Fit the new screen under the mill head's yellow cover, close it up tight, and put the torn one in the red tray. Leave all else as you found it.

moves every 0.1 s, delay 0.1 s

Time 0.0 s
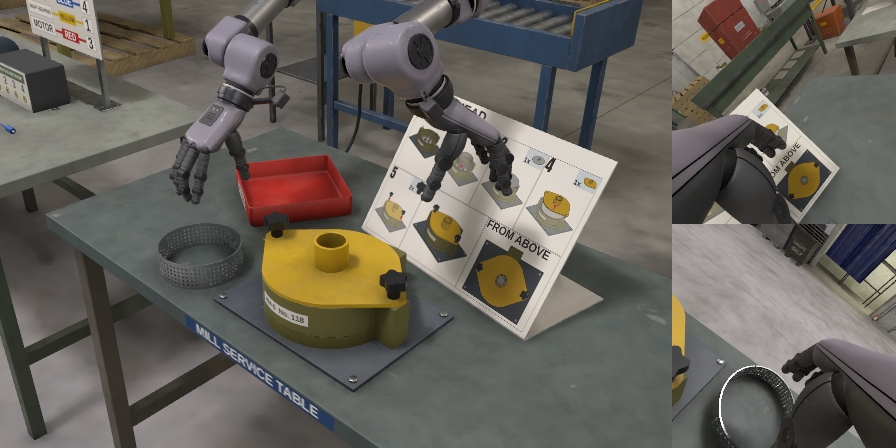C529 R449639535500600500430500428096t515488623i526605624m505606625r484606622l460602603e491549619 L546614481498600497404498471096t515512623i526395624m505394625r484394622l460398603e560544543

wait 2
Lr501511501l501502501
Lr504542494l505524507
Lr505564467l511553495
Lr504553447l512561468
Lr501525456l508541453
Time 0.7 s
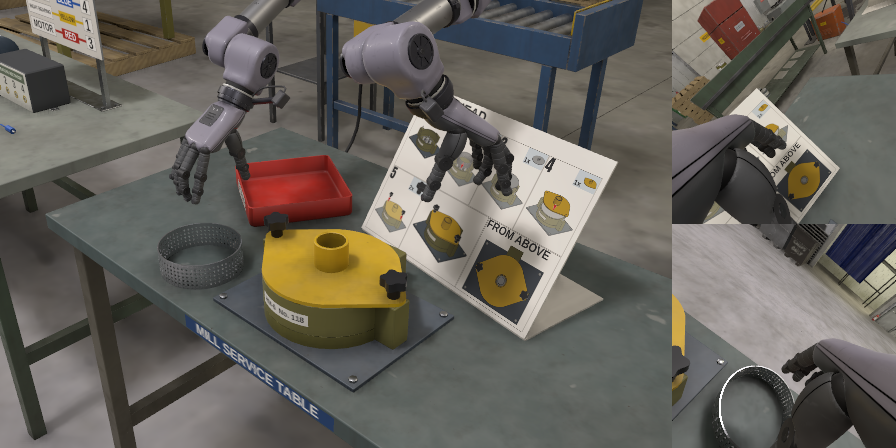C529 R449639535500600500430500428096t515488623i526605624m505606625r484606622l460602603e491549619 L546614481498600497404498471096t515512623i526395624m505394625r487435615l466423610e560544543

Lr500504477l502512464
Lr500501493l499499484
Lr500500495l500499494
Ll500500496
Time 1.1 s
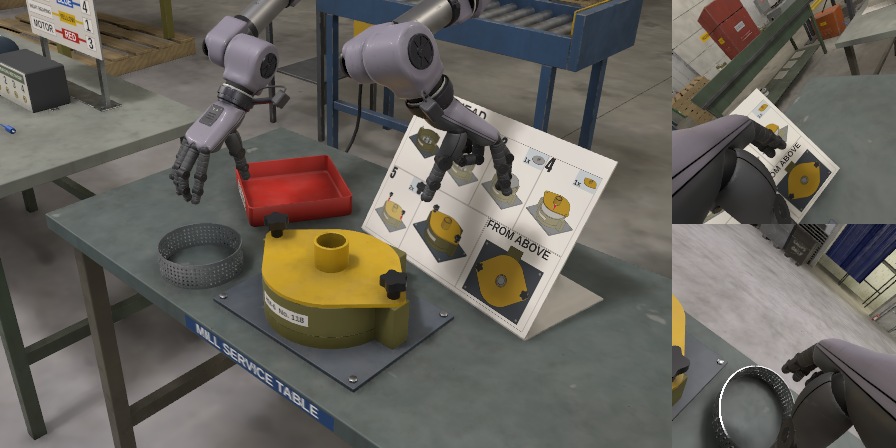C529 R449639535500600500430500428096t515488623i526605624m505606625r484606622l460602603e491549619 L546614481498600497404498471096t515512623i526395624m505394625r489461570l473462563e560544543

Rr501490501l500498501
Rr504458494l505476507
Rr505436467l511447495
Rr504447447l512439468
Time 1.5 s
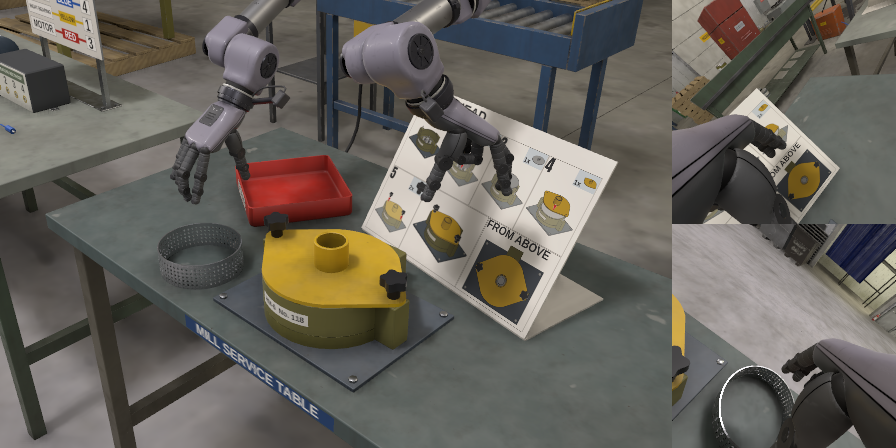C529 R449639535500600500430500428096t515488623i526605624m505606625r485592623l461597606e491549619 L546614481498600497404498471096t515512623i526395624m505394625r489460567l473462560e560544543

Rr501475456l508459453
Rr500496477l502488464
Rr500499493l499501484
Rr500500495l500501494
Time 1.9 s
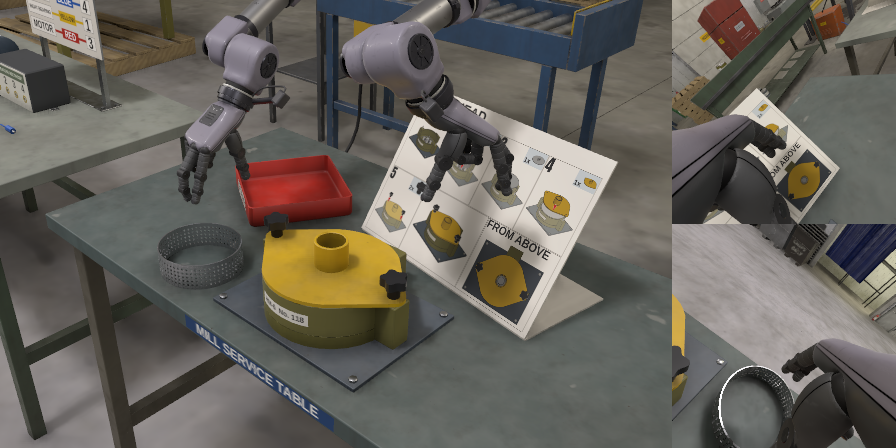C529 R449639535500600500430500428096t515488623i526605624m505606625r489540572l473536566e491549619 L546614481498600497404498471096t515512623i526395624m505394625r489460567l473462560e560544543

Rl500500496
L498502500500501502500
L495505500501503504500
Rr500500499 L491509499502505507500
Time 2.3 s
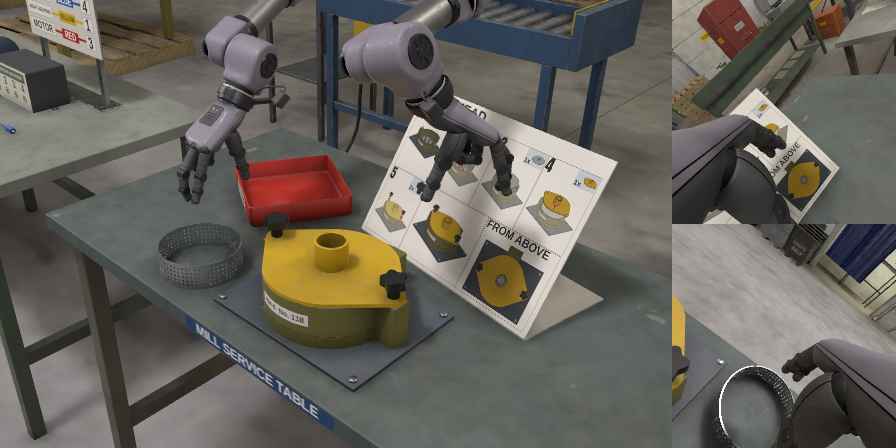C529 R449639535500600500430500428096t515488623i526605624m505606625r489540567l473538560e491549619 L545614481498600497404497472096t515512623i526395624m505394625r489460567l473462560e560544543

L487511499502507510500
L484513499502508514500
L480516499502510517500
L476516498501512519500
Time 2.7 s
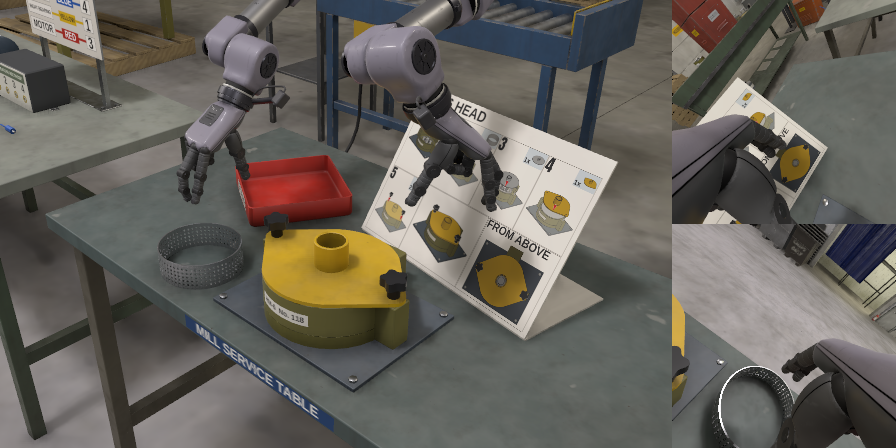C529 R449639535500600500430500428096t515488623i526605624m505606625r489540566l473538560e491549619 L540619481483599501403484480096t515512623i526395624m505394625r489460567l473462560e561545544

L471515498499513521500
L468514499498514523500
L465512498496515526500
L463508497493515528500
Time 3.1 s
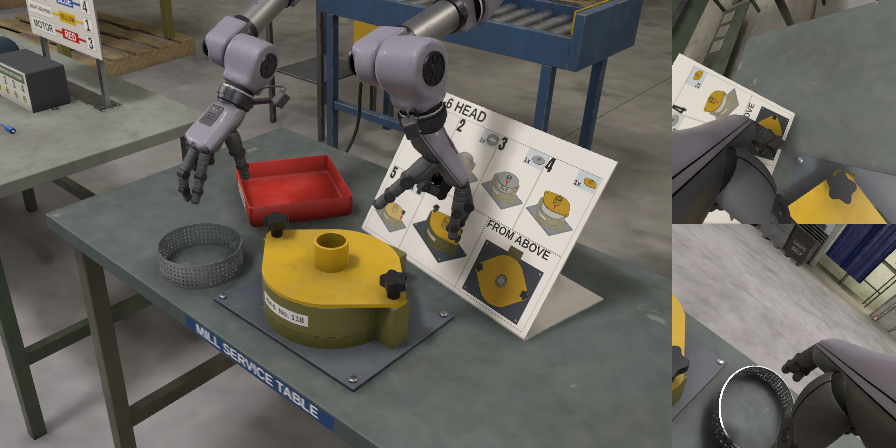C529 R449639535500600500430500428096t515488623i526605624m505606625r489540566l473538560e491549619 L527625480456590507410456498096t515512623i526395624m505394625r489460567l473462560e564548546

L463503497491514529500
L462497497488513531500
L464488496485511532500
L466480496482510533500
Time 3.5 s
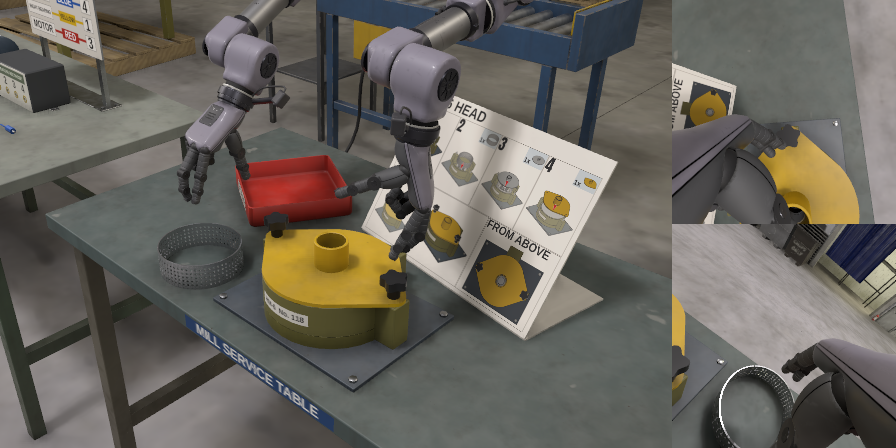C529 R449639535500600500430500428096t515488623i526605624m505606625r489540566l473538560e491549619 L510626479426566510437426521096t515512623i526395624m505394625r489460567l473462560e569554550

L471472495479507534500
L478463495477504534500
L486455496476500533500
L495449497475496532500
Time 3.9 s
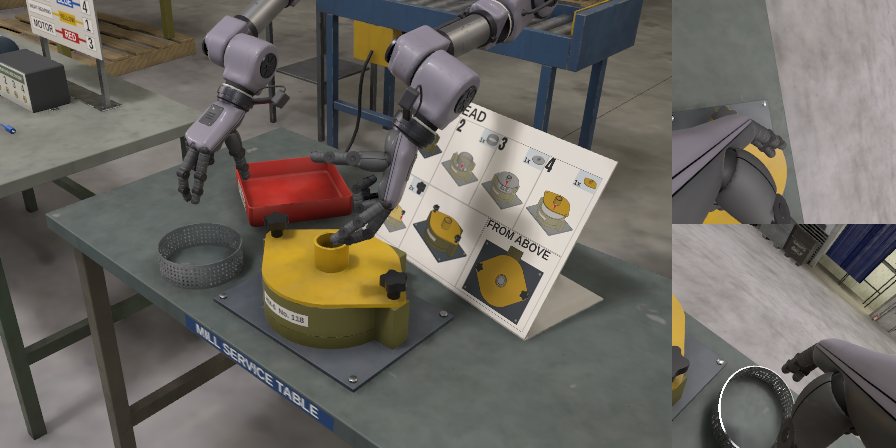C529 R449639535500600500430500428096t515488623i526605624m505606625r489540566l473538560e491549619 L496613477404527506480416550096t515512623i526394624m505394625r489460567l473462560e579561557

L506444498474492531500
L518441499475488529500
L529439500476484528500
L539439500477479526500
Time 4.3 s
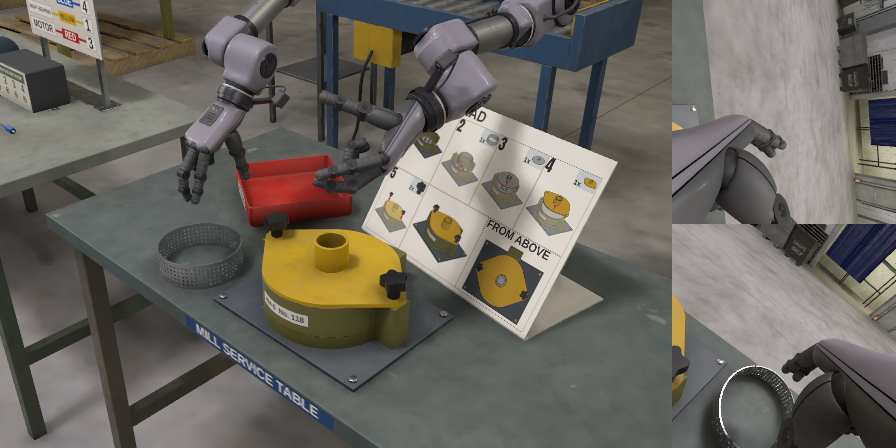C529 R449639535500600500430500428096t515488623i526605624m505606625r489540566l473538560e491549619 L498589476401485494505436577096t515512623i526395624m505394625r489460567l473462560e590566566

L544441498478475521500e528505519
L545443495478471515500e520502513
L540449490481469507500
L534455486485468500500
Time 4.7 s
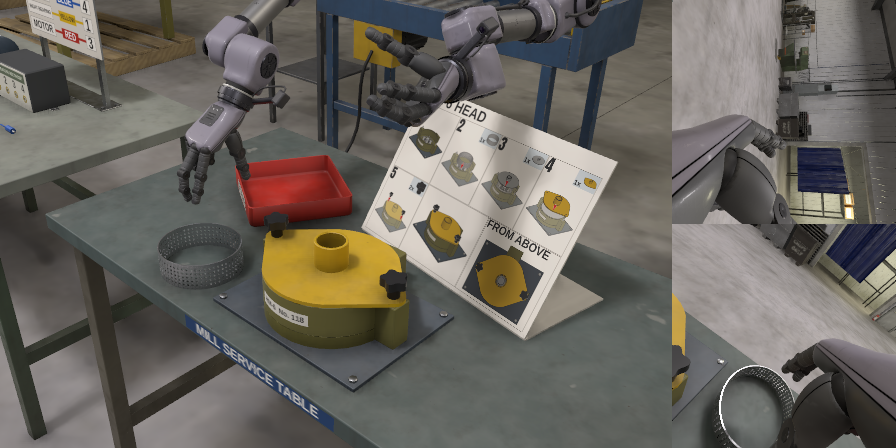C529 R449639535500600500430500428096t515488623i526605624m505606625r489540566l473538560e491549619 L515564474416452474491465593096t515512623i526395624m505394625r489460567l473462560e601569574

L528464484490469494500
L523472483495470491500
L521480484500471488500
L520487486505472486500
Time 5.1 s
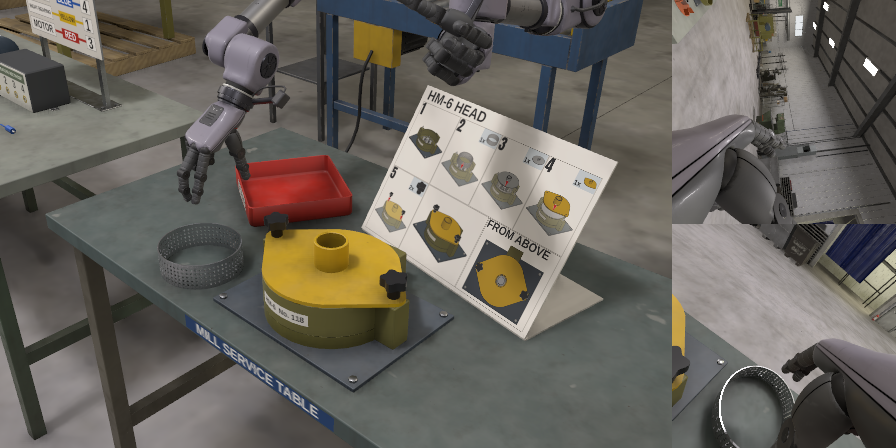C529 R449639535500600500430500428096t515488623i526605624m505606625r489540566l473538560e491550619 L528549466430451447449482584096t515512623i526395624m505394625r489460567l473462560e602569572

L518493488509475485500
L515499491513478484500
L512503494517482483500
L509508497520486483500
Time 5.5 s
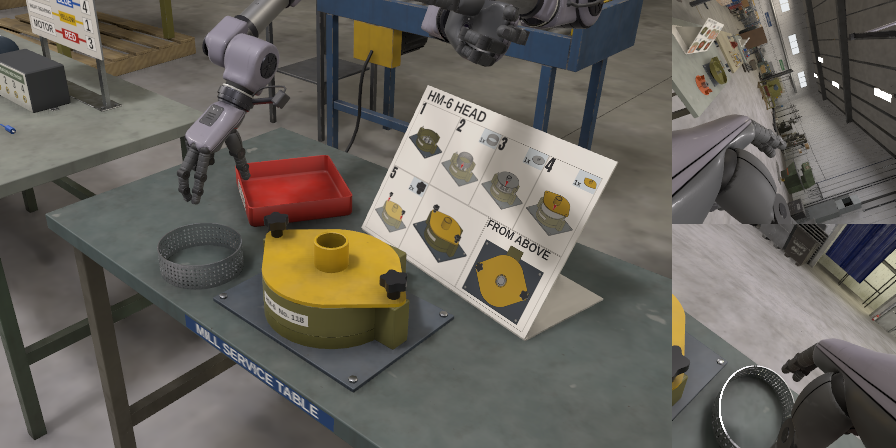C529 R449639535500600500430500428096t515488623i526605624m505606625r489540566l473538560e491550619 L536547460446473420419488558096t515512623i526395624m505394625r489460567l473462560e599568568

L506511501522489482500
L503513504523493482500
L500515508524497482500
L498515511524500483500
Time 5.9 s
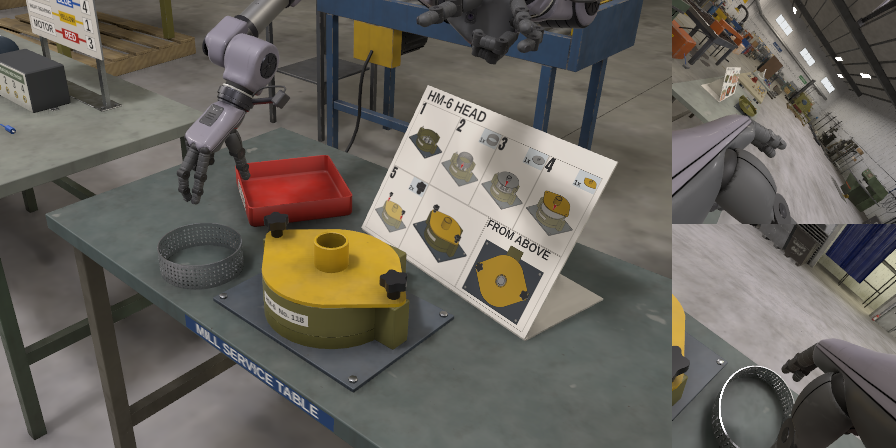C529 R449639535500600500430500428096t515488623i526605624m505606625r489540566l473538560e491550619 L540553460459512410409495541096t515512623i526395624m505394625r489460567l473462560e597567565

L496514514524503483500
L495514516524506484500
L494512518522508485500
L493511519521509486500
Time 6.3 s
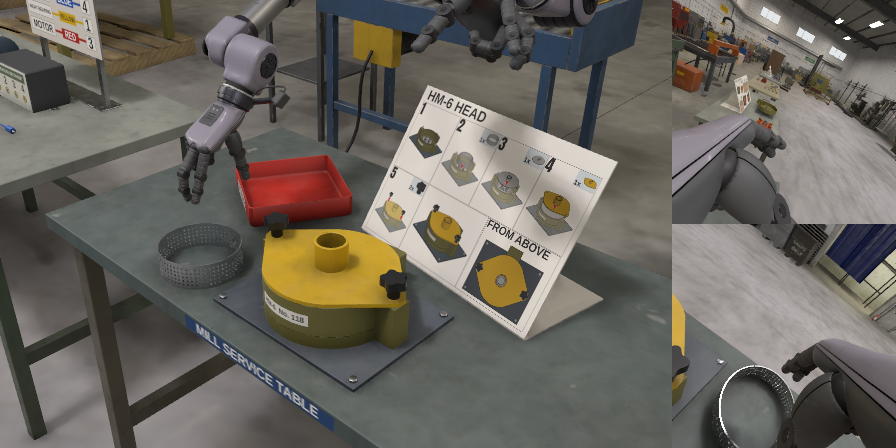C529 R449639535500600500430500428096t515488623i526605624m505606625r489540566l473538560e491550619 L538560466464551422410503544096t515512623i526395624m505394625r489460567l473462560e595566562

L493510521520511487500
L494508520518511489500
L495507519516511490500
L494505519514511491500
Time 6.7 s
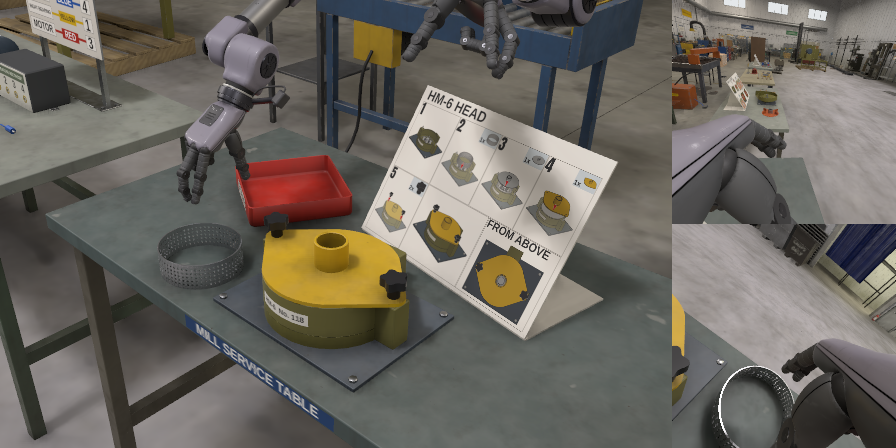C529 R449639535500600500430500428096t515488623i526605624m505606625r489540566l473538560e491550619 L536566476466577445419505558096t515512623i526395624m505394625r489460567l473462560e594565560

L495504517512510492500
L496503516511510493500
L497501513509509494500
L498501510507507496500
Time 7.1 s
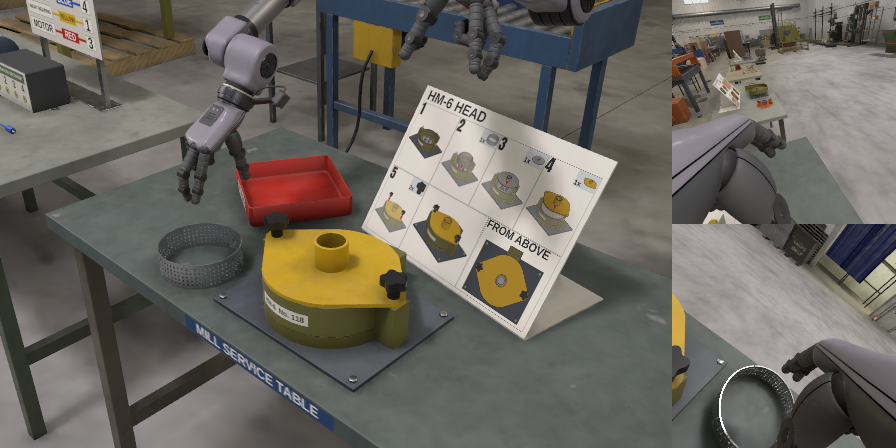C529 R449639535500600500430500428096t515488623i526605624m505606625r489540566l473538560e491550619 L534568484469589465429503570096t515512623i526395624m505394625r489460567l473462560e593564559

L498501508506504497500
L499500505504503498500
hold
hold
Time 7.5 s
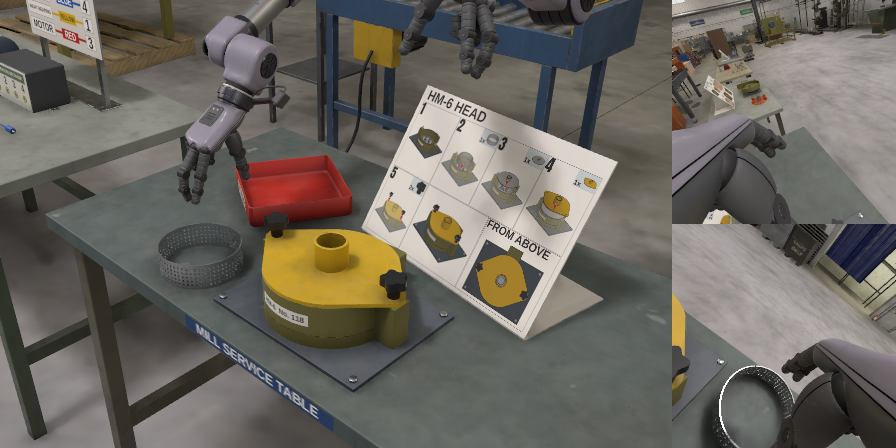C529 R449639535500600500430500428096t515488623i526605624m505606625r489540566l473538560e491550619 L533568488472593475434500575096t515512623i526395624m505394625r489460567l473462560e592564558

hold
R497493501500503500500t500502501i500498501m500498500 L490507501501505499500t500498501i500502501m500502500
R493486503500505500500t500505501i499495501m500494500 L480513502502511497500t500495501i499505501m500506500
R490481505500507500500t500508501i499492501m500491500 L471518503503515495500t500492501i499508501m500509500
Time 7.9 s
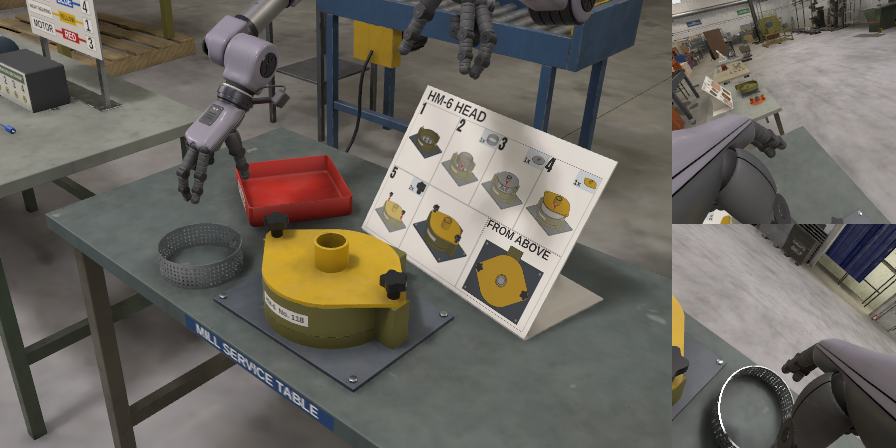C529 R449638535500600500429500429096t515488623i526605625m505606625r489540566l473538560e492550620 L532569488472593477437500577096t515512623i526395625m505394625r489460567l473462560e592564558

R489478506500509500500t500510501i499490500m500490500 L467520503504517494500t500490501i499510500m500511500
R488475506500510500500t500511500i499490500m500489500 L465521503504518494500t500489500i499510500m500511500
R488474506500511500500t500511500i499490500m500489500 L464521503503518494500t500489500i499510500m500511500
R486473506500511500500t500505500i500498500m500497500 L464522504502518494500t500495500i500502500m500503500r500500499
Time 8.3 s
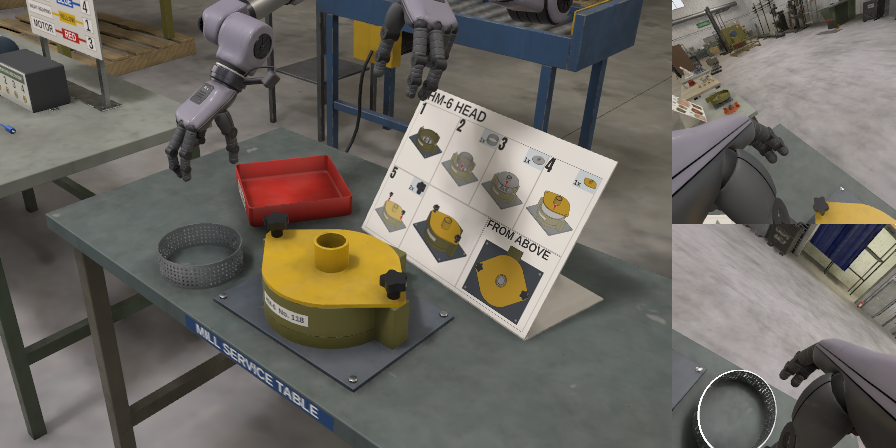C529 R444629537500600500421500438079t515499625i525593625m505595625r489540566l473538560e496555624 L519577490476596488457500590080t515501625i525407625m505406625r489460567l473462560e583564561

R486472507501511500500t501520499i499489500m500490499r500501498l500500498 L463522504502519493500t501480499i499511500m500511499r500500498l500500498
R486472506501511500500t500503500i500499500m500498500r500501500l500499500 L465521504501518493500t500497500i500501500m500502500r500499500l500501500
R487473505501511500500t500504500i500498500m500497500l500500501 L465520504501518494500t500496500i500502500m500503500l500500501
R487473506500511500500t499494500i500501500r500500501l500500501 L464522504500518494500t499506500i500499500r500500501l500500501
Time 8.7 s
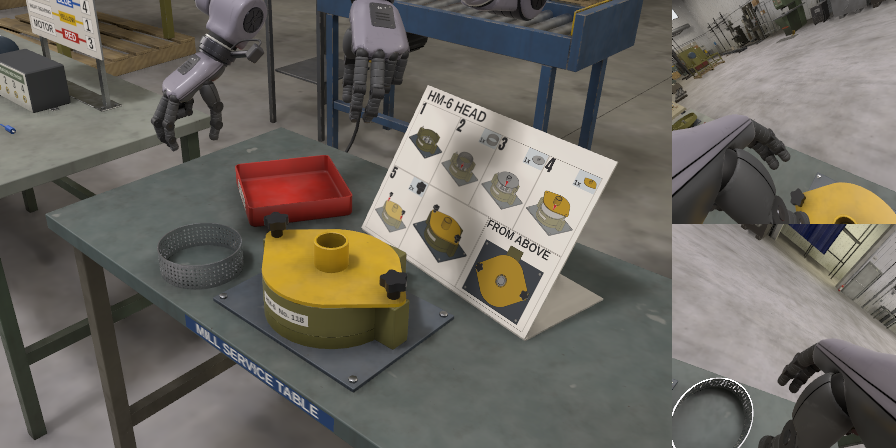C529 R438617540500600500412500452054t516515624i524584626m505585625r489540565l473537558e497556625 L504587492484599497482500598054t516485624i524416626m505416625r489460565l473463558e574562564

R488474506500510500500t500496500 L463522504500519493500t499504500
R488477506500509500500i500499500 L464522504500518493500i500501500
R490481504501508500500 L468519503499517494500
R493484503501506500500 L473516503499514495500
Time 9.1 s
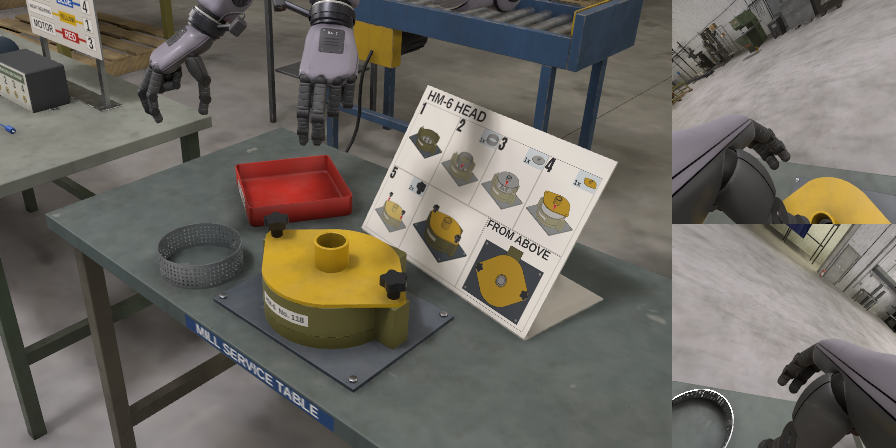C529 R433607543500600499406500466061t515509624i524585626m505586625r489541566l473537560e496555625 L490596494494600501508500600062t515491624i524415626m505415625r489460566l473463560e564558563

R495487502500505500500 L479512503499511496500
R497493502500503500500 L488507502499506499500
hold
hold
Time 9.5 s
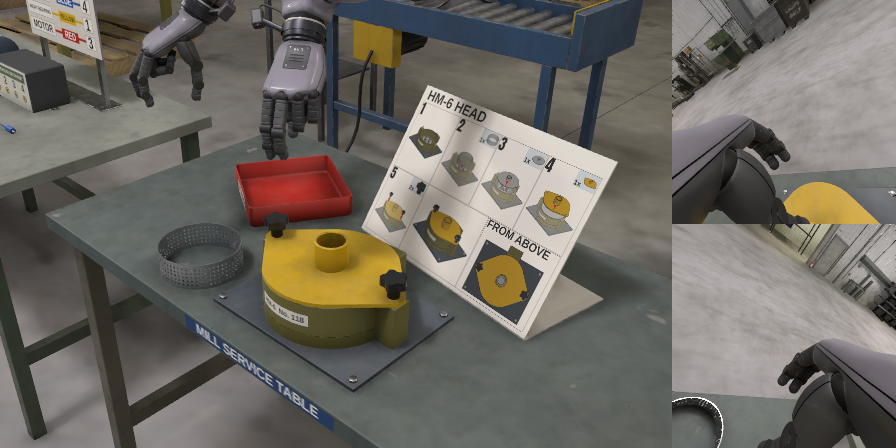C529 R431601544500600500404500473062t515508624i524585626m505586625r489541566l473537560e495554624 L481601495500600500524500597062t515492624i524415626m505415625r489460566l473463560e558554562

L500499499500500500500
hold
B500501500
B499508500
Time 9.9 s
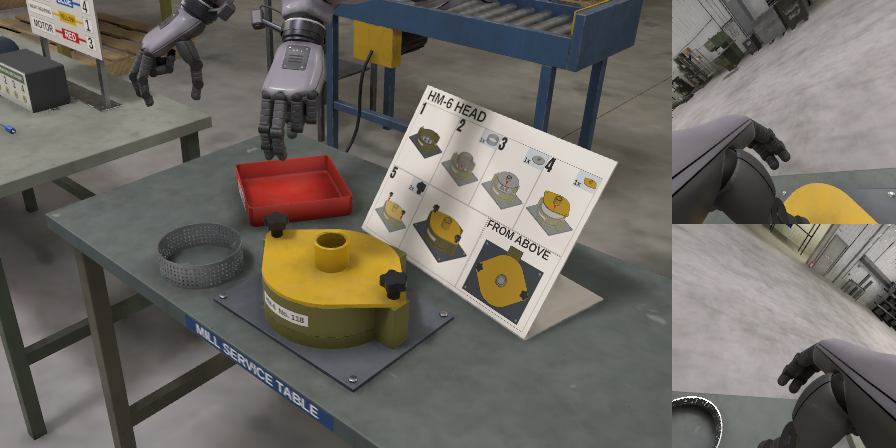C529 R431601544500600500404500473062t515508624i524585626m505586625r489541566l473537560e495554624 L481601495500600500524500597062t515492624i524415626m505415625r489460566l473463560e559554562

B497520500
L502500499 B495535500
B493548500
B491556499
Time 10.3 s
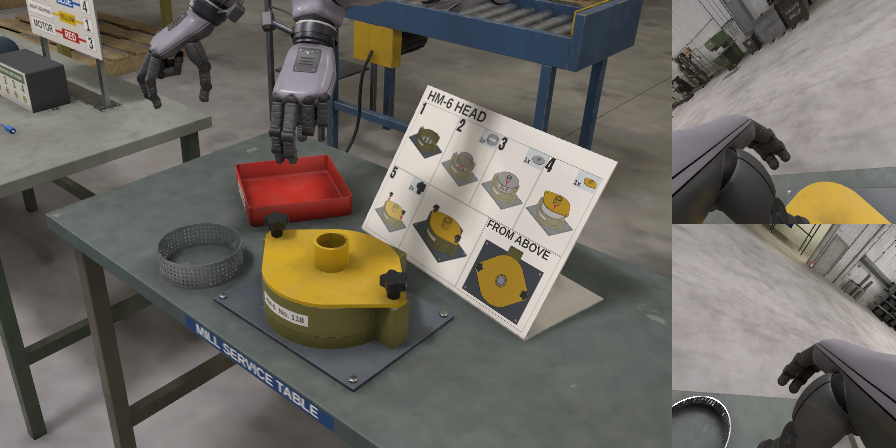C529 R437601540500600500404500473062t515508624i524585626m505586625r489541566l473537560e501554619 L487601491500600500524500597062t515492624i524415626m505415625r489460566l473463560e565554557

B491561499
B491560499
B492557500
B492549500
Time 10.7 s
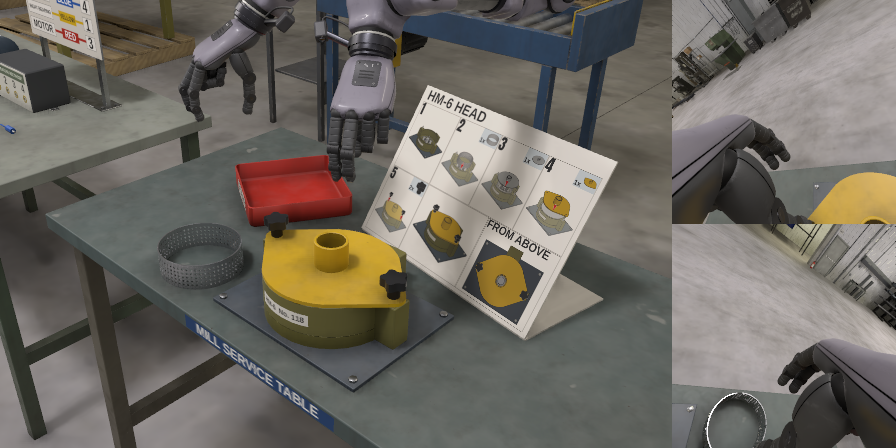C529 R457601525500600500404500473062t515508624i524585626m505586625r489541566l473537560e521554605 L507601476500600500525500597062t515492624i524415626m505415625r489460566l473463560e585554543

B494537500
R498500501 B496524500
hold
hold
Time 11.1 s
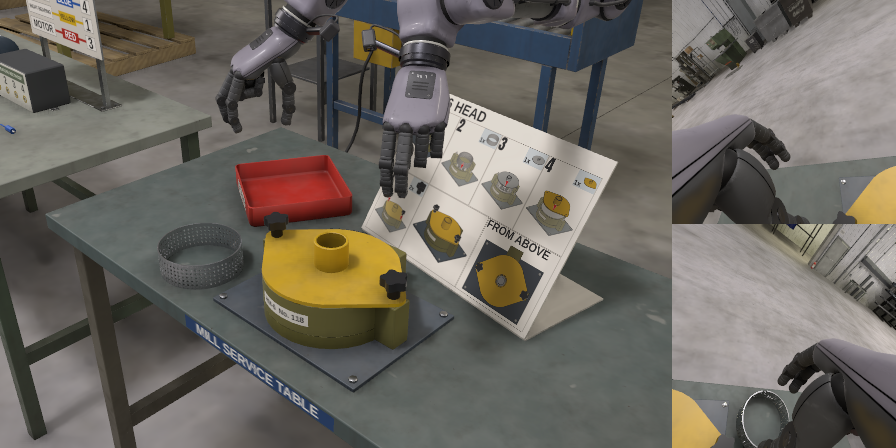C529 R471602515500600500404500473062t515508624i524585626m505586625r489541566l473537560e535554595 L521601466500600500525500597062t515492624i524415626m505415625r489460566l473463560e599554533

hold
hold
hold
hold
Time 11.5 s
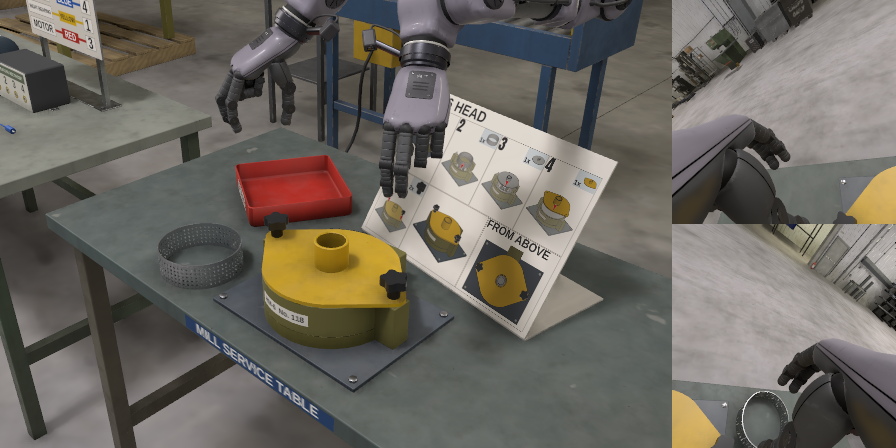C529 R471601515500600500404500473062t515508624i524585626m505586625r489541566l473537560e535554595 L521601467500600500525500597062t515492624i524415626m505415625r489460566l473463560e599554533

R500501500 L500501500
R500504500e500504500 L500504500e500504500
R500511500e500511500 L500511500e500511500
R500518500e500518500 L500518500e500518500
R500524500e500521500 L500524500e500521500
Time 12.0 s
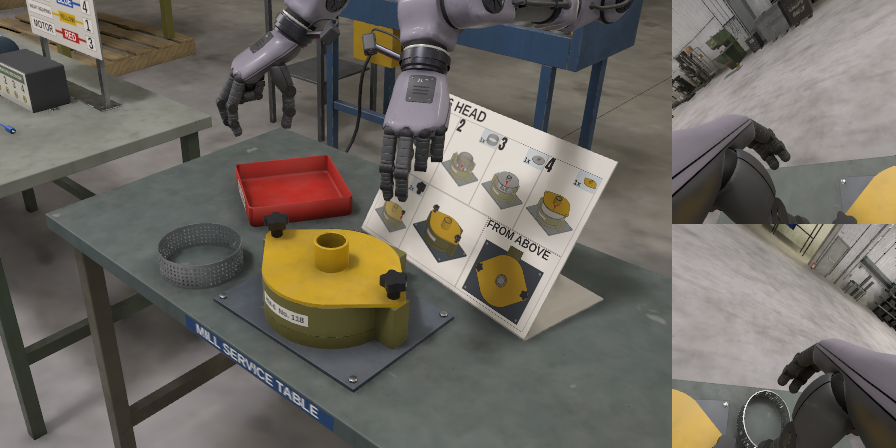C529 R471604515500600500404500473062t515508624i524585626m505586625r489541566l473537560e535556595 L521604466500600500525500597062t515492624i524415626m505415625r489460566l473463560e599556533

R500527500e500522500 L500527500e500522500
R500525500e500522500 L500525500e500522500
R500522500e500522500 L500522500e500522500
R500521500e500522500 L500521500e500522500
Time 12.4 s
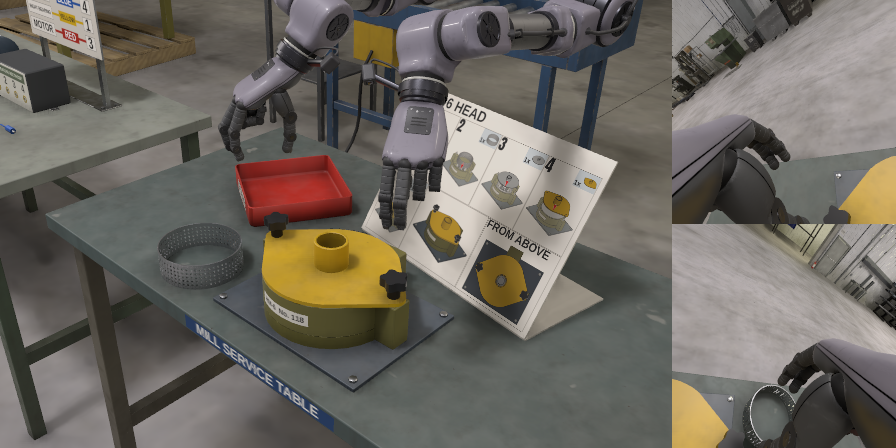C529 R471614515500600500404500473062t515508624i524585626m505586625r489541566l473537560e535565595 L521614467500600500525500597062t515492624i524415626m505415625r489460566l473463560e599565533

R500521500e500522500 L500521500e500522500
R500521501e500521500 L501521500e500521500
R500521500e500521500 L500521500e500521500
R500521500e500521500 L500521500e500521500
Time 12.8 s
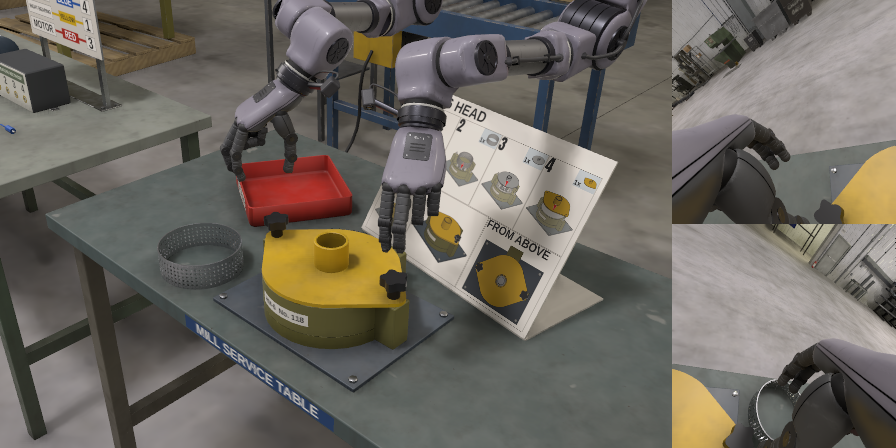C529 R471623515500600500404500473062t515508624i524585626m505586625r489541566l473537560e535574595 L521623466500600500525500597062t515492624i524415626m505415625r489460566l473463560e599574533

R500520500e500521500 L500520500e500522500
R500516500e500522500 L500516500e500522500
R500510500e501517500 L500510500e500517501
hold
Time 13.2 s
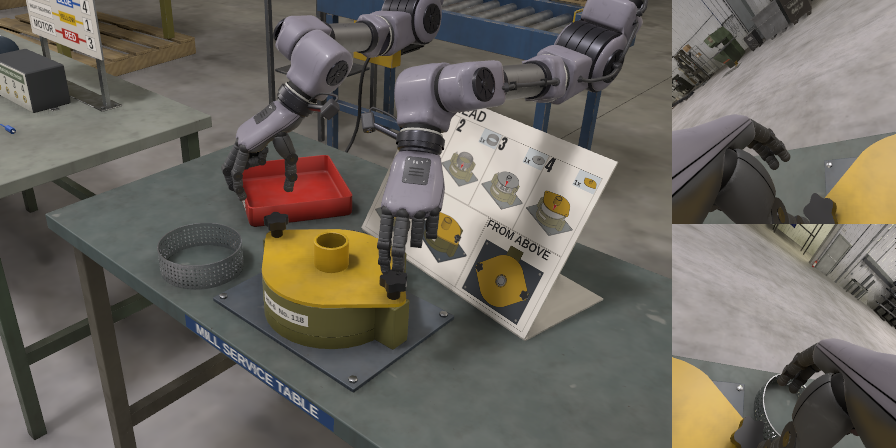C529 R471631515500600500404500473062t515508624i524585626m505586625r489541566l473537560e535583595 L521631466500600500525500597062t515492624i524415626m505415625r489460566l473463560e599583533

hold
hold
hold
hold
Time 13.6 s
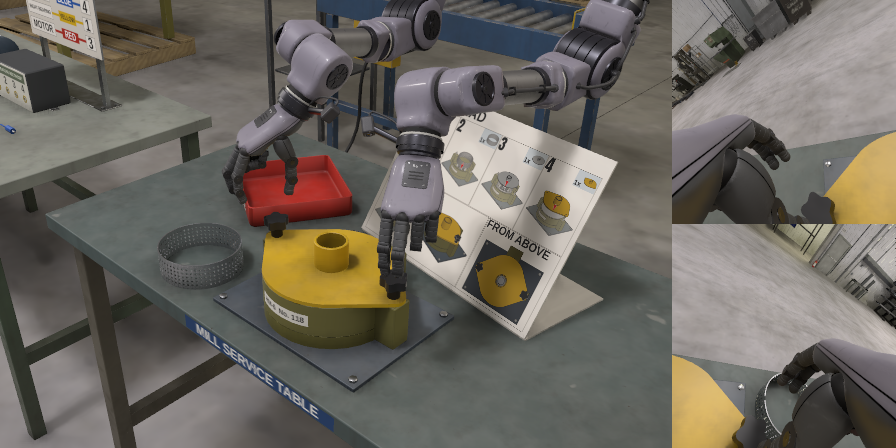C529 R471632515500600500404500473062t515508624i524585626m505586625r489541566l473537560e535585595 L521632466500600500525500597062t515492624i524415626m505415625r489460566l473463560e599585533

R489509503 L490509491
R478517506 L481517482
R473521506 L478521479
R477522505 L481522482
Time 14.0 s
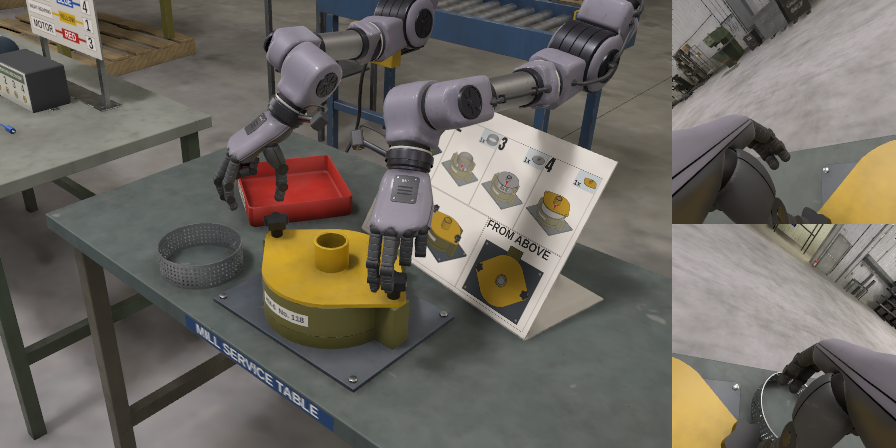C529 R465637517500600500404500473062t515508624i524585626m505586625r489541566l473537560e532584596 L516637462500600500525500597062t515492624i524415626m505415625r489460566l473463560e595581528

R485522505 L488522487
R492519503 L494519494
R499514498 L501514499
R506508492 L510508503
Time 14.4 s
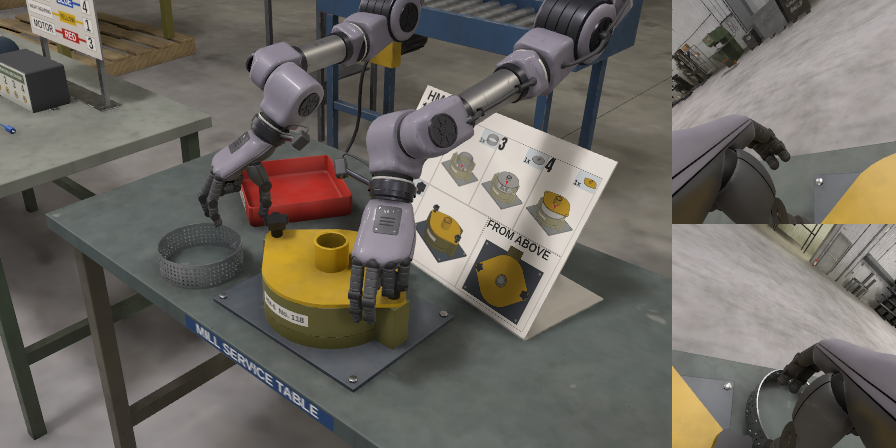C529 R459645518500600500404500473062t515508624i524585626m505586625r489541566l473537560e525581595 L511645458500600500525500597062t515492624i524415626m505415625r489460566l473463560e587566518

R507503487 L515503501
R505502484 L518502498
R506501482 L520503496
R511501482t506497500 L521503500t493508500
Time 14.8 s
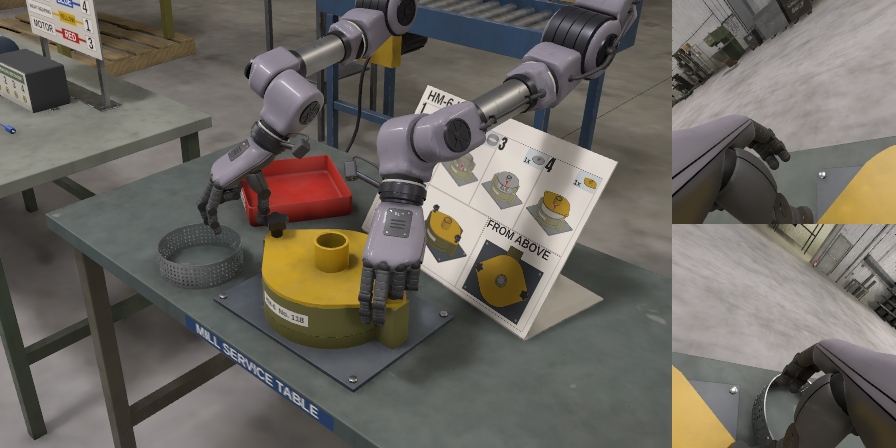C529 R459646514500600500404500472059t510511624i524585626m505586625r489541566l473537560e523577592 L515645457499600500524500597055t520485625i524415626m505415625r489460566l473463560e591573521

R516501486t507494500 L520503508t493511499
R520501493t506490500 L516502514t494514499
R521501501t503488500 L509502519t496516499
R518501509t500488500 L500501522t499515499
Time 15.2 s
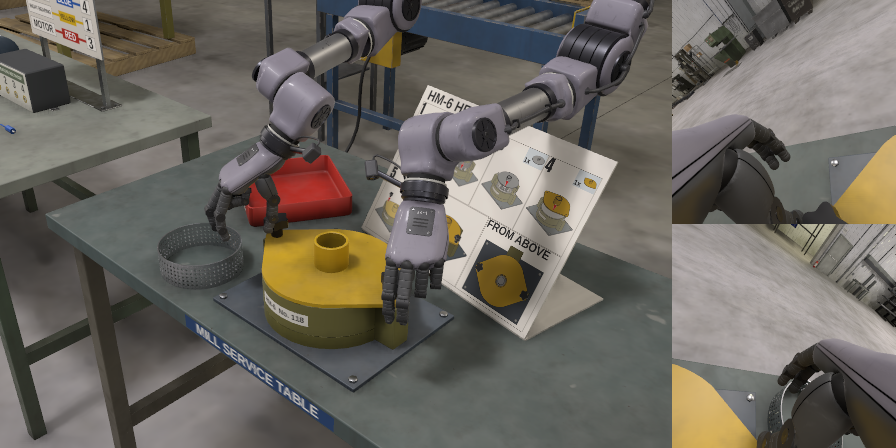C529 R465645508500600499404500473056t520514624i524585626m505586625r489541566l473537560e524574587 L523645458500600500524500597057t511487624i524415626m505415625r489460566l473463560e598581525

R513500515t497489500 L492499520t502512500
R507499518t495492500 L486499515t505507500
R499499518t494495500 L482499507t506502501
R492500516t493500500 L481499500t506498501
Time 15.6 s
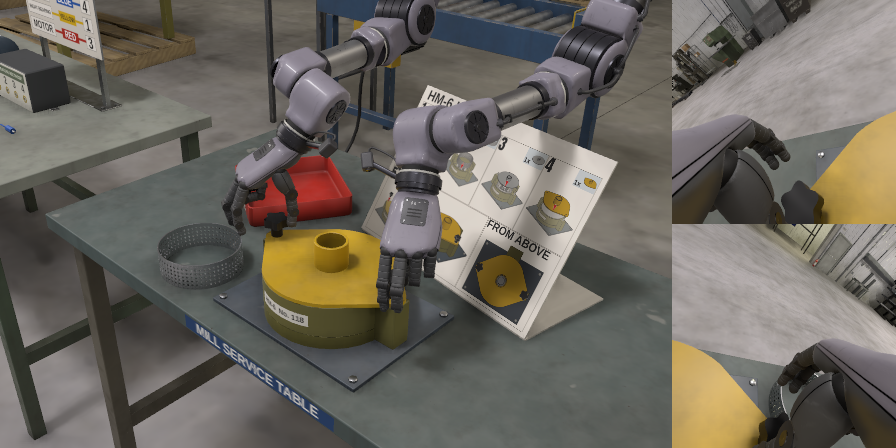C529 R470645513500600500404500473069t520501624i524585626m505586625r489541566l473537560e532581592 L520645465500600500525500597072t511502623i524415626m505415625r489460566l473463560e598583530

R486501512t493504500 L483500493t505495501
R482501507t494507500 L488500486t505491501
R482501499t497510500 L495501482t503489501
R485501491t500512500 L502501481t500486500
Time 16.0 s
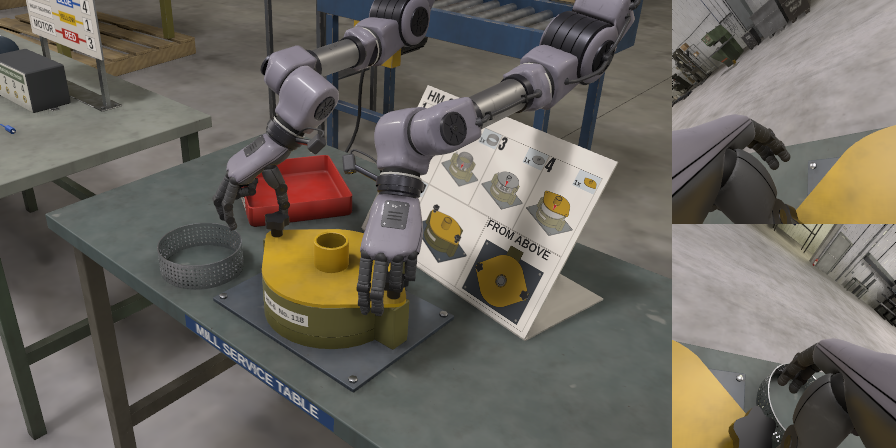C529 R465646518500600500404500473071t511499624i524585626m505586625r489541566l473537560e530583596 L514646463500600501525499597073t518503624i524415626m505415625r489460566l473463560e592576526

R490501485t503512500 L509502483t497486500
R497500482t506510501 L516502487t495487500
R505500482t508507501 L521502492t494493500
R513500484t509501501 L522503501t492499500
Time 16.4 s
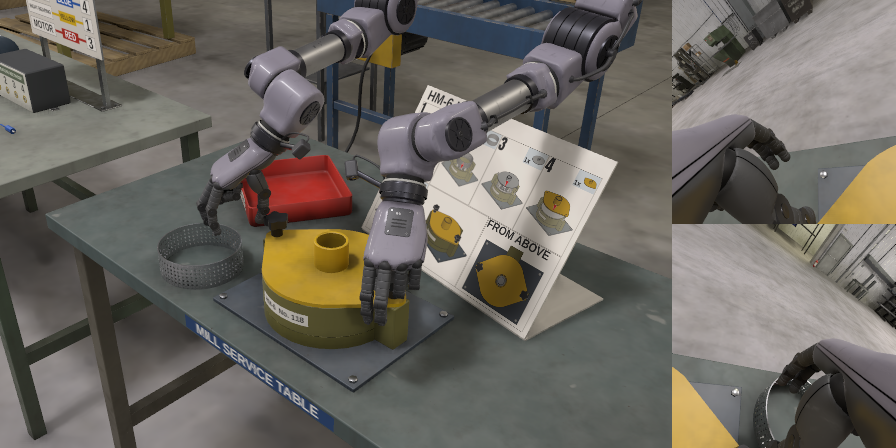C529 R460646513500600500404500472056t509514623i524585626m505586625r489541566l473537560e523576591 L516645457499600500524500597055t522485624i524415626m505415625r489460566l473463560e592574521

R517501490t508496501 L518502509t491504500
R520501497t506492501 L514502515t492509500
R520501504t503490501 L507501519t494512500
R517500511t500488500 L499501521t497515500
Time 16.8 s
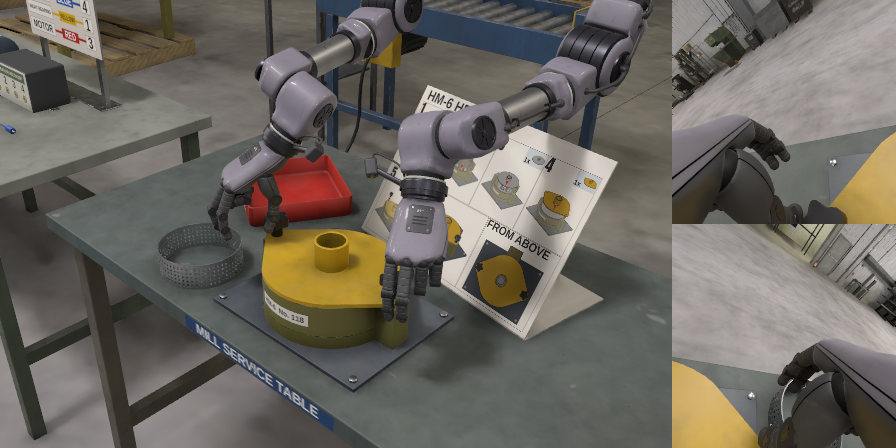C529 R466645508500600499404500473052t520518624i524585626m505586625r489541566l473537560e525575587 L523644459500600500524500597050t512480623i524415626m505415625r489460566l473463560e599581526

R510500516t496488500 L491500519t501515501
R503500519t494489499 L484500514t505513501
R495500519 L480500507t508508501
R488500516t493498500 L480499498t510501501
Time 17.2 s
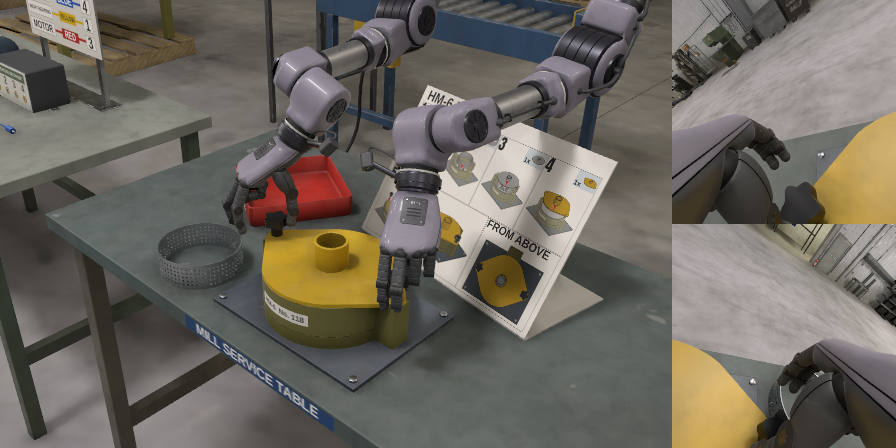C529 R470645514500600500404500473068t521502624i524585626m505586625r489541566l473537560e532582592 L520645465500600500525500597070t507500623i524415626m505415625r489460566l473463560e598583530

R483501510t493503500 L483500491t510495501
R480501503t493506500 L489500484t508492501
R482501495t496509500 L497501481t504489501
R486501488t501510501 L504501481t501488500
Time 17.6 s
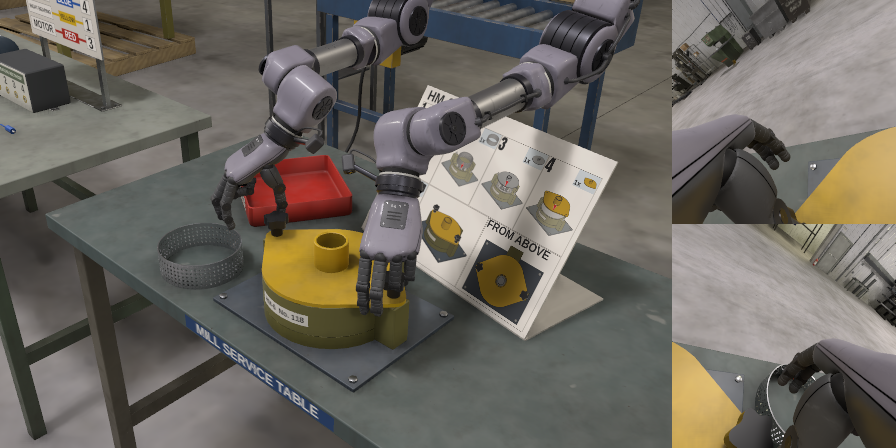C529 R464646518500600500404500473070t510500623i524585626m505586625r489541566l473537560e529583596 L514645463500600501525500597072t520502624i524415626m505415625r489460566l473463560e591576525

R493500483t504510501 L511501484t497487500
R501500482t507509501 L517502489t496489500
R509500482t509506501 L521502495t491494500
R515500486t509500501 L521502504t492501500
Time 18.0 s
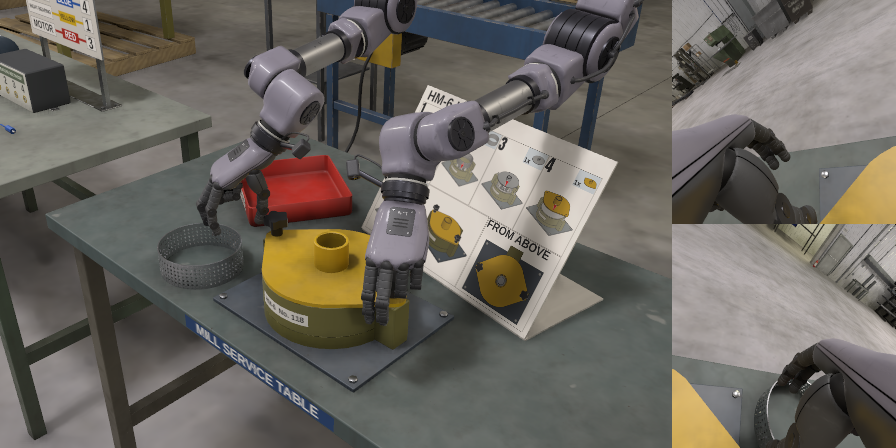C529 R460645512500600500404500472055t509515624i524585626m505586625r489541566l473537560e523576590 L516645457499600500524500597055t524484624i524415626m505415625r489460566l473463560e592574521

R519500492t508494501 L518502511t490506500
R521501500t505491500 L512502517t492510500
R519501507t502489500 L505502520t494514501
R514500515t499488500 L496501521t498516501
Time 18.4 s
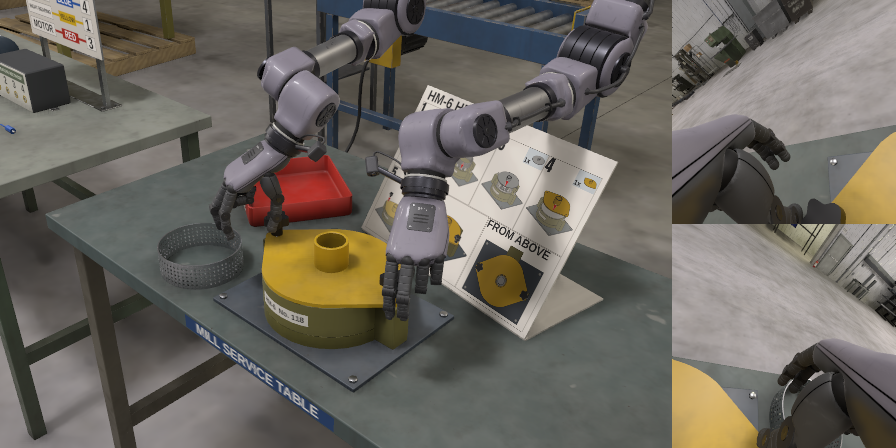C529 R467644508500600499404500473054t521516625i524585626m505586625r489541566l473537560e526575587 L523644460500600500524500597051t511480623i524415626m505415625r489460566l473463560e599582526

R507500519t496489500 L489501518t502516500
R499500520t494491499 L482500513t506513500
R491500518t494496499 L479499505t509506500
R485499514t493501499 L479498495t510500501
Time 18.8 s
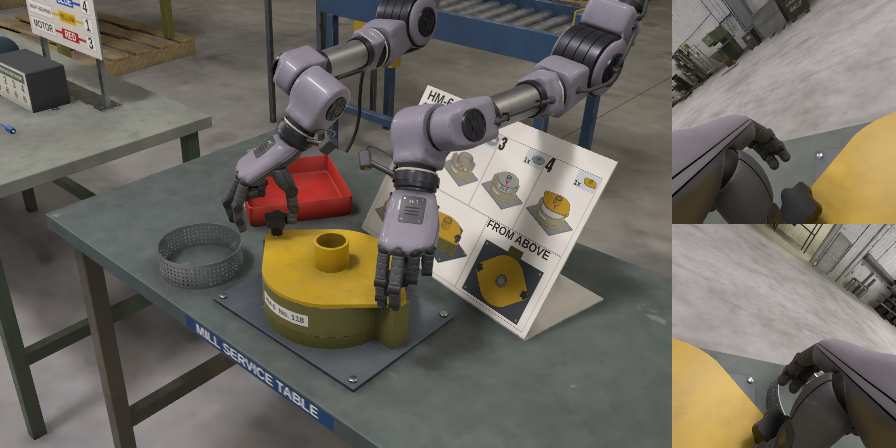C529 R470644515500600500404500473070t520500624i524585626m505586625r489541566l473537560e532583593 L519645466500600500525500597071t508500623i524415626m505415625r489460566l473463560e597583530

R481499508t493505500 L483499488t509496501
R479499500t494507500 L490499482t506492501
R481499491t498509500 L498499479t502491501
R487499484t501509500 L507499479t500489500
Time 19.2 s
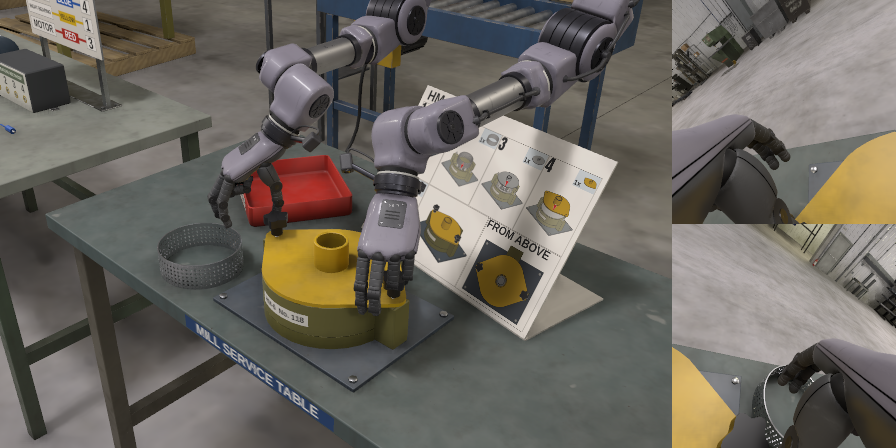C529 R462645518500600500404500473068t510502623i524585626m505586625r489541566l473537560e528582596 L513645462500600500525500597072t520501624i524415626m505415625r489460566l473463560e591575524

R494499480t504508501 L514500483t497489500
R504499479t506506501 L521501490t495492500
R513500482t507502501 L522502499t494497500
R517501490 L520502509t493500500
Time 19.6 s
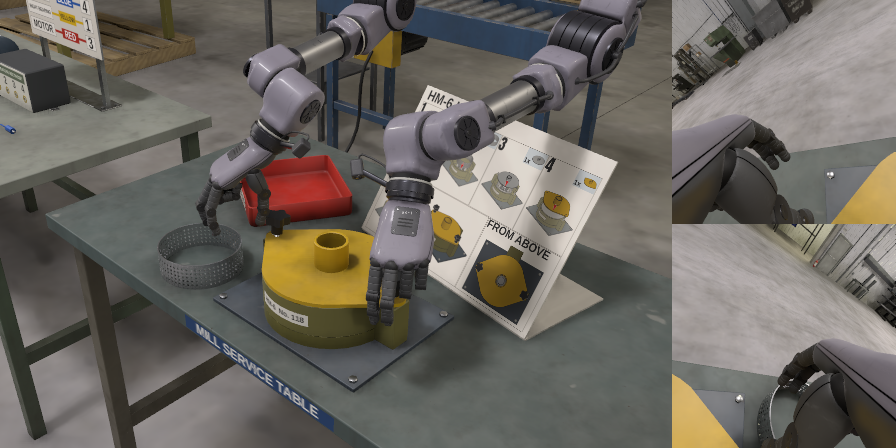C529 R461644509500600500404500472058t513512624i524585626m505586625r489541566l473537560e522574588 L518644456500600500524500597057t519487624i524415626m505415625r489460566l473463560e593575521

R518501498t503497500 L513502516t495503500
R519500505t501496500 L507502520t496505500
R515500512t499495500 L499501520t499506500
R509500516t497495500 L491500518t501506500
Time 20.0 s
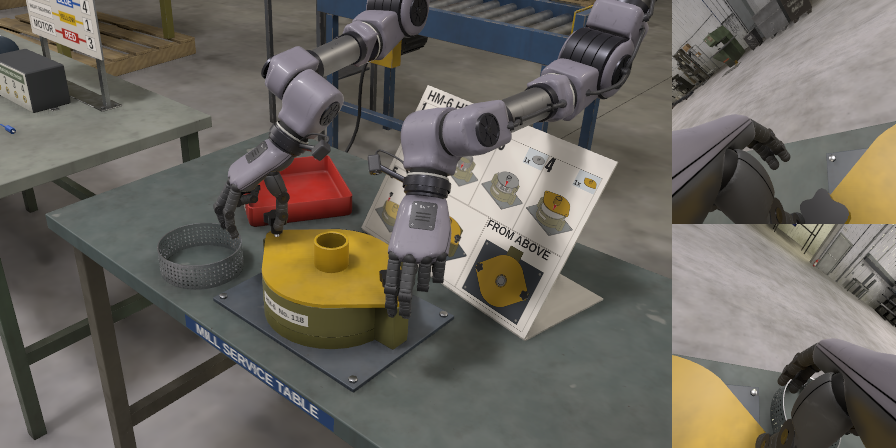C529 R468644509500600500404500473059t519511624i524585626m505586625r489541566l473537560e528577588 L523644461500600500524500597059t511488624i524415626m505415625r489460566l473463560e600583527

R505500516t496497500 L488499515t503504500
R505499513t496500500 L491499514t505501500
R509500508t496502500 L497500513t506498501
R512502504 L502502514t504497501
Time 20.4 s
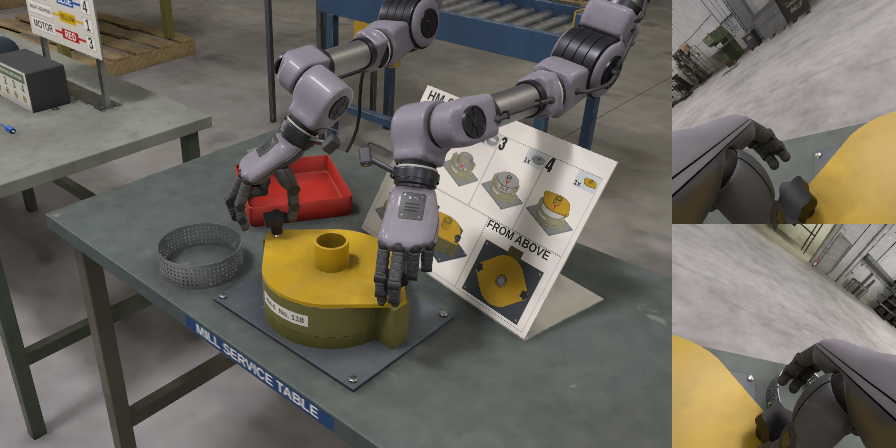C529 R471644515500600500404500473064t515506624i524585626m505586625r489541566l473537560e534584594 L520644468500600500525500597065t513495624i524415626m505415625r489460566l473463560e598584532

R511503503t500502500 L503503511t501498500
Lt500498500
hold
hold
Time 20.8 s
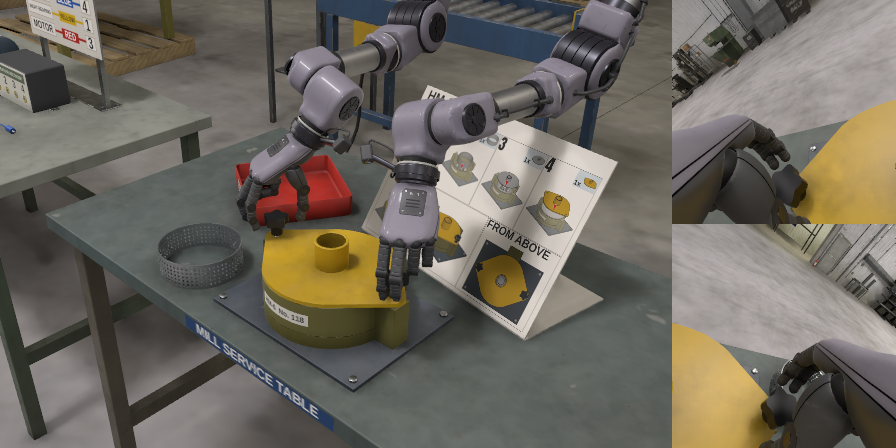C529 R475645516500600500404500473062t514508624i524585626m505586625r489541566l473537560e538586596 L521645471500600500525500597063t516492624i524415626m505415625r489460566l473463560e599586536

L500500500
hold
R500500500
L500500501
hold
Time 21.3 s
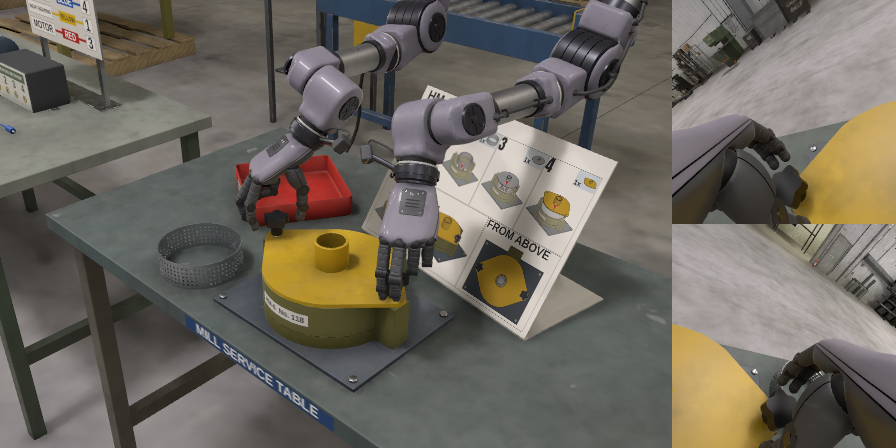C529 R475645516500600500404500473062t514508624i524585626m505586625r489541566l473537560e538586596 L521645471500600500525500597062t516492624i524415626m505415625r489460566l473463560e599586536

L499501501
hold
hold
R500501500500521500500t501502500m500499500 Lt499499500m500501500
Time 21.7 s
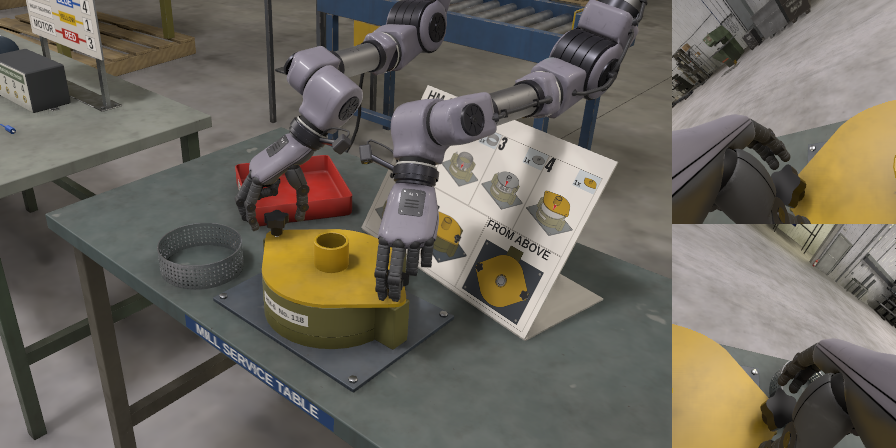C529 R475645516500600500404500473062t514508624i524585626m505586625r489541566l473537560e538586596 L521645471500600500525500597062t516492624i524415626m505415625r489460566l473463560e599586536

R500501500500539500500t501505500i500496500m500495500 L500500500t499495500i500504500m500505500
R501498497500531501500t500508500i499493500m500492500 Lt500492500i499508500m500508500
R500499499501512501500t500510500i499490500m500489500 L500500499t500489500i499510500m500511500
R500501502501503500500t500511500i499489500m500489500 Lt500489500i499511500m500511500
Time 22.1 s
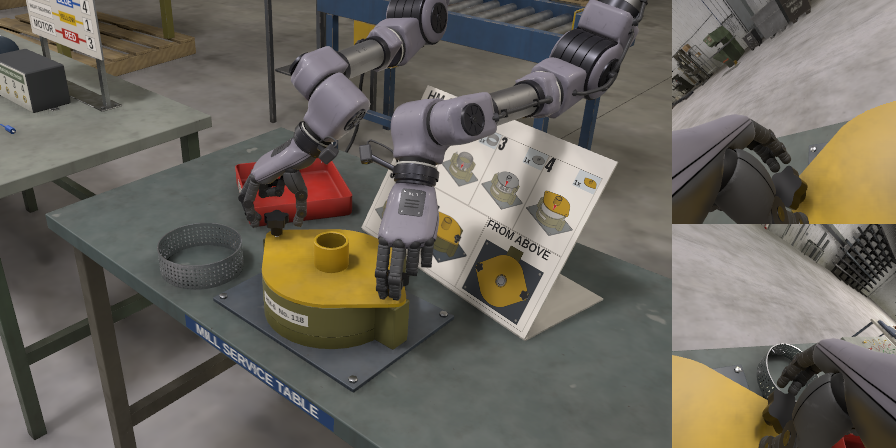C529 R475645515500600500400500510051t515514624i523580626m505580625r489541566l473537560e537580588 L521645471500600500525500597051t515486624i523420626m505421625r489460566l473463560e599586536

Rt500510500i499489500m500489500 Lt500490500i499511500m500511500
Rt500510500i499489500m500489500 Lt500490500i499511500m500511500
Rt500498500i500498499 Lt500503500i499509500m500499500
Rt502515496i499491497m500494497r500500499l500500499 Lt501484496i499508498m500507497r500500498l500500499
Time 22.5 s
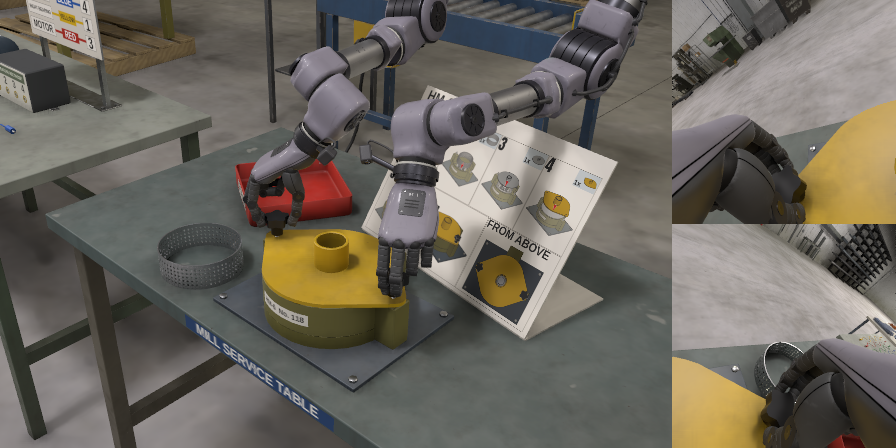C529 R475645516500600500401500511034t515521625i523571626m505569626r489541566l473537560e536580587 L521645471500600500525500597035t515480625i522430626m505430626r489460566l473463560e599586536

Rt504533488i499484494m500487493r500500497l500500497 Lt504466488i499515494m500514493r500500497l500500497
Rt505546480i498478493m500482491 L501501501t506453479i498521491m500521490
R500500499500498500500t505543481i498477493r500500497 L500500500500497500500t504462485i499519493m500518492r500500497
R500500500500487500500t505543481i498475492m500479491r500500497l500500498 L500500500500481500500t504461485i498521493m500520492r500500497l500500498
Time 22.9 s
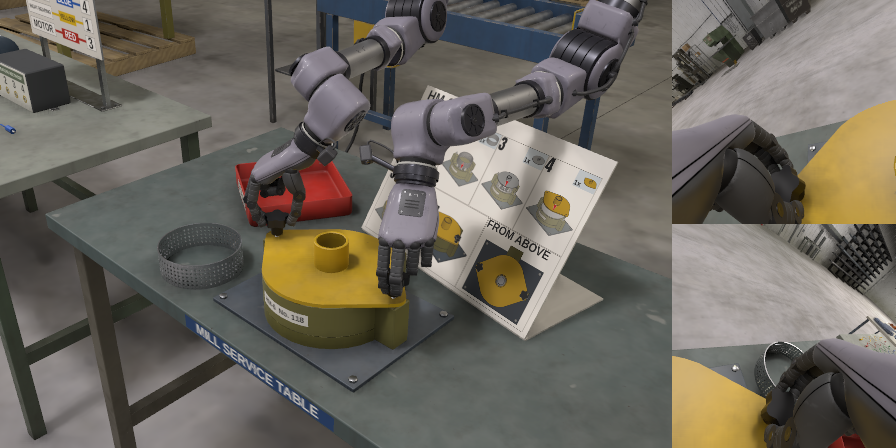C529 R475645516500600500401500511031t514524624i523570625m505569625r489541563l473538557e536580587 L521645471500600500524500597032t515477624i522431625m505430625r489460563l473463557e599586536

R500500500500476500500l500500498 L500500500500464500500t504461484i498522493m500521492l500500498
R500500501500474500500r500500497l500500498 L500501501500462499500t505458482i498523492m500522491r500500497l500500498
R500500500499478500500t507543481r500501497l500500498 L500500500500467499500t506456480i498524492m500523490l500500498
R500500500499480500500 L500500500500471499500r500499497l500499498
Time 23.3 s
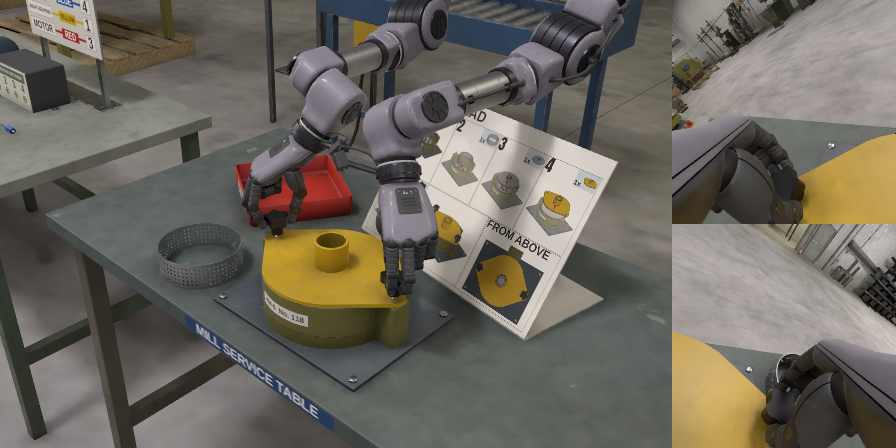C529 R475645516500600501402500480030t513524624i523570625m505569625r489541560l473537555e538585593 L520645471500600500480500598032t514477624i522431625m505430625r489460560l473463555e590579534

R500499500500486500500r500501497l500501498 L501499501500479499500l500499498
R500496500500493500500 L501496501500490499500
R501493501 L501493500500497500500r500499498l500499498
R500490501t507543480r500501499l500501499 L501489500
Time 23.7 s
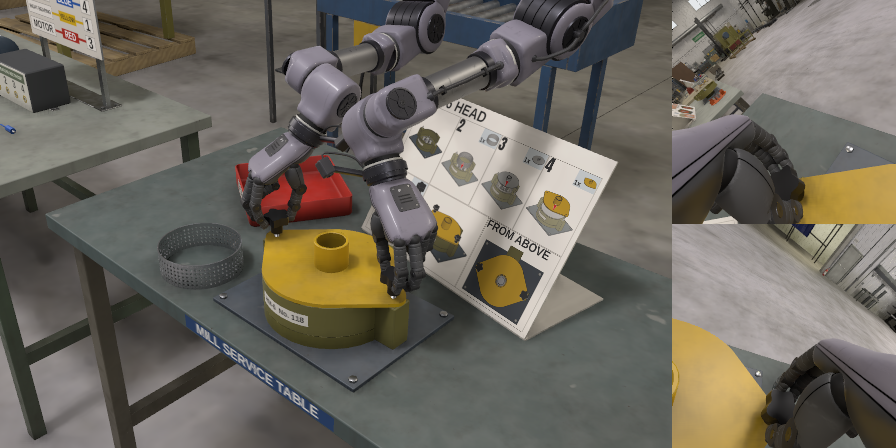C529 R475644516500600500407500464030t514524624i523570625m505569625r488542556l473538553e538587597 L521644471500600500457500590031t514477624i522431625m505430625r488459558l473462553e581567527

R500487500 L500486500
R500484499 L500484501t507456480r500499499l500499499
R500487500l500501499 L500487500
R500493500 L500494500
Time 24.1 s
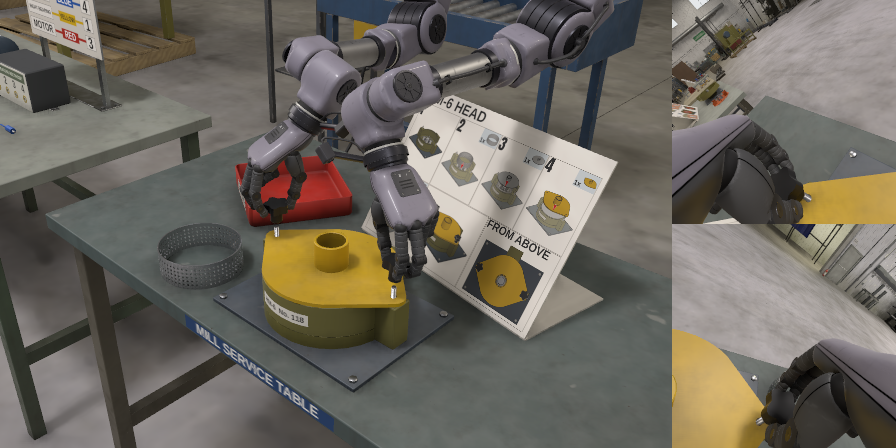C529 R475638516500600500407500464030t514524624i523570625m505569625r488543556l472539552e538587598 L521638471500600500456500590031t514477624i522432625m505430625r488458556l472460551e583571530

L500498500
hold
hold
R502499509500502500500 L507500500500499500500
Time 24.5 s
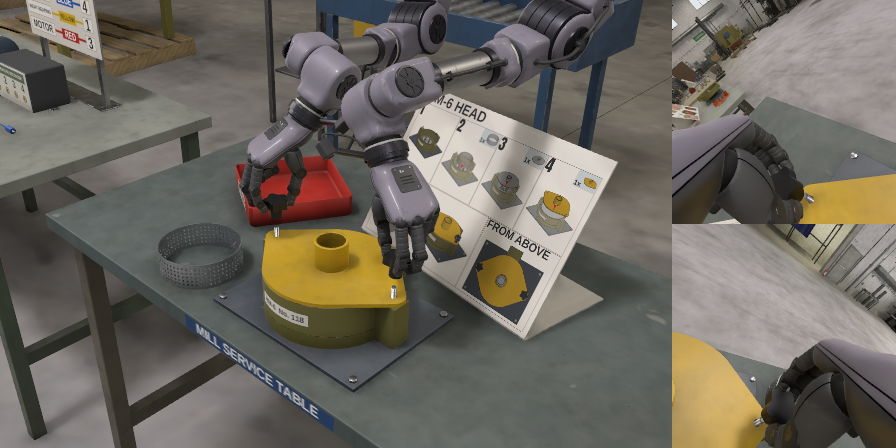C529 R475637516500600500407500464030t514524624i523570625m505569625r488543556l472540551e538588597 L521637471500600500456500590031t514477624i522432625m505430625r488457556l472460551e583572531

R505497523500506500500 L519498500500496500500
R508504536500509500500 L529507500500494500500
R510515541500509500500 L532520500500493500500
R509525540500509500500 L530529500500494500500
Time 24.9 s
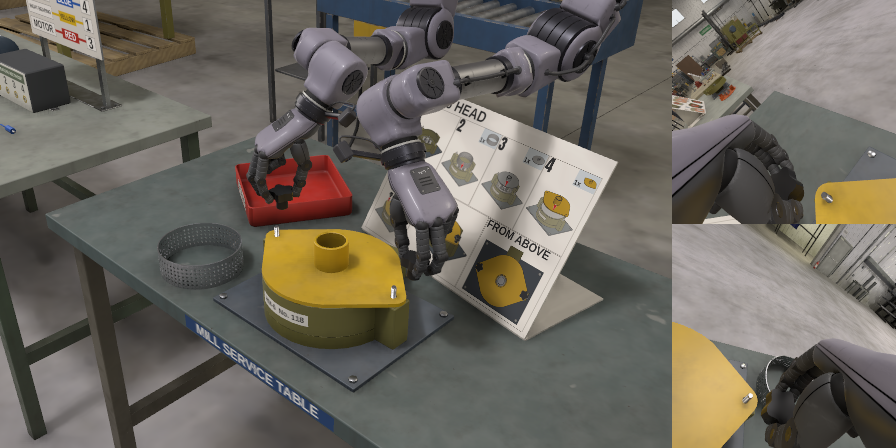C529 R477638526500600500404500473030t514524624i523570625m505569625r488543556l472540551e543592603 L529639471500600500451500587031t514477624i522432625m505430625r488457556l472460551e588578534

R508533537500509500500 L527534501500494500500
R507538534501509500500t508543480i498474491 L524538500500495499500
R507540529501507500500 L520539499500496499500
R505538522500505500500 L515534499500496500500
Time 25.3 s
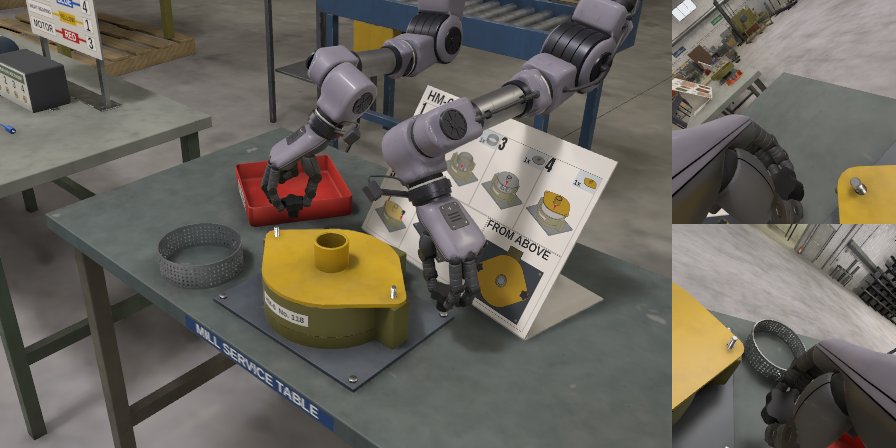C529 R481652541500600500401500485030t515524624i523570625m505568625r488543556l472540551e549597615 L540654472500600500444500583031t514477624i522432625m505430625r488457556l472460551e595583534

R503537516500504500500 L511531500
R502530509 L506526501
R501521503 L501519499
R500513500 L500513499
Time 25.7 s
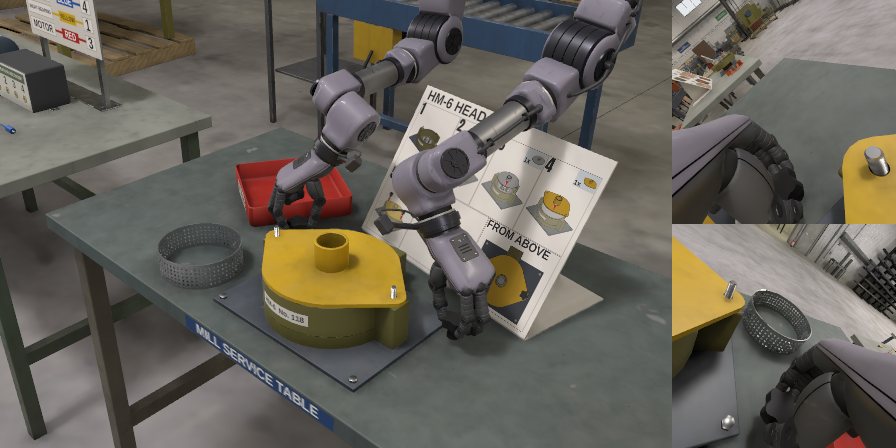C529 R482666547500600500401500490030t516524624i523570625m505568625r488543556l472540551e550598619 L544667472500600500442500581031t514477624i522432625m505430625r488457556l472460551e594580529

R499505499
hold
hold
Rt505542482i498475492m500480492 Lt507458481i498521492
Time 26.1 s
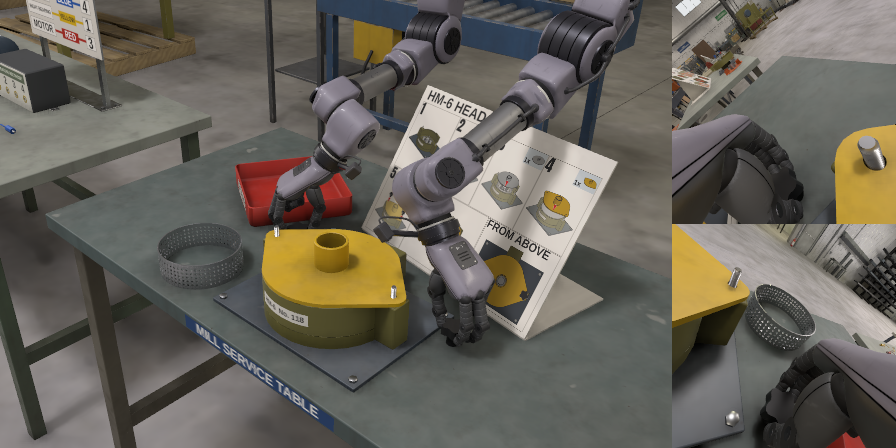C529 R482669547500600500401500490030t516524624i523570625m505568625r488543556l472540551e549598618 L544668471500600500442500581031t514477624i522432625m505430625r488457556l472460551e591576526

R500500500t502521494i499488497m500490497 Lt503478494i499510497m500512496
R500501500t501500500i500500501m500499500 L501502501t499500500i500500501m500501500
Rt500499500i500501500m500501500 Lt499501500i500499500m500499500
hold
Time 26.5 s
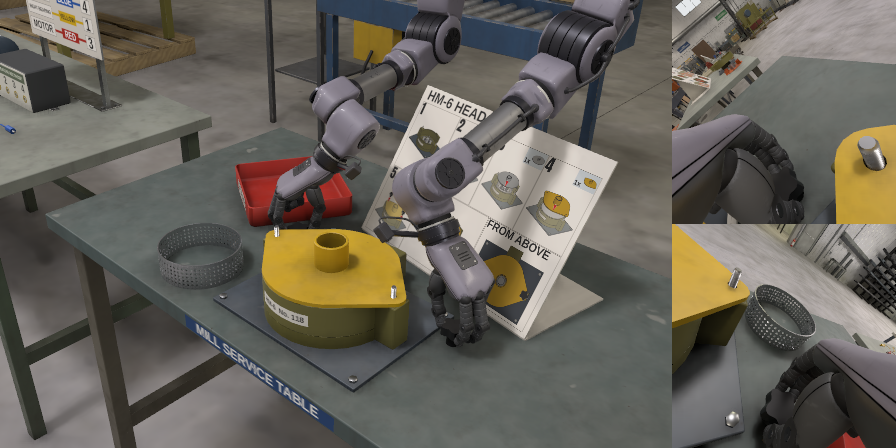C529 R482669547500600500401500490033t516521624i523571626m505569625r488543556l472540551e549598618 L544669471500600500442500581034t514478624i522431626m505429625r488457556l472460551e591576526

Rt500501499i500501499m500501499 Lt500500499i500499500m500499500
R501499500t500500499i500501500m500501500 L500499500i500499500m500499500
R501489500t500496500i500505500m500505500r500500501l500500501 L499489500t500504500i500495500m500495500r500500501l500500501
R500478500t500492500i501509500m500510500r500499505l500499504 L500478500t501508500i501492499m500491499r500501505l500501504
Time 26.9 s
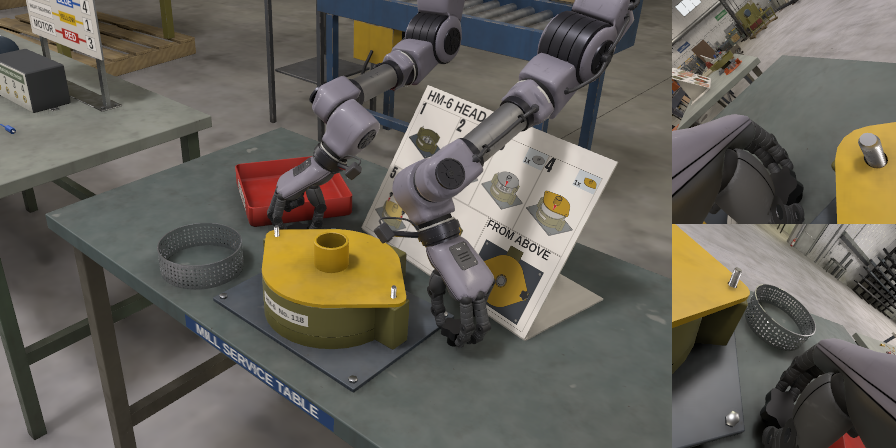C529 R482668547500600500401500490036t516520624i523573626m505571625r488543556l472540551e549598618 L544668471500600500442500581037t514480624i523430626m505427625r488457556l472460551e591576526

R498471499499503500500t500490501i501510500m500512500r500497506l501498505 L500473500499498501500t501509501i501490500m500489500r500502507l501502506
R493470496496509499500t500491500i501510500m500511500r500497507l501498506 L498474498498496503500t501509500i501489500m500489500r500503507l501502506
R489472493494515499500t500491500i501510500m500510500r500499505 L495477496497495505500t500509500i501489500m500490500r500501505l500501504
R486476493493517500500t500491500i501510500m500510500r500500504l500500503 L494480495496494506500t500509500i501489500m500490500r500500504l500500503
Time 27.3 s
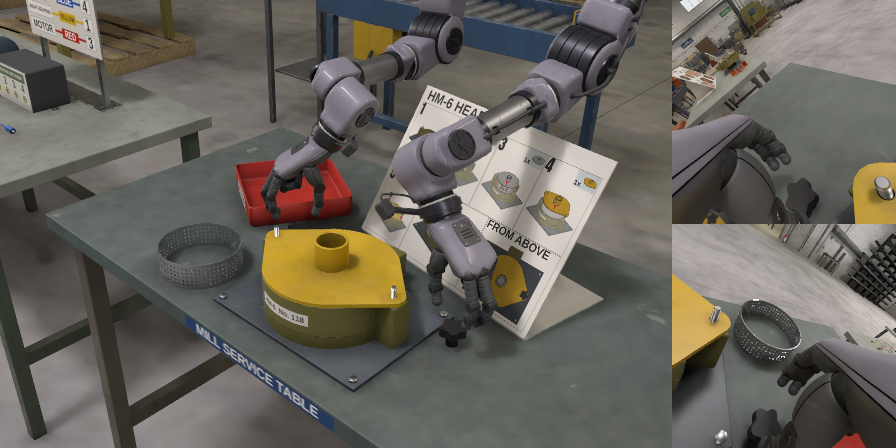C529 R481656546500600496400500498059t515510624i524585626m505584625r489540563l473538557e550598619 L543658471497600498439500579058t515489624i524418626m505415625r489460563l473462557e597584533

R487481492493518501500t500489500i501511500m500511500l500500502 L494482495495493506500t500510500i501489500m500489500l500500502
R487484492493518501500t500489500i501511500m500511500 L494482495494493505500t500511500i501489500m500489500
R486485492493518502500i501507500m500507500 L494483495494493505500
R486486493493517502500i500502500 L494484495495493505500m500497500
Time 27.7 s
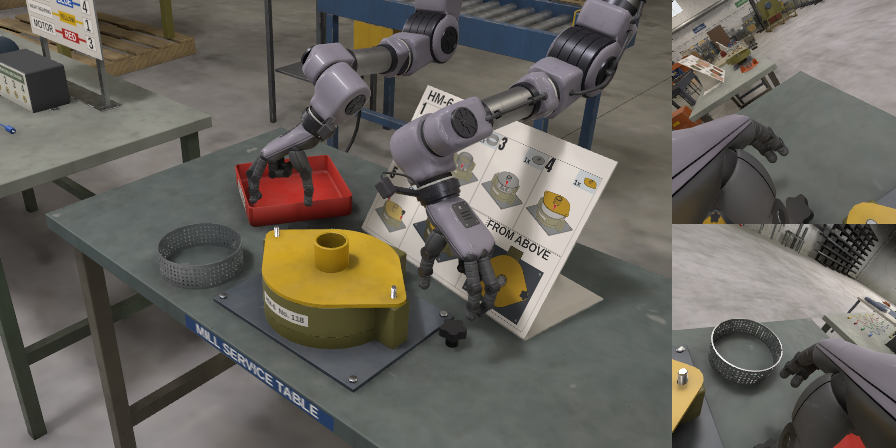C529 R475648542497599486403500524085t515498624i525599626m505597625r489540566l473538559e547596614 L540650468490599490432500573085t515502624i525404626m505402625r489460566l473462559e598585535

R487486492493518503500i500498500 L495484495495493505500m500501500
R487486492494518503500 L494484495494493505500
R488487492494518503500 L494484495494493505500
R488487492494517504500 L494485496494493505500
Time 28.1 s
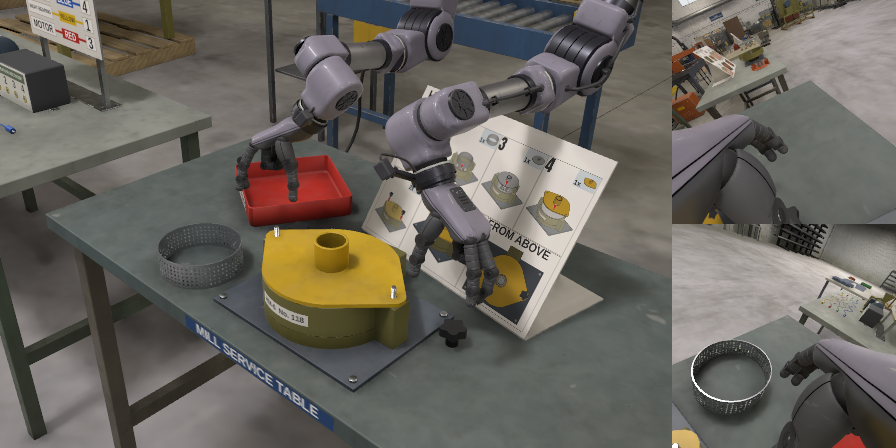C529 R469643539488597478412500548088t515495624i525598626m505599625r489540566l473538559e544594608 L538643466484597481424500566089t515505624i525402625m505401625r489460566l473462559e596585536

R488486491494517505500 L494485496495494504500
R488486491495517505500 L495487497495495503500
R489487492495516504500 L496489497496495503500
R491489494496513504500 L497492498497496503500
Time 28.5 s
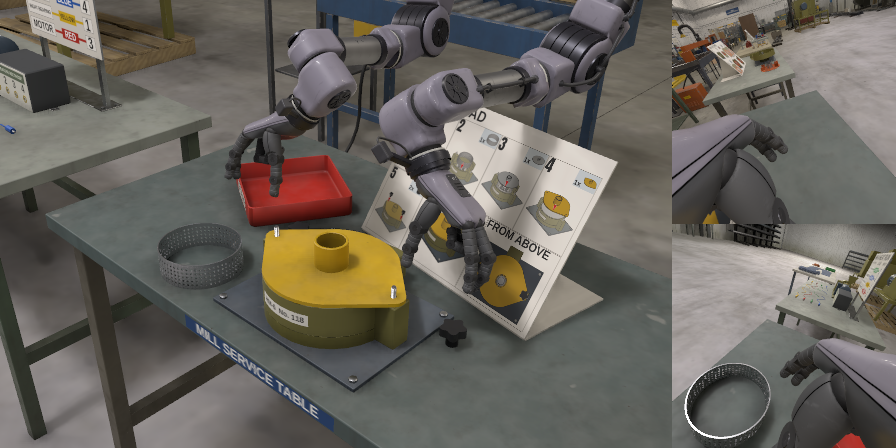C529 R463637535476594475427500568088t515495624i525598626m505599625r489540566l473538559e540590601 L535637464480594472419500559089t515505624i525402625m505402625r489460566l473462559e594584537

R494493496498509503500 L498494498498498502500
R497496498 L499497499
L500499500499499500500
hold
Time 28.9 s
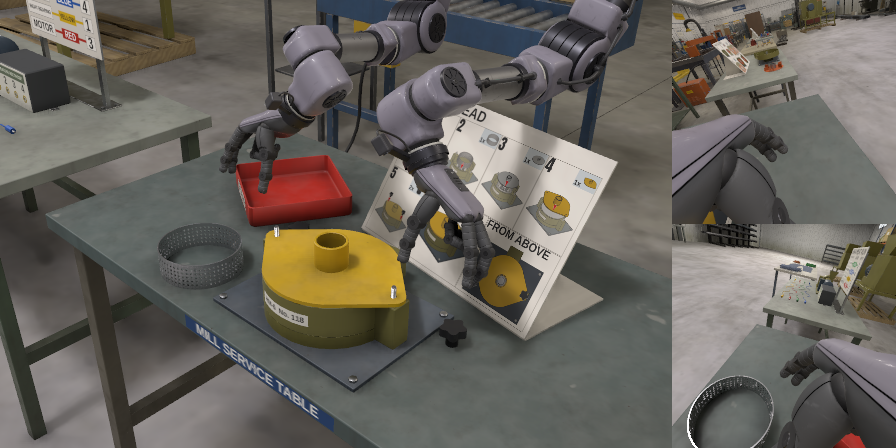C529 R461634534470592475435500576088t515495624i525598626m505599625r489540566l473538559e538587596 L535635463479593469417500557088t515505624i525402625m505402625r489460566l473462559e594583537

hold
hold
B500499499
B500491490
B499478473
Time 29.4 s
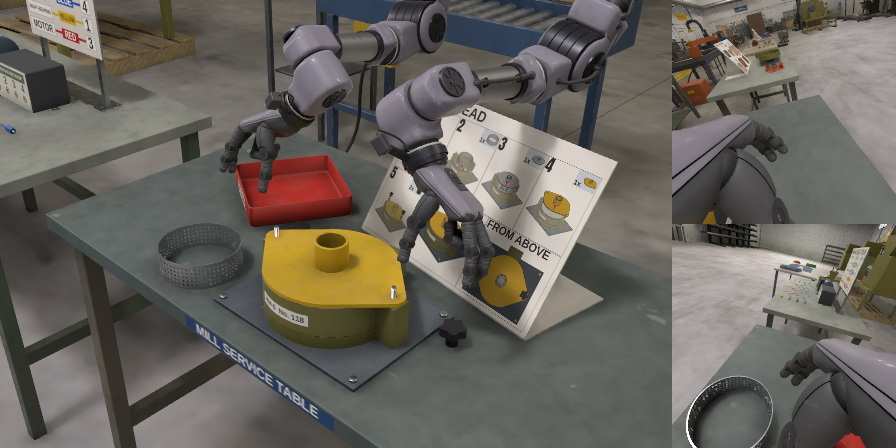C529 R461634534470592475435500576088t515495624i525598626m505599625r489540566l473538559e538587596 L534635464479593469417500556088t515505624i525402625m505401625r489460566l473462559e593583538

B498464456
B498457448
B498459450
L500500499 B498470463
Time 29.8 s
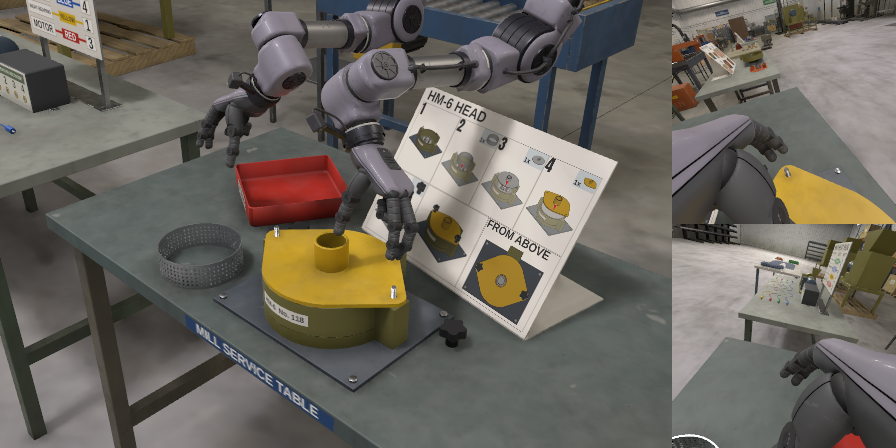C529 R443634565467592479445499583088t515495624i525598626m505599625r489540566l473538559e529587613 L507635485475593472425500566088t515505624i525402625m505402625r489460566l473462559e578583549

B499487484
hold
hold
hold
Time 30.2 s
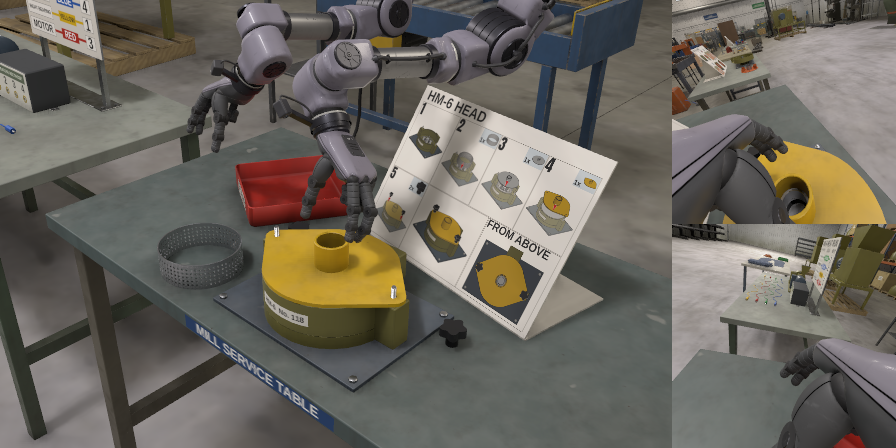C529 R437634576466592480449500586088t515495624i525598626m505599625r489540566l473538559e524587625 L498635494474593473428500569088t515505624i525402625m505402625r489460566l473462559e568583557

hold
hold
hold
hold
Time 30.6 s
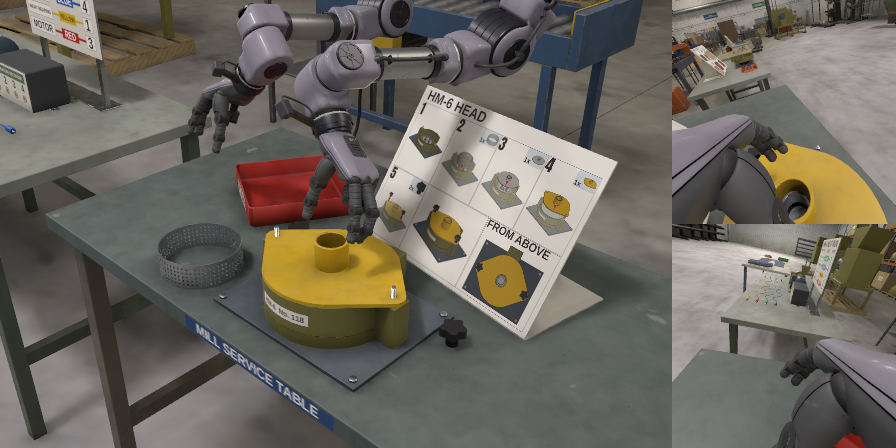C529 R438634576466592480449500586088t515495624i525598626m505599625r489540566l473538559e524587624 L498635494474593473428500569088t515505624i525402625m505402625r489460566l473462559e569583556

L501511501t500497500i500502500m500502500
L502523501t500494500i500505500m500505500
L502529501t500491500i499508500m500509500
L500526500t500490500i499510500m500510500
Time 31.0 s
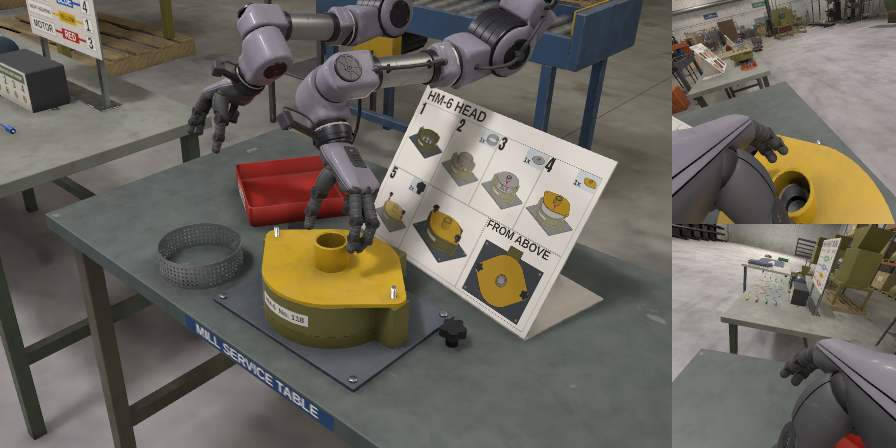C529 R437634576466592480449500586088t515495624i525598626m505599625r489540566l473538559e524587624 L498641494474593473428500569081t515501624i525405626m505405625r489460566l473462559e569583556

L500516500t500495500i500505500m500505500
Lt500495500i500505500m500505500
Lt500496500i500502500m500502500
L500500500t501483499i499508500m500509499r500500498l500500499
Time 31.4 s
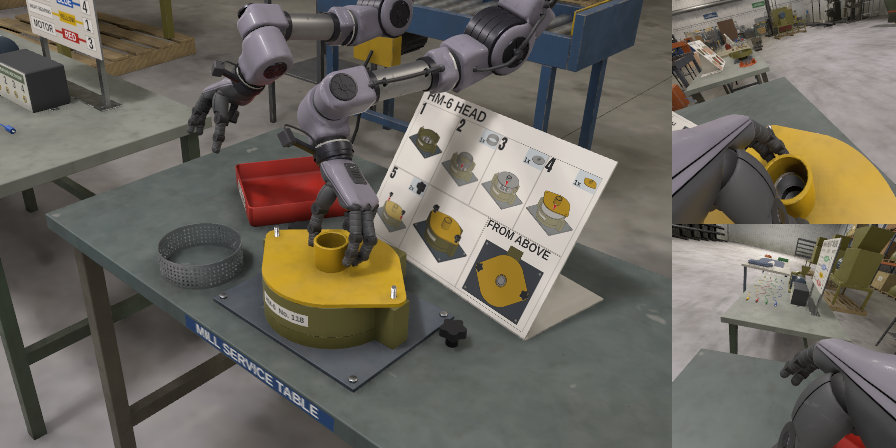C529 R437634576466592480449500586088t515495624i525598626m505599625r489540566l473538559e524587624 L498647494474593473428500569065t515493624i524413625m505413625r489460566l473462559e568582554

Lt500498500i500502500m500502500r500501500l500500501
L500501500t500498500i500504500m500504500
L500501499t500503501i500505500m500504501r500500501l500500501
Lt500501500i499509500m500509500
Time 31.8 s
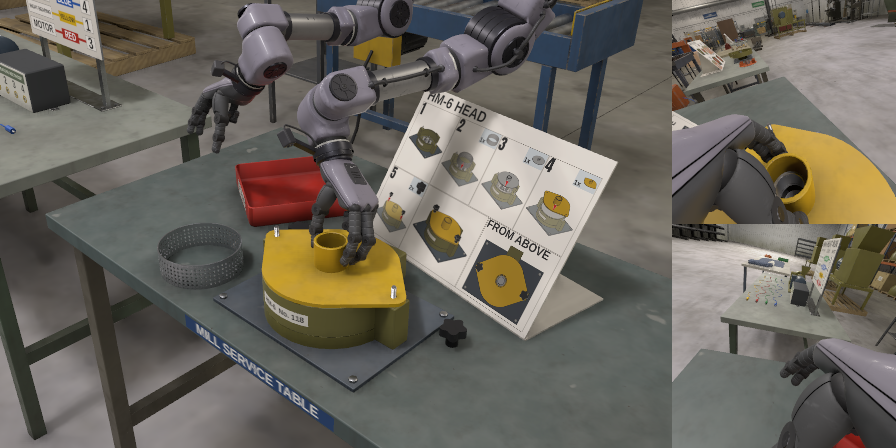C529 R437634576466592480449500586088t515495624i525598626m505599625r489540566l473538559e524587624 L498647494474593473428500569055t515487624i524418626m505418625r489460566l473462560e568582554

Li499510500m500511500
Lt500496500i500502500m500502500
Lt502477496i499508498m500508497r500500498l500500498
Lt503459489i499515496m500514494r500500497
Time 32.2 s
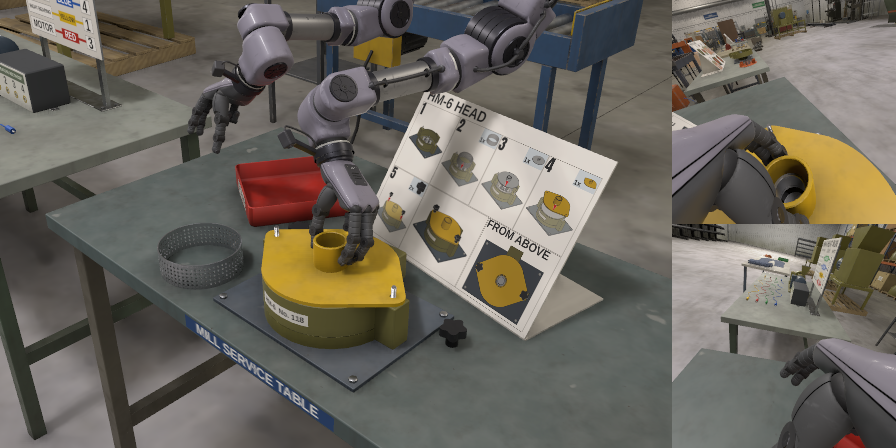C529 R438634576466592480449500586088t515495624i525598626m505599625r489540566l473538559e524587624 L499647494474593473428500569051t515489625i523423626m505424626r489460566l473462560e567581554

Lt505453484i498522494m500521492l500500497
Lt505456485i498523494r500500497
L501499500t506455484i498526494m500525492r500500497l500500498
L501495500l500500498
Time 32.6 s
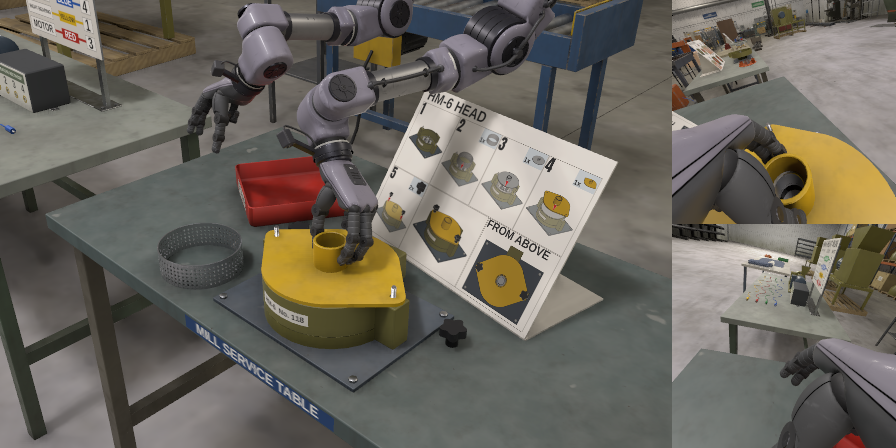C529 R437634576466592480449500586088t515495624i525598626m505599625r489540566l473538559e524587624 L498647494474593473428500570047t514484624i523423625m505423625r489460562l473462557e567581554

L501489500i498526493r500500497l500500498
L499483499
L499479499t506454483m500524491r500499497l500499498
L499476499
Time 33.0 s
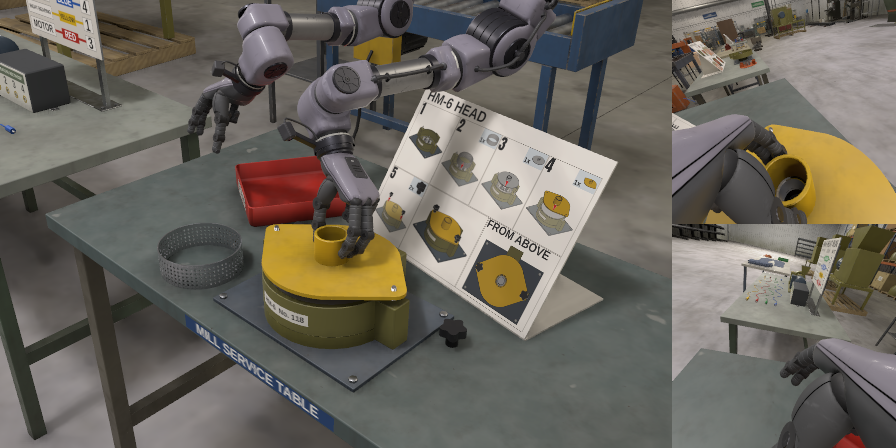C529 R438634576466592480449500586088t515495624i525598626m505599625r489540566l473538559e524587624 L499643494474593473428500569047t514485624i523424625m505424626r489460559l473462555e568582555

L500472499
L503472496500495500500r500499498l500499498
L508474492500489500500
L514476486500485500500
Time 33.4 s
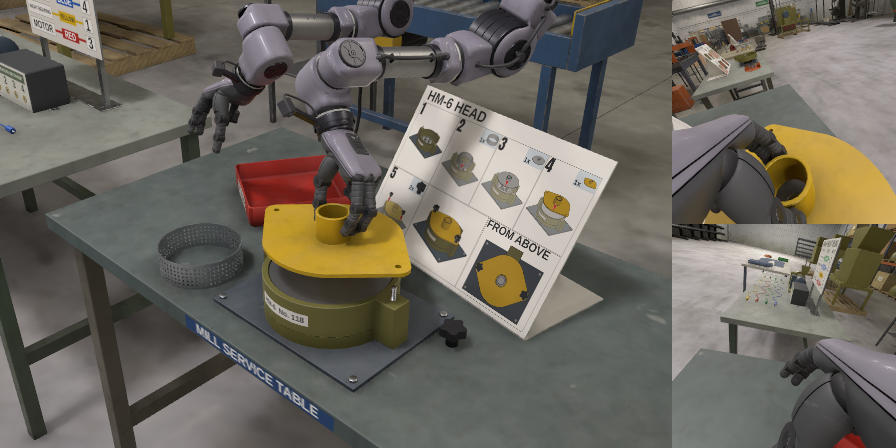C529 R438634576466592480449500586088t515495624i525598626m505599625r489540566l473538559e524587624 L500633493475593472425500566047t513485624i523424625m505424626r488458556l473461553e569583557

L521478481500483500500
L529482474500482500500t507453483r500499500l500499499
L536487469500481500500
L541494465500483499500
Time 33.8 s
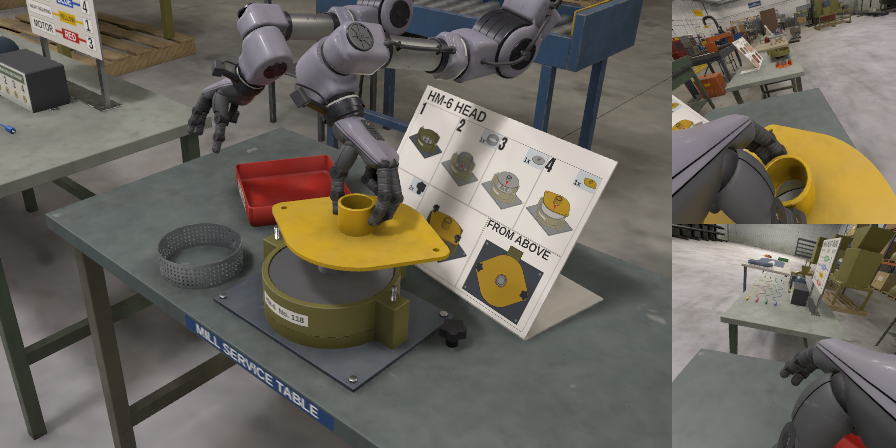C529 R437634576466592480449500586088t515495624i525598626m505599625r489540566l473538559e524587624 L510626485482593467411499546047t513485624i523424625m505424626r488458556l472460551e569582550

L542499465500486499500
L543504466500488500500
L542508466499489500500
L542512466499491500500
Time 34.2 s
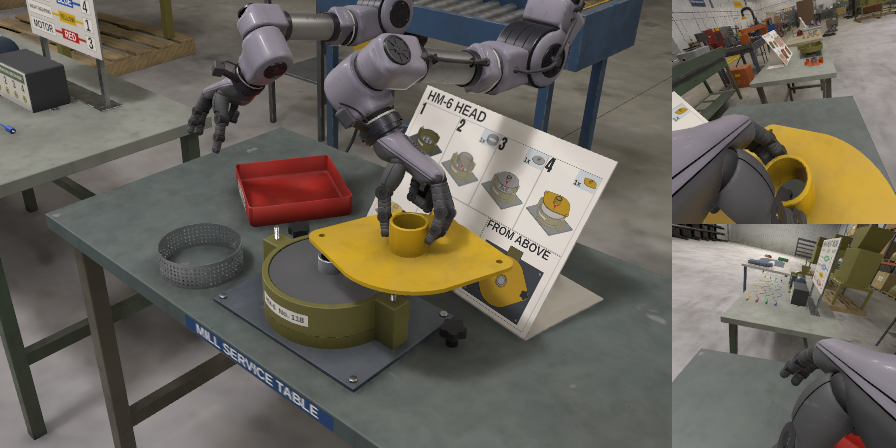C529 R438634576466592480449500586088t515495624i525598626m505599625r489540566l473538559e524587624 L528627470490593464404499527047t513485624i523424625m505424626r488457556l472460551e577582538

L540514467500493500500
L541517467500495500500
L540520469500497500500
L538523471t508453483
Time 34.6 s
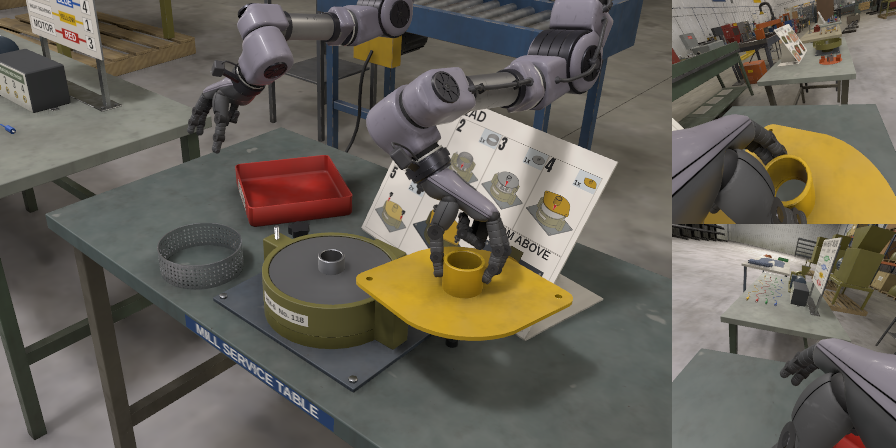C529 R438634576466592480449500586088t515495624i525598626m505599625r489540566l473538559e524587624 L545634456493593463402500517047t513485624i523424625m505424626r488457556l472460551e588582527

L537526471
L534529474500503500500
L531532476500505500500
L524532483500508500500
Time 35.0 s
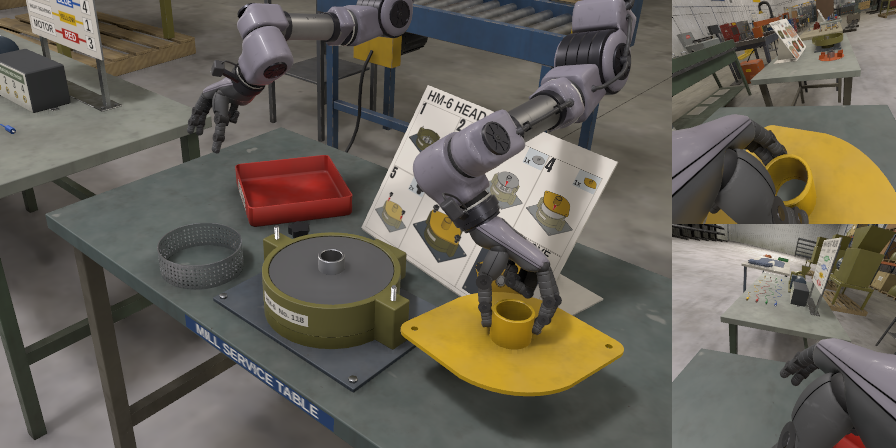C529 R437634576466592480449500586088t515495624i525598626m505599625r489540566l473538559e524587624 L560647444493593463402500519047t515485625i523424625m505424625r488457556l472460551e597581520

L518531487500510500500
L510528493500511500500
L505524497500511500500
L499518500500510500500
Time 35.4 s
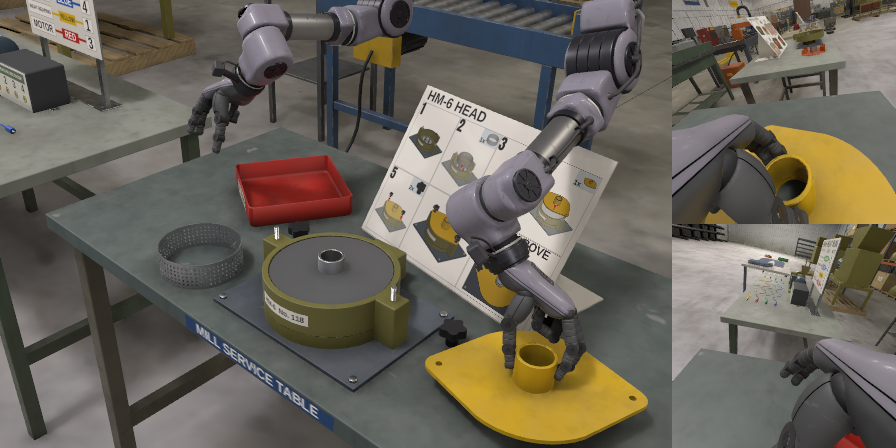C529 R438634576466592480449500586088t515495624i525598626m505599625r489540566l473538559e524587624 L567660440488593465405500532047t515485625i523424625m505424625r488457556l472460551e600580518

L498514502499508500500
L498511501
L499509500500502500500
L498504499
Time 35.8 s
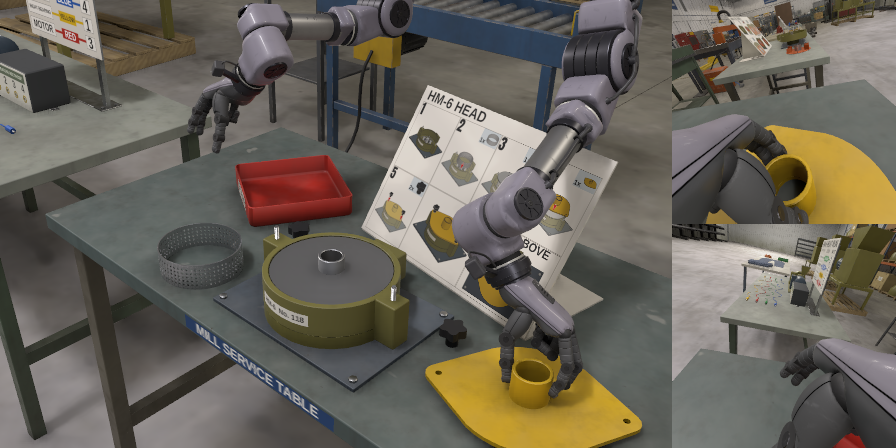C529 R438634576466592480449499586088t515495624i525598626m505599625r489540566l473538559e524587624 L567667441485593466409500541047t515485625i523424625m505424625r488457556l472460551e599581519

L499500499
hold
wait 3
L501499498
hold
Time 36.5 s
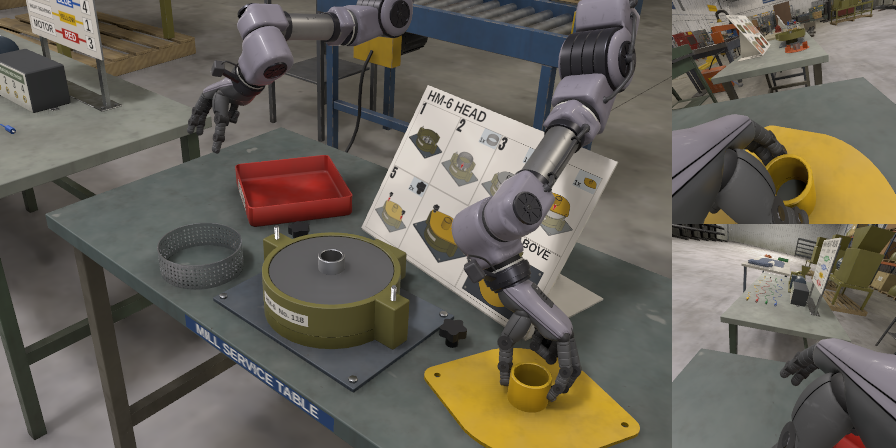C529 R437634576466592480449500586088t515495624i525598626m505599625r489540566l473538559e524587624 L566668440485593466409500541047t516486625i523424625m505424625r488457556l472460551e598580519

hold
Lt505453482
hold
L500501499t503463490i499519496m500517494
Lt501487498i500506499m500506498
L500501499t500501500i500499500m500500501
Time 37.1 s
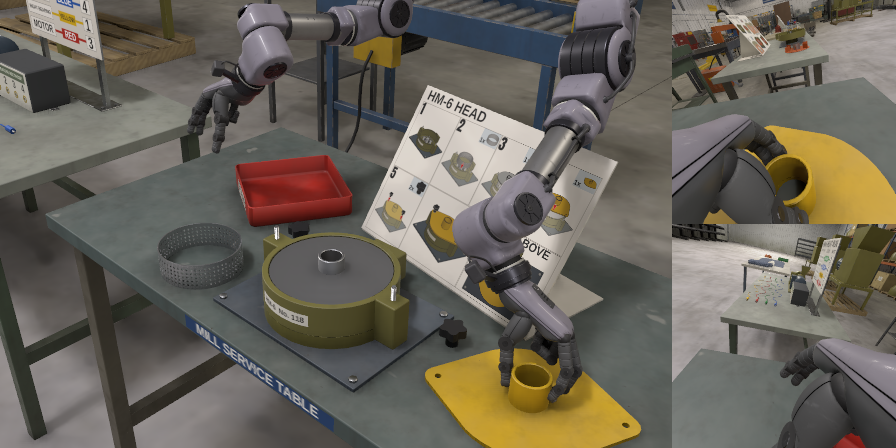C529 R437634576466592480449500586088t515495624i525598626m505599625r489540566l473538559e524587624 L567668440485593466409500541047t516486625i523424625m505424625r488457556l472460551e597579518

Lm500499500
L500499500i500499500
L500487500t500499500i500499500m500499500
L497474500500499500500t501502500i500497500m500497500
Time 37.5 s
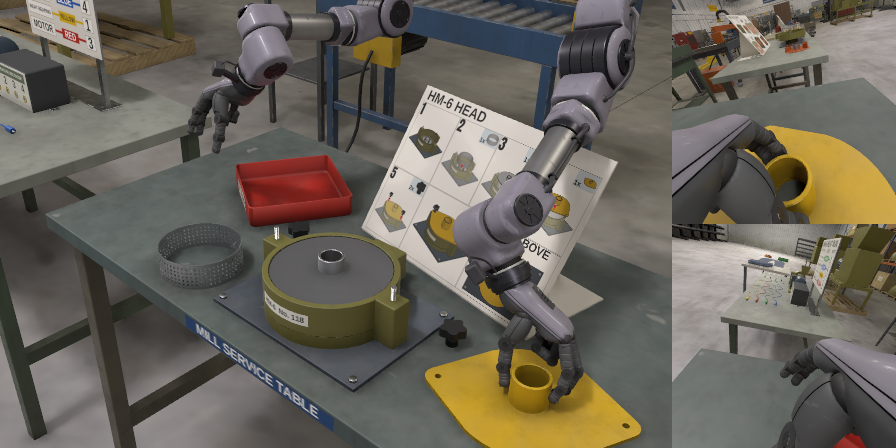C529 R437634576466592480449500586088t515495624i525598626m505599625r489540566l473538559e524587624 L567668440485593466409500541052t515489625i523422625m505422626r488457556l472460551e597579518

L485468501500495500500t501505500i501493500m500494500r500501503l500501502
L471470504500491500500t500507499i501491500m500490499r500501505l500501504
L459475512500492500500t499507500i501490500m500487499r500501505l500501504
L456479520t499507500i501490500m500489500r500501506l500501505
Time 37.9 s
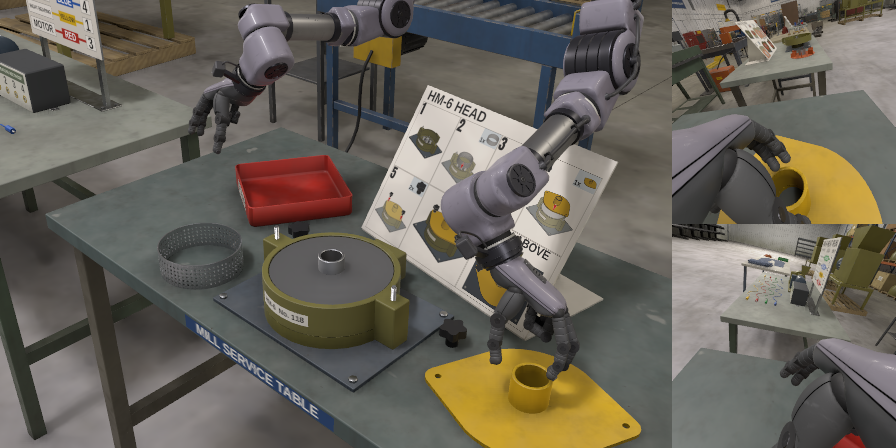C529 R438634576466592480449500586088t515495624i525598626m505599625r489540566l473538559e524587624 L561656440487593465406500535062t516492624i524415625m505416626r488458558l472461553e598580519

L457483527500500500500t499506500i501492500m500493500r500501505l500501504
L458485528500503500500t500503500i500496500m500499500r500501504l500501504
L458486530500504500500i500500499
L459488531500505500500i500502500r500501501
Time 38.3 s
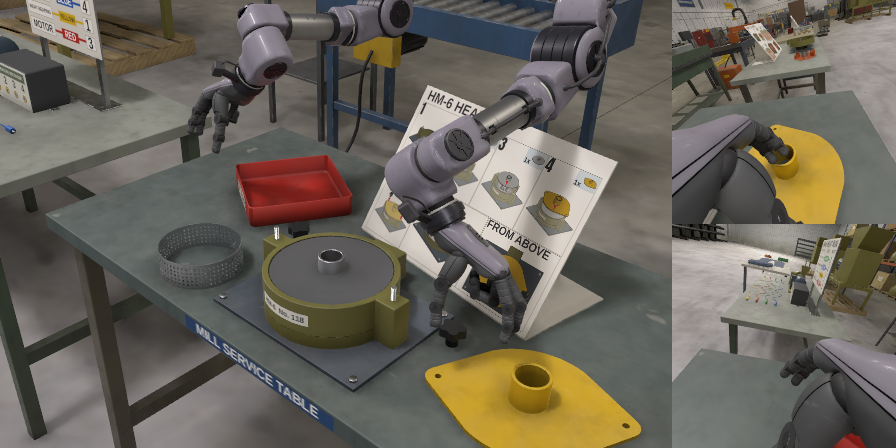C529 R437634576466592480449500586088t515495624i525598626m505599625r489540566l473538559e524587624 L543649450487593465406500534080t515500624i525405626m505406625r489459565l473462558e587580525

L460489532500507500500
L460491534500508500500
L460491535500509500500
L461492536500509500500
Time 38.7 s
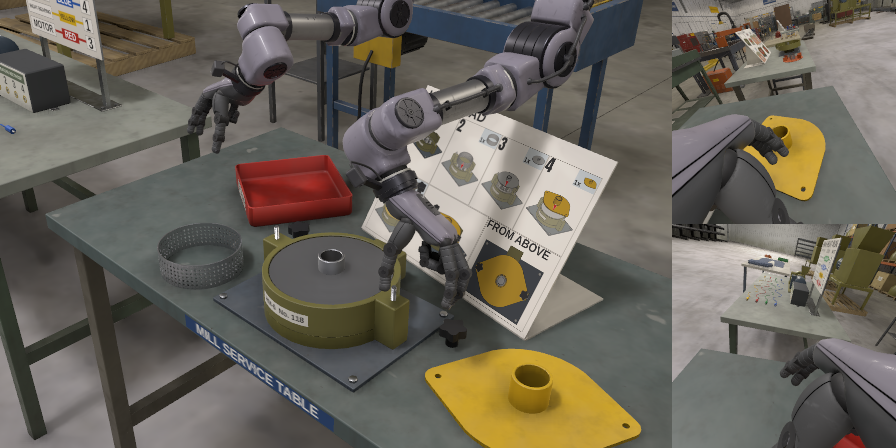C529 R437634576466592480449500586088t515495624i525598626m505599625r489540566l473538559e524587624 L526644464484593466409500542079t515500624i525407625m505406625r489460566l473462559e579581534

L464494536500510500500
L464494537500512500500
L466496537500513500500
L469496535500513500500
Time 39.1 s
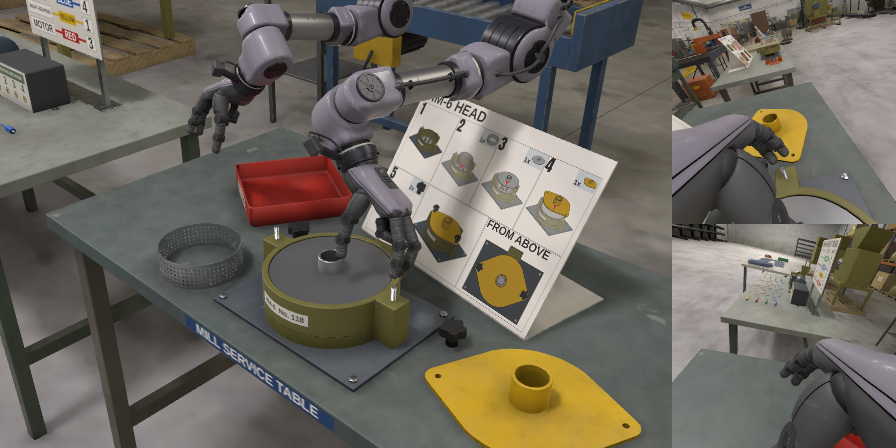C529 R437634576466592480449500586088t515495624i525598626m505599625r489540566l473538559e524587624 L510641479479593469417500556079t515500624i525407626m505406625r489460566l473462559e572582545

L475498531500511500500
L481499524500509500500
L491500512499505501500
L497500504
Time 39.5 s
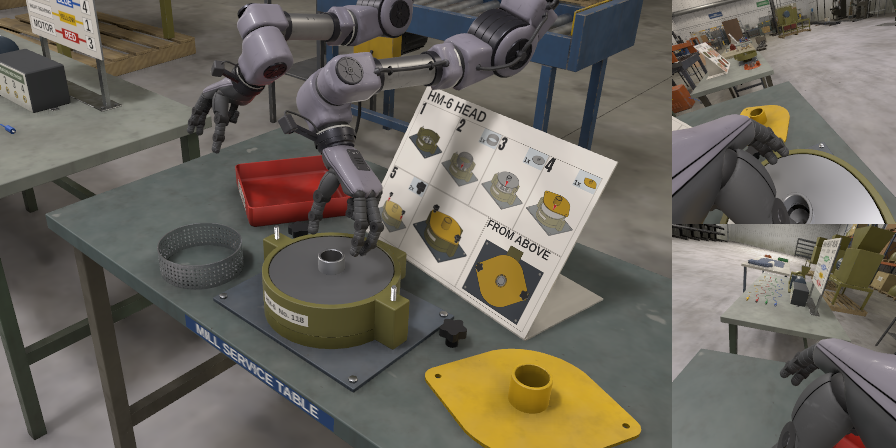C529 R437634576466592480449499586088t515495624i525598626m505599625r489540566l473538559e524587624 L499640492475593473427500568079t515500624i525407626m505406625r489460566l473462559e569582554

L500500500500500500500
hold
hold
L501509500t500498500i500501500m500502500
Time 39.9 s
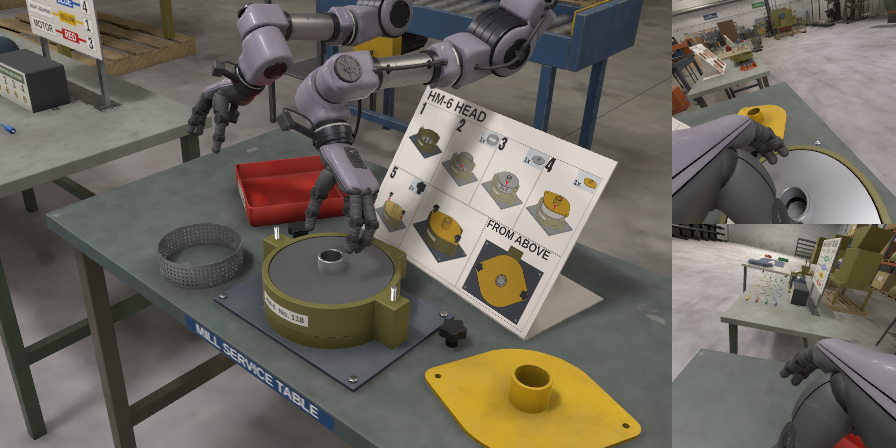C529 R437634576466592480449500586088t515495624i525598626m505599625r489540566l473538559e524587624 L498640493474593473428500569079t515500624i525407626m505406625r489460566l473462559e569583555

L501518500t500494500i500505500m500505500
L501524500500501500500t500491500i499508500m500509500
L500525500t500489500i499510500m500511500
L500517500t500499500i500501500m500501500
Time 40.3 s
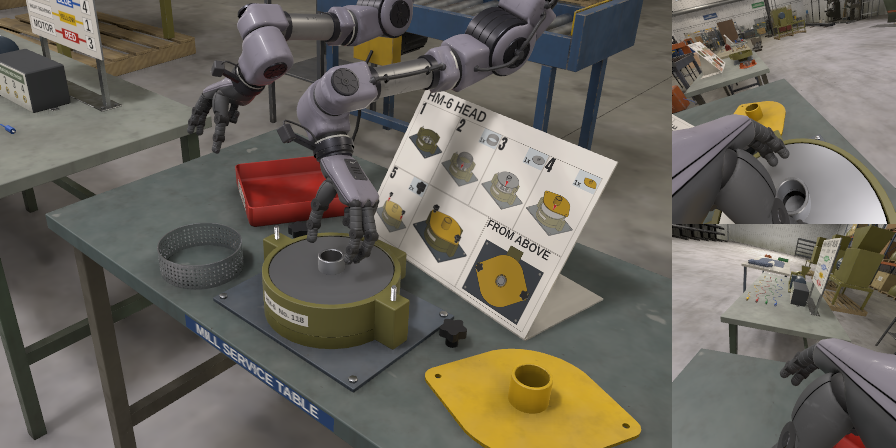C529 R437634576466592480449500586088t515495624i525598626m505599625r489540566l473538559e524587624 L498646493474593473428500570069t515495624i524411626m505411625r489460566l473462559e568582554

Lt500488500i500506500m500505500r500500499l500500499
Lt500499500i500501500m500501500r500500501l500501500
Lt500496500i500504500m500505500
Lt500494499i500504499m500504499r500500501
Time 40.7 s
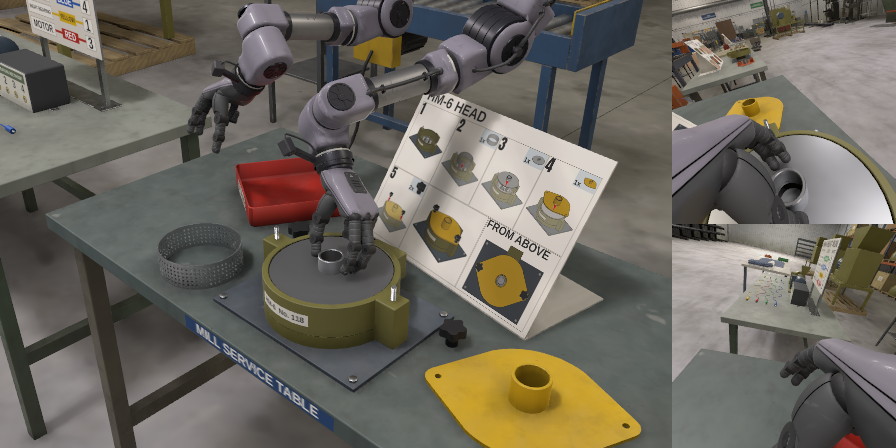C529 R437634576466592480449500586088t515495624i525598626m505599625r489540566l473538559e524587624 L498650493474593473429500570053t515485625i524418626m505418625r489460565l473462559e567580552

Lt501477496i499512499m500511498r500500497l500499498
L500500501t500501500i500502500m500501500r500500499l500499500
Ll500500501
Lt500510501i500495500r500500502
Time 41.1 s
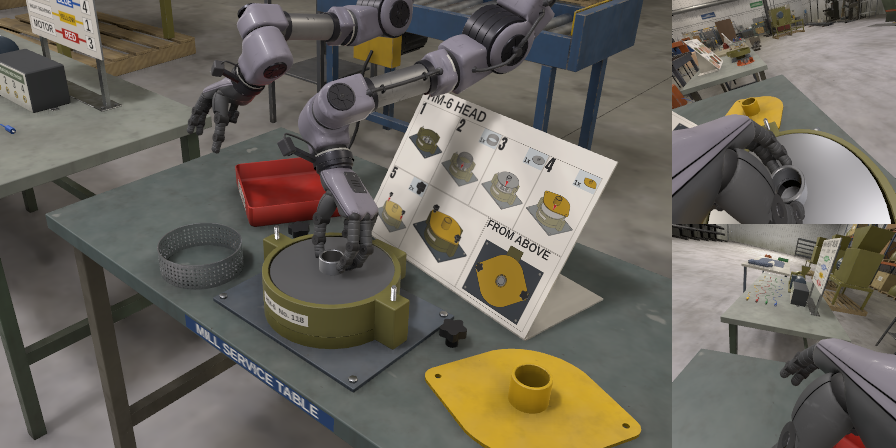C529 R437634576466592480449500586088t515495624i525598626m505599625r489540566l473538559e524587624 L498650494474593473429500570038t515477624i523425625m505425624r489460564l473462558e567580552

Lt500505500
Lt500501500i500499500
hold
Lt500495500i500503500m500503500
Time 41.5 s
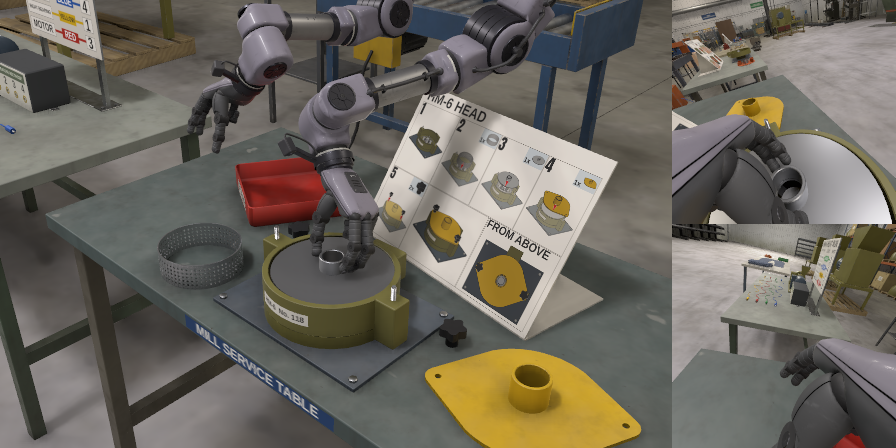C529 R437634576466592480449500586088t515495624i525598626m505599625r489540566l473538559e524587624 L498650494474593473429500570051t515487624i523420625m505421625r489460566l473463560e567581553

Lt500492500i499507500m500507500
L500501500t500489500i499510500m500510500
Lt500489500i499511500m500511500
Lt500493500i500505500m500505500
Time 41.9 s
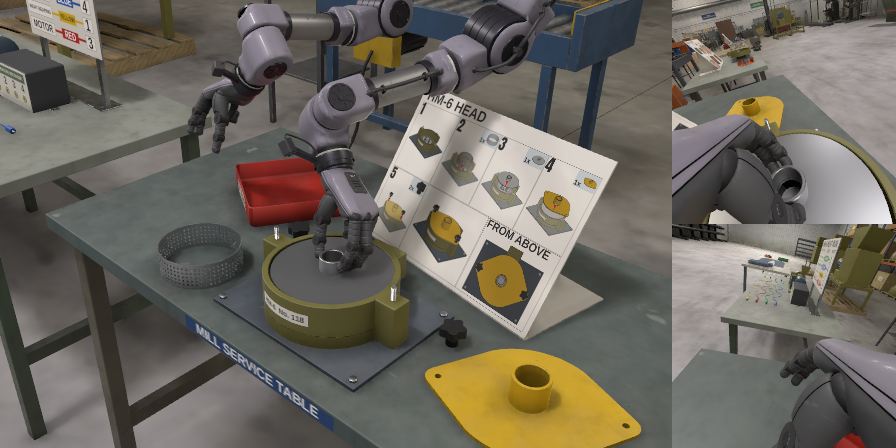C529 R437634576466592480449500586088t515495624i525598626m505599625r489540566l473538559e524587624 L499650494474593473429500570037t515479625i523427625m505427625r489460566l473463560e567581552

Lt501485496i500506498m500506497r500500498l500500499
Lt503467489i499514496m500514494r500500497l500500497
Lt505455480i498522493m500520491
L500496500t505457481r500500497
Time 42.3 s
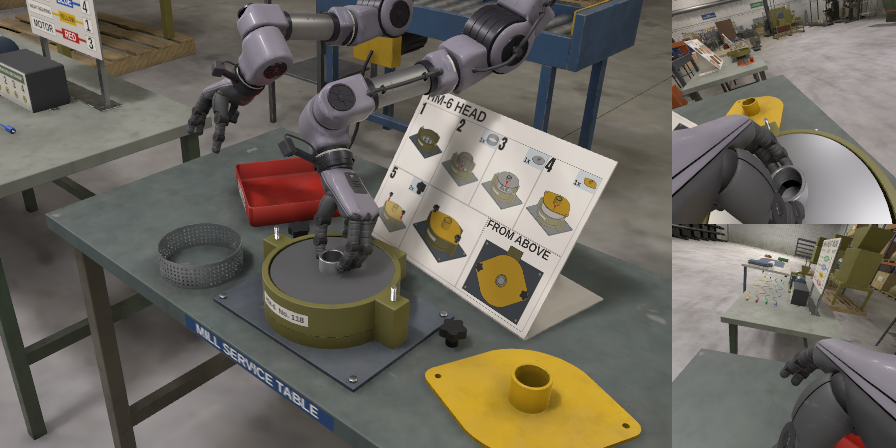C529 R437634576466592480449500586088t515495624i525598626m505599625r489540566l473538559e524587624 L498650494474593473429500570035t515477624i523428625m505428625r489460564l473463558e567581552

L500489500t505456480i498525492m500523491r500500497l500500498
L500480499t506457480l500500498
L500471498r500500497l500500498
L499469498t508457480m500524490l500500498
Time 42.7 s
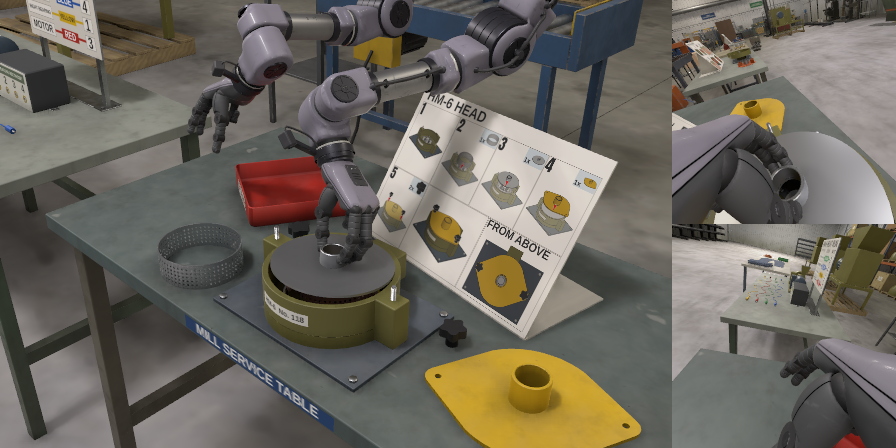C529 R438634576466592480449500586088t515495624i525598626m505599625r489540566l473538559e524587624 L499646494474593474429500570034t513476624i523428625m505428625r489460561l473463555e568582554

L499468499r500499497l500499498
L499476499
L499487499r500499498l500499498
hold
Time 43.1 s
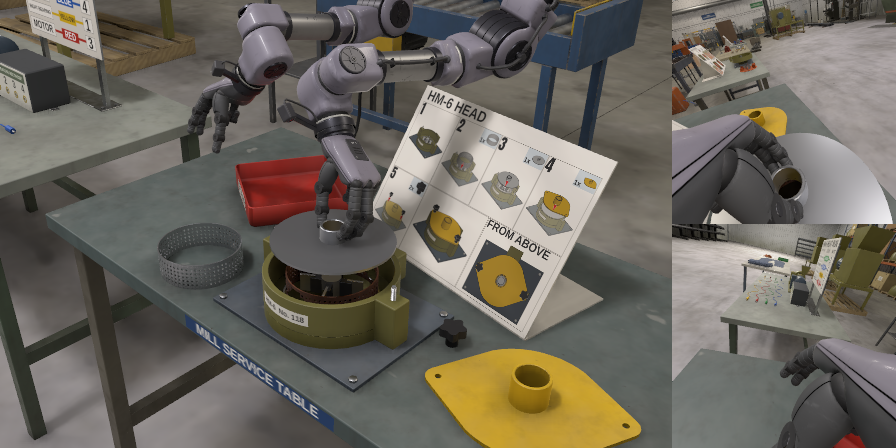C529 R438634576466592480449500586088t515495624i525598626m505599625r489540566l473538559e524587624 L499636494474593474429500570034t514477624i523428625m505429625r488459558l473462553e570584557

Lr500499498l500499498
hold
B500503501
B500511504
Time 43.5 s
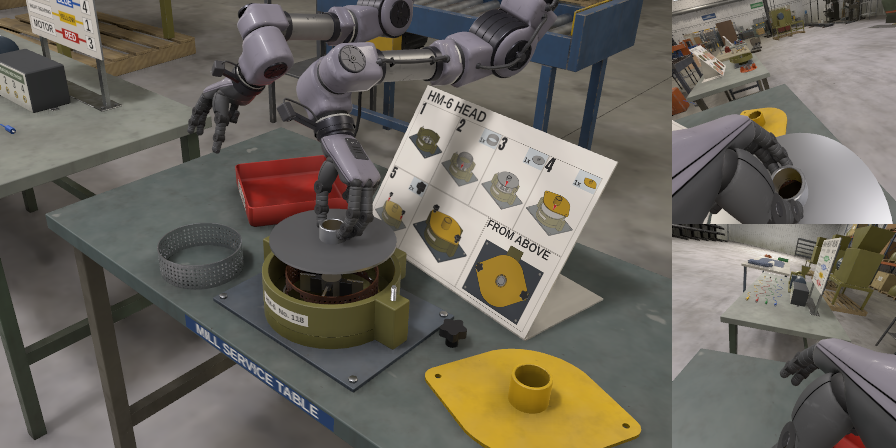C529 R438634576466592480449500586088t515495624i525598626m505599625r489540566l473538559e524587624 L499636494474593473429500570034t514477624i523428625m505429625r488458556l472461551e569584557

B499523507
B499536511
B499546514
L501497498 B498554517
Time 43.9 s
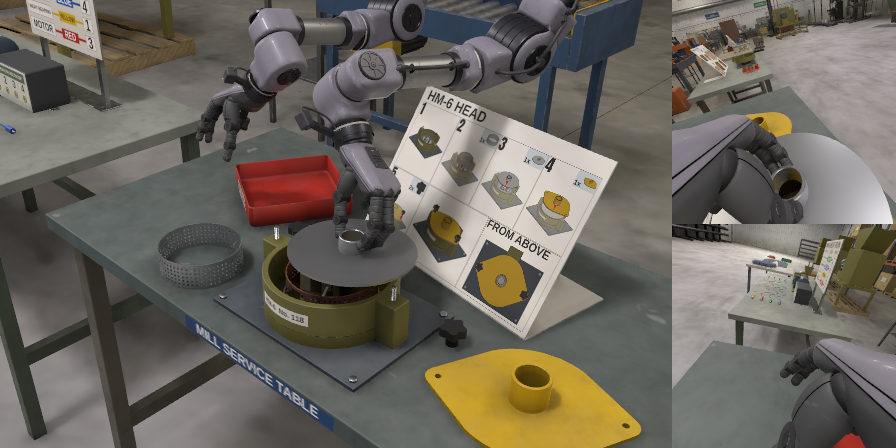C529 R445634564467592480447500585088t515495624i525598626m505599625r489540566l473538559e529587616 L508636483475593473427500568034t514477624i523429625m505429625r488458556l472461551e576583549

B498560519
B497565521
B497567522
B497566521
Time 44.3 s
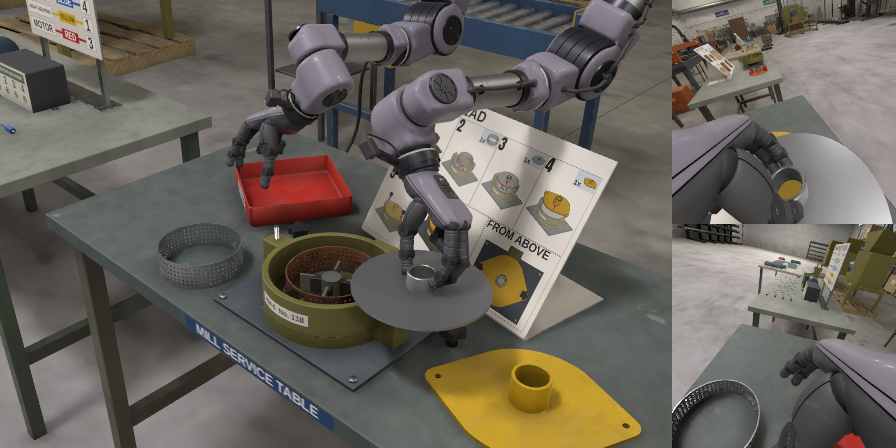C529 R465634535468592478442500581088t515495624i525598626m505599625r489540566l473538559e545587593 L533636458476593471423500564034t514477624i523429625m505429625r488458556l472461551e595584529

Lt508456480r500499500l500499500 B498563520
B498559519
B498552517
B499544514
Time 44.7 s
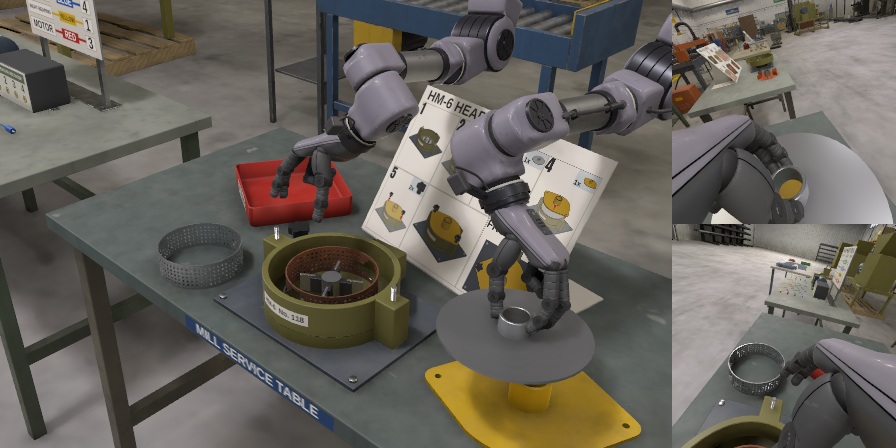C529 R487634507469592476437500578088t515495624i525598626m505599625r489540566l473538559e564587569 L559636434478593470420500559034t515477624i523428625m505429625r488457556l472460551e618584508

B499532510
B499520507
B500509503
hold
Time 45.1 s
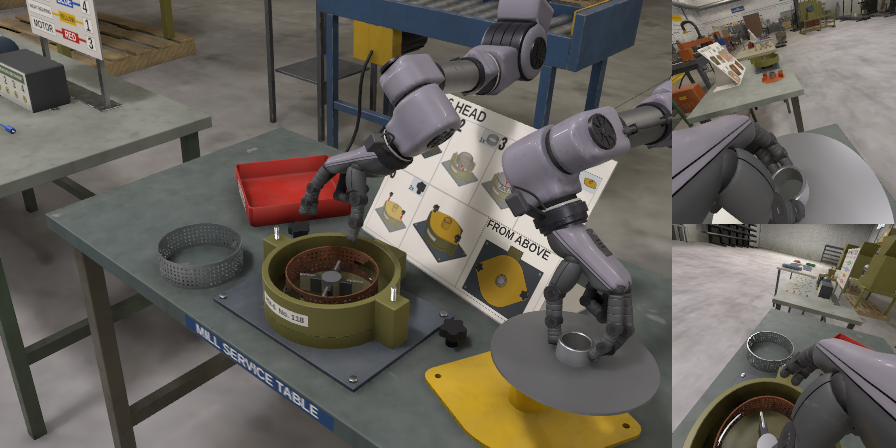C529 R498634494470592475435500576088t515495624i525598626m505599625r489540566l473538559e575587556 L572636423479593469418500557034t515477624i523428625m505429625r488457556l472460551e631584497

hold
L499497500
hold
hold
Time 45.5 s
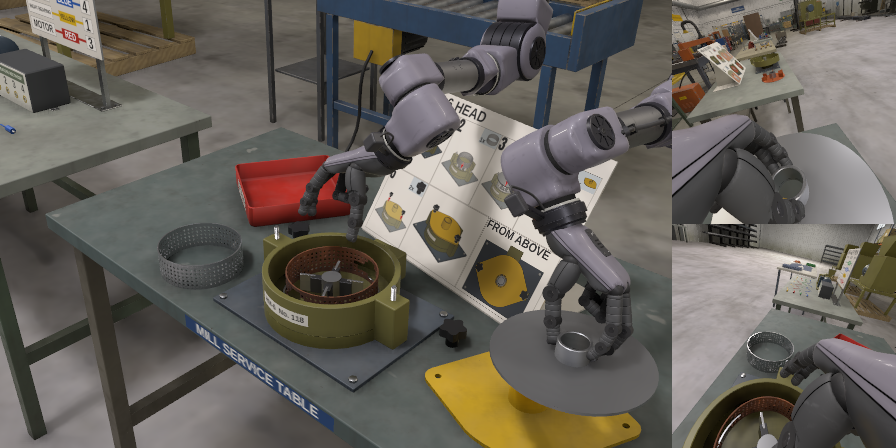C529 R497634494470592475435500576088t515495624i525598626m505599625r489540566l473538559e575587556 L571636423479593469418500557034t515477624i523428625m505429625r488457556l472460551e631584497

hold
R501514498
R502530497
R503542496
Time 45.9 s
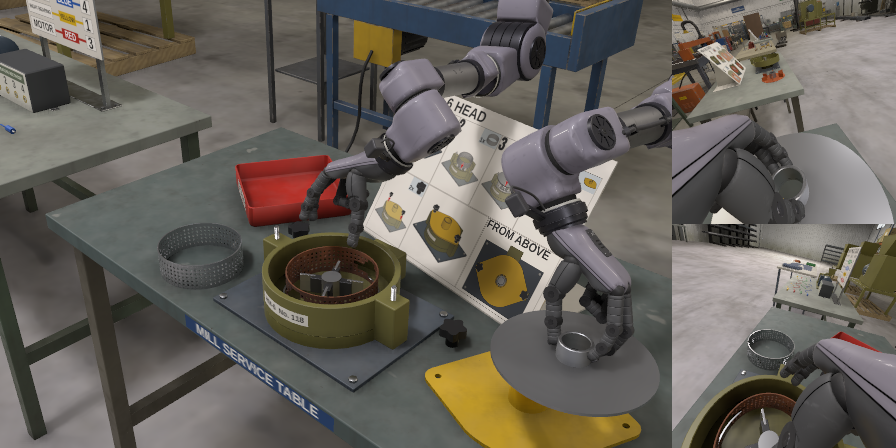C529 R498638494470592475435500576088t515495624i525598626m505599625r489540566l473538559e575587556 L572636423479593469418500557034t515477624i523429625m505429625r488457556l472460551e631584497

R502546496
R502545497
R500537498499499500500
R500521499
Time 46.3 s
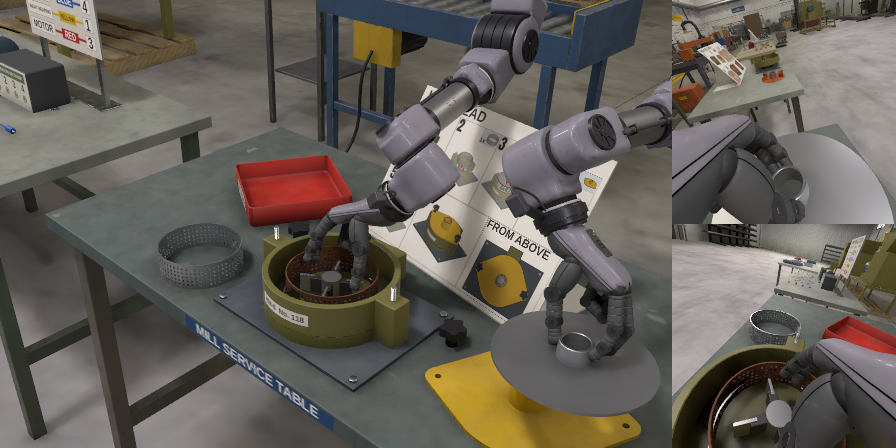C529 R499657493470592475435499576088t515495624i525598626m505599625r489540566l473538559e570582552 L572636423479593469418500557034t515477624i523429625m505429625r488457556l472460551e631584497

R500507500
L500497500
R500500499
hold
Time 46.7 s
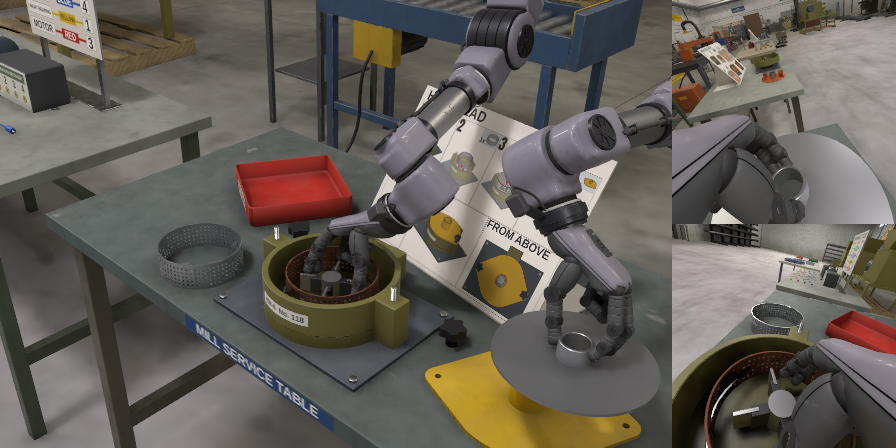C529 R499660493470592474435500576088t515495624i525598626m505599625r489540566l473538559e567580550 L572636423479593469418500557034t515477624i523429625m505429625r488457556l472460551e631584497

hold
hold
hold
Rt498488497i501514496m500515498
Rt497478492i502518493m500517497
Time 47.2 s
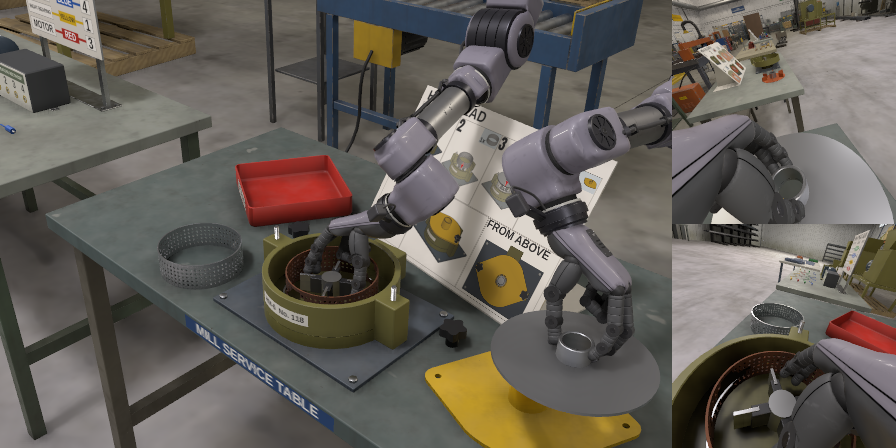C529 R499660493470592474435500576088t515495624i525598626m505599625r489540566l473538559e567580550 L572636423479593469418500557034t515477624i523429625m505429625r488457556l472460551e631584497

Rt497479492i502518493m500515498
Rt498479490i501511495m500516496
Rm500519494
Rt499479489m500519493
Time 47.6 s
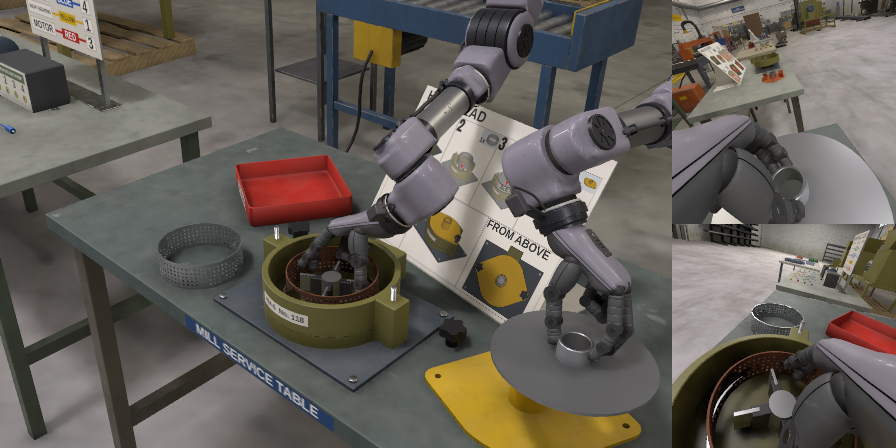C529 R499660493470592474435500576096t513489623i527614621m505610626r489540566l473538559e567580550 L572636423479593469418500557034t515477624i523428625m505429625r488457556l472460551e631584497

Rt499478489m500519493
Rt499477488i501507496
Rt499475486m500519492
hold
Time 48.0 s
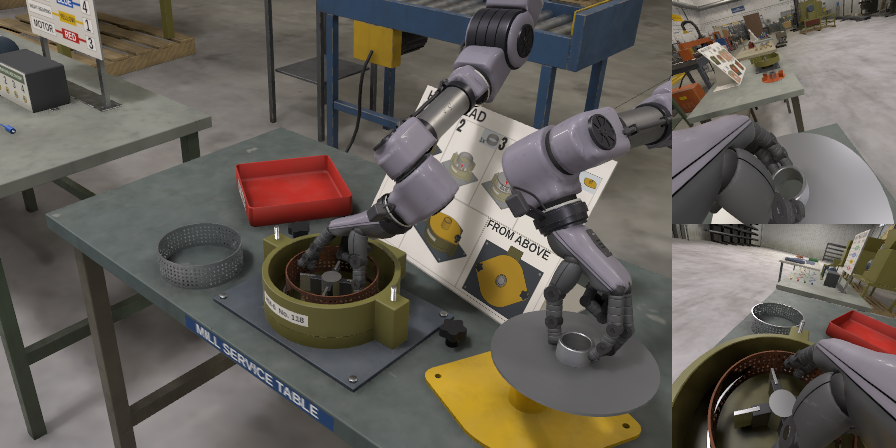C529 R499660493470592474435500576096t513490623i527614621m505613626r489540566l473538559e567580550 L572636423479593469418500557034t515477624i523429625m505429625r488457556l472460551e631584497

hold
hold
R500489499
R500477500
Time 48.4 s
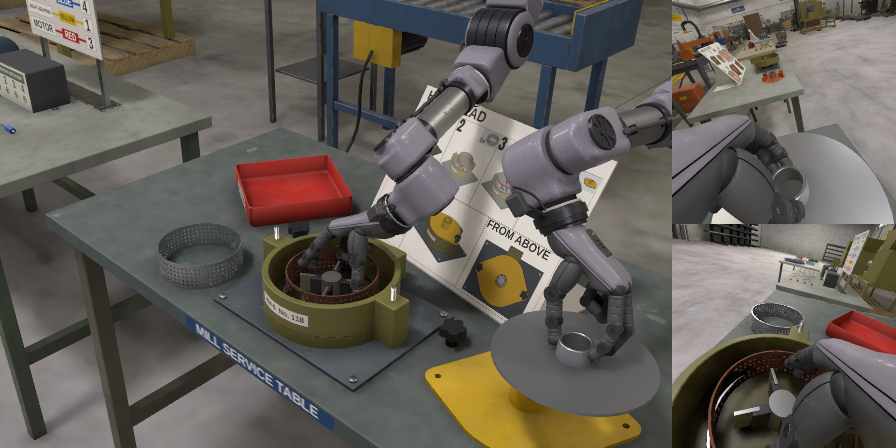C529 R499660493470592474435500576096t512490623i527614621m505613626r489540566l473538559e567579550 L572636423479593469418500557034t515477624i523429625m505429625r488457556l472460551e631584497

R499464499
R498457499500500500500
R498454498
R499463499 Lt505456480i498524493
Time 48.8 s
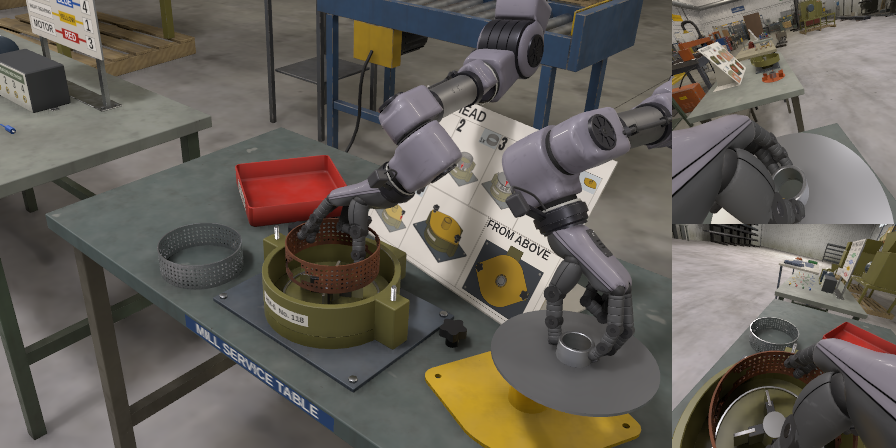C529 R499645493471592474435500576096t511490623i527614621m505613626r489540566l473538559e573585555 L572636423479593469418500557034t516477624i523428625m505429625r488457556l472460551e631584497

R500477499
hold
hold
hold
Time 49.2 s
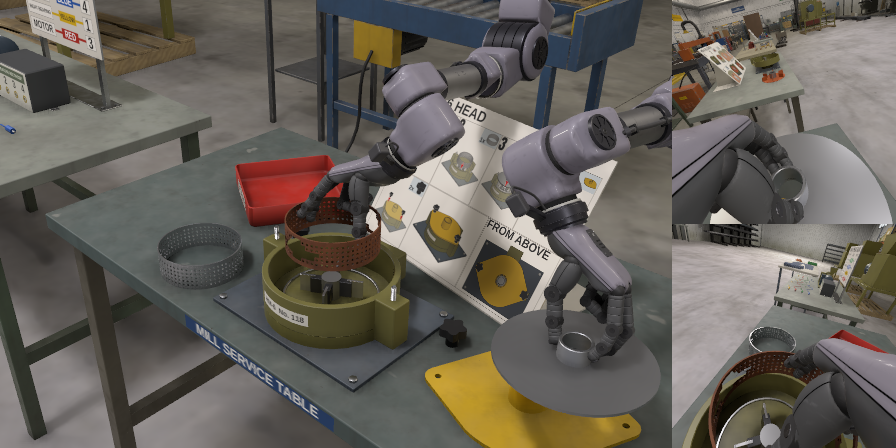C529 R499637493471592474435500576096t511490623i527614621m505613626r489540566l473538559e575587555 L572636423479593469418500557033t514477624i523429626m505429625r488457556l472460551e631584497

hold
hold
R498499499
R498498498
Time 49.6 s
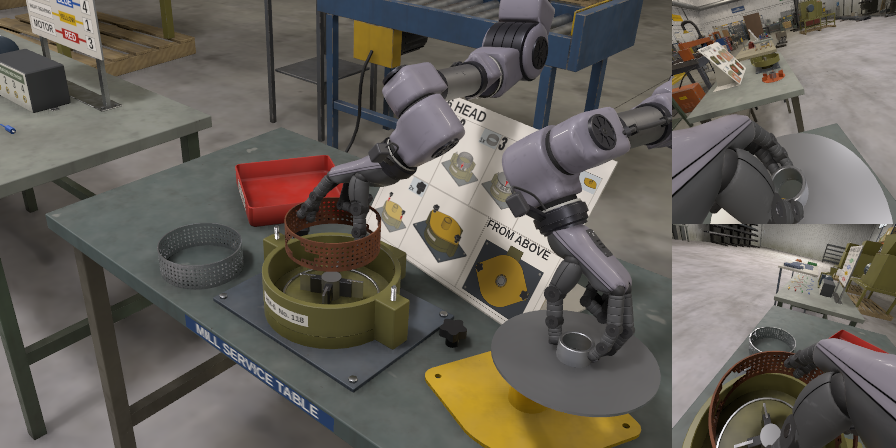C529 R499637493470592474435500576096t511490623i527614621m505613626r489540566l473538559e575586555 L572636423479593469418500557033t514477624i523429626m505429625r488457556l472460551e631584497

hold
hold
hold
R499483499
R499466499
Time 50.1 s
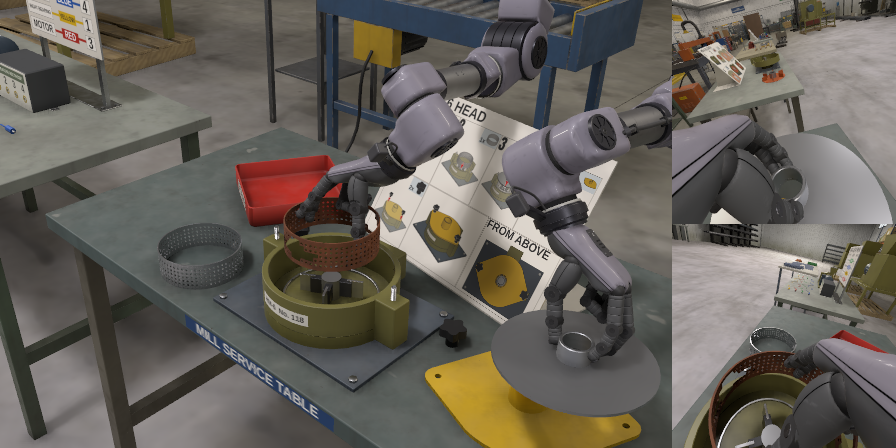C529 R499637493470592474435500576096t511490623i527614621m505613626r489540566l473538559e575586555 L572636423479593469418500557033t514477624i523429626m505429625r488457556l472460551e631584497

R499451499
R499448499
R499445499
R499447499 Lt508456480i498524492
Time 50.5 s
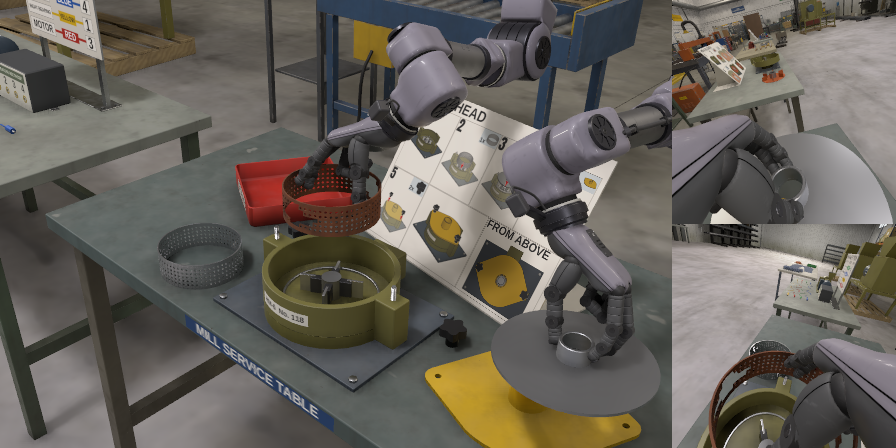C529 R499620493470592474435500576096t511490623i527614621m505613626r489540566l473538559e576586554 L572636423479593469418500557033t514477624i523429626m505429625r488457556l472460551e631584497

R499456499
R499467499
R499481499
R500493499
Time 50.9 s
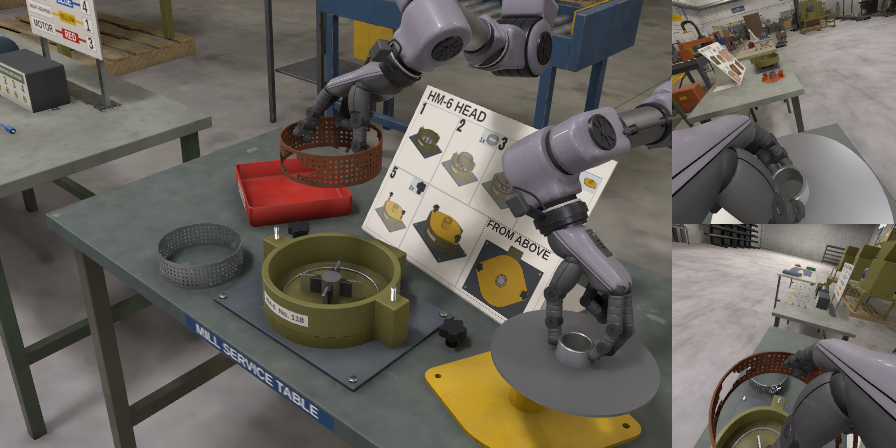C529 R498601493470592474435500576096t511490623i527614621m505613626r489540566l473538559e575583550 L572636423479593469418500557033t516477625i523429626m505429625r488457556l472460551e631584497

hold
hold
B500499500
B504494500
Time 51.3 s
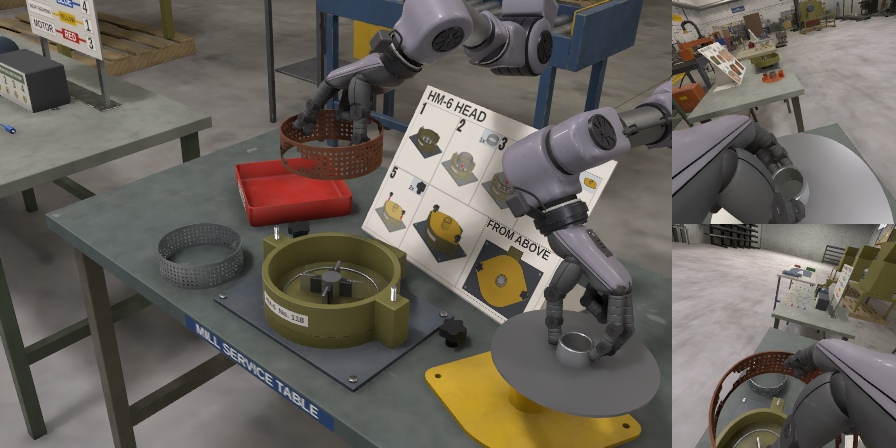C529 R499600493470592474435500576096t511490623i527614621m505613626r489540566l473538559e575583550 L572636423479593469418500557033t516477625i523429626m505429625r488457556l472460551e631584497

B512485500
B521474500
B528464500
B533458501
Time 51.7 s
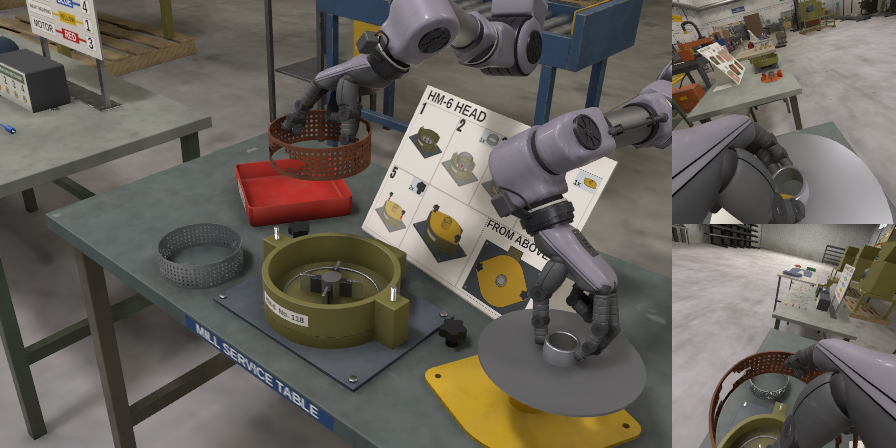C529 R492600493471592474435500576096t511490623i527614621m505613626r489540566l473538559e568583551 L565636424479593469418500557033t516477625i523428626m505429625r488457556l472460551e624584498

B537453501
B540450501
B540450501
B538452501
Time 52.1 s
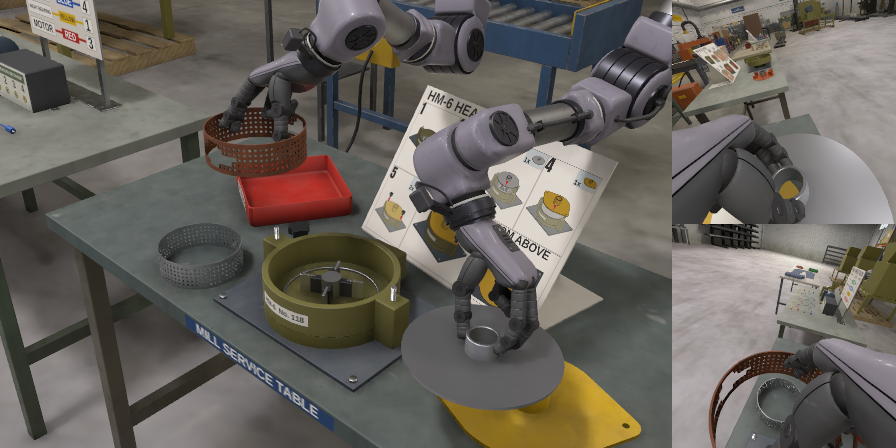C529 R468600496470592474434500576096t511490623i527614621m505613626r489540566l473538559e544583553 L541636427479593469418500557033t516477625i523429626m505429625r488457556l472460551e600584501

B533457500
B529463500
Lt505456480 B522473500
B514483501
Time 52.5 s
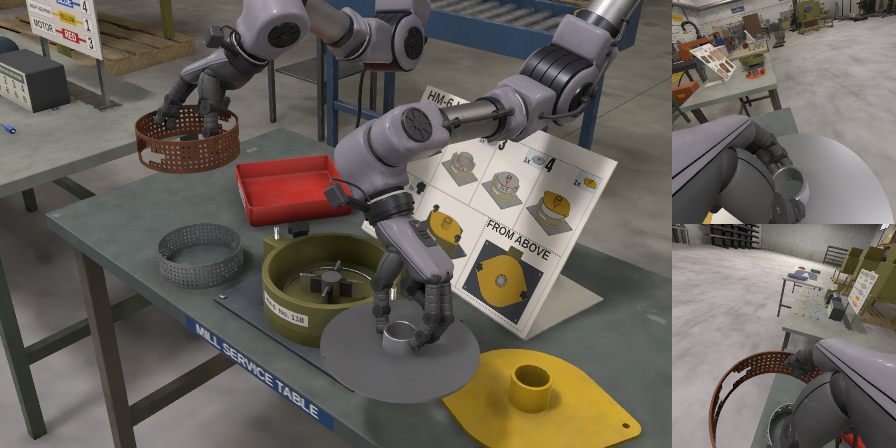C529 R444600498470592474434500575096t511490623i527614621m505613626r489540566l473538559e521583556 L517636429479593469418500557033t516477625i523429626m505430625r488457556l472460551e576584503

hold
hold
hold
hold
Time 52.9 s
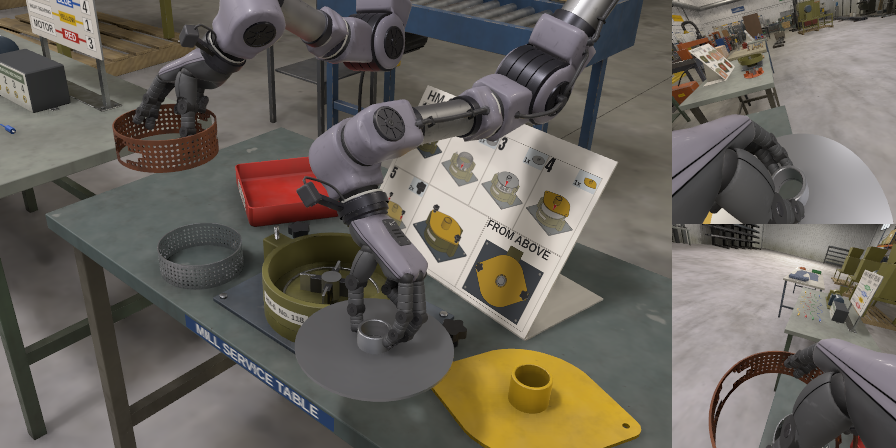C529 R439600498471592474434500575096t511490623i527614621m505613626r489540566l473538559e515583556 L512636430479593469418500557033t515477624i523429626m505429625r488457556l472460551e571584504

hold
hold
hold
R505506513500497500500
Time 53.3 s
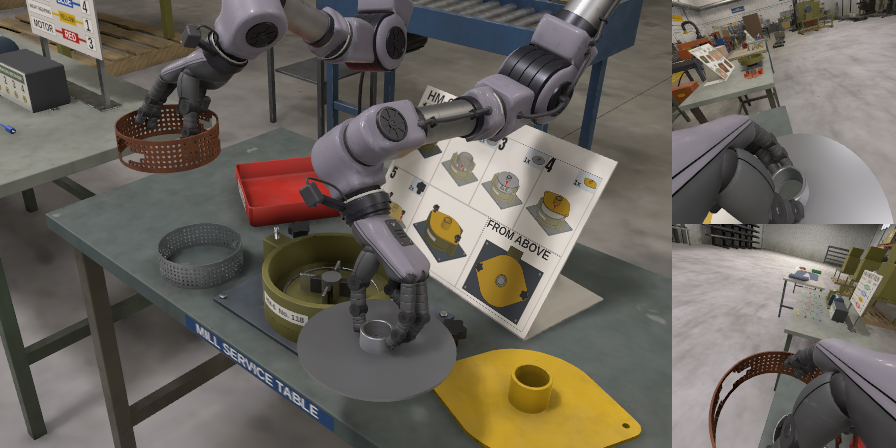C529 R439600498471592474434500575096t511490623i527614621m505613626r489540566l473538559e515583556 L512636430479593469418500557033t515477624i523429626m505429625r488457556l472460551e571584504

R510514528500494500500
R516523541500493500500
R517525544500493500500
R518527547500493500500
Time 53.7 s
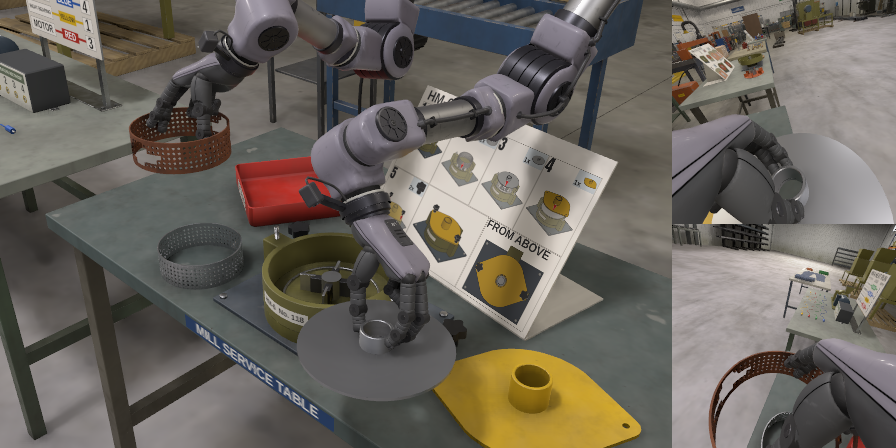C529 R443605508472592472429500571096t511490623i527614621m505613626r489540566l473538559e521590566 L512636430479593469418500557033t515477624i523429626m505429625r488457556l472460551e571584504

R518527548500494500500
R518526548500495500500
R518526547500496500500
R518527547
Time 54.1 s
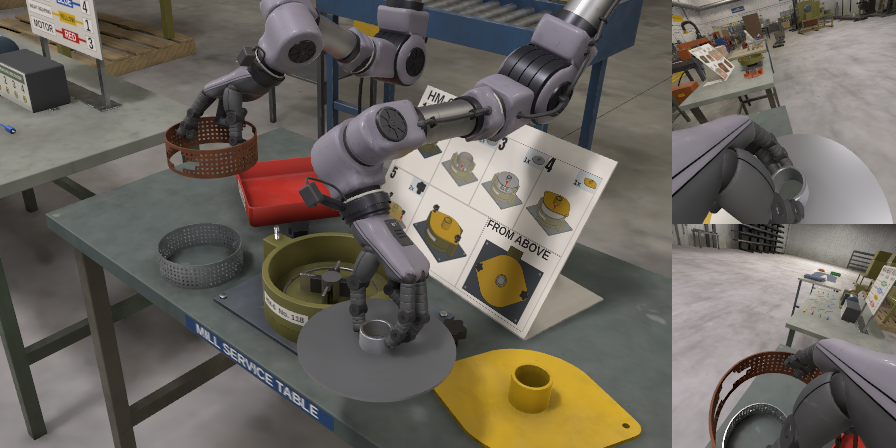C529 R451617528475592470423500564096t511490623i527614621m505613626r489540566l473538559e529600590 L512636430479593469418500557033t515477624i523429626m505429625r488457556l472460551e571584504

R518526547
R519527548
R519526547500501500500
R519527547500502500500
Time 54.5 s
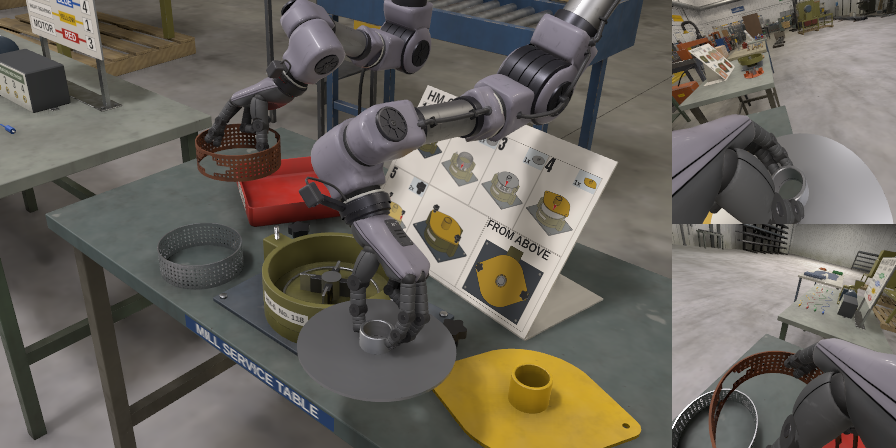C529 R459628548475592469422500563096t511490623i527614621m505613626r489540566l473538559e534600616 L512636430479593469418500557033t515477624i523429626m505429625r488457556l472460551e571584504

R518526546500504500500
R518526547501505499500
R518526546501506499500
R518526546500507500500
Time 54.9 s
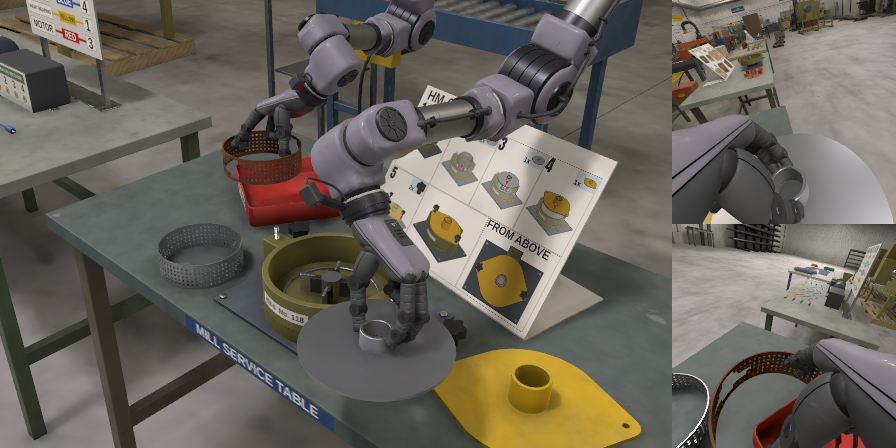C529 R467639568474592470425500566096t511490623i527614621m505613626r489540566l473538559e538594638 L512636430479593469418500557033t515477624i523429626m505429625r488457556l472460551e571584504

R518524543500508500500
R515520536501507500500
R510514526501506500500
R506508515
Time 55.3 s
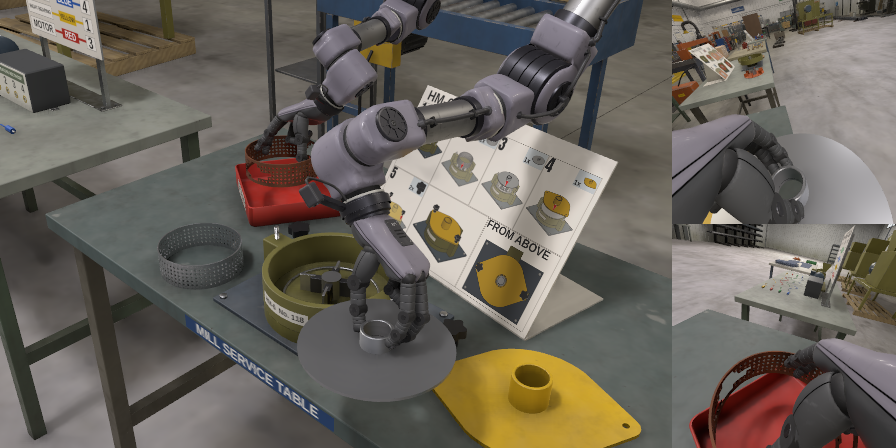C529 R474650586471592474432500574096t511490623i527614621m505613626r489540566l473538559e543587651 L512636430479593469418500557033t515477624i523429626m505429625r488457556l472460551e571584504

hold
hold
hold
hold
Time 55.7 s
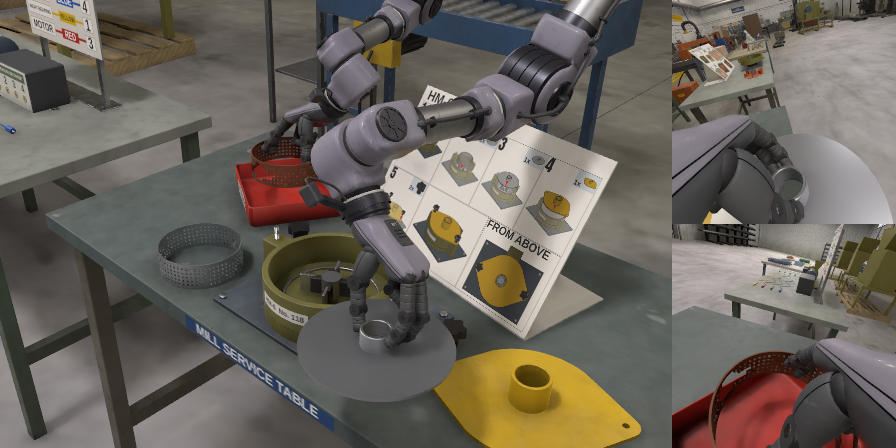C529 R476652590470592475435500576096t511490623i527614621m505613626r489540566l473538559e544586653 L512636429479593469418500557033t515477624i523429626m505429625r488457556l472460551e571584504

hold
R500500499
hold
hold
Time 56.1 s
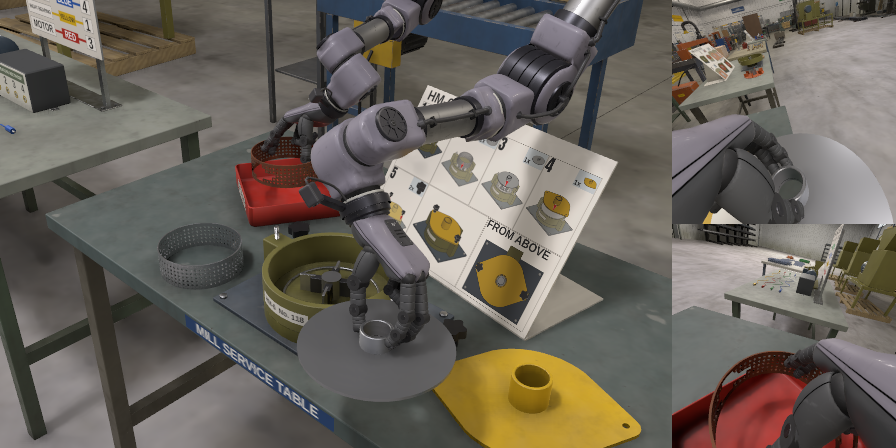C529 R476652590470592475435500576096t511490623i527614621m505613626r489540566l473538559e544586653 L512636430479593469418500557033t515477624i523429626m505429625r488457556l472460551e571584504

hold
R500505497
R500512494
R500524495499500500500
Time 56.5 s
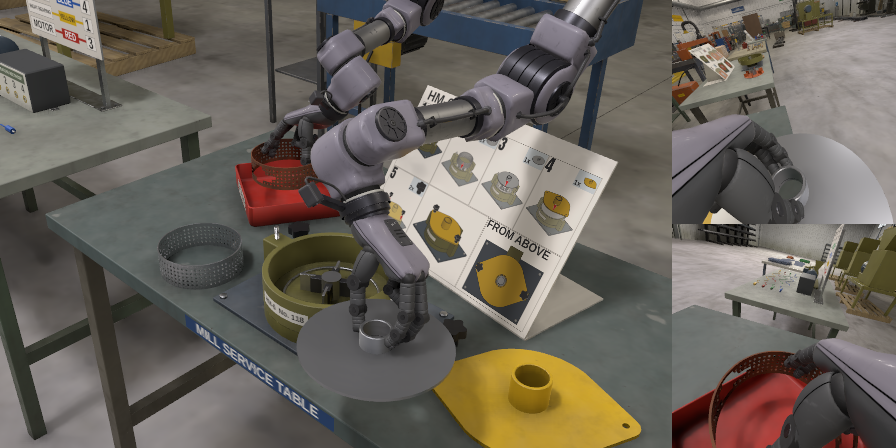C529 R476654590470592475435500576096t511490623i527614621m505613626r489540566l473538559e545586652 L512636430479593469418500557033t515477624i523429626m505429625r488457556l472460551e571584504

R500532497
R500529500
R500520500
R499508500
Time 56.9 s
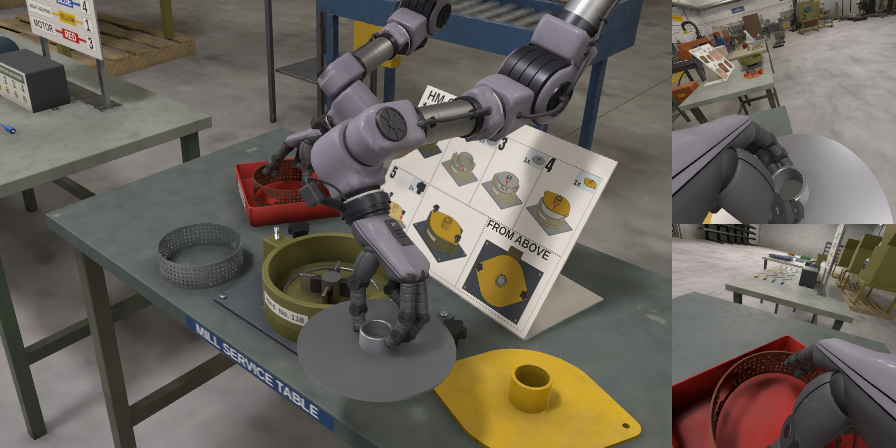C529 R476666589471592474435500576096t511490623i527614621m505613626r489540566l473538559e548590646 L512636429479593469418500557033t515477624i523429626m505429625r488457556l472460551e571584504

R499502499
hold
hold
Rt504505501i499488504m500490499
Ri499487504m500488499
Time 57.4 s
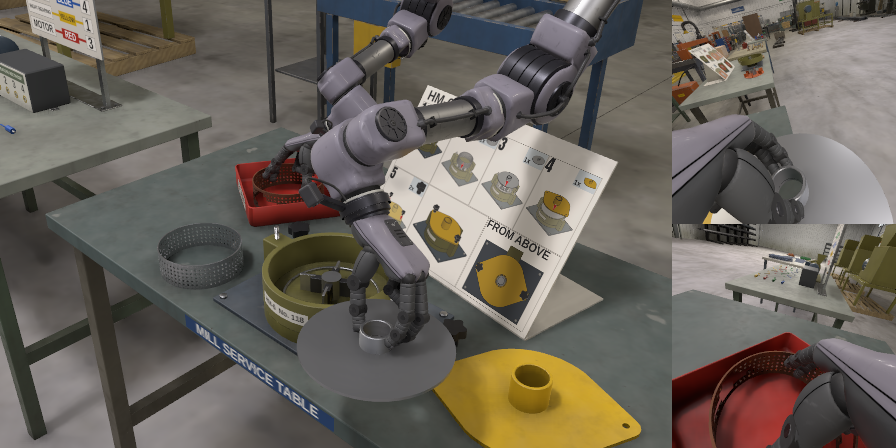C529 R476667589470592475435500576096t511490623i527614621m505613626r489540566l473538559e548590645 L512636430479593469418500557033t515477624i523429626m505429625r488457556l472460551e571584504

R500501499
R500499499i500496500
R500484499i500500499m500496501
R498469497i500502498
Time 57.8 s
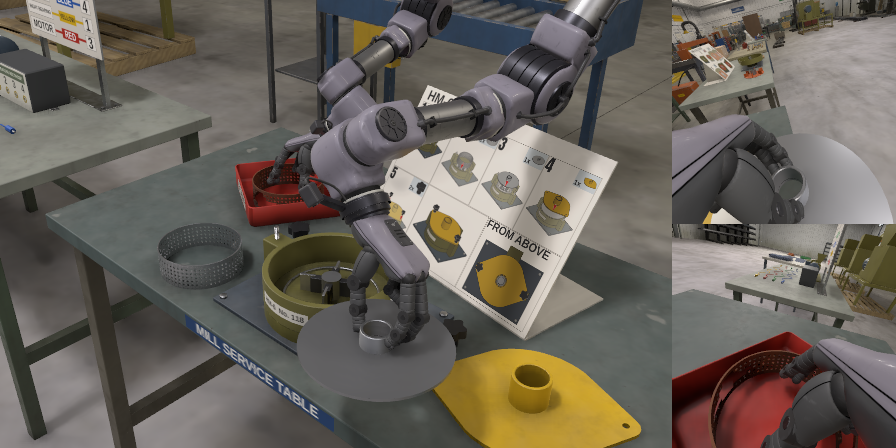C529 R476667589470592474435500576089t515495624i525597627m505601625r489540566l473538559e548590645 L512636430479593469418500557033t515477624i523429626m505429625r488457556l472460551e571584504

R489466484t500496499i500503498m500498500
R481475468t500495499i500504498
R475486454i500504498
R472494450t500509502i501505499m500496501
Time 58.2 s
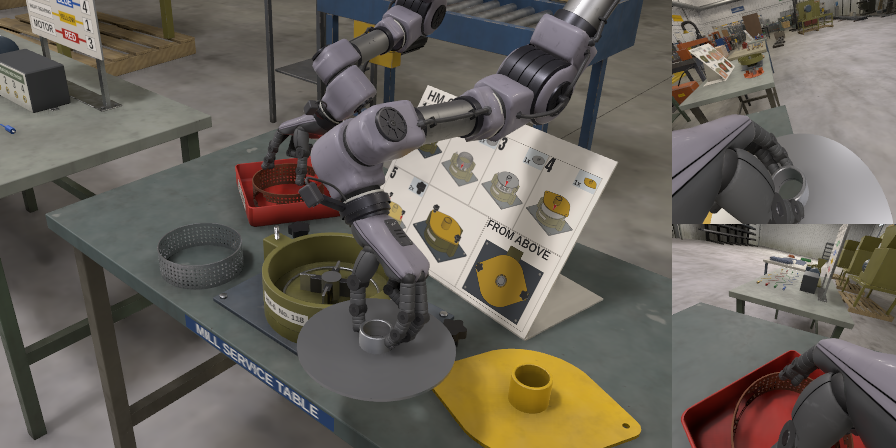C529 R472655583470592474435500576089t515493624i525595627m505599625r489540566l473538559e544591644 L512636430479593469418500557033t515477624i523429626m505429625r488457556l472460551e571584504

R472499451t501527502i500497500m500488500r500500498l500500498
R471501450t500502500i501506498m500501500r500500501l500499500
R472503450i500502498r500500501l500500501
R472503451l500500501
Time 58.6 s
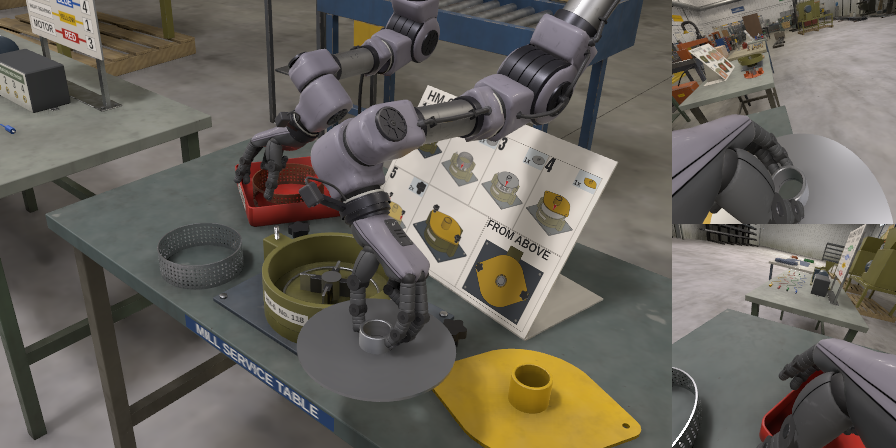C529 R460654562471592474435500576069t516509626i525595627m505591625r489540565l473537558e538599623 L512636430479593469418500557033t515477624i523429626m505429625r488457556l472460551e571584504

R472503450m500502500 L500497500
R472502451
R473502453
R475501455
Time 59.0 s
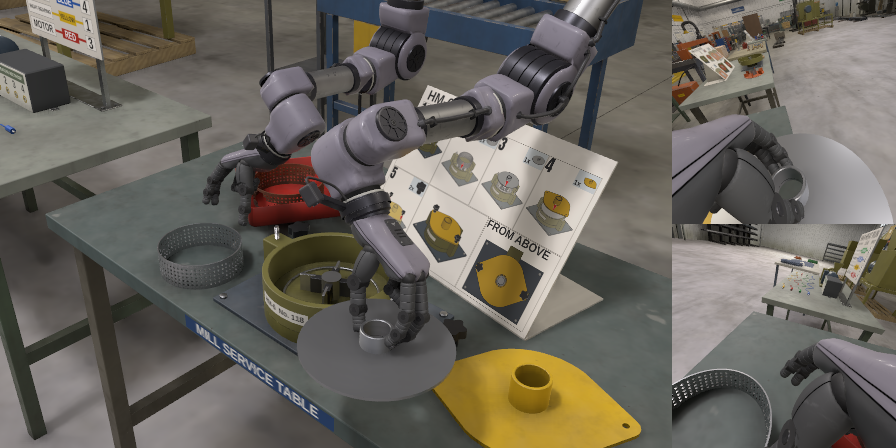C529 R449656541471592474435500576088t515495625i525599625m505598625r489540566l473537560e529601601 L512636430479593469418500557033t515477624i523429626m505429625r488457556l472460551e571584504

R479500461
R484499471
R491499485
hold
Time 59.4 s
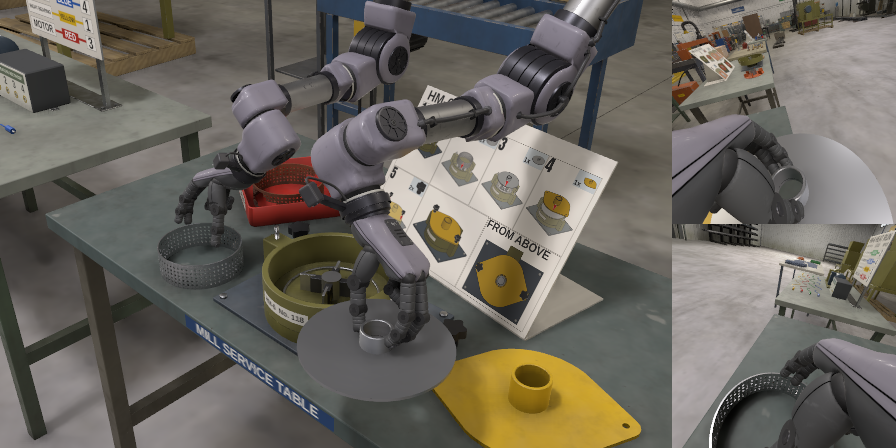C529 R440656526470592474435500576088t515495625i525599625m505598625r489540566l473537559e519597584 L512636429479593469418500557033t515477624i523429626m505429625r488457556l472460551e571584504

R500500499
hold
R500501500
R503508503
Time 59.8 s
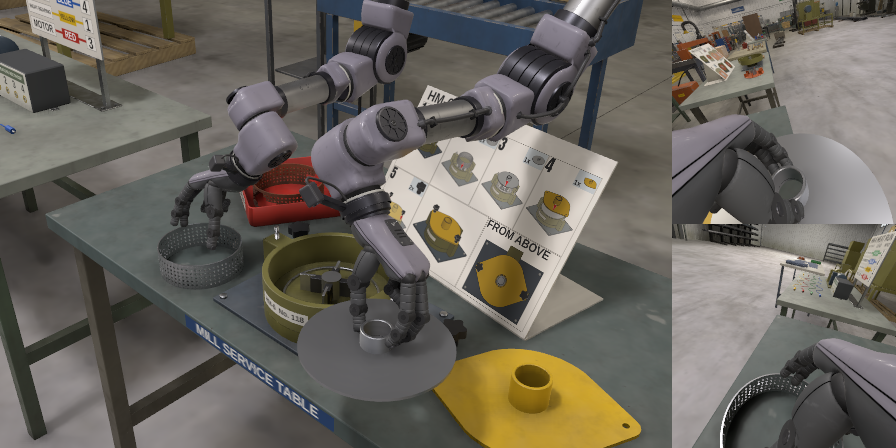C529 R439656524470592474435500576088t515495625i525599625m505598625r489540566l473537559e518596583 L512636430479593469418500557033t515477624i523429626m505429625r488457556l472460551e571584504

R505517506
R505527505
R501531501
R500521499
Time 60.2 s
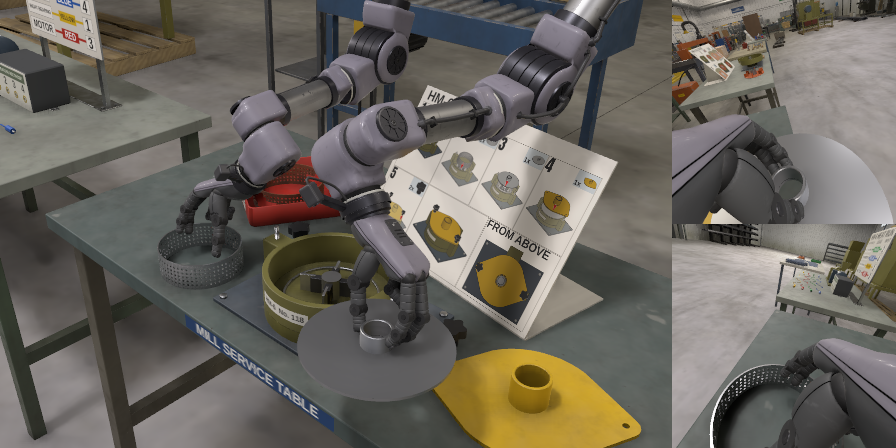C529 R441663526470592474435500576088t515495625i525599625m505598625r489540566l473537559e519597584 L512636430479593469418500557033t515477624i523429626m505429625r488457556l472460551e571584504

hold
hold
hold
Rt499492498i500499501m500508500
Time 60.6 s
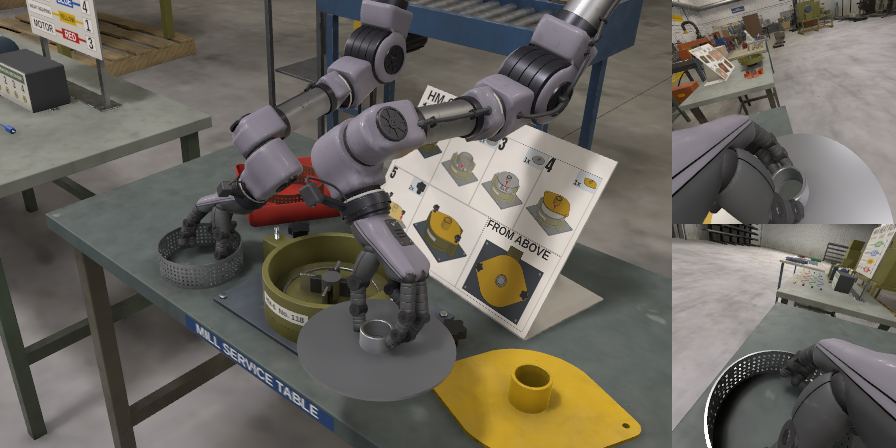C529 R441668526470592474435500576088t515495625i525599625m505598625r489540566l473537559e518596582 L512636430479593469418500557033t515477624i523429626m505429625r488457556l472460551e571584504

R499500499t498482494i502517494m500517497
Rt497477491i502518494m500516497
Rt498482491i502517493m500515497
Rt498479489i501509496m500519494 Lt507456480m500523489
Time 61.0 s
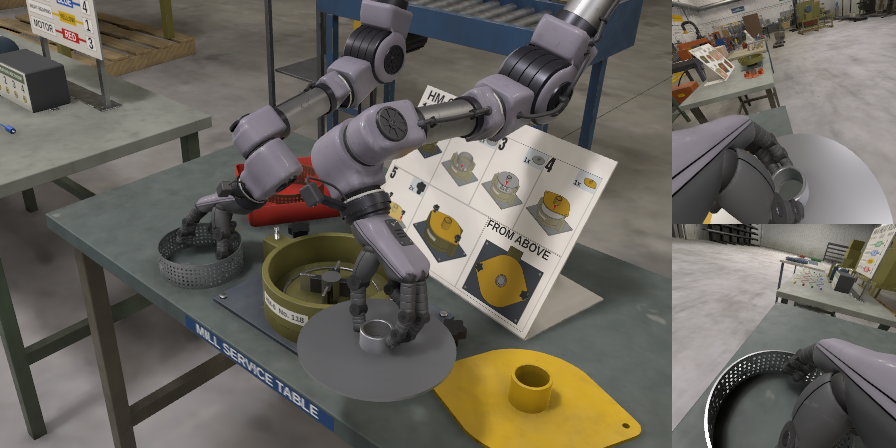C529 R441668526470592474435500576096t513488623i527611621m505606625r489540566l473537559e518596582 L512636430479593469418500557033t515477624i523429626m505429625r488457556l472460551e571584504

Rt499478488i501509496m500519494
Rt499476486i501509495m500519493
Ri502514491m500519493
Rt499476487m500519493
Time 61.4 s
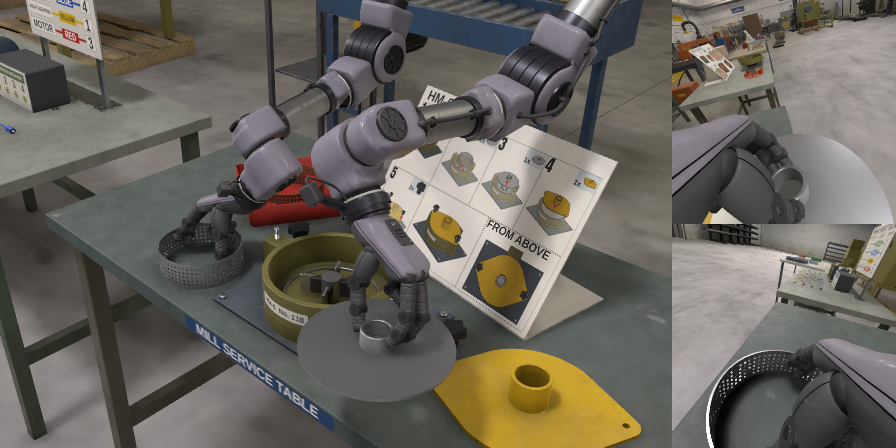C529 R441668526471592474435500576096t512490623i527615620m505610626r489540566l473537559e518596582 L512636430479593469418500557033t515477624i523429626m505429625r488457556l472460551e571584504

Rt500477489i501511493m500519492
hold
hold
hold
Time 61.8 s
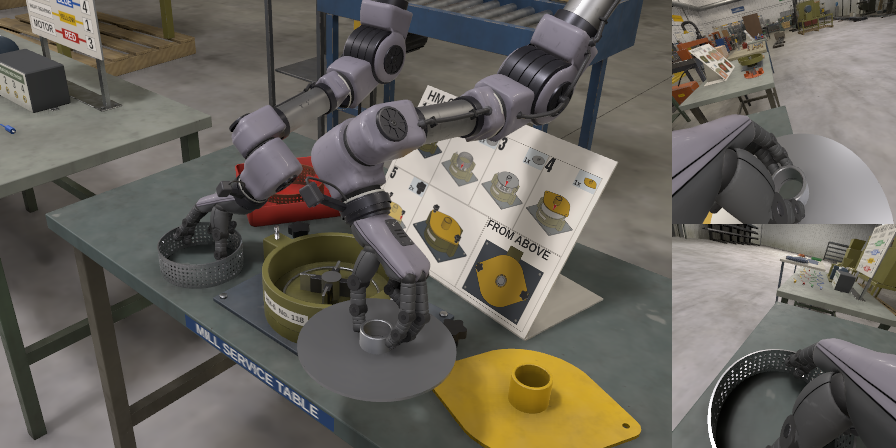C529 R441668526471592474435501576096t512491624i527616620m505613626r489540566l473537559e518596582 L512636430479593469418500557033t515477625i523429626m505429625r488457556l472460551e571584504

hold
R499485499
R499470497
R499462487
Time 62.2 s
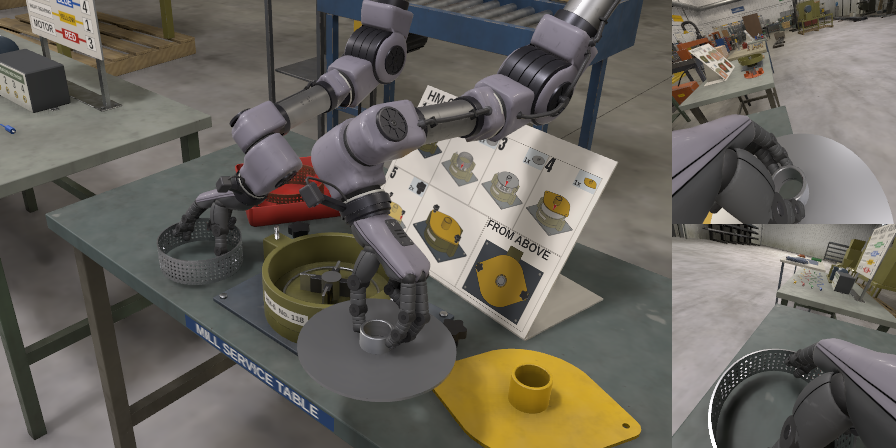C529 R440664526471592474435500576096t512491624i527617619m505614625r489540566l473537559e518596583 L512636430479593469418500557033t515477624i523429626m505429625r488457556l472460551e571584504

R498460476
R496462465
R496467460501501500500
R496470458
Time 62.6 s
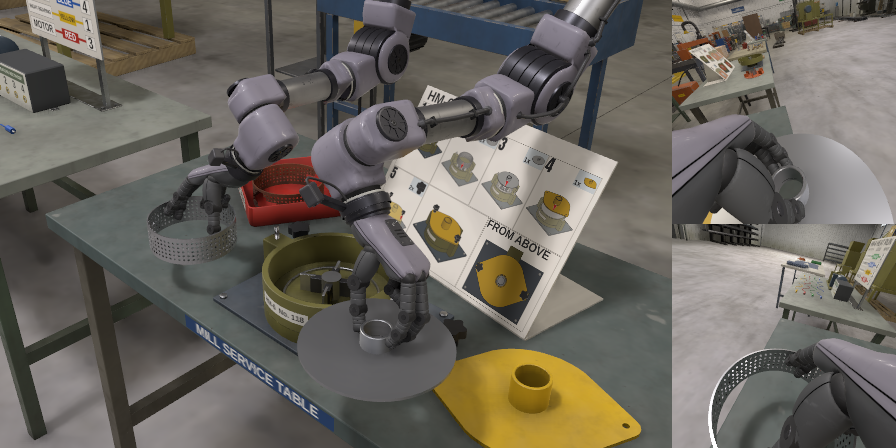C529 R440649516471592474435500576096t512491624i527617619m505614625r489540566l473537559e519595578 L512636430479593469418500557033t515477625i523429626m505429625r488457556l472460551e571584504

R497474460
R497477467500500501500
R498482476
R499490487
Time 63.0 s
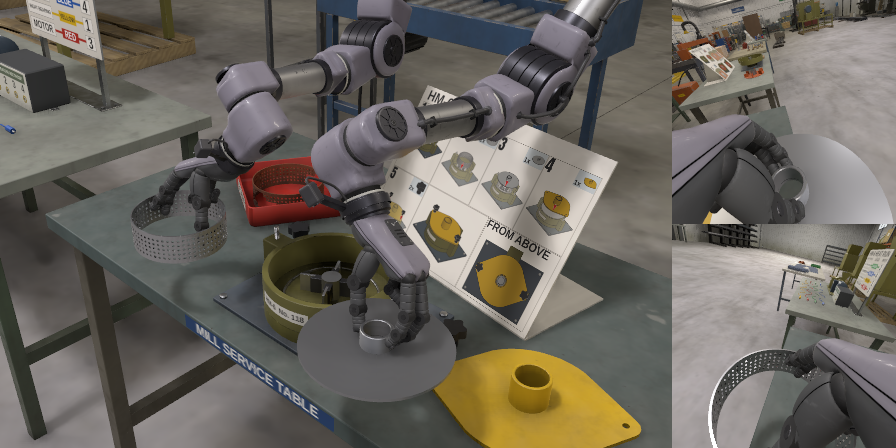C529 R439639501470592475435499576096t512491624i527617619m505614625r489540566l473537559e515588564 L512636430479593469418500557033t515477625i523429626m505429625r488457556l472460551e571584504

hold
R499498499
hold
R499496499
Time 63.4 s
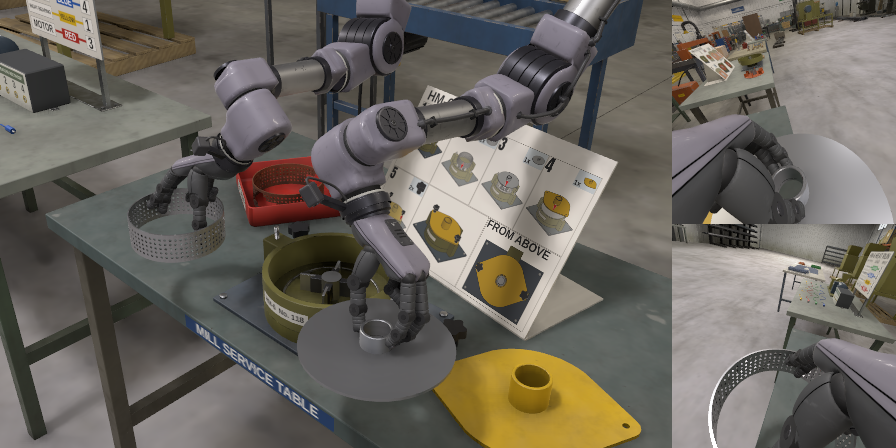C529 R438637499470592475435499576096t512491624i527617619m505614625r489540566l473537559e515586561 L512636430479593469418500557033t515477625i523429626m505429625r488457556l472460551e571584504

R500483499
R500467499
R500454499
R499447498
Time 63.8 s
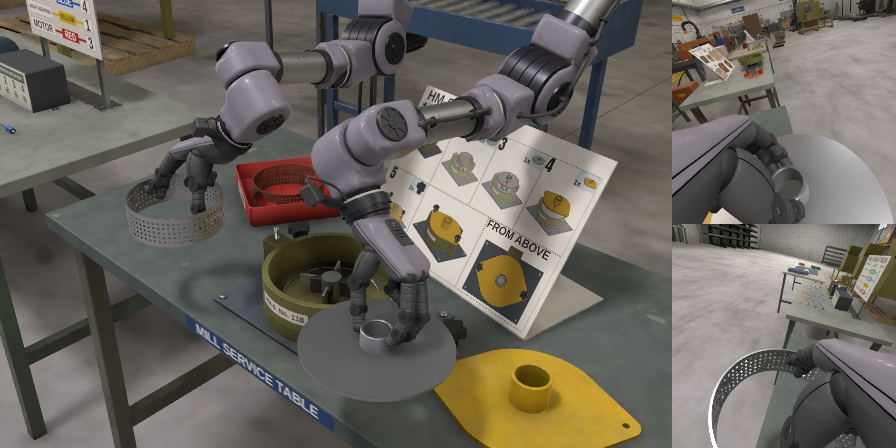C529 R439628499470592475435499576096t512491624i527617619m505614625r489540566l473537559e516586561 L512636430479593469418500557033t515477625i523429626m505429625r488457556l472460551e571584504

R499444498
R499447498
R499455499
R500466499
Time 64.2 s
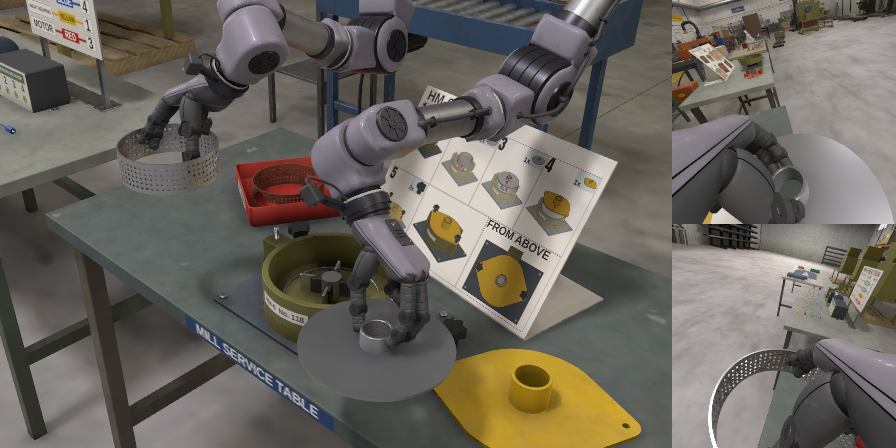C529 R439606499470592475435499576096t512491624i527617619m505614625r489540566l473537559e516585558 L512636430479593469418500557033t515477625i523429626m505429625r488457556l472460551e571584504

R500481499
hold
R499499500
hold
hold
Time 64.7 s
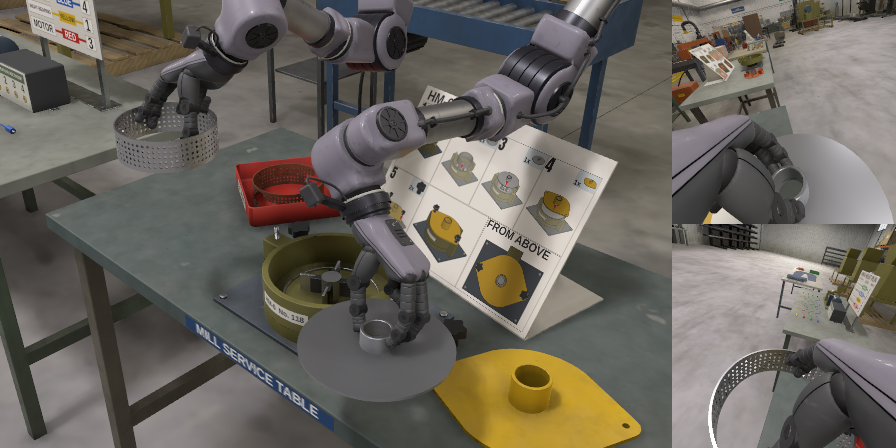C529 R439600499470592475435499576096t512492624i527617619m505614625r489540566l473537559e515583556 L512636430479593469418500557033t515477625i523429626m505429625r488457556l472460551e571584504

hold
B498503500
B492510500
B484520500
B476531500
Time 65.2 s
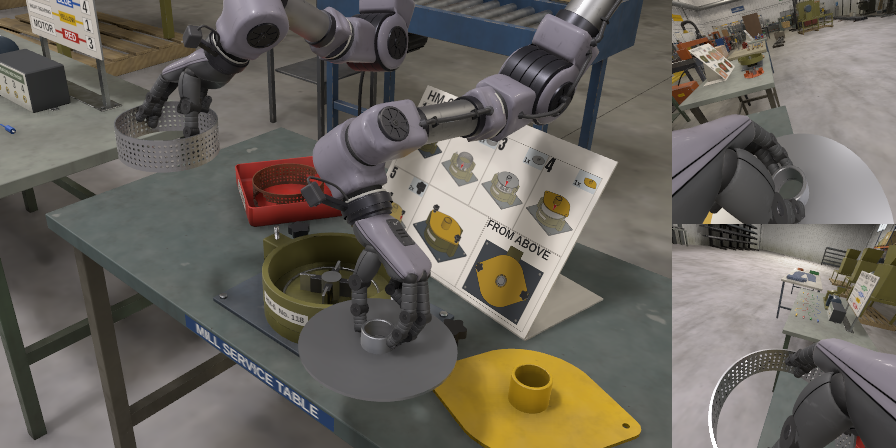C529 R440600499470592475435499576096t512492624i527617619m505614625r489540566l473537559e517583556 L513636430479593469418500557033t516477625i523429626m505430625r488457556l472460551e573584504

B469540500
B464546501
Lt505456480 B460550501
B460551500
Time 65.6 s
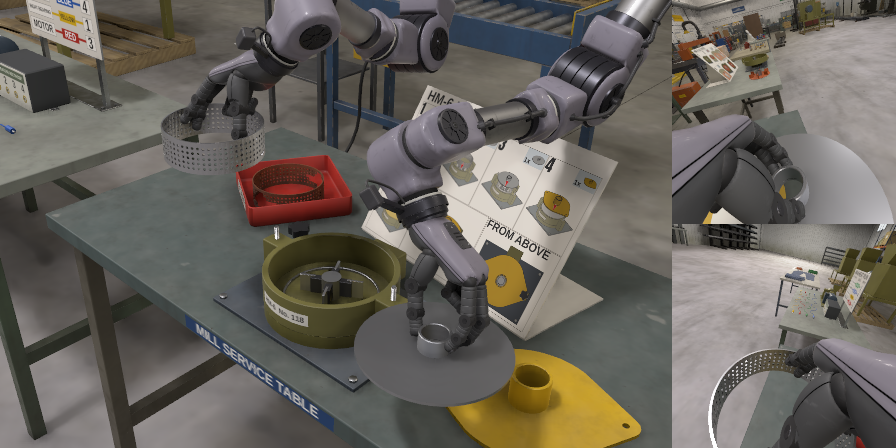C529 R460600497470592475435499576096t512492624i527617619m505614625r489540566l473537559e537583554 L533636427479593469418500557033t516477625i523429626m505430625r488457556l472460551e592584501

B461550500
B464546500
B469540501
B475532500
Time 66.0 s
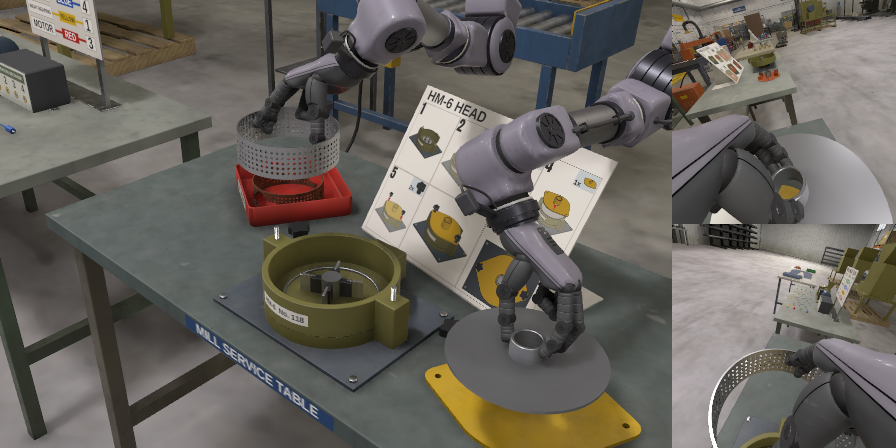C529 R487600493470592475435499576096t512492624i527617619m505614625r489540566l473537559e563583551 L561636424479593469418500557033t515477624i523429626m505429625r488457556l472460551e619584499

B482522500
B490511500
hold
hold
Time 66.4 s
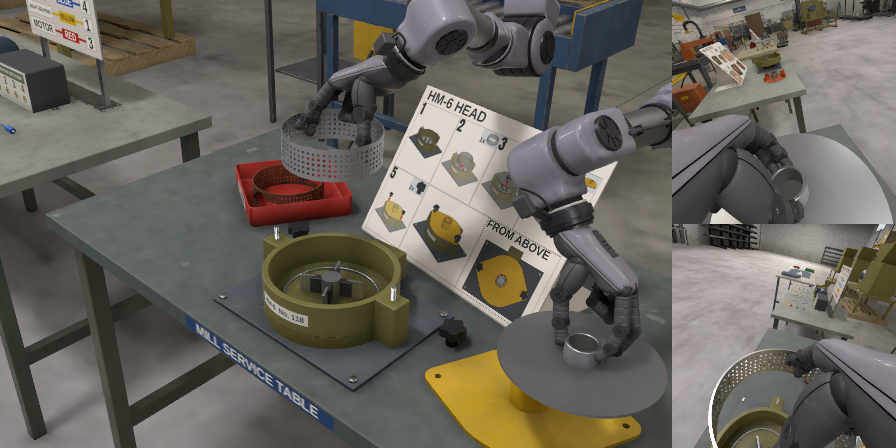C529 R500600492470592475435499576096t512492624i527617619m505614625r489540566l473537559e576583549 L574636423479593469418500557033t514477624i523429626m505429625r488457556l472460551e632584497

hold
R500499499
R500499499
hold
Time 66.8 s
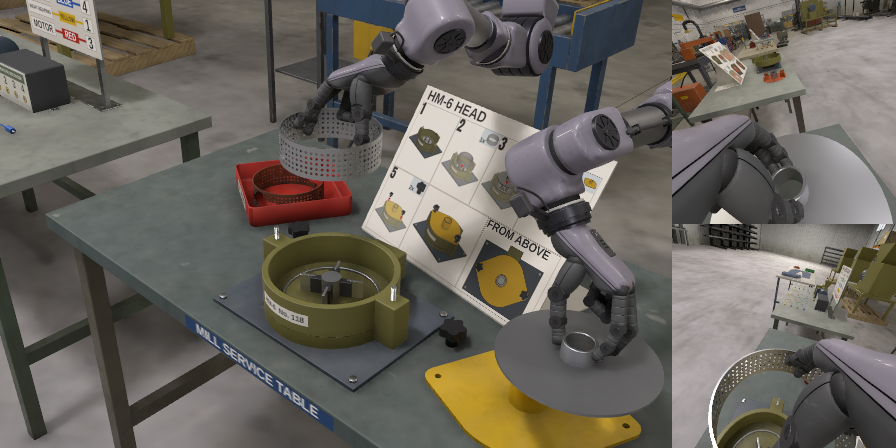C529 R499600492470592475435499576096t512492624i527617619m505614625r489540566l473537559e576583550 L573636423479593469418500557033t514477624i523429626m505429625r488457556l472460551e631584497

hold
R500515499
R500532499
R500546500500500499500 L500497500
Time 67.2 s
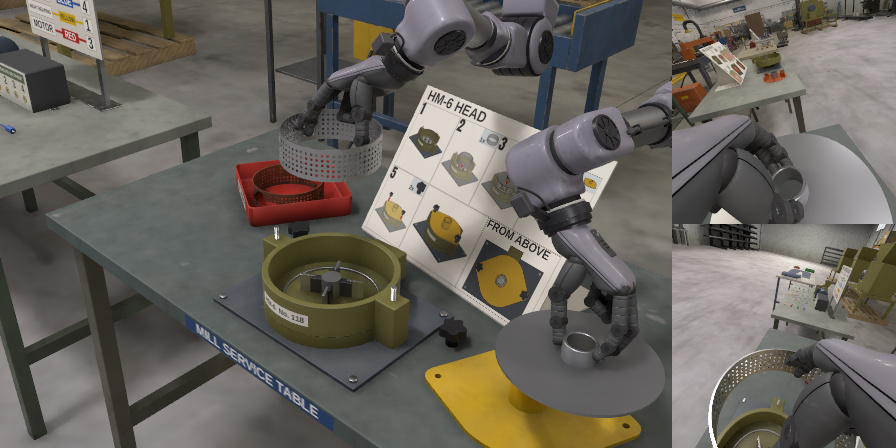C529 R499602492470592475435499576096t512492624i527617619m505614625r489540566l473537559e576583550 L573636423479593469418500557033t514477624i523429626m505429625r488457556l472460551e632584497

R499553500499500499500
R499555500
R500557500499500500500
R500557499
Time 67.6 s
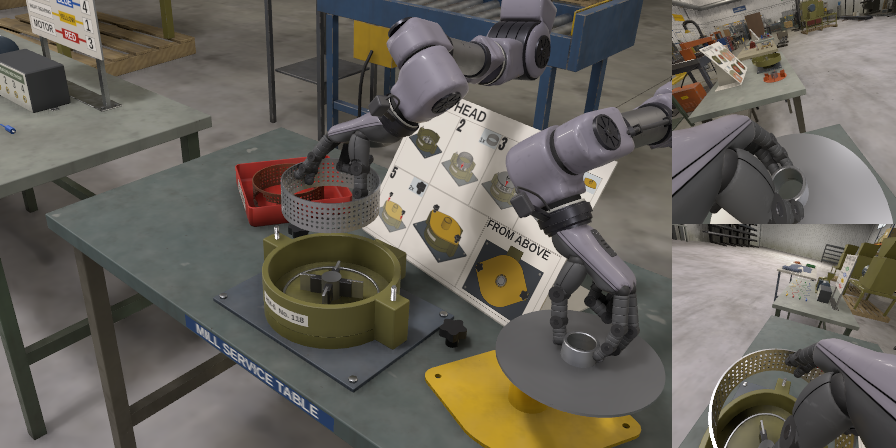C529 R499624492471592475435500576096t512492624i527617619m505614625r489540566l473537559e576586554 L573636423479593469418500557033t514477624i523429626m505429625r488457556l472460551e632584498

R500555499499500499500
R499548499
R499542500499500500500
R499531499
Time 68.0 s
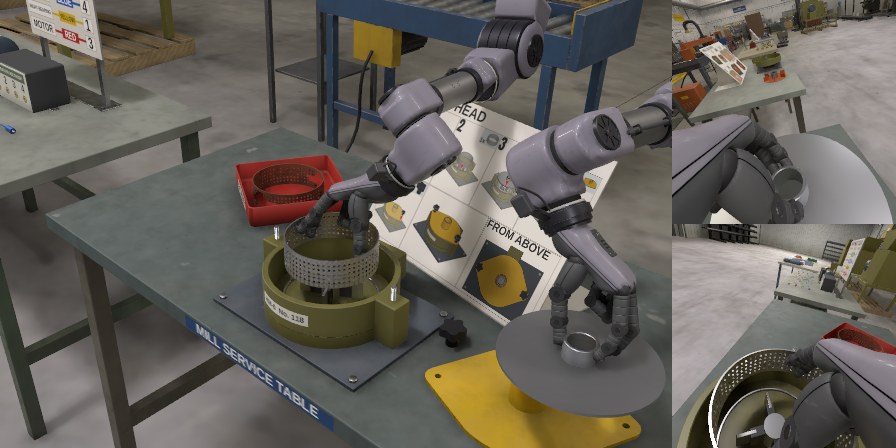C529 R499647492471592474435501576096t512492624i527617619m505614625r489540566l473537559e572585554 L573636423479593469418500557033t514477624i523429626m505429625r488457556l472460551e632584498

R500522499
R500510499
hold
R499499499
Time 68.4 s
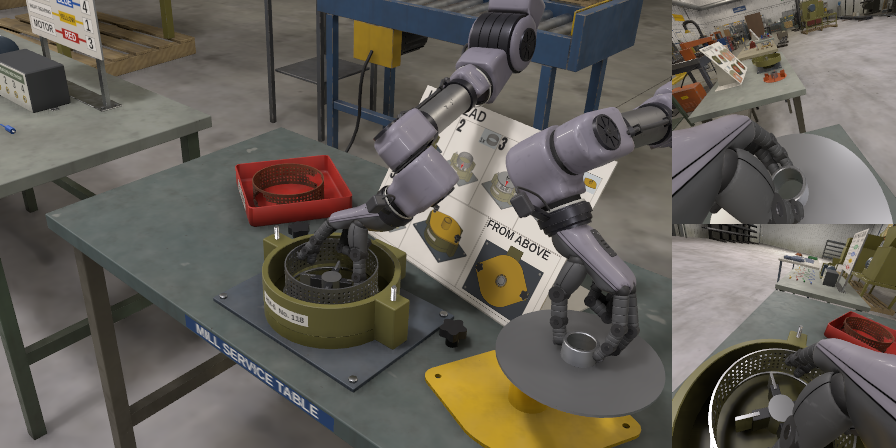C529 R499657492471592474435502576096t512492624i527617619m505614625r489540566l473537559e569582552 L573636423479593469418500557033t514477624i523429626m505429625r488457556l472460551e632584498

hold
hold
R500499499
hold
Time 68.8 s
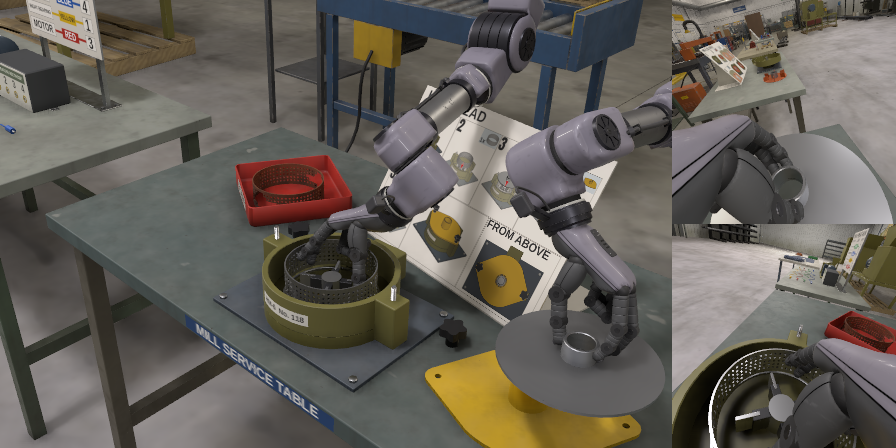C529 R499657492471592473435502576096t512492624i527617619m505614625r489540566l473537559e569581552 L573636423479593469418500557033t514477624i523429626m505429625r488457556l472460551e632584498

hold
R500499498500500499500
Lt507456481
R499499499
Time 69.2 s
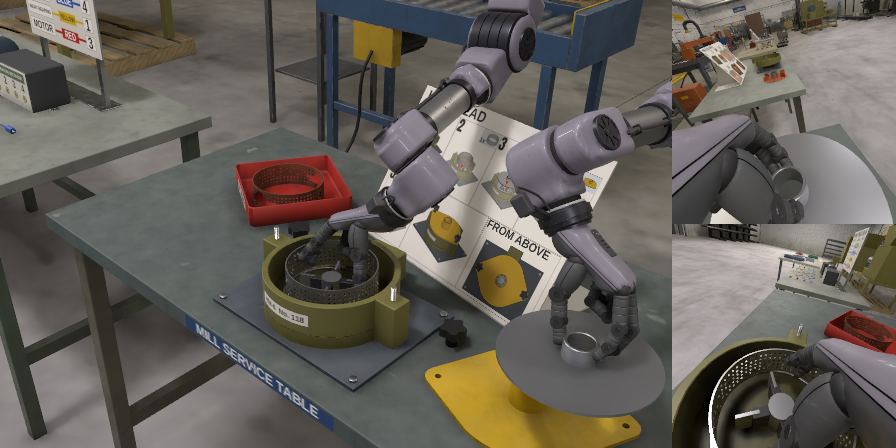C529 R499658492472592473435502576096t512492624i527617619m505614625r489540566l473537559e568581551 L573636423479593469418500557033t514477624i523429626m505429625r488457556l472460551e632584498

R499501500
R499504500
R499506499
R500507499
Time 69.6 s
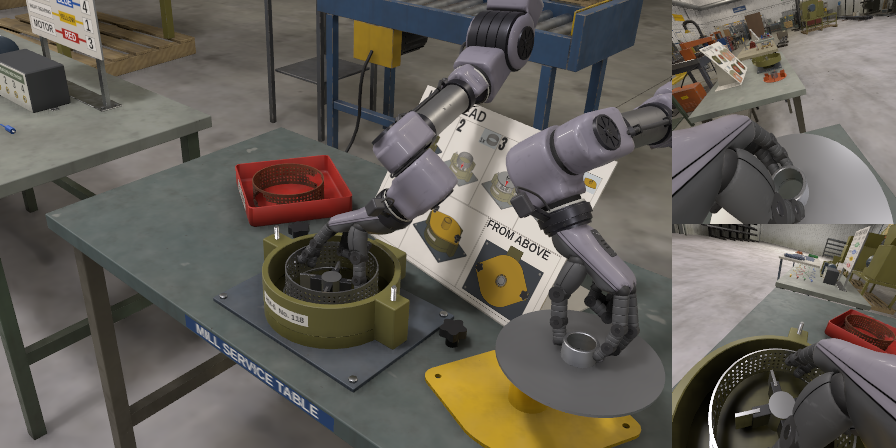C529 R499659492472592473435502576096t512492624i527617619m505614625r489540566l473537559e568581551 L573636423479593469417500557033t515477625i523429626m505429625r488457556l472460551e632584498

R500505499499500500500
hold
hold
R500501499t503498500i499490505m500490500
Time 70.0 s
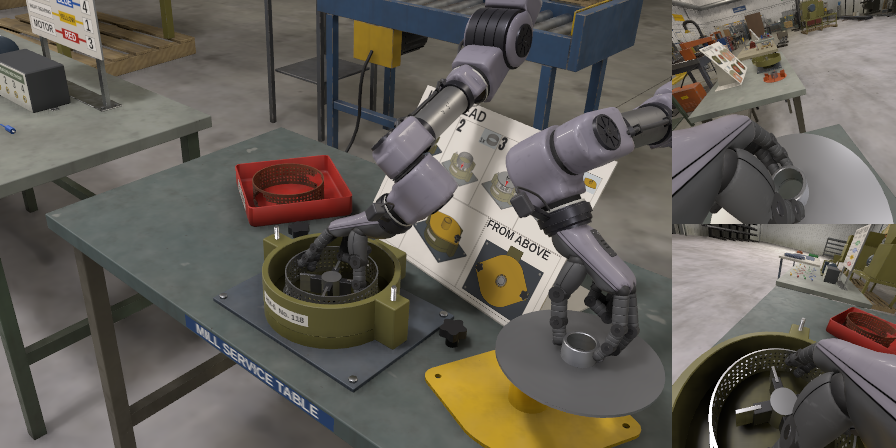C529 R499661492472592473435502576096t512492624i527617619m505615625r489540566l473537559e567579550 L573636423479593469417500557033t515477625i523429626m505429625r488457556l472460551e632584498

R500502499t503503500i498484506m500487500
hold
R499498499
R498489499i500499499m500495500
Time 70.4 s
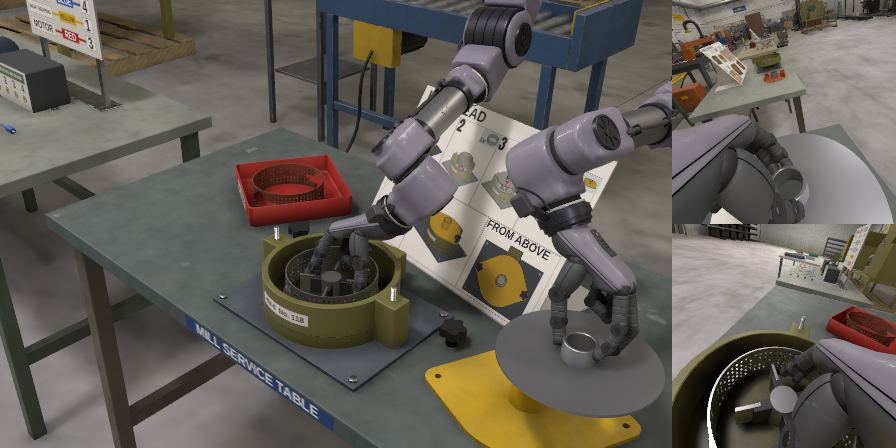C529 R499661492472592473435503576091t514494624i525599626m505602625r489540566l473537559e566579549 L573636423479593469418500557033t515477625i523429626m505429625r488457556l472460551e632584498

R499477499i500501498
R500465499i500502498
R501457500500499500500
R504453503500495500500
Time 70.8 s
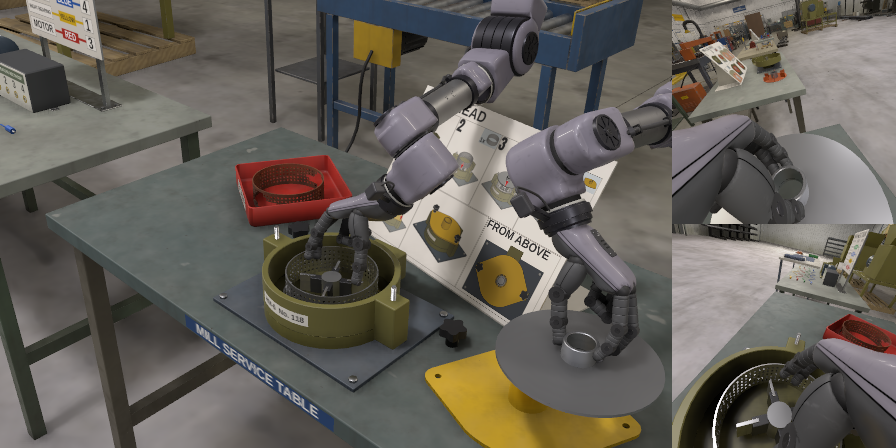C529 R499650492472592473435503576088t515495624i525598626m505598625r489540566l473537559e571584553 L573636423479593469418500557033t515477625i523429626m505429625r488457556l472460551e632584497

R509455507501491500500
R514462511501487500500
R516471514501484501500
R517480515501482501500
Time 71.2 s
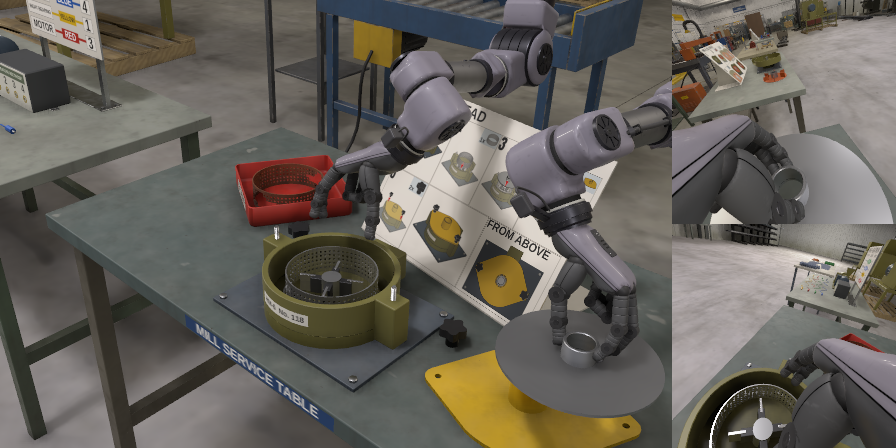C529 R504633495477592470425503566088t515495624i525599625m505598625r489540566l473537559e580591561 L573636423479593469418500557033t515477625i523429626m505429625r488457556l472460551e632584497

R517486515501482501500
R517489515500482501500
R517492515500482500500
R517495514501482500500
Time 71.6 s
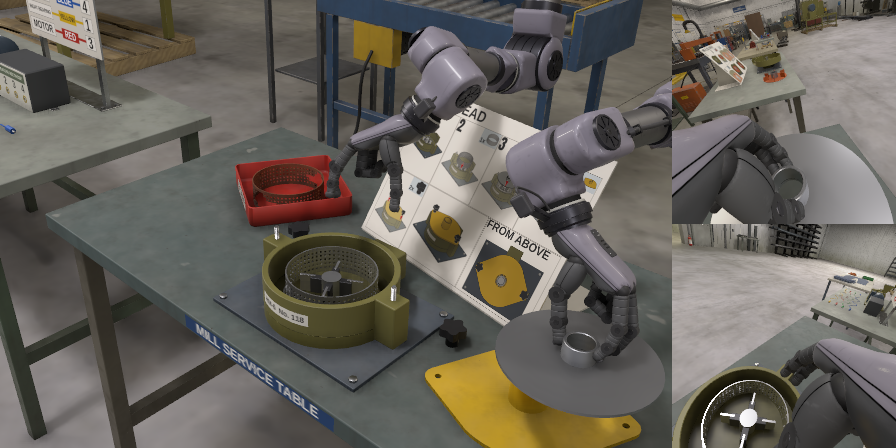C529 R511627502484592465410501544088t515495624i525599625m505598625r489540566l473537559e588597573 L573636423479593469418500557033t515477625i523429626m505429625r488457556l472460551e632584497

R515497513501483501500
R513498511500486501500
R509499508500490500500
R505500503
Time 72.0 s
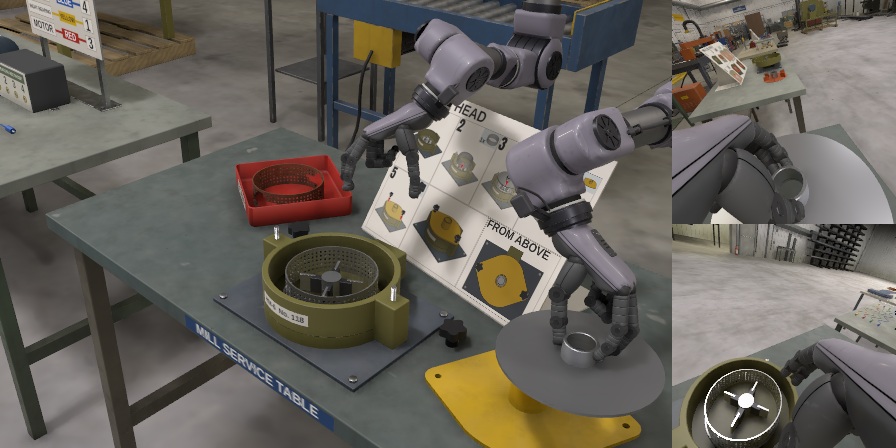C529 R518626507491593464403500523088t515495624i525599625m505598625r489540566l473537559e592600585 L573636423479593469418500557033t515477625i523429626m505429625r488457556l472460551e632584497

hold
hold
hold
hold
hold
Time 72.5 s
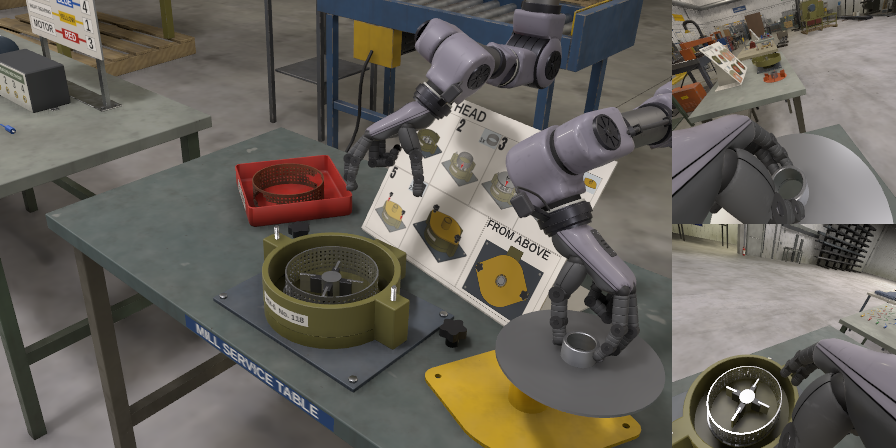C529 R519626508492593464402500521088t515495624i525599625m505598625r489540566l473537559e592600588 L573636423479593469418500557033t515477625i523429626m505429625r488457556l472460551e632584498

R499499500
hold
hold
R499500499
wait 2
B500497499
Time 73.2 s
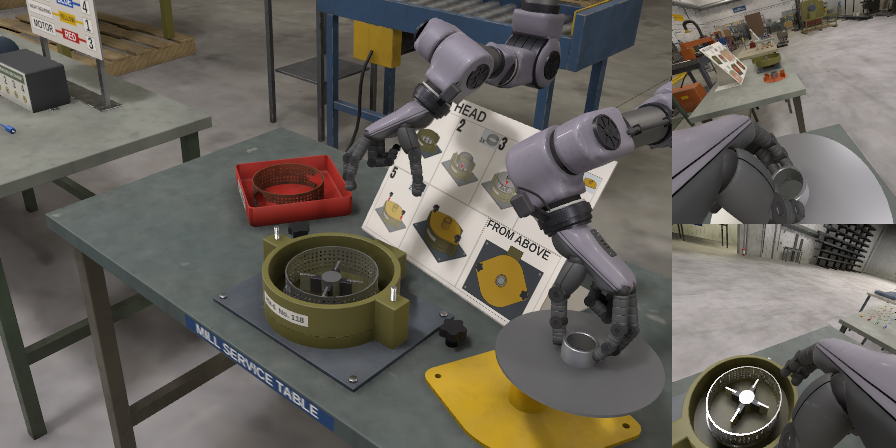C529 R518626508492593464402500521088t515495624i525599625m505598625r489540566l473537559e591600588 L573636423479593469418500557033t515477625i523429626m505429625r488457556l472460551e632584498

B500489496
B501477492
B501465489
B500454485
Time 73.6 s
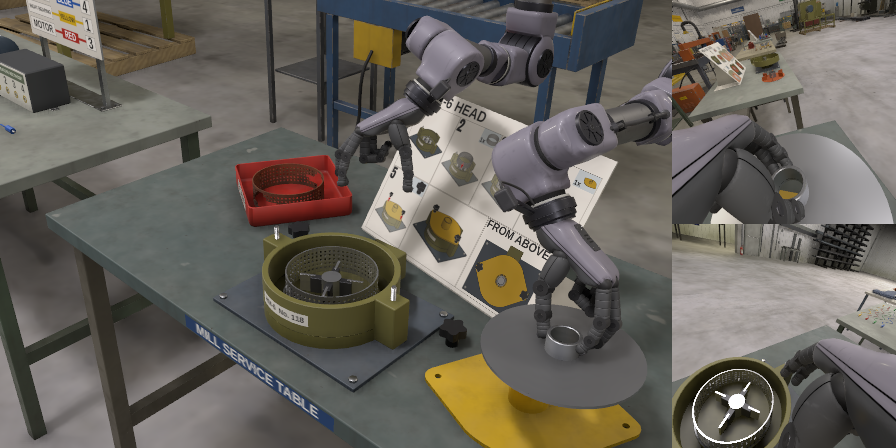C529 R514626514492593464403500523088t515495624i525599625m505598625r489540566l473537559e589600591 L567636428479593469418500558033t515477625i523429626m505429625r488457556l472460551e628584500

B500446482
B500438479
B500435478
B500433478
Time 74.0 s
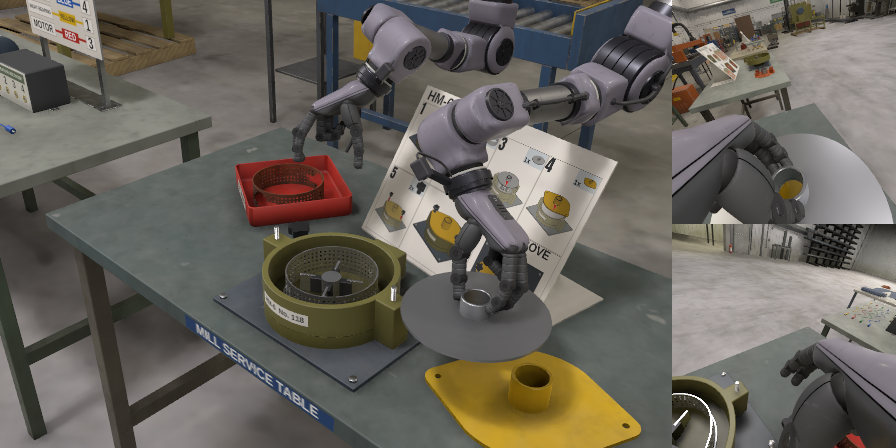C529 R493626538490593464404500528088t515495624i525599625m505598625r489540566l473537559e574600610 L542636450477593471422500562033t515477625i523429626m505430625r488457556l472460551e609584517

B500433478
B500436479
B500441480
B500448482
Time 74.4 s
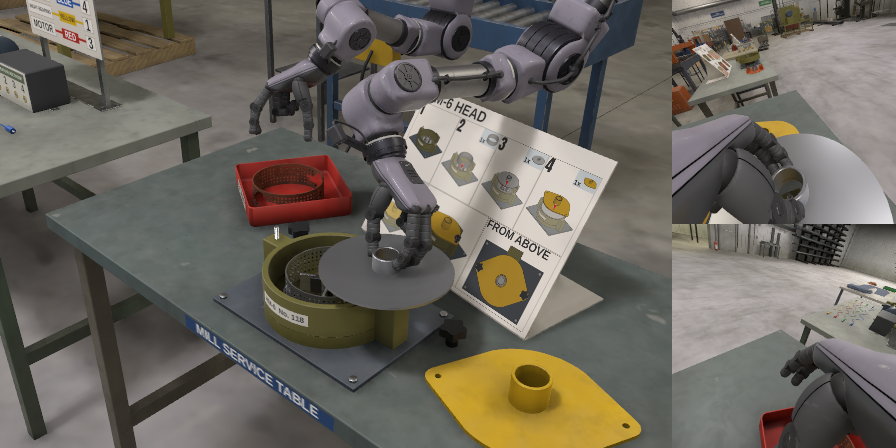C529 R473626567487593465406500534088t515495624i525599625m505598625r489540566l473537559e557600634 L515636476475593472426500567033t515477625i523429626m505430625r488457556l472460551e586584539

B500457485
B500469489
B500479493
hold
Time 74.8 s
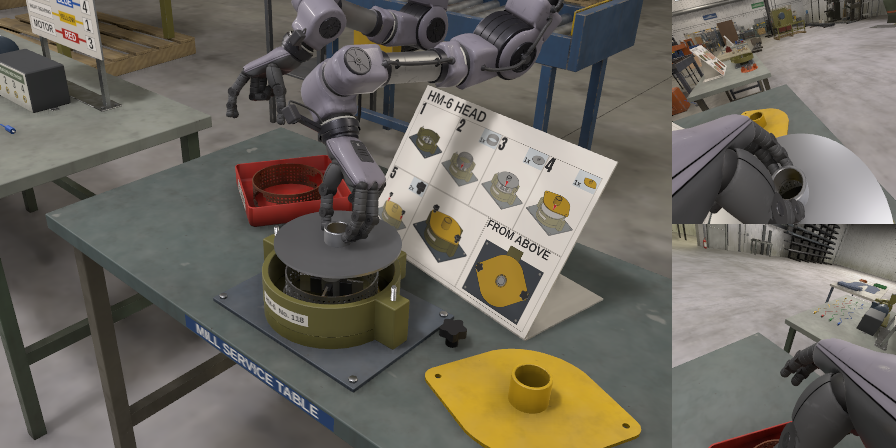C529 R461626586486593465407500538088t515495624i525599625m505598625r489540566l473537559e547600651 L500636493474593473428500570033t515477625i523429626m505430625r488457556l472460551e571584555

hold
hold
hold
hold
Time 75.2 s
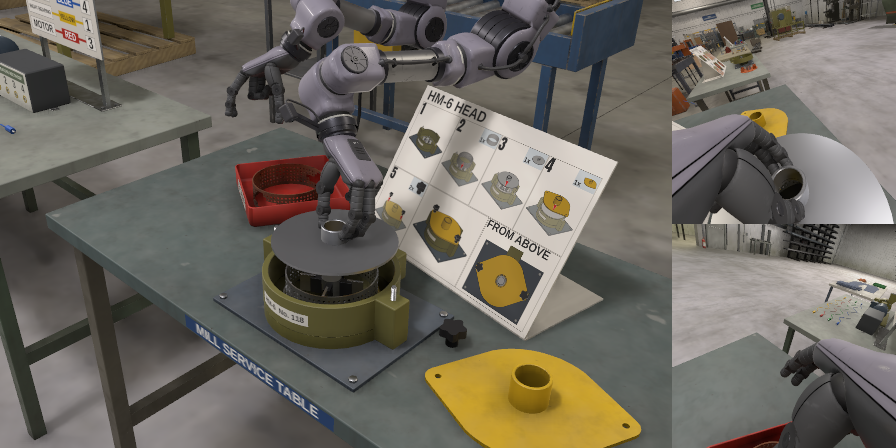C529 R460626586486593465407500538088t515495624i525599625m505598625r489540566l473537559e546600653 L500636493474593473429500570033t515477625i523429626m505430625r488457556l472460551e570584557

hold
hold
L498508501
L496519501501500500500
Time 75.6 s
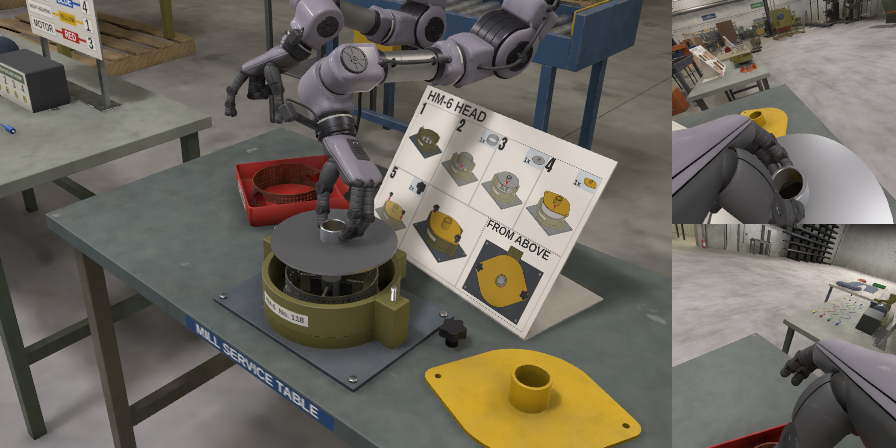C529 R460626586486593466407500538088t515495624i525599625m505598625r489540566l473537559e546600653 L499636494474593473429500570033t515477625i523429626m505430625r488457556l472460551e570584557

L497524501
L499519499
L500511499
hold
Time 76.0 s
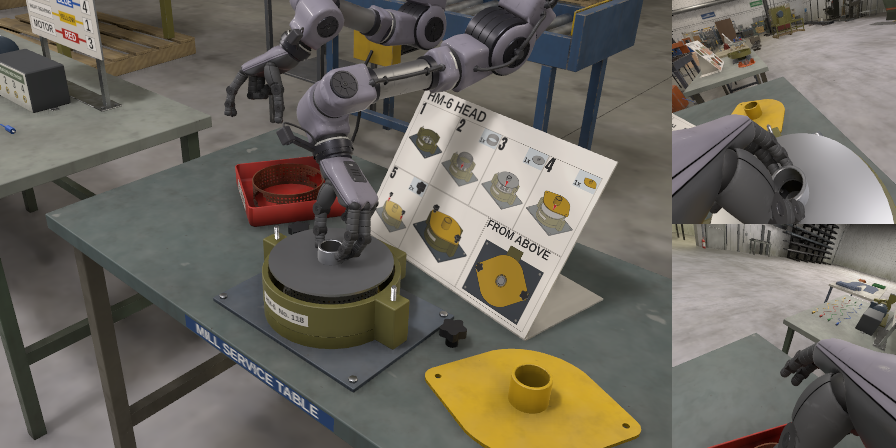C529 R460626587486593466408500538088t515495624i525599625m505598625r489540566l473537559e546600653 L498647494474593474429500570033t515477625i523429626m505430625r488457556l472460551e568582554

hold
hold
hold
hold
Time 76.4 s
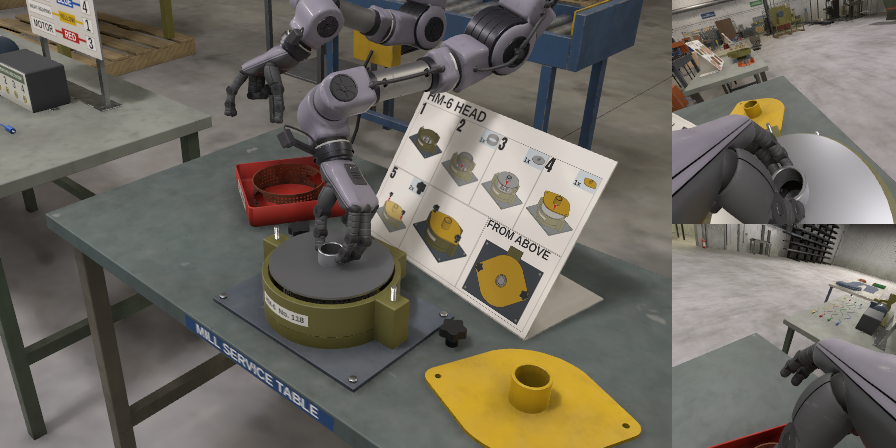C529 R460626587486593466407500538088t515495624i525599625m505598625r489540566l473537559e546600653 L498647494474593474429499570033t515477625i523429626m505430625r488457556l472460551e568581553

L499497499
hold
hold
hold
L499497499
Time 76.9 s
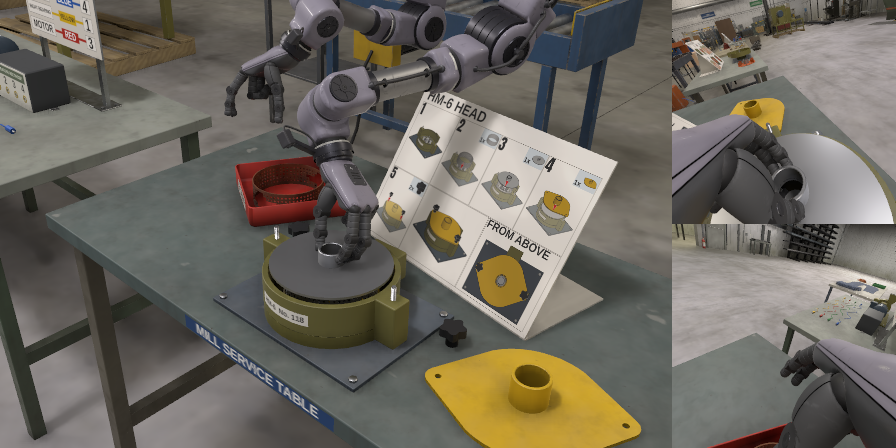C529 R460626587486593466407500538088t515495624i525599625m505598625r489540566l473537559e546600653 L498647494474593474429499570033t515477625i523429626m505430625r488457556l472460551e567581553

hold
L499500500
L499502500
L499504500
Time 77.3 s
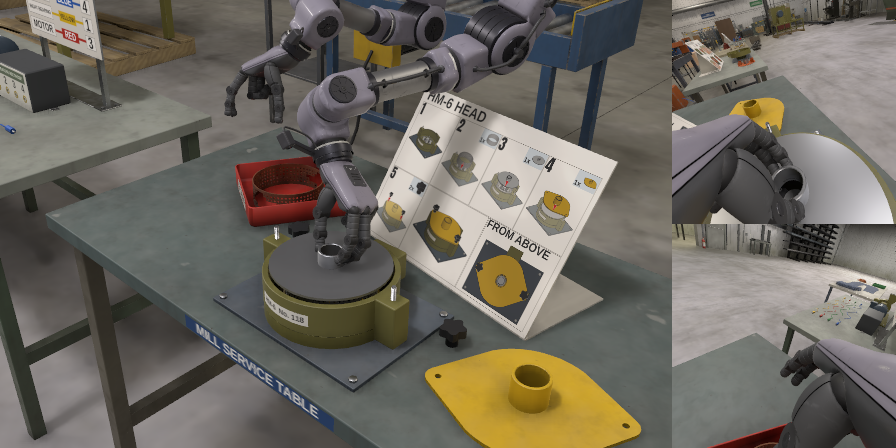C529 R460626587486593466407500538088t515495624i525599625m505598625r489540566l473537559e546600653 L498648494474593474429499570033t515477625i523429626m505430625r488457556l472460551e567581553

L499504499
hold
L500499499
hold
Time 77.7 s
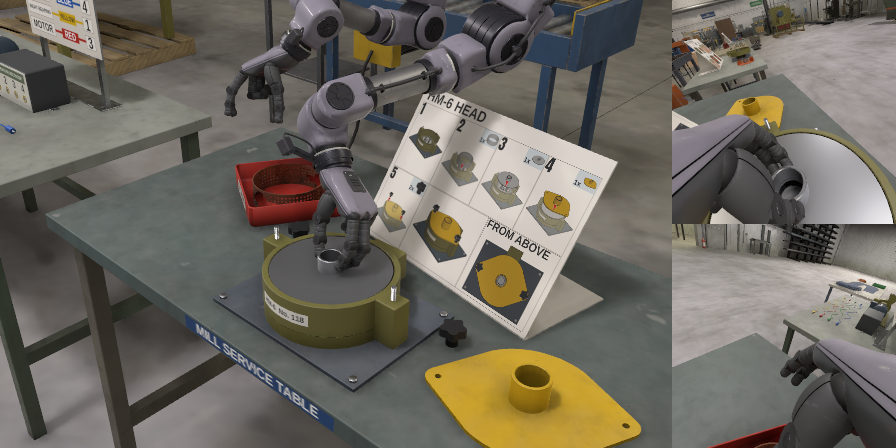C529 R460626587486593466407500538088t515495624i525599625m505598625r489540566l473537559e546600653 L498650494474593474429500570033t515477625i523429626m505430625r488457556l472460551e566580552

hold
L499500500t504466488i499518495m500517494
L499501500t501488498i500506499m500506499
Lt500501500i500499500m500499500
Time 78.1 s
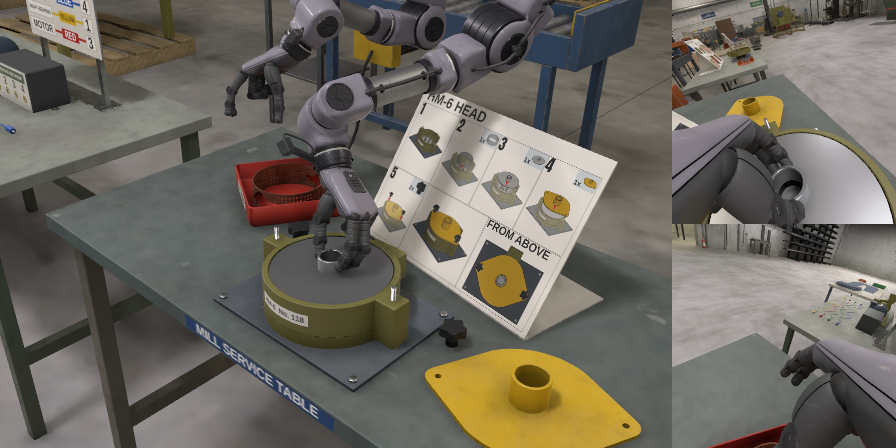C529 R460626586486593466407500538088t515495624i525599625m505598625r489540566l473537559e546600653 L498650494474593474429500570034t515478625i523429626m505429625r488457556l472460551e566580552

L500499500
L500490500i500499500
L501480497500500499500t500500499i500499500m500500499
L508477484500498499500t500502500i500497500m500498500
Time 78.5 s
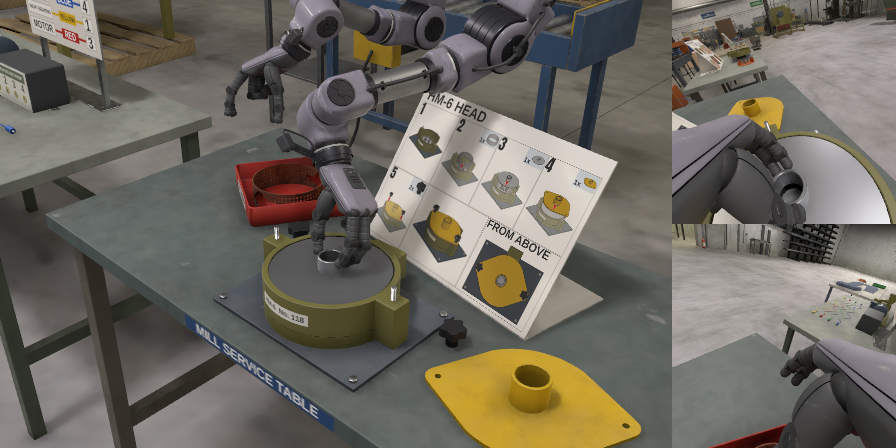C529 R460626586486593465407500538088t515495624i525599625m505598625r489540566l473537559e546600653 L498647494474593474429500570038t515480625i523427626m505427625r488457556l472460551e567580552

L517481468500496500500t500506500i501494500m500494500r500501503l500501502
L529489458500494500500t500508500i501492500m500490501r500501505l501502505
L538497458500493500500t500508500i501490500m500489500r500501505l501502506
L543501459500492500500t500509500i501490500m500489500r500501506l500501505
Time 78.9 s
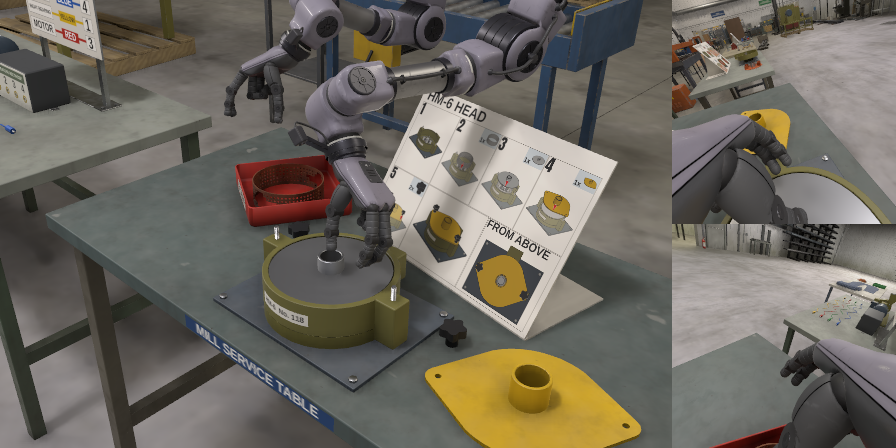C529 R460626586486593465407500538088t515495624i525599625m505598625r489540566l473537559e546600653 L506641480476593472424500565051t515485625i523420626m505420626r488458559l473461554e571582547

L544503460500493500500t500509500i501489500m500489500r500501505l500501504
L544504461499493500500t500510500i501489500m500489500r500501504
L546506463500493500500t500511500i501489500m500488500
L546507464500493500500t500510500i501491500m500490500r500501501
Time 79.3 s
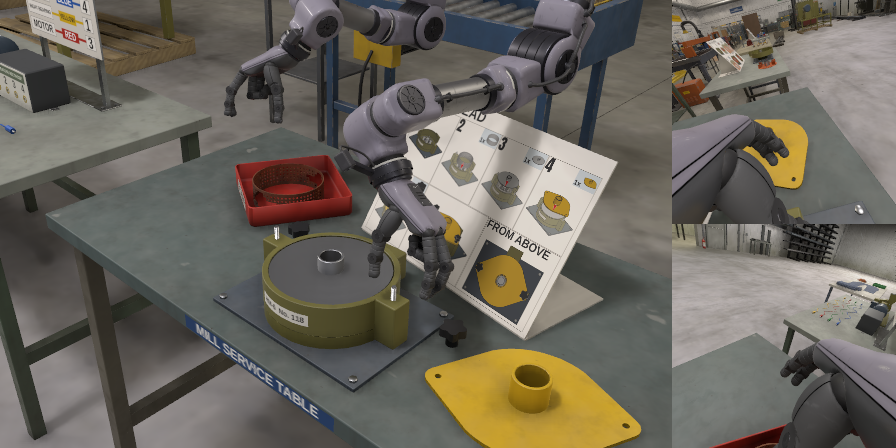C529 R460626586486593465407500538088t515495624i525599625m505598625r489540566l473537559e546600653 L525642464479593469418500557075t515496625i525406626m505407626r489459565l473463559e583585537

L546508465500493500500i500496500m500495500
L546510467500493500500m500499500r500500501
L548512468500493500500i500502500m500502500
L547513470499493500500
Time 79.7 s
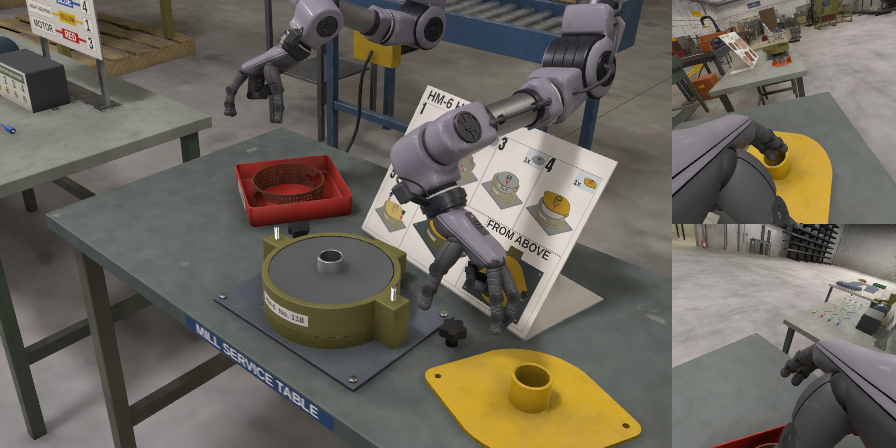C529 R460626586486593465407500538088t515495624i525599625m505598625r489540566l473537559e546600653 L544646449482593468412500548090t515505625i525400626m505400626r489460566l473463559e594585527

L548516473499493500500
L542519482500494500500
L533520491500496500500
L518515497
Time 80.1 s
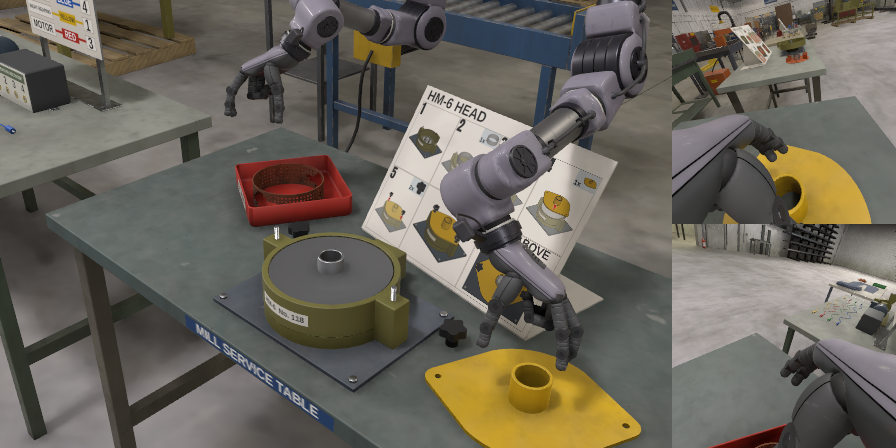C529 R460626586486593465407500538088t515495624i525599625m505598625r489540566l473537559e546600653 L563653439485593466408500540089t515505625i525402626m505401626r489460566l473463559e603583520

L506510500
hold
L499501500
L500500500
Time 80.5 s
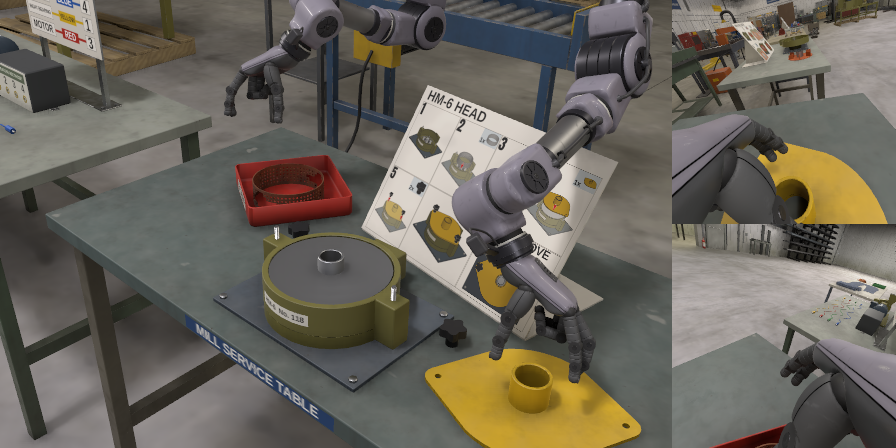C529 R460626586486593465407500538088t515495624i525599625m505598625r489540566l473537559e546600653 L566657439485593465408500539089t515505625i525402626m505401626r489460566l473463559e605583519

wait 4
L501500500
hold
hold
hold
L499510502t500499500m500501500
L499520502t500495500i500504500m500504500
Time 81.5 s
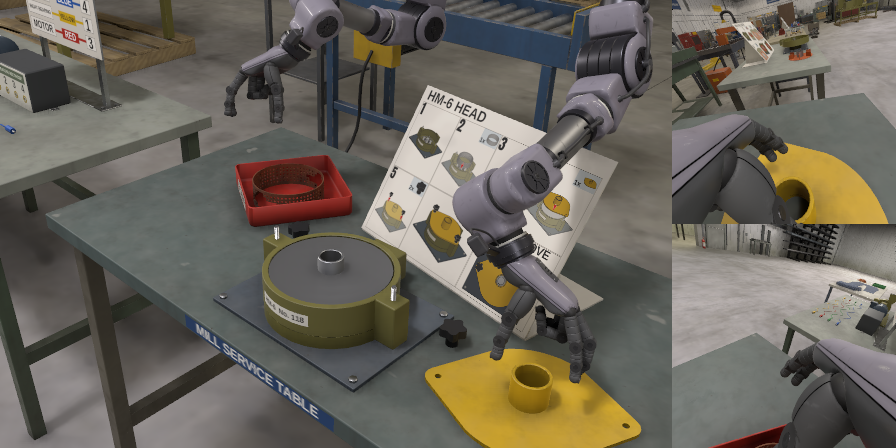C529 R460626586486593465407500538088t515495624i525599625m505598625r489540566l473537559e546600653 L566657439485593465408500539089t515505625i525402626m505401626r489460566l473463559e605583519

L499526502t500492500i499507500m500508500
L500525501t500490500i499510500m500510500
L500516501t500490500i499510500m500510500
Lt500496500i500501500m500502500
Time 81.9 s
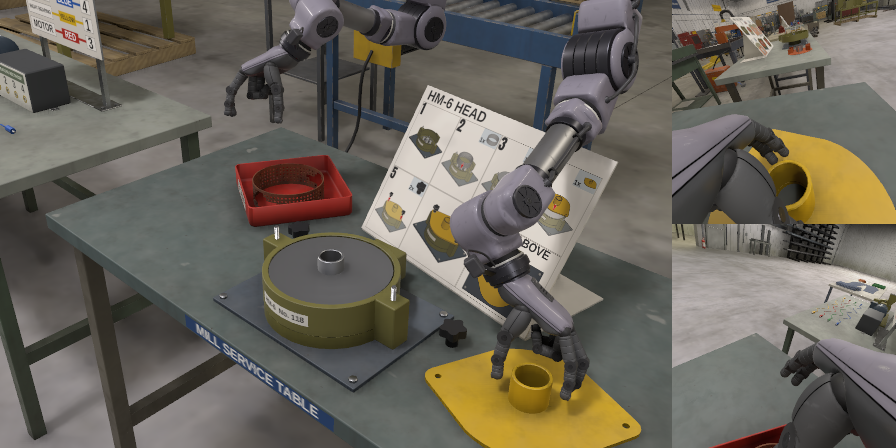C529 R460626586486593466408500538088t515495624i525599625m505598625r489540566l473537559e546600653 L566666440485593465408500539074t515497625i525408626m505409626r489460566l473463559e598580518

Lt501481499i500508500m500509499r500500498l500499498
Lt500500499i500499500m500502500r500501500l500499500
Lt500501500i500502500r500501500l500500501
Lt500503500i500499499m500501500r500500501
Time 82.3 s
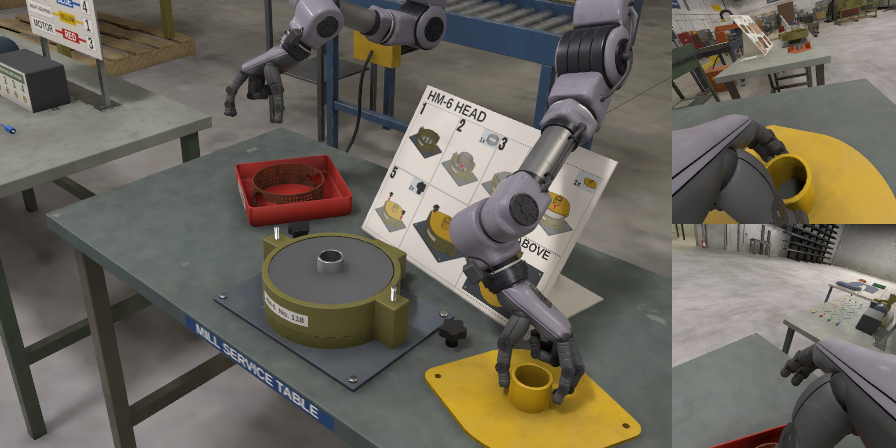C529 R460626586486593465408500538088t515495624i525599625m505598625r489540566l473537559e546600653 L566668440485593465408500539055t515486625i524416626m505417625r489460565l473462558e596579518

L501501499i500504499m500505500
Lt500501500i499507500m500509500
Lt500501500i499509500m500511500
Li499510500m500511500
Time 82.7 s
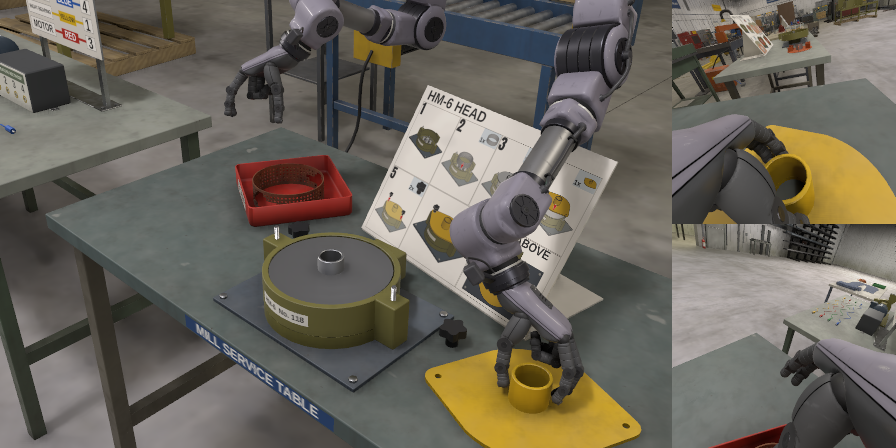C529 R460626586486593465407500538088t515495624i525599625m505598625r489540566l473537559e546600653 L566668440485593465408500539056t515489625i524418625m505421625r489460566l473463560e595578517

Li499511500m500499500
L498500501t500492499i500503499m500504498l500500499
Lt502472496i499509498m500511496r500500497l500500498
Lt503457489i499518495m500521493l500500497
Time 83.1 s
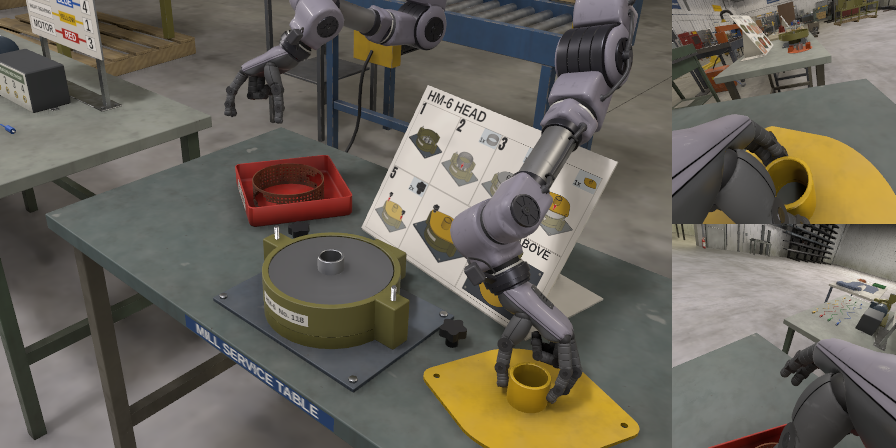C529 R460626586486593465407500538088t515495624i525599625m505598625r489540566l473537559e546600653 L567668439486593465408500539051t515491624i523425626m505424626r489460566l473463560e596578517

Lt504454486i498523494m500523492r500500497
L500499500t505453484i498525493m500526490r500500497l500500497
L500495500i498526493r500500497
L500490500l500500498
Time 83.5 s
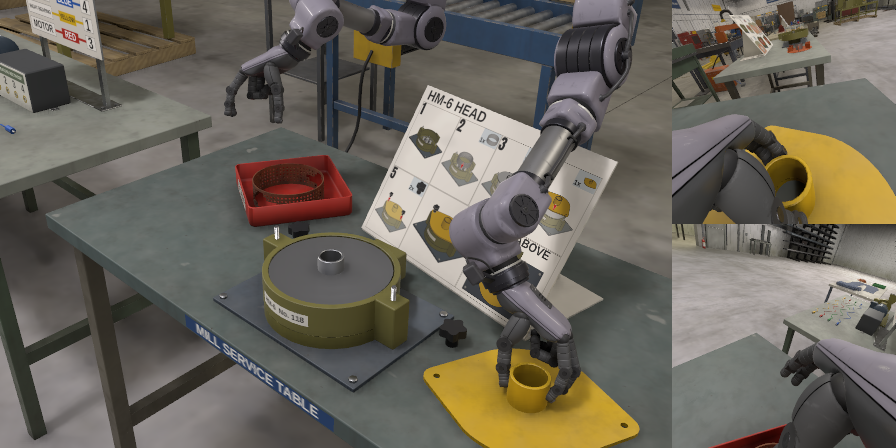C529 R460626586486593465407500538088t515495624i525599625m505598625r489540566l473537559e546600653 L566668440485593465408500539047t514487624i523425625m505425625r489460563l473463557e596578517

L500483498i498525493r500500497l500500498
L499478497500499500500
L500473498500494500500m500525491r500499497l500499498
L500469498500489500500
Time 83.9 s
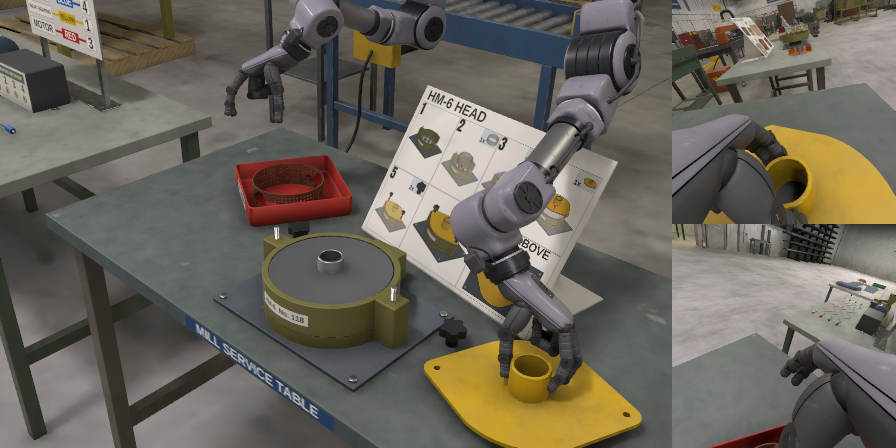C529 R460626587486593465407500538088t515495624i525599625m505598625r489540566l473537559e546600653 L566663440486593466408500539047t514487625i523426625m505426625r489460559l473463554e601581519

L493463502500486500500
L483458508500486500500m500525490r500499499l500499498
L473460517500489500500
L468463523499492500500
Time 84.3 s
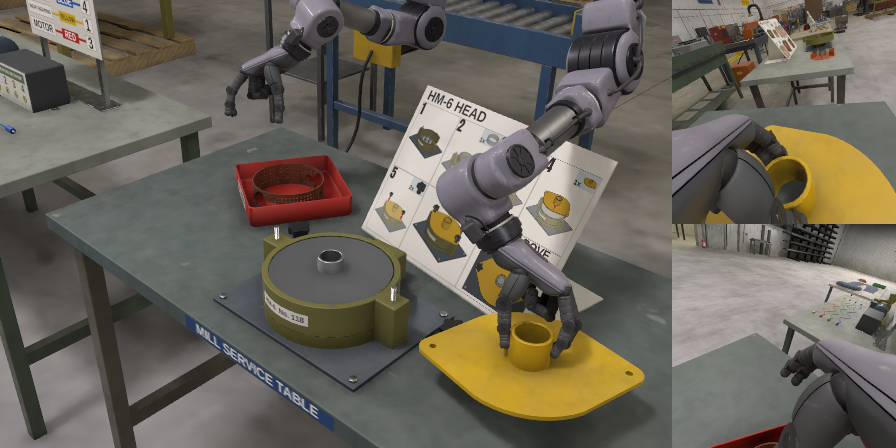C529 R460626586486593465407500538088t515495624i525599625m505598625r489540566l473537559e546600653 L564649442492593464402500522047t514487625i523426625m505426626r488459557l473461552e600581518

L463468527t507453483r500499499l500499499
L461473528500499500500
L459477530500502500500
L459479530500503500500
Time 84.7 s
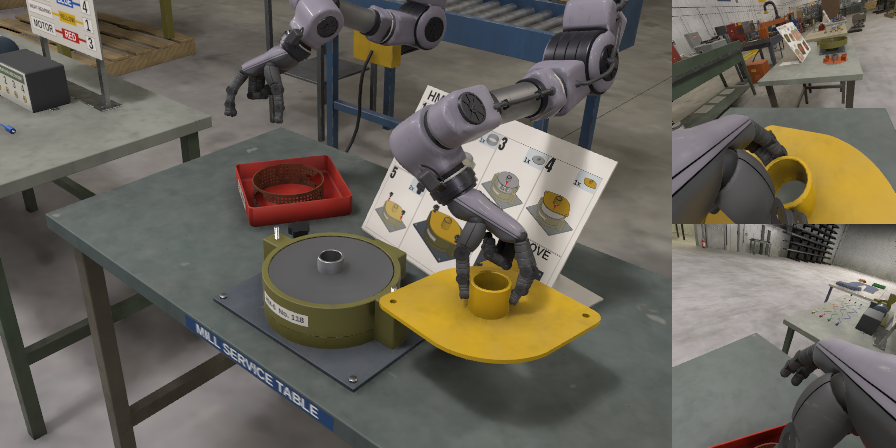C529 R460626587486593466408500538088t515495624i525599625m505598625r489540566l473537559e546600653 L549636453494593463401500515047t514487624i523426625m505426626r488458556l472460551e592582524

L458482532500505500500
L459485532500507500500
L460489532500509500500
L458490533500510500500
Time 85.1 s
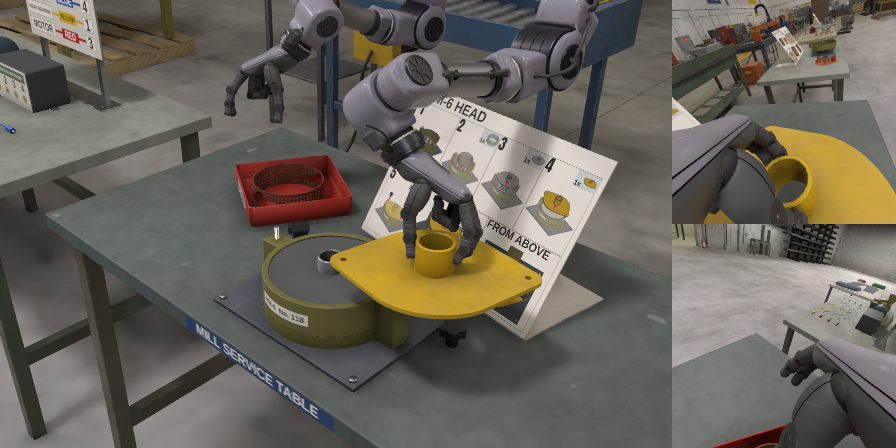C529 R460626587486593466408500538088t515495624i525599625m505598625r489540566l473537559e546600653 L533629466492593464402500522047t514487624i523425625m505426626r488457556l472460551e581582533

L457493533500512500500
L458495533500513500500
L460500533500516501500
L462503531500518501500
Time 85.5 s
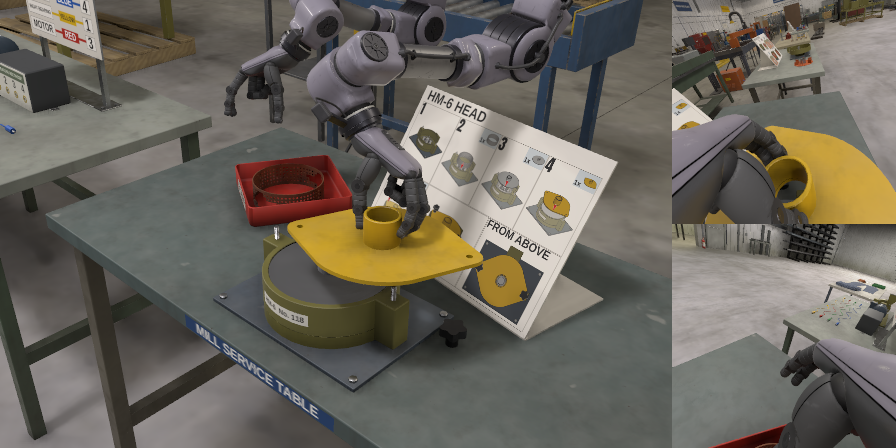C529 R460626587486593466408500538088t515495624i525599625m505598625r489540566l473537559e546600653 L515627480486593466408500538047t515487624i523425625m505426626r488457556l472460551e571581544

L469507526500518500500
L476509520499517500500
L484511514499515500500
L490512509500513501500
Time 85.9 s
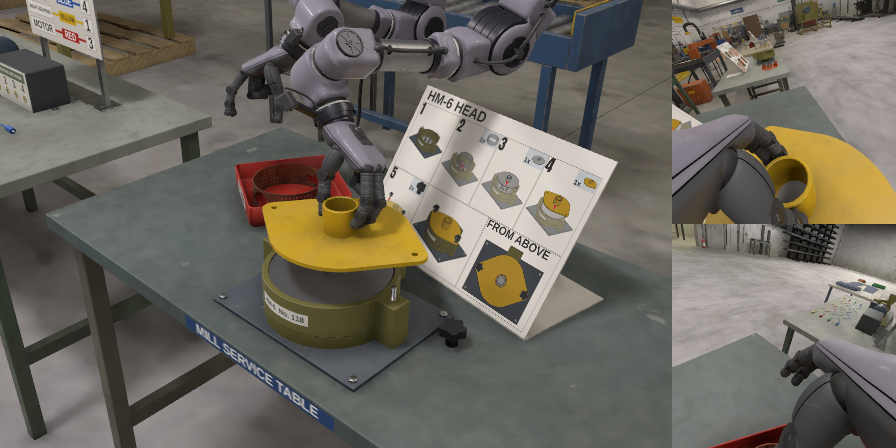C529 R460626587486593466408500538088t515495624i525599625m505598625r489540566l473537559e546600653 L501630491478593470420500560047t515487624i523425625m505426626r488457556l472460551e568582554

L495516504500508501500
L498518501
L500512500
hold
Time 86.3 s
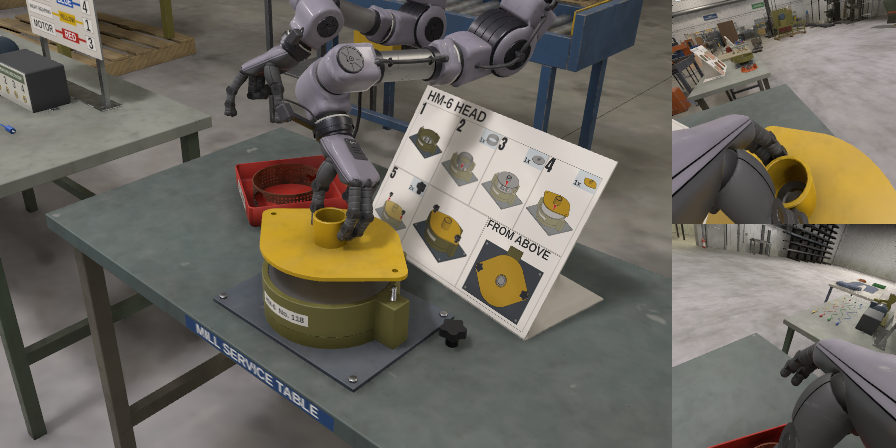C529 R460626587486593466408500538088t515495624i525599625m505598625r489540566l473537559e546600653 L498638494474593473428500570047t514487624i523425625m505426626r488457556l472460551e569583556

L500498499
hold
hold
L500498498502501499500
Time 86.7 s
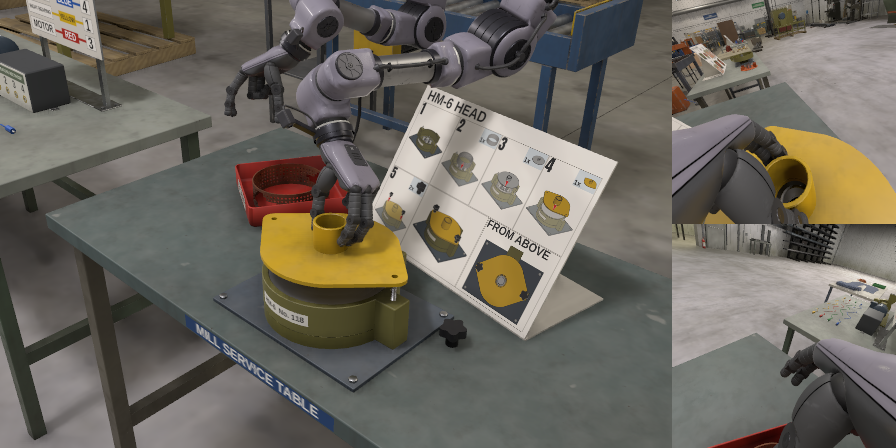C529 R460626587486593466407500538088t515495624i525599625m505598625r489540566l473537559e546600653 L499639494474593473428500569047t515487624i523425625m505426626r488457556l472460551e569583556

L501499497503503498500
L501499497
hold
hold
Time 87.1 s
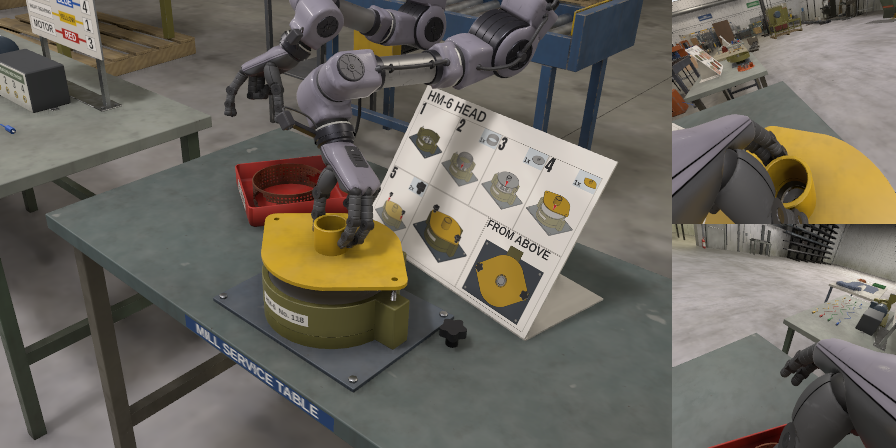C529 R460626586486593465407500538088t515495624i525599625m505598625r489540566l473537559e546600653 L499639493475594476430500571047t515487624i523425625m505426626r488457556l472460551e569583555

hold
hold
hold
hold
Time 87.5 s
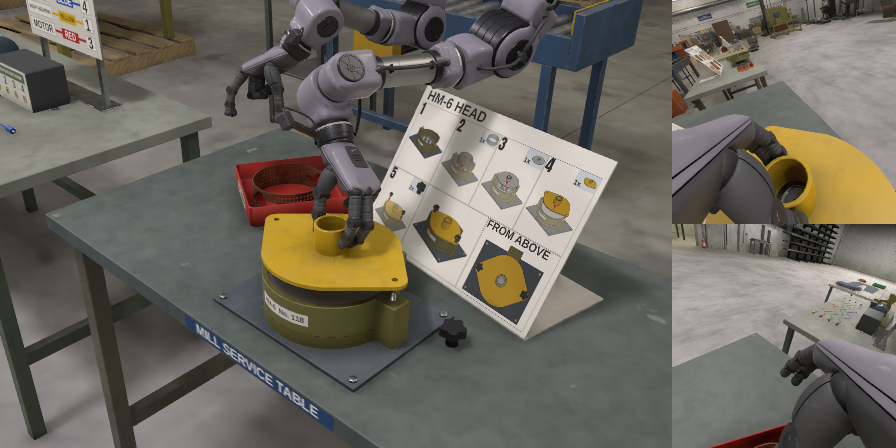C529 R460626587486593466407500538088t515495624i525599625m505598625r489540566l473537559e546600653 L499639493475594476430500571047t515487624i523425625m505426626r488457556l472460551e569583555

L500499499
L500501499
L500503500t507453484
L499505500
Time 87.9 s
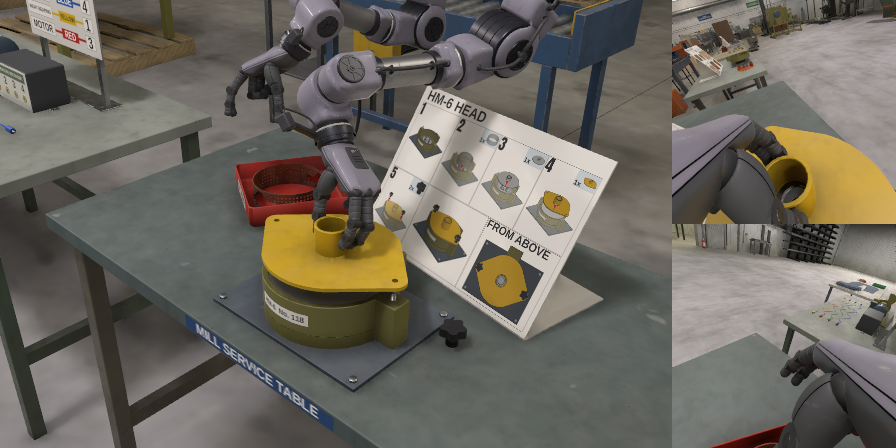C529 R460626587486593466407500538088t515495624i525599625m505598625r489540566l473537559e546600653 L499640493475594476430500571047t515487624i523425625m505426626r488457556l472460551e569583554

L499505500
L500503499
hold
hold
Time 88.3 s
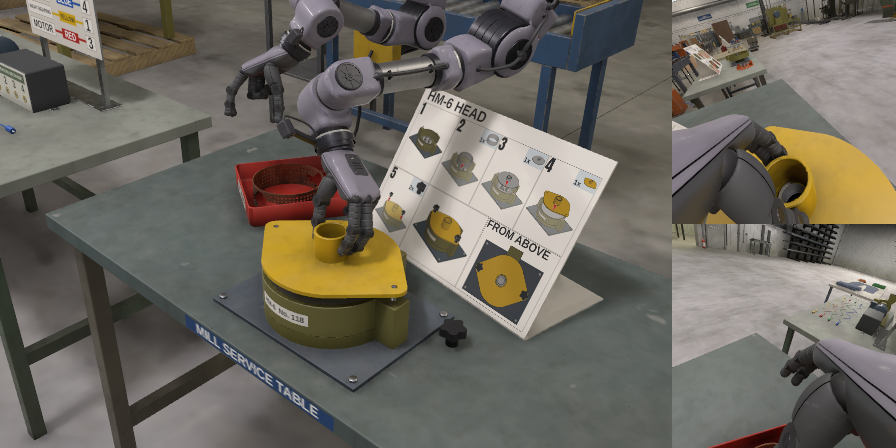C529 R460626587486593466408500538088t515495624i525599625m505598625r489540566l473537559e546600653 L499643493475594476430500571047t515487624i523425625m505426626r488457556l472460551e569583554

hold
hold
hold
L499497499
hold
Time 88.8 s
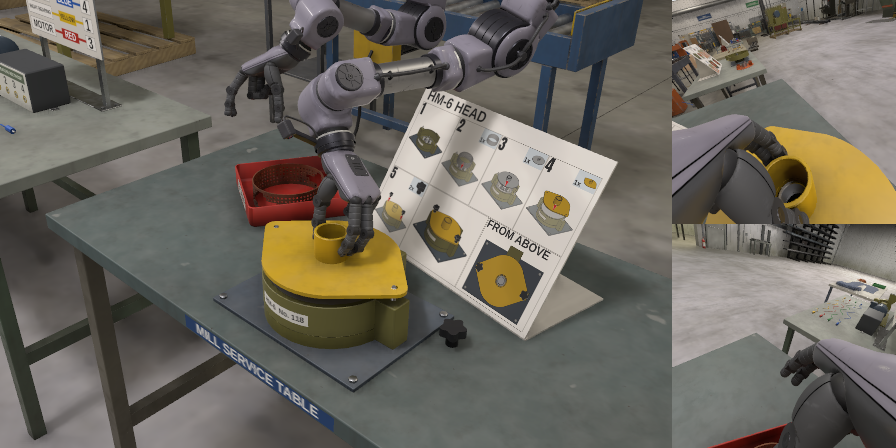C529 R460626587486593466407500538088t515495624i525599625m505598625r489540566l473537559e546600653 L499643493475594476430500571047t515487624i523426625m505426626r488457556l472460551e569583554

hold
hold
L499503500
L499509500
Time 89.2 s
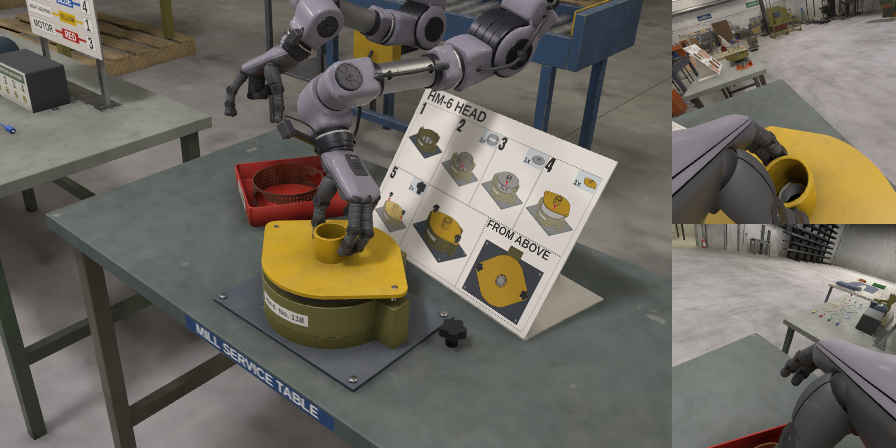C529 R460626587486593466407500538088t515495624i525599625m505598625r489540566l473537559e546600653 L499643493475594476430500571047t515487624i523425625m505426626r488457556l472460551e569582554

L500510500
L500508499
L500504499
hold
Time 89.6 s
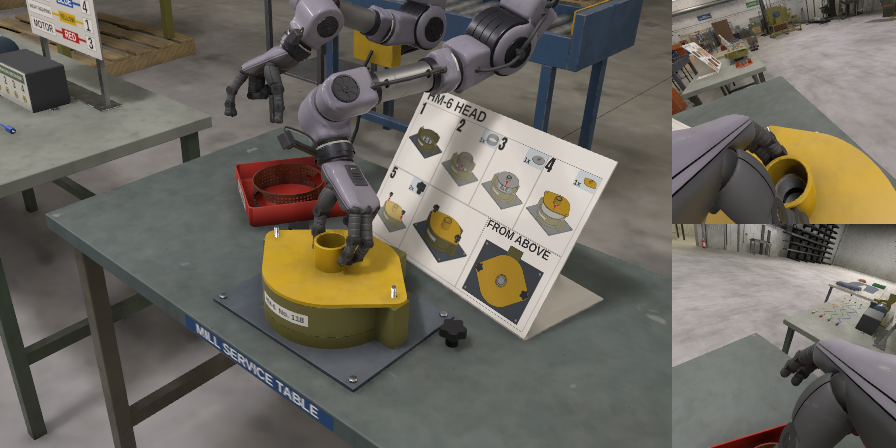C529 R460626587486593466408500538088t515495624i525599625m505598625r489540566l473537559e546600653 L499647493475594476430500571047t515487624i523426625m505426626r488457556l472460551e568581552

hold
L500503500t504463491i499519496m500519494
Lt501487499i500506499m500507499
L500503500t500501500i500499500m500500501
L500500500m500499500
L500486500i500499500
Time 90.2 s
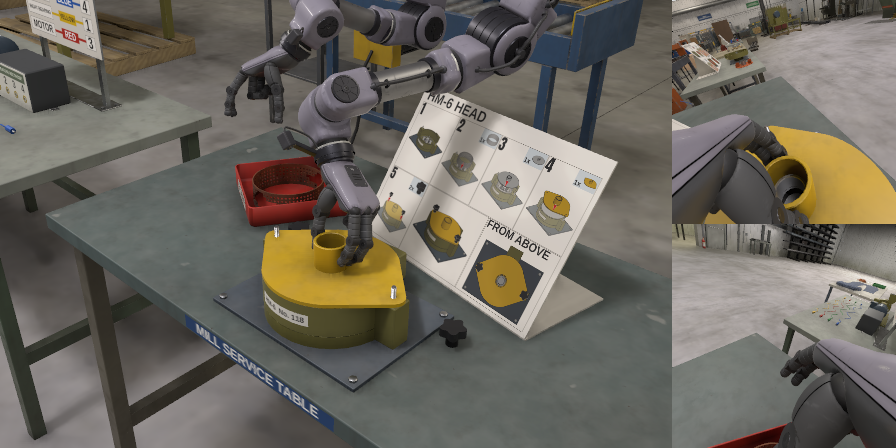C529 R460626586486593465407500538088t515495624i525599625m505598625r489540566l473537559e546600653 L499647493475594476430500571049t515489625i523425625m505425626r488457556l472460551e568581552

L500471501500501500500t501500500i500499500m500499499
L503467503500507500500t501502499i500497500m500497499
L508471505500513500500t501504499i501493500m500494499r500501503l500501502
L511478505500517500500t500504500i501491500m500491500r500502506l501502505
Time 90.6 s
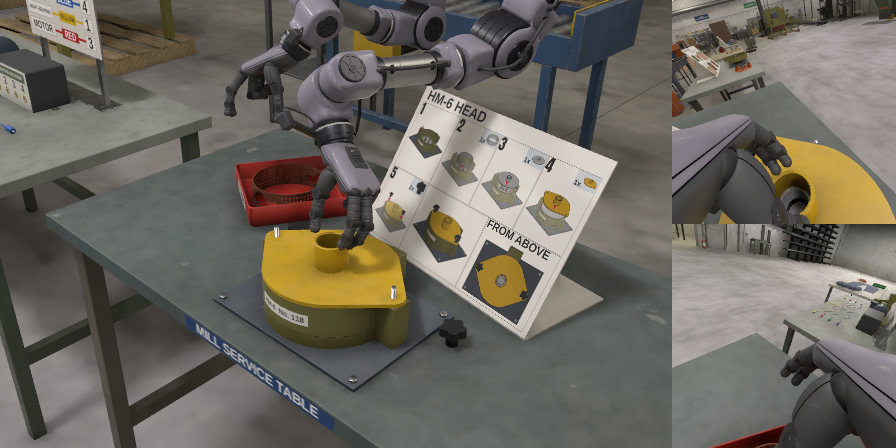C529 R460626586486593465407500538088t515495624i525599625m505598625r489540566l473537559e546600653 L499638493474594477433499574053t515490624i523423625m505423626r488457556l472460551e571584556

L511483505499518500500t500504500i501490500m500490500r500503507l501503506
L510486504499518501500t500505501i501490500m500490500r500501506l500502505
L511488505499518501500t500506500i501491500m500492500r500500504l500500504
L511490505499517501500i500495500r500500503
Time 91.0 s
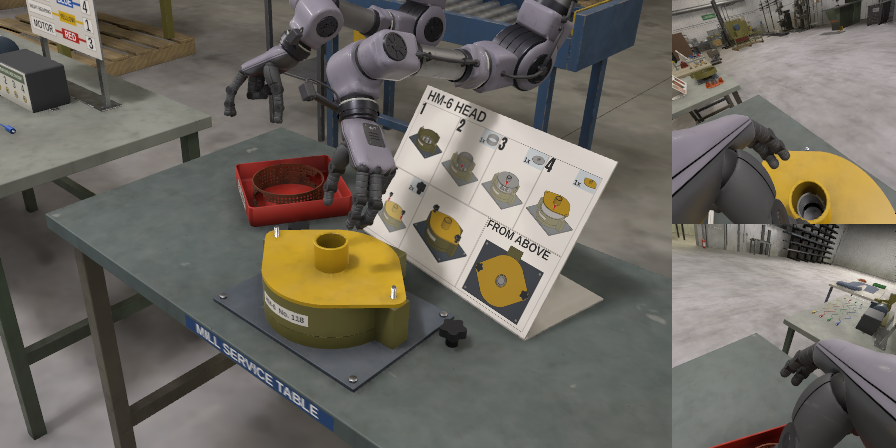C529 R460626586486593465407500538088t515495624i525599625m505598625r489540566l473537559e546600653 L503629496468593484453500588069t515496624i524411626m505412625r489460563l473463556e582592562

L510492505499517501500t500502500
L509494505500517501500m500499500l500500501
L508497504500516500500
L507499503500514500500
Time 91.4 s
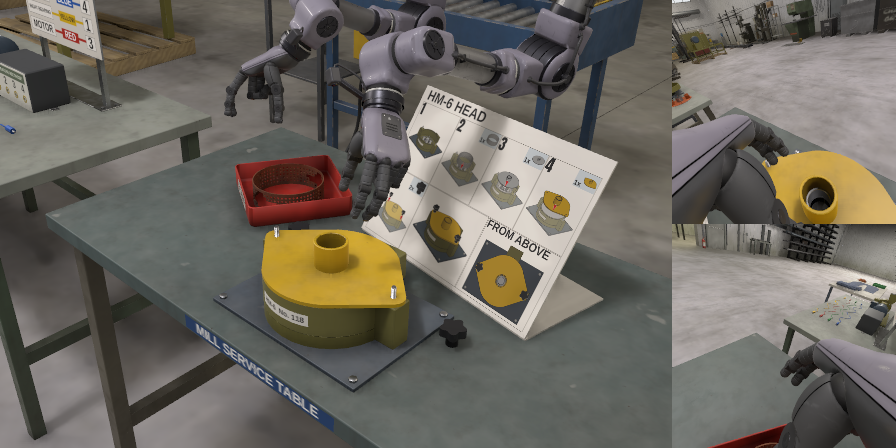C529 R460626586486593465407500538088t515495624i525599625m505598625r489540566l473537559e546600653 L507626498464593491476500597079t515500624i525407626m505407625r489460566l473462559e592596563

L505502503500509501500
L503502502500505501500
hold
hold
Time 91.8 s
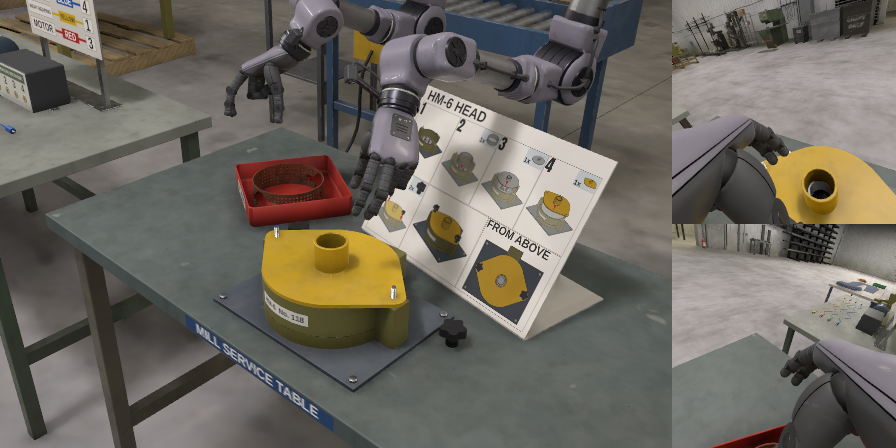C529 R460626586486593465407500538088t515495624i525599625m505598625r489540566l473537559e546600653 L509626499463593496491500600079t515500624i525407626m505407625r489460566l473462559e599598561

hold
B500505505
B500516519
B499530537
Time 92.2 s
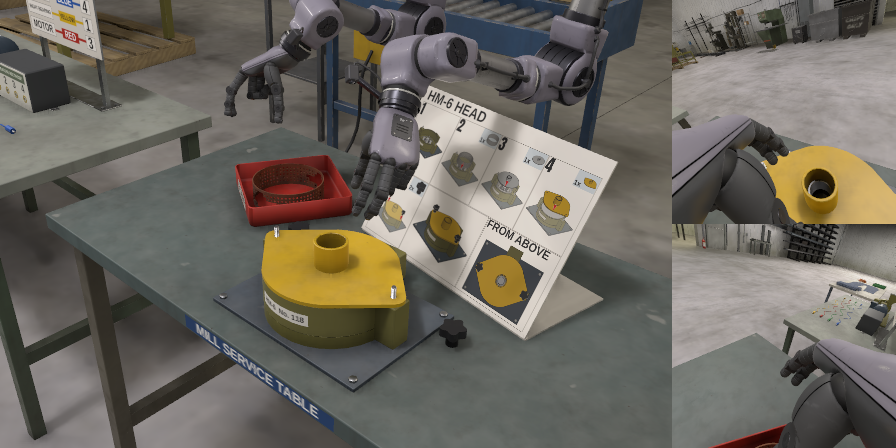C529 R460626586486593466407500538088t515495624i525599625m505598625r489540566l473537559e546600652 L510626499463593496491500600079t515500624i525407626m505407625r489460566l473462559e599598561

B499540550
B499542552
B499535543
B499519524
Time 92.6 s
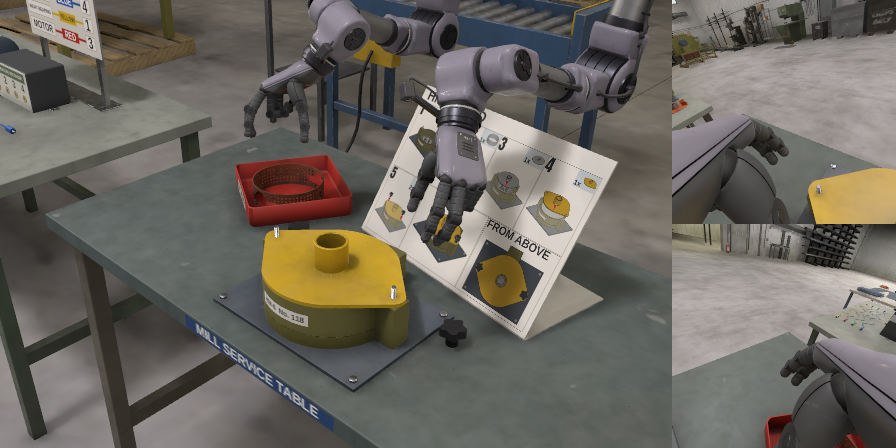C529 R475626557491593464403500526088t515495624i525599625m505598625r489540566l473537559e552600634 L535626477463593491478500598079t515500624i525407626m505407625r489460566l473462559e616598550

L498501503
hold
hold
hold
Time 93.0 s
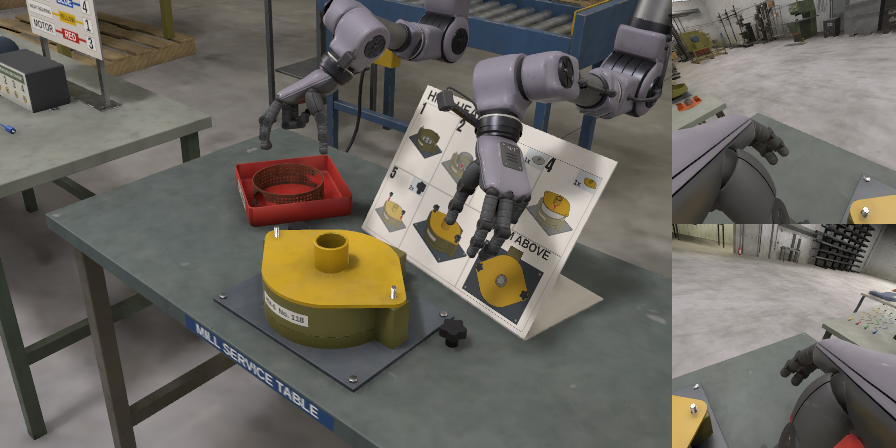C529 R481626548492593464402500522088t515495624i525599625m505598625r489540566l473537559e554600628 L544626471464593490474500597079t515500624i525407626m505407625r489460566l473462559e623598547

hold
hold
R500510499503499499500t500504500i500496500m500497500 L499509500501497497500
R501521498507497499500t500503500i500498500m500499500 L499518500502493493500
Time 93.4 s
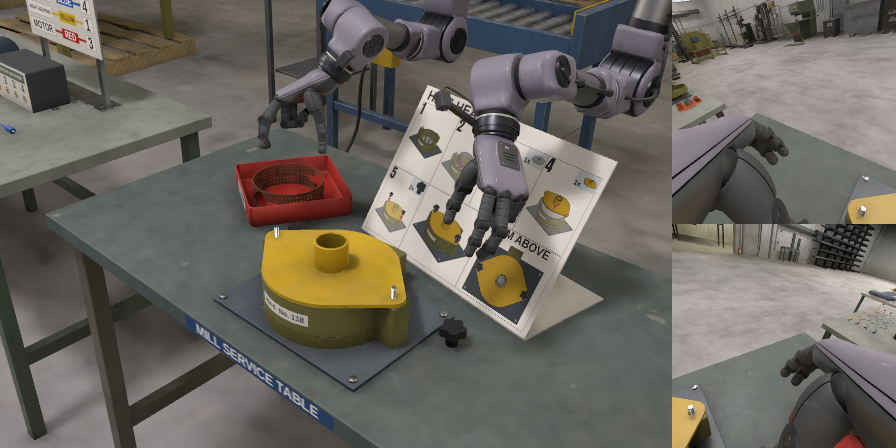C529 R481626549492593464402500522088t515495624i525599625m505598625r489540566l473537559e554600629 L544626471464593490474500597079t515500624i525407626m505407625r489460566l473462559e622598547

R501529497510495498500t501514501i499493501m500494500r500500499l500500499 L498525500504490490500
R502534497512495498500t500503500i500497500m500498500r500500499l500501500 L498528500505489488500
R502537497513495498500t500507501i500495501m500497501l500501500 L498530500505489487500
R502537497513494498500t500496500i500501500m500499500r500500501l500500501 L498531500505488488500
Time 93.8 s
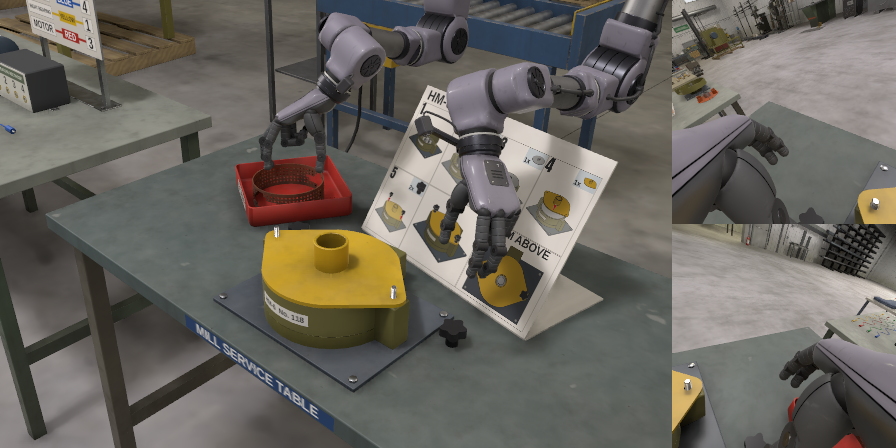C529 R482637548496597476401500516074t515504625i525593626m505594625r489540566l473538559e554600625 L544636471477597491462499593079t515500624i525407626m505407625r489460566l473462559e614596547

R501535497512494499500i500501500m500499500r500500501 L498535500506488489500
R501531497511495499500 L498537499506490490500
R502525498509497499500 L499532499505492492500
R501519499507497500500 L500526499504494494500
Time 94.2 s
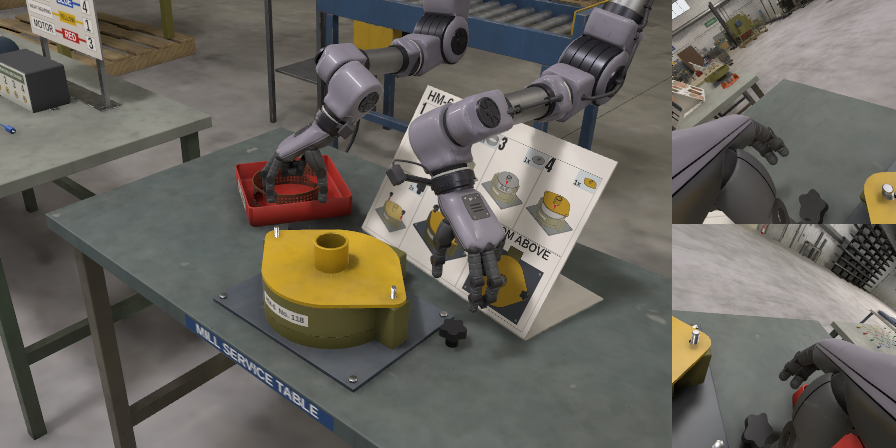C529 R482652547500600493400500508077t515501625i525593626m505593625r489540566l473538560e553599619 L544650471494600497447500585079t515500624i525407626m505407625r489460566l473462559e603589540

R501511499 L500515500
hold
L500501501500500500500
L500500500
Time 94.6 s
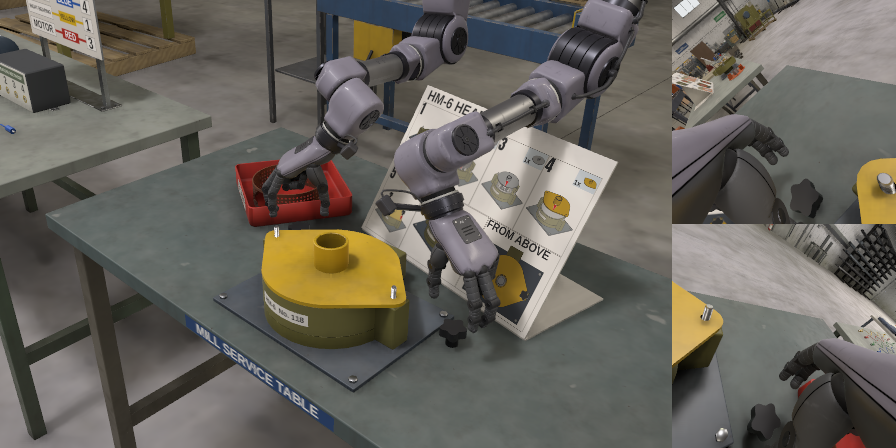C529 R483658547500600500400500505077t515501625i525593625m505593625r489540566l473538560e552598616 L544658471500600500443500582079t515500624i525407626m505407625r489460566l473462559e598585534

hold
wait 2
R500500501 L500500501
hold
R500500501
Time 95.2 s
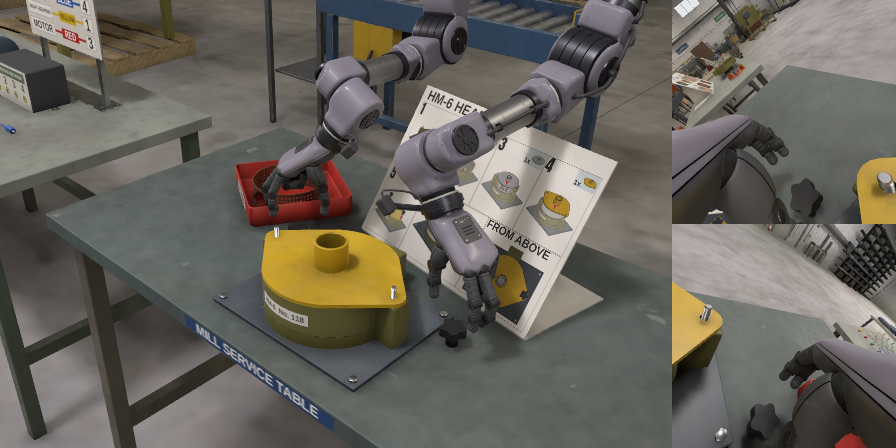C529 R483658547500600499400500505077t515501625i525593625m505593625r489540566l473538560e552598616 L544658471500600500443500582079t515500624i525407626m505407625r489460566l473462559e598585534

hold
hold
R500511501501500500500t500502500i500497500m500496500 L500511501t500496500i500503500m500503500
R500522501t500506500i499493500m500493500 L500522501t500493500i499506500m500507500
R500526500t500509500i499490500m500490500 L500526500t500490500i499509500m500510500
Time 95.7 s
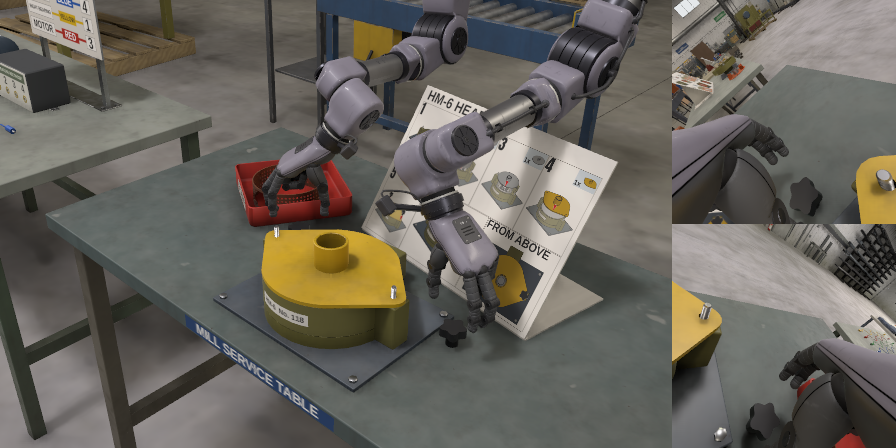C529 R483659548500600500400500505077t515501625i525593625m505592625r489540566l473538560e552598616 L544659472500600500443500582078t515499624i525407626m505407625r489460566l473462559e598585534

R500522499t500510500i500495500m500495500 L500523499t500495500i499509500m500505500
R500514500t500503500i500496500m500495500 L500514499t500496500i500504500m500505500
Rt500503500i500497500 Lt499500500i500499500m500501500
Rt500502500i500498500 Lt500488500i500504500m500507499r500500499l500500499
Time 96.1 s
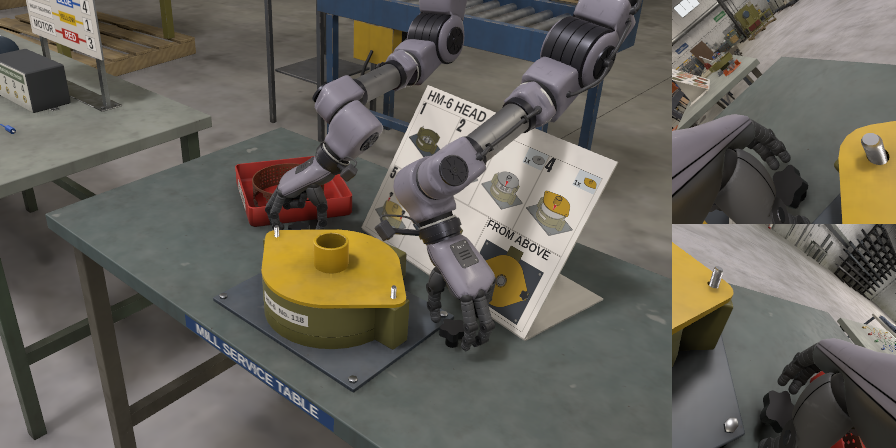C529 R483668548500600500400500505059t515510625i524585625m505584625r489540566l473538560e550597615 L544668471500600500443500582061t515491624i524417626m505415625r489460566l473462559e593579528

R501500500t501516498i499492499m500493498r500500498l500500498 Lt500499500i500501500m500501500r500500501l500500501
Rt500501500i500499500m500499500r500500499l500500499 Lt500498500m500501500r500500501
Rm500501500r500500501 Li500501500r500500501l500500501
Rr500500501l500500501 Li500501500
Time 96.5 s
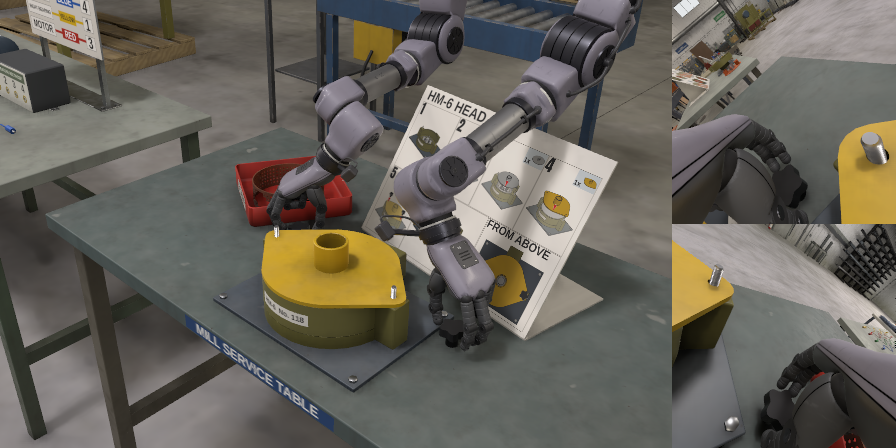C529 R483668548500600500400500505044t516519624i523578625m505578624r489540565l473538559e550597615 L544668471500600500443500582054t515487624i524418626m505419625r489460566l473463560e593579528

R500500499
Rt500499500
hold
hold
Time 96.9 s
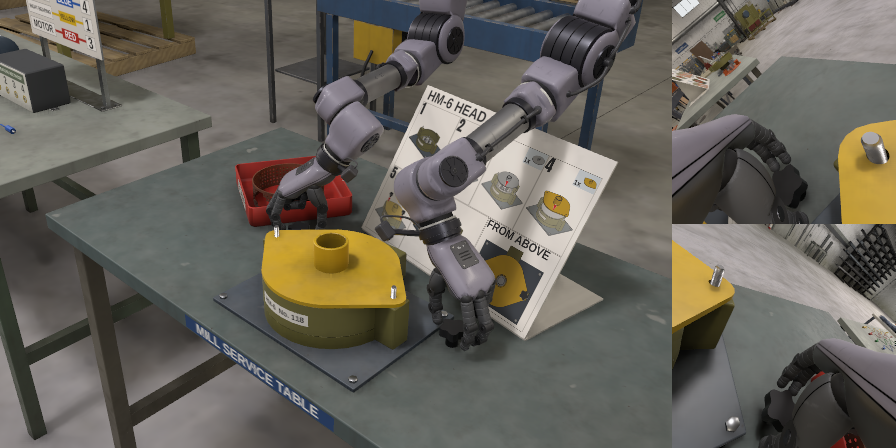C529 R483668548500600500400500505054t515512625i524581625m505581625r489540566l473538560e550597615 L544668471500600500443500582054t515487624i524419626m505419625r489460566l473463560e593579528

Rt500502500i500498500m500499501 Lt500498500i500502500m500502500
R500501500t500506500i500495500m500495501 L500501500t500495500i500505500m500505500
Rt500509500i499492500m500492500 Lt500492500i499508500m500509500
Rt500511500i499490500m500489500 Lt500489500i499510500m500510500
Rt500511500i499489500m500489500 Lt500489500i499511500m500511500
Rt500511500i499488500m500489500 Lt500489500i499511500m500511500
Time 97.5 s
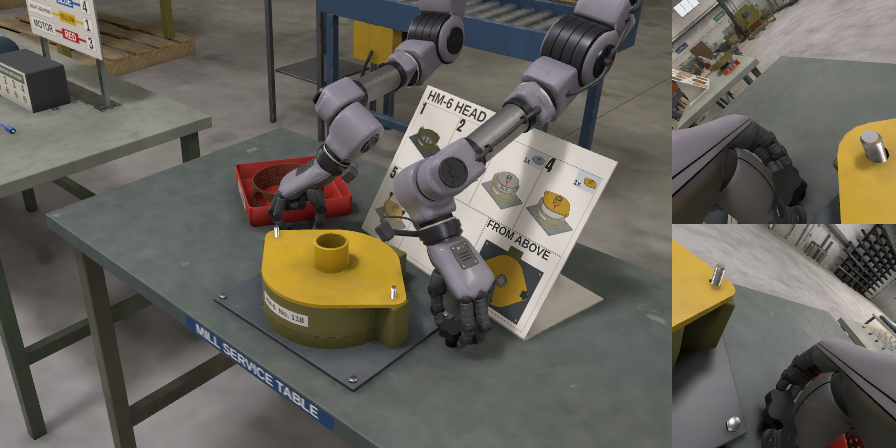C529 R483669548500600500400500505039t515520625i523574626m505574625r489540566l473538560e550597615 L544669472500600500443500582039t515480625i523426626m505427625r489460566l473462560e593578527

Rt500507498i500496499m500496498 Lt501493499i500505499m500503499r500500499l500500499
Rt502526492i499489496m500490495r500500497l500500498 Lt503474492i499511496m500510495r500500497l500500498
Rt505542482i499481493m500483491 Lt505458482i499519493m500517491l500500497
R500499500t506545479i498477492m500480491r500500497l500500497 L500499501t505455479i498522492m500520490r500500497
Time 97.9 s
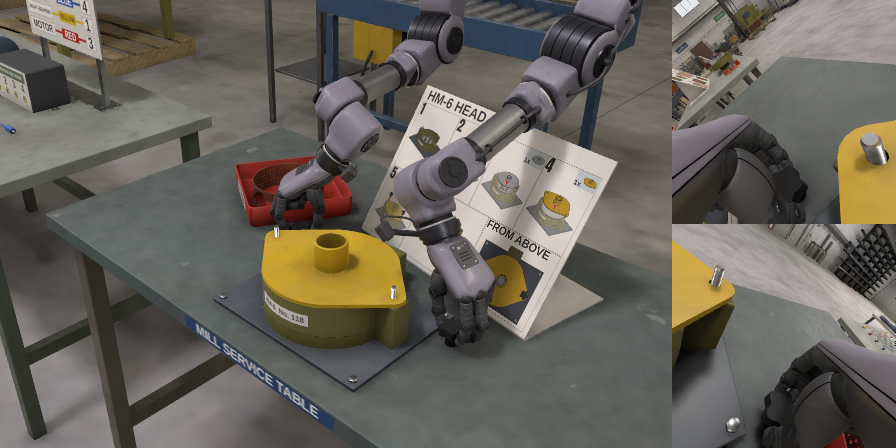C529 R483669548500600500400500505033t515522625i523571626m505569625r489540566l473538559e550597615 L544669471500600500443500582034t515479625i523430626m505430626r489460565l473462559e593578527

R500492500t506545479i498475491m500477490r500500497 L500493500t505455479i498526491m500524490r500500497l500500497
R500485499t506544480r500500497l500500498 L499485500t506456480r500500497
R499476494500498500500l500500498 L497475500500501500500r500500497l500500498
R497468486500495499500r500500497l500500498 L493466500500502500500r500500497l500500498
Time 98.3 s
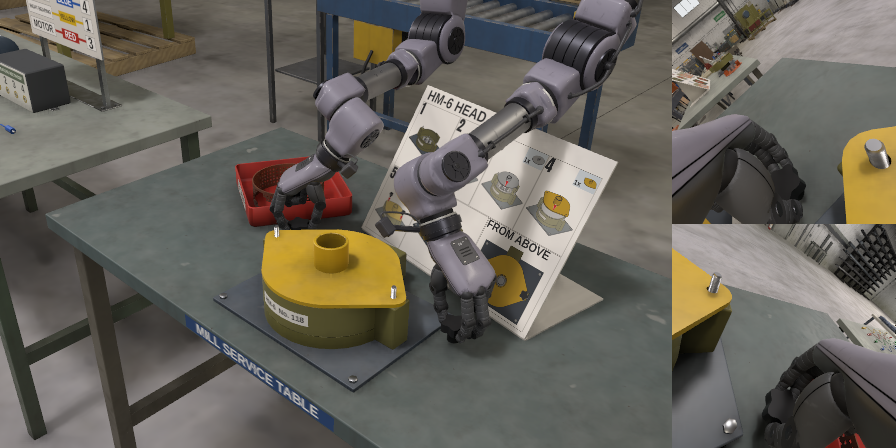C529 R483666548500600500400500505031t515524624i523571625m505569625r489540561l473538556e551597615 L544666472500600500443500582032t514476624i523430625m505429625r489460562l473462556e595581530

R494463477500491500500 L487461500500505500500
R492462470500489500500t506544479i498475492r500501497l500501498 L480459500500507500500t507456479r500499497l500499498
R491463465500487500500 L475458500500509500500
R490466463500486500500 L471461499500510499500
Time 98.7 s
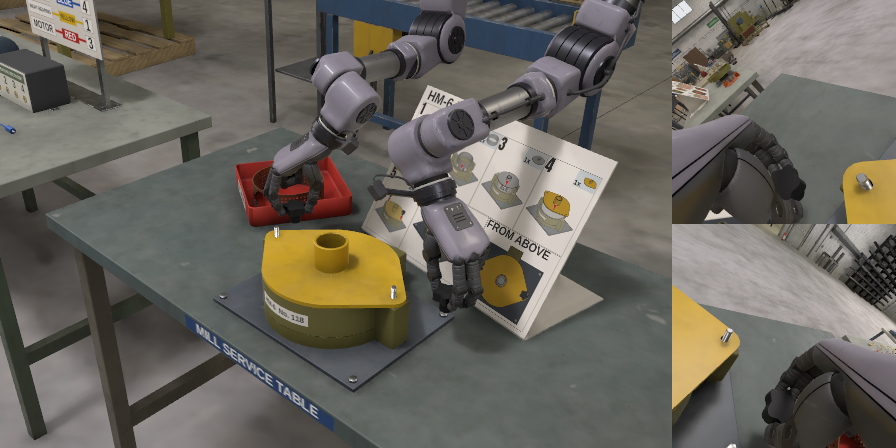C529 R481651539500600500400500494031t514524624i523571625m505569625r489540558l473538554e550596611 L539650472500600500448500586032t514476624i523430625m505430625r489460558l473462554e596585536

R491470461500485500500r500501499l500501498 L467465500500512499500r500499499l500499498
R491474460499485500500 L466473499500513500500
R492487466499487500500 L472491500500511500500
R494499475500490500500r500501499l500501499 L481509500500507500500r500498499l500499499
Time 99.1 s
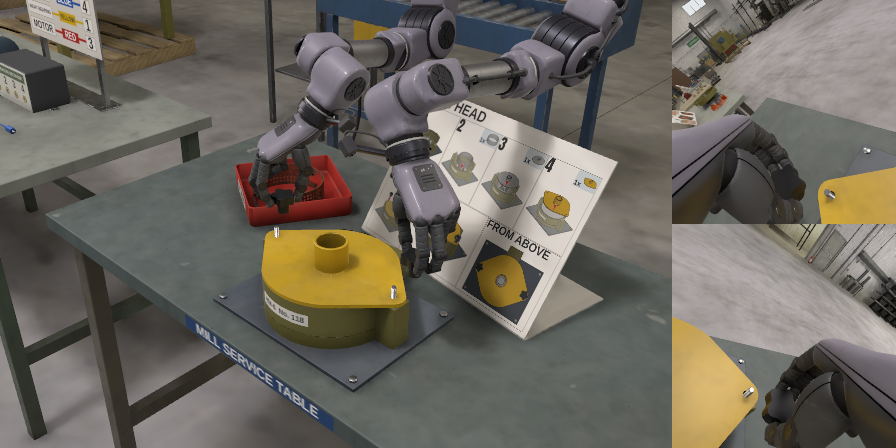C529 R477639523500600500404500473031t515524624i523571625m505569625r488542557l472539552e543591602 L526636472500600500463500593032t514476624i523430625m505430625r488458556l472461551e590580536

R497507487 L491515501
R499509495499498500500 L497512500500501501500
hold
R500503501
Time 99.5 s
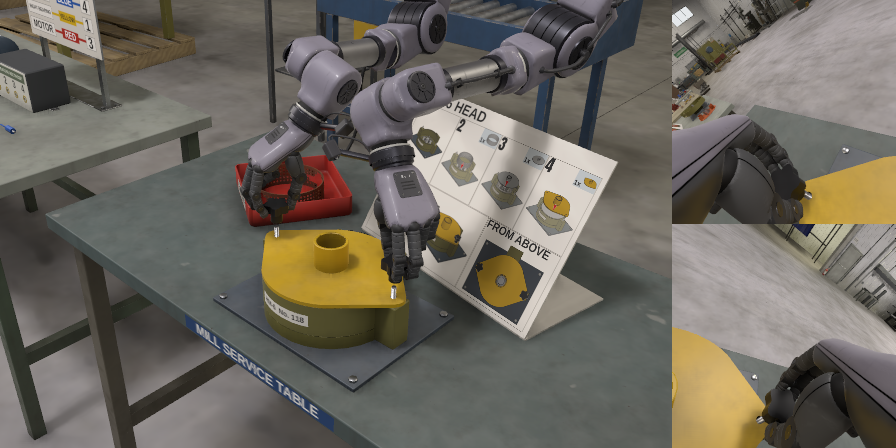C529 R475640516500600500407500465031t515524624i523571625m505569625r488543556l472540551e538587598 L521640472500600500469500595032t514476624i523430625m505430625r488457556l472460551e586576533

L500500500
hold
hold
R500500501 L499500500
R500500501500500499500 L498500499
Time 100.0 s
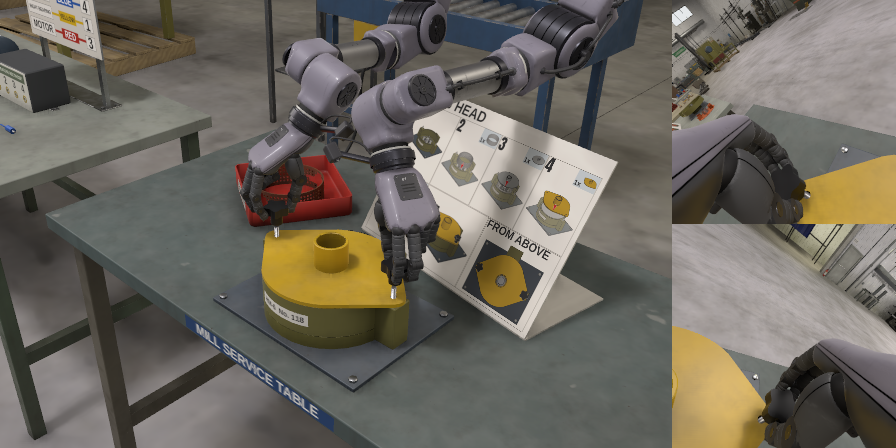C529 R475640516500600500407500464031t515524624i523571625m505569625r488543556l472540551e538588598 L521640472500600500469500595032t514476624i523430625m505430625r488457556l472460551e587576533

R500501501
R499501500 L499501500
R500503500 L500503500
R500504500 L500505500
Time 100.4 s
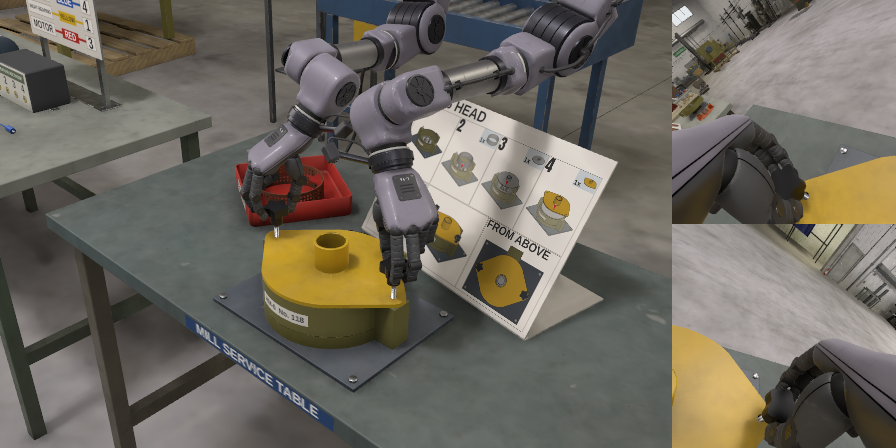C529 R475641516501600500407501464031t515524624i523571625m505569625r488543556l472540551e538588598 L520641472500600500469500595032t514476624i523430625m505430625r488457556l472460551e586575533

R500506500 L500506500
R500506500 L500506500
R500504500
hold
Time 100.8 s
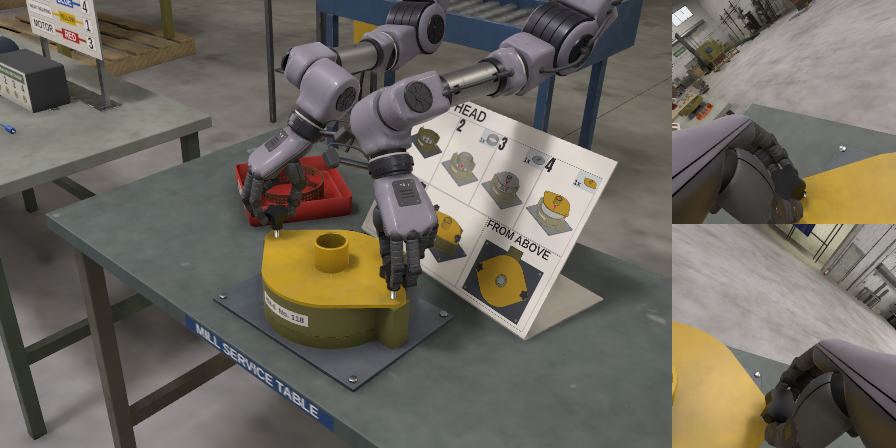C529 R475643516501600500407501464031t515524624i523571625m505569625r488543556l472540551e538588598 L521643471500600500469500595032t514476624i523430625m505430625r488457556l472460551e586575532

hold
hold
R500506500 L500506500t508456479m500524489
R500510500499503500500 L500510500500503500500
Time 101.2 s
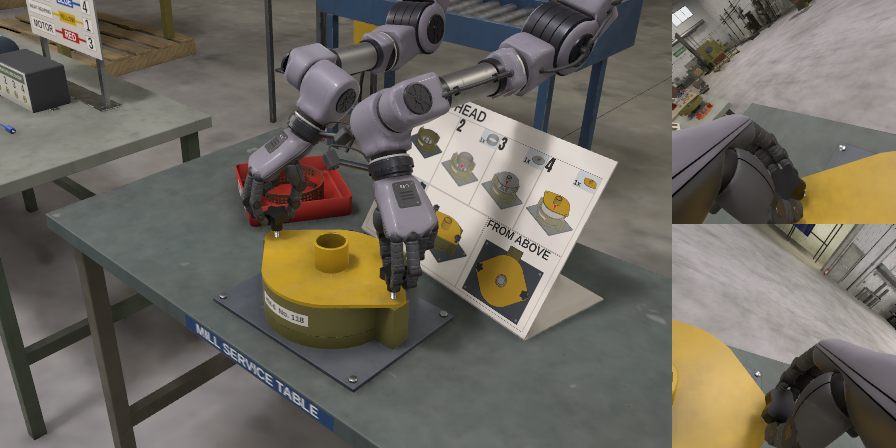C529 R475643516501600500407500464031t515524624i523571625m505569625r488543556l472540551e537587598 L520643471500600500469500595032t514476624i523430625m505430625r488457556l472460551e586575532

R500508501500516500500 L500509500500515500500
R501503500500529500500 L499503501500529500500
R501503501501537500500t508544479 L500503501500537500500
R501503501501536499500 L500503501500536500500
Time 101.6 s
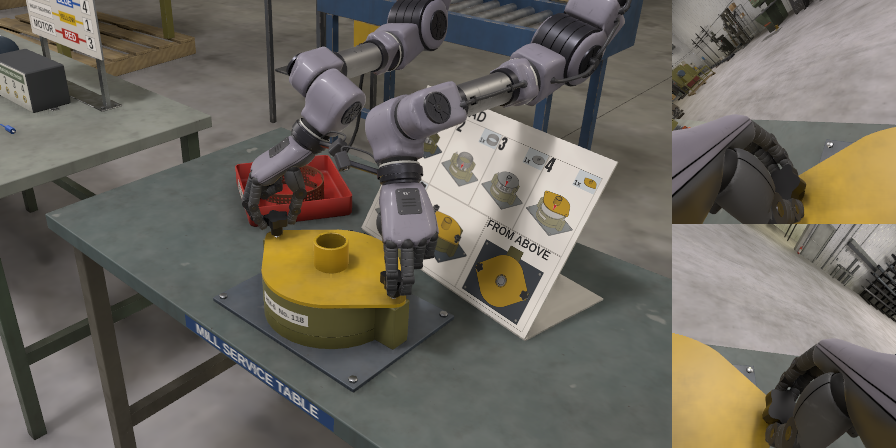C529 R475645516500600498400500492031t513524624i523571625m505569625r488543556l472540551e538585594 L521645471501600500496500600032t515476624i523430625m505430625r488457556l472460551e591580534

R501502501501523500500 L500502501500524501500
R500502501501510500500 L499502501500510501500
hold
hold
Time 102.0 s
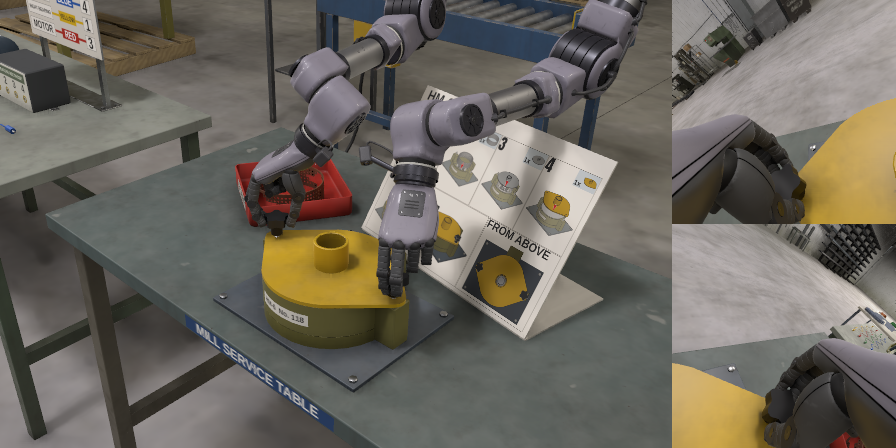C529 R475645516500600499402500520031t515524624i523571625m505569625r488543556l472540551e536578585 L521645471500600500524500597032t516477624i522430625m505431625r488457556l472460551e599586536

Rt505535487i498481494m500484494 Lt504465487i498519494m500518493
R500501501t502513497i499493498m500494498 L499501501t501487497i499507498m500506498
Rt500499500i500501500m500500501 Lt500501500i500499500m500499500
Rm500501500
Ri500501500 Li500499500m500499500
R501501501500497500500t500500499i500501500m500501499 Lt501500500i500499500
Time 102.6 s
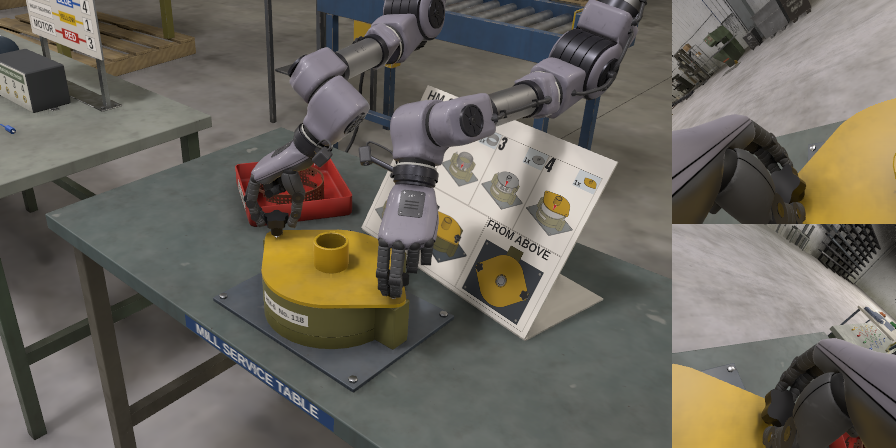C529 R475645516500600499402500520035t515521625i523572625m505570625r488543556l472540551e535578585 L521646471500600500524500597036t515479624i523429625m505429625r488457556l472460551e599586536

R501501500500487500500t500498500i500503500m500503500 Lt501502500i500497500m500498500
R500501500500475500500t500493500i501506500m500507500r500499503l500499502 Lt500507500i501494500m500493500r500501503l500501502
R500501500500469500500t500492500i501510500m500511500r500498506l500499504 Lt500508500i501492500m500489500r500501505l500501504
R498500499499469500500t500491500i501510500m500513500r500497507l500499504 L499500499t499509500i501490500m500488500r500501505l500501504
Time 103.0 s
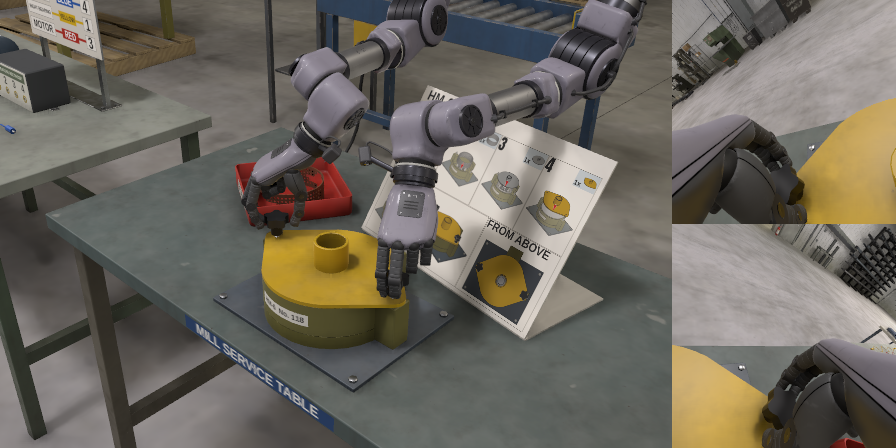C529 R475646516501600500400501496043t515517624i523577625m505575625r488542557l472540552e537582589 L520646472500600500524500597044t516483624i523424625m505424625r488457557l472461551e599586536

R493497490499480500500t500492500i501510500m500511500r500499506l500499505 L494497492t500508500i501490500m500490500r500501505l500501505
R486494481500493501500i500505500m500505500r500500504l500499504 L490494486i501494500m500495500r500501505l500501505
R483495481i500501500m500501500r500500503l500499504 L494494484t500503500i500498500m500499500r500501504
R486498492m500498500 L503498489m500501500r500501503
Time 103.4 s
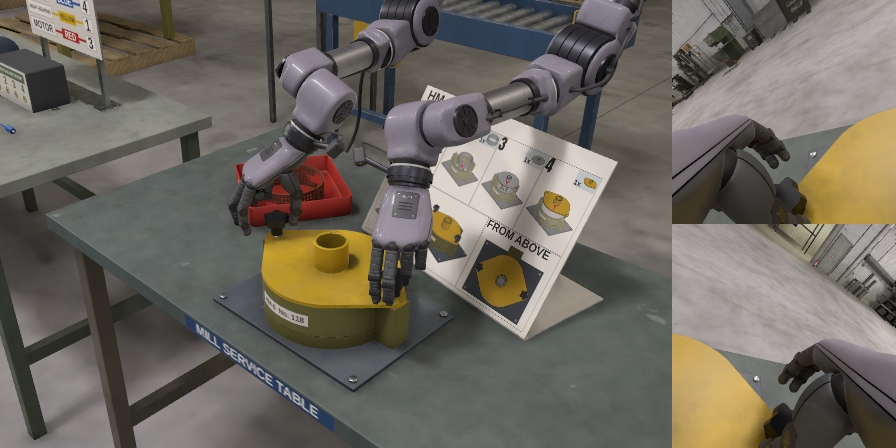C529 R472644511500600500404500473065t515507624i524587626m505587625r489540564l473538558e534583592 L518644468500600500524500597065t515493624i524414625m505413625r489459564l473462558e596583533

R487503498t500502500i500498500 L511501491t500496500r500501502
R484503496t499505500m500499500 L514501488t498494500l500500501
R481502498t498509500 L512501484t497492500
R481503504t496511500 L506502481t497488500
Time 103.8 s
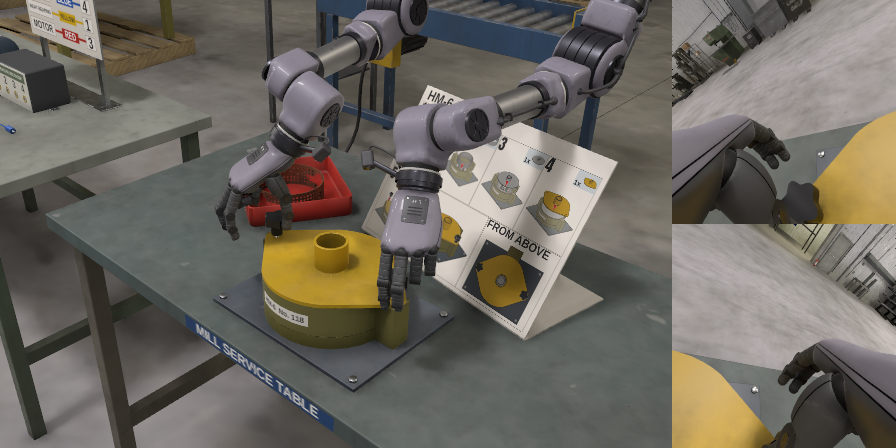C529 R467645508501600500404501473070t519501624i524586626m505585625r489540566l473538559e528576588 L522645465500600501524499597072t516500624i524414626m505414625r489460566l473462559e598583530

R483503511t493512500 L497502481t500486500
R486503518t491511500 L489501485t503486501
R492503523 L484501493t505489501
R502504522t489498500 L483502500t507494501
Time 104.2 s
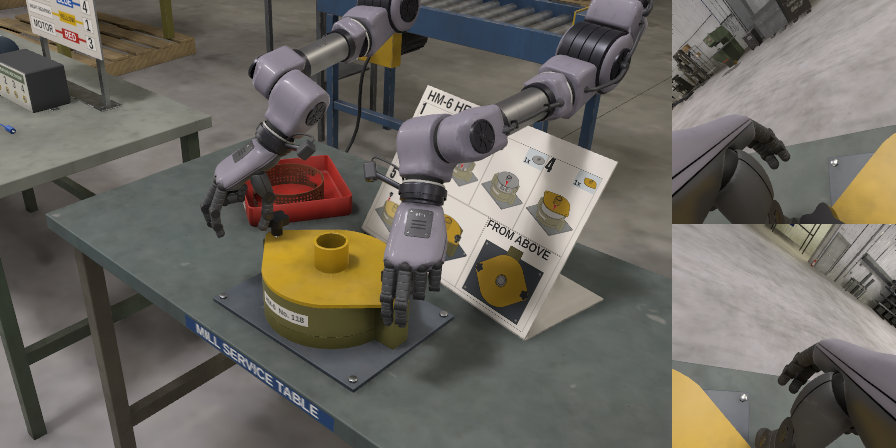C529 R461645511500600499404500474052t519518624i524585626m505585625r489540566l473538559e524574588 L521645457500600500525500597058t510487624i524414626m505414625r489460566l473462560e597580524

R510504518t492492500 L484502507t507500500
R515503513t494489501 L487502512t506505500
R519501507t498486501 L492501516t504508500
R519500499t501486501 L498500519t502511501
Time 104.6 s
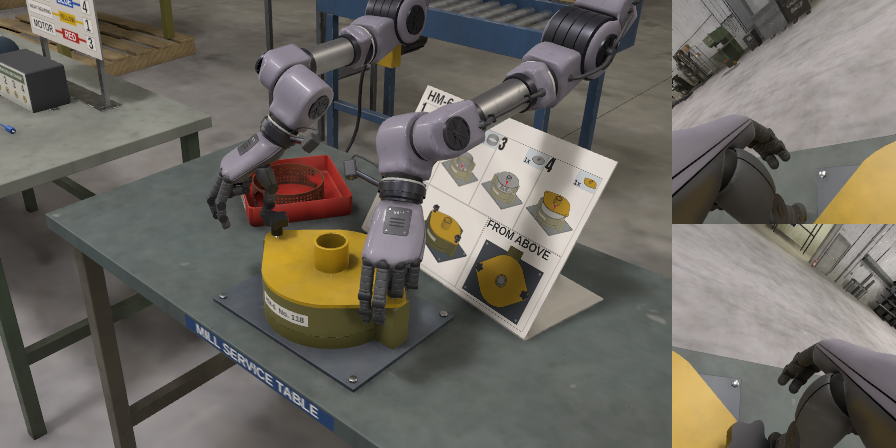C529 R464645518500600500404500473054t508517624i524585626m505585625r489540566l473538559e528582595 L514645459500600500525500597052t517481624i524414626m505414625r489460566l473462560e591573521

R517500491t504488500 L506500517t500513501
R513500485t507492500 L512500515t497514500
R506500482t509496500 L518501508t494513499
R499500483t510502500 L520501501t493510499
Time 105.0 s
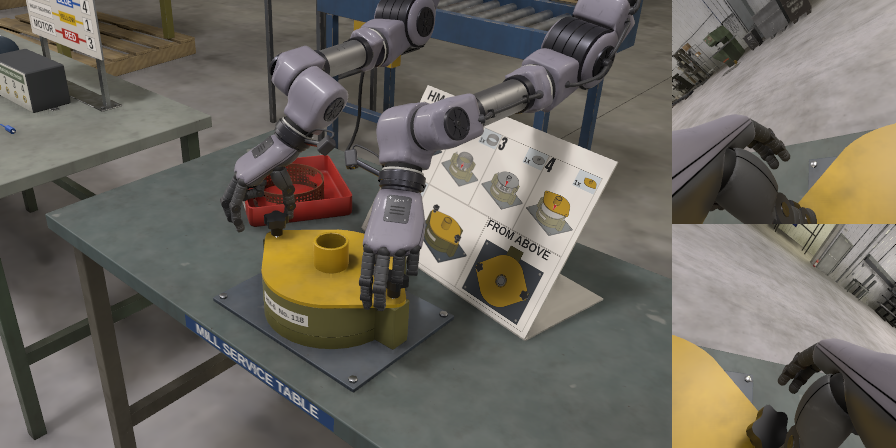C529 R469645514500600500404500472070t508500624i524585626m505585625r489540566l473538559e532583594 L516644466499600500524500597062t523491625i524414626m505414625r489460566l473462560e593579528

R492500485t508506501 L519501492t492505499
R486501489t506509500 L514502486t492499500
R482501496t503510500 L506502482t493495500
R482502503t499512500 L499502481t495492500
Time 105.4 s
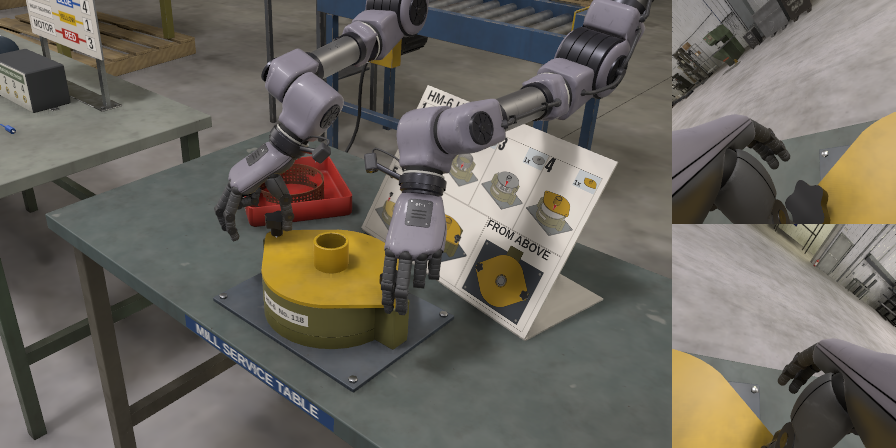C529 R467646509500600500404500473070t520500624i524585626m505585625r489540566l473538559e527576588 L523645463500600500524500597073t514502624i524414626m505414625r489460566l473462560e599584529

R484502511t497510500 L491501485t499490501
R487502517t495509500 L486502490t503490501
R493503521t490505500 L483501497t506491501
R501504522t487499501 L482501505t509493501
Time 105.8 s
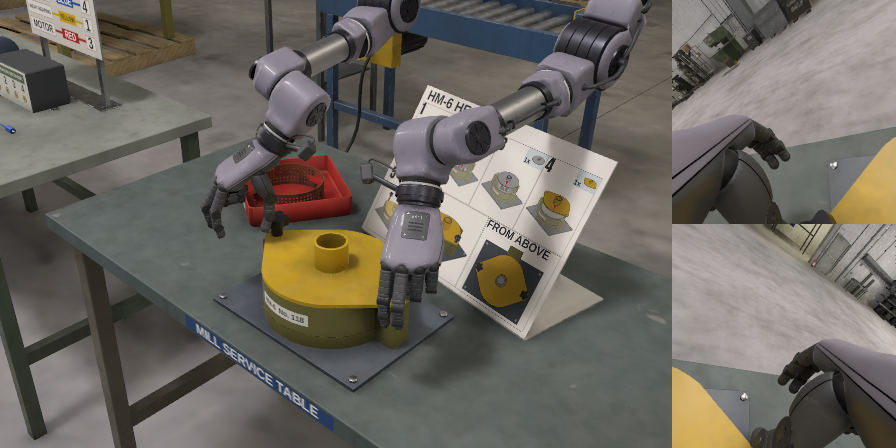C529 R461645511500600499404500474054t525517623i524585626m505585625r489540566l473538559e524575588 L520646456500600500525500597063t506492624i524414626m505414625r489460566l473462560e596578523

R509504520t489492501 L485501513t510499501
R516504515t491488501 L490502518t509504501
R520503507t495485500 L498502520t507508500
R521501499t498484500 L506501519t503510500
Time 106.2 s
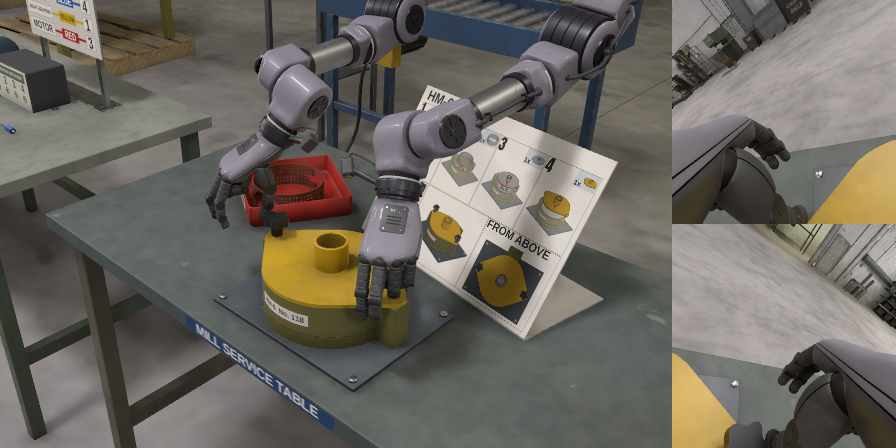C529 R463645518500600500404500473052t510518624i524585626m505585625r489540566l473538559e528582595 L513645460500600500525500597054t518483625i524414626m505414625r489460566l473462560e591574522

R518500491t502485500 L513501515t499512500
R513500485t505490500 L517501510t496511500
R506500482t508495500 L519501502t495510500
R499500482t508501501 L520502494t494505499
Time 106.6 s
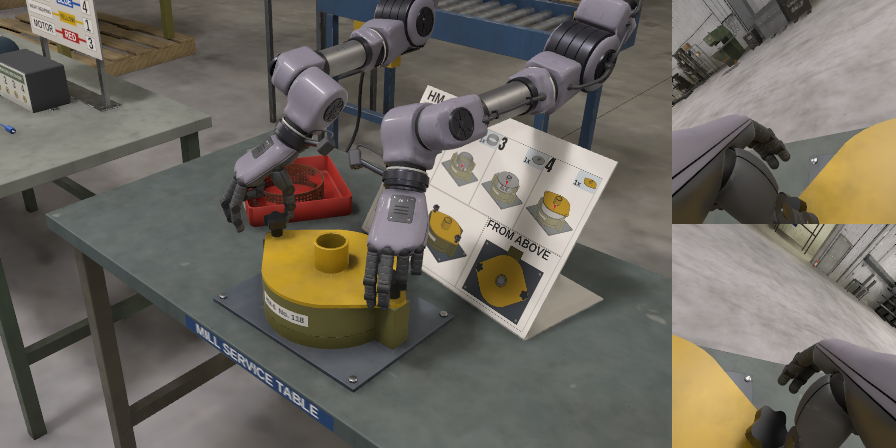C529 R469645514500600500404500472071t508500623i524585626m505585625r489540566l473538559e532583594 L517645466499600500524500597066t523495624i524414626m505414625r489460566l473462560e595581529

R492501484t508504501 L515502487t493500499
R486502489t506508501 L508502482t492495500
R482501497t504511501 L500501480t493492500
R481501503t500513500 L493501482t497490500
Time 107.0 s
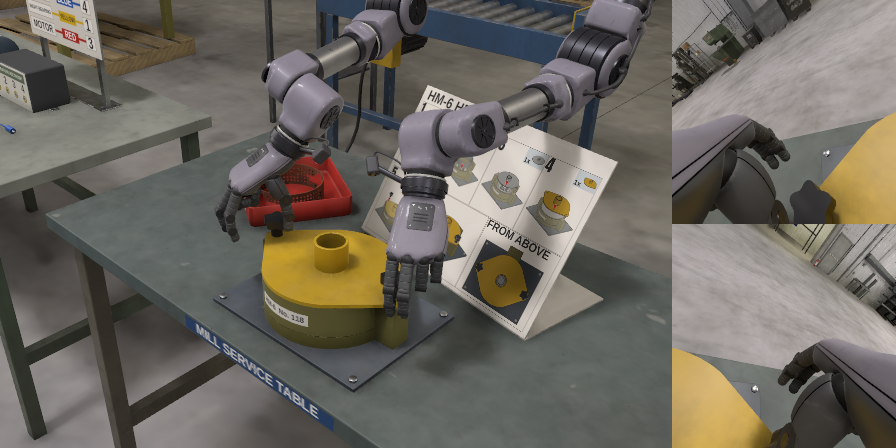C529 R467646509501600500404500473073t519497624i524585626m505585625r489540566l473538559e527576588 L523646461500600501524499597073t512502623i524414626m505414625r489460566l473462560e599583528

R483502511t497514500 L486501488t502489500
R487502517t496512500 L482501495t505490501
R493503521t493507500 L481501504t508493501
R501504522t492500500 L483501512t509498501
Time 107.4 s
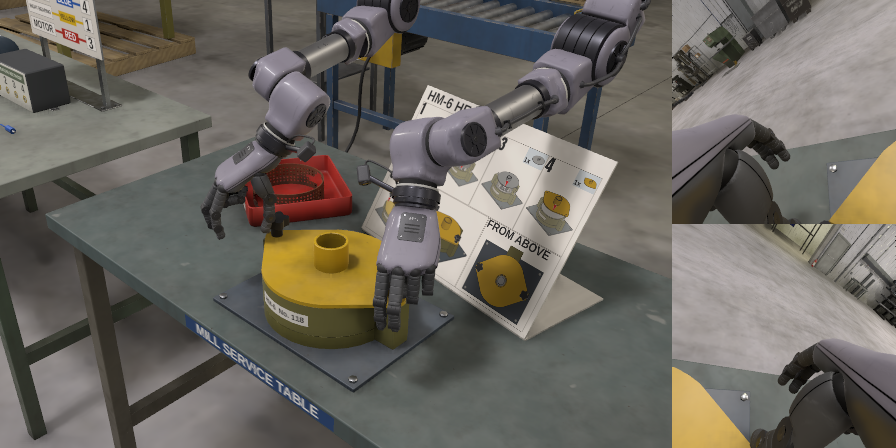C529 R461645511500600499404500474054t525516624i524585626m505585625r489540566l473538559e523574588 L518646456500600500525500597059t508487623i524414626m505414625r489460566l473462560e595576521

R509504520t490494500 L490502518t508503501
R516503515t489489500 L496502520t506507501
R521503507t491485501 L505501520t503510501
R522502499t495483501 L512500517t500511500
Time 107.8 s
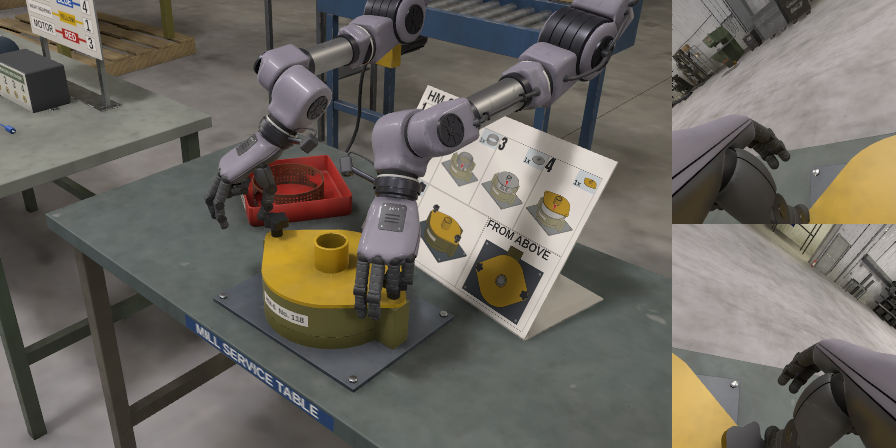C529 R463645518500600500404500473050t512520623i524585626m505585625r489540566l473538559e528582595 L513645462500600500524500597054t520483624i524414626m505414625r489460566l473462560e591574523

R519501491t500485500 L517501511t496511500
R514500485t504489500 L520501503t494510499
R506499481t507494500 L520501494t493507500
R498500481t508499501 L517502487t492501500
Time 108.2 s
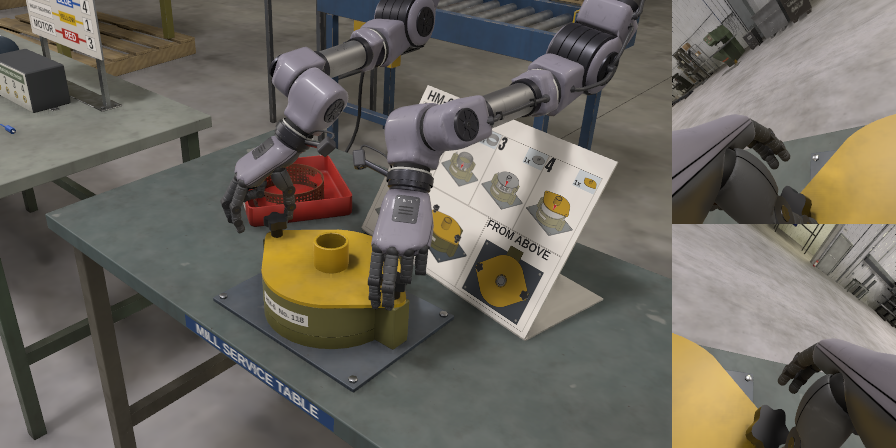C529 R469645514500600500404500472069t507501623i524585626m505585625r489540566l473538559e532583594 L519645466500600500524500597069t521498624i524414626m505414625r489460566l473462560e596582530

R491500483t508503501 L511502482t492496500
R486501485t507507501 L506501479t493492500
R488500486t504510501 L506500483t497489500
R494499486t502512501 L509499489t500489500
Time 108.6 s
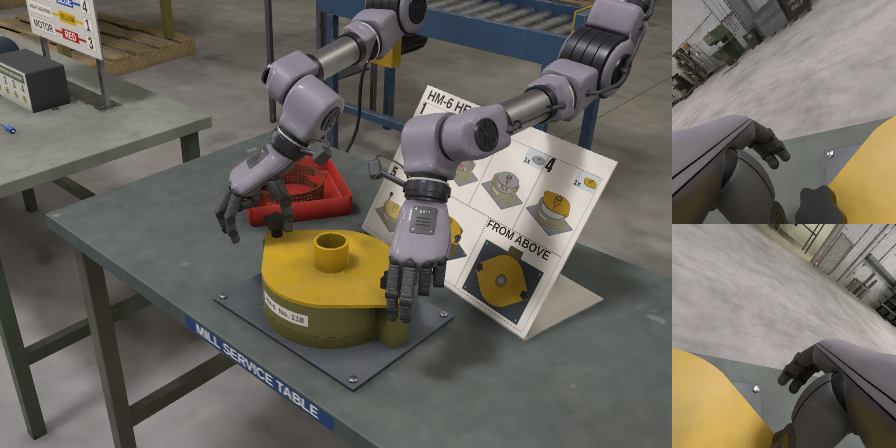C529 R467646508500600500404501473072t517498624i524585626m505585625r489540566l473538559e527575587 L524646460500600500524500597070t511499624i524414626m505414625r489460566l473462560e599583527

R512499495t499509500 L512499509t502493500
R528500507t498503500 L509499527t503498501
R528502526 L494501536t503501501
R517501536t498499500 L478502532
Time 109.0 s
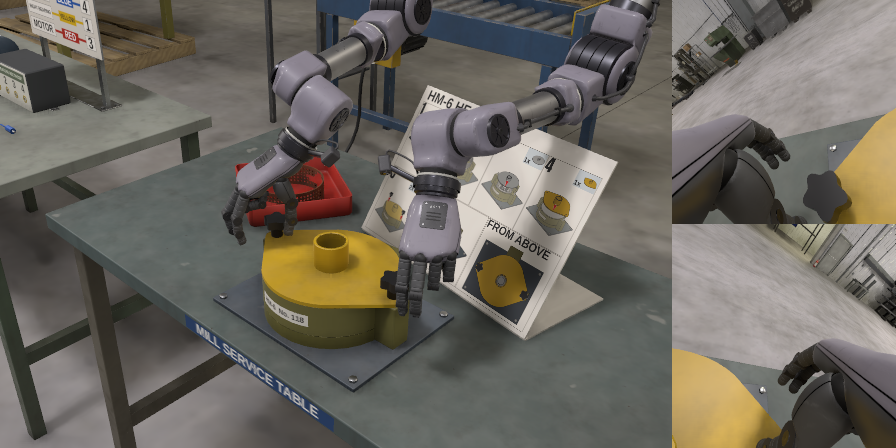C529 R473646507500600500404500473061t516509624i524585626m505585625r489540566l473538559e529576586 L527645465500600500524500597062t513490624i524414626m505414625r489460566l473462560e603587530

R504500527 L479500518t501501500
L491500507
hold
hold
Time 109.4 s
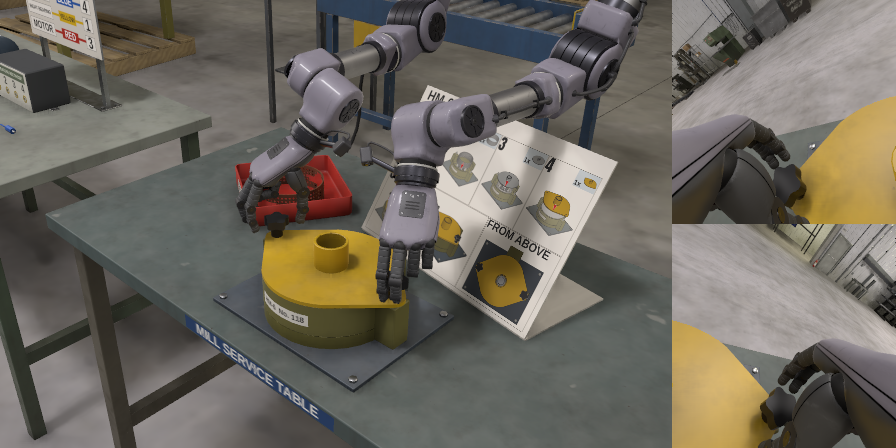C529 R475646516500600500404500473062t515508624i524585626m505585625r489540566l473538559e538586596 L521646471500600500524500597063t515492625i524414626m505414625r489460566l473462560e599586536

R500500501
hold
R500500500500497500500 L500500499500490500500
R500500500500493500500 L500500500500471500500
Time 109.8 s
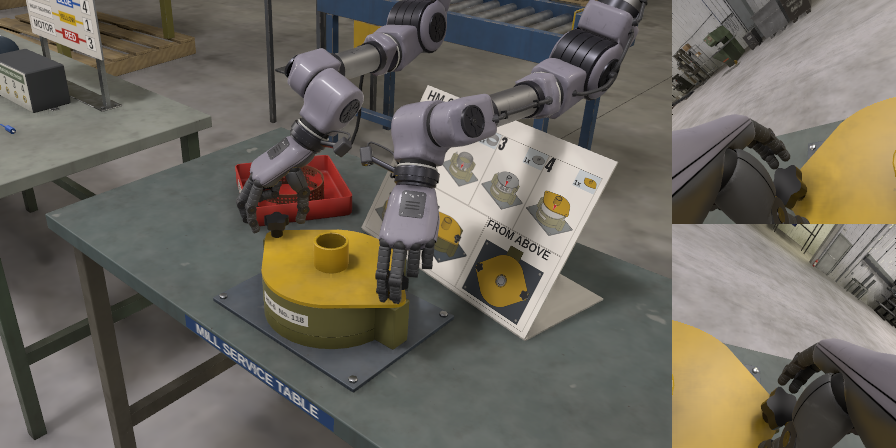C529 R475646516500600500404500473062t515508624i524585626m505585625r489540566l473538559e538586596 L521646471500600500523500597063t515492624i524414626m505414625r489460566l473462560e599586536

R499500501500492500500 L498500501500462500500
R499500501500495500500 L499500500500465500500
L501500499500471499500
L501499500500474499500
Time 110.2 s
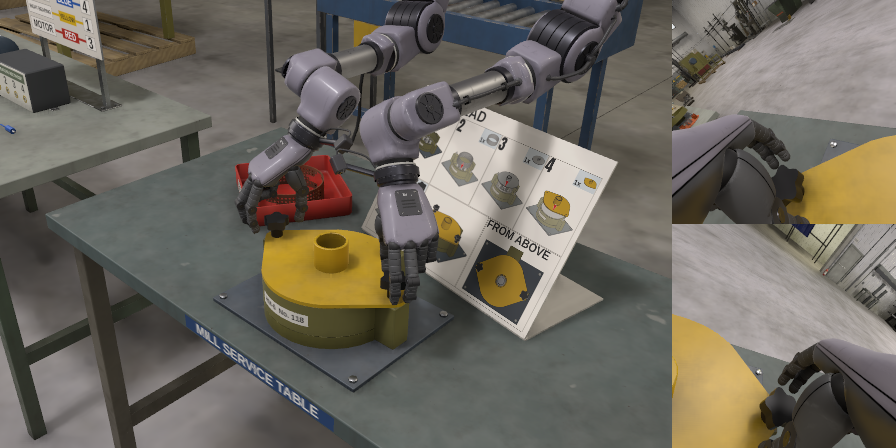C529 R475646516500600500407500464062t515508624i524585626m505585625r489540566l473538559e537587598 L521646471499600500476500597063t515492624i524414626m505414625r489460566l473462560e589578533

L499498500500482499500
L500499500
hold
hold
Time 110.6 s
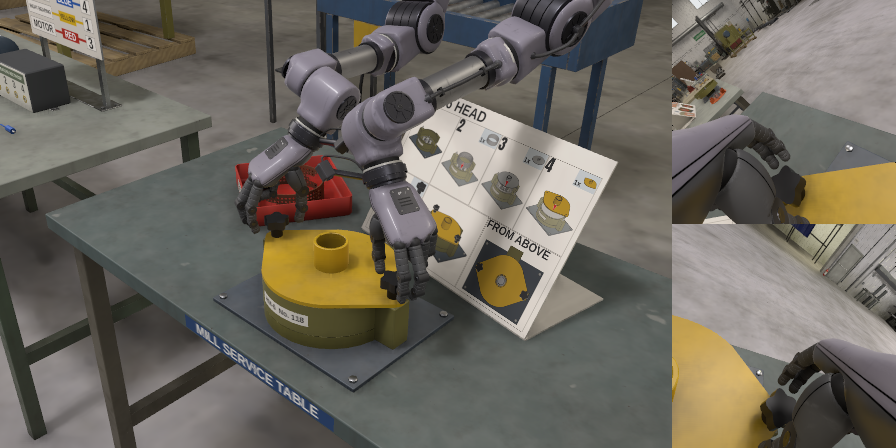C529 R475646516500600500407500464062t515508624i524585626m505585625r489540566l473538559e537587598 L521646471500600500456500590063t515492624i524414626m505414625r489460566l473462560e580565526

hold
R500500499 L500499499
Rt500503500i500497500m500497500 Lt500497500i500503500m500503500
R500501500t500506500i499494500m500493500 L500501500t500494500i499506500m500507500
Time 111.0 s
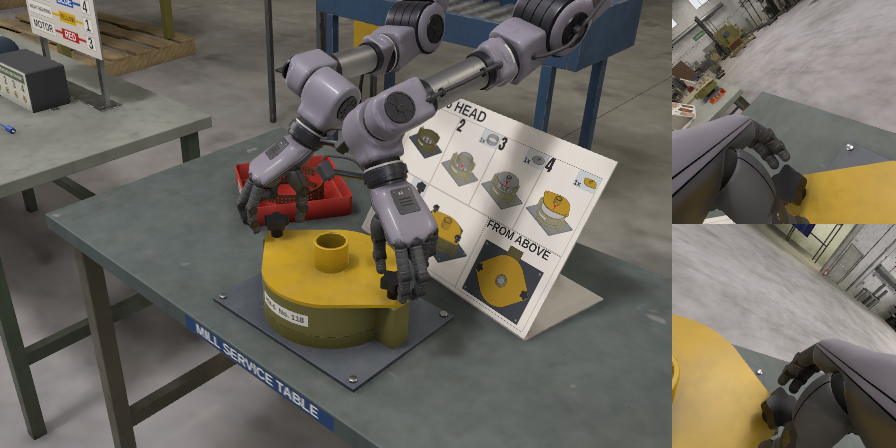C529 R475646516500600500407500464062t515508624i524585626m505585625r489540566l473538559e537587598 L521646471500600500456500590063t515492624i524415626m505414625r489460566l473462560e580566526

R500501500t500510500i499491500m500490500 Lt500491500i499509500m500510500
Rt500511500i499489500m500489500 Lt500489500i499511500m500511500
Rt500511500i499489500m500489500 L500500500t500489500i499511500m500511500
Rt500510500i499489500m500489500 Lt500490500i499511500m500511500
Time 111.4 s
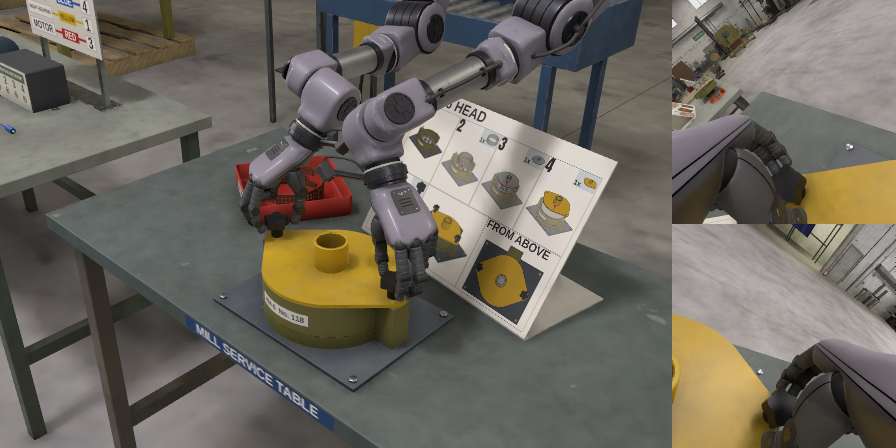C529 R475646516500600500407500464041t515519625i523575626m505574625r489540566l473538559e537587598 L521646471500600500456500590042t515482625i523425626m505425625r489460566l473462560e580565526

Rt500510500i499495500m500492500 Lt500490500i499511500m500511500
Rt501505499i500496499m500497499 Lt501495499i500504499m500503499
Rt502523493i499488496m500490495r500500498l500500498 Lt503476493i499511496m500509495r500500498l500500498
Rt505539484i498479493m500481491r500500497 Lt505460484i499519493m500517491r500500497
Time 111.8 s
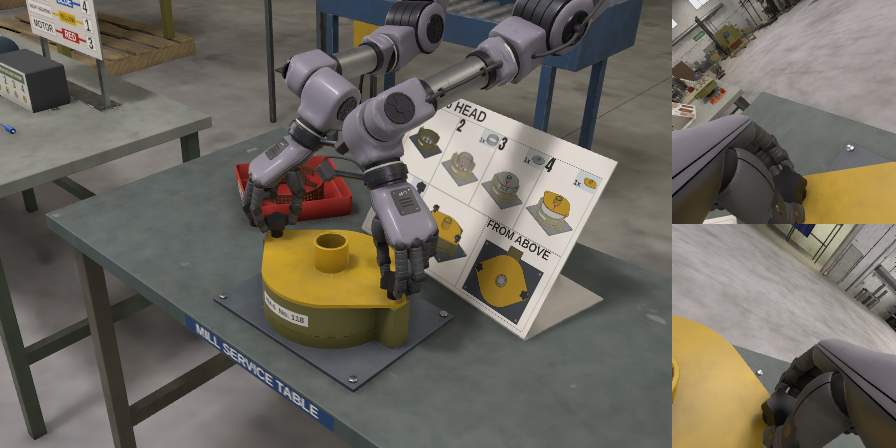C529 R475646516500600500407500464034t515522625i523572626m505571626r489540566l473538559e537587598 L521646471500600500456500590034t514479625i523430626m505431626r489460566l473462560e580565526

Rt505543481i498476492m500478490l500500497 Lt506456480i498523492m500521490l500500497
Rt506543480i498474491m500476490r500500497 Lt506456479i498526491m500523490r500500497
R500500500500505500500r500500497l500500498 L500500500500504500500t506457480r500500497l500500498
R500500500500514500500l500500498 L500500500500513500500l500500498
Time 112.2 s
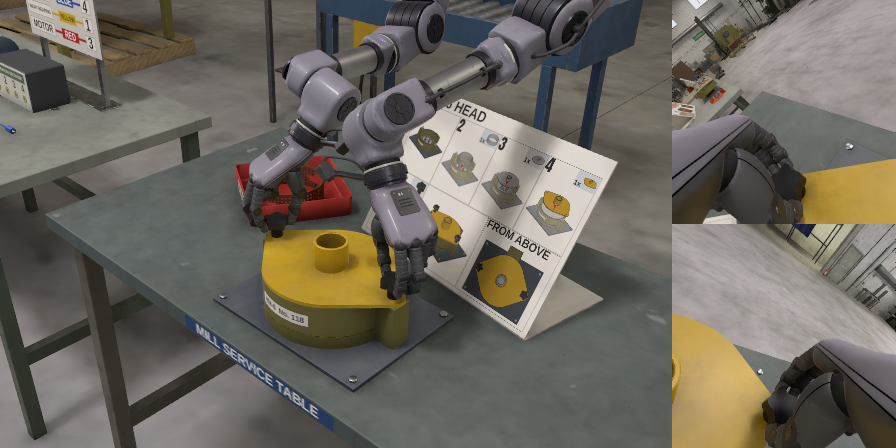C529 R475646516500600500406500465031t514524624i523571625m505570625r489540562l473538556e537587598 L521646471500600500457500590031t514476624i523429625m505431625r489460562l473462557e580565526

R500500500500521500500r500500497l500500498 L500500500500521500500r500500497l500500498
R500500500500525500500 L500500500500526501500
R500500500501531500500r500501497l500501498 L500500500500531501500r500499497l500499498
R500500500501533500500 L500500500499533500500
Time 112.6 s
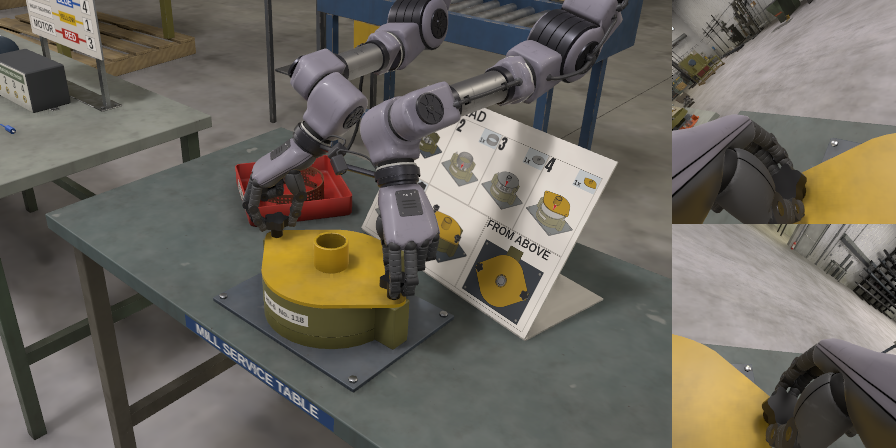C529 R475646516500600499400500495031t513524624i523571625m505570625r489540559l473538554e538584592 L521646471500600501486499599031t516476624i523429625m505432625r489460559l473462554e589578533

R500500500500531500500 L499500500499532500500
R500500501500528500500t510543480r500501499l500501498 L499500500500528501500t502456480m500521491r500499498l500499498
R500500502501520499500 L498499500500519501500
L498499501500510501500
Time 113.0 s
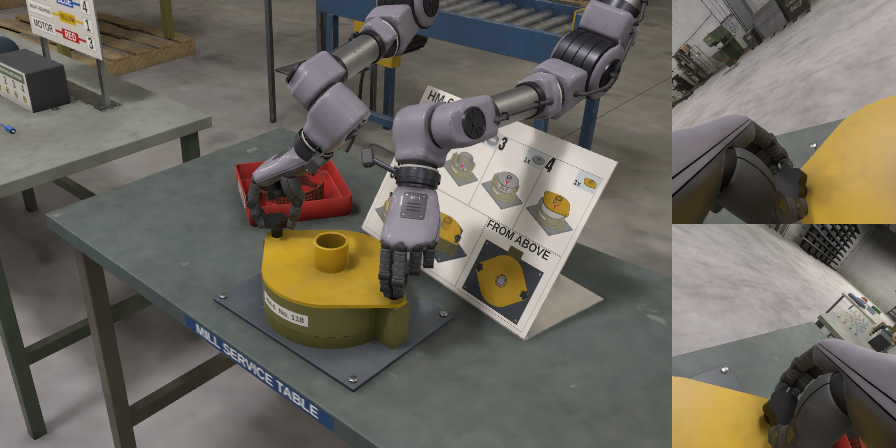C529 R475646515499600499407500537031t511524624i523570625m505570625r488541557l472539552e532571580 L522646471500600500528500596031t520477624i523429625m505433625r488458557l472461552e599586536

Rt512543480i498475492r500501499l500501499 Lt498456479m500519491r500499499l500499499
R501500502500501500500
hold
L498500501500501500500
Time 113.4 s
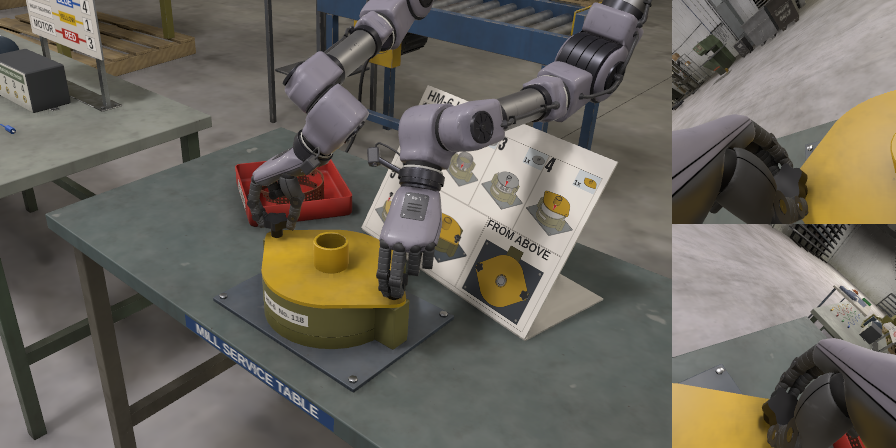C529 R475646516499600500408500540031t512524624i523570625m505570625r488542556l472540551e529567577 L522646471500600500532500595031t520476624i523429626m505433625r488457555l472460551e601587536

Lt497456480i498527491
Rt511540484i498477493m500478491 Lt499461484i498524492m500518492
Rt505519495i499489498m500490497 Lt497481495i499511498m500508497
R500501502t499500500i500501500m500499500 L498501501t501500500i500499500m500501500
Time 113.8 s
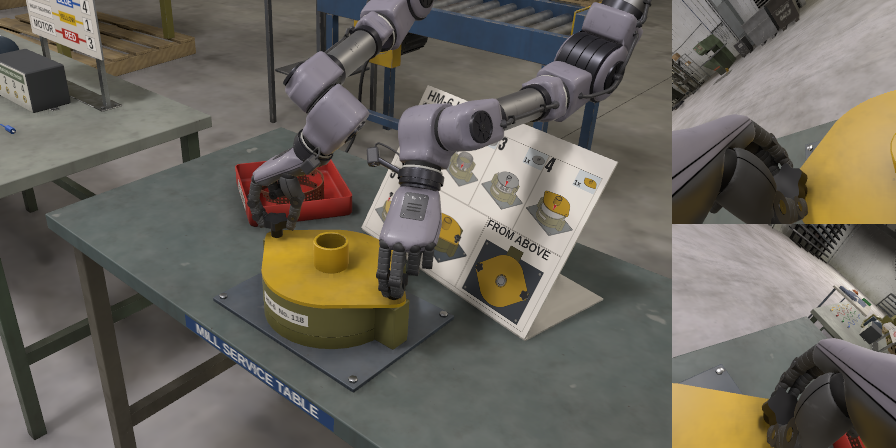C529 R475646516499600500408500540031t512524624i523570626m505570625r488543556l472540551e529567577 L521646471500600500532500595031t519477624i523429626m505433625r488457555l472459551e601587536

Rt500499500m500501500 Lm500499500
Ri500501500 Lt500500499i500499500
R500493501t501500500m500501500 L499493502t500499500i500499500m500499500
R500482500t500499500i500501500m500502500 L499482501t500501500i500498500m500499500
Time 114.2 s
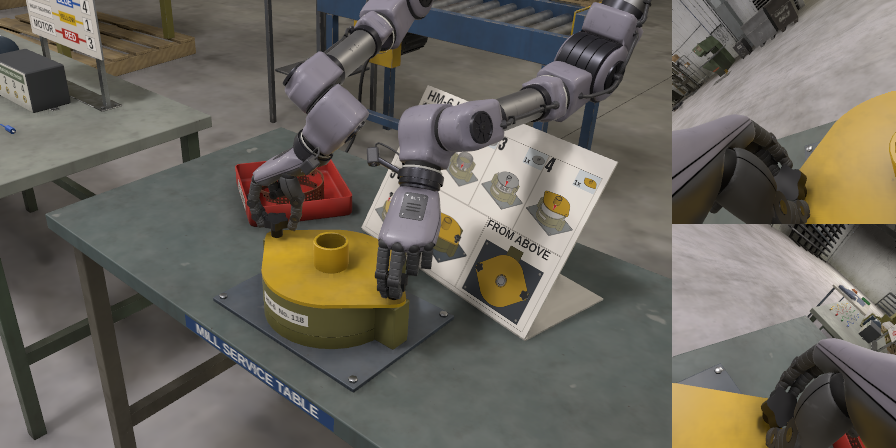C529 R475646516500600500409500541036t512521624i523573626m505572626r488543556l472540551e529566577 L521646471500600500533500594036t520479624i523427626m505430626r488457555l472459551e601587536

R498474503499500500500t500495499i500505499m500505499r500499502l500499501 L504474499501496502500t499505499i501495499m500496499r500501502l500501501
R496474509497500501500t502491499i501509499m500508499r500499505l500499504 L512471495502490505500t497508500i501492500m500492499r500501505l500501504
R494476517494500503500t502491500i501510500m500510500r500499505 L520474493502486507500t496508500i501490500m500489500r500501505
R492478522492500504500t502491500i501510500m500511500r500499506l500499504 L523479492502484508500t497508500i501490500m500489500r500501505l500501505
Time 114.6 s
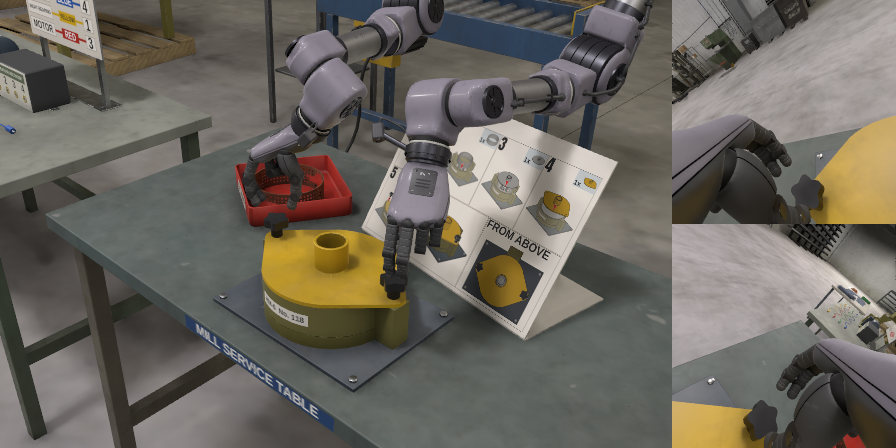C529 R474636518499600497409500541048t513515624i523579625m505578625r488541559l472540553e535575582 L524635470495600501524500597048t518485624i523421625m505424625r488458558l472460553e603589537

R490479526491500504500t502491500i501510500m500511500r500499505l500499504 L523483492502483508500t498509500i501490500m500489500r500501505l500501504
R489480526490500505500t501490500i501510500m500511500r500499504l500499504 L522484491501483508500t499510500i501490500m500489500r500501505l500501504
R490482524491500505500t501489500i501511500m500511500r500499503l500499504 L521484492500484508500t499511500i501489500m500489500r500501504l500501503
R491484521492500504500t500489501i501511500m500511500 L522485493500484508500t499511500i501490500m500489500
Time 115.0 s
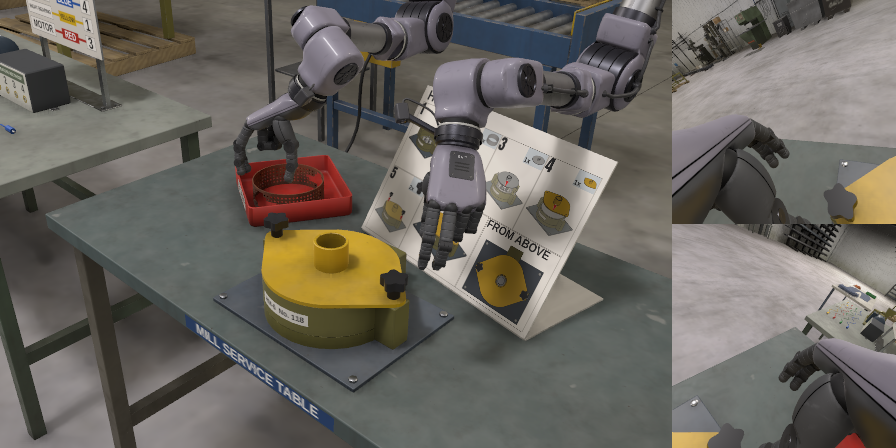C529 R470627528493598483409500541072t515504624i525592625m505592625r489540565l473538558e541587595 L533627466482598500501500600071t515495624i525408626m505410625r489459565l473462558e609592537

R492487517494500503500t500490500i501509500m500510500r500500501 L518487494499486507500t500511500i501493500m500490500
R494490513496500502500m500505500 L513490495499489505500t500507500i501495500
R496493508497500501500i500501500 L508493496500493503500i500498500
Ri500498500m500499500 Li500501500
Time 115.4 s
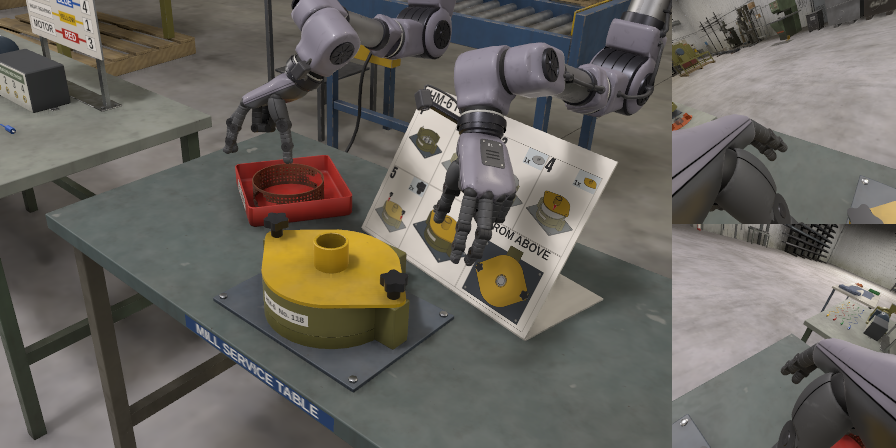C529 R467622534489596476409500541094t515493624i526603625m505602625r489540566l473538560e542591604 L539622464473596495482500598094t515507624i526398625m505399625r489460566l473462560e615594537

Li500502500
Li500501500
hold
hold
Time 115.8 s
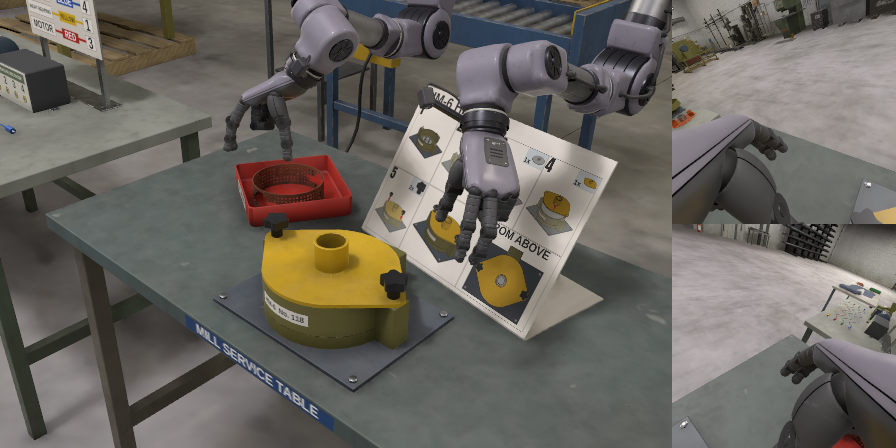C529 R467622535489596475409500541093t515493624i525601625m505601625r489540566l473538560e541592605 L540622464473596495481500598094t515508624i525399626m505399625r489460566l473462560e615594537

hold
hold
hold
hold
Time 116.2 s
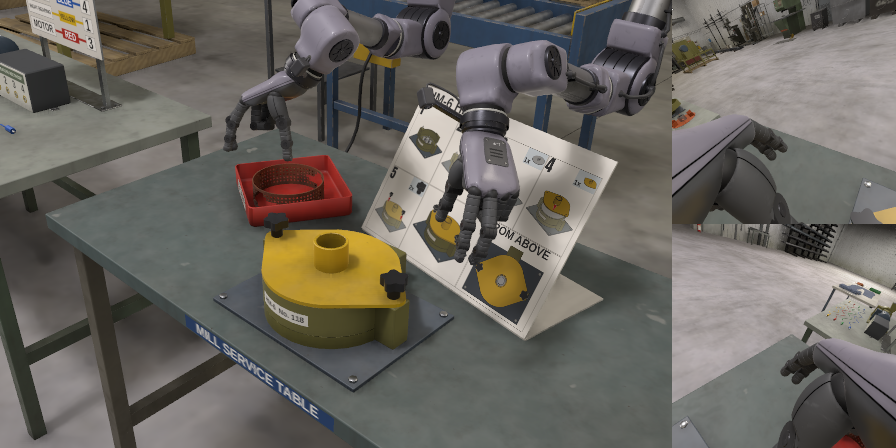C529 R467622535489596475409500541093t515493624i525601625m505601625r489540566l473538560e541592605 L540622464473596495481500598094t515508624i525399626m505399625r489460566l473462560e615594537

hold
hold
hold
hold
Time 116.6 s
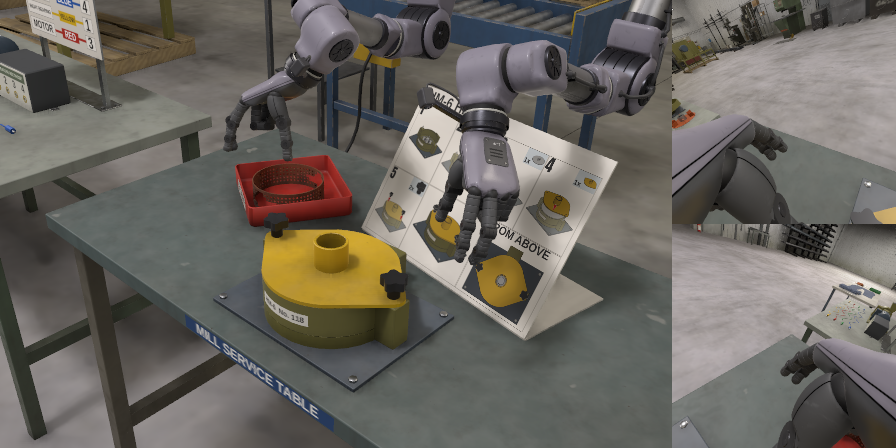C529 R467622535489596475409500541093t515493624i525601625m505601625r489540566l473538560e541592605 L540622464473596495481500598094t515508624i525399626m505399625r489460566l473462560e615594537

done
